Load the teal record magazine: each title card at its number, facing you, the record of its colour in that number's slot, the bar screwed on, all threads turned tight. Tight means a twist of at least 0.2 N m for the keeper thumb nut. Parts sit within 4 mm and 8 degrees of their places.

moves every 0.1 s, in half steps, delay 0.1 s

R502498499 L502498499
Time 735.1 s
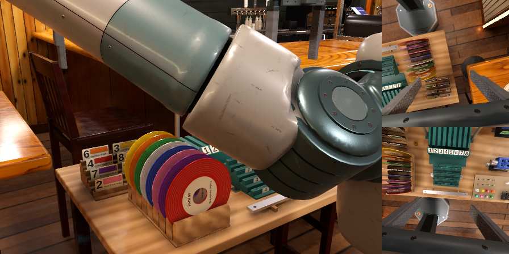C519 R561534477500600500587500549128e643485491 L451531439500600500413500451128e438478356

B501497501
B504490503
R504500499 L504498499 B508479507
B512468510
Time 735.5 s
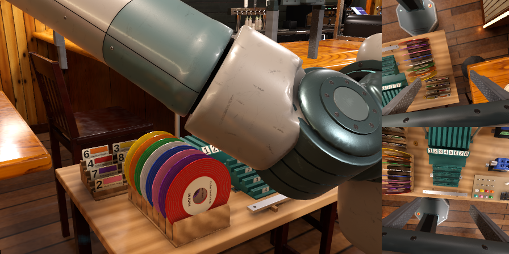C519 R561534478501600500587499550128e643485493 L451531440501600500413501451128e439478357

B516458513
B520449515
B523443517
B524438519
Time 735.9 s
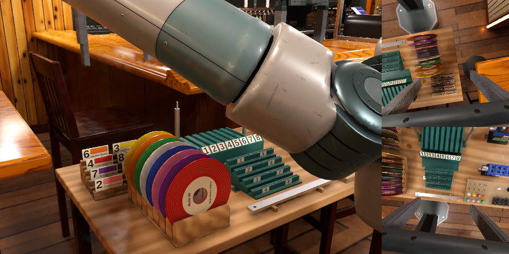C519 R569534493500600500585500553128e649485508 L461531450500600500415500447128e450478365

B525436520
B526435520
B526436520
B524438519
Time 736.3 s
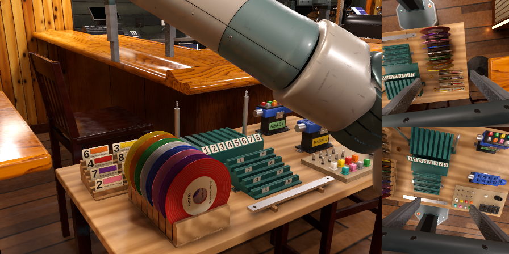C519 R577534511500600500582500557128e657485532 L471531462500600500418500443128e467479378

R502498499 B522442518
B520448515
B517456513
B513466511
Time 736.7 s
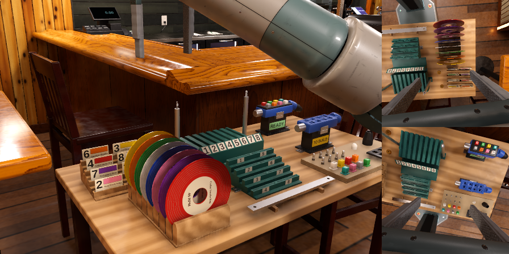C519 R587535532500600499579500561128e664485556 L484531479500600500421500439128e482478392

B509476508
B505487504
hold
hold
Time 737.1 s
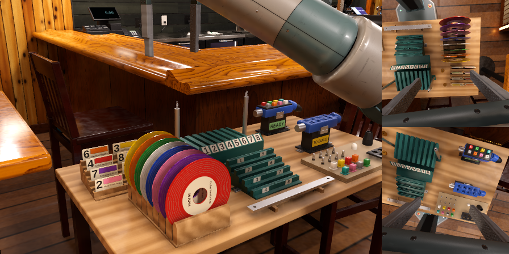C519 R589535540500600499578500563128e667485566 L487531484500600500422500437128e488479398

hold
hold
hold
hold
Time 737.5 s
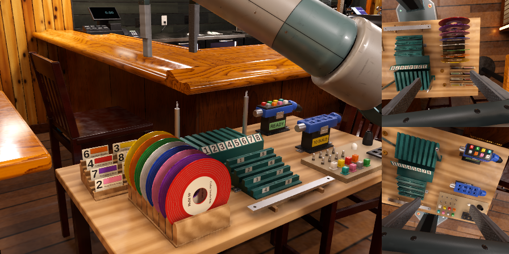C519 R588534538500600500578500563128e667485566 L486531482500600500422500437128e488478398

hold
hold
hold
R523498511 L486518503500486500460
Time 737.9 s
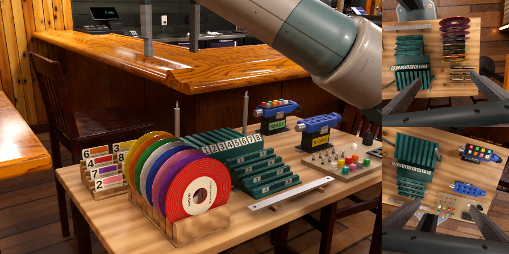C519 R589534539500600500578500563128e667485566 L487531483500600500422500437128e488478399

R547498523 L469540509500472500460
R574500539 L458560513500458500460
R587500545 L454566515500454500460
R590500548e587524507 L454566515501452502460
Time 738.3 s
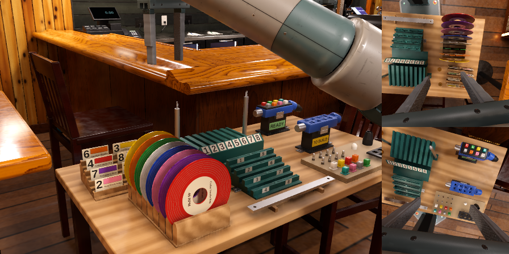C519 R596534543500600500578500563128e673487567 L482538484501600500433500426066e487481400

R581498543 L456568514501454502467e490524519
R557498528 L455570512501454502500e490522521
L457570511500454500500
R511498502 L457572511500452500500
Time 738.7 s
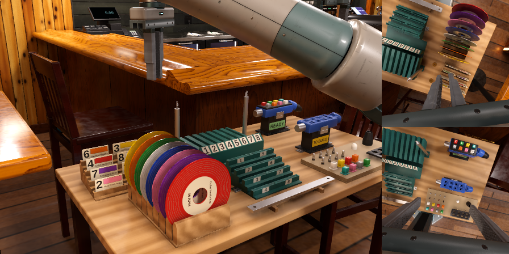C519 R607534549500600500578500563128e687490568 L475548487500600500452500412018e485485402

R502498499502500499500 L459574511500452500500
L462576512501454502500
L465574509501454502500
L469574509501454502500e491530522
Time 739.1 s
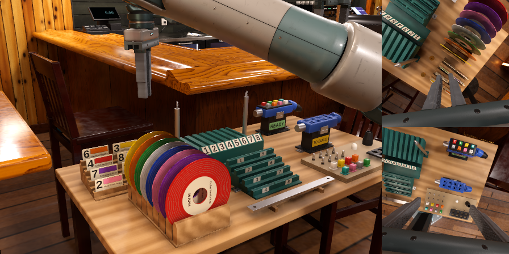C519 R608534550500600500578500563128e688490568 L468560489501600499477500403018e483490405

L471576508503454501500e491530522
L475578507501454502500e492530524
L476580504501452502500e488544519
L479580506500452500500e485554518
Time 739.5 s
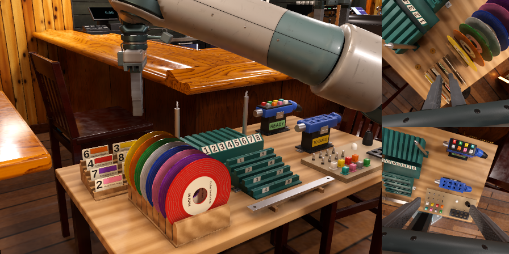C519 R608534550500600500578500563128e688490568 L462575491500600500507500400018e482494408

L482582504502452499500
L486582503502454499500
L490582502501454502500
L494584500501458502500
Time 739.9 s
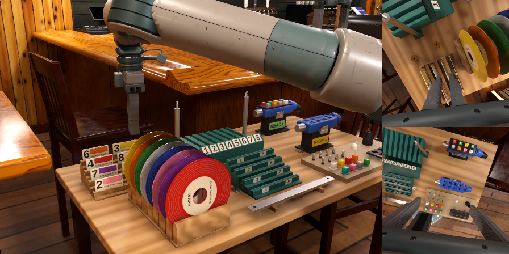C519 R608534550500600500578500563128e688490568 L459588492501600500533500406018e479502410

L496580501501464502500
L500558500
L502530499500488500500
hold
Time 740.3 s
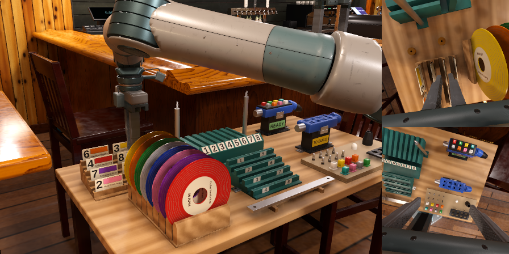C519 R608534550500600500578500563128e688490568 L458601492500600500550500414018e478508412

hold
hold
hold
hold
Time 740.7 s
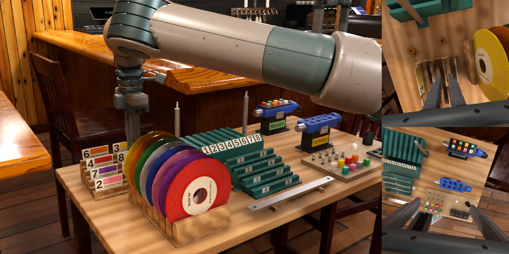C519 R608534550500600500578500563128e688490568 L458601492500600500551500414018e478509412

hold
R504498499 L503496497
hold
hold
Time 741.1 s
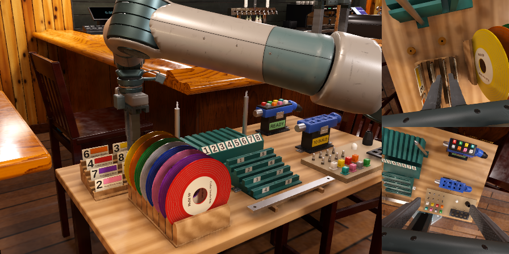C519 R608534550500600500578500563128e688490568 L458601492500600500551500414018e478509412

R503498497
hold
hold
L502522499
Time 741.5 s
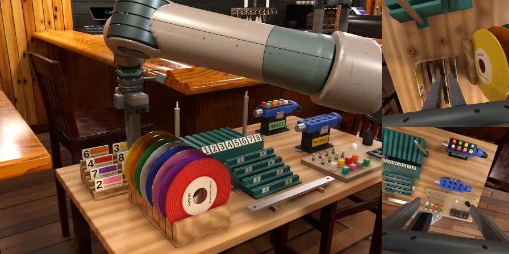C519 R608534550500600500578500563128e688490568 L458601492500600500551500414018e478509412

L502546499
L502560499
L502554499e494546506
L502538499503500501500
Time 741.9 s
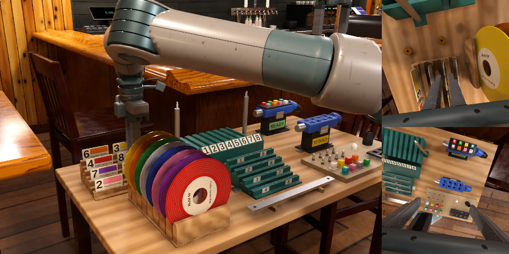C519 R608534550500600500578500563128e688490568 L458608492500600500551500414018e478512413

L502524499
hold
L502502499
hold
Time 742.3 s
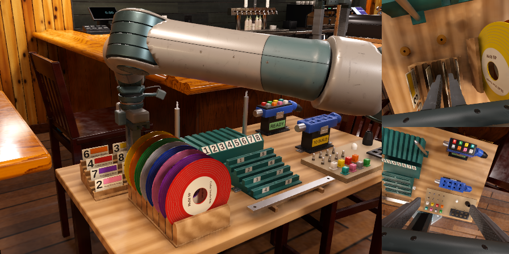C519 R608534550500600500578500563128e688490568 L458612492500600500551500414018e477516412

L502498499500502500482
hold
hold
L502498499500500500500
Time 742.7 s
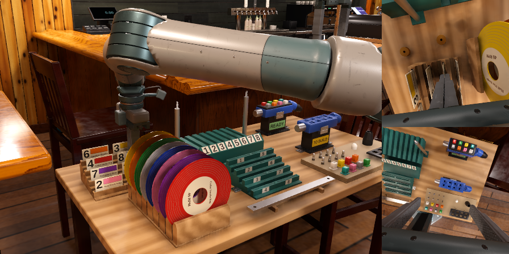C519 R608534550500600500578500563128e688490568 L458612492500600500551500414000e477517412

L502494499
L502476499
L502452499
L506418498
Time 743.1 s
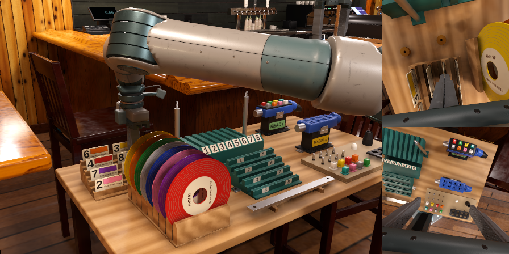C519 R608534550500600500578500563128e688490568 L458611492500600500551500414000e477516413

L515392499
L534380500
L558382502500498500500e514436491
L585400505
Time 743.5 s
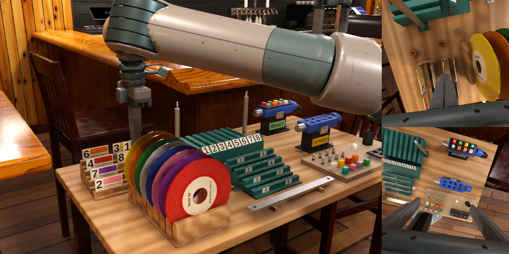C519 R608534550500600500578500563128e688490568 L461594492500600501551501414000e477510410

L607420508
L624444508
L633464509499498498500
L636482510e515468529
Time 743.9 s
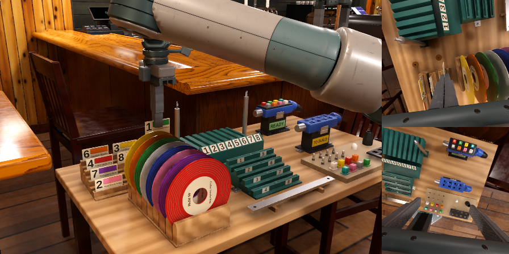C519 R608534550500600500578500563128e688490568 L475583493499600501552501414000e480500408

L638494510499496498500
L638504510
L639512509
L638518510500498500500
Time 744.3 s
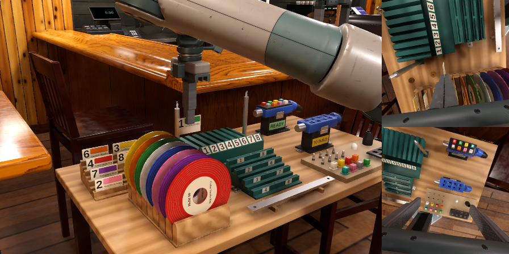C519 R608534550500600500578500563128e688490568 L497581495500600500553501415000e482495413

L638524510e523486568
L636530510499496498500e528488577
L629540509e529494581
L603560507
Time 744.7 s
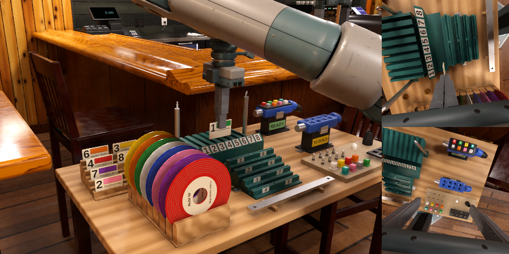C519 R608534550500600500578500563128e688490568 L522585497499600500554501416000e486492423

L573574503
L540562500
hold
hold
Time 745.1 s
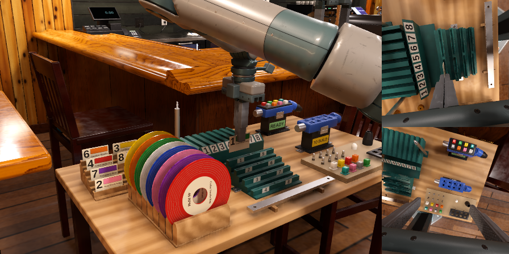C519 R609534550500600500578500563128e688490568 L534596499500600499555500416000e489495434

hold
hold
hold
L501512497502500499500
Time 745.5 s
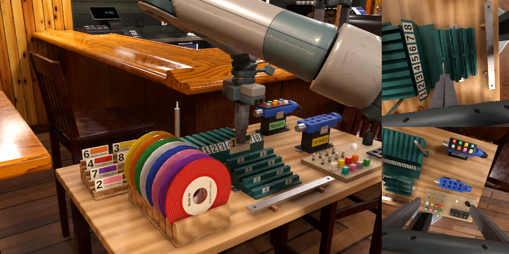C519 R609534550500600500578500563128e688490568 L535596498500600500555500416000e489496435

L499524498
L501532496
L499532498
L501526497
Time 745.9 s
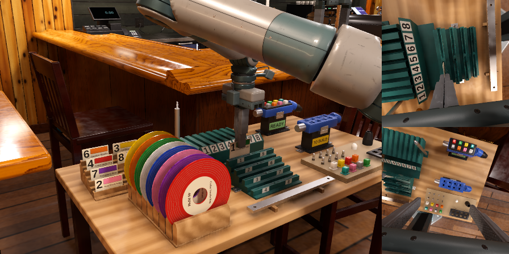C519 R609534550500600500578500563128e688490568 L534600498500600500555500416000e488498435

L501522497
L501516497
L501512497501500502518
hold
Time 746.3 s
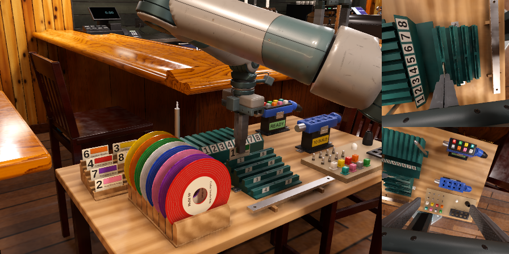C519 R609534550500600500578500563128e688490568 L535604498500600500555500416000e488500436

hold
hold
hold
L499500498
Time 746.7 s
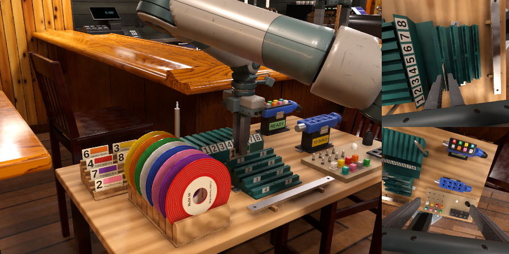C519 R609534550500600500578500563128e688490568 L535605498500600501555501416018e488501437

L499492498
L499464498e504478492
L497430497e506460481
L485400493e502446459
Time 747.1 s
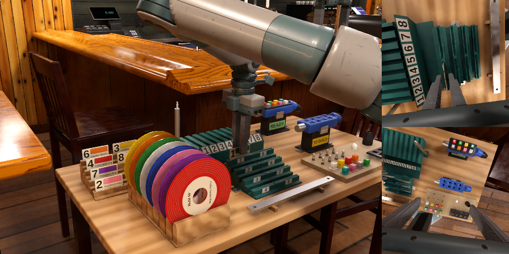C519 R608534550500600500578500563128e688490568 L534602498500600501555501416018e488500437

L465388485e495450440
L437394478e487460422
L411408473e481474413
L392428467499502498500e478490410
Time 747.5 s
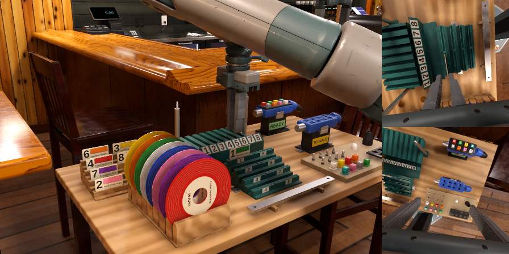C519 R609534550500600500578500563128e688490568 L528585496499600501555501416018e488491428

L381444465
L376458462
L373466461
L370474460499502503500e482520434
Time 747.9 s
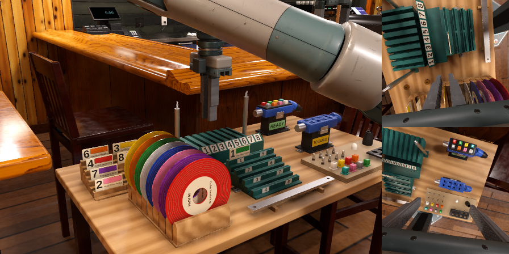C519 R608534550500600500578500563128e688490568 L509576491501600501554500416018e484491412

L370480460e485522442
L369488461499502503500e488520449
L369496461499502503500e489524457
L369506462e490528465
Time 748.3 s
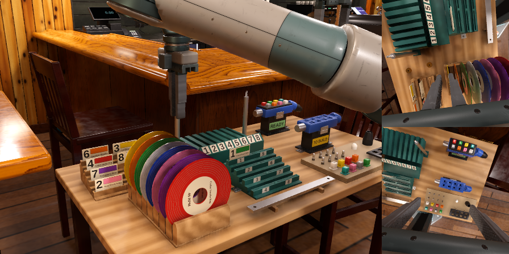C519 R608534550500600500578500563128e688490568 L487573485501600501553500415018e481494401

L371514462499502503500e490530472
L374526463e489534481
L378538463501502502500e488536490
L384554463
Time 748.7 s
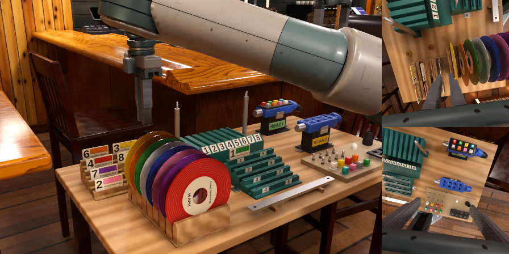C519 R608534550500600500578500563128e688490568 L466576479500600500552500415018e479499395

L392572467501502502500
L409590473
L429606479
L455612487499502503500
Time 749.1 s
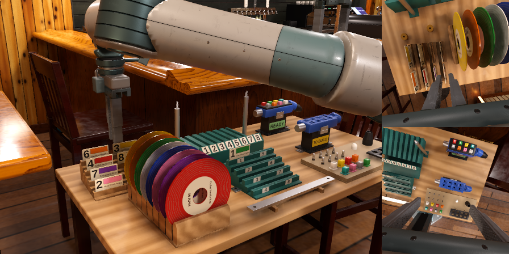C519 R608534550500600500578500563128e688490568 L448588474501600501551500414018e477506394

L476608492e491550522
L492576496e496528518
Le498512513
hold
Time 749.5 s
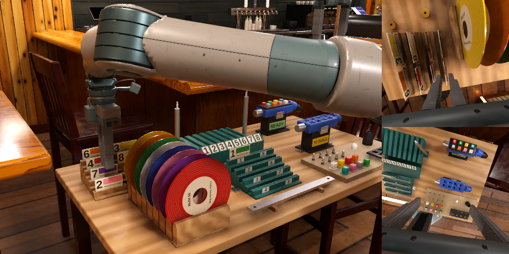C519 R608534550500600500578500563128e688490568 L444604472500600500551500414018e475514396

hold
hold
hold
L502522499
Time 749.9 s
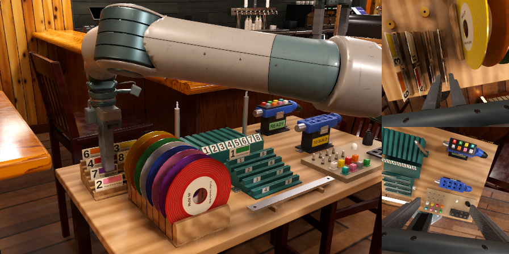C519 R608534550500600500578500563128e688490568 L444605472500600500551500414018e475514396

L503544501502498499500
L503558501
L502554499
L502538499500500500500
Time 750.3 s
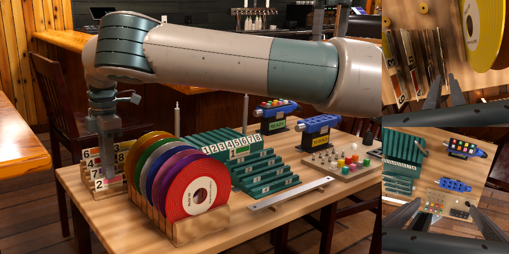C519 R608534550500600500578500563128e688490568 L444611473500600500551500414018e475517397

L504524499
hold
hold
hold
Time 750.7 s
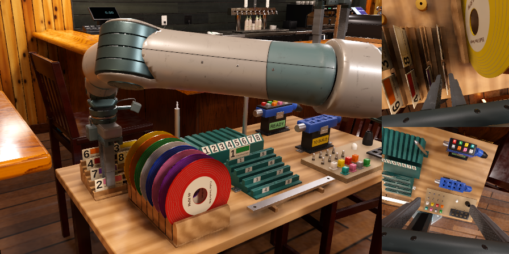C519 R608534550500600500578500563128e688490568 L443616473500600500551500414018e475520398

L502498499500500500482
hold
hold
hold
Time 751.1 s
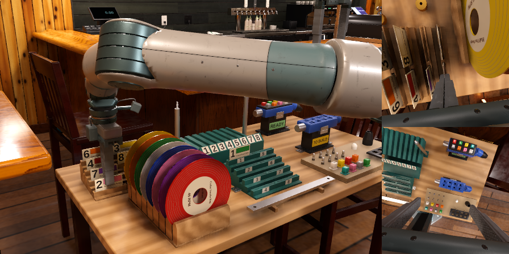C519 R608534550500600500578500563128e688490568 L444616473500600500551500414000e475520398

L502494499
L502474499
L502448499
L506412500
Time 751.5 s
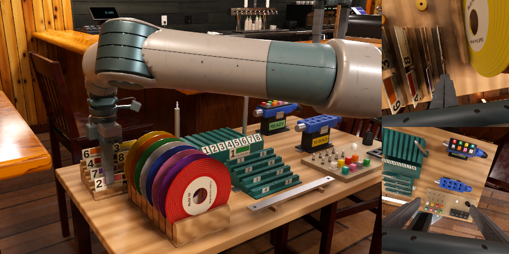C519 R608534550500600500578500563128e688490568 L443615473500600500551500414000e475520398

L511384500
L522366501e510440488
L533360503e512436491
L551364507e514434493
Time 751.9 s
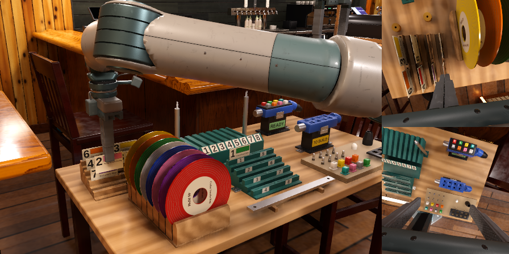C519 R608534550500600500578500563128e688490568 L445597473500600501551501414000e476513395

L568374511
L588390515500498500500
L606406517
L622426520
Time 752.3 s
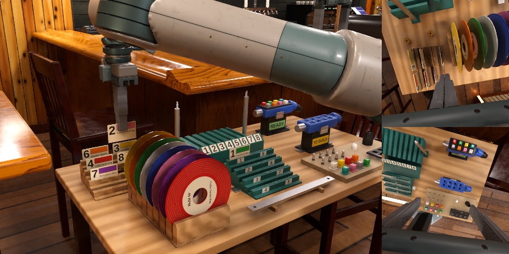C519 R608534550500600500578500563128e688490568 L456577475500600501552501414000e478503392

L632442522499498498500e514458514
L637462525e513460525
L641478525499498498500e513464536
L643494525e512468540
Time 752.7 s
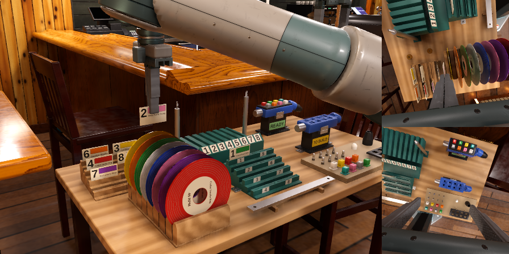C519 R608534550500600500578500563128e688490568 L477568479500600501553501415000e480495393

L643506525499498498500
L643518525
L641528525499498498500
L639540524e513486576
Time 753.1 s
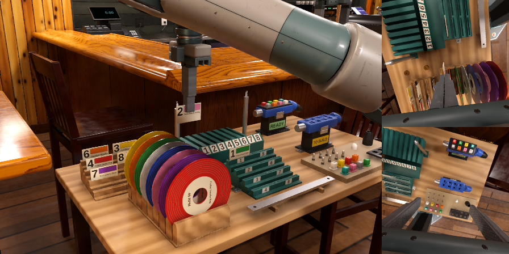C519 R608534550500600500578500563128e688490568 L500569483499600500553501416000e482490399

L636548523e516488584
L632558522e518494591
L625568523502498499500e518506598
L616582520e520516601
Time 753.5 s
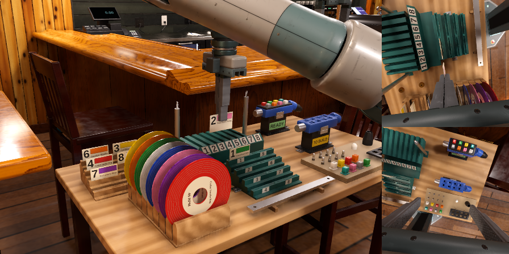C519 R608534550500600500578500563128e688490568 L519576487499600500554500416000e485488412

L602594518e518528602
L577606512e511544590
L550606508e505554573
L524578502
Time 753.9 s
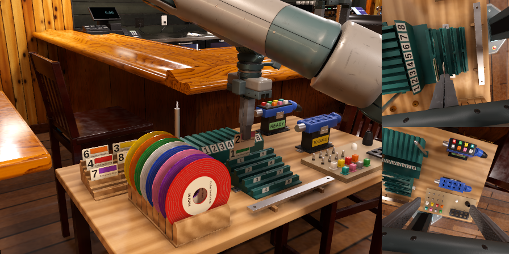C519 R609534550500600500578500563128e688490568 L538593491499600500555501416000e488491429

L510540498
hold
hold
hold
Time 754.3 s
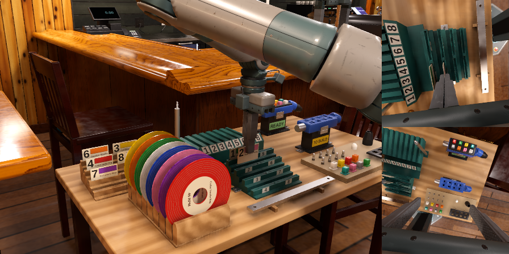C519 R608534550500600500578500563128e688490568 L540601491499600500555501416000e488496434

hold
hold
L499500498
L497500499
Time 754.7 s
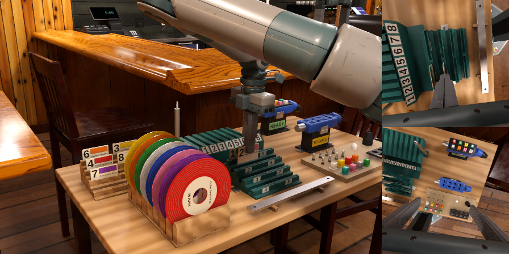C519 R609534550500600500578500563128e688490568 L540601491500600501555501416000e488496434

hold
hold
hold
L501510496499498498500
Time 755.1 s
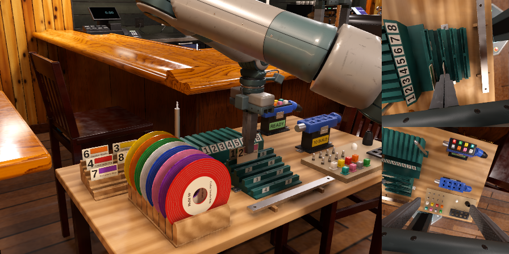C519 R609534550500600500578500563128e688490568 L539601491500600501555501416000e488496434

L502522495
L502530495
L501532496
L501526497
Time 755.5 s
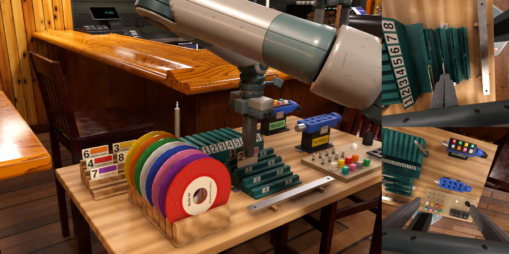C519 R609534550500600500578500563128e688490568 L539604491500600500555500417000e488498434

L501522497
L501516497
L499512498500500500518
hold
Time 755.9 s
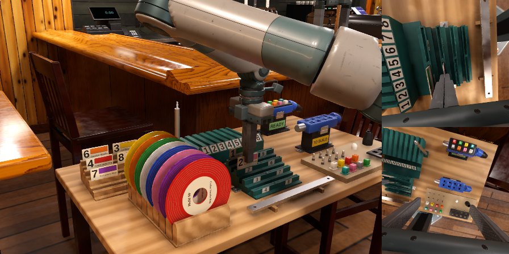C519 R609534550500600500578500563128e688490568 L539608491500600500555500417002e487501436

hold
hold
L501492497
L501462497e503474490
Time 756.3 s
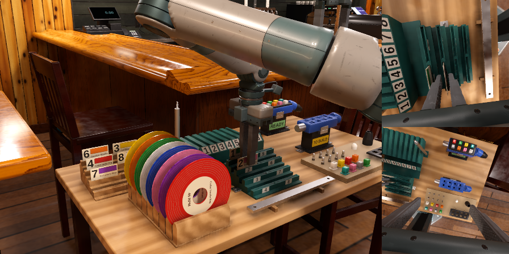C519 R609534550500600500578500563128e688490568 L539609491500600500555500417018e487502436

L497426499e507452478
L481394501
L459382504
L425392510
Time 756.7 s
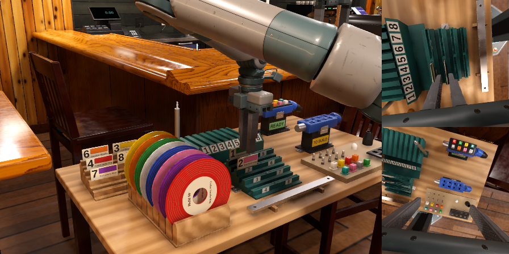C519 R609534550500600500578500563128e688490568 L538597491500600500555500417018e488496433

L397412516500502500500
L377436519e483496442
L366456523e485504454
L361470523501502502500
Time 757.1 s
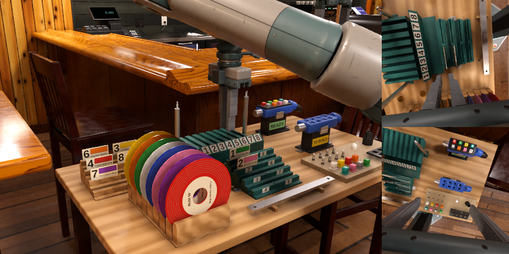C519 R609534550500600500578500563128e688490568 L524584493501600500555500416018e486491421

L358482524
L358492524501504502500
L356498525
L356504525
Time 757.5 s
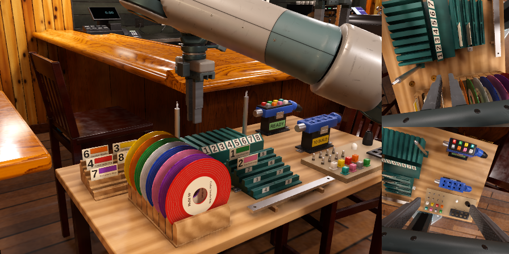C519 R609534550500600500578500563128e688490568 L498580498501600500553500415018e483494416

L358508524501502502500e495528521
L358510524e497530533
L358514526499502504500
L358518526499502504500
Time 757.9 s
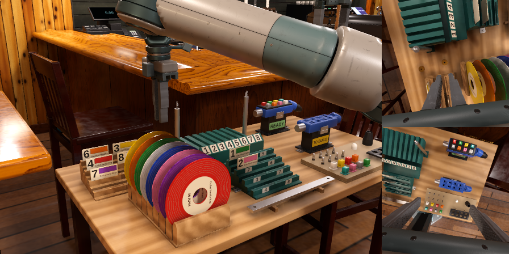C519 R608534550500600500578500563128e688490568 L474581502502600500552499415018e482499417

L364528524
L388550519501502502500
L418568515
L454558508
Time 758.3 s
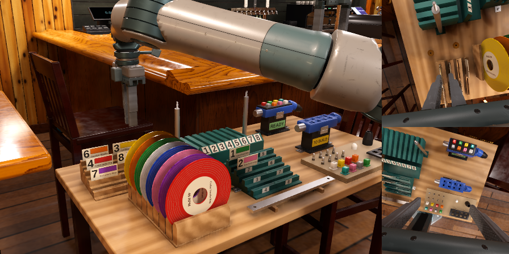C519 R608534550500600500578500563128e688490568 L453587506501600500552499414018e482506425

L481534505
hold
hold
hold
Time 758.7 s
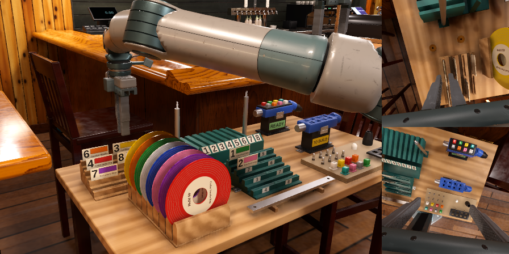C519 R608534550500600500578500563128e688490568 L449593507501600500551500414018e482512429

hold
hold
hold
L504498499
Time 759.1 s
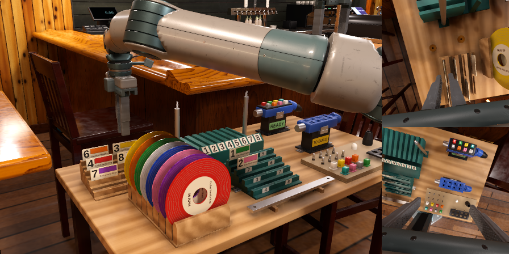C519 R608534550500600500578500563128e688490568 L449593507500600500551500414018e482512429

hold
hold
hold
L503522497
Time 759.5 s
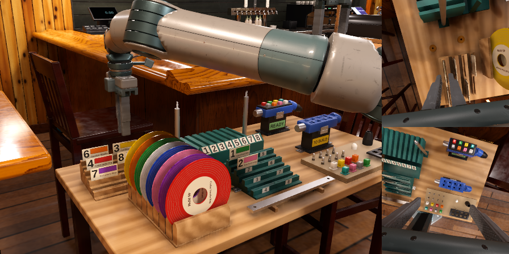C519 R608534550500600500578500563128e688490568 L449593507500600500551500414018e482512429

L503546497
L503560497501502502500
L500554500
L499538498
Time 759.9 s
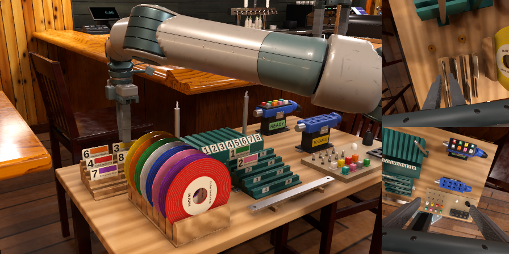C519 R608534550500600500578500563128e688490568 L449600507500600500551500414018e481515429

L502524499500500500500
hold
hold
hold
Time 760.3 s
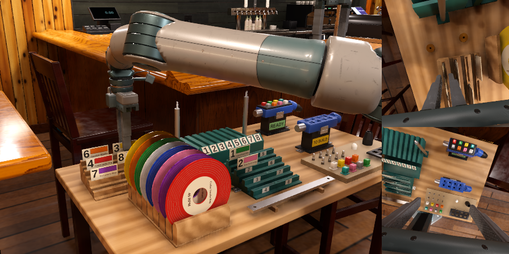C519 R608534550500600500578500563128e688490568 L449605507500600500551500414018e481518429

L501498497500500500482
hold
hold
hold
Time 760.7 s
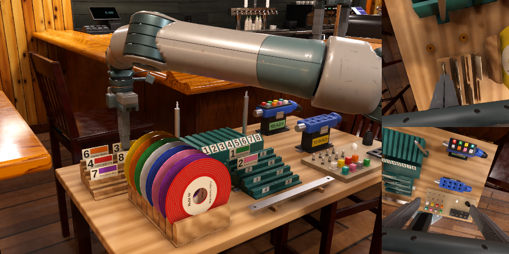C519 R608534550500600500578500563128e688490568 L449605507500600500551500414000e481518430

L501494497
L501476497
L503450497e506474504
L509416497e508456497
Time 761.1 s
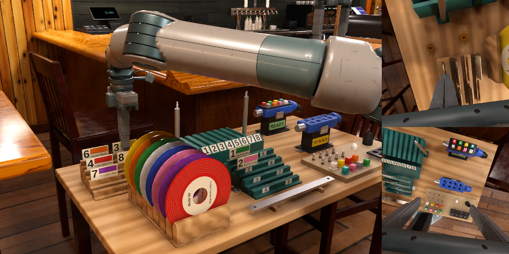C519 R608534550500600500578500563128e688490568 L449603507500600500551500414000e481518430

L517390494e509442495
L539380490e509434478
L564386483500498500500
L593410475
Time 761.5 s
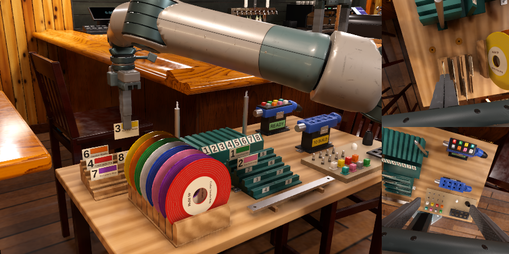C519 R608534550500600500578500563128e688490568 L452586506500600500551501414000e482508427

L614434469
L627462464
L636482463499498498500
L638500463e502474470
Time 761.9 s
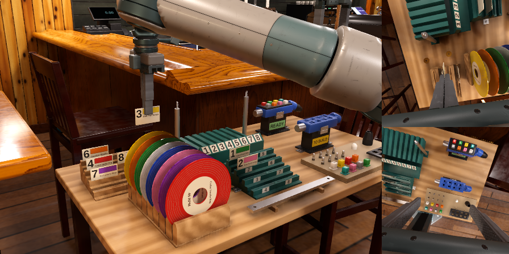C519 R608534550500600500578500563128e688490568 L470576502499600501551501414000e482499418

L638510465e503478480
L636520465499498498500e505482490
L638526463e504490499
L636530465499498498500e505490507
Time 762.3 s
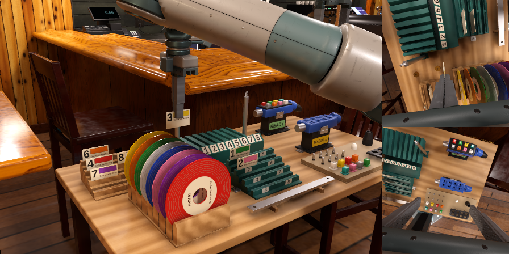C519 R608534550500600500578500563128e688490568 L492578496499600500552501415000e482494413

L636530465499498498500e506490517
L636532465e510490526
L636532463499498498500e512490534
L634534464e514492544
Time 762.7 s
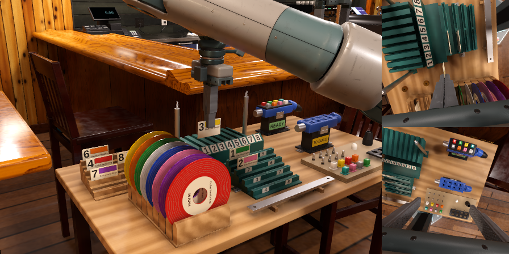C519 R608534550500600500578500563128e688490568 L514583491499600500553501415000e484492414

L632538465501498497500e517492553
L624552468501498497500
L612570470
L585588477499498498500
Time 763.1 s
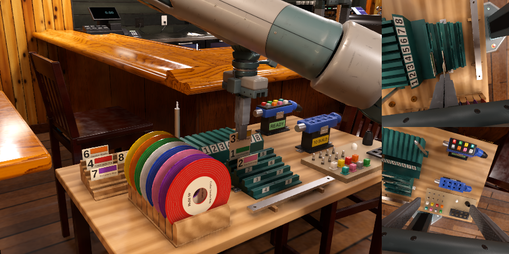C519 R609534550500600500578500563128e688490568 L533589486499600501554501416000e486490422

L556596484
L528572490
L511540494
hold
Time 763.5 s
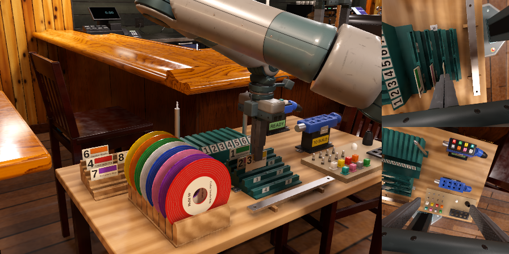C519 R608534550500600500578500563128e688490568 L544604484499600500555500417000e488497434

hold
L501498497
hold
L501504497
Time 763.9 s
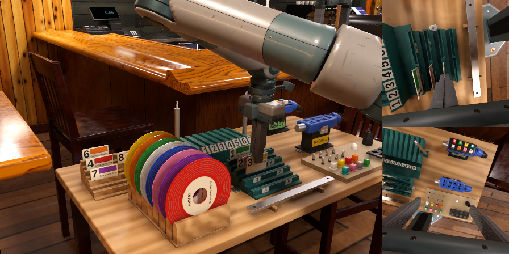C519 R609534550500600500578500563128e688490568 L545605483500600500555500416000e487498434

L501516497e501506508
L501526497
L499530498
L499530498
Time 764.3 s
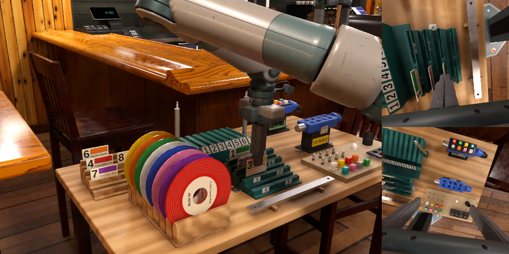C519 R609534550500600500578500563128e688490568 L545607483500600500555500416000e487499435

L499526498
L501520497
L501514497
L501508497500500500518
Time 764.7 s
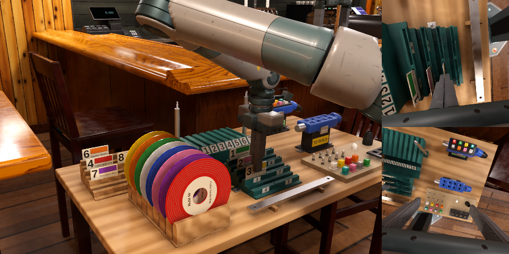C519 R608534550500600500578500563128e688490568 L545612483500600500555500416000e487502437

hold
hold
hold
L499478498
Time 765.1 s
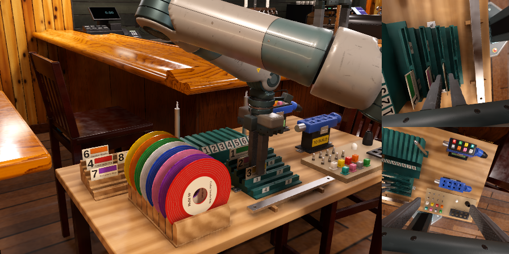C519 R609534550500600500578500563128e688490568 L545613483500600500555500416018e487503437

L499444498
L489406500e501440457
L471382498e500428436
L444380499e493436415
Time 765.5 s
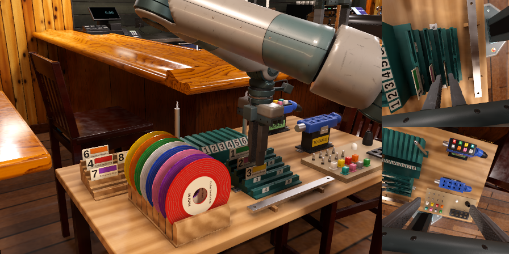C519 R608534550500600500578500563128e688490568 L544604484500600500555500416018e487499434

L417390500e487456405
L393410503500502500500e482478402
L375428503e480494409
L365444504500502500500e480508420
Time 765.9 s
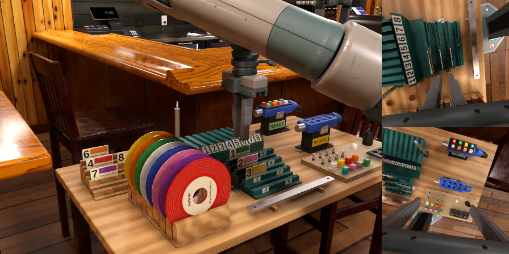C519 R609534550500600500578500563128e688490568 L530586484500600501555500416018e486490419

L361456504e482514432
L358464503500502500500e487516445
L356470503e487520458
L355476504499502503500e489522470
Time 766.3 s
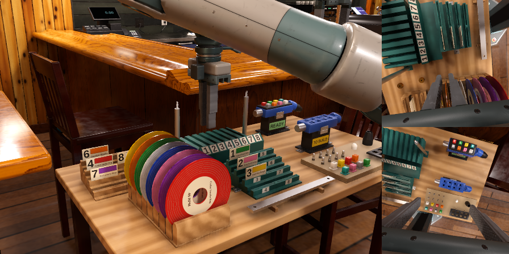C519 R608534550500600500578500563128e688490568 L507579485501600500554500416018e482491406

L355482504499502503500e489524483
L353488505e492524495
L353494505e492522503
L353500505501502502500
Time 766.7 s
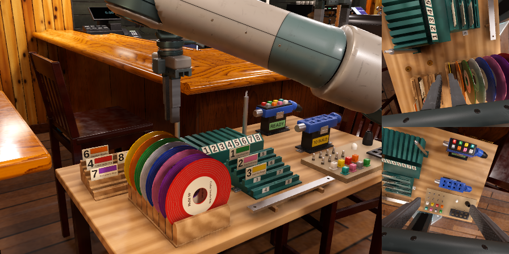C519 R608534550500600500578500563128e688490568 L483576486501600500553499415018e481495401

L353506505
L355514506501502504500
L357526505499502504500
L362542507
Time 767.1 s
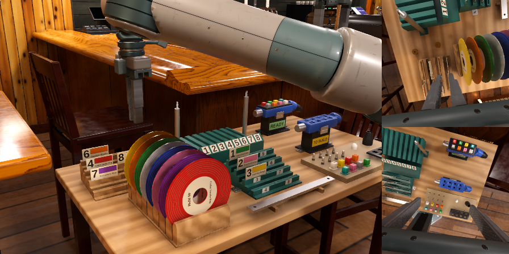C519 R608534550500600500578500563128e688490568 L459577487501600500552500415018e479500403

L370560507
L394580507
L427600503501502502500e496562553
L458592502
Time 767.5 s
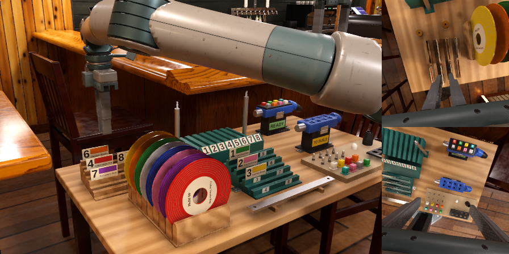C519 R608534550500600500578500563128e688490568 L438587488501600500551499414018e478508411

L483562500
hold
hold
hold
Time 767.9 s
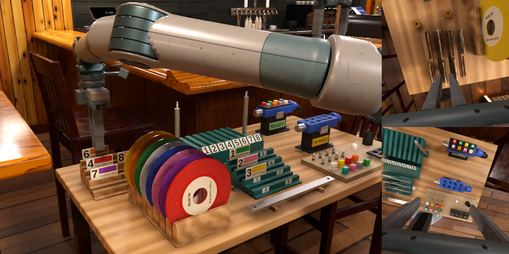C519 R608534550500600500578500563128e688490568 L434597488501600500551500414018e478514415

hold
L503524501499500503500
L503546503
L503560501
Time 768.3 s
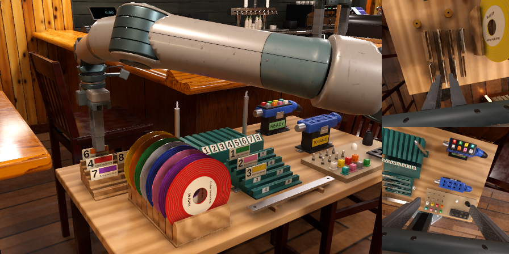C519 R608534550500600500578500563128e688490568 L434599488500600500551500414018e478514415

L503552501501498502500
L502538499
L502522499
L501510497
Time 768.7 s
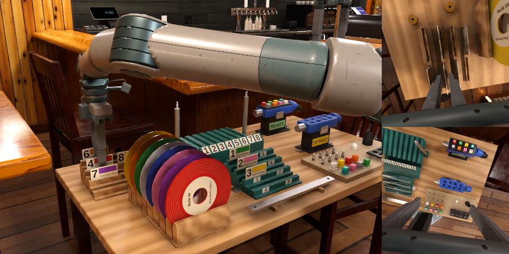C519 R608534550500600500578500563128e688490568 L435608489499600500551500414018e477519416

hold
hold
L504498499500500500482
hold
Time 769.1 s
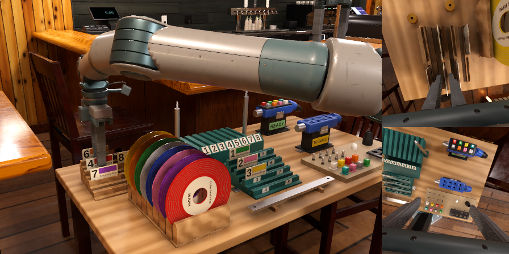C519 R608534550500600500578500563128e688490568 L434609488499600500551501414018e477520416

hold
hold
L502494499
L502474499
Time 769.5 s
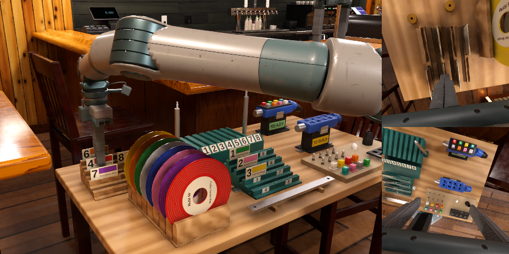C519 R608534550500600500578500563128e688490568 L435609488499600500551500414000e477520416

L504446499
L508408497
L518382498
L538368495e510430479
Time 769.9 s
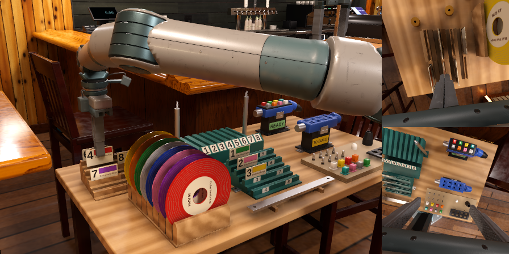C519 R608534550500600500578500563128e688490568 L435600488499600500551500414000e477516415

L563370492e511426471
L587386488e511428460
L608402486
L624424483
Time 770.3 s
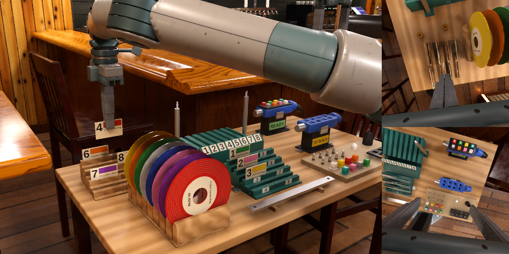C519 R608534550500600500578500563128e688490568 L445580487499600500551501414000e479504409

L634440483499498498500
L640456481
L645466483e511466472
L649478482e510470481
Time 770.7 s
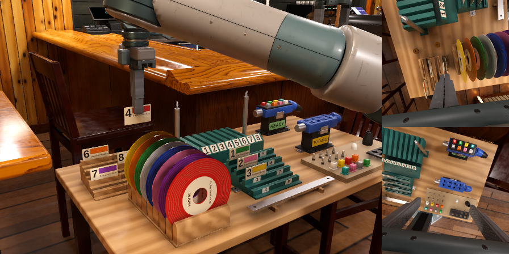C519 R608534550500600500578500563128e688490568 L466570485499600500552501415000e480496401

L651486481499498498500e511470490
L651496481e510474498
L651504481e509478507
L650516484501498496500e509482518
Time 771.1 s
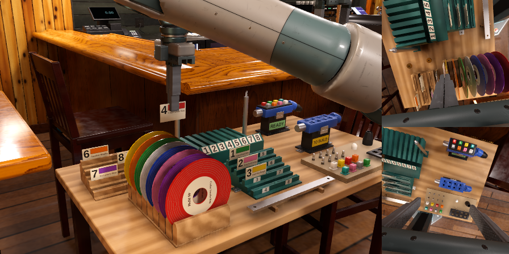C519 R608534550500600500578500563128e688490568 L487568482498600500553501415000e482491397

L650522484e508484529
L647532483e511484541
L645540483e512484555
L643550484499498498500
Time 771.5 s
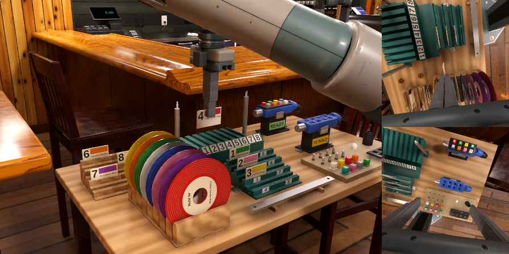C519 R608534550500600500578500563128e688490568 L514572480499600501554501416000e484487400

L639560484
L631574484
L619586487e515514601
L602604488e514532608
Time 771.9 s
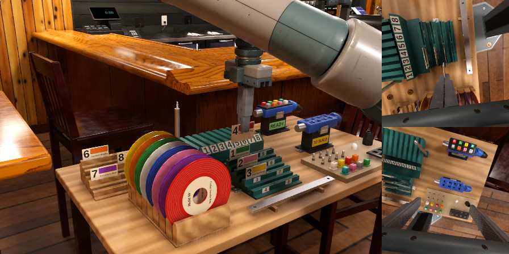C519 R609534550500600500578500563128e688490568 L535582477499600500554501416000e486485412

L583616489e511550607
L557622492501498497500e502570593
L534616494e497578573
L516582496
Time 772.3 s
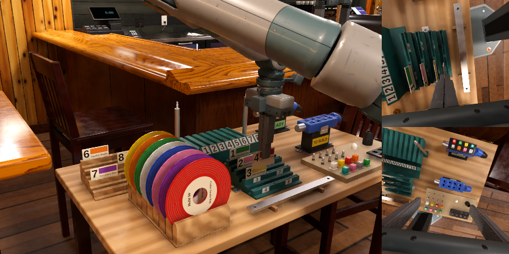C519 R609534550500600500578500563128e688490568 L548601476499600500555500416000e488491430

L507546495
hold
hold
hold
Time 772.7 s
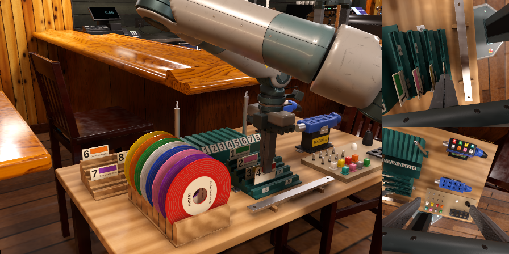C519 R608534550500600500578500563128e688490568 L550609476500600500555500417000e488499436

hold
hold
hold
L499498498
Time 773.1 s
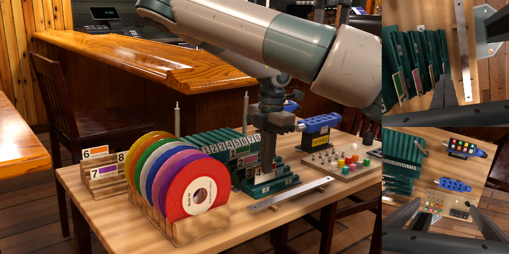C519 R609534550500600500578500563128e688490568 L550609476500600500555500417000e488499436

hold
hold
L499508498
L499520498
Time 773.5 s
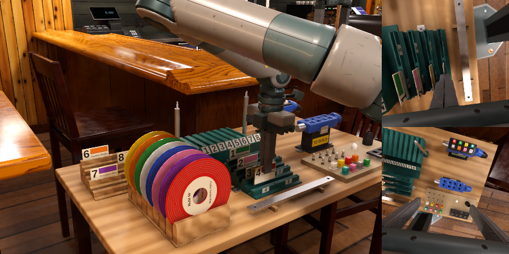C519 R609534550500600500578500563128e688490568 L549609476500600500555500417000e488499436

L499530496
L499530498
L501526497
L501522497
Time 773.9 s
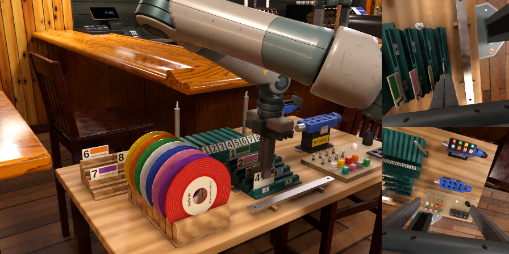C519 R608534550500600500578500563128e688490568 L549613476500600500555500417000e487502437

L501518497
L499512498500500500518
hold
hold
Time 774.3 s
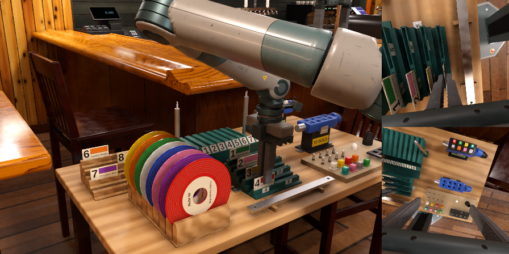C519 R609534550500600500578500563128e688490568 L549616476500600500555500417018e487505438

L501500497
L501494497
L501464497e505470490
L497426499e507438472
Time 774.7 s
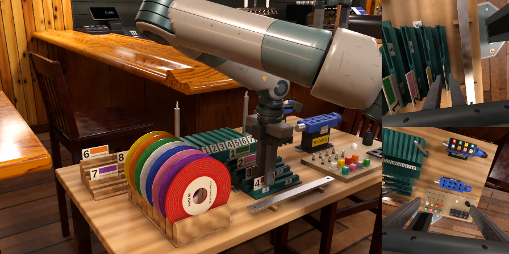C519 R609534550500600500578500563128e688490568 L549616476500600500555500417018e487506438

L484392502e503418444
L463378505e499416422
L435382509
L409396512499502498500
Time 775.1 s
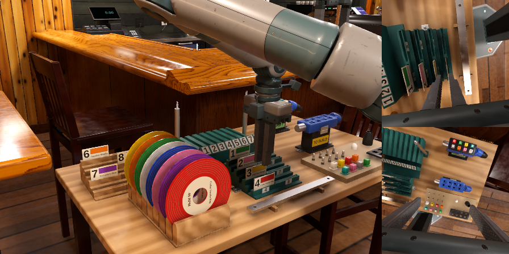C519 R609534550500600500578500563128e688490568 L546600476500600500555500417018e487495431

L388414515
L376430517500502500500
L369444520e486502426
L365452521501502502500
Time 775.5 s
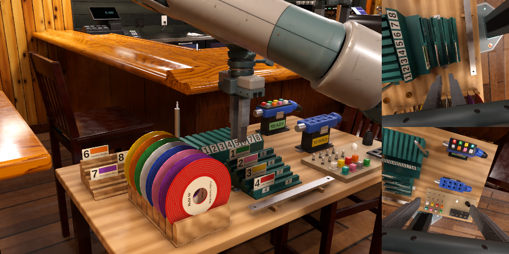C519 R608534550500600500578500563128e688490568 L528586479501600500554500416018e484489413

L363460522
L361466521
L359474521499502503500
L357478522e494514494
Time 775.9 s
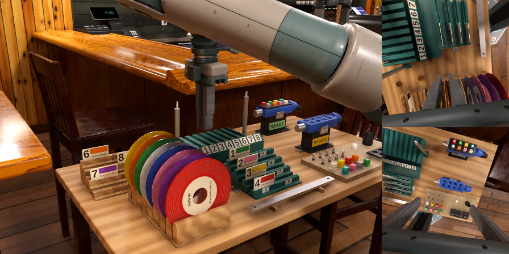C519 R608534550500600500578500563128e688490568 L505579483501600501554500416018e482491403

L357482522
L358484524501502502500
L360488523
L358490524
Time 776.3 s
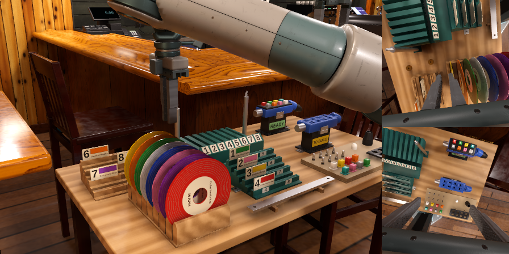C519 R608534550500600500578500563128e688490568 L481576487501600500553499415018e481494402

L357496522
L358500524501502504500e499524556
L358510524e501528568
L360518523499502504500
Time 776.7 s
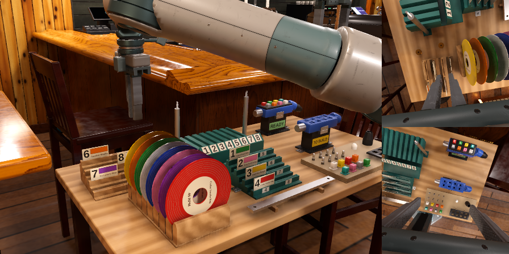C519 R608534550500600500578500563128e688490568 L458576491502600500552499415018e480499407

L366536523499502504500
L376554522
L404580518
L436592512
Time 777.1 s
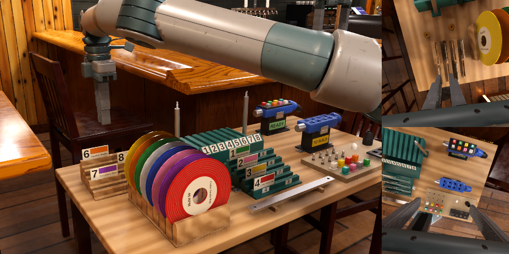C519 R608534550500600500578500563128e688490568 L436582495501600500551499414018e480506420

L469574507
L488542502
hold
hold
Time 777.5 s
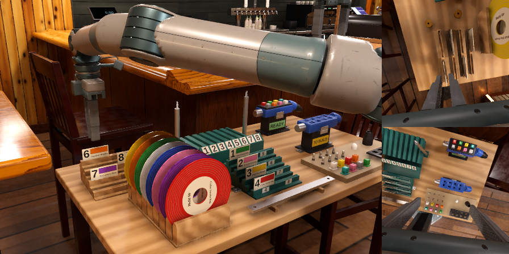C519 R608534550500600500578500563128e688490568 L429593496500600500551500414018e481515427

hold
hold
hold
L504498499
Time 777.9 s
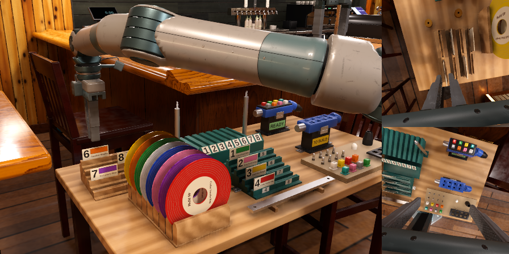C519 R608534550500600500578500563128e688490568 L429593496500600500551500414018e480515427

L506498498
hold
L506498498
hold
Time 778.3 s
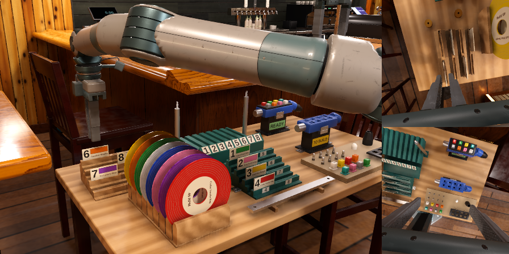C519 R608534550500600500578500563128e688490568 L430593496500600500551500414018e480515427

hold
hold
L502520499
L502542499
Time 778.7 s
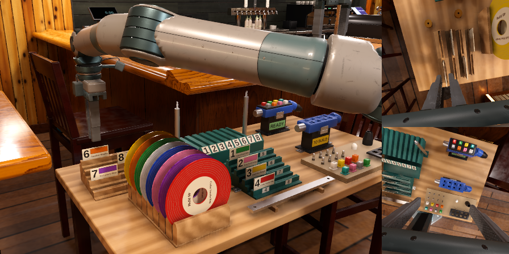C519 R608534550500600500578500563128e688490568 L430593496500600500551500414018e480515427

L502556499
L502552499
L502538499
L504524499
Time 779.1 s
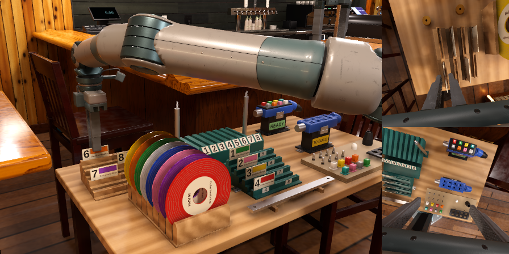C519 R608534550500600500578500563128e688490568 L430602496500600500551500414018e480519428

hold
hold
hold
L501498497500500500482
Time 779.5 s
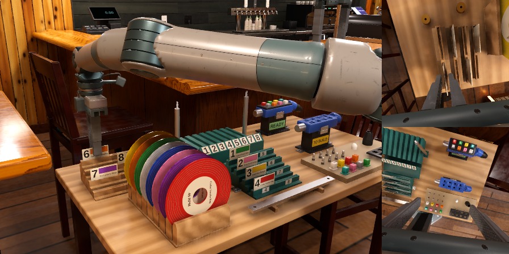C519 R608534550500600500578500563128e688490568 L430604496500600500551500414018e480521428

hold
hold
hold
L504494499
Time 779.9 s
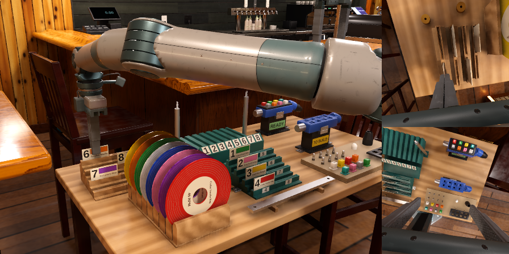C519 R608534550500600500578500563128e688490568 L430604496500600500551500414000e480521428

L503476497
L506450498
L516418498
L536396500e505438485
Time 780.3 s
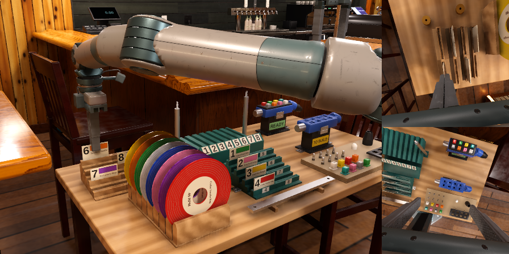C519 R608534550500600500578500563128e688490568 L430600496500600500551500414000e480519427

L570400500e504428469
L601420504e503430463
L627448505
L638468505499498498500
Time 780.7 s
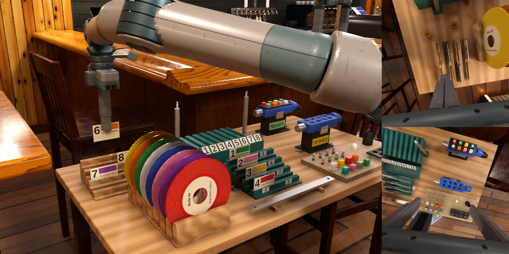C519 R608534550500600500578500563128e688490568 L441585497499600500551501414000e480508421

L645480507
L645484507
L647486506e508468493
L647486506501498497500e511466502
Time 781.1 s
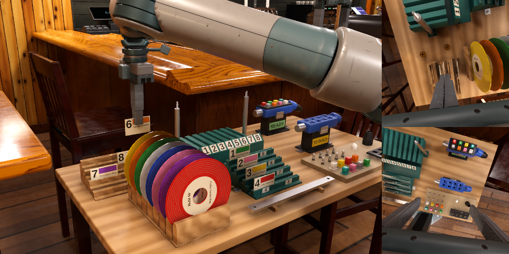C519 R608534550500600500578500563128e688490568 L464582498499600500552500414000e481501415

L647488506
L647488506499498498500
L647488506
L645488507499498498500
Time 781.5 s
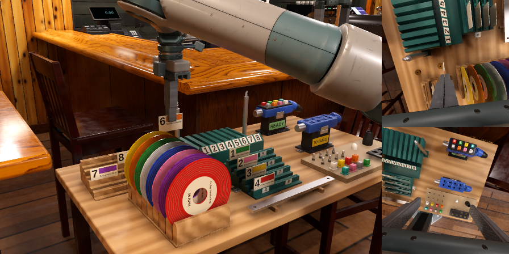C519 R608534550500600500578500563128e688490568 L485580499499600501553501415000e483495415

L645486507e524466542
L645488507e529464549
L647490506e533464556
L644494505499498498500e535468562
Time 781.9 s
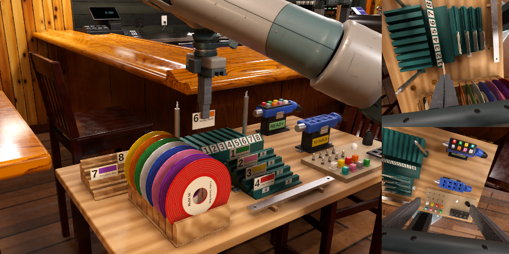C519 R608534550500600500578500563128e688490568 L508578500499600500553501415000e486489421

L644502505e538474569
L643508506e543476576
L641522506
L636534506502498499500
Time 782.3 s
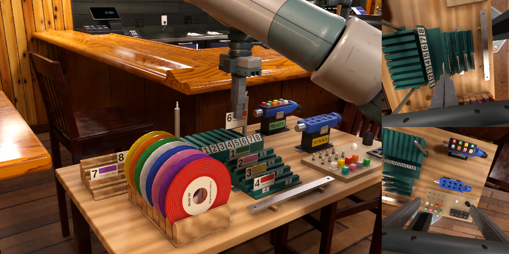C519 R609534550500600500578500563128e688490568 L534579502499600500554500416000e493483431

L625558504
L608578503
L577598502e531542585
L547602500e521552569
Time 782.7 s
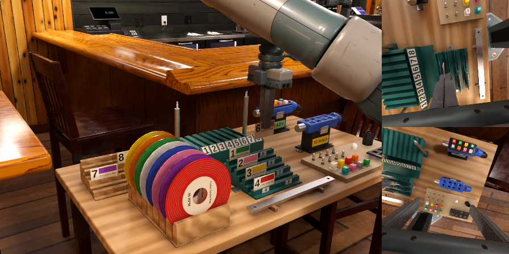C519 R609534550500600500578500563128e688490568 L554589503499600500555501416000e501483446

L523576498e509542543
L509542497
hold
hold
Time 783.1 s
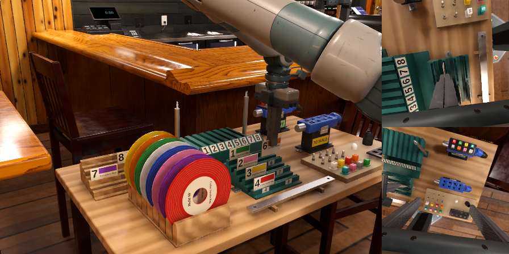C519 R609534550500600500578500563128e688490568 L559601504500600500555500416000e504489455

L499498496
hold
L497504497
L496516495499500498500
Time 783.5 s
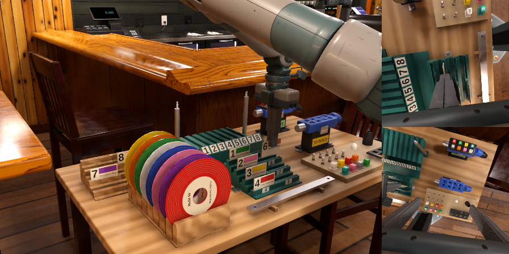C519 R609534550500600500578500563128e688490568 L559601503500600500555501416000e503490455

L496526495
L497530497
L499528498
L501526497
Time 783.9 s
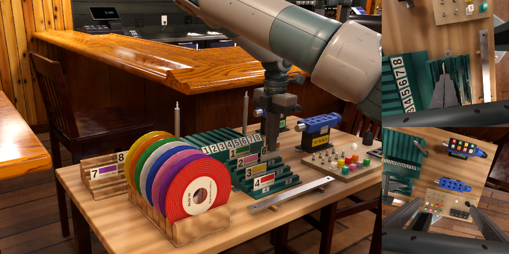C519 R609534550500600500578500563128e688490568 L558605503501600500555500416000e502492456

L501520497
L499514498
L499508496500500500518
hold
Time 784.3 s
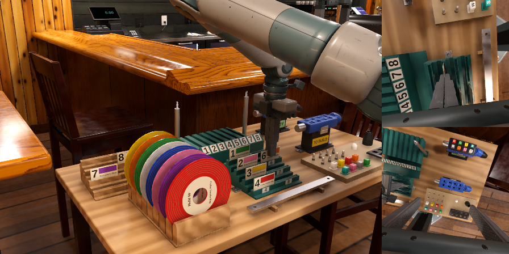C519 R609534550500600500578500563128e688490568 L558608503501600500555500416001e502495457

hold
hold
L499478498
L499444498e505464483
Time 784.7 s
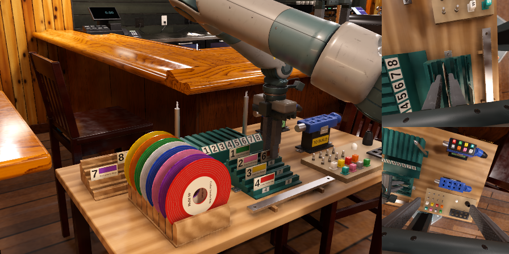C519 R609534550500600500578500563128e688490568 L558609503501600500555499416018e502495457

L488410496
L467388491
L439390484
L407404478
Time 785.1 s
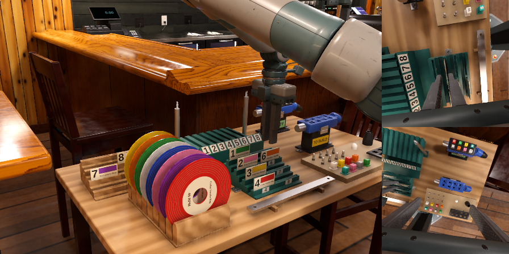C519 R609534550500600500578500563128e688490568 L555595503500600500555500416018e502488452

L387424475e451482394
L373442472
L366456472501502502500
L364466471
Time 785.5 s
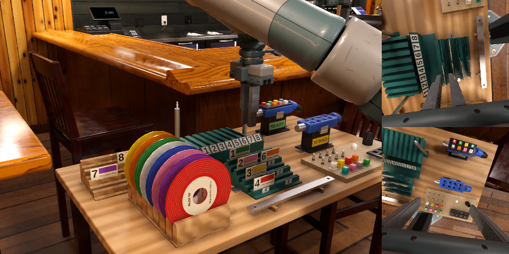C519 R608534550500600500578500563128e688490568 L537583499501600500555500416018e494484435

L362474471e460520414
L362478471498502501500e468520422
L362484471
L361490470
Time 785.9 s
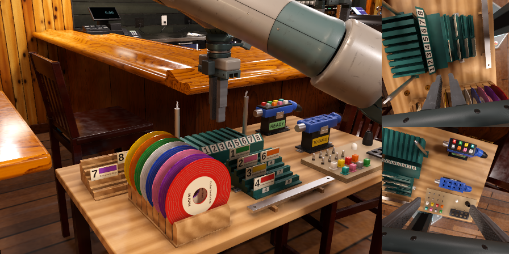C519 R608534550500600500578500563128e688490568 L514578495501600500553500416018e487486419

L359494470501502502500
L359500470
L360504472e483530459
L362508471499502503500e485528471
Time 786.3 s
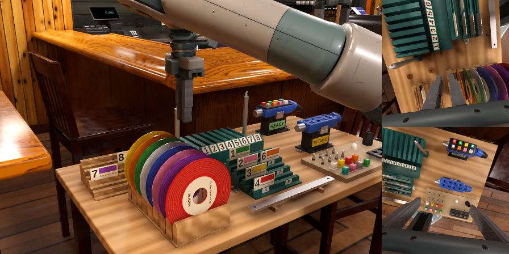C519 R608534550500600500578500563128e688490568 L491578490501600500553500415018e483492408

L362514471e486532479
L362518471e487534488
L362526471501502502500e487538494
L365532473e489538504
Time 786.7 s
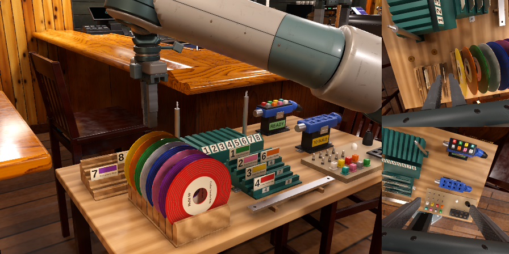C519 R608534550500600500578500563128e688490568 L468580486501600500552499415018e480497403

L369544473
L378560474
L399578479
L429596485
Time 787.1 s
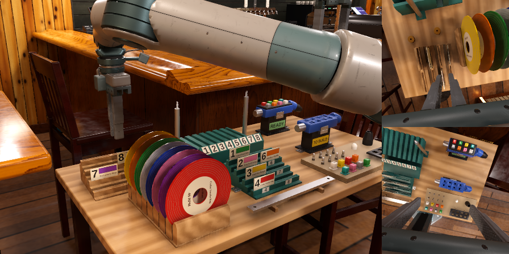C519 R608534550500600500578500563128e688490568 L447588482501600500551500414018e478504403

L459588492
L482558496
hold
hold
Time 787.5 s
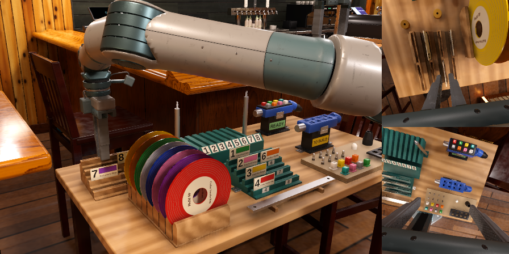C519 R608534550500600500578500563128e688490568 L439601480501600500551500414018e476513405

hold
hold
L503522501
L503544501498502501500
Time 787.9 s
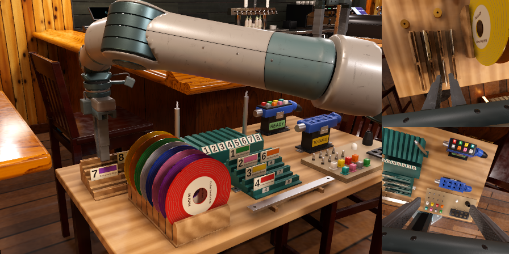C519 R608534550500600500578500563128e688490568 L439601480500600500551500414018e476513405

L504558501e499526522
L503552501e501522519
L503536501501500502500
L504524499
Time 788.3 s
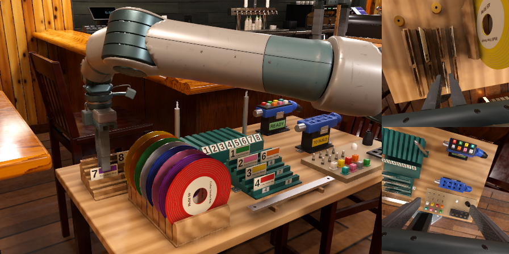C519 R608534550500600500578500563128e688490568 L439610481500600499551499414018e476516407

hold
hold
hold
L502498499500500500482
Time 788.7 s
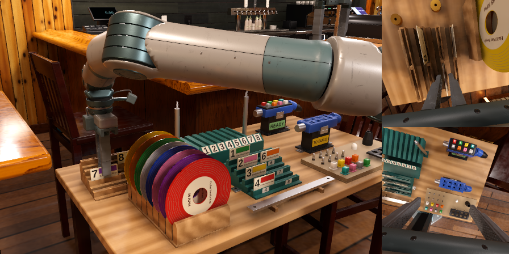C519 R608534550500600500578500563128e688490568 L439612481500600500551500414018e476517408

hold
hold
hold
L502494499
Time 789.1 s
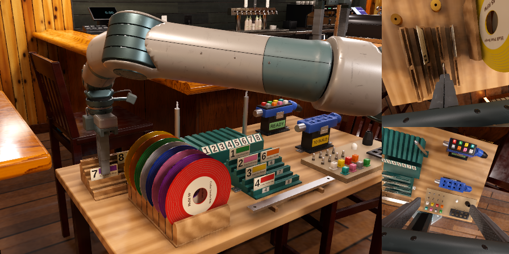C519 R608534550500600500578500563128e688490568 L439613481500600500551500414000e476517408

L502474499
L502448499
L506412500
L515388499
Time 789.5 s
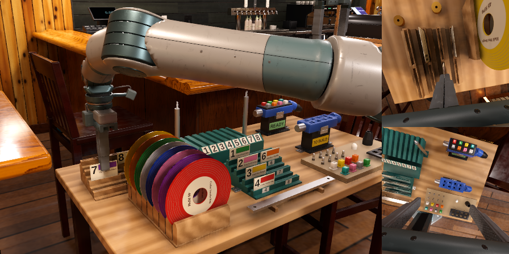C519 R608534550500600500578500563128e688490568 L439608481500600500551500414000e476516407

L532374501e512438485
L552372502e514434484
L575382507e515434484
L595396510e516440486
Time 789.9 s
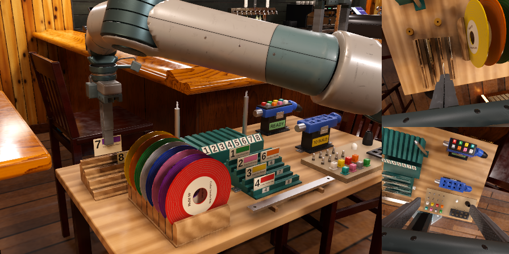C519 R608534550500600500578500563128e688490568 L444588481499600500551501414000e477507404

L613416512500498500500
L626432512
L633448514499498498500
L637460514499498498500e513462508
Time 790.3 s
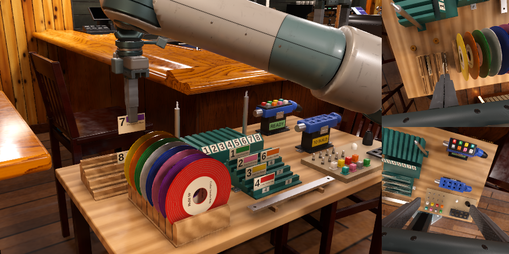C519 R608534550500600500578500563128e688490568 L462575483499600500551501414000e480497400

L641472515e514464516
L644480516e515464524
L644490516e515468531
L644494516501498497500e516470539
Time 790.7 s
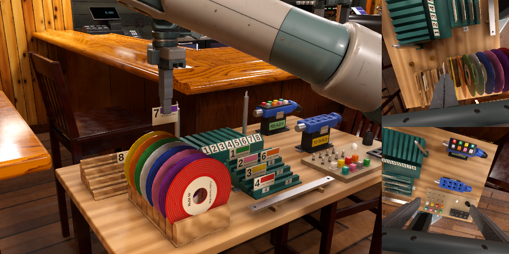C519 R608534550500600500578500563128e688490568 L482571486499600500552501415000e482491401

L643502514e519472546
L643508514e520474555
L641514515499498498500e523474564
L642520516e525476574
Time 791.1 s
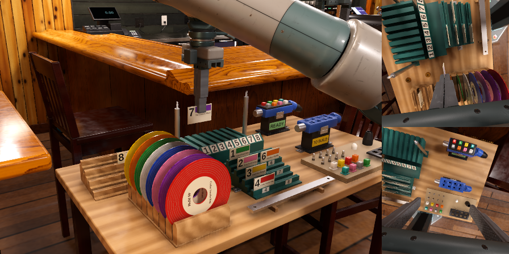C519 R608534550500600500578500563128e688490568 L508571489499600500553501415000e485485407

L642524516e530478583
L640530515e532482588
L637536514501498497500e539486596
L634544513
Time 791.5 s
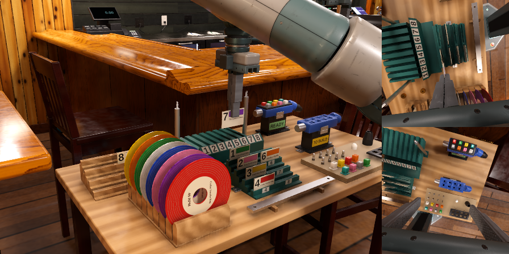C519 R608534550500600500578500563128e688490568 L531575492499600500553500416000e490481420

L631554514
L626564512
L612580510e550522614
L597594509
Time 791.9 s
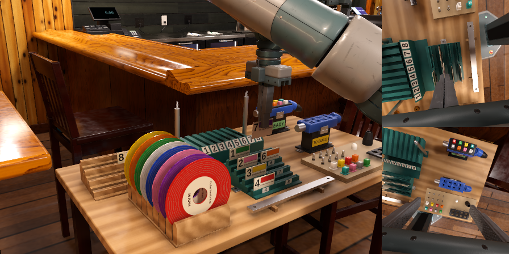C519 R609534550500600500578500563128e688490568 L552584494499600500554500416000e498480437

L568606505
L543606501501498497500
L521578499
hold
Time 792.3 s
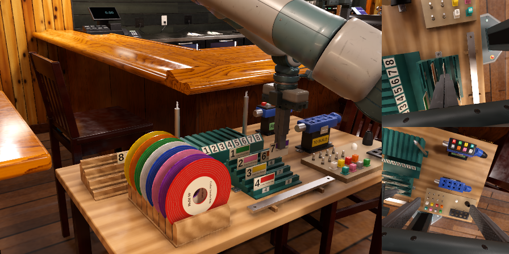C519 R609534550500600500578500563128e688490568 L563601496500600500555500416000e504486454

hold
hold
hold
hold
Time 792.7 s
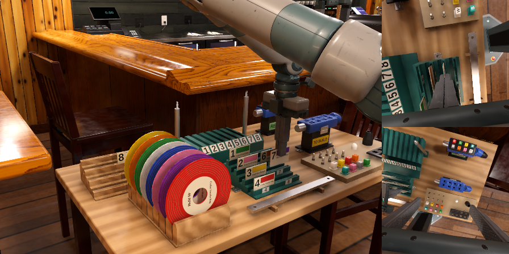C519 R609534550500600500578500563128e688490568 L564605496500600500555500417000e504490457

hold
hold
L497498497
L494498496
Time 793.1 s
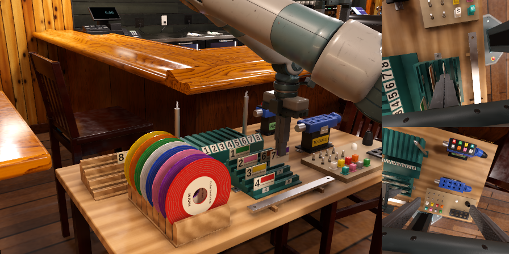C519 R609534550500600500578500563128e688490568 L564605496500600500555500417000e504490457

hold
hold
hold
L501500497
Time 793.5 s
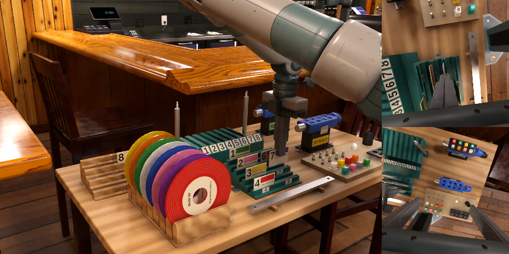C519 R609534550500600500578500563128e688490568 L563605496500600500555500416000e504490456

hold
L501506497e507500508
L504516499e507508514
L504526499
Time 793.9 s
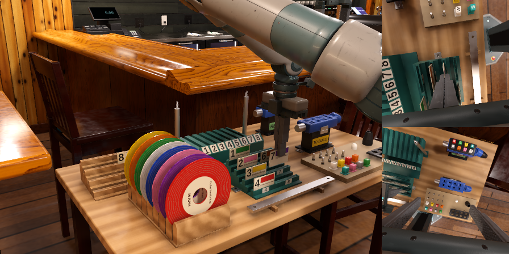C519 R609534550500600500578500563128e688490568 L563605496500600500555500417000e504490456

L504530499500500500500
L501530497
L499524498
L501520496
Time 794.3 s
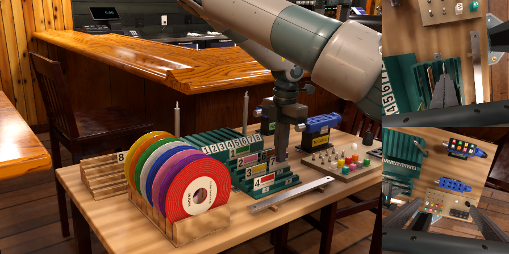C519 R609534550500600500578500563128e688490568 L564610496500600500555500417000e505493459

L499514498
L501508496501500502518
hold
hold
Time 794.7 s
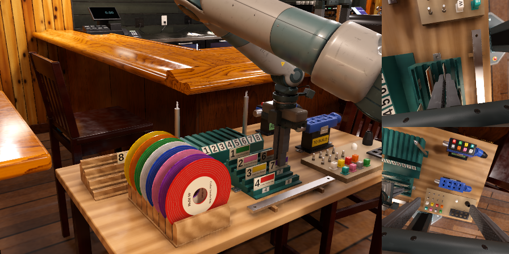C519 R609534550500600500578500563128e688490568 L563613496500600500555500417018e505495460

hold
L499480498
L499448498
L489412500
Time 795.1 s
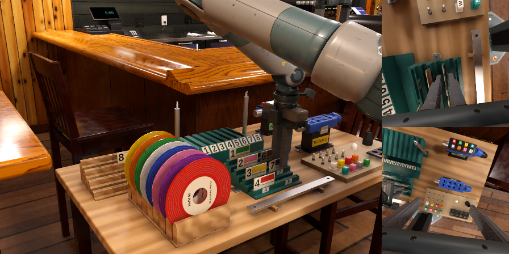C519 R609534550500600500578500563128e688490568 L564612496499600500555500417018e505495460

L471390498e484434433
L444390499e471442415
L413406500499502498500e458460402
L387430500
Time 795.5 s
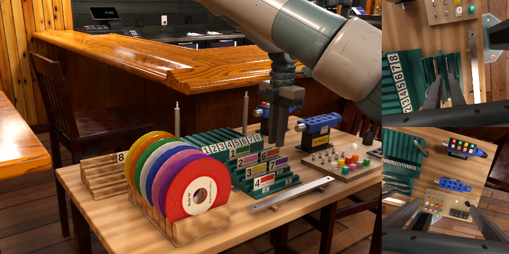C519 R609534550500600500578500563128e688490568 L558595496499600501555501417018e503485451

L372452500
L364470500
L362482501
L360490502501502502500e458528432
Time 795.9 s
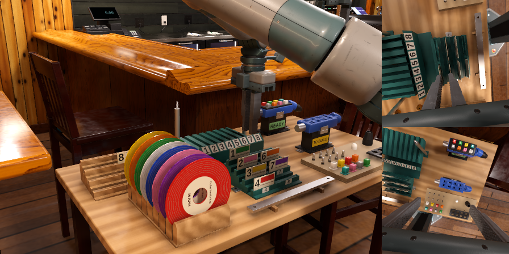C519 R608534550500600500578500563128e688490568 L538587497501600500554500416018e494484434

L360494502
L360494502
L360496502501502502500
L361496504
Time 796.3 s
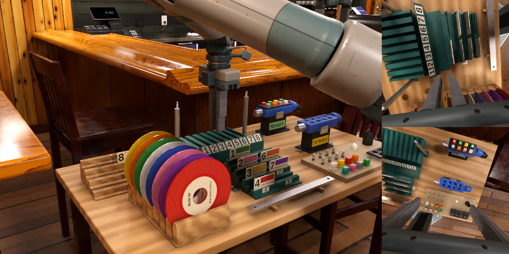C519 R609534550500600500578500563128e688490568 L515586497501600500553500415018e487489423

L359496504501502502500e482528473
L361494504
L360494502499502503500
L360496502
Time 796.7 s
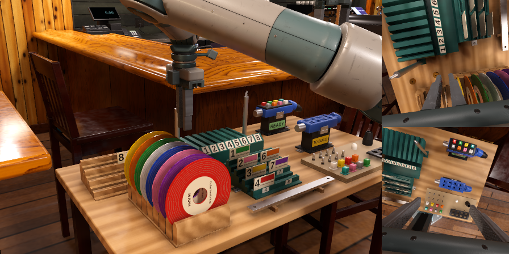C519 R608534550500600500578500563128e688490568 L491586498501600500552500415018e483494416

L360498502501502502500
L363506503501502502500
L365516504
L384538504e496544536
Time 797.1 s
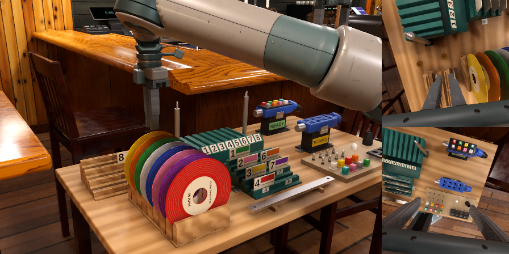C519 R608534550500600500578500563128e688490568 L468586499501600500551500414018e481499416

L414566504e496550536
L448570502
L477550500
L494522500501502502500
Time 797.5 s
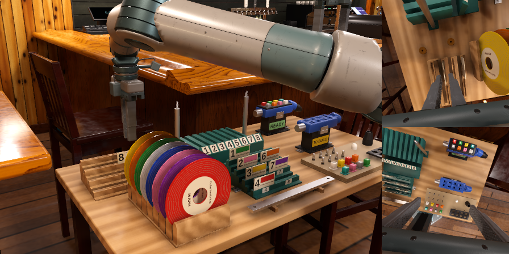C519 R608534550500600500578500563128e688490568 L455594499501600500551499414018e480507420

hold
hold
hold
hold
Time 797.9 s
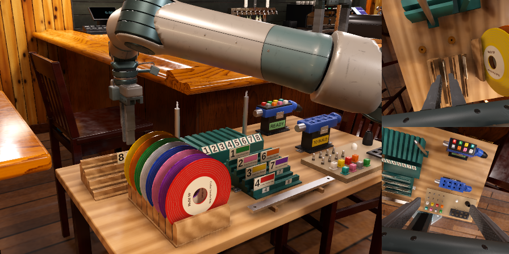C519 R608534550500600500578500563128e688490568 L454597499500600500551500414018e480508420

hold
hold
L504498499
hold
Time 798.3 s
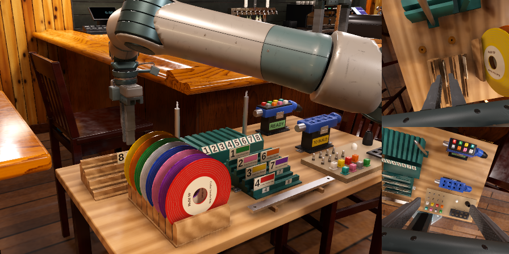C519 R608534550500600500578500563128e688490568 L454597499500600500551500414018e480508420

hold
hold
L502522499
L502544499
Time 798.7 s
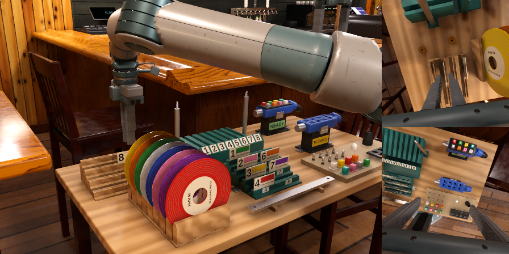C519 R608534550500600500578500563128e688490568 L454597500500600500551500414018e480508420

L502558499
L500552500
L502538499
L502522499
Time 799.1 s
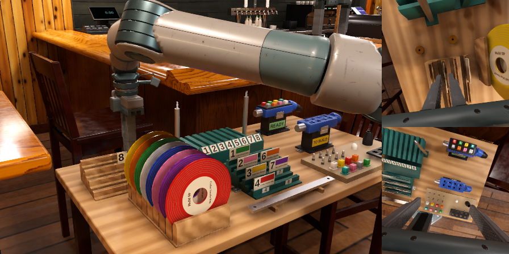C519 R608534550500600500578500563128e688490568 L454606500500600500551500414018e479512422

L504510499
hold
hold
L501498497501498502482
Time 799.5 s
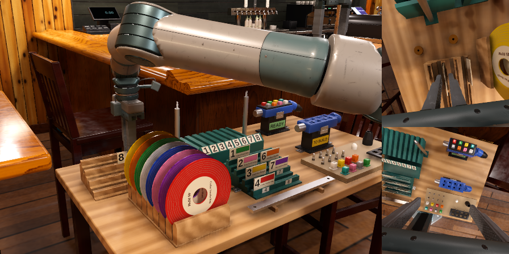C519 R608534550500600500578500563128e688490568 L454608500500600500551500414018e479514422

hold
hold
L502498499500500500500
L502494499
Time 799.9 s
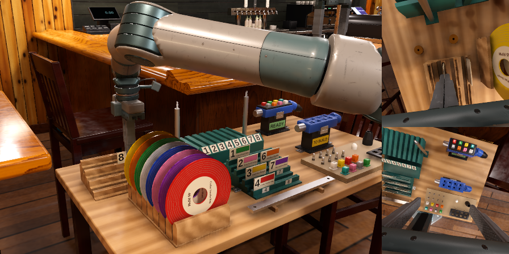C519 R608534550500600500578500563128e688490568 L454608500499600500551501414000e479514422

L502476499
L504450499
L514418497e506458494
L530398495e510442486
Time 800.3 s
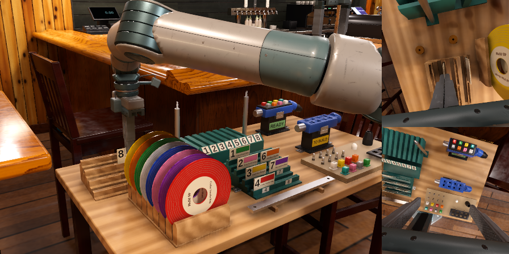C519 R608534550500600500578500563128e688490568 L454604500500600500551500414000e479513421

L563398492
L596416489
L620442486
L632464484499498498500
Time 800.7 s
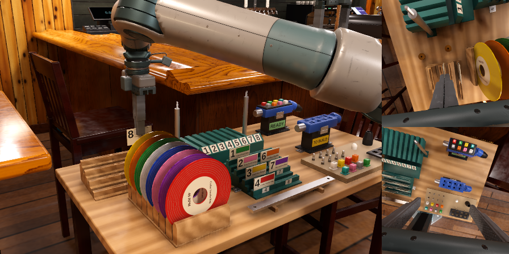C519 R608534550500600500578500563128e688490568 L464589499499600501551501414000e481503417

L639482484
L641492483e511468500
L643498482499498498500e514466510
L643502484
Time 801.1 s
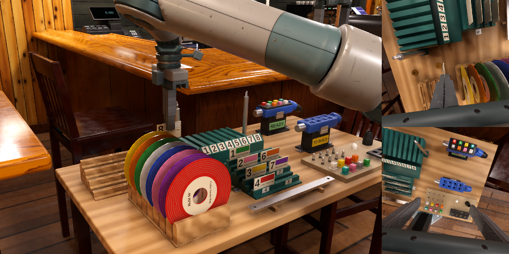C519 R608534550500600500578500563128e688490568 L486586497499600500552501415000e482496414

L643502484
L643504484499498498500
L643502484
L643504484e525472551
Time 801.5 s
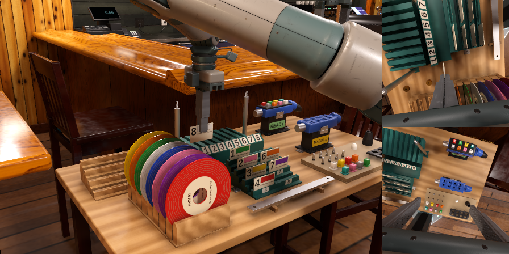C519 R608534550500600500578500563128e688490568 L509586494499600500553501415000e485491417

L643504482e532470559
L643504482499498498500
L641506483
L641508483
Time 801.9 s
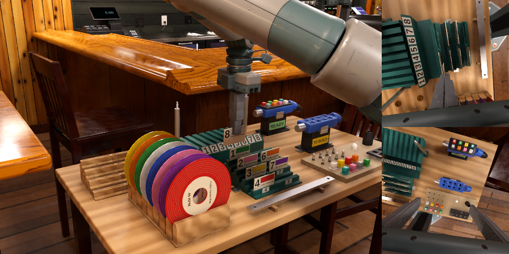C519 R608534550500600500578500563128e688490568 L530587492499600500553500415000e490485425

L639518484
L634532483501498497500e557490598
L625552487
L610572486
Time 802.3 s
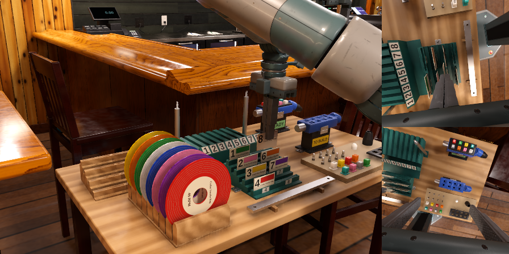C519 R609534550500600500578500563128e688490568 L555591490499600500554500416000e498482440

L579592488
L550598490
L523574494e512554551
L509542497
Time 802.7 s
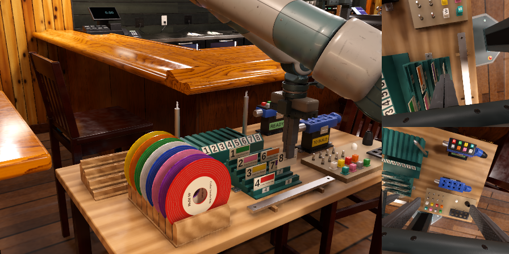C519 R609534550500600500578500563128e688490568 L568605488500600500555500416000e505488456

hold
hold
hold
hold
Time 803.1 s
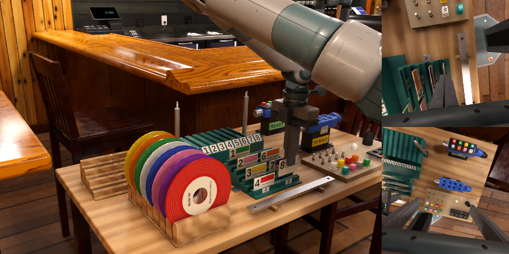C519 R609534550500600500578500563128e688490568 L569609488500600500555500416000e506491460

hold
L499498496
L496498495
hold
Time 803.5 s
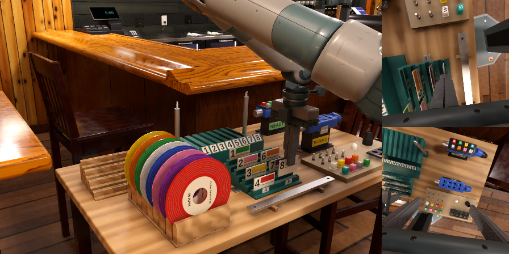C519 R609534550500600500578500563128e688490568 L568609488500600500555500416000e506491460

hold
hold
hold
L499510498
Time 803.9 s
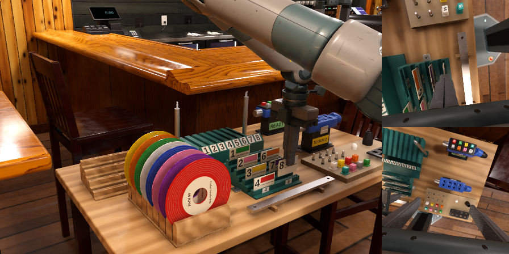C519 R609534550500600500578500563128e688490568 L568609488500600500555500416000e506491459

L501520497500498500500
L501530497
L501530497
L501528497
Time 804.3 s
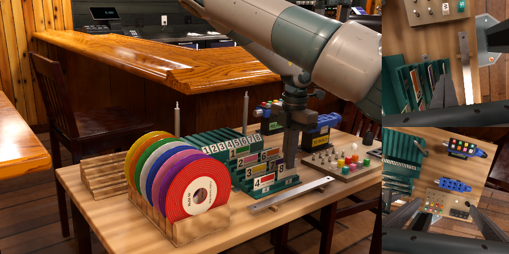C519 R609534550500600500578500563128e688490568 L568612488500600500555500417000e506493460

L501522497
L499518498
L499512498500500500518
hold
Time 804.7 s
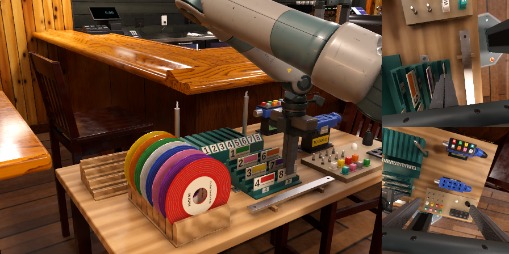C519 R609534550500600500578500563128e688490568 L568616488500600500555500417000e505497462

hold
hold
L501494496
L501464496e502470487
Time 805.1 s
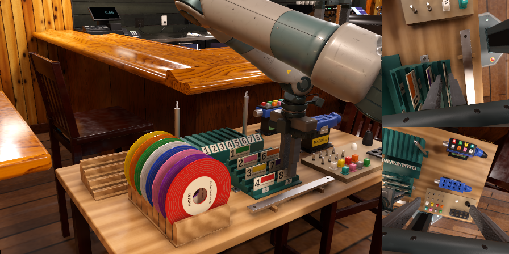C519 R609534550500600500578500563128e688490568 L568617488500600500555500417018e505498462

L497428497e501442468
L483396495e491418440
L465380491e477418415
L438384486e460430391
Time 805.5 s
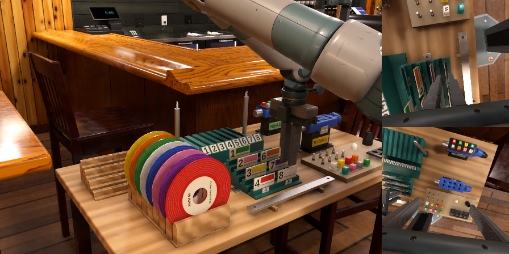C519 R609534550500600500578500563128e688490568 L567605488500600500555500417018e506490458

L415394482e449448376
L394412479e444470369
L384424478e443486367
L375436477e447500370
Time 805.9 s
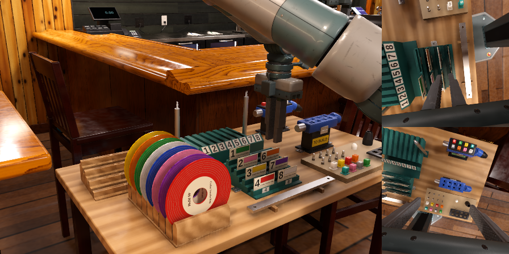C519 R609534550500600500578500563128e688490568 L553588486501600500555500417018e498480439

L372444476e450510375
L368450476e458516383
L368454476e463520392
L366456476e471520402
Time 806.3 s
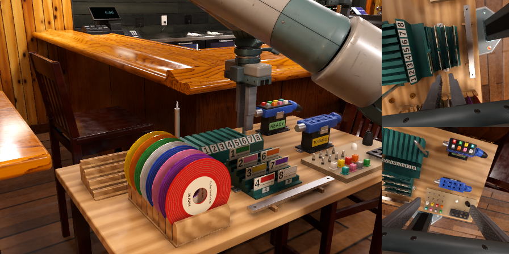C519 R609534550500600500578500563128e688490568 L532579482501600500555500417018e490480417

L366456476e477522413
L366456476e482522421
L368456476e485522431
L368456476e490518442
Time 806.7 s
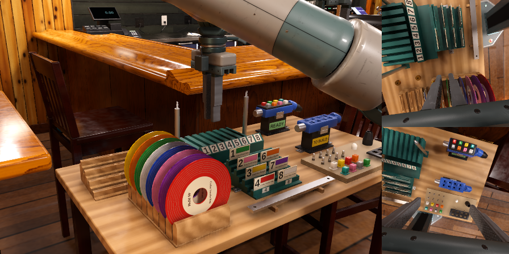C519 R608534550500600500578500563128e688490568 L510572479501600500555500417018e485484401

L367458478e489522451
L366468476e482540462
L368484478e480550473
L393522481e480550486
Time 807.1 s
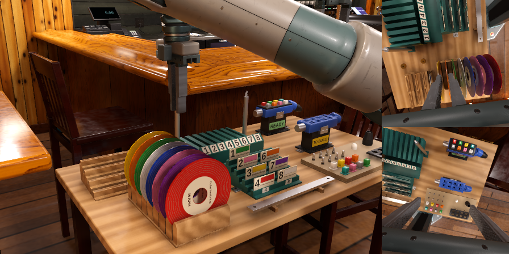C519 R608534550500600500578500563128e688490568 L488566475501600500555500417018e483488391

L422552486
L459552492
L482532496
hold
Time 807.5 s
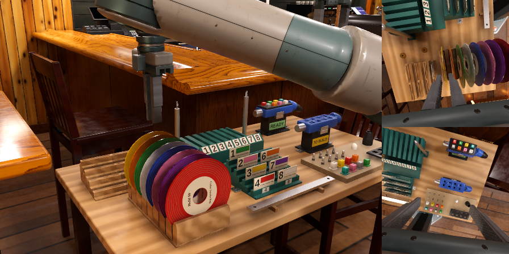C519 R608534550500600500578500563128e688490568 L475573473501600500555499417018e480496388

L502500499
L504498499501502502500
hold
hold
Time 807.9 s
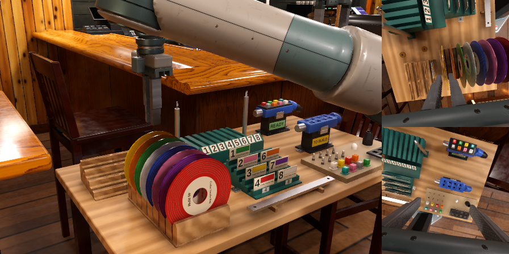C519 R608534550500600500578500563128e688490568 L475573473500600500555500416018e480497388

hold
hold
hold
L504498501
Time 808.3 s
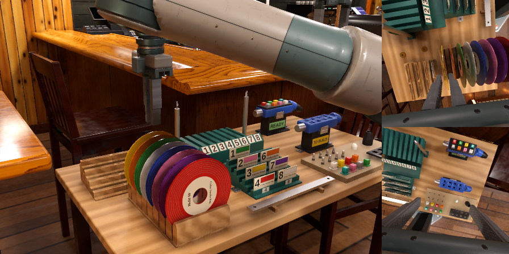C519 R608534550500600500578500563128e688490568 L474573473500600500555500416018e480497388

L505496502
hold
hold
L504498499
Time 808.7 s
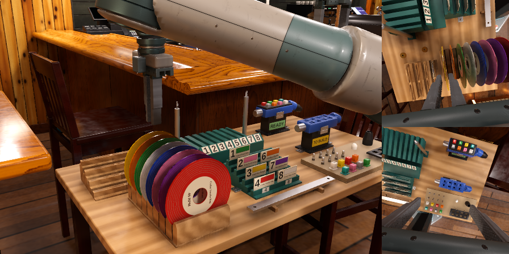C519 R608534550500600500578500563128e688490568 L475573473500600500555500416018e480496388

hold
hold
L503524497500498500500
L502548495
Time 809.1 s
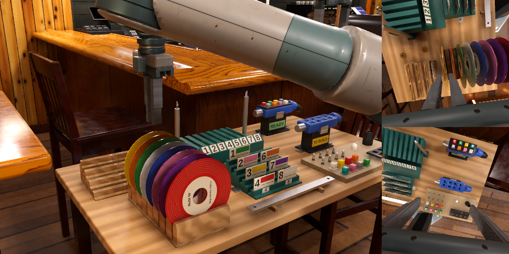C519 R608534550500600500578500563128e688490568 L475573473500600500555500416018e480496388

L502562495
L501554497
L502538499
L502524499
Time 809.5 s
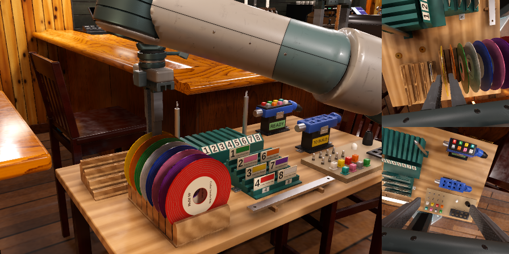C519 R608534550500600500578500563128e688490568 L475582473500600500555500417018e479500389

hold
hold
hold
L501498497500500500482
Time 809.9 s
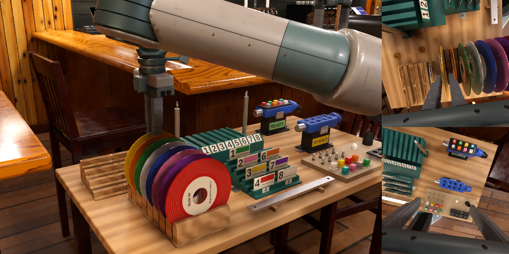C519 R608534550500600500578500563128e688490568 L475585473500600500555500417018e478502389

hold
hold
hold
L504494499
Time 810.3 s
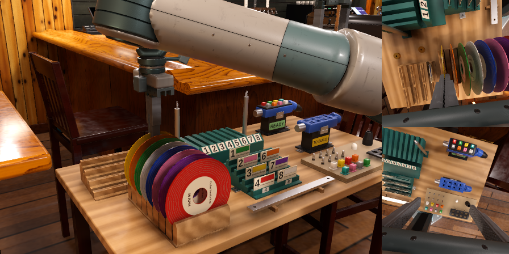C519 R608534550500600500578500563128e688490568 L475585473500600500555500417001e478502389

L504472499e505482509
L502444499
L502408499500498500500
L504388501500492500500
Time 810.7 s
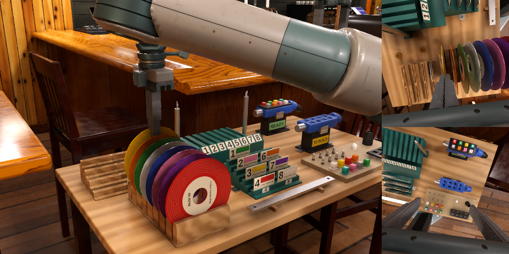C519 R608534550500600500578500563128e688490568 L475580473500600500555500417001e479500388

L510386509500478500500
L515398522500466500500e519446529
L524418542498456501500
L532436559498452501500
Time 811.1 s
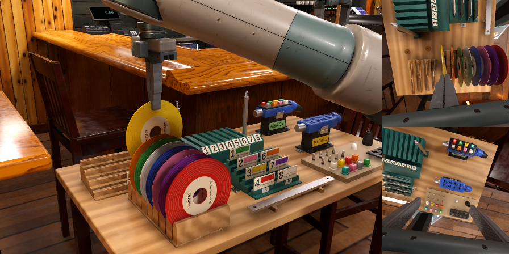C519 R608534550500600500578500563128e688490568 L476563475500600500565500424001e481493389

L539454571498450501500
L543468576500448500500
L544478580501448502500
L546486581503450501500e525470587
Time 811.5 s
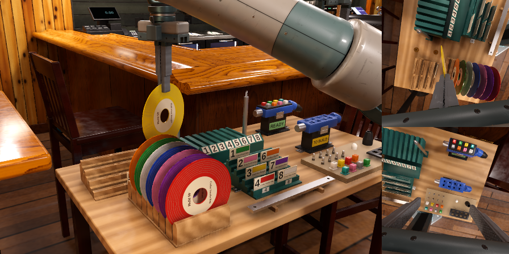C519 R608534550500600500578500563128e688490568 L482555486500600499584499446001e485485400

L545492584503450501500e528472590
L545498584502450499500e530476589
L545500582500450500500
L545504582500450500500
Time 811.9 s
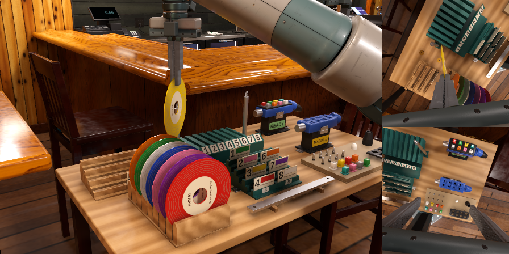C519 R608534550500600500578500563128e688490568 L489554500500600500596500472001e489480413

L545506582501450502500
L545508582503450501500
L545510582503450501500
L545512582502450499500
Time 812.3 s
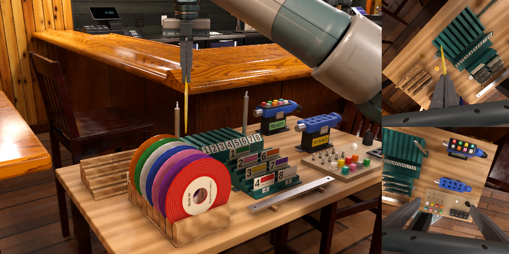C519 R608534550500600500578500563128e688490568 L496555514500600499600500501001e495477428

L545512582502450499500
L542514580502450499500e547504589
L543522578500450500500
L539532573501450502500
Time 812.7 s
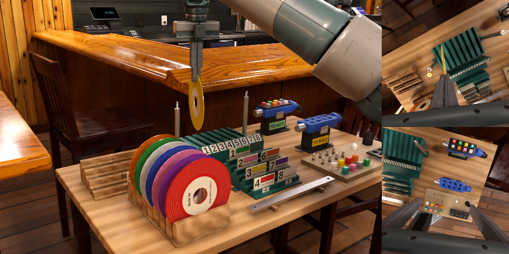C519 R608534550500600500578500563128e688490568 L503558528500600500596500529001e501478441

L532548559501456502500e523540568
L523562541503462501500e505550549
L511552519502474499500e494546530
L505530507
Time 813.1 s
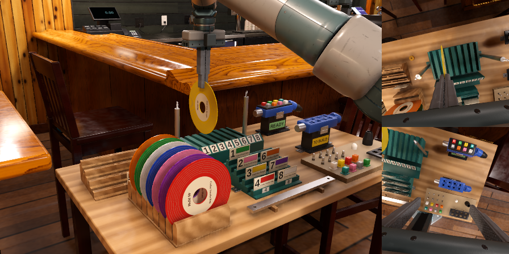C519 R609534550500600500578500563128e688490568 L508566538500600499586500552001e506481453

hold
hold
hold
hold
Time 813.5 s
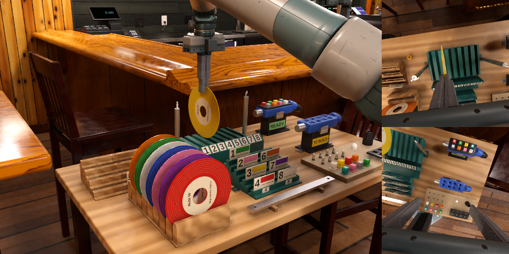C519 R609534550500600500578500563128e688490568 L509569539500600500583500555001e506484454

hold
hold
L496500495
hold
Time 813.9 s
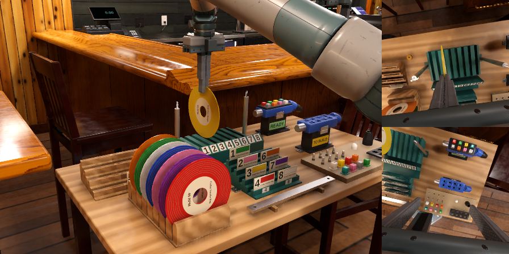C519 R609534550500600500578500563128e688490568 L509569539500600500584500555001e506484454

hold
hold
L501498496
hold
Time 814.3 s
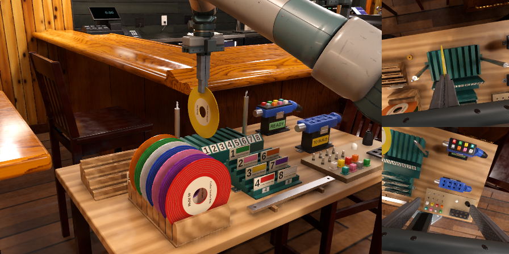C519 R609534550500600500578500563128e688490568 L508569538500600500584500555001e506484454

hold
L501510496
L499524496501500502500
L499540496
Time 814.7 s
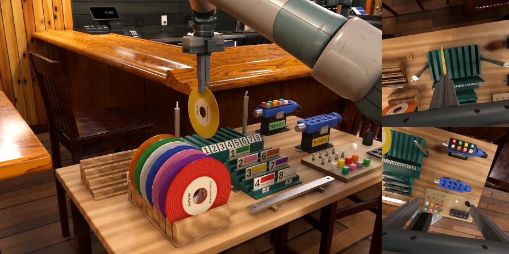C519 R609534550500600500578500563128e688490568 L508570538500600500584500555001e506484454

L499548496
L501552497
L501552497
L501546496
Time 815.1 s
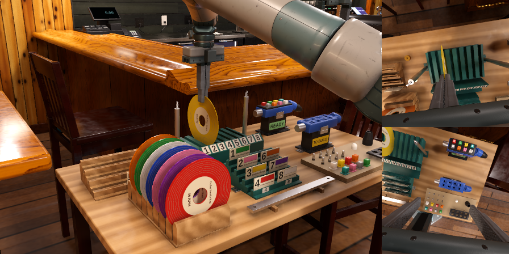C519 R609534550500600500578500563128e688490568 L508577538499600500584500555001e504487455

L501536496
L499524496
L499516498500500500517
hold
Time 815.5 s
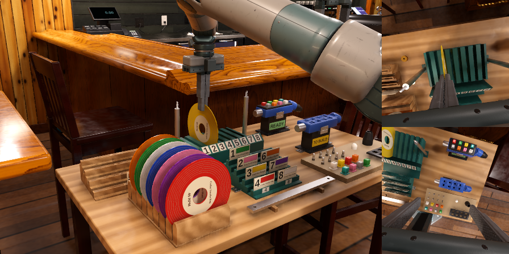C519 R609534550500600500578500563128e688490568 L508584538500600500584500555001e503491456

hold
hold
L501492496
L501464496500502500500
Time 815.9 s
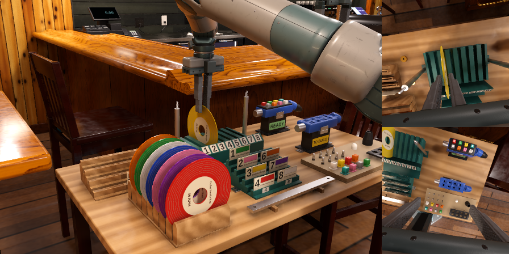C519 R609534550500600500578500563128e688490568 L508585538500600500584500555018e503492456

L501434496500506500500
L495412491500518500500
L489408481500532500500
L474420465500542500500e488472462
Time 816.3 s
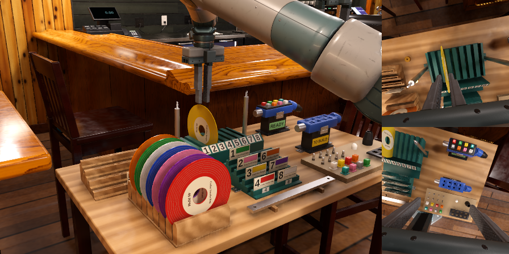C519 R609534550500600500578500563128e688490568 L508577538499600500585500552018e504488455

L460440449500546500500
L449466436500548500500
L442488429500548500500
L441506426500548500500
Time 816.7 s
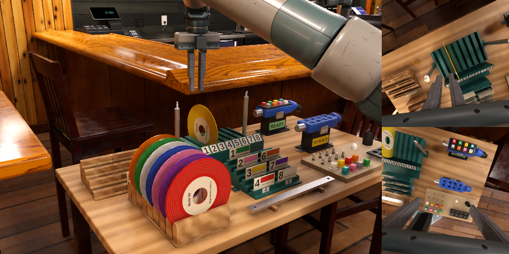C519 R609534550500600500578500563128e688490568 L501566530499600501596501526018e500484446

L441516426500548500500
L444524427500548500500
L444530429497548499500
L444534429498548501500e462530443
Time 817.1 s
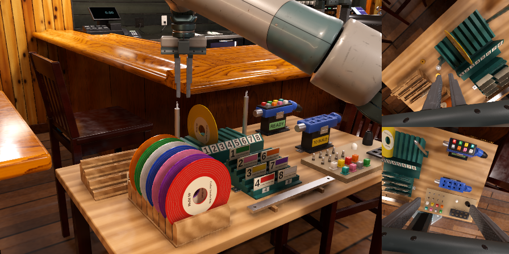C519 R608534550500600500578500563128e688490568 L492568518499600501600501499018e492487434

L445538431498548501500e465532445
L445540431500548500500e467532444
L446542432500548500500
L448542432500548500500
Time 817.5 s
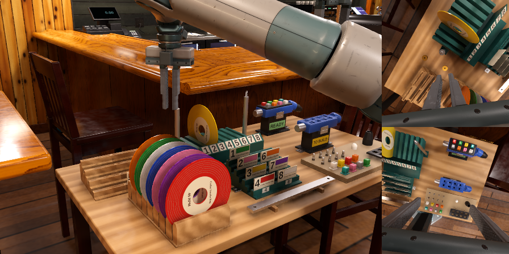C519 R608534550500600500578500563128e688490568 L482575507500600500596501472018e486491424

L448544434500548500500
L451546435500548500500
L450550437498548501500
L453554441498548501500
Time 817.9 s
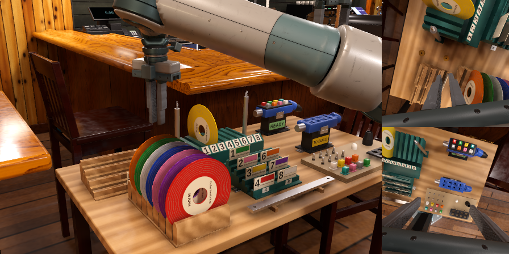C519 R608534550500600500578500563128e688490568 L474583497500600501585500447018e481498413

L454558442498548501500
L459564447500548500500e485540465
L464570454500546500500
L474578465500542500500
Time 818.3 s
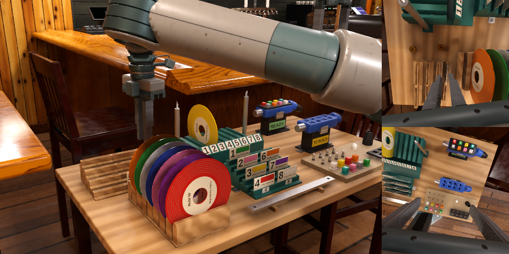C519 R608534550500600500578500563128e688490568 L466593488500600500567500426018e478505406

L483580476500536500500
L493560486500524500500
L498532494
L501508497
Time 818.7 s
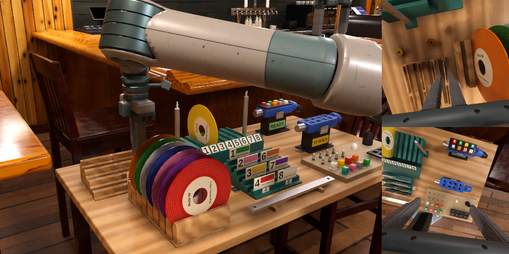C519 R608534550500600500578500563128e688490568 L463605484500600500552500414018e476511403

hold
hold
hold
hold
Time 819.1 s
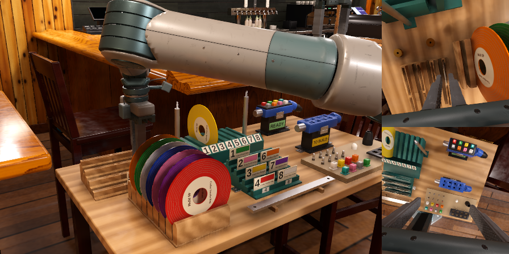C519 R608534550500600500578500563128e688490568 L463605484500600500551500414018e476512403

hold
L503498501
hold
L504498501
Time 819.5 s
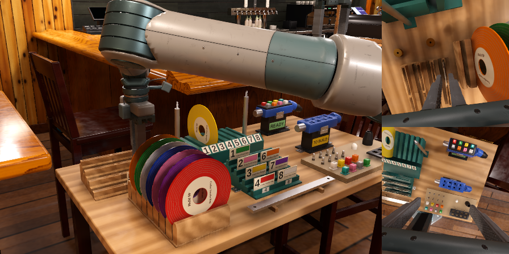C519 R608534550500600500578500563128e688490568 L463605484500600500551500414018e476512403

hold
hold
hold
L500520500
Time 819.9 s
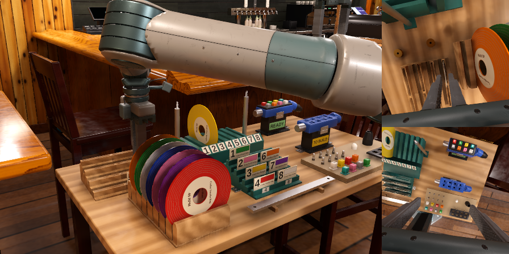C519 R608534550500600500578500563128e688490568 L463605484500600500551500414018e476512403

L500542500
L500556500
L500552500
L502538499
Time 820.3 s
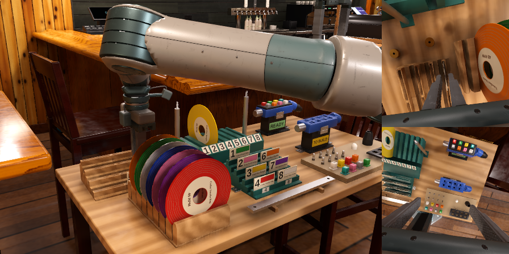C519 R608534550500600500578500563128e688490568 L463612484500600500551500414018e476515404

L502524499
Le501502515
hold
L502498499
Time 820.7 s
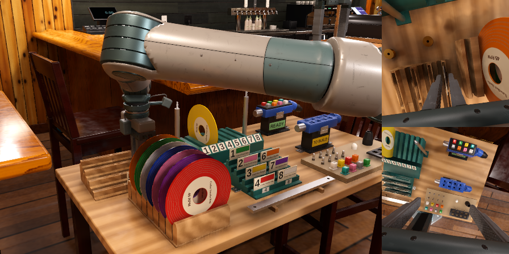C519 R608534550500600500578500563128e688490568 L463616484500600500551500414018e476517405

L501498497500502500482
hold
hold
hold
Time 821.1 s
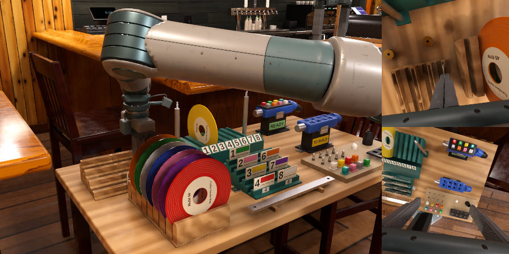C519 R608534550500600500578500563128e688490568 L463616484500600500550500414000e476517406

L502494499
L502474499
L504448501
L516414503
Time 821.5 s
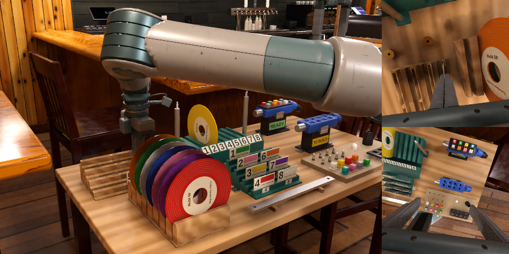C519 R608534550500600500578500563128e688490568 L463615484500600500550500414000e476516406

L532392507501498502500
L561390516
L590400525e514442516
L613422531e516446532
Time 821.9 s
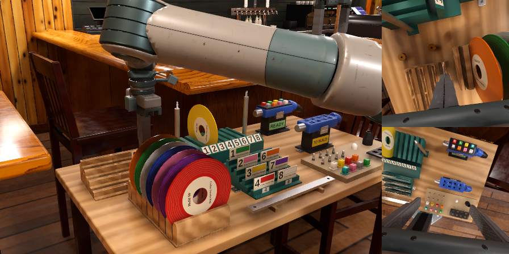C519 R608534550500600500578500563128e688490568 L467601485500600501551501414000e477509403

L626436535e518448544
L632448535499498498500e519458553
L634454536e523456558
L637458537499496498500e525460563
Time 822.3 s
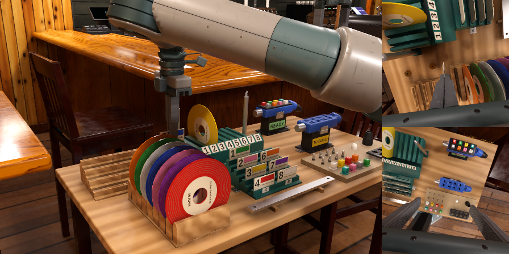C519 R608534550500600500578500563128e688490568 L488588492499600500551501414000e479500408

L637462537e528462571
L637464537e532464576
L639470537e536464581
L639476537502498499500e542466585
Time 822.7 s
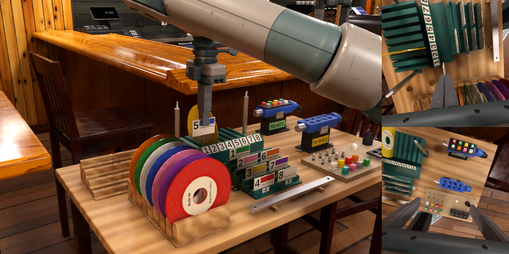C519 R608534550500600500578500563128e688490568 L511582498499600500553500415000e484493419

L640480539e545470588
L640492539e551474594
L637504537499498498500e556482601
L630530536499498498500
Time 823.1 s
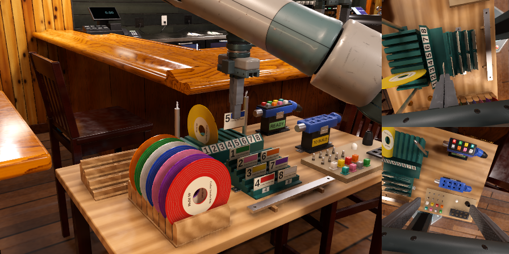C519 R609534550500600500578500563128e688490568 L533580505499600500554501416000e491487433

L618556532
L587584522
L553596512
L525574504
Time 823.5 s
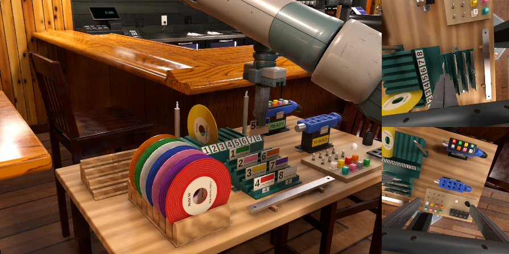C519 R609534550500600500578500563128e688490568 L552589510499600499554500416000e500488449

L510542498502498499500
hold
hold
hold
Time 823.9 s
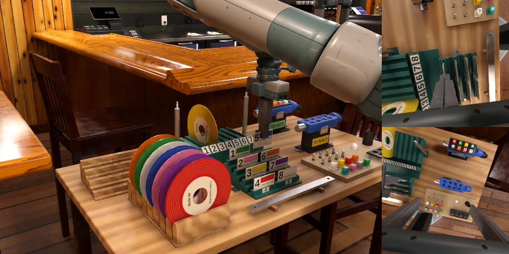C519 R608534550500600500578500563128e688490568 L554597511500600500555500416000e501493454

hold
hold
hold
L497498497e500498500
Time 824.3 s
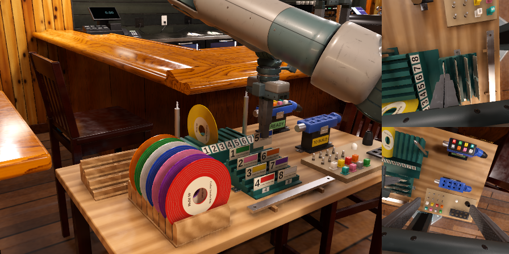C519 R609534550500600500578500563128e688490568 L554597511500600500555500417000e501493454

Le499498498
L497498497
hold
hold
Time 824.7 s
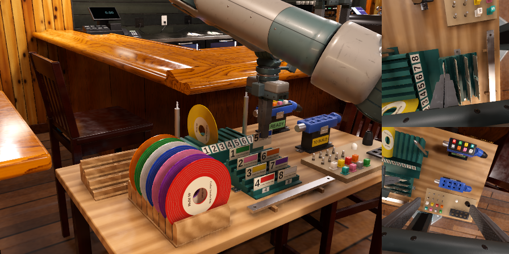C519 R609534550500600500578500563128e688490568 L553597511500600500555500417000e501493454

hold
L501510496
L502520495
L502530495
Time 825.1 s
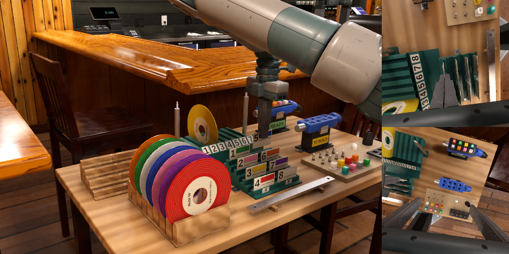C519 R609534550500600500578500563128e688490568 L553597511500600500555500417000e501493454

L501530497
L499526498
L499522498
L501516496
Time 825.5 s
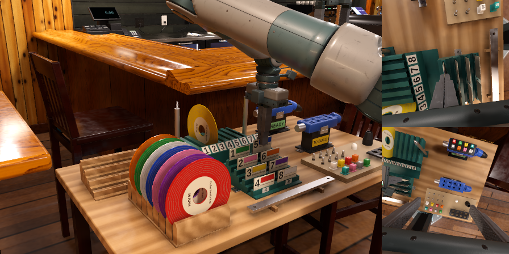C519 R609534550500600500578500563128e688490568 L553602511500600500555500416000e501496456

L501512496501500497518
hold
L499502498
L499498498500500500500
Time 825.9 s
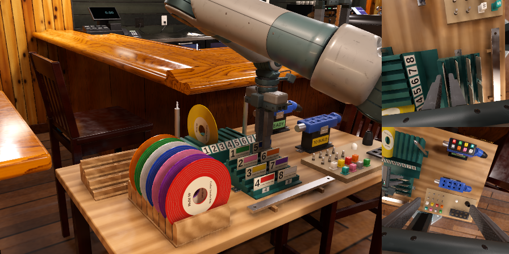C519 R609534550500600500578500563128e688490568 L553605510501600500555500417018e500498456

L499492498
L499464498
L497430497e503458480
L483398487
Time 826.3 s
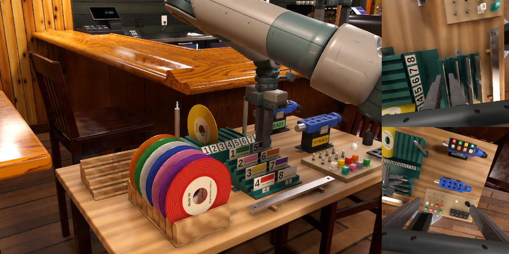C519 R609534550500600500578500563128e688490568 L553602511500600500555500416018e500498456

L465384474
L438392459
L416406445
L398426437e452478386
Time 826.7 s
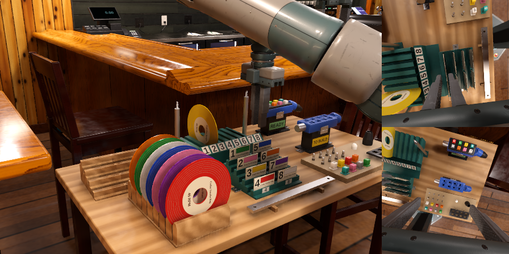C519 R609534550500600500578500563128e688490568 L547584507500600501555500417018e498488446

L390440431e453488381
L387452430e457496382
L384458427
L382464428
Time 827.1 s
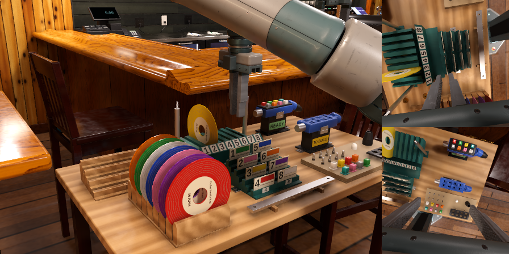C519 R608534550500600500578500563128e688490568 L529575496501600501555500416018e490485426

L382464428
L382466428e474518394
L382466428499500503500e480518399
L382468428e486518403
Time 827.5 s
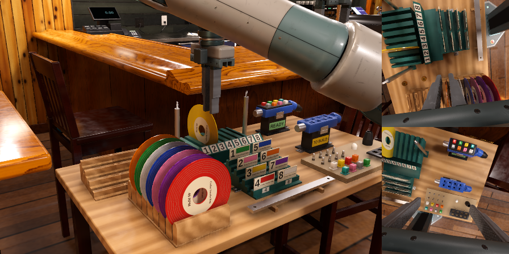C519 R608534550500600500578500563128e688490568 L509569485501600501555500416018e484488406

L382470428e489524410
L382480428e491530416
L387496428e490536425
L407530442e488542445
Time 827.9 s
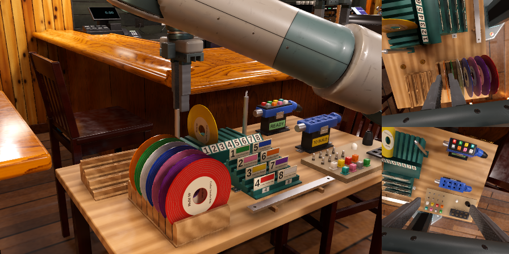C519 R608534550500600500578500563128e688490568 L490565473501600501555500416018e482492390

L436558457e488542466
L467556478
L486534490
hold
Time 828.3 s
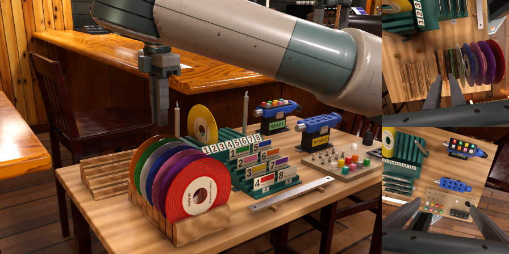C519 R608534550500600500578500563128e688490568 L479573466501600500555500416018e480498381

hold
L504498499
hold
hold
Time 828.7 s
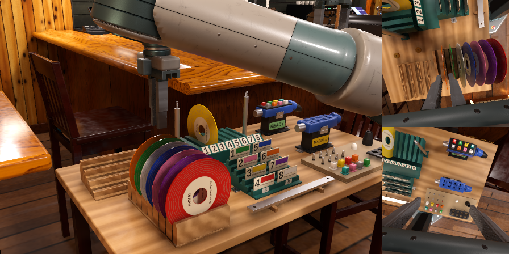C519 R608534550500600500578500563128e688490568 L479573466500600500555500416018e480499381

hold
L506498500
hold
hold
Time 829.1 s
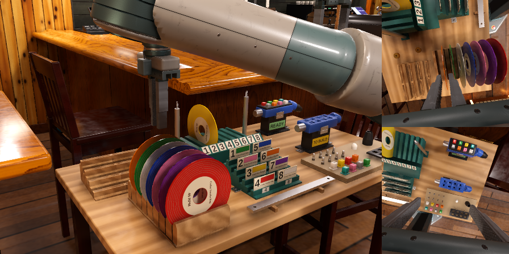C519 R608534550500600500578500563128e688490568 L479573466500600500555500417018e480499381

hold
hold
L503522501
L503544501
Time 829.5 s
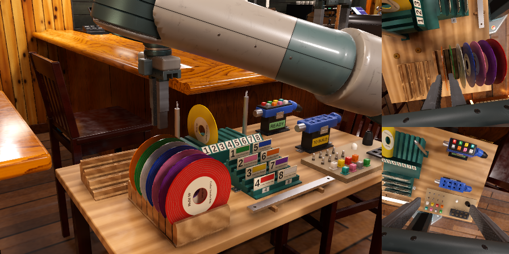C519 R608534550500600500578500563128e688490568 L479573467500600500555500416018e480499381

L503558501
L500554500
L500538500
L502524499
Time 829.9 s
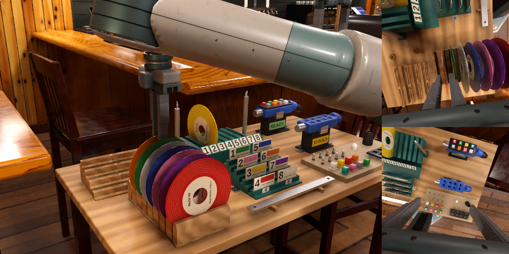C519 R608534550500600500578500563128e688490568 L479582467500600500555500416018e479502382

hold
L504504499
hold
L502498499500500500482
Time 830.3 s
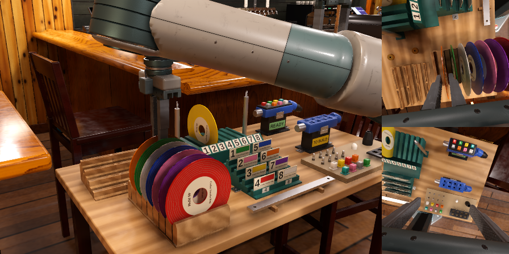C519 R608534550500600500578500563128e688490568 L479585467500600500555500416018e478504382

hold
L502498499
hold
L502494499
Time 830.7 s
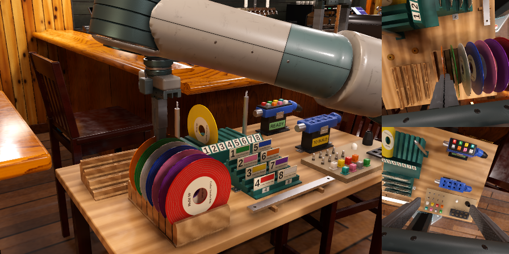C519 R608534550500600500578500563128e688490568 L479585467500600500555500417001e478504383

L502472499
L502444499e508474504
L502406499500496500500e513458500
L505380502500492500500e516448503
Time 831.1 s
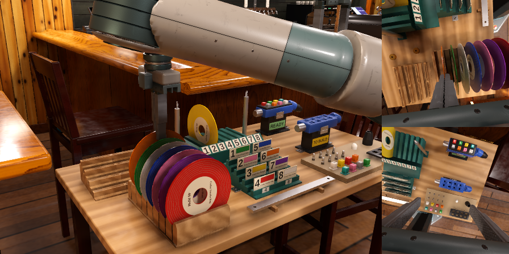C519 R608534550500600500578500563128e688490568 L479582467500600500555500416001e479502382

L515368518500478500500e518440521
L526370537500466500500e521432541
L540386564500454500500
L550400584500450500500
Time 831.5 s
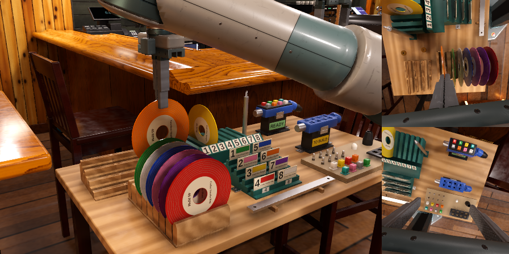C519 R608534549500600500578500563128e688490568 L481560470500600500565500424001e482493384

L560418600500450500500
L566432606500450500500e537434614
L570442611500450500500e543438618
L571448613500450500500e549442623
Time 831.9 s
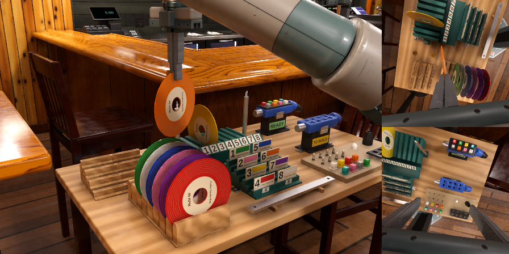C519 R608534550500600500578500563128e688490568 L490546487500600500584499446001e486482399

L570454615501450502500e553452623
L570462617501450502500e558460624
L571468619503450501500e562468624
L571476619502450499500e565476625
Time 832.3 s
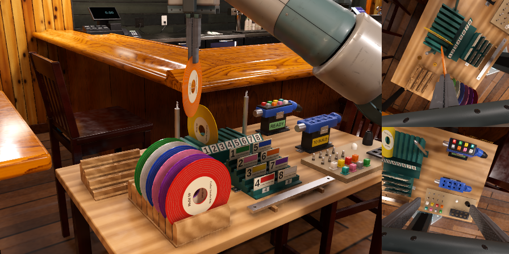C519 R608534550500600500578500563128e688490568 L502539506500600499596500472001e495473418

L572484621502450499500e568484624
L571496619502450499500
L571512619503450501500
L570530615501450502500
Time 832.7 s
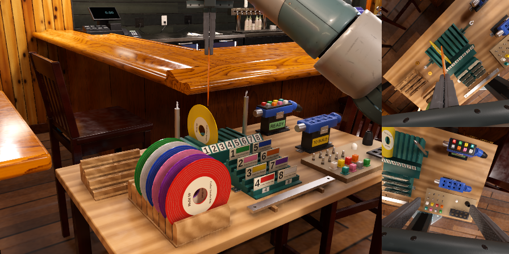C519 R609534550500600500578500563128e688490568 L513537526501600499600499501001e506469438

L565552608501448502500
L558574596503448501500
L547596577503450501500
L534612558503452501500e530552570
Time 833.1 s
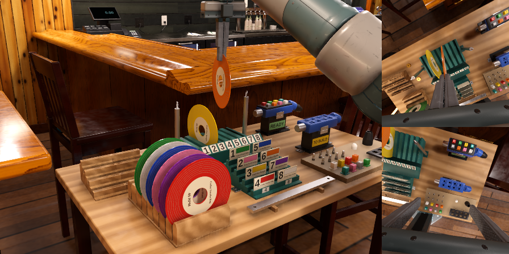C519 R609534550500600500578500563128e688490568 L524546544500600499595500530001e517473457

L519622536502456499500e515552552
L511616517502462499500
L506582504502476499500
hold
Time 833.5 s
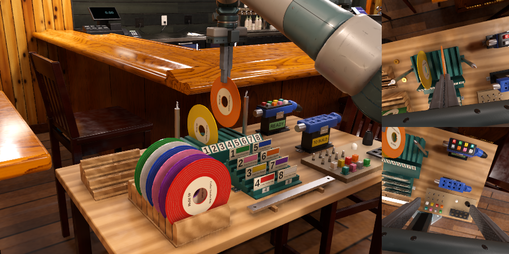C519 R609534550500600500578500563128e688490568 L527565551500600499585500552001e520480466

L501512497
L501500496
hold
hold
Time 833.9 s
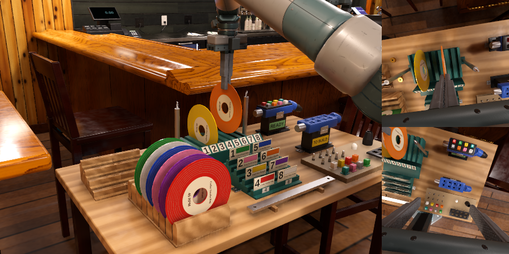C519 R609534550500600500578500563128e688490568 L528569551500600500584500554001e520482467

hold
hold
L496496495
L495496493
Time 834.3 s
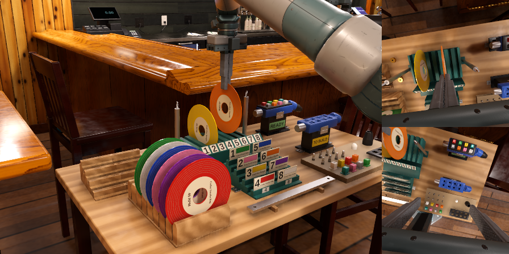C519 R609534550500600500578500563128e688490568 L527569551500600500584500554001e520482467

hold
hold
L501498496
hold
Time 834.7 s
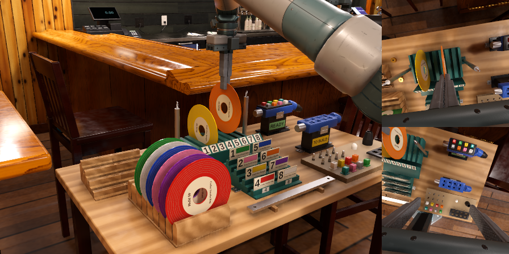C519 R609534550500600500578500563128e688490568 L527569551500600500584500554001e519482467

L501498497500498500500
L501504497
L499516498
L499532498
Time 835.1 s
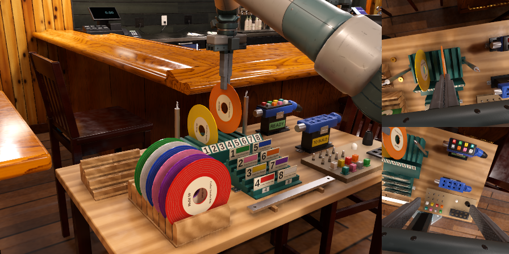C519 R609534550500600500578500563128e688490568 L527569551500600500583500555001e520482467

L499544498
L499552498e486542514
L501554497e481548511
L501550496e483544511
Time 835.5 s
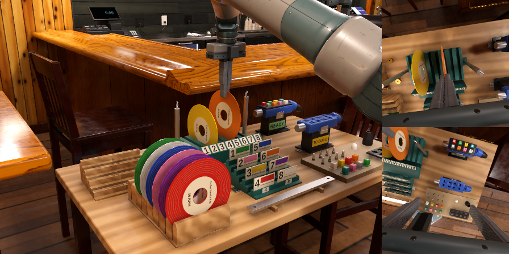C519 R609534550500600500578500563128e688490568 L527576551500600500583500555001e518485468

L501542496e489536510
L501530496
L501520497
L499510498500500500517
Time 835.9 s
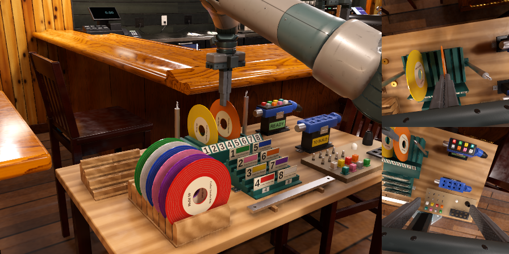C519 R609534550500600500578500563128e688490568 L527584551500600500583500555001e516491469

L499504498
hold
hold
L501482496
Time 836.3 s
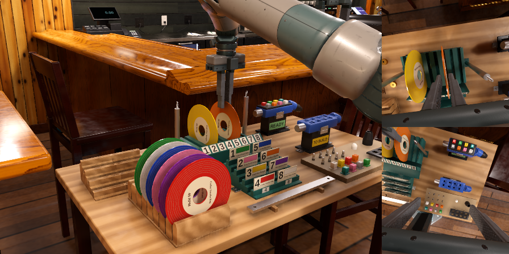C519 R609534550500600500578500563128e688490568 L527585551500600500583500555018e516492470

L501448496501504502500
L495416487501512502500
L487396471500526500500
L476400445500538500500
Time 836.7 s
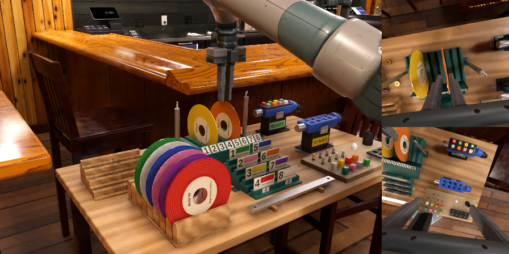C519 R609534550500600500578500563128e688490568 L527577550499600500585501552018e516489468

L463416422500546500500
L454440402500550500500
L448460391499552498500
L446474386499552498500e433486397
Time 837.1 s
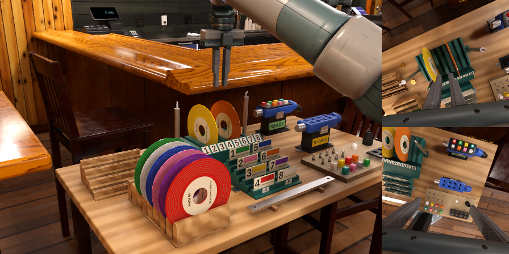C519 R609534550500600500578500563128e688490568 L521564538499600500596501529018e510481457

L445484384499552498500e436492395
L447490383500550500500
L446496381498550501500
L446498381498550501500
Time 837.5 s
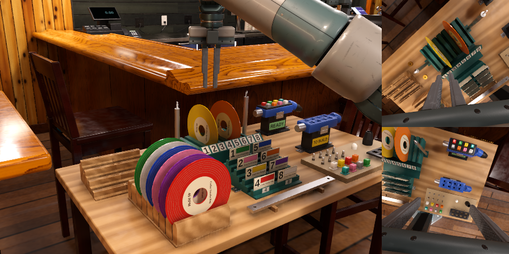C519 R609534550500600500578500563128e688490568 L512561520500600501600500500018e499478438

L444498382497550499500
L445498384497550499500
L445498384498550501500e459524387
L447498383498550501500e465526387
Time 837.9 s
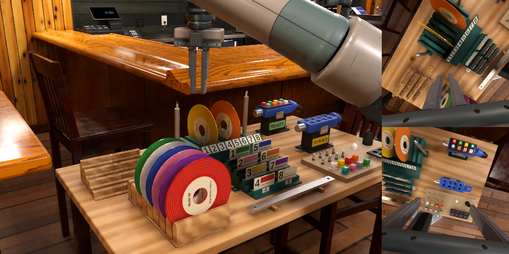C519 R608534550500600500578500563128e688490568 L504561503500600501597500475018e490481419

L447498383498552501500e469530386
L447498383497552499500e474536386
L445500384498550501500e478540387
L446508386498550501500e482546392
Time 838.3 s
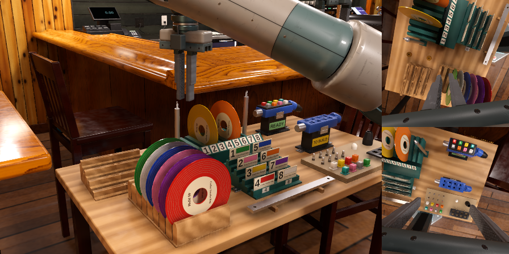C519 R608534550500600500578500563128e688490568 L495561484500600501585501448018e484486399

L448520387500550500500e486552392
L455538399498548501500
L466564423498544501500
L480572452498534501500
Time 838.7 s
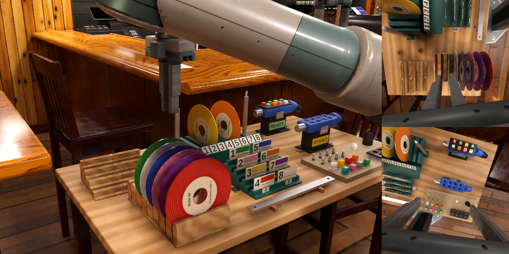C519 R608534550500600500578500563128e688490568 L485565464500600501565501424018e482494380

L491554476
hold
L503504497500502500500
L504498499
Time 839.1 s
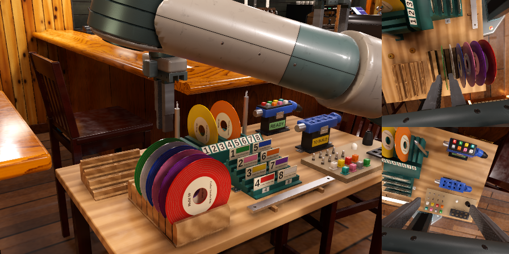C519 R608534550500600500578500563128e688490568 L483573460500600500555500417018e480501374

hold
L502500499
L503522503
L504544505
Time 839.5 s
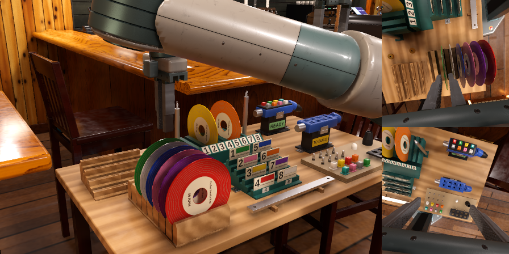C519 R608534550500600500578500563128e688490568 L483573460500600500555500417018e480501374

L505558502
L503554501
L502540499500502500500e496508512
L502524499e498502511
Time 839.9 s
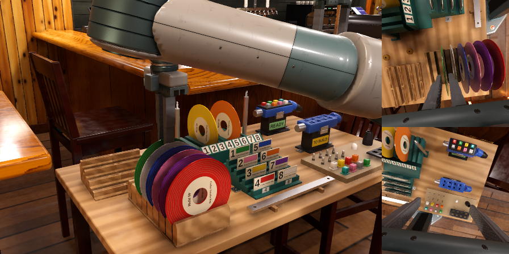C519 R608534550500600500578500563128e688490568 L483581461500600500555500417018e479504376

hold
L504504499500500500500
hold
L502498499500500500482
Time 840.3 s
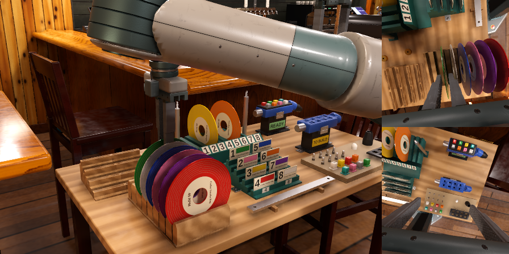C519 R608534550500600500578500563128e688490568 L483585461500600500555500416018e479504376

hold
hold
hold
L502494499
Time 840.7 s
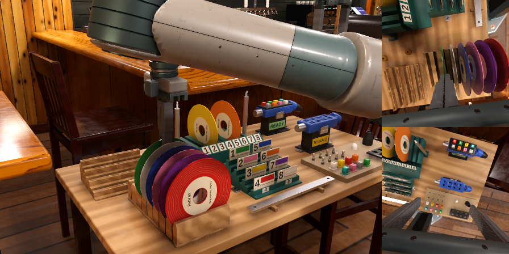C519 R608534550500600500578500563128e688490568 L483585461500600500555500416001e479504376

L502474499
L502448499
L502412499500496500500
L505384502500492500500
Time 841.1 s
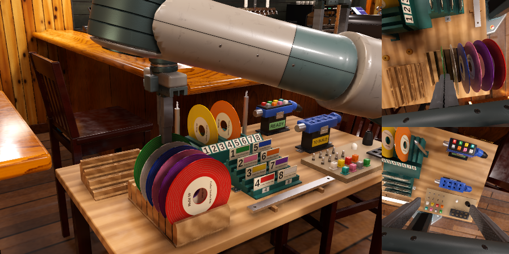C519 R608534550500600500578500563128e688490568 L483580461500600500555500416001e479503376

L507374519500480500500e515442522
L511378541500466500500e517430547
L516392567500456500500
L518406585498450501500
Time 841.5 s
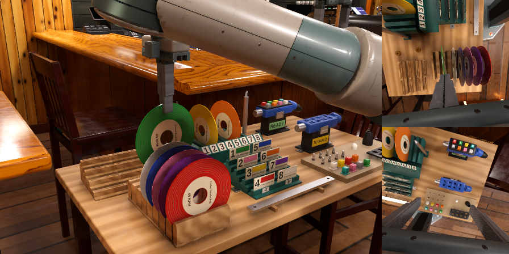C519 R608534549500600500578500563128e688490568 L484561464501600500565500424001e482496378

L521418599498450501500
L520424603501450502500
L521426605501450502500e533438609
L521426605501450502500e540440609
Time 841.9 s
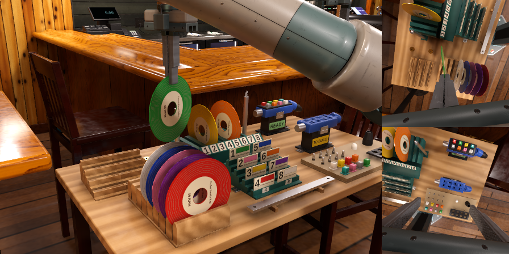C519 R608534550500600500578500563128e688490568 L487547480500600499584499445001e485484393

L521426605501450502500
L522428607503450501500
L523432609503450501500
L523440611503450501500
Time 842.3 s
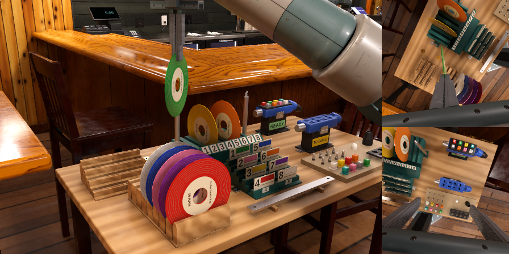C519 R608534550500600500578500563128e688490568 L490536498500600499596500471001e492475411

L523460615500450500500
L523482617501450502500
L520522608501450502500e546510615
L518560591503450501500e532522595
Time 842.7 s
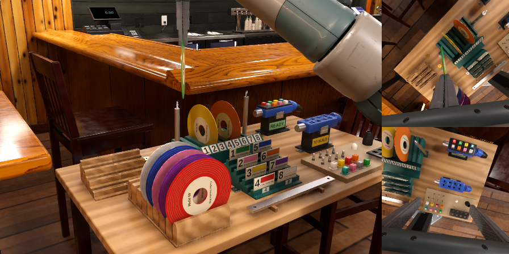C519 R609534550500600500578500563128e688490568 L493530517500600499600500500001e500471430

L513594565503450501500
L508612544503450501500
L504622522503450501500
L502626510502450499500
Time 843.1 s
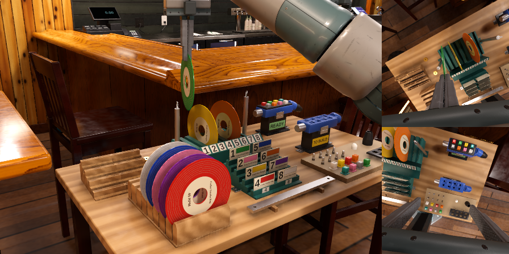C519 R609534550500600500578500563128e688490568 L496544529500600500596500528001e504475443

L501626502500454500500
L502618499500460500500e473560514
L501586497500472500500e477552513
L501546497
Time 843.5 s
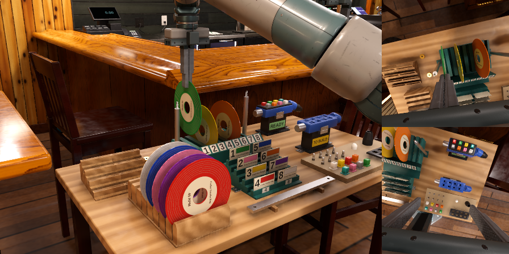C519 R609534550500600500578500563128e688490568 L496565530500600499586500551001e501482445

hold
hold
hold
hold
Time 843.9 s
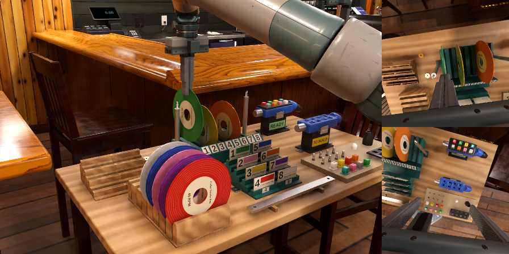C519 R609534550500600500578500563128e688490568 L496569530500600500583500555001e499486446

hold
L499512498
L499526498
L499542498
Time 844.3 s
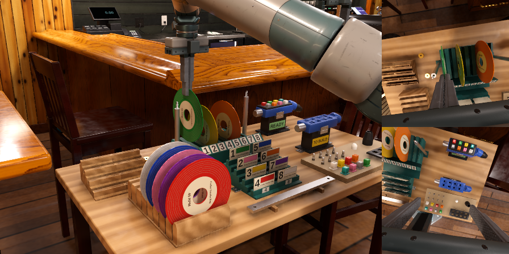C519 R609534550500600500578500563128e688490568 L496570530500600500584500555001e499486446

L499550498503500501500
L499554498
L501554497
L501544497
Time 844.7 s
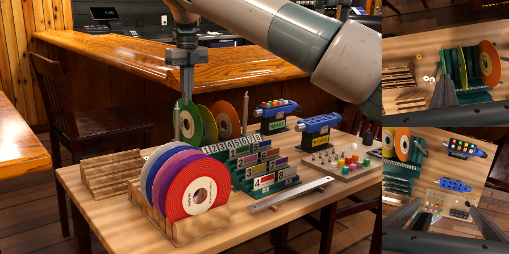C519 R609534550500600500578500563128e688490568 L495577530500600500584500555001e497490446

L501534497
L501524497
L501514497500500500517
L501506497
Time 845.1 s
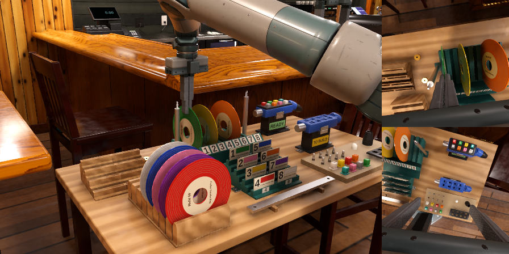C519 R609534550500600500578500563128e688490568 L495584530500600501584500555003e496493447

hold
hold
L501494497
L501464497500504500500
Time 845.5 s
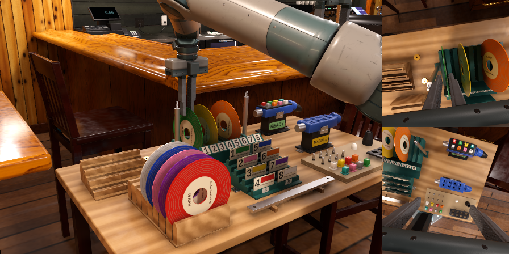C519 R609534550500600500578500563128e688490568 L495585530500600500583500555018e496494447

L501430496500508500500
L500404489500520500500
L499396479500534500500e507460478
L496402461500544500500
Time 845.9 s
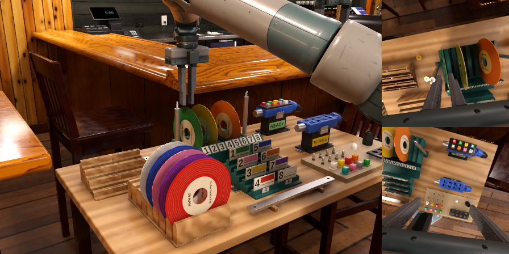C519 R609534550500600500578500563128e688490568 L495574530500600500587500550018e497490446

L495412444500550500500
L492428426500550500500
L491444412500552500500
L490458402498550501500
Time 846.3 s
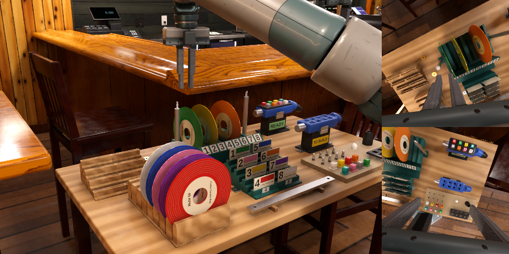C519 R609534550500600500578500563128e688490568 L495561521500600501597500524018e495483437

L490470397498550501500
L490482395497550499500
L490490395499550498500e470508405
L489496393499550498500
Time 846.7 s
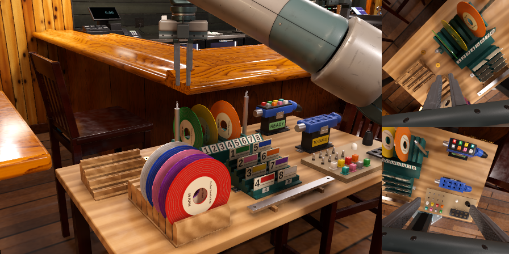C519 R609534550500600500578500563128e688490568 L493556505499600501600501495018e490482421

L490500391498550501500
L491506393498550501500
L491510393498550501500
L491512395497550499500
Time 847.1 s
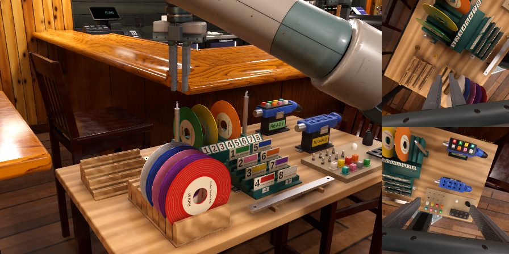C519 R608534550500600500578500563128e688490568 L491556487499600501594501467018e486484404

L491516395497550499500e485536406
L492520396499550498500e489538406
L490524397500550500500
L492534401498550501500
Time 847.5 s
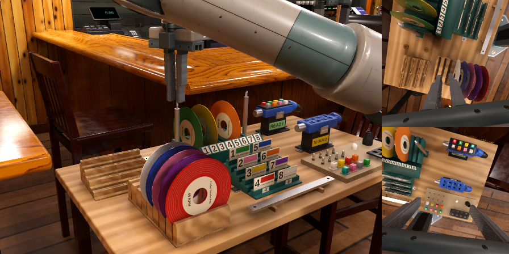C519 R608534550500600500578500563128e688490568 L489559470500600501581501442018e483490387

L492544407498550501500
L494562425498546501500
L496572448497540499500
L500558470497526499500
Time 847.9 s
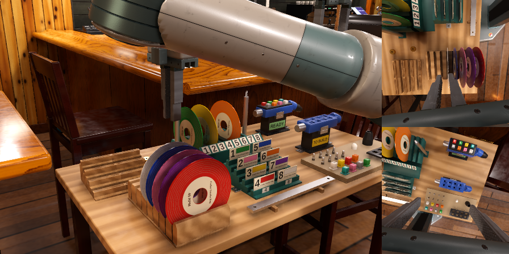C519 R608534550500600500578500563128e688490568 L487567456500600501562501422018e482499372

L502532487
L503510497500504500500
hold
hold
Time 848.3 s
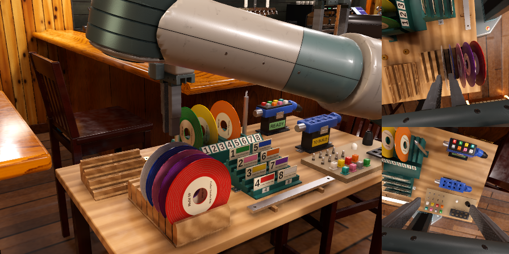C519 R608534550500600500578500563128e688490568 L487573454500600500555500416018e481504369

hold
hold
hold
L504498501
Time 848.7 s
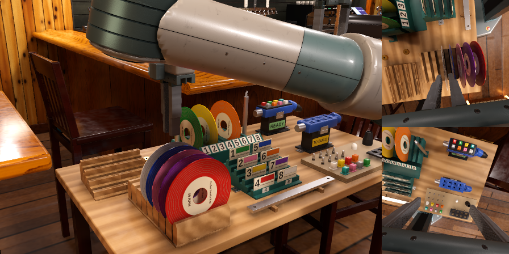C519 R608534550500600500578500563128e688490568 L487573454500600500555500417018e481504369

hold
L504498501
hold
hold
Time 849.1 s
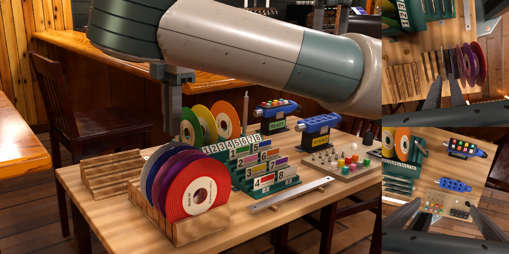C519 R608534550500600500578500563128e688490568 L487573454500600500555500417018e481504369

L503522501e498500507
L503544501
L503558501
L502554499
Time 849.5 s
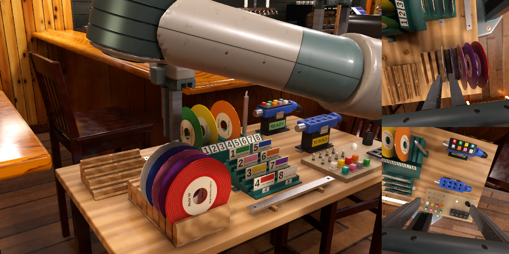C519 R608534550500600500578500563128e688490568 L488578454500600500555500417018e481504369

L502538499
L502524499
L502510499501500502500
hold
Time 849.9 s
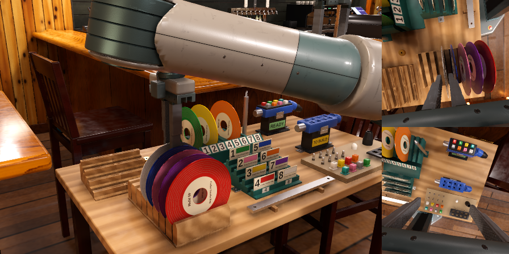C519 R608534550500600500578500563128e688490568 L487584454500600500555500417018e480507370

hold
L502498499500500500482
hold
hold
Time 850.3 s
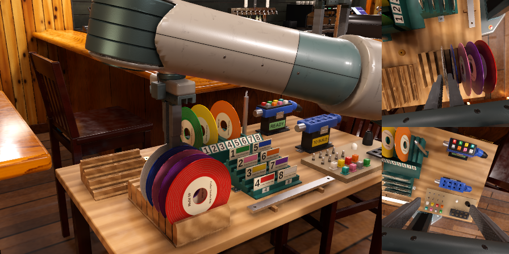C519 R608534550500600500578500563128e688490568 L487585454500600500555500417001e480507370

hold
L504494499
L504474499
L504446499
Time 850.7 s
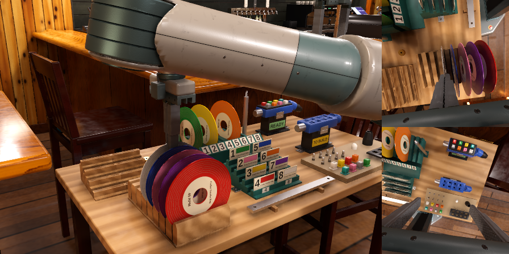C519 R608534550500600500578500563128e688490568 L487584454500600500555500417001e480507370

L502410499e508466499
L503384503500496500500e512452504
L513372519500484500500e513436525
L526374542500470500500e513428548
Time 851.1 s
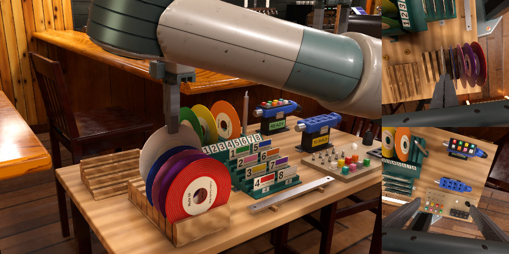C519 R608534550500600500578500563128e688490568 L487570455500600500556500417001e481503369

L538388569500462500500e513420578
L548404591500458500500e517418598
L555422605500458500500e520420614
L560432612500456500500e527424620
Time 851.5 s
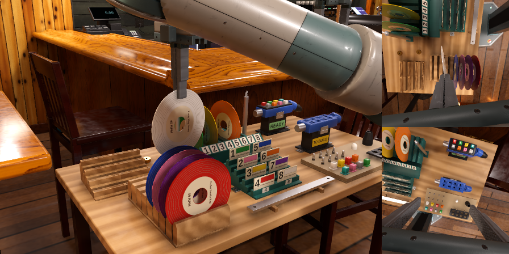C519 R608534550500600500578500563128e688490568 L492554464500600500570500428001e483491379

L561442616500456500500e532428624
L564448617501456502500
L563452620501458502500
L565454619503458501500
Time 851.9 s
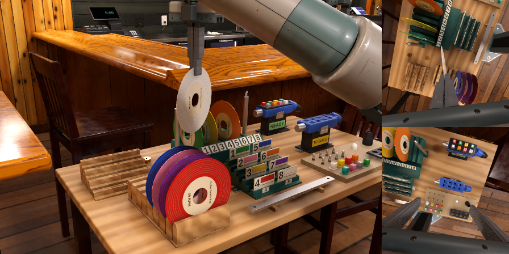C519 R608534550500600500578500563128e688490568 L503543485500600499587500451001e488478399

L563458620502458499500e554454625
L563460620502456499500e561458622
L563466622502456499500
L566470623503458501500
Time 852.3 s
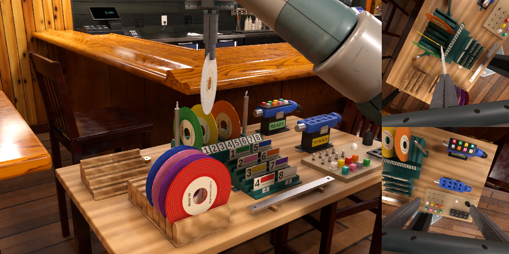C519 R608534550500600500578500563128e688490568 L513536505500600499596500473001e497470419

L566476623503458501500
L564484624503458501500
L564496624502456499500e583504627
L564508624502456499500e585514629
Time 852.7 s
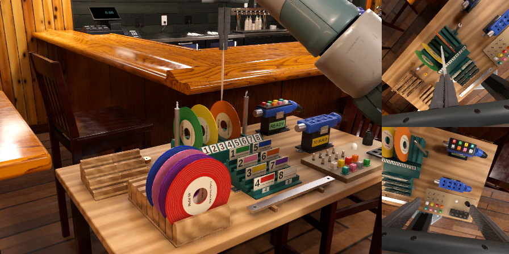C519 R609534550500600500578500563128e688490568 L523533526500600500600500497001e508466439

L563526620502458499500
L559544617503458501500
L552568602503458501500
L545590588501456502500
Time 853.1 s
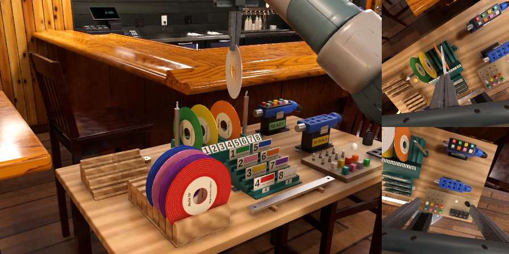C519 R609534550500600500578500563128e688490568 L534538546500600499598500522001e522469459

L535610566501456502500
L523624547503458501500
L514626527503462501500e506556540
L507616512502470499500e499548526
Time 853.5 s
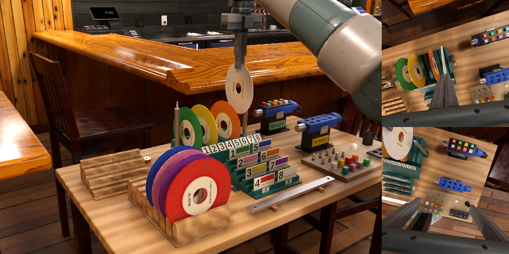C519 R609534550500600500578500563128e688490568 L539556558500600499589501545001e529479472

L503580501502480499500
L501542497
hold
hold
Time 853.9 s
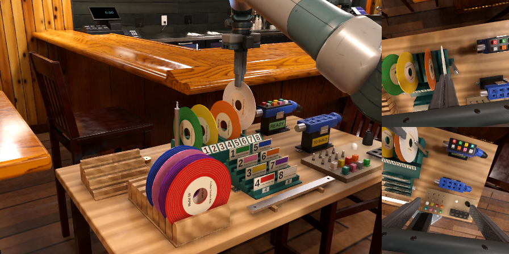C519 R609534550500600500578500563128e688490568 L540569559500600500584500555001e529484475

hold
hold
hold
hold
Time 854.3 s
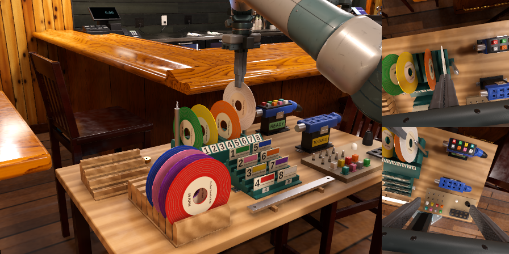C519 R609534550500600500578500563128e688490568 L540569559500600500584500555001e529484475

L498496494
hold
hold
hold
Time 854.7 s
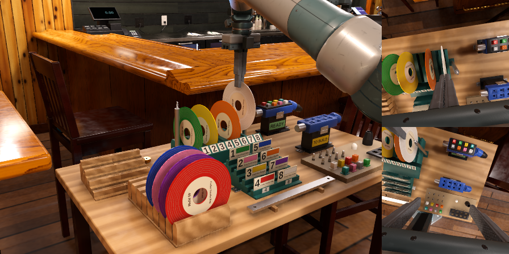C519 R609534550500600500578500563128e688490568 L540569559500600500584500555001e529484475

hold
L499512496
L497524497
L497540497
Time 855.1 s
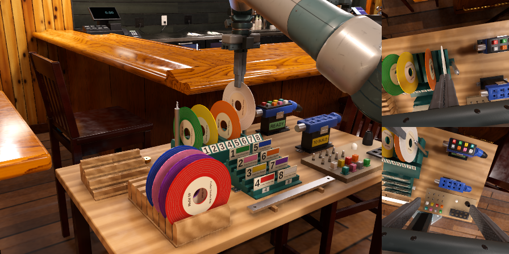C519 R609534550500600500578500563128e688490568 L540570559500600500584500555001e528484475

L497548497
L499554496
L501554496
L501546497
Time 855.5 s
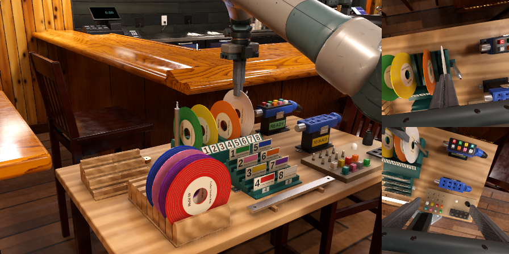C519 R609534550500600500578500563128e688490568 L539578559500600500584500555001e527488476

L501536496
L501524496
L499514496500500500517
hold
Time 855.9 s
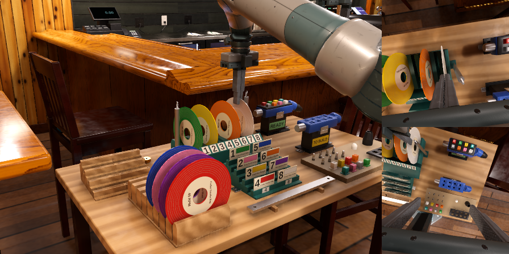C519 R609534550500600500578500563128e688490568 L539584559500600500584500555001e526491477

hold
hold
hold
hold
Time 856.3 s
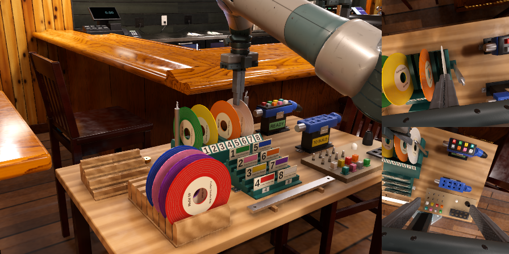C519 R609534550500600500578500563128e688490568 L539585559500600500584500555001e526492478

hold
hold
L501492496
L501464496500502500500
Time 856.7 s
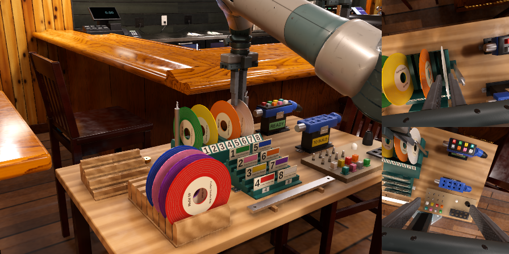C519 R609534550500600500578500563128e688490568 L539585559500600500584500555018e526492478

L500430494500506500500
L491402476500518500500
L481392454500532500500
L468404422500542500500
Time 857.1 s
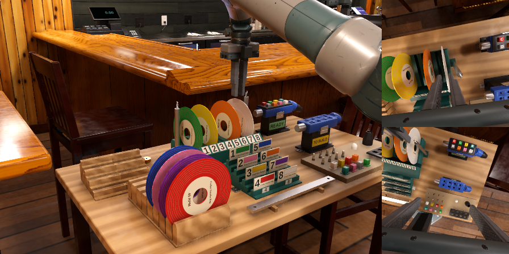C519 R609534550500600500578500563128e688490568 L539574558500600500586500550018e526488476

L457426399500546500500e438444412
L451452382500546500500e427452399
L447470372500546500500e423464394
L447484370499546498500e422478390
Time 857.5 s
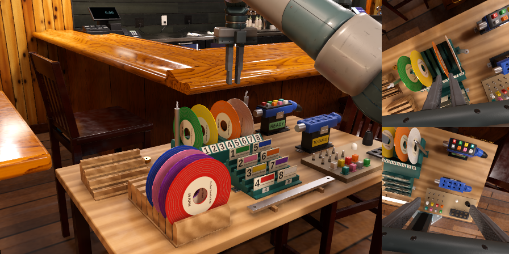C519 R609534550500600500578500563128e688490568 L532562542499600501596500527018e517477462

L446490369497546499500
L446496369497546499500
L446498369498546501500
L446498369498546501500
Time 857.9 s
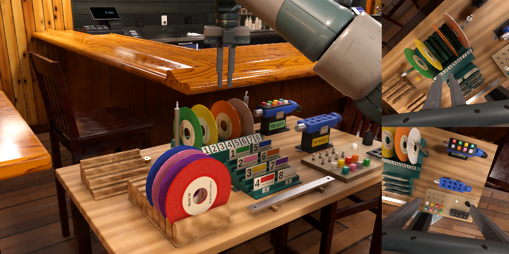C519 R609534550500600500578500563128e688490568 L523561521500600501600500501018e505474442

L446498369498548501500
L447498370498548501500e445520377
L447500370497546499500e450524375
L447498370497546499500e456528373
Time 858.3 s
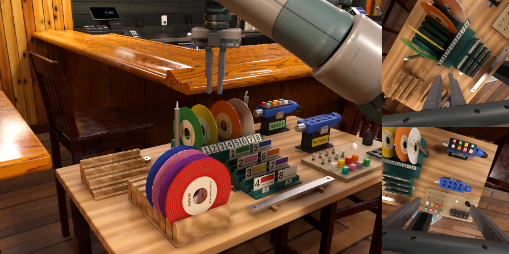C519 R608534550500600500578500563128e688490568 L514561500499600501596501474018e494476421

L447498370497546499500e461534369
L447498370500546500500e465544368
L447498370498546501500e471548368
L447500370498546501500e477554368
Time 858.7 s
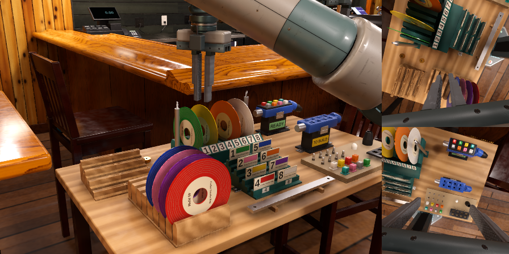C519 R608534550500600500578500563128e688490568 L505561479500600501586501450018e487481399

L447504370498546501500e485558371
L447516372498546501500e490568374
L450530380498546501500e494576383
L461556405498542501500e493580411
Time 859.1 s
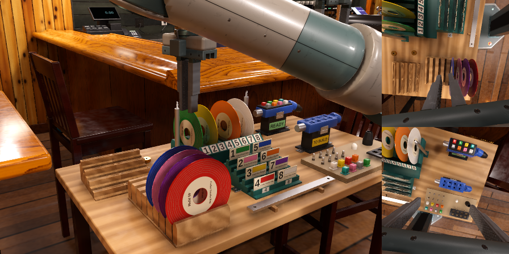C519 R608534550500600500578500563128e688490568 L497562461500600501572501431018e484490376

L474574435498534501500e488582445
L490562465498522501500e489560476
L497536486
hold
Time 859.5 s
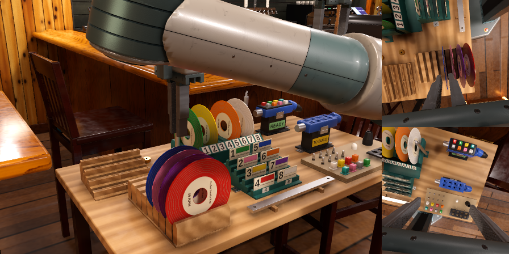C519 R608534550500600500578500563128e688490568 L491573448500600500556500417018e483504363

hold
hold
hold
hold
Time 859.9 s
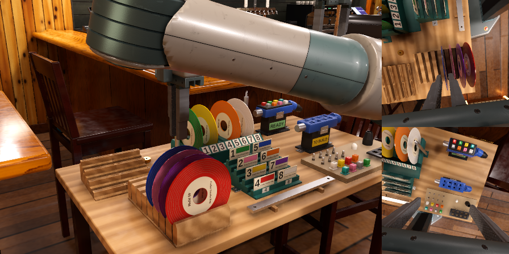C519 R608534550500600500578500563128e688490568 L491573447500600500555500417018e482505362

hold
L503498501
hold
hold
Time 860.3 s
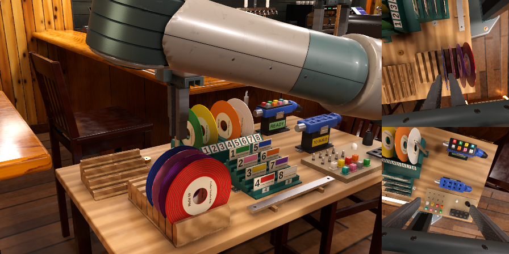C519 R608534550500600500578500563128e688490568 L491573448500600500555500417018e482505363

L503522503
L503546503499500498500
L503560503
L503554501
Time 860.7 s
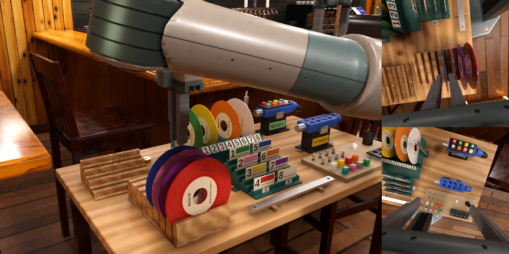C519 R608534550500600500578500563128e688490568 L492578448500600500555500417018e482506363

L503538501
L504524499
hold
hold
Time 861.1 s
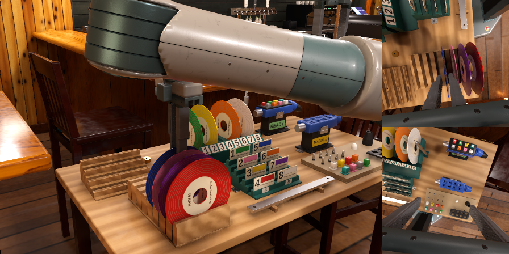C519 R608534550500600500578500563128e688490568 L492584448501600500555499417018e481509364

hold
L502498499500500500482
hold
hold
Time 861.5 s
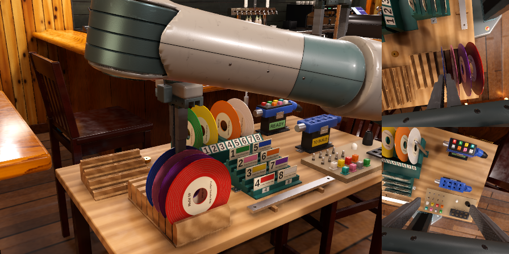C519 R608534550500600500578500563128e688490568 L492585448501600500555499417001e481509364

hold
L502494499
L502474499
L502448499e505476502
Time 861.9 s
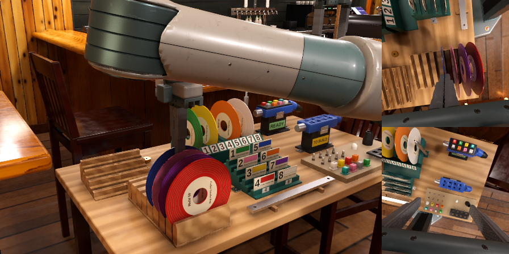C519 R608534550500600500578500563128e688490568 L492585448501600500555499417001e481509364

L502412499e509462501
L503386503501496502500e511452507
L509372518501484502500e512438521
L516370537500470500500
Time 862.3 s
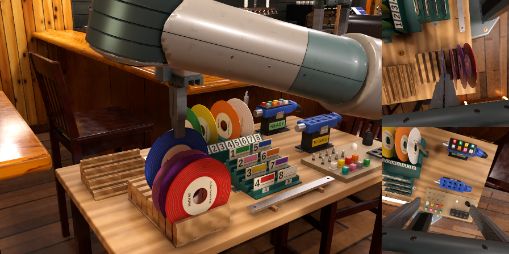C519 R608534550500600500578500563128e688490568 L492571449500600500556500417001e482504364

L523382562498458501500
L529396585498454501500
L533414603498452501500
L537428614500454500500e522416618
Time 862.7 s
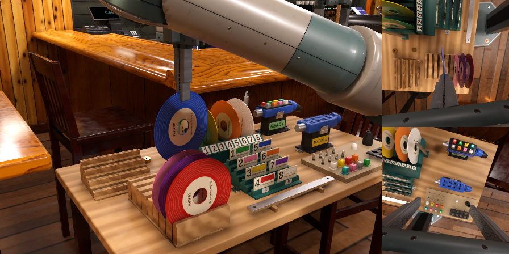C519 R608534550500600500578500563128e688490568 L495552459500600499573499432001e484492373

L539438620502454499500
L540446622503454501500
L541452625503452501500
L541460625501452502500
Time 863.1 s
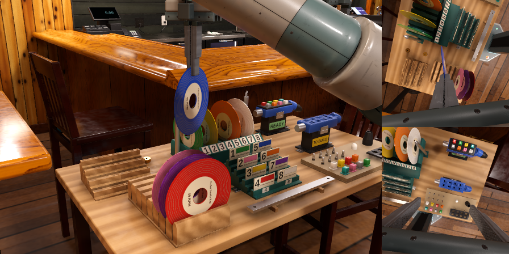C519 R608534550500600500578500563128e688490568 L501542479500600500588499453001e488479392

L540466628501452502500e548452632
L541470630503454501500e552458632
L541474632503454501500e556468631
L543480629503454501500e559480632
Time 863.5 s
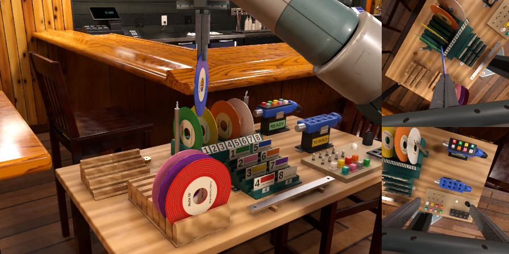C519 R608534550500600500578500563128e688490568 L506537497500600499597500476001e495470413

L541492630503454501500e561490633
L541502630503454501500e563500632
L540520628503454501500e563514632
L539538624502452499500e562528629
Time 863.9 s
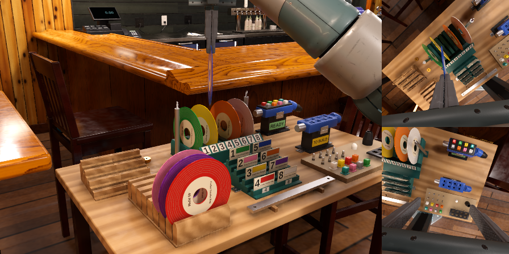C519 R609534550500600500578500563128e688490568 L514535522500600499600500505001e505467434

L535562613502452499500
L529584598503454501500
L523606575503454501500
L515620552501454502500
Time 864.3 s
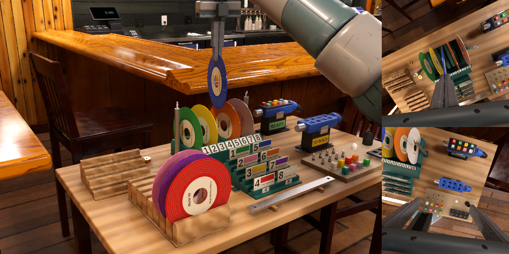C519 R609534550500600500578500563128e688490568 L519546541500600499595500532001e514472454

L508624529503458501500
L503614514503466501500
L501580504502480499500
hold
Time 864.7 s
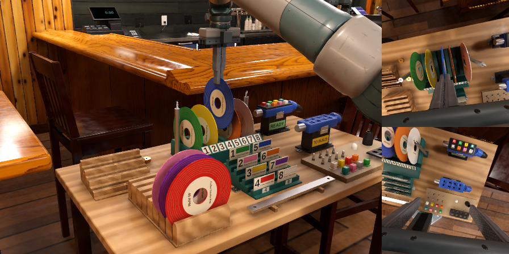C519 R609534550500600500578500563128e688490568 L521566547500600500585500553001e515481462

hold
L501500496
hold
hold
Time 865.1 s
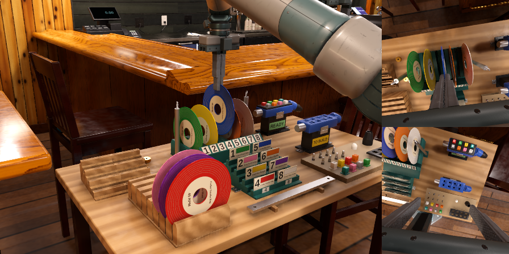C519 R609534550500600500578500563128e688490568 L521569547500600500584500555001e515483463

hold
hold
L498498494
hold
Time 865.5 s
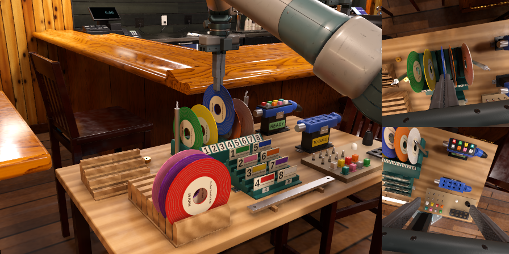C519 R609534550500600500578500563128e688490568 L521569547500600500584500554001e514483463

hold
hold
hold
L499510498501498502500
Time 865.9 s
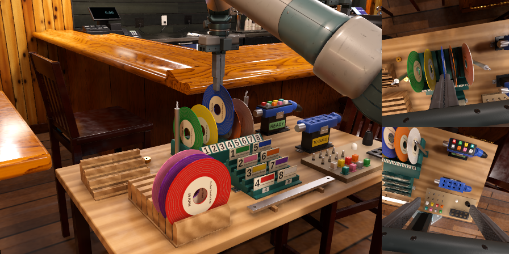C519 R609534550500600500578500563128e688490568 L521569547500600500584500554001e514483463

L499524498
L499540498e501518515
L499548496e497524516
L501554496e490534514
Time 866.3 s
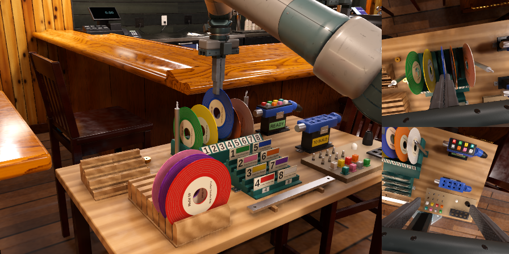C519 R609534550500600500578500563128e688490568 L521573547499600500583500555001e514484463

L501554496e481548511
L501546496e480546509
L499536496
L499522498
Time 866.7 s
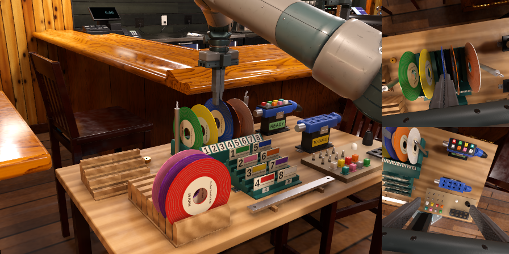C519 R609534550500600500578500563128e688490568 L521582547499600500583501555001e512490465

L501514497500500500517
hold
L501502496
hold
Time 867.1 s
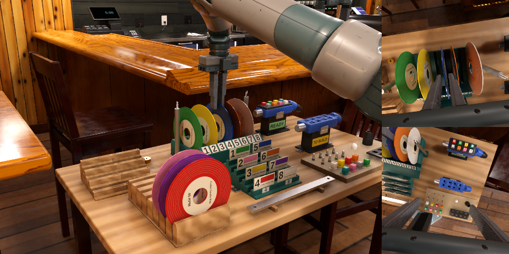C519 R609534550500600500578500563128e688490568 L521585547500600500583500555018e511492465

L499492496
L501462496500502500500
L499426492500508500500
L495398474500520500500
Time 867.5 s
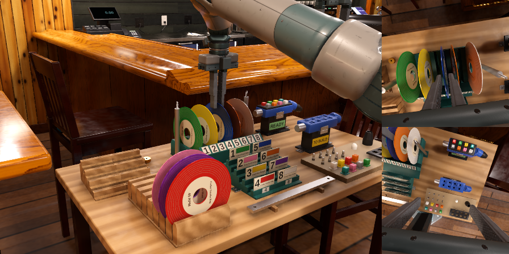C519 R609534550500600500578500563128e688490568 L521582547500600500584501555018e511491465

L488392449500534500500
L481408418500544500500
L474430393500550500500
L470454377500552500500e443468391
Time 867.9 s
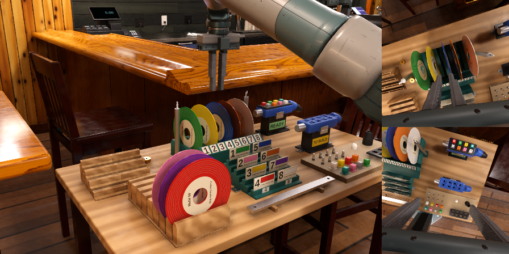C519 R609534550500600500578500563128e688490568 L519566539499600500592501538018e509483457

L469470369499552498500e441478385
L470484366499550498500
L470492366497550499500
L470496364497550499500
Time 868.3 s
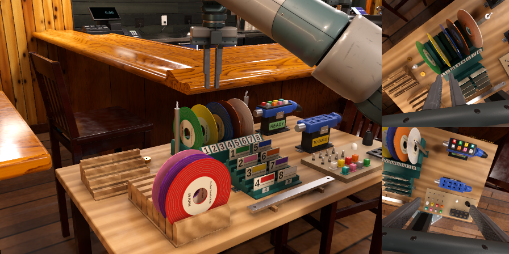C519 R609534550500600500578500563128e688490568 L514561518499600501599501510018e499478437

L470498364497552499500
L470498364497552499500
L470500364498552501500e461522374
L470500366500550500500e466526372
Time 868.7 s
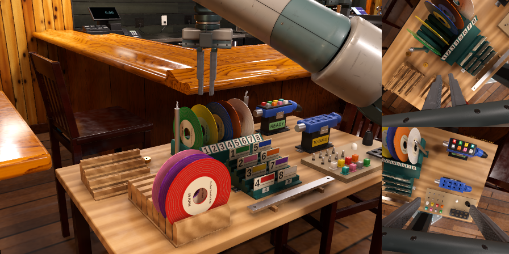C519 R608534550500600500578500563128e688490568 L509561499500600501599500484018e490480416

L470500364498550501500
L470498366497550499500
L469498367497550499500
L469500367497550499500
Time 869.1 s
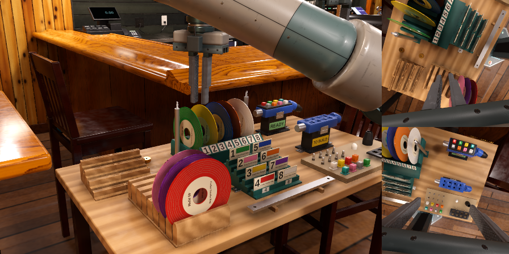C519 R608534550500600500578500563128e688490568 L503561474500600501589501453018e485485394

L470502366498550501500e495560368
L471514368498550501500e500566372
L474528375498550501500e505574379
L478556399497546499500e504576405
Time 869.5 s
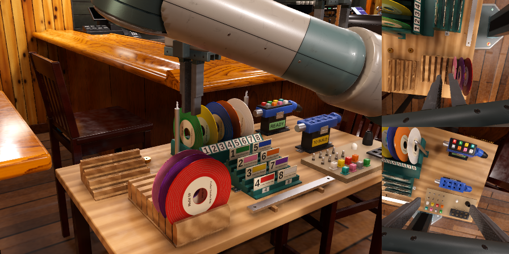C519 R608534550500600500578500563128e688490568 L498562453500600501572501430018e483495371

L485574431498538501500
L493564462498526501500
hold
hold
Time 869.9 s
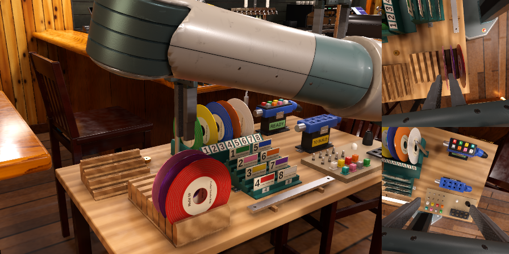C519 R608534550500600500578500563128e688490568 L495573441500600501556501417018e484507357

L504500499
hold
hold
hold
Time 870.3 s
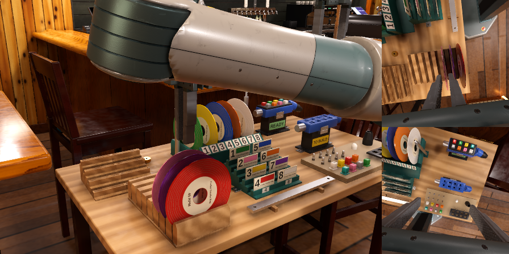C519 R608534550500600500578500563128e688490568 L496573441500600500555500416018e484508357

hold
L503498501
L505498502
hold
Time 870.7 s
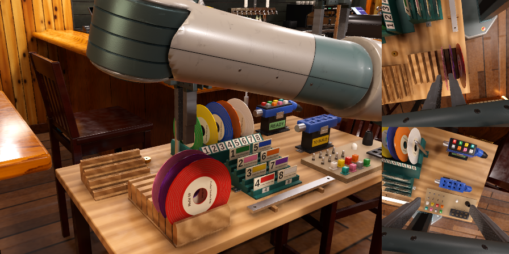C519 R608534550500600500578500563128e688490568 L495573441500600500555500416018e484508357

hold
hold
hold
L502522499
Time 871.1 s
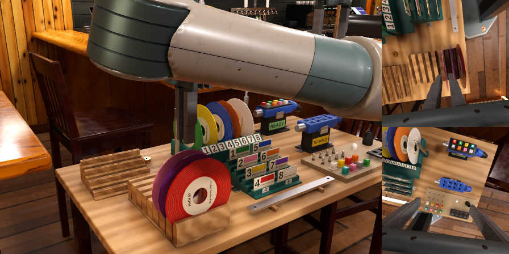C519 R608534550500600500578500563128e688490568 L496573442500600500555500416018e484507357

L500544500499500498500
L500558500
L500552500
L502538499
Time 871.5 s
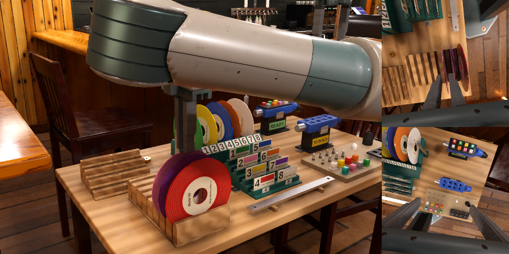C519 R608534550500600500578500563128e688490568 L495580442501600500555499416018e483509358

L504524499
hold
hold
hold
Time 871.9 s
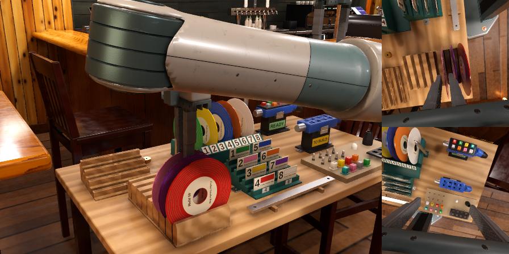C519 R608534550500600500578500563128e688490568 L496585442501600500555499416018e483511358

L502498499500500500482
hold
hold
hold
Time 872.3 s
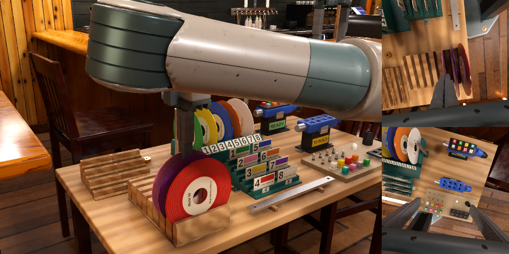C519 R608534550500600500578500563128e688490568 L496585442501600500555499416001e483512358

L502494499
L502472499
L502444499501498502500e505474502
L502406499501496502500e508460505
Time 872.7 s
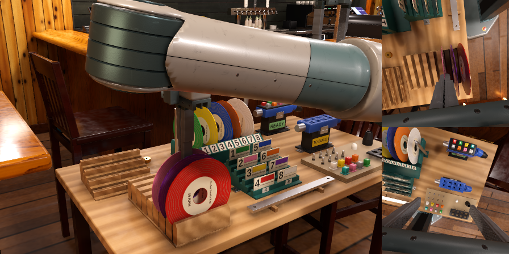C519 R608534550500600500578500563128e688490568 L496583442501600500555499416001e483511358

L503380503500492500500e510448509
L505368526500478500500e506434534
L506374553500466500500e505418562
L508394586498456501500
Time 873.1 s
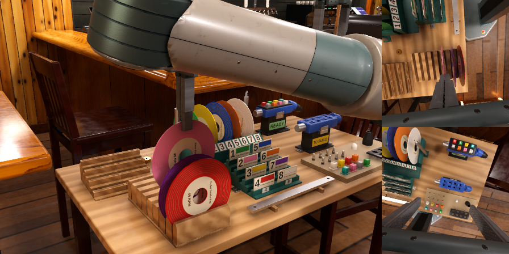C519 R608534549500600500578500563128e688490568 L496564444501600500561500421001e484504358

L511414611498450501500
L513434629500450500500
L513446636501448502500e513420636
L514452638503450501500e520426637
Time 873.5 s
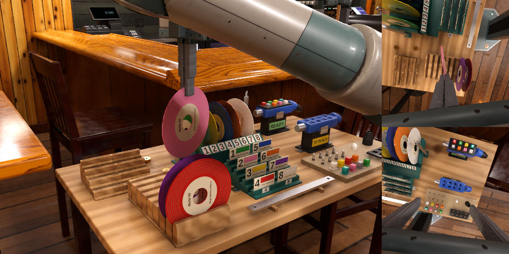C519 R608534550500600500578500563128e688490568 L497550462501600499580499440001e485489375

L514454638503450501500e527432639
L514456639503450501500
L513458640503450501500
L511456641501450502500
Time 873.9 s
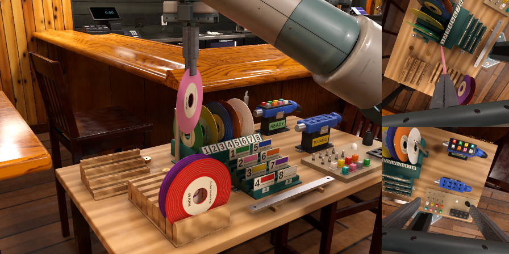C519 R608534550500600500578500563128e688490568 L499543485500600499594499465001e489478397

L512456638501450502500
L512456638503450501500e558472641
L512460638503450501500e563480639
L512478638503450501500
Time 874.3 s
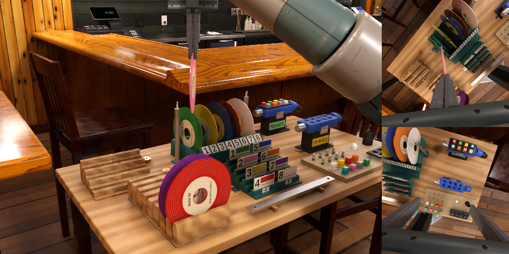C519 R608534550500600500578500563128e688490568 L500537505500600499599499490001e496472420

L511504634503450501500
L509550612501448502500
L505590585501448502500
L501622551501450502500
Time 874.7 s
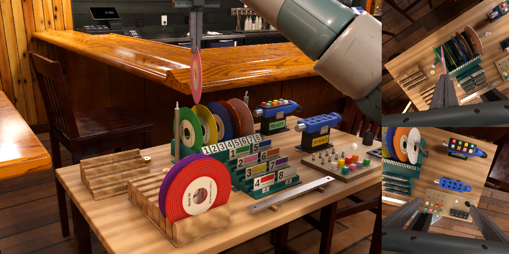C519 R609534550500600500578500563128e688490568 L502538529501600499597500522001e506472442

L498638524503450501500e489550534
L498638505503456501500
L499626496503462501500
L501588496502476499500e481542511
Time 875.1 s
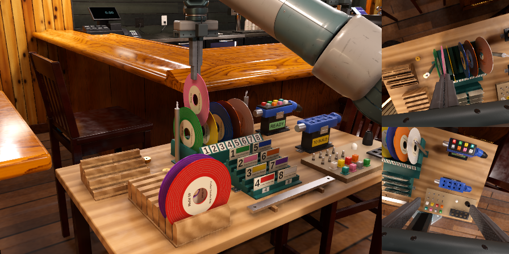C519 R609534550500600500578500563128e688490568 L502560535500600499588500548001e505480450

Le486530507
hold
hold
hold
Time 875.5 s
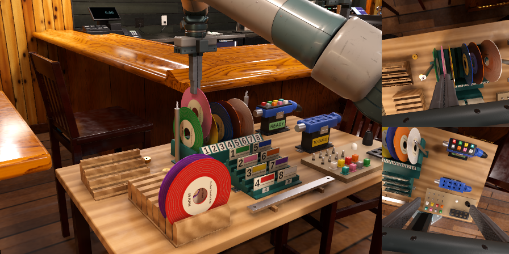C519 R609534550500600500578500563128e688490568 L502569535500600500584500555001e503484450

hold
hold
L499498496
hold
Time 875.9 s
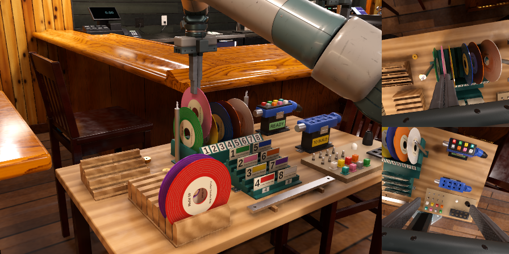C519 R609534550500600500578500563128e688490568 L502569535500600500584500555001e503484450

L500498494
hold
hold
hold
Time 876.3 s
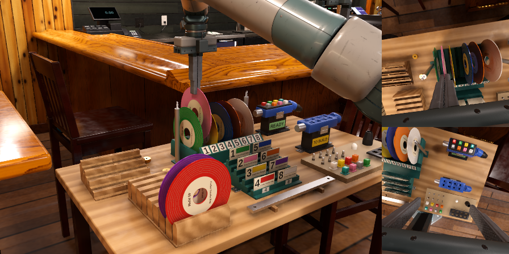C519 R609534550500600500578500563128e688490568 L502569534500600500584500555001e502484450

hold
L499512498
L499526498501498502500
L499542496
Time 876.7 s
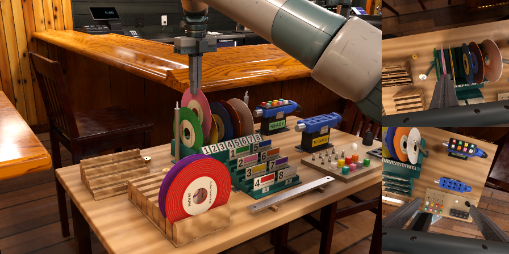C519 R609534550500600500578500563128e688490568 L502570534500600500584500555001e502484450

L499550498
L499554496
L499554496
L501546496
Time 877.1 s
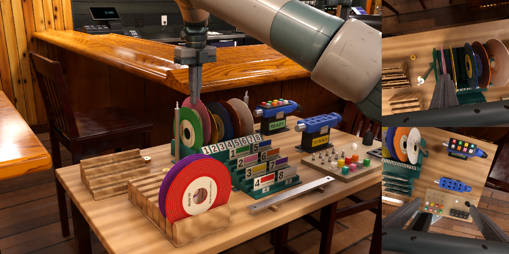C519 R609534550500600500578500563128e688490568 L502578534500600500583500555001e501488451

L501536497e491534510
L501522497e488534509
L501514497500500500517e488534507
hold
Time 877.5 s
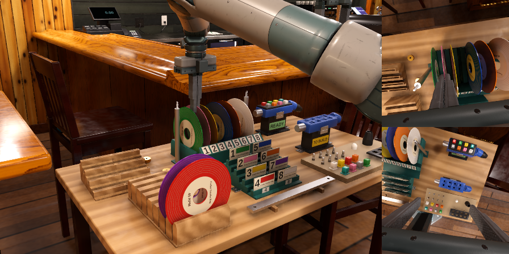C519 R609534550500600500578500563128e688490568 L502584534500600500583500555001e499492452

L499502498500500500500
hold
L501492497
L501462496500504500500
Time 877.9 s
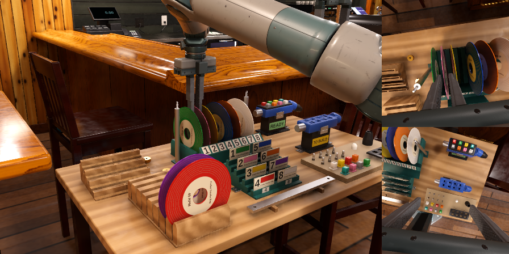C519 R609534550500600500578500563128e688490568 L502585534500600500583500555018e498494452

L500428494500508500500
L500402477500520500500
L501396455500534500500
L501410425500544500500
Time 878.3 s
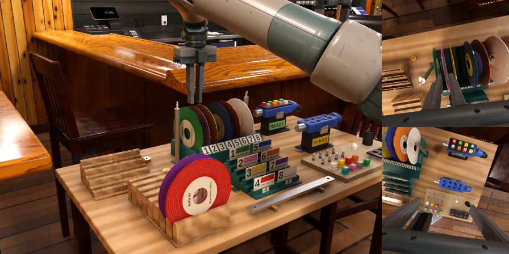C519 R609534550500600500578500563128e688490568 L502574533500600500587500550018e499490450

L499428403500550500500
L496452384500550500500
L498468377499552498500e462482390
L497482374497552499500
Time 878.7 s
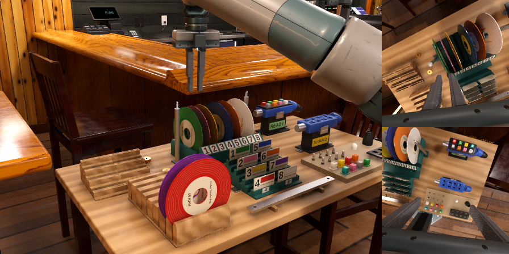C519 R609534550500600500578500563128e688490568 L501563518499600501597501524018e494484435

L498490373497552499500
L498494371497550499500
L500496372499550498500
L498498371499550498500
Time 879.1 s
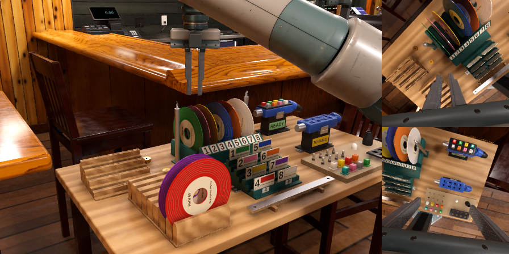C519 R609534550500600500578500563128e688490568 L501561497499600501600501495018e488483416

L500498370498550501500
L498498373498550501500e482528385
L501498374498550501500e488530385
L501498374497550499500e492536384
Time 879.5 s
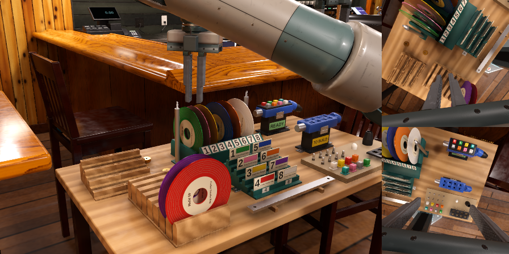C519 R608534550500600500578500563128e688490568 L501561477499600501594501467018e484487395

L498500373497552499500e496544382
L498500373497552499500
L498504373497550499500
L500514377497550499500
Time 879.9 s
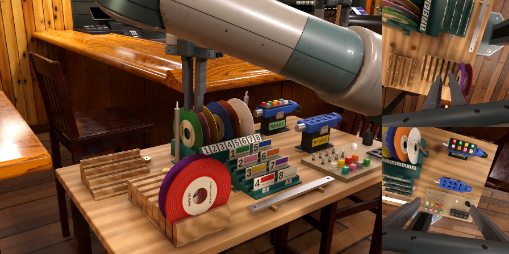C519 R608534550500600500578500563128e688490568 L500561456500600501581501441018e483494375

L500530383498548501500
L500556406498546501500
L501574434498538501500
L502562463497526499500
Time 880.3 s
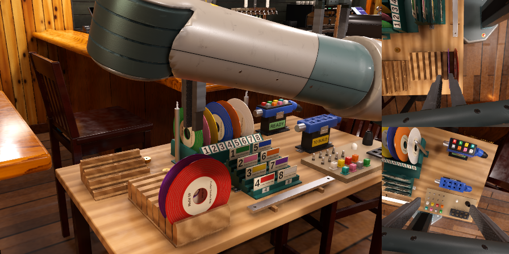C519 R608534549500600500578500563128e688490568 L500567438500600501562501421018e484507356

hold
hold
hold
hold
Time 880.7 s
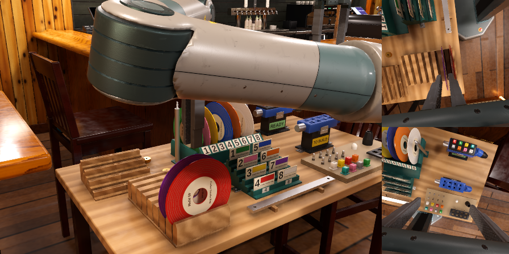C519 R608534550500600500578500563128e688490568 L500573435500600500555500416018e485513351

hold
hold
hold
L503498501
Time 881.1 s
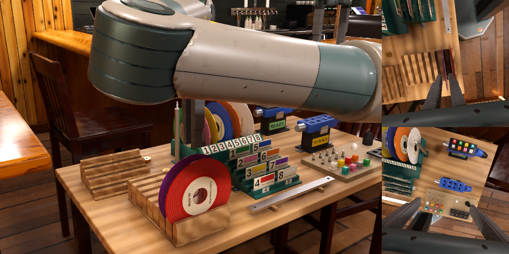C519 R608534550500600500578500563128e688490568 L500573435500600500555500417018e485512352

hold
hold
hold
L503524501e499498503
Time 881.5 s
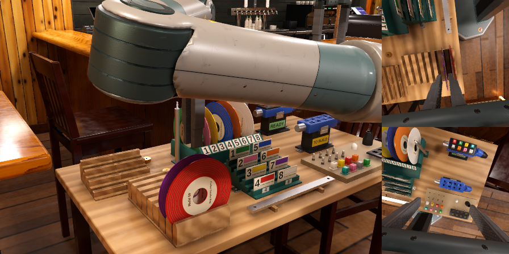C519 R608534550500600500578500563128e688490568 L500573435500600500555500417018e485512352

L503546501501500502500
L503560501
L504554499
L504538499
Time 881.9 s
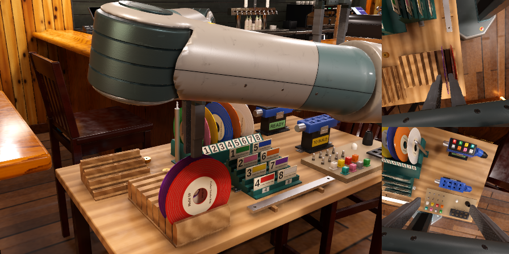C519 R608534550500600500578500563128e688490568 L500580436500600500555500417018e485513352

L504524499
hold
L502504499
hold
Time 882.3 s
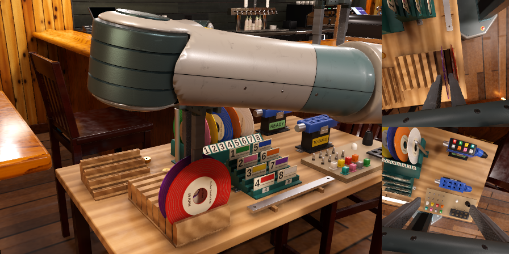C519 R608534550500600500578500563128e688490568 L500585436500600500555500417018e484515352

L502498499500500500482
hold
hold
hold
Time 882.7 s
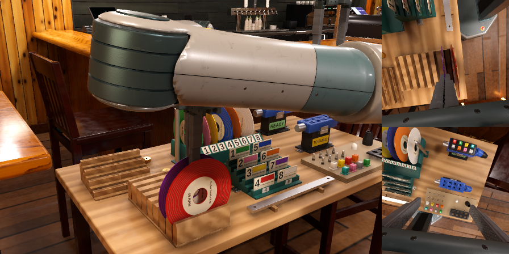C519 R608534550500600500578500563128e688490568 L500585436500600500555500417001e484515352

L502494499
L502474499
L502446499
L502410499
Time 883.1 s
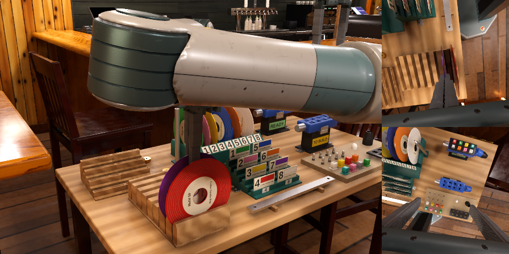C519 R608534550500600500578500563128e688490568 L500583436500600500555500417001e484515352

L505386502500496500500e505456507
L510374522500484500500e502434533
L518378549500472500500e499412556
L527398580500464500500
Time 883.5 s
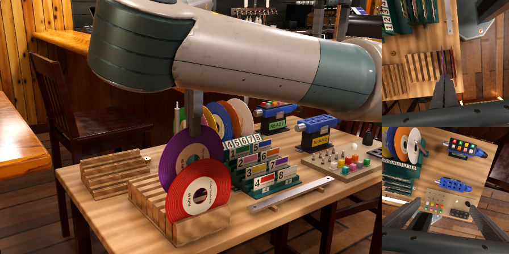C519 R608534549500600500578500563128e688490568 L500565437500600500559500419001e485509353

L534418605500462500500
L538440622500460500500
L539454631500460500500e506408634
L540464632500460500500
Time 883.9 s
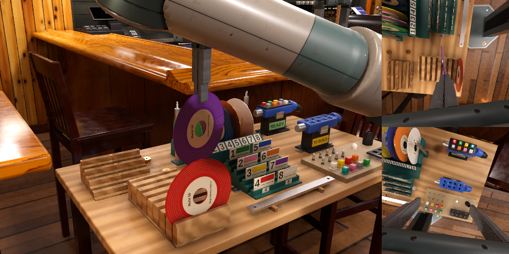C519 R608534550500600500578500563128e688490568 L505552454500600500575500434001e484493369

L540466632503460501500
L541468632503460501500
L541466632503460501500e532442635
L540466632502460499500e540446634
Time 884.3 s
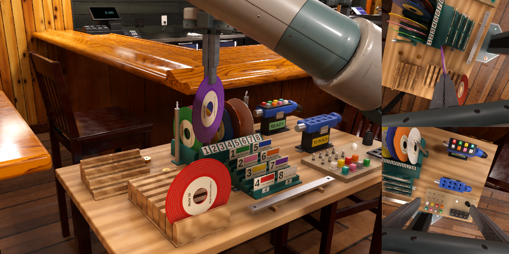C519 R608534550500600500578500563128e688490568 L511547476500600499588500453001e487480392

L540466632502462499500e546452632
L540468632502460499500e552462630
L540466632503460501500e556468631
L540466632503460501500e562474629
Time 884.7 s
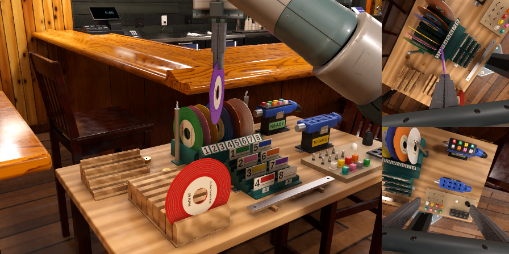C519 R608534550500600500578500563128e688490568 L517542498500600499596499474001e494472413

L540466632503462501500e566480629
L539468631503462501500e572488627
L539468631502460499500e576496628
L537468631503460501500
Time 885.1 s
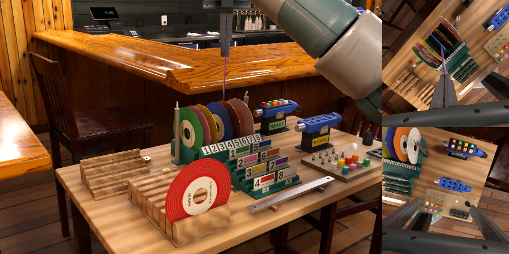C519 R609534550500600500578500563128e688490568 L524536520500600499600500496001e505467434

L539474631503460501500
L538496629503460501500
L536524621501460502500
L527566599501460502500
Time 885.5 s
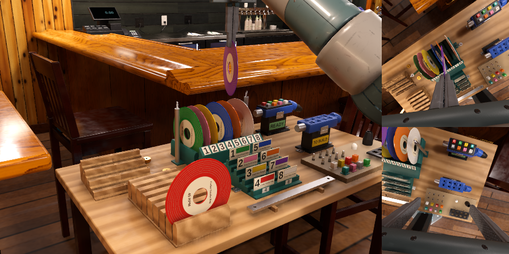C519 R609534550500600500578500563128e688490568 L530533542500600500598500519001e519468455

L520600572503460501500
L510624539503460501500e506554547
L502634516502462499500e492552531
L501632504502466499500
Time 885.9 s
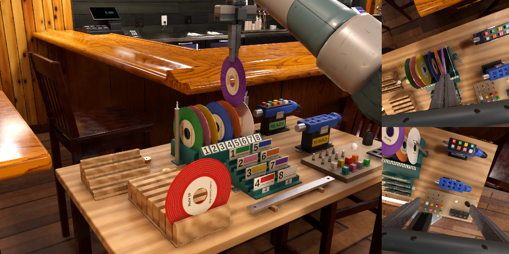C519 R609534550500600500578500563128e688490568 L534549555500600499591500541001e526477469

L502622499502472499500
L501584497502482499500
L499544496
hold
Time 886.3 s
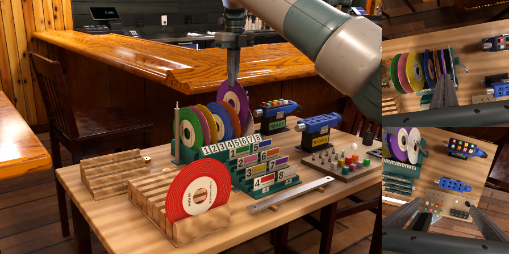C519 R609534550500600500578500563128e688490568 L534568555500600500584500554001e523484471

L501500496500498500500
L501496496
hold
hold
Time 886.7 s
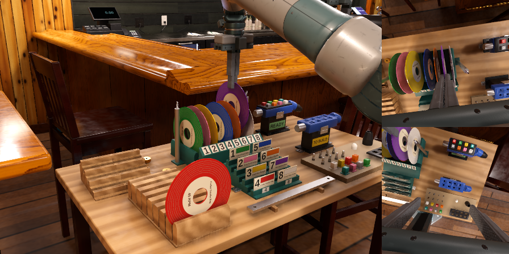C519 R609534550500600500578500563128e688490568 L534569555500600500583500555001e523485471

hold
L501498496
L500498494
hold
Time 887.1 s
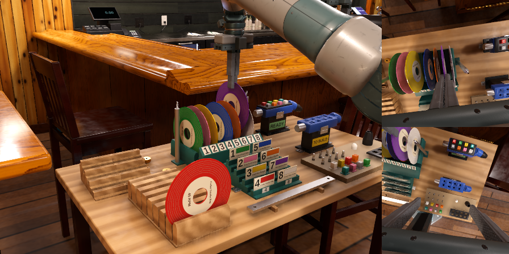C519 R609534550500600500578500563128e688490568 L534569555500600500583500555001e523485471

L498496494
hold
hold
L501498496
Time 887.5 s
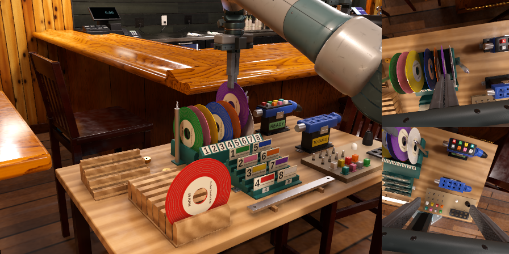C519 R609534550500600500578500563128e688490568 L533569555500600500583500555001e523485471

hold
L501506496
L499518496501500502500
L499534496
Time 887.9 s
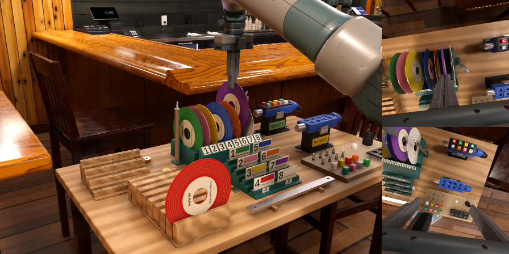C519 R609534550500600500578500563128e688490568 L533569555500600500583500555001e523485471

L499546496
L499552496
L501556496
L501550496
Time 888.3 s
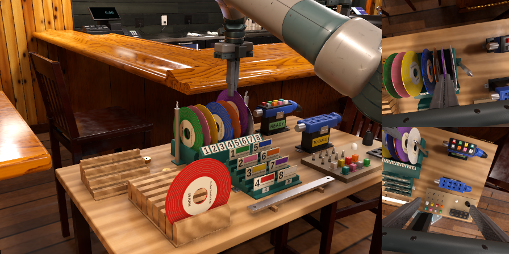C519 R609534550500600500578500563128e688490568 L533577555500600500583500555001e522487472

L501542496
L499530498
L499518498
L501508497500502500517
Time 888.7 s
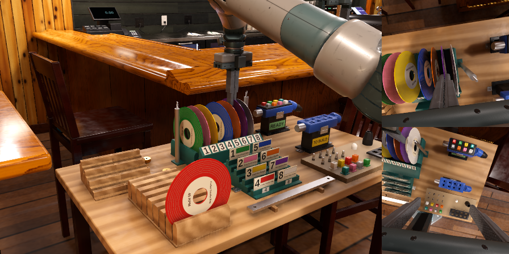C519 R609534550500600500578500563128e688490568 L533584555500600500583500555001e521491473

L501502496
L501500496
hold
L499480496
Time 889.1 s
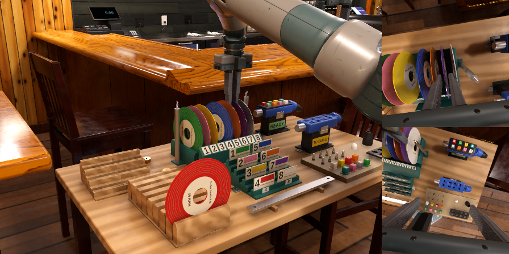C519 R609534550500600500578500563128e688490568 L533585555500600500584501554018e521492474

L499444496502502499500
L496408482502512499500
L491388458500526500500e488440455
L483396425500538500500
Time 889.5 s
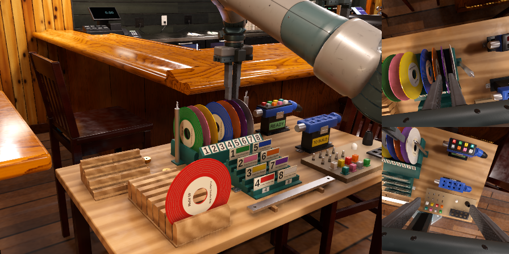C519 R609534550500600500578500563128e688490568 L533576554500600500586500552018e521489472

L477416396500544500500
L471442372500546500500
L467464361498546501500
L466480355497546499500
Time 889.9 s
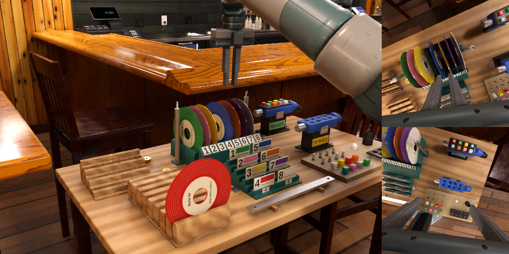C519 R609534550500600500578500563128e688490568 L529563538499600501596500529018e513477458

L468490354497546499500e430486378
L468496352497546499500e433494375
L468498352497546499500e439500373
L468498352497546499500e441508373
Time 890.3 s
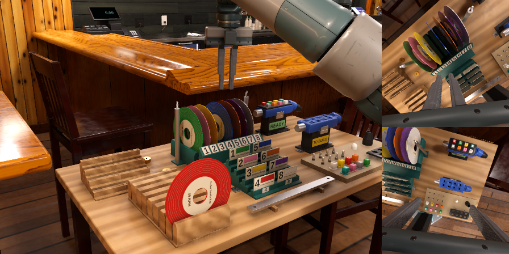C519 R609534550500600500578500563128e688490568 L524561514499600501600501504018e502473437

L466500353497546499500e444516369
L466500353498546501500
L466500353498546501500
L468498354498546501500
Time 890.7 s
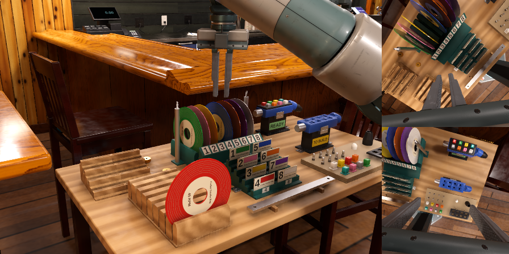C519 R608534550500600500578500563128e688490568 L518561491500600501597501478018e492475414

L468498354497548499500
L468500354497548499500e475552354
L466500355497546499500e483558353
L466500355498546501500e491566352
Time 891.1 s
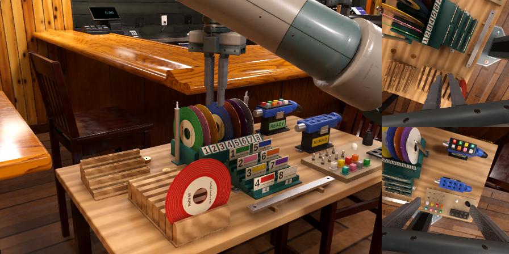C519 R608534550500600500578500563128e688490568 L513561467500600501588501452018e486482390

L468500354498546501500e497580352
L469508356498546501500e502592354
L470520358497546499500
L472542376497544499500
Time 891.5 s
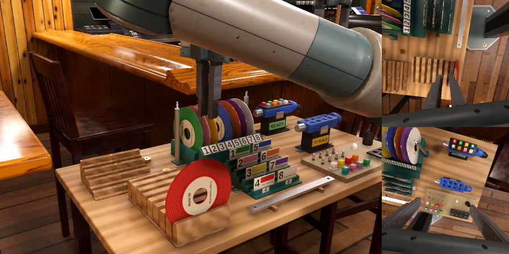C519 R608534550500600500578500563128e688490568 L507561444500600502573501431018e486494364

L478572406496540501500
L487574441496530501500
L496554472
hold
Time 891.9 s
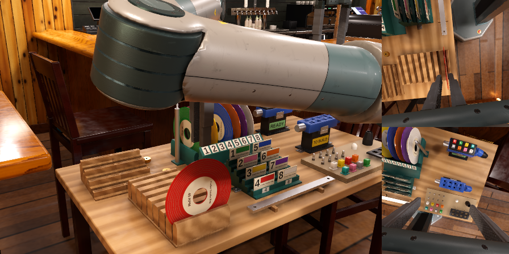C519 R608534549500600500578500563128e688490568 L504572429500600501556501417018e487512347

hold
hold
hold
hold
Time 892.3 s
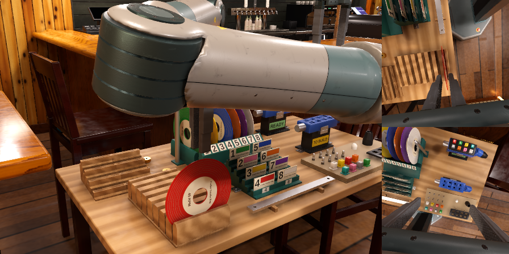C519 R608534550500600500578500563128e688490568 L504573429500600500555500416018e487514346

hold
hold
L503498501
hold
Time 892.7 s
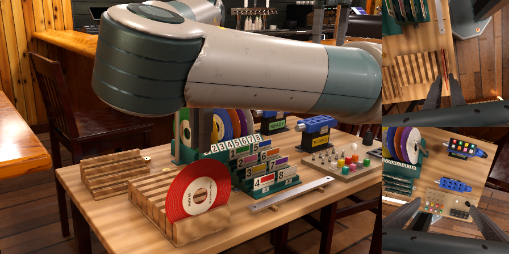C519 R608534550500600500578500563128e688490568 L504573429500600500555500417018e487514346

hold
L504524501
L505546502
L505560502
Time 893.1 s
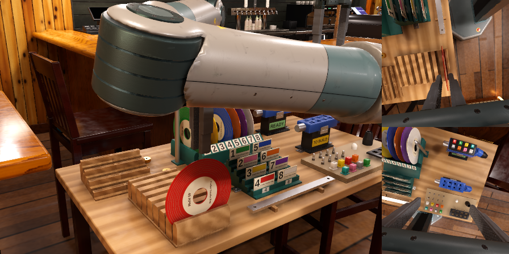C519 R608534550500600500578500563128e688490568 L504574429500600500555500417018e487514346

L503554501
L502538499
L502524499503500501500
hold
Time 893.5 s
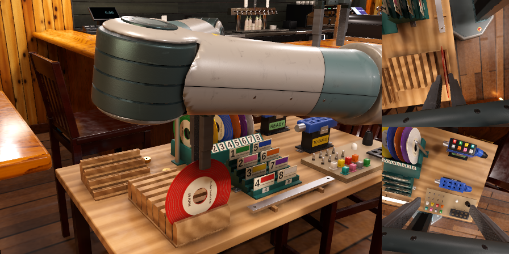C519 R608534550500600500578500563128e688490568 L504584429500600500555500417018e487517346

hold
hold
L502498499500500500482
hold
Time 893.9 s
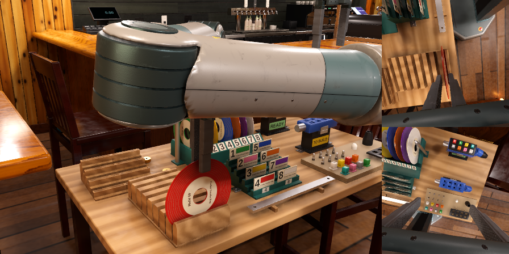C519 R608534550500600500578500563128e688490568 L504585429500600501555501417016e487518346

hold
hold
L504494499
L504474499
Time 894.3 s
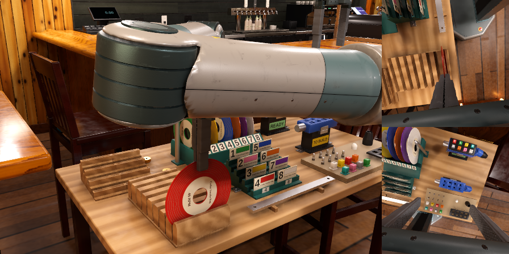C519 R608534550500600500578500563128e688490568 L504585429500600500555500417001e487518346

L502446499
L503410501500498500500
L504384505500494500500
L505372526500484500500
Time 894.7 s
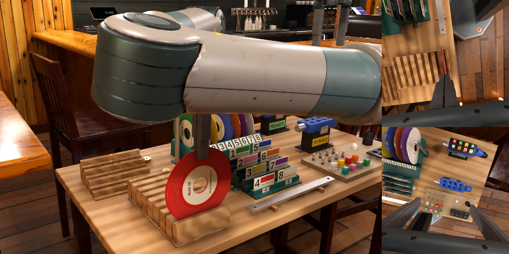C519 R608534550500600500578500563128e688490568 L504576429500600501556500417001e487516346

L508376550500472500500
L511396583500462500500e490394591
L514418608500458500500e494384613
L516438626500456500500
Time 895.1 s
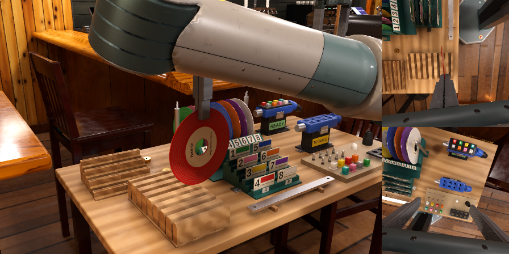C519 R608534550500600500578500563128e688490568 L505557438500600501568500426001e486504354

L517452634500456500500
L516460637500458500500
L516464637500458500500e513424642
L514464638503458501500e522430637
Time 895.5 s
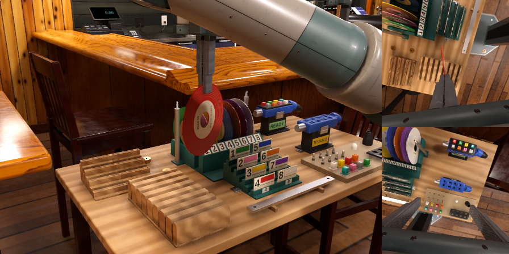C519 R608534550500600500578500563128e688490568 L507549460500600499584500445001e486487375

L516464639503456501500e528436635
L514464639503456501500e532446635
L516464637502458499500e537454636
L514464638503458501500
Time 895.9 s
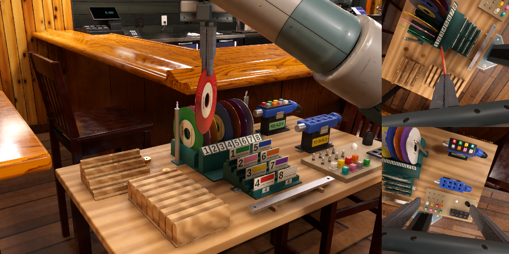C519 R608534550500600500578500563128e688490568 L509543483500600499595500468001e490476397

L514464638503458501500
L514464638503456501500
L514464638503456501500
L514466638503458501500
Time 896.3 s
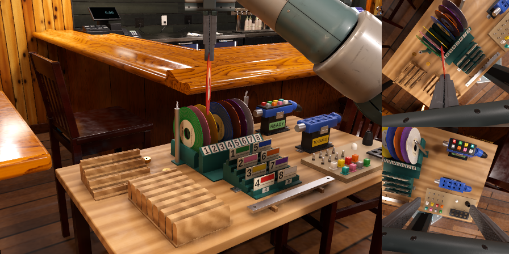C519 R608534550500600500578500563128e688490568 L511537506500600499600500491001e497470419

L514470638501458502500e571498638
L513492636500458500500e571512638
L512518627501456502500
L509562605503456501500
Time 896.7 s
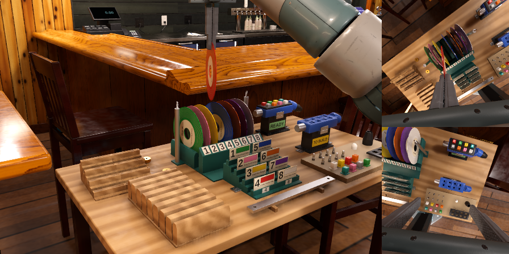C519 R609534550500600500578500563128e688490568 L514534529501600499599500516001e508468441

L507596578503458501500
L501624544503458501500
L499636520503458501500
L497636503503462501500
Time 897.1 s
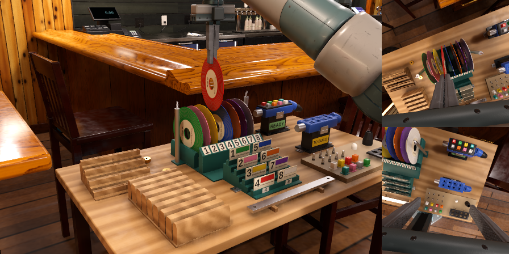C519 R609534550500600500578500563128e688490568 L515549542500600499592500539001e513475456

L499624498502468499500e485546518
L501584496502480499500e491532516
L501544497
hold
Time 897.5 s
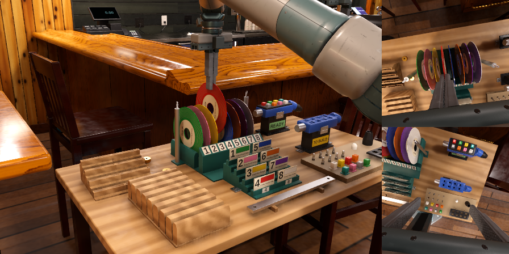C519 R609534550500600500578500563128e688490568 L515568543500600500584500554001e511482459

hold
L499498496
hold
hold
L499498496
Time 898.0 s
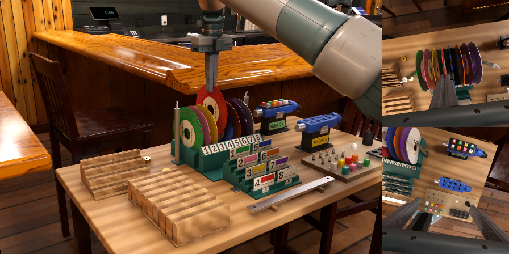C519 R609534550500600500578500563128e688490568 L515569543500600500584500555001e510483459

L498498494
hold
hold
hold
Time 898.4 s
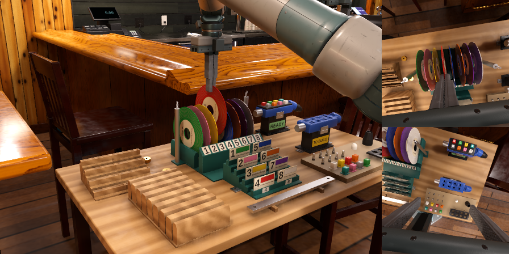C519 R609534550500600500578500563128e688490568 L515569543500600500584500555001e510483458

hold
R487512471500514500460 L499510496498498501500
R473528444500530500460 L497524497
R460542419500542500460 L499540496
R455546410500548500460 L497550497
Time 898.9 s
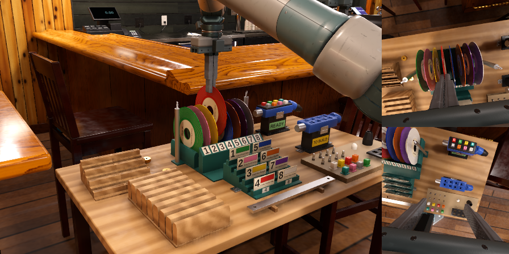C519 R607536547500600500581500558088e686490568 L515570543500600500583500555001e510484459

R453548404500550500464e436476493 L499554496
R454548404498550501500e430474489 L501552497
R457548405498550501500 L501546496
R455546406499550503500 L501536497e491532510
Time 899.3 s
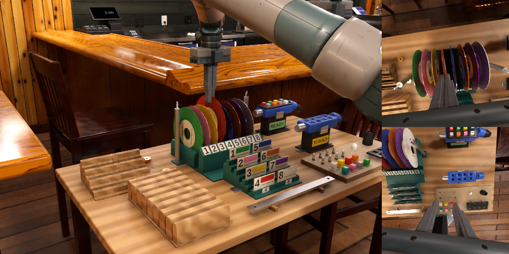C519 R600544532501600501594499534038e676486567 L514579543500600499583500555001e509488460

R455548406499550503500 L501524497e490530508
R455548406501550502500 L501514497501500502517e489528504
R455548406500550500500 L499506496e493520505
R455548406498550501500 L499496498
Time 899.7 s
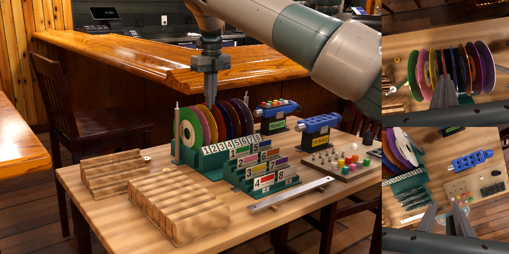C519 R592552517500600501600500506038e663481564 L514584543500600499583501555009e507492461

R455548406498552501500 L501468497500500500500
R456548408498552501500e402480459 L501438496
R456548408499550503500 L490408484
R455548406499550503500 L474398469
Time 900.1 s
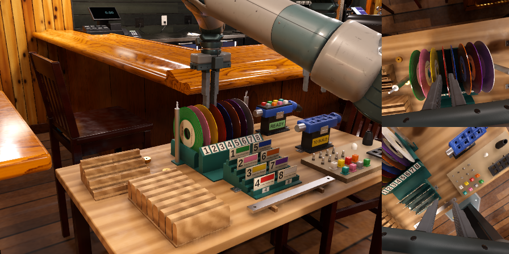C519 R585561502501600500597499477038e646477558 L514581543499600499583501555018e507491460

R457548405499550503500 L453410447
R455550406500550500500 L434432430
R456552409500550500500e401492432 L419458417
R457556411500550500500e404494429 L412474411
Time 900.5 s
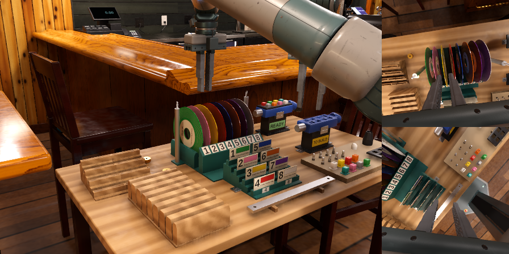C519 R578569487500600500587500450038e629474548 L508566536499600500583501555018e504484452

R462564418499550503500e408502429 L411488407
R466572425499550503500e412512434 L413496408
R475586443499546503500e421524446 L413502408500500500500
R484590461498540501500 L414506410
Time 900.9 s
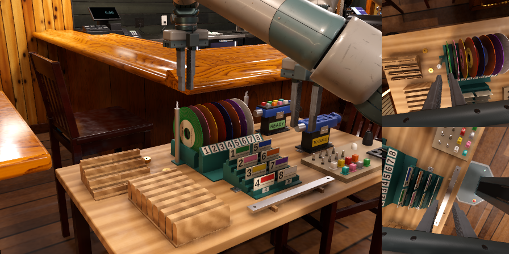C519 R570579474501600501569500428038e613473535 L493563521500600500583500555018e496483437

R493566481499526503500 L420510414e455532423
R499536492 L430512423e458538432
L453508447
hold
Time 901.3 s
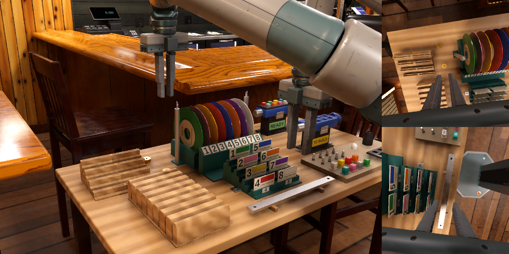C519 R568591469501600500556500417038e604477529 L480565509500600500583500555018e488486423

R504498501500500500500 L495498491
hold
hold
hold
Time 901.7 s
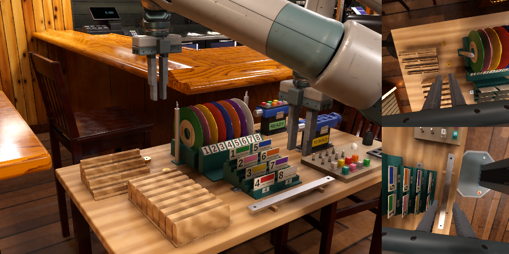C519 R568591469500600500555500417038e604477529 L476566504500600500583500555018e487488419

hold
hold
L506496500
L507496502
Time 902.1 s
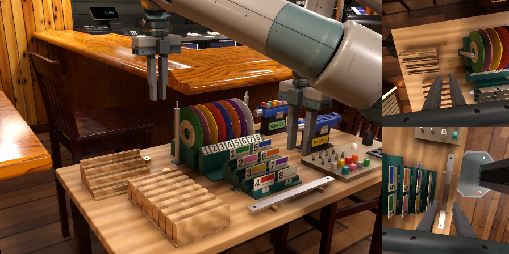C519 R568591469500600500555500417038e604477529 L475566504500600500583500555018e487488419

hold
hold
hold
R504532499 L480498486
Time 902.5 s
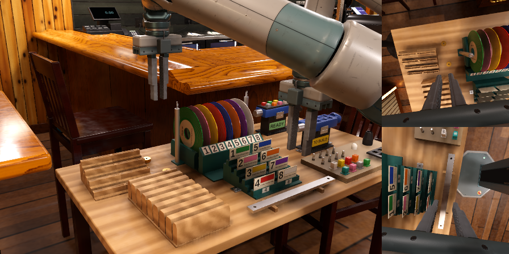C519 R568591469500600500555500417038e604477529 L476566504500600500583500555018e487488420

R504566499 L456498471
R504594499 L432498459
R501602497 L427498456
R501602497e454566491 L446498469
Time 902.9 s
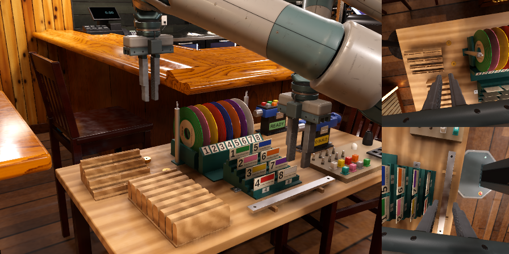C519 R568602469500600500555500417038e600482529 L468566500500600500583500555018e485489417

R504600501
R506584500e468572505 L495496493
R504564501e480576522
R504542499e489562523
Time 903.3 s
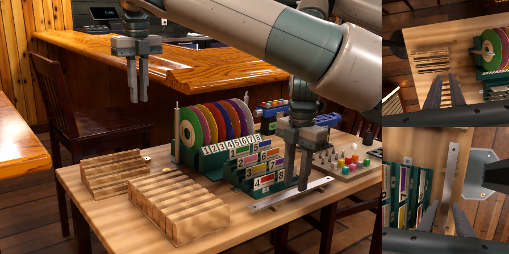C519 R568618469500600500555500417038e593493527 L463566496500600500583500555018e484491414

R502526499
hold
hold
hold
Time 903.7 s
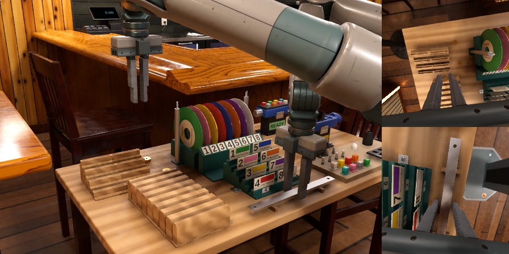C519 R568622469500600500555500417038e591501530 L463566496500600500583500555018e484491414

L504498501
R503498501500500500462
hold
hold
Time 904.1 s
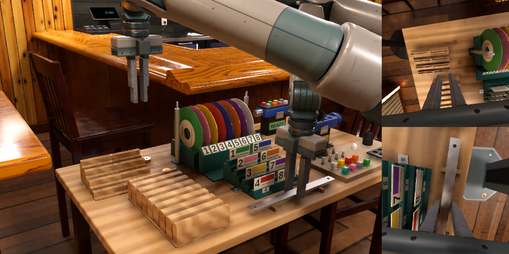C519 R568622469500600500555500417023e591501530 L463566496500600500583500555018e484491414

hold
R504486499
R504462499
R501426502
R498394507
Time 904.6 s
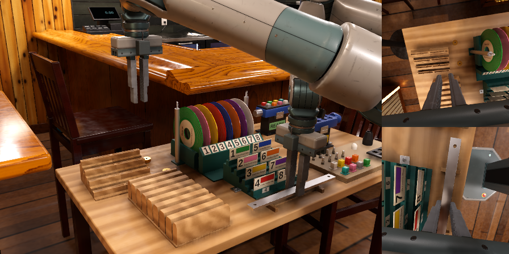C519 R568619469500600500555500417023e592500530 L463566497500600500583500555018e484491414

R489374521e558422526
R475372541e568428535
R458382566e571446544
R446398586e567468550
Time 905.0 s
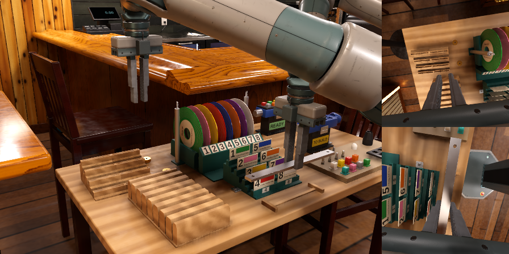C519 R565600473500600500555500417023e600488533 L463566496500600500583500555018e484491414

R437412597e558486549
R434424605e548496544
R431432608e539504537
R430436611e528510530
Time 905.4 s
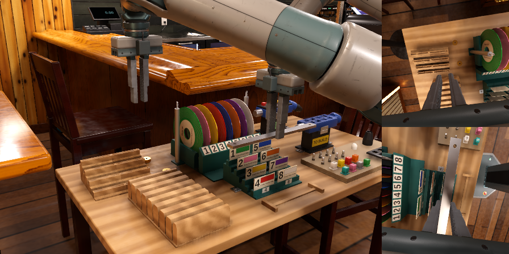C519 R555586489501600500555499417023e610483541 L463566497500600500583500555018e484491414

R428440613e520514525
R428440613
R428444613
R428444613
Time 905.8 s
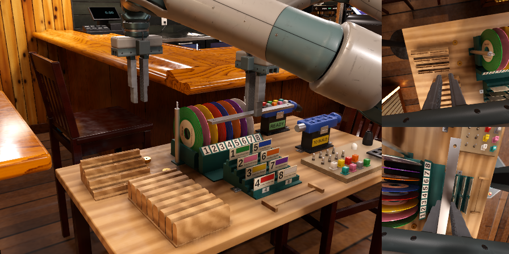C519 R544577505501600500555499417023e614485545 L463566496500600500583500555018e484491414

R427444614
R427442614
R427448614
R427456616
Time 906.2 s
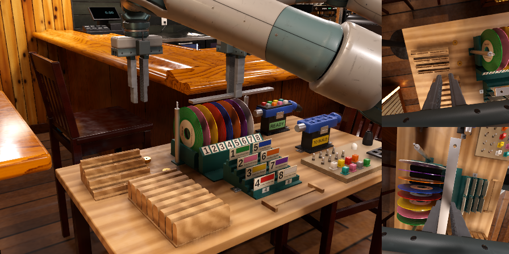C519 R530567526501600499555499417023e613488546 L463566497500600500583500555018e484491414

R434486605
R448530585e448552479
R467552555
R485542529
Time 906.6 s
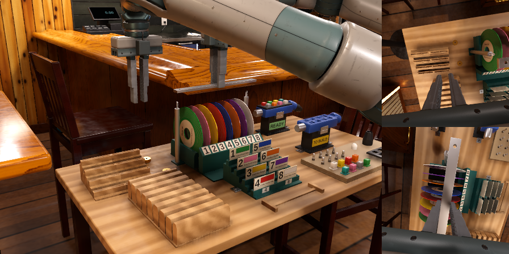C519 R520565541501600499555499417023e605494543 L463566496500600500583500555018e484491414

R495518510
hold
hold
hold
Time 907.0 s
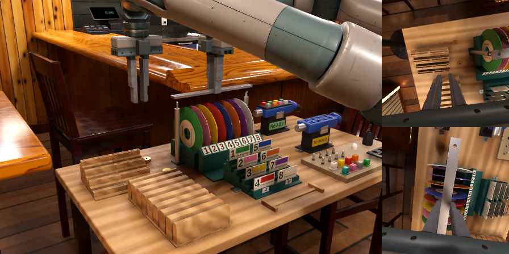C519 R517570545500600500555500417023e603497543 L463566496500600500583500555018e484491413

R501506497500502500500
R503514497
R503518497
R504518499
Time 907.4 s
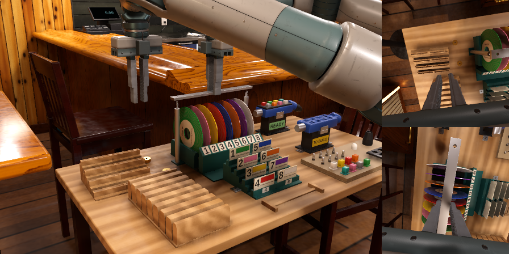C519 R517572544500600500555500416023e603498542 L463566497500600500583500555018e484491414

R504518501
R504520501
R504524501
R504524501
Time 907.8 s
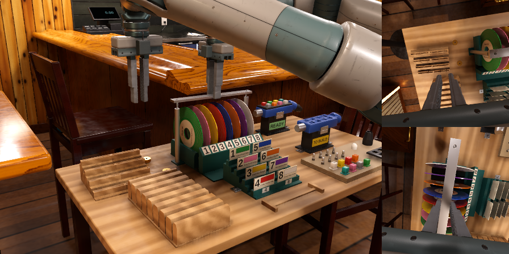C519 R517575544499600499554500416024e604500544 L463566496500600500583500555018e484491414

R504520499501500497500
R504520499
hold
hold
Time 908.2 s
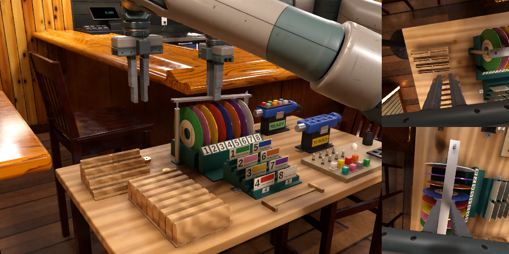C519 R517576544499600500554501416023e603501544 L463565496500600500583500555018e484491414

R504512499
R506504498
R506502498499498498500
hold
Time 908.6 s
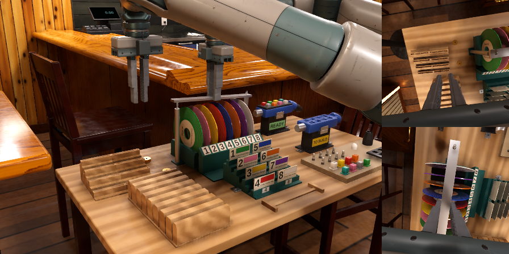C519 R517576544499600500554500416023e603501544 L463566496500600500583500555018e484491414

R505504496
R505508496
R505510496
R504512499
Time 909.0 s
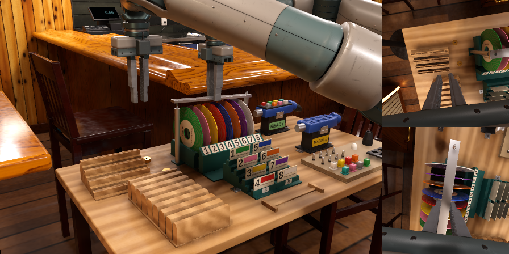C519 R518577544500600500555500417023e603501544 L463566496500600500583500555018e484491414

R502508499
R502508499
hold
hold
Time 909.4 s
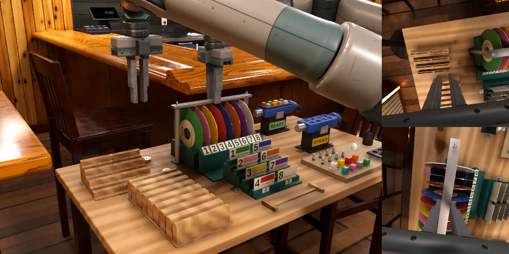C519 R517579544501600500555500417023e602502543 L463566496500600500583500555018e484491414

hold
hold
R504500499499500503515
hold
hold
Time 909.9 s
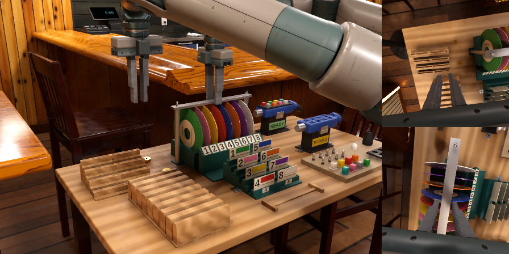C519 R517579544501600500555500417038e602502543 L463566496500600500583500555018e484491414

hold
R503484501
R502460499
R502438499
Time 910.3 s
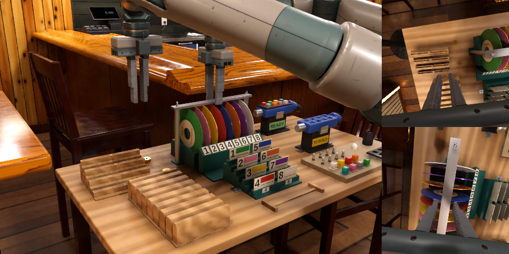C519 R518579544500600500555500417038e603502544 L463566497500600500583500555018e484491414

R504426499
R506436498
hold
R504482499
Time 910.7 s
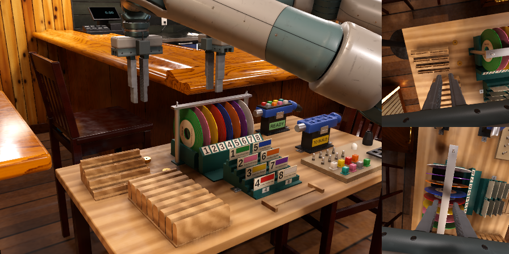C519 R517568544500600500555500417038e603497542 L463566496500600500583500555018e484491413

hold
hold
hold
hold
hold
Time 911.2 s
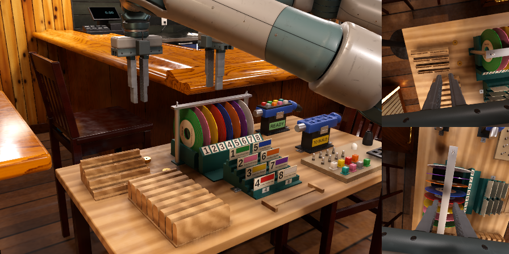C519 R517567544500600500555500417038e603496542 L463566497500600500583500555018e484491414

R506498500
hold
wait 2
B500501500
B502508500
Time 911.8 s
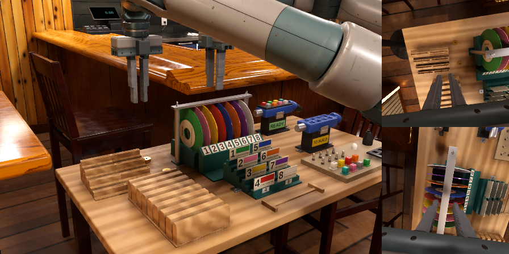C519 R518567544500600500555500417038e603496542 L463566497500600500583500555018e484491414

B505522500
B508537499
R494500494 B510549499
B511554500
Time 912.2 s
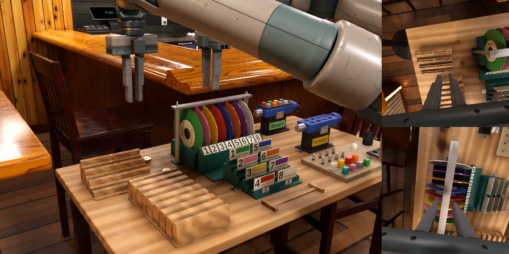C519 R514566543500600499555500417038e597496539 L460565495499600499583501555018e477491410

B511553500
B510546500
R512496504 B507533500
B504517500
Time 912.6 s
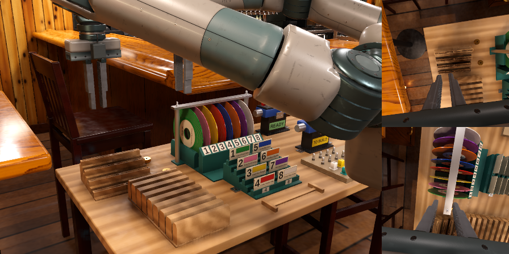C519 R490567530501600500555500417038e577496529 L435566483500600500583500555018e458491400

hold
hold
hold
hold
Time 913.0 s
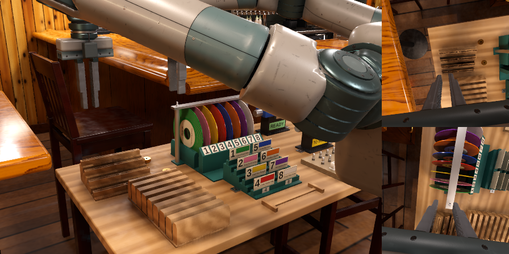C519 R488567529500600500555500416038e574496528 L433566482500600500583500555018e454490399

hold
hold
hold
hold
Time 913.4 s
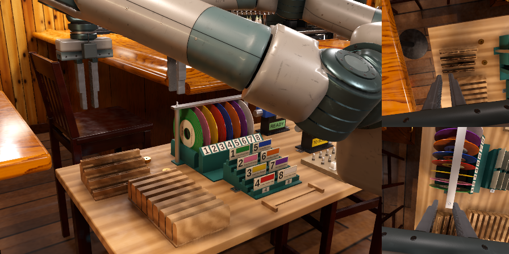C519 R487567529500600500555500417038e573496527 L432566481500600500583500555018e454491398

hold
hold
hold
hold
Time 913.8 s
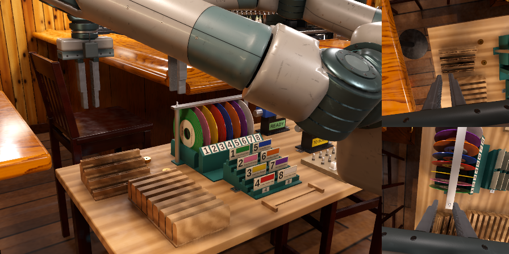C519 R488567529500600500555500416038e574496527 L433566482500600500584500555018e454491399

R535496496 L518514521500484500520
R566496495 L533528543500470500500
R602492495 L549544563500456500500
R619494493 L554546572501452502500
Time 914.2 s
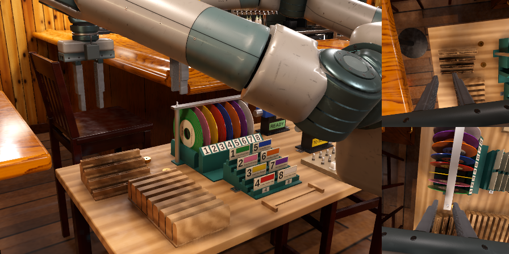C519 R491567528500600500555500416038e577495530 L434568484500600500580500560038e454491401

R623494492 L552550573501450502500
R611494489500500500500 L549550571500450500500
R578496491 L549550570500450500500
R542496493 L549552571502450499500
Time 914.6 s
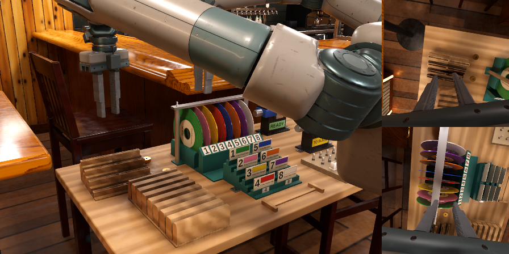C519 R510566528500600500555501416038e594489539 L442576496500600499560501580038e457493413

L549550571503450501500e522534579
L549552571503450501500e522542577
L549552570501450502500
L550554567500450500500
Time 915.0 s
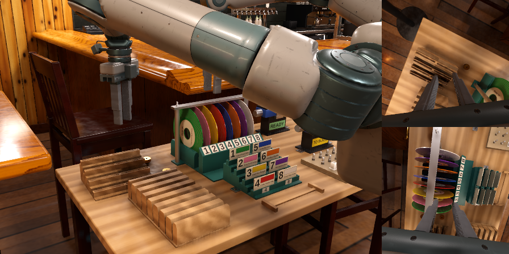C519 R515566527500600500555500416038e599488541 L450585508500600500535500594038e460497425

L547558566502450499500
L546562562502450499500
L539572556503450501500
L534578547501452502500
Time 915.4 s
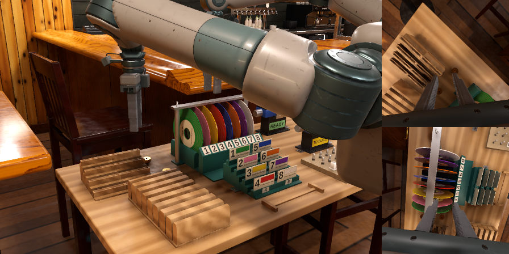C519 R515566527500600500555500416038e599488541 L457594519500600500507500600038e465503437

L526586535501456502500
L519586523500462500500e513572536
L510564511502474499500e503560520
Le498540507
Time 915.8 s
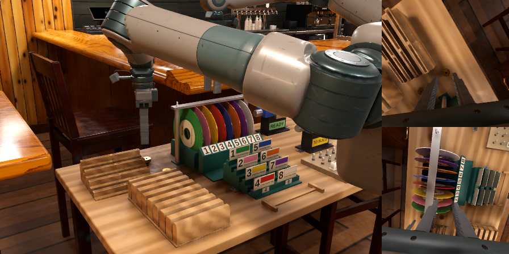C519 R515566527500600500555500416038e599488541 L462608526500600499481501598038e469512446

hold
hold
hold
hold
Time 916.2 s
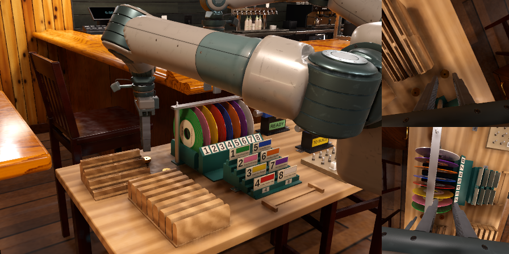C519 R515566527500600500555500416038e599488541 L462613526500600500475500597038e468516446

hold
hold
R499498498 L501498497
hold
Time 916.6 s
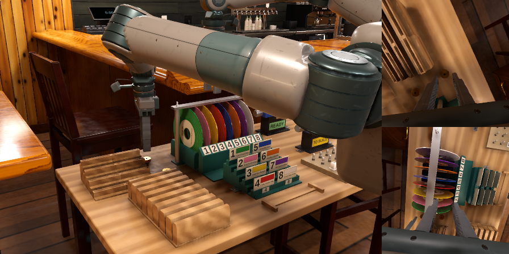C519 R515566527500600500555500416038e599488541 L462613527500600500475500597038e468516446

hold
hold
hold
L503522497
L503544497
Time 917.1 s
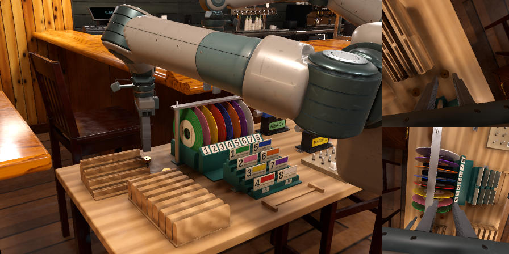C519 R515566527500600500555500416038e598488541 L462613526500600500475500597038e468516446

L505558496499500503500
L503552497
L503538497
L501524497
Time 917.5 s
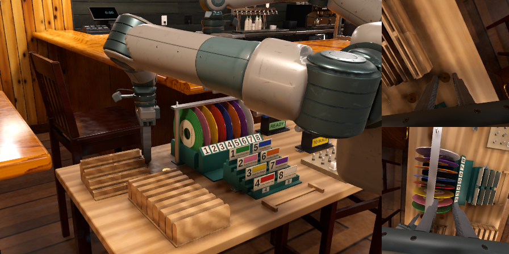C519 R514566527500600500555500416038e598488541 L463622526500600499475500597038e469520447

hold
hold
hold
L504498499500500500462
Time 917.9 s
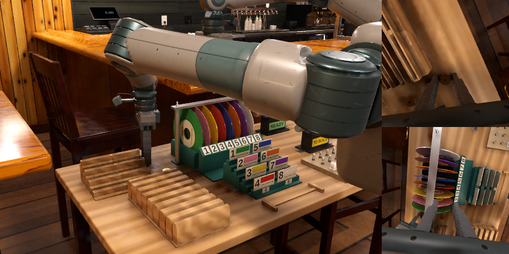C519 R515566527500600500555500416038e598488541 L462624526499600500475500597038e469522448

hold
hold
hold
L501492497
L501462497
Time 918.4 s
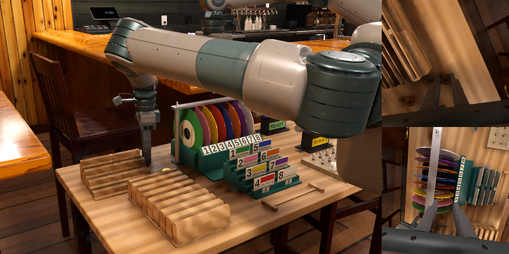C519 R515566527500600500555500416038e598488541 L463624526499600500475500597024e469522448

L499424496
L491388493
R499498496500498500500 L480368486
R476496481500488500500 L466362476
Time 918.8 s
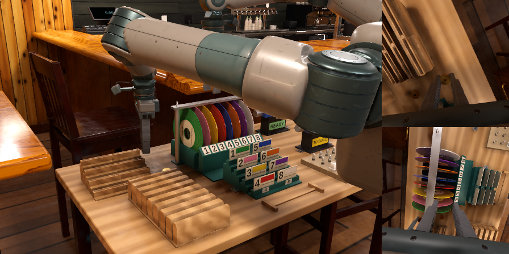C519 R515566527500600500555500416038e598488541 L462612526499600500475500597024e468517446

R448496463500476500500 L453364470
R423500447500464500500e419516457 L440370464
R412508438500458500500 L432376459
R409520437500456500500 L429380456
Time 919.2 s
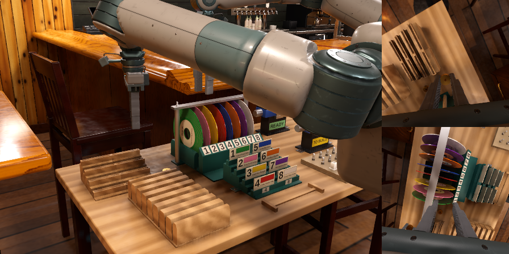C519 R506566522500600500566500425038e592489538 L454591521499600500475500597024e466505439

R412534438501454502500 L426382455500500500500
R420552444501454502500 L429388456
R428566449501454502500 L432402459
R440582458501454502500 L453430470
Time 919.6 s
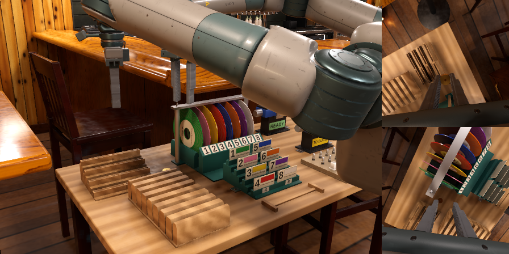C519 R491572512501600500583499444038e577495529 L441572514500600500475500597024e464498432

R451592465501454502500
R463602473501454502500
R471608479501456502500
R480610486501456502500
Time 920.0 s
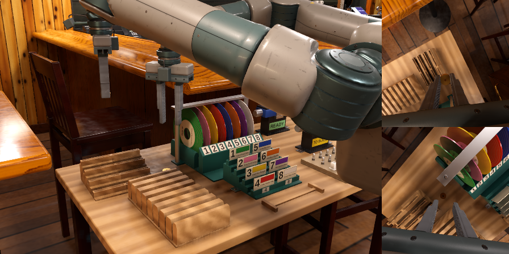C519 R483587506500600500595500468038e567506524 L436566511500600500475500597024e463495430

R487612488501456502500
R493608492501460502500
R498602494500466500500e483566489
R501570497500478500500e488548491
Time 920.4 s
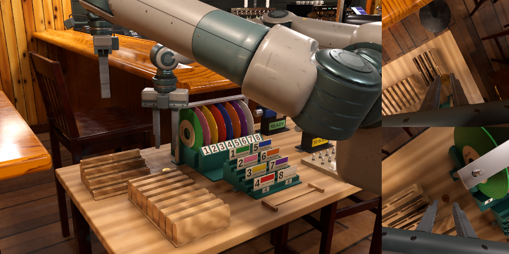C519 R480606504500600500600500491038e562519522 L436566511500600500475500597024e463495430

Re494526494
R504510501
R504500501
hold
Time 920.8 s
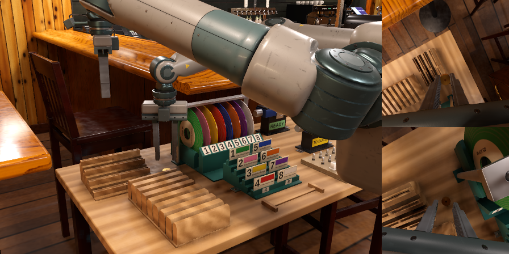C519 R480613504500600500600500499038e561524522 L436566511500600500475500597024e463495430

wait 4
R504496501
hold
hold
R505520496
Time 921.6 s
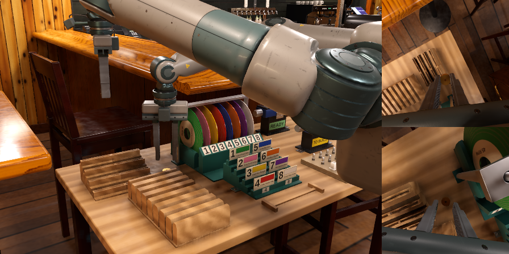C519 R480613504500600500600500498038e561524522 L436566511500600500475500597024e463495430

R507544495501498502500
R506558494
R505552496
R504538499
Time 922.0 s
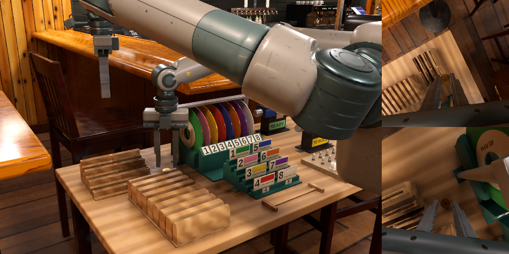C519 R481619504500600500600500499038e561527522 L436566511500600500475500597024e463495430

R504524499
hold
R504504499
hold
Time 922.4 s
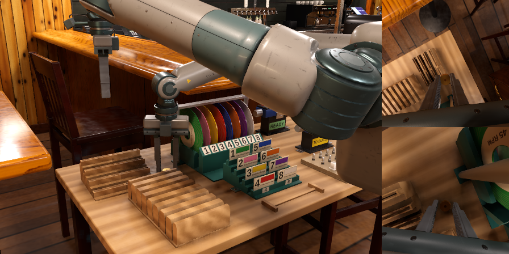C519 R481624504500600500600500499038e561530522 L436566511500600500475500597024e463495430

R503498501498500501462
hold
hold
R504498499
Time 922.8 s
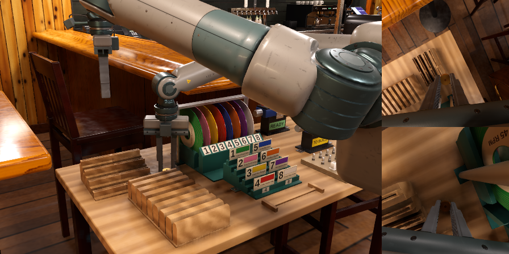C519 R481624504500600500600500499026e561531522 L436566511500600500475500597024e463495430

R504494499
R504472499
R504444499
R504406501500494500500
R507380502500484500500
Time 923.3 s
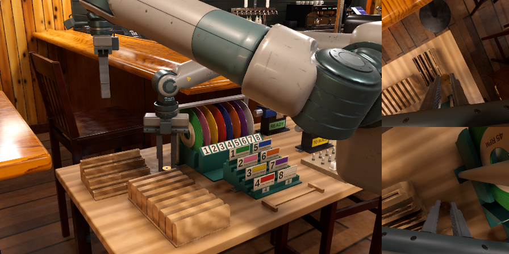C519 R481621504499600500600501499026e561529522 L436566511500600500475500597024e463495430

R513360508500476500500
R520356514500470500500
R533356526500466500500
R545362535500466500500e541424525
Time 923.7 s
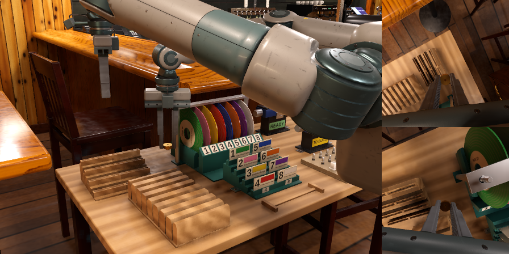C519 R481603504499600500600501508026e565517525 L436566511500600500475500597024e463495430

R558370549501466497500e557428533
R568380558499466498500e565434538 L509496501500498500500
R580396569499466498500 L534492507500492500500
R589410576500466500500 L565488515500484500500
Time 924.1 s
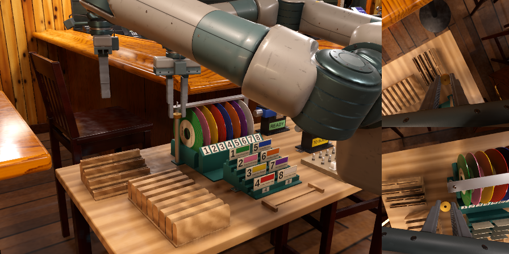C519 R490579512499600500596501529026e574504530 L437566511500600500475500597024e464495430

R598426583502466499500 L596482525500476500500e523472517
R603436590500466500500 L617480530500470500500e532464523
R608448593499466498500 L626478531500468500500
R609460595499466498500 L628478530500466500500
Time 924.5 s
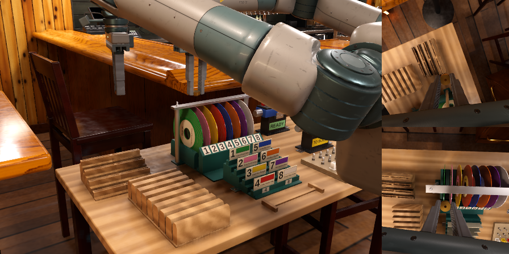C519 R504566525499600500588501547026e589497540 L449564515500600500464500593024e466490431

R610472596501466497500 L629480532500466500500
R610480596502464499500e602506546 L627484533500466500500
R610486598502466499500e605512543 L627496533501466497500
R612492598500466500500e605514538 L621512528501468497500
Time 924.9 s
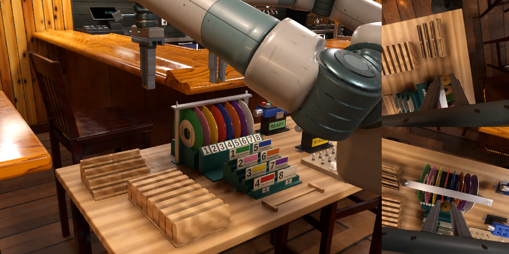C519 R522560541499600500577501564026e607497549 L469561520499600500447500585024e473484435

R612500598499466498500e600522534 L596540523501470497500
R606514593499466498500e594528530 L567562514500476500500
R584546574501468497500 L534556507500484500500
R559570551502474499500 L513534500
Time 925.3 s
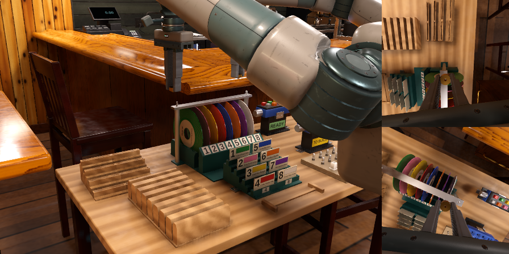C519 R538560556499600499565501576026e625499555 L485564525500600500434500575024e478482441

R530564525
R513534508502492499500
R504510499
hold
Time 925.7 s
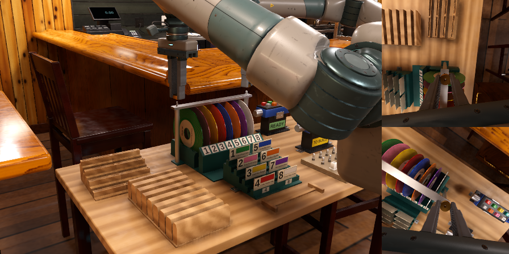C519 R547570565500600500554500584026e633505558 L488570525499600500430500572024e478483442

hold
hold
hold
hold
R498496494 L499498496
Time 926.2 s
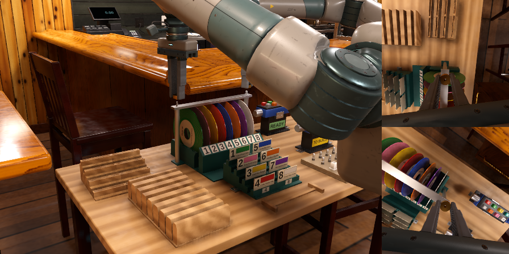C519 R547570565500600500553500585026e632506558 L488570525499600500431500572024e478483442

hold
hold
R499498496
hold
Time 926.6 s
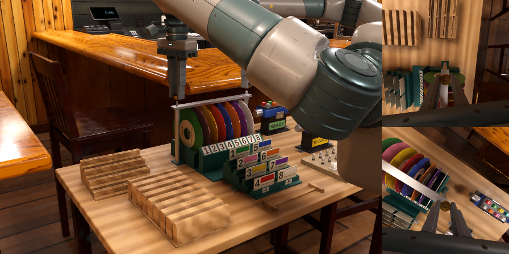C519 R547570564500600500553500585026e632505558 L488570525499600500431500572024e478483442

hold
R502504495500498500500 L501504496
R502510493500496500500 L500510494499502498500
R502514493 L500514494
R500514494 L500514494
R501516496 L501514496
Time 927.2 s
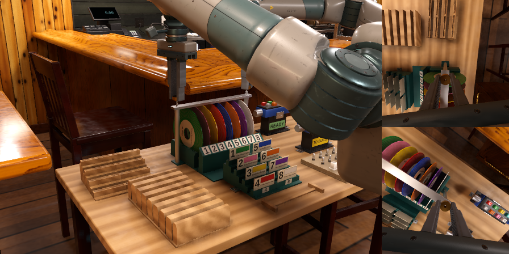C519 R547572564500600500552500585026e632506558 L488572525500600499431500572024e478484442

R501516496 L501514496
R501516497 L501514497
R501510497500508500500 L501512497500508500500
R499506498500546500500 L499506498502546499500
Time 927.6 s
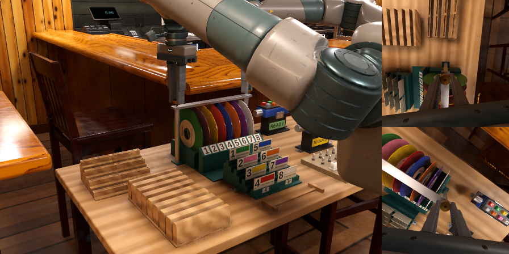C519 R547575564500600500552500586026e632508558 L488574525500600499431501573024e477485442

R499506498500590500500e497492497 L499504498502592499500
R499506498500626500500 L499504496502626499500
R499506498500642500500 L499504496500642500500
R499506498500648500500e494486496 L499504496500648500500
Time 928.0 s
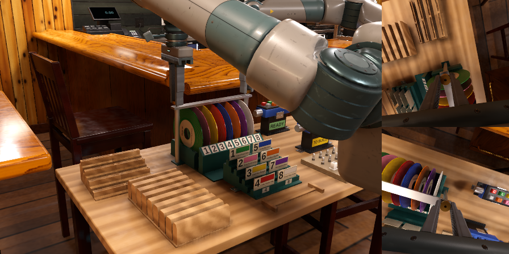C519 R547575564500600500580500560025e632506558 L488575525500600500464500593024e475489442

R501506497500650500500 L501504496500650500500
R501506497500650500500 L501504496500650500500
R499506498500650500500e494484496 L501504496500648500500e488534502
R499506498500648500500 L501504496499648498500
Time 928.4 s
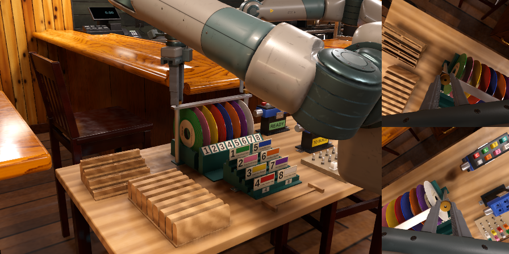C519 R547575564500600500598500481025e632503557 L488575525500600500544500590024e472494442

R499506498500648500500 L501504496499648498500
R499506498500648500500e494482494 L501504496499650498500
R499506498500650500500 L498504494499650498500
R499506498500650500500 L498504494500650500500
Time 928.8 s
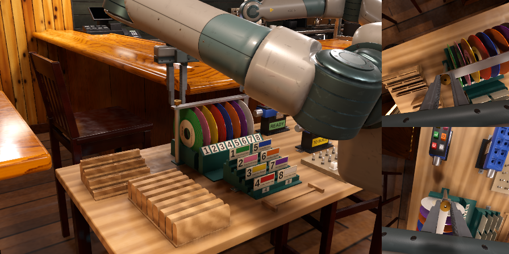C519 R547575564500600500561500421025e632500556 L488575525500600500593500538024e470499442

R499506498500650500500e490478491 L498504494500648500500e493528505
R499506498500648500500 L498504494498648501500
R499506498500648500500 L498504494498648501500
R499504498500650500500 L498504494498650501500
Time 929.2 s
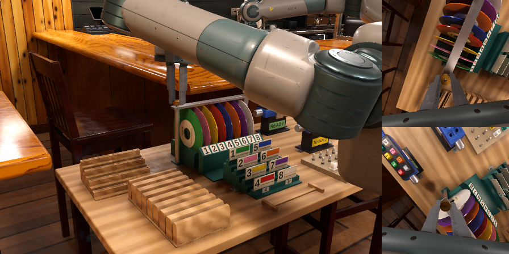C519 R547575564500600500472499404025e631496555 L488575525500600500585500447024e468503441

R499504498500650500500e490474489 L496504495498650501500
R499504498500650500500 L496502495498650501500
R499504498500648500500 L496502495500648500500
R499504498499648498500e482472485 L496502495500648500500e498520505
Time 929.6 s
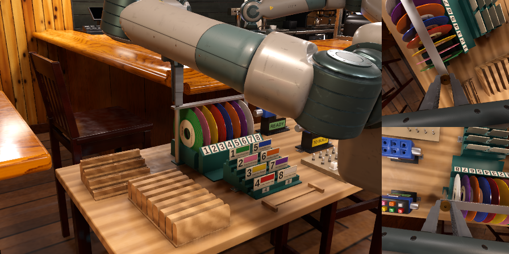C519 R547575564499600500410499457025e631491553 L488575525500600500517500402024e467506442

R499504498499648498500 L496502495500648500500
R499504498499650498500 L497502497500648500500
R499504498500650500500 L497502497500648500500
R499504498500650500500e477466478 L497502497500648500500
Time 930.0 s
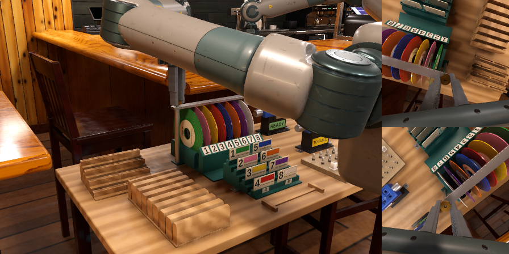C519 R547575564500600500407500538025e629486550 L488575525501600500439500421024e467509442

R499504498500642500500 L497502497500642500500
R499504498499602498500 L497502497500604500500
R499504498499558498500
hold
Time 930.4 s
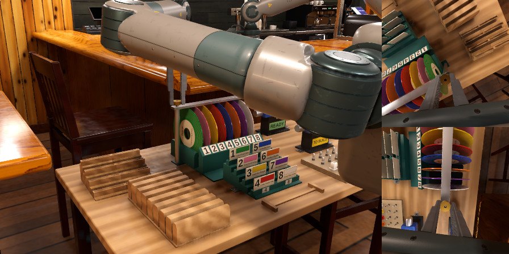C519 R547575564499600500455500589025e627480547 L488575525501600500402501480024e466512442

hold
hold
hold
R499504498500500500513 L497502499500500500514
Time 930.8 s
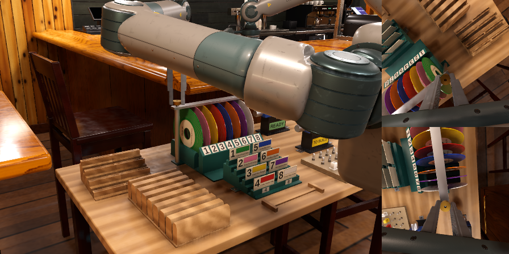C519 R547575564500600499470500595025e626479546 L488575525501600500400501496024e466512442

hold
L499502498
hold
R502496495
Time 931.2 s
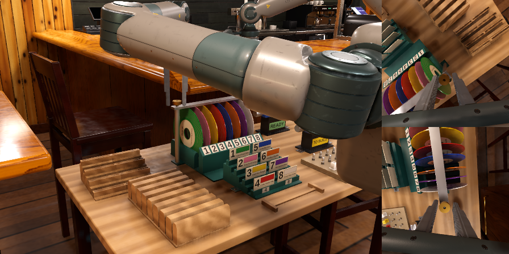C519 R547576564500600499470501595038e626480547 L487576525501600500400501496038e466513442

hold
R502500495500474500500e503526514 L501498497501476502500e504494505
R501500497500430500500 L499500498500430500500
R502500499500388500500 L500498500500388500500
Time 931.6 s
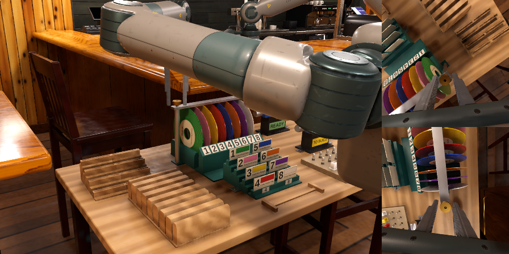C519 R547576563500600499464500593038e626480547 L488576525500600500401500490038e466512442

R502498499501364502500 L501498497500364500500
R501498497501356502500 L501498497500356500500
R501498497501354502500 L503498497500354500500e506486504
R501498497502354499500 L501498497500352500500
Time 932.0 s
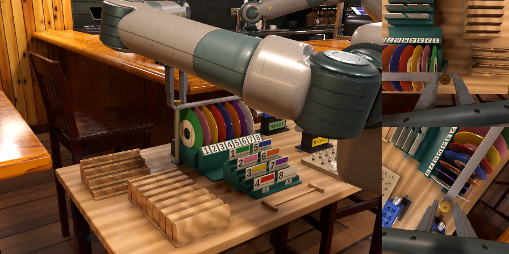C519 R547576564500600499410500544038e629487551 L488576525500600500434500425038e467510442

R499498498502352499500 L501498497500352500500
R501500497500352500500 L501500496500352500500
R501498497500352500500 L501500497500352500500e508484504
R501498497501352502500 L501498497500352500500
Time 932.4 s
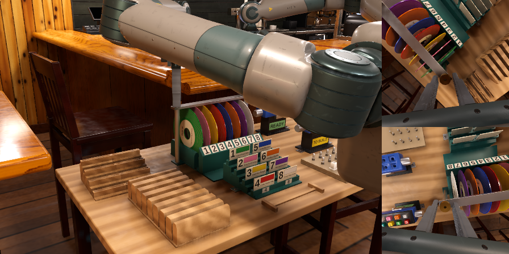C519 R547576564500600500407500463038e630492554 L488576525500600500511500401038e467507442

R501498497501352502500 L501496497500352500500
R501498497500354500500e499528509 L501498497500352500500
R501498497500354500500 L501498497501352502500
R499498498500354500500 L499498498501352502500e513478506
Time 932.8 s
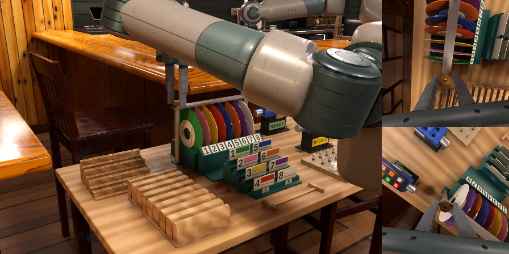C519 R547576564500600500465500406038e632498556 L488576525500600500581499442038e468504442

R499498498500352500500 L501498496500354500500
R501500497500352500500e494524506 L501498497500354500500
R501498497500352500500 L501496497500352500500
R501498496500352500500 L501498497500352500500
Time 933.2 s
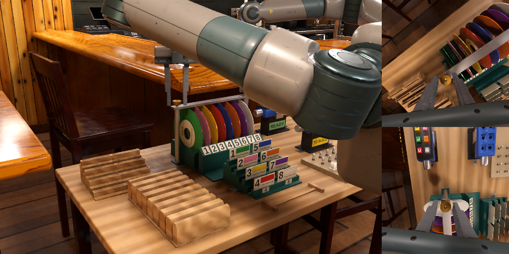C519 R547576564500600500546500411038e632502557 L488576525500600500598500521038e469500441

R501498496500352500500 L499498496501352502500e515476505
R499498498501352502500 L501498497501352502500
R501498497500352500500e495520504 L501498496500352500500
R501498497500352500500 L501496497500352500500
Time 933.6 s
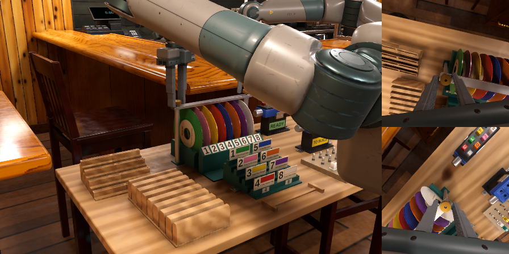C519 R547576564500600500597500475038e632505558 L488576525500600500550500587038e471495442

R501498497500354500500 L499498496500354500500
R501498497500354500500 L499498498500354500500e525470510
R501500497500354500500e492518503 L501498497500352500500
R499498498501376502500 L501498497500376500500
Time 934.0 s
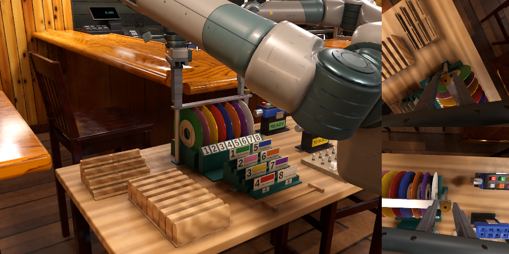C519 R547576564500600499584500554038e632508559 L488576525501600500470500595038e474491442

R501498497503420501500 L501498497500422500500
hold
L499498496500490500500
R499498496500498500462 L499498496500498500462
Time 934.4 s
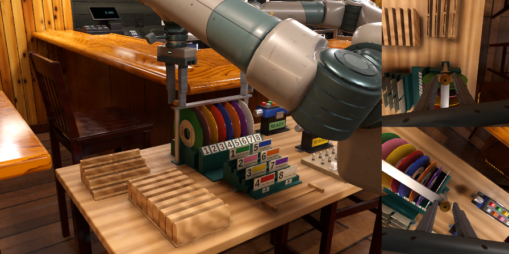C519 R547576564500600500552500585038e633510559 L488576525501600500432500573038e477486442

hold
hold
hold
R501498497500526500500 L499498498501526502500
R501498497500570500500 L499498498500570500500
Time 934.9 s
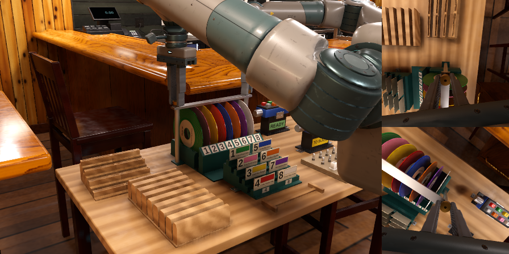C519 R547576564500600500551500586026e633510559 L488576525501600500431501572024e477486442

R501498497499612498500e492488496 L501498497500612500500
R501498497499636498500 L501498497500636500500
R501498497500646500500 L501498497500644500500
R501498497500648500500e494484496 L501498497500646500500
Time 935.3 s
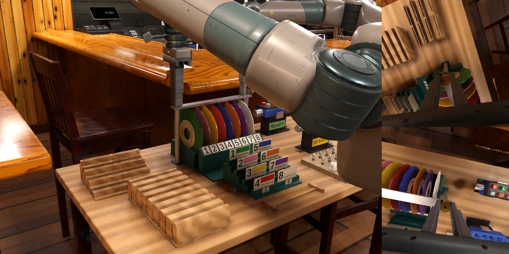C519 R547576564500600500586500551026e632508558 L488576525500600499474501597024e475490442

R501498497500648500500 L501498497500648500500
R501498497500648500500 L501498497499648498500
R501498497500648500500e492482495 L501498496499648498500
R501496497500648500500 L501498496499648498500
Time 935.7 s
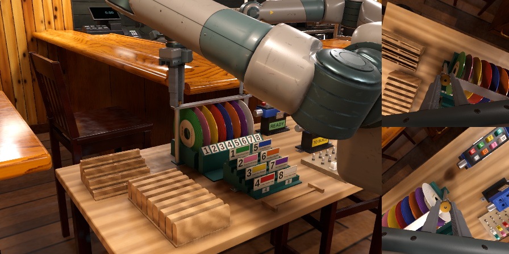C519 R547576564500600500596500471026e633505558 L488576525500600500554500584024e472495442

R501496497500648500500 L501498496500648500500
R501496497500648500500 L501498496499648498500e492528503
R501496497500648500500 L500498494499646498500
R501496497500648500500e488478491 L500498494499646498500
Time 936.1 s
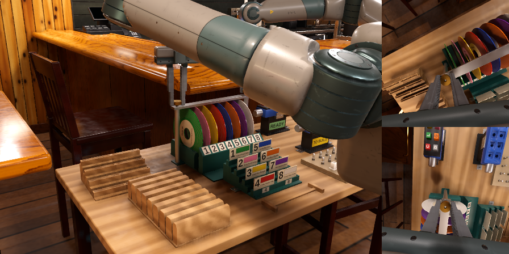C519 R547576564500600500542500409026e632502557 L488576525500600500599500516024e470500442

R501496497500648500500 L498498494499646498500
R501496497500648500500 L498498494499648498500
R501496497500648500500e488476491 L498498494500648500500
R501496497500648500500 L498498494500648500500
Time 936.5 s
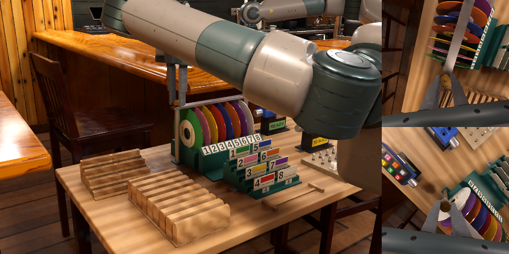C519 R547576564500600500461500408026e632498556 L488576525500600500579500438024e468504442

R501496497500648500500 L496498495500648500500
R501496497500648500500e487474488 L496496495500648500500
R501496497500646500500 L497496497500648500500e501518508
R499496498500646500500 L497496497500646500500
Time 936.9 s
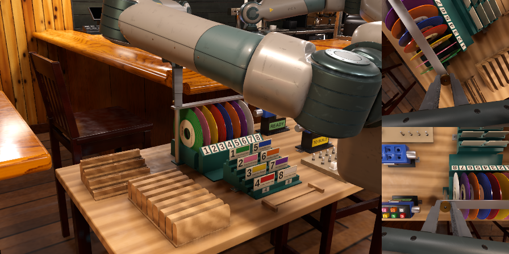C519 R547576564500600500406500467026e631493554 L488576525500600500507500400024e467508442

R501496497500648500500 L497496497500646500500
R501496497500648500500 L497496497500646500500
R501496497500648500500e481470483 L497496497500648500500
R501496497500648500500 L497496499500648500500
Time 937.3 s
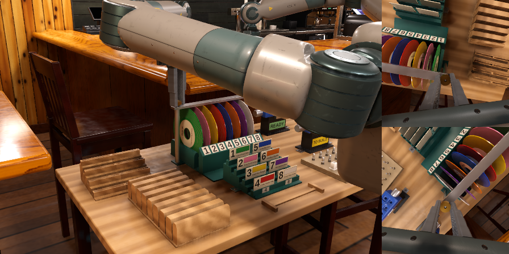C519 R547576564500600500412500548026e630488552 L488576525501600500431500428024e466510442

R501496497500622500500 L497496499500622500500
R501496497500578500500 L497496499500578500500
R501496497500536500500
hold
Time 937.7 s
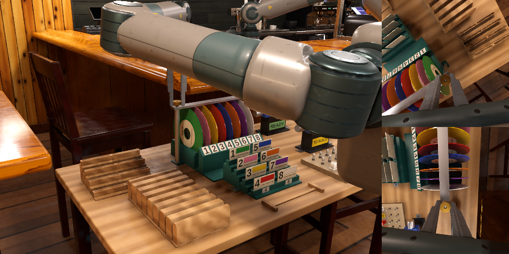C519 R547576564500600500461500592026e628483549 L488576525500600499401500487024e466513442

hold
hold
R501496497500500500512 L497496499500500500514
hold
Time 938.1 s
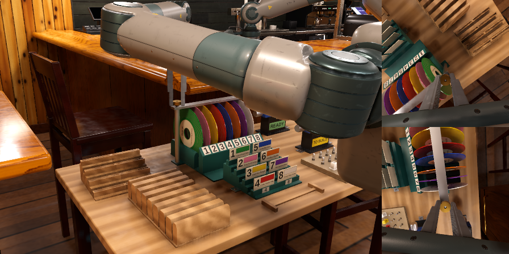C519 R547576564500600500469500595026e628483549 L488576525500600499400500496024e466513442

hold
hold
R501498496500492500500 L503498497500492500500
R501498496500454500500 L503498497500452500500e505490502
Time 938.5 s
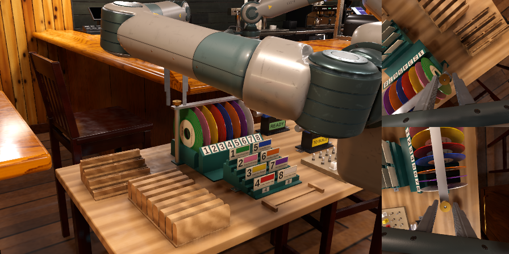C519 R547576564500600500470500595038e628483549 L488576525500600499400500496038e466513442

R501498497500408500500 L501498497501408502500
R499498498500374500500e502534516 L501498497501372502500
R502498499500358500500 L501498497501358502500
R499498498500354500500 L502498499502354499500
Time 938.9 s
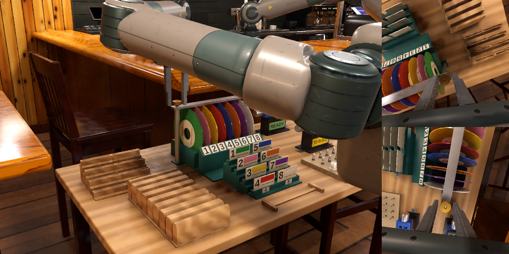C519 R547576564500600500443500582038e629486550 L488576525500600499406500467038e467511442

R501498497500352500500 L501498497502352499500
R501498497501352502500e501534515 L501498497502352499500
R501498497501352502500 L501498496500352500500
R501498497501352502500 L501498497500352500500
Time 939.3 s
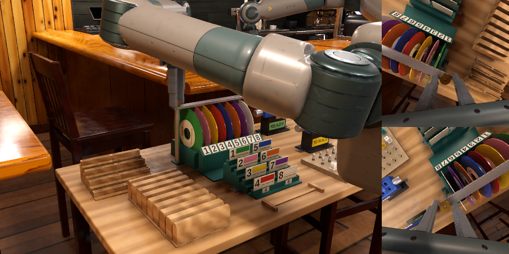C519 R547576564500600499400500504038e630492553 L488576525500600500470500405038e467509442

R501498496501352502500 L501498497500352500500e508484505
R501498497500354500500 L499498498500352500500
R501498497502354499500 L499498498500354500500
R499498498502354499500e495526508 L501498497500354500500e510480505
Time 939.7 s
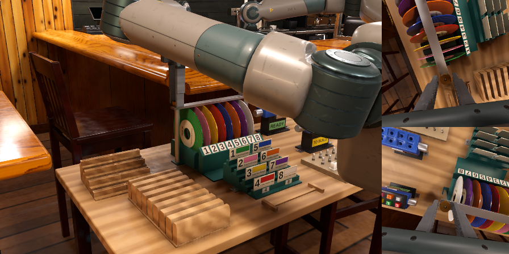C519 R547576564500600499423499436038e632496555 L488576525500600500541500409038e468505442

R499498498500352500500 L501498497500354500500
R501498497500352500500 L501496497500352500500
R501498497500352500500e498526507 L501498497501352502500
R501498497501352502500 L501498497501352502500
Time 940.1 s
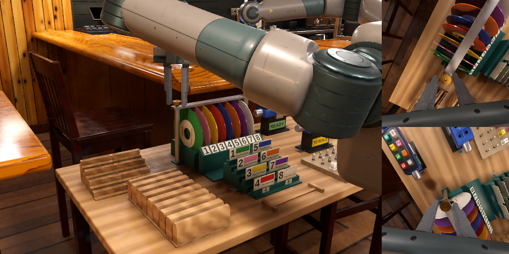C519 R547576564500600500506500400038e632500556 L488576525501600500598499479038e469502442

R501498497500352500500 L501498497501352502500
R501498497500352500500e495522504 L501498496500352500500e515476505
R499498498500352500500 L499496496500352500500
R501498497500354500500 L499496498500352500500
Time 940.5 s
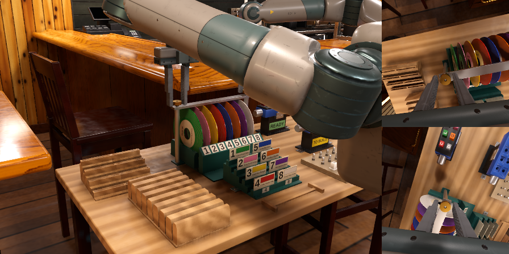C519 R547576564500600500578500438038e632504558 L488576525500600500581500559038e470498442

R501498496500354500500 L501498497500352500500
R501498497500352500500e495518504 L501498497500352500500
R501498497500352500500 L501498496500354500500
R501498497502352499500 L501498496501354502500
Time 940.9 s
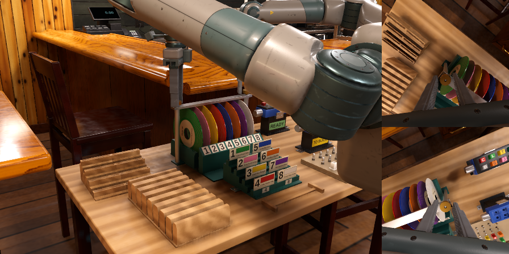C519 R547576564500600499599500516038e633507558 L488576525501600500510500599038e473493442

R499498496500360500500 L501498496500360500500
R499498496500398500500 L501498497500398500500
R499498498500444500500 L499498498500444500500
hold
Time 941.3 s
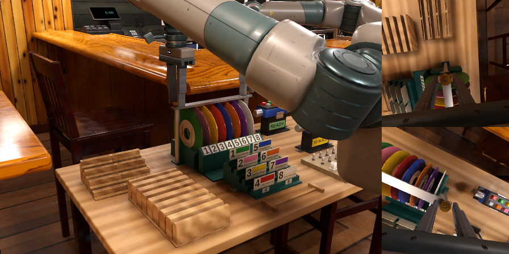C519 R547576564500600499559501581038e632510559 L488576525500600500438500578038e475488442

R501498497503496501462 L499498498500496500462
hold
L501498497500500500500
hold
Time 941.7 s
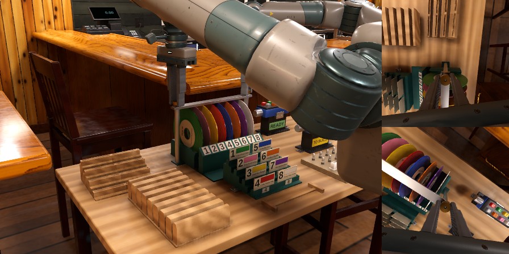C519 R547576564500600500551500586026e633510559 L488576525501600500431501573024e476488442

R501498497499508498500 L499498498500508500500
R501498497499546498500e492492496 L499498498500546500500e499510504
R501498497500592500500 L499498498500592500500
R501498497500628500500 L499498498500628500500
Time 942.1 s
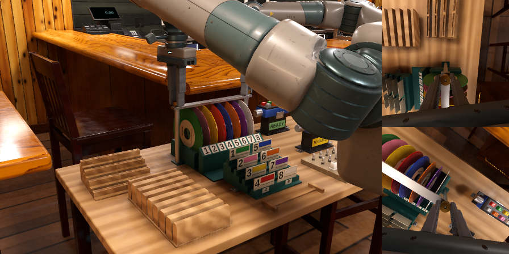C519 R547576564500600500556500583026e632510559 L488576525501600500435501576024e476488442

R501496497500642500500e494484496 L501498497500642500500
R501496496500646500500 L501498497500646500500
R501496496500648500500 L501498497502646499500
R501496496500648500500e490484495 L501498497502648499500
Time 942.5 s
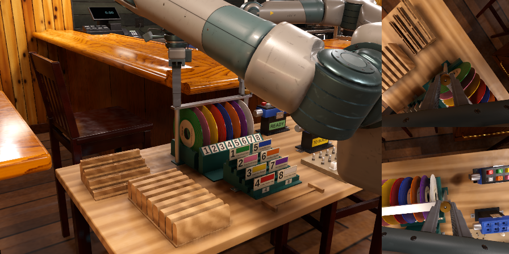C519 R547576564500600500595500532026e633507558 L488576525500600499494501600024e473492442

R501496496498648501500 L501496497500648500500
R501496496498648501500 L501496496500648500500
R501496496498648501500e492482495 L501496496499648498500
R501496496500648500500 L501496496499648498500
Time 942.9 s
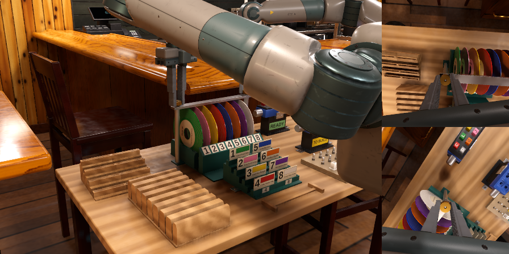C519 R547576564500600500582500443026e633504558 L488576525500600500577500564024e471498442

R499496496500648500500 L501496496499648498500e495524504
R499496496500648500500 L501496496499646498500
R499496498500648500500e488478491 L498496494499646498500
R499496498500648500500 L498496494499648498500
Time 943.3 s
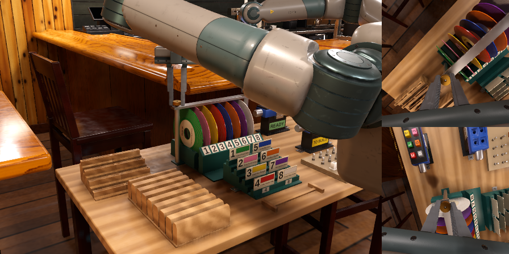C519 R547576564500600500522500403026e632501557 L488576525500600500600500496024e469501442

R499496498500648500500 L498496494499648498500
R499496498500648500500 L498496494499648498500
R499496498500648500500e488474490 L498496494500648500500
R499496498500648500500 L496496495500648500500
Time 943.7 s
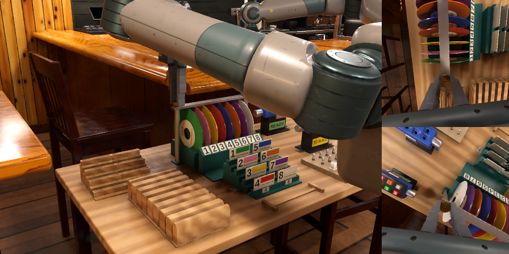C519 R547576564500600500435500424026e632497555 L488576525500600500556500417024e468506441

R499496498500648500500 L497496497500648500500
R499496498500648500500 L497496497500646500500e501516508
R499496498500648500500 L497496497500646500500
R499496498500646500500e484470485 L497496497500646500500
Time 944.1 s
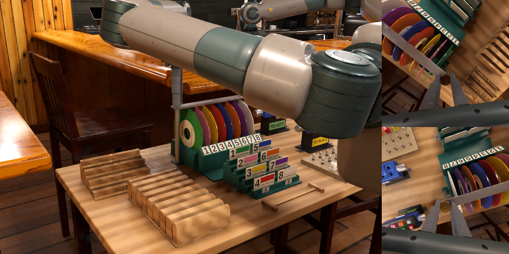C519 R547576564500600500400500498026e631492553 L488576525500600500475500403024e467509442

R499496498500646500500 L497496497500648500500
R501496497500648500500 L497496497500648500500
R501496497500640500500 L497496499500640500500
R501496497500602500500 L497496499500602500500
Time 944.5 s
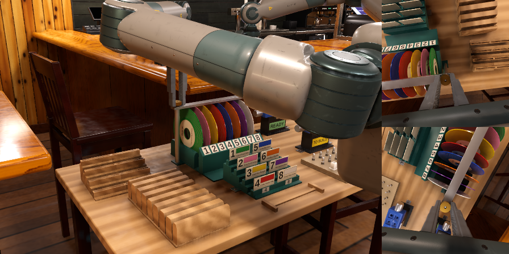C519 R547576564500600500431500572026e629487551 L488576525500600500412500453024e466511442

R501496497500556500500
hold
hold
hold
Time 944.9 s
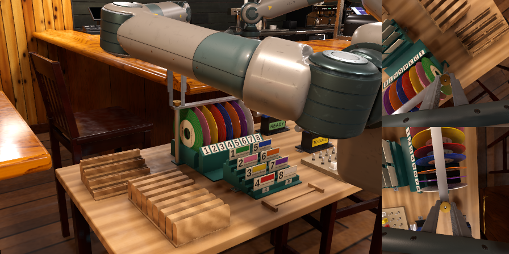C519 R547576564500600500469500595026e628484549 L488576525500600500400500496024e466513442

hold
R501496497500500500512 L497496499500500500514
hold
hold
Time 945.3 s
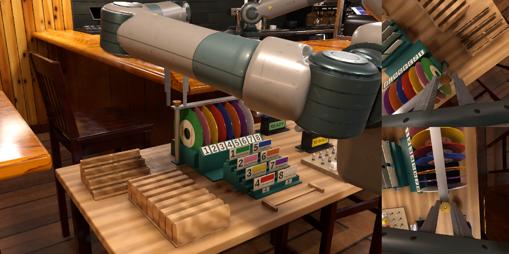C519 R547576564500600500469500595038e628484549 L488576525500600500400500496038e466513442

hold
R501498497500476500500 L503498497500474500500
R501498497500430500500e496518508 L501498497500430500500e503490503
R501498497500388500500 L501498497500388500500
R501498497500364500500 L501498497501364502500
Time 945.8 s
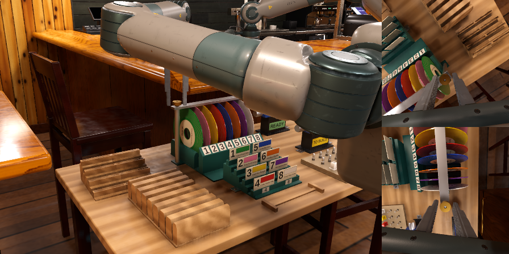C519 R547576564500600500458500591038e629485550 L488576525500600499401500484038e466512442

R501498497500356500500 L501498497500354500500
R501498497500354500500 L501498497500352500500
R499498498500352500500e501534515 L501498497500352500500
R501498497501352502500 L501498497500352500500
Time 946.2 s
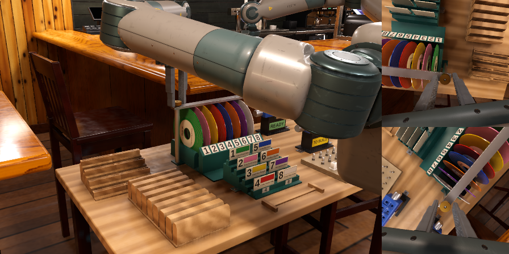C519 R547576564500600499406500535038e630490552 L488576525500600500442500419038e467510442

R501498497501352502500 L501498497501352502500e508482504
R501498497501352502500 L501498497501352502500
R501498497503352501500 L501498497500352500500
R501498497502352499500e497530510 L501496497500354500500
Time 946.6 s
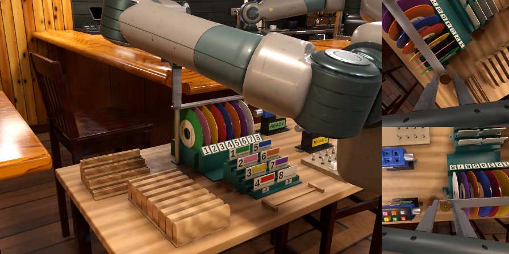C519 R547576564500600499412499453038e631495555 L488576525500600499522499402038e467507442

R501498497502352499500 L501498497500354500500
R499498496500354500500 L501498497501352502500e510480503
R499498498500354500500 L501498497501352502500
R501498497500354500500e494524506 L501496497501352502500
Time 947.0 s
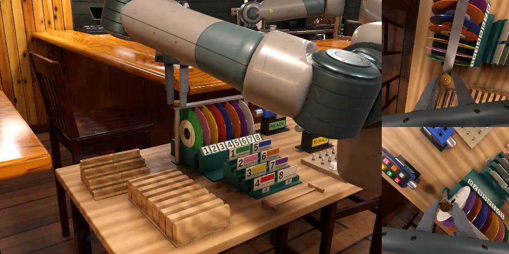C519 R547576564500600500466500406038e632499556 L488576525500600499581499441038e468504442

R501498497500352500500 L501498497500352500500
R501498497500352500500 L499498496502352499500e510478503
R501498497500352500500 L499498496502352499500
R499498498500352500500 L499498496501354502500
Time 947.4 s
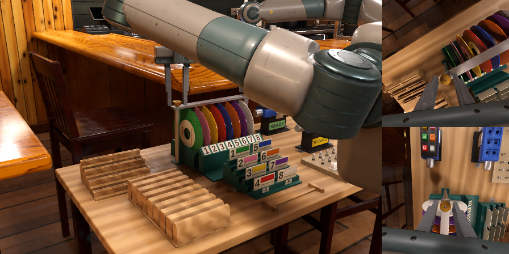C519 R547576564500600500546500411038e632503557 L488576525500600499598500521038e470500442

R501498497500352500500e495520504 L501498497500354500500
R501498496500352500500 L501498497500352500500
R501496497500352500500 L501498497500352500500e520472508
R501496496500352500500 L501496497500352500500
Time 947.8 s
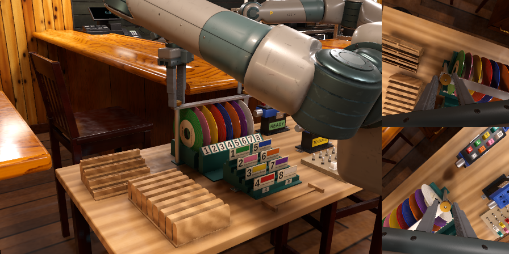C519 R547576564500600499599500485038e632506558 L488576525500600500541500591038e471496441

R501498497500352500500 L501498497500352500500
R501498497501354502500e495518504 L501496497500352500500
R501498497501378502500 L499498496500378500500
R499498498502422499500 L501498496498422501500
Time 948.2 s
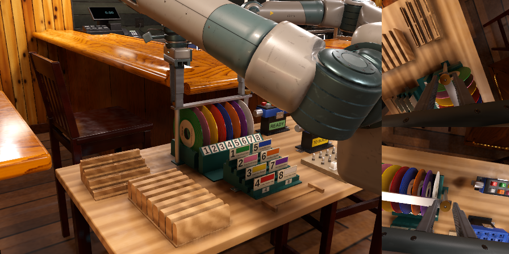C519 R547576564500600499577501563038e633510559 L488576525501600500459500591038e474490442

R499498498502464499500 L501498496
hold
R499498496500498500462 L499498498500498500462
R501498496
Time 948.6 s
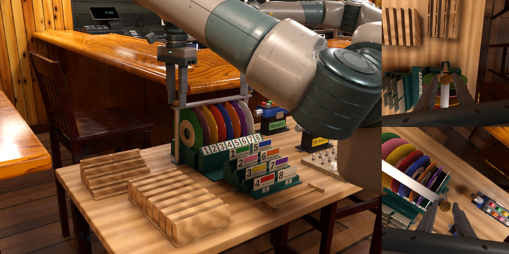C519 R547576564500600500552500586038e632510559 L488576525500600499431501572038e476487442

L499498498
hold
R501498497500526500500 L499498498502526499500
R501498497500570500500 L499498498502570499500
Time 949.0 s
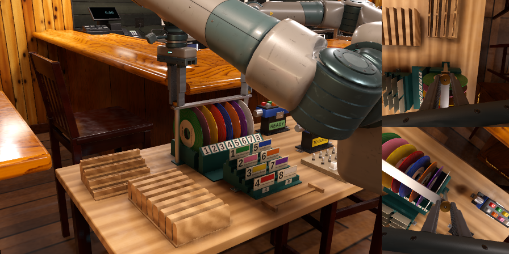C519 R547576564500600500551500586026e632510559 L488576525500600499431501572024e476487442

R501498497500612500500e497490497 L499498498502612499500
R501498497500636500500 L499498498502636499500
R501498497500644500500 L499498498502644499500
R501498496500646500500e494484496 L501498497502648499500
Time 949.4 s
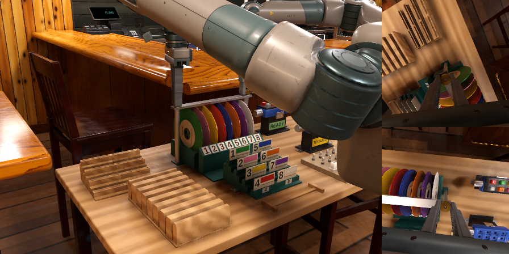C519 R547576564500600500591500542026e632509559 L488576525500600499484501599024e474491442

R501498496500648500500 L501498497502648499500
R501498496500648500500 L501498497502648499500
R501498496500648500500e492482495 L501498496501648497500
R501498496500648500500 L501498496499648498500
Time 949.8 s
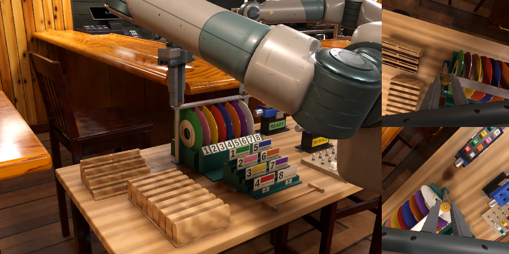C519 R547576564500600500592500461026e632506558 L488576525500600500562501578024e471496442

R501498496500648500500 L501498496499648498500e493528505
R499498496498648501500 L501498496499646498500
R499498496498648501500e489482493 L499498496499646498500
R499498496500648500500 L499498496499648498500
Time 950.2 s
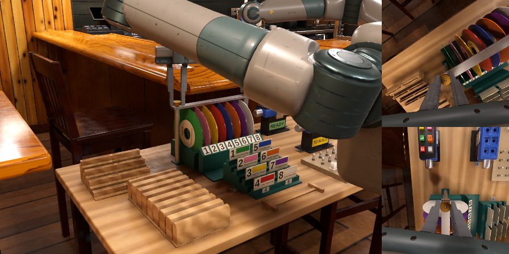C519 R547576564500600500533500406026e632502557 L488576525500600500600500506024e469500442

R499498498500648500500 L499498496499648498500
R499498498500648500500 L499498496499648498500
R499498498500648500500e490478491 L499498496499648498500e496522508
R499496498500648500500 L499498496499648498500
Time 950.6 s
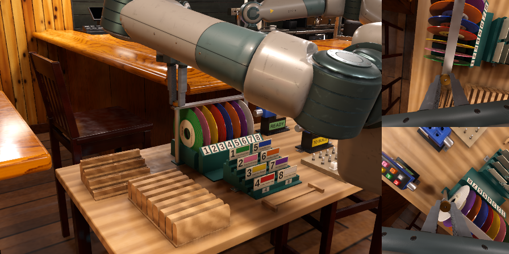C519 R547576564500600500461500408026e632499556 L488576525500600500579500438024e468505442

R499496498500648500500 L499498496500648500500
R499496498500648500500e488474490 L497498497500646500500
R499496498500648500500 L497498497500646500500
R499496498500648500500 L497498497500648500500
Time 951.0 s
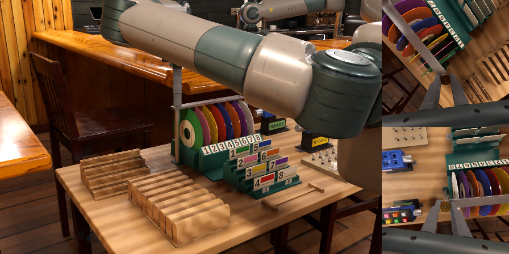C519 R547576564500600500403500477026e631494554 L488576525500600500496500400024e467508442

R499496498500648500500e484472486 L497496497500648500500
R499496498500648500500 L497496497500648500500
R499496498500648500500 L497496497500648500500
R501496497500646500500e481468482 L497496497500648500500e503512508
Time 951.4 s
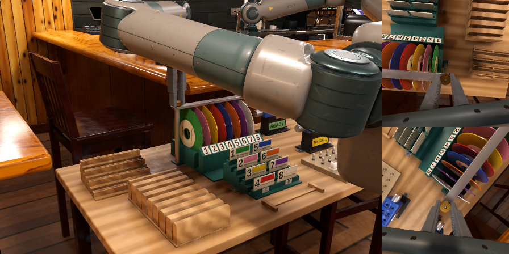C519 R547576564500600500418500557026e630489552 L488576525500600500423500436024e466511442

R501496497500622500500 L497496499500622500500
R501496497500578500500 L497496499500578500500
hold
hold
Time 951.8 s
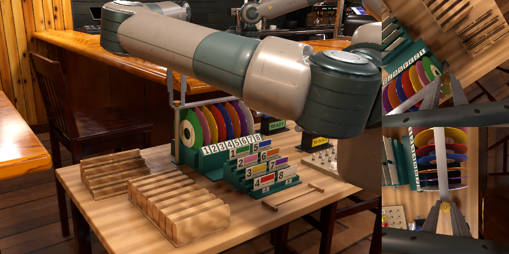C519 R547576564499600500467500594026e628484549 L488576525500600500400500494024e466512442

hold
hold
R501496497499500498512 L497496499500498500514
hold
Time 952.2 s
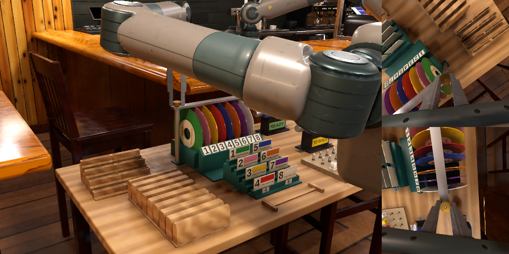C519 R547576564499600500469500595026e628484549 L488576525500600500400500496026e466513442

L501498497
R501498497500500500500
R501498497500492500500 L503498497500492500500
R501498497501454502500 L501498497501454502500
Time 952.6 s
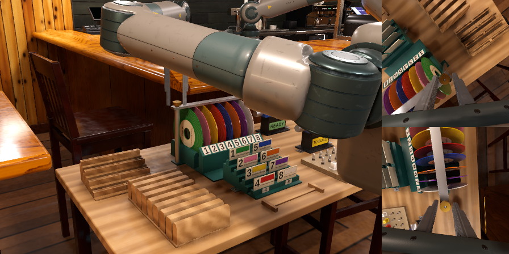C519 R547576564500600500469501595038e628484549 L488576525500600499400500496038e466512442

R501498497500408500500 L501498497501410502500
R501500497500374500500 L501498497501374502500
R501498497500358500500 L501498497500358500500
R501500497501354502500e504536516 L501498497500354500500e505486502
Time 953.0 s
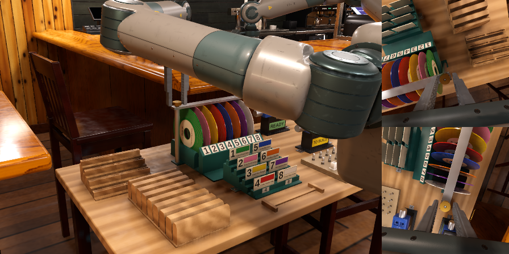C519 R547576564500600499428501569038e629487551 L488576525500600500414500449038e466512442

R501498497501352502500 L501498497500352500500
R501498497501352502500 L501498497500352500500
R501496497500352500500 L501498497500352500500
R501498497500352500500 L501498497502352499500
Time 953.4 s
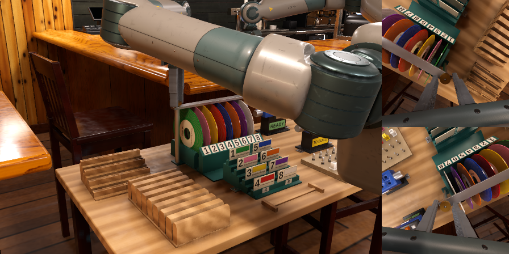C519 R547576564500600499400500493038e631492553 L488576525500600499480499402038e467509442

R499498498502354499500e497528510 L501498497500352500500e507482502
R501498497501354502500 L501498496501352502500
R501498497501354502500 L501496497501352502500
R501498497500352500500e499528509 L501498496501352502500
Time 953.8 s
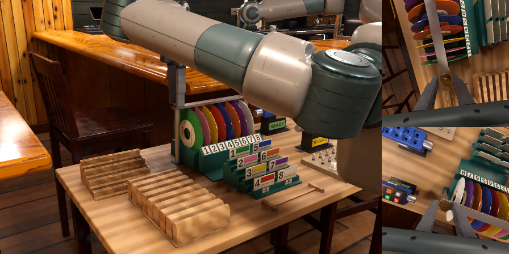C519 R547576564500600500438500422038e631497555 L488576525500600499559499419038e468506442

R499498498500352500500 L501498497500352500500
R499498498500352500500 L499498498500354500500
R501498496500352500500e496524506 L499498498500354500500
R501498497501352502500 L501498497501354502500e512478504
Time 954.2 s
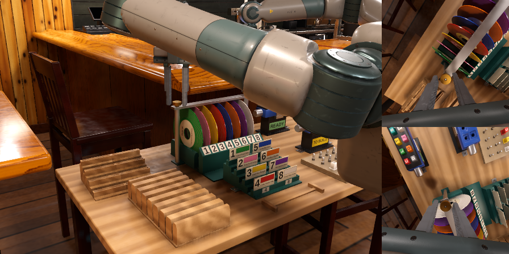C519 R547576564500600499517499401038e632501557 L488576525500600499599500490038e469503442

R501498497500352500500 L501498497501352502500
R501498497500352500500 L501496496501352502500
R501498497500354500500 L501498497502352499500
R501498497500354500500e495520504 L499498498500352500500
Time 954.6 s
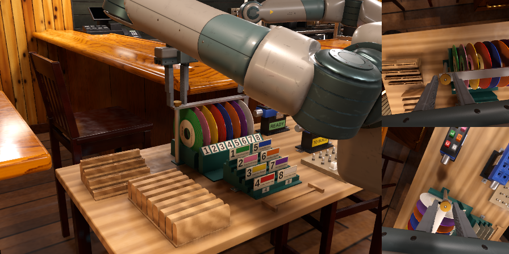C519 R547576564500600499584500446038e632504558 L488576525500600499574501567038e470498442

R501498497501354502500 L501498497500352500500e517474506
R499498498501352502500 L501498497500352500500
R501498497502352499500 L501496497501352502500
R501498496502352499500 L501498496500352500500
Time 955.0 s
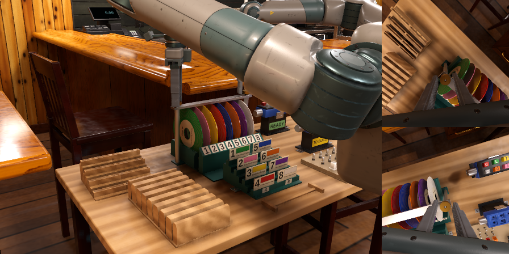C519 R547576564500600499597501526038e633507558 L488576525500600500500500600038e472494442

R499498496502360499500e494516502 L499498496500360500500
R499498496500398500500 L499498496500400500500
L501498497500444500500
R501496497500480500500 L501498497
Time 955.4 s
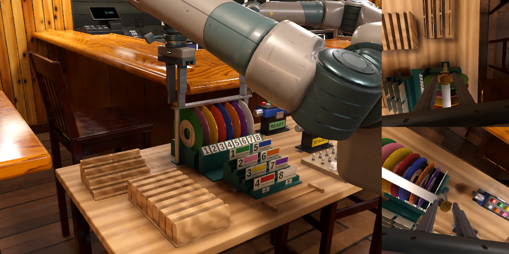C519 R547576564500600500556500583038e632510559 L488576525500600500435500576038e475489442

R501498497500496500462 L501498497500494500462
hold
hold
hold
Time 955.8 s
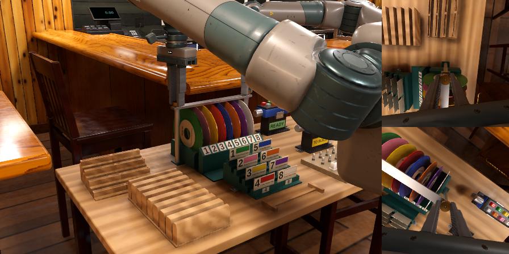C519 R547576564500600499552501586026e632510559 L488576525500600500431501572024e475489442

R501498497500508500500 L499498498500510500500
R501498497500546500500 L499498498500548500500
R501498497500590500500 L499498498500592500500
R501498497500626500500e492486496 L499498498500626500500
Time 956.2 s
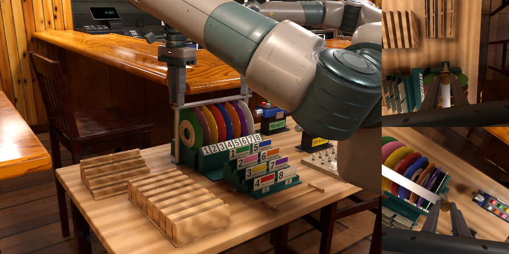C519 R547576564500600499562501579026e632510559 L488576525500600500440501580024e475489442

R501498497500642500500 L499498498500642500500e486532503
R501498497500646500500 L499498498500646500500
R501498497500648500500 L501498497500648500500
R501498497500648500500 L501498496500648500500
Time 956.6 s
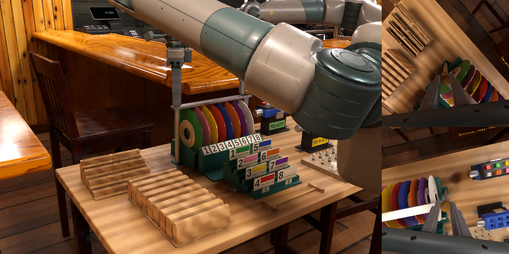C519 R547576564500600500599500512026e633507558 L488576525500600500515500599024e473493442

R501498497500648500500e490486495 L501498496500648500500
R501498497500648500500 L501498496500648500500
R501498497500648500500 L501498496499646498500
R501498497500648500500e489482493 L501498496499646498500e493528505
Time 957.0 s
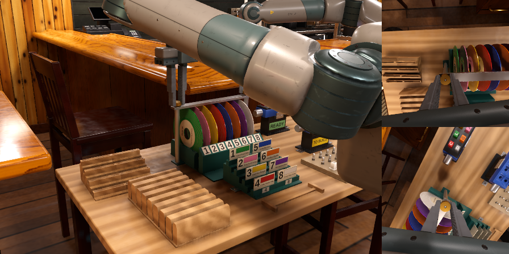C519 R547576564500600500576500434026e633505558 L488576525500600500583500555024e470498442

R501498497500648500500 L501498496499646498500
R501498497498648501500 L499498496499648498500
R501498497498648501500e489480493 L499498496499648498500
R501498497498646501500 L499498496499648498500
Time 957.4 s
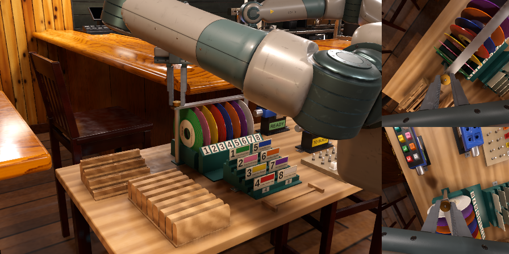C519 R547576564500600500502500400026e632501557 L488576525500600500597500476024e469502442

R499498498499646498500 L499498496500648500500
R499498498499648498500 L499498496500648500500
R499498498499648498500e486476490 L499498496500648500500e498518505
R499496498500648500500 L497496497500648500500
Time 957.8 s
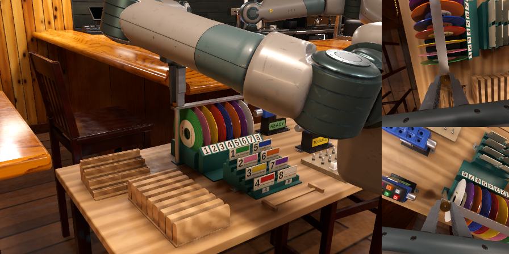C519 R547576564500600499428500431026e632498556 L488576525500600500547500412024e467507442

R501496497500648500500 L497496497500650500500
R501496496500648500500 L499498496500652500500
R501496496500640500500e484472486 L501498497500644500500
R501496496500602500500 L502498495500604500500
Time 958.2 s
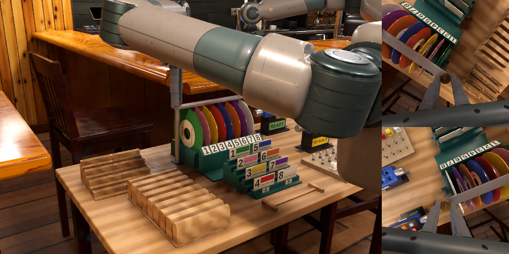C519 R547576564500600499400500496024e631493554 L488576525500600500477500403026e467509442

R501496496502558499500 L501498496
L501498496500522500500
hold
hold
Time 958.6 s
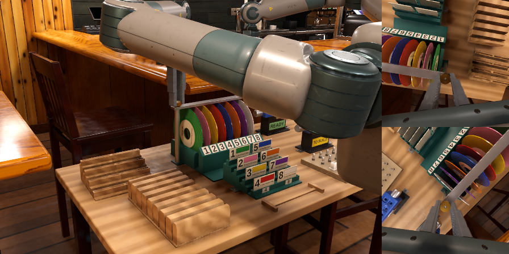C519 R547576564500600500408500540026e630490552 L488576525500600500437500422025e466511442

R501496497500502500500
R501496497500518500500
R501496497500546500500
R501496497500574500500
R501496497500588500500
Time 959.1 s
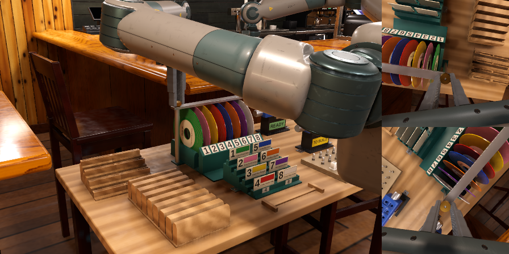C519 R547576564500600500412500548026e630489552 L488576525500600500437500422025e466511442

R499496496500578500500
R499498496500550500500
hold
R501498497
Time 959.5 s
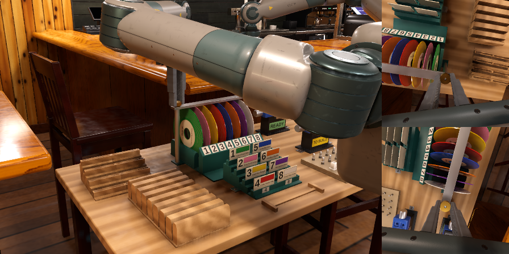C519 R547576564500600500439500579025e629487551 L488576525500600500437500422025e466511442

hold
hold
R501498497500502500519 L501498496500502500519
hold
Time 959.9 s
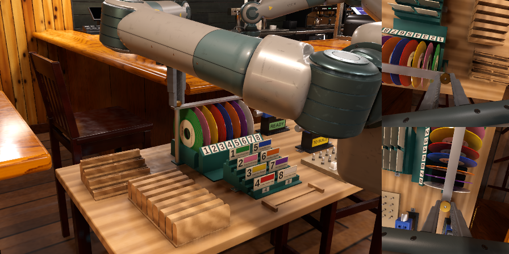C519 R547576564500600500442500581025e629487551 L488576525500600500437500422025e466511442

hold
hold
R501486497 L501486497
R501462497 L501464497
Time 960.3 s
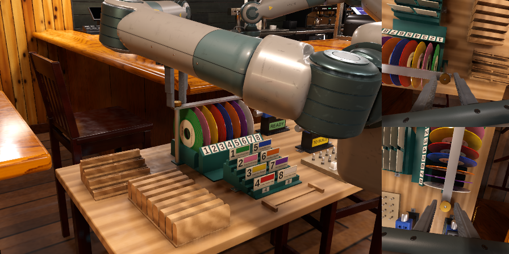C519 R547576564500600500442500582044e629487551 L488576525500600500436500423044e466511442

R501428497 L501430497
R501396497 L501396497
R501372496e497450474 L501372497
R501362496e493446469 L501362497
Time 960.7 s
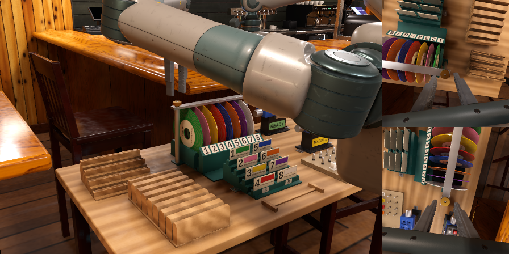C519 R547565564499600500443500582044e631483549 L488564525500600500436500423044e467506442

R501366496 L503368497
R501382497 L501384496e536436510
R501412497 L501414496e528456511
R501450497 L501448497e521472510
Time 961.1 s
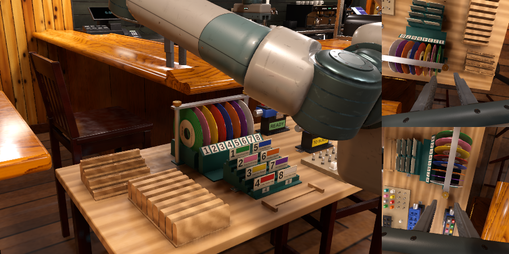C519 R547546564499600500443500582044e631474544 L488546525500600500436500423044e472495442

hold
hold
R499498498
hold
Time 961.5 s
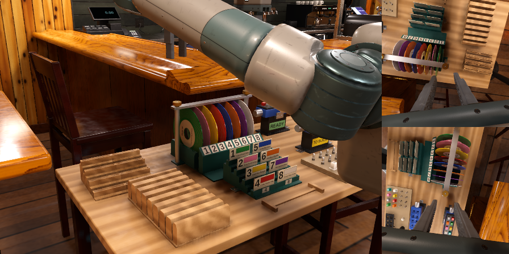C519 R547540564500600500442500582044e631472543 L488539525500600500436500423044e474491443

hold
hold
hold
hold
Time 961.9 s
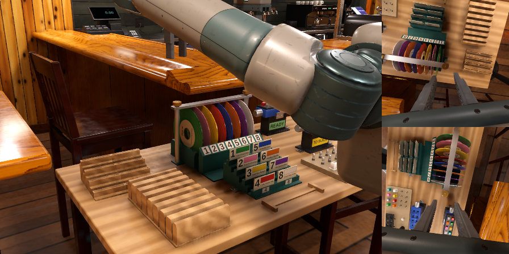C519 R547539564500600500442500582044e631472543 L488539525500600500436500423044e474491443

hold
hold
hold
hold
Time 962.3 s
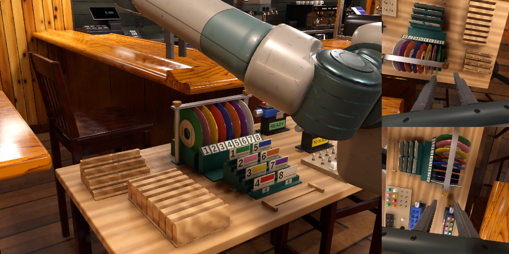C519 R547540564500600500443500582044e631472543 L488539525500600500436500423044e474491442

hold
hold
hold
hold
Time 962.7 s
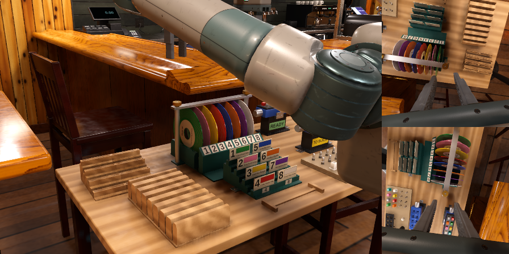C519 R547540564500600500442500582044e631472543 L488539525500600500436500423044e474491443

done
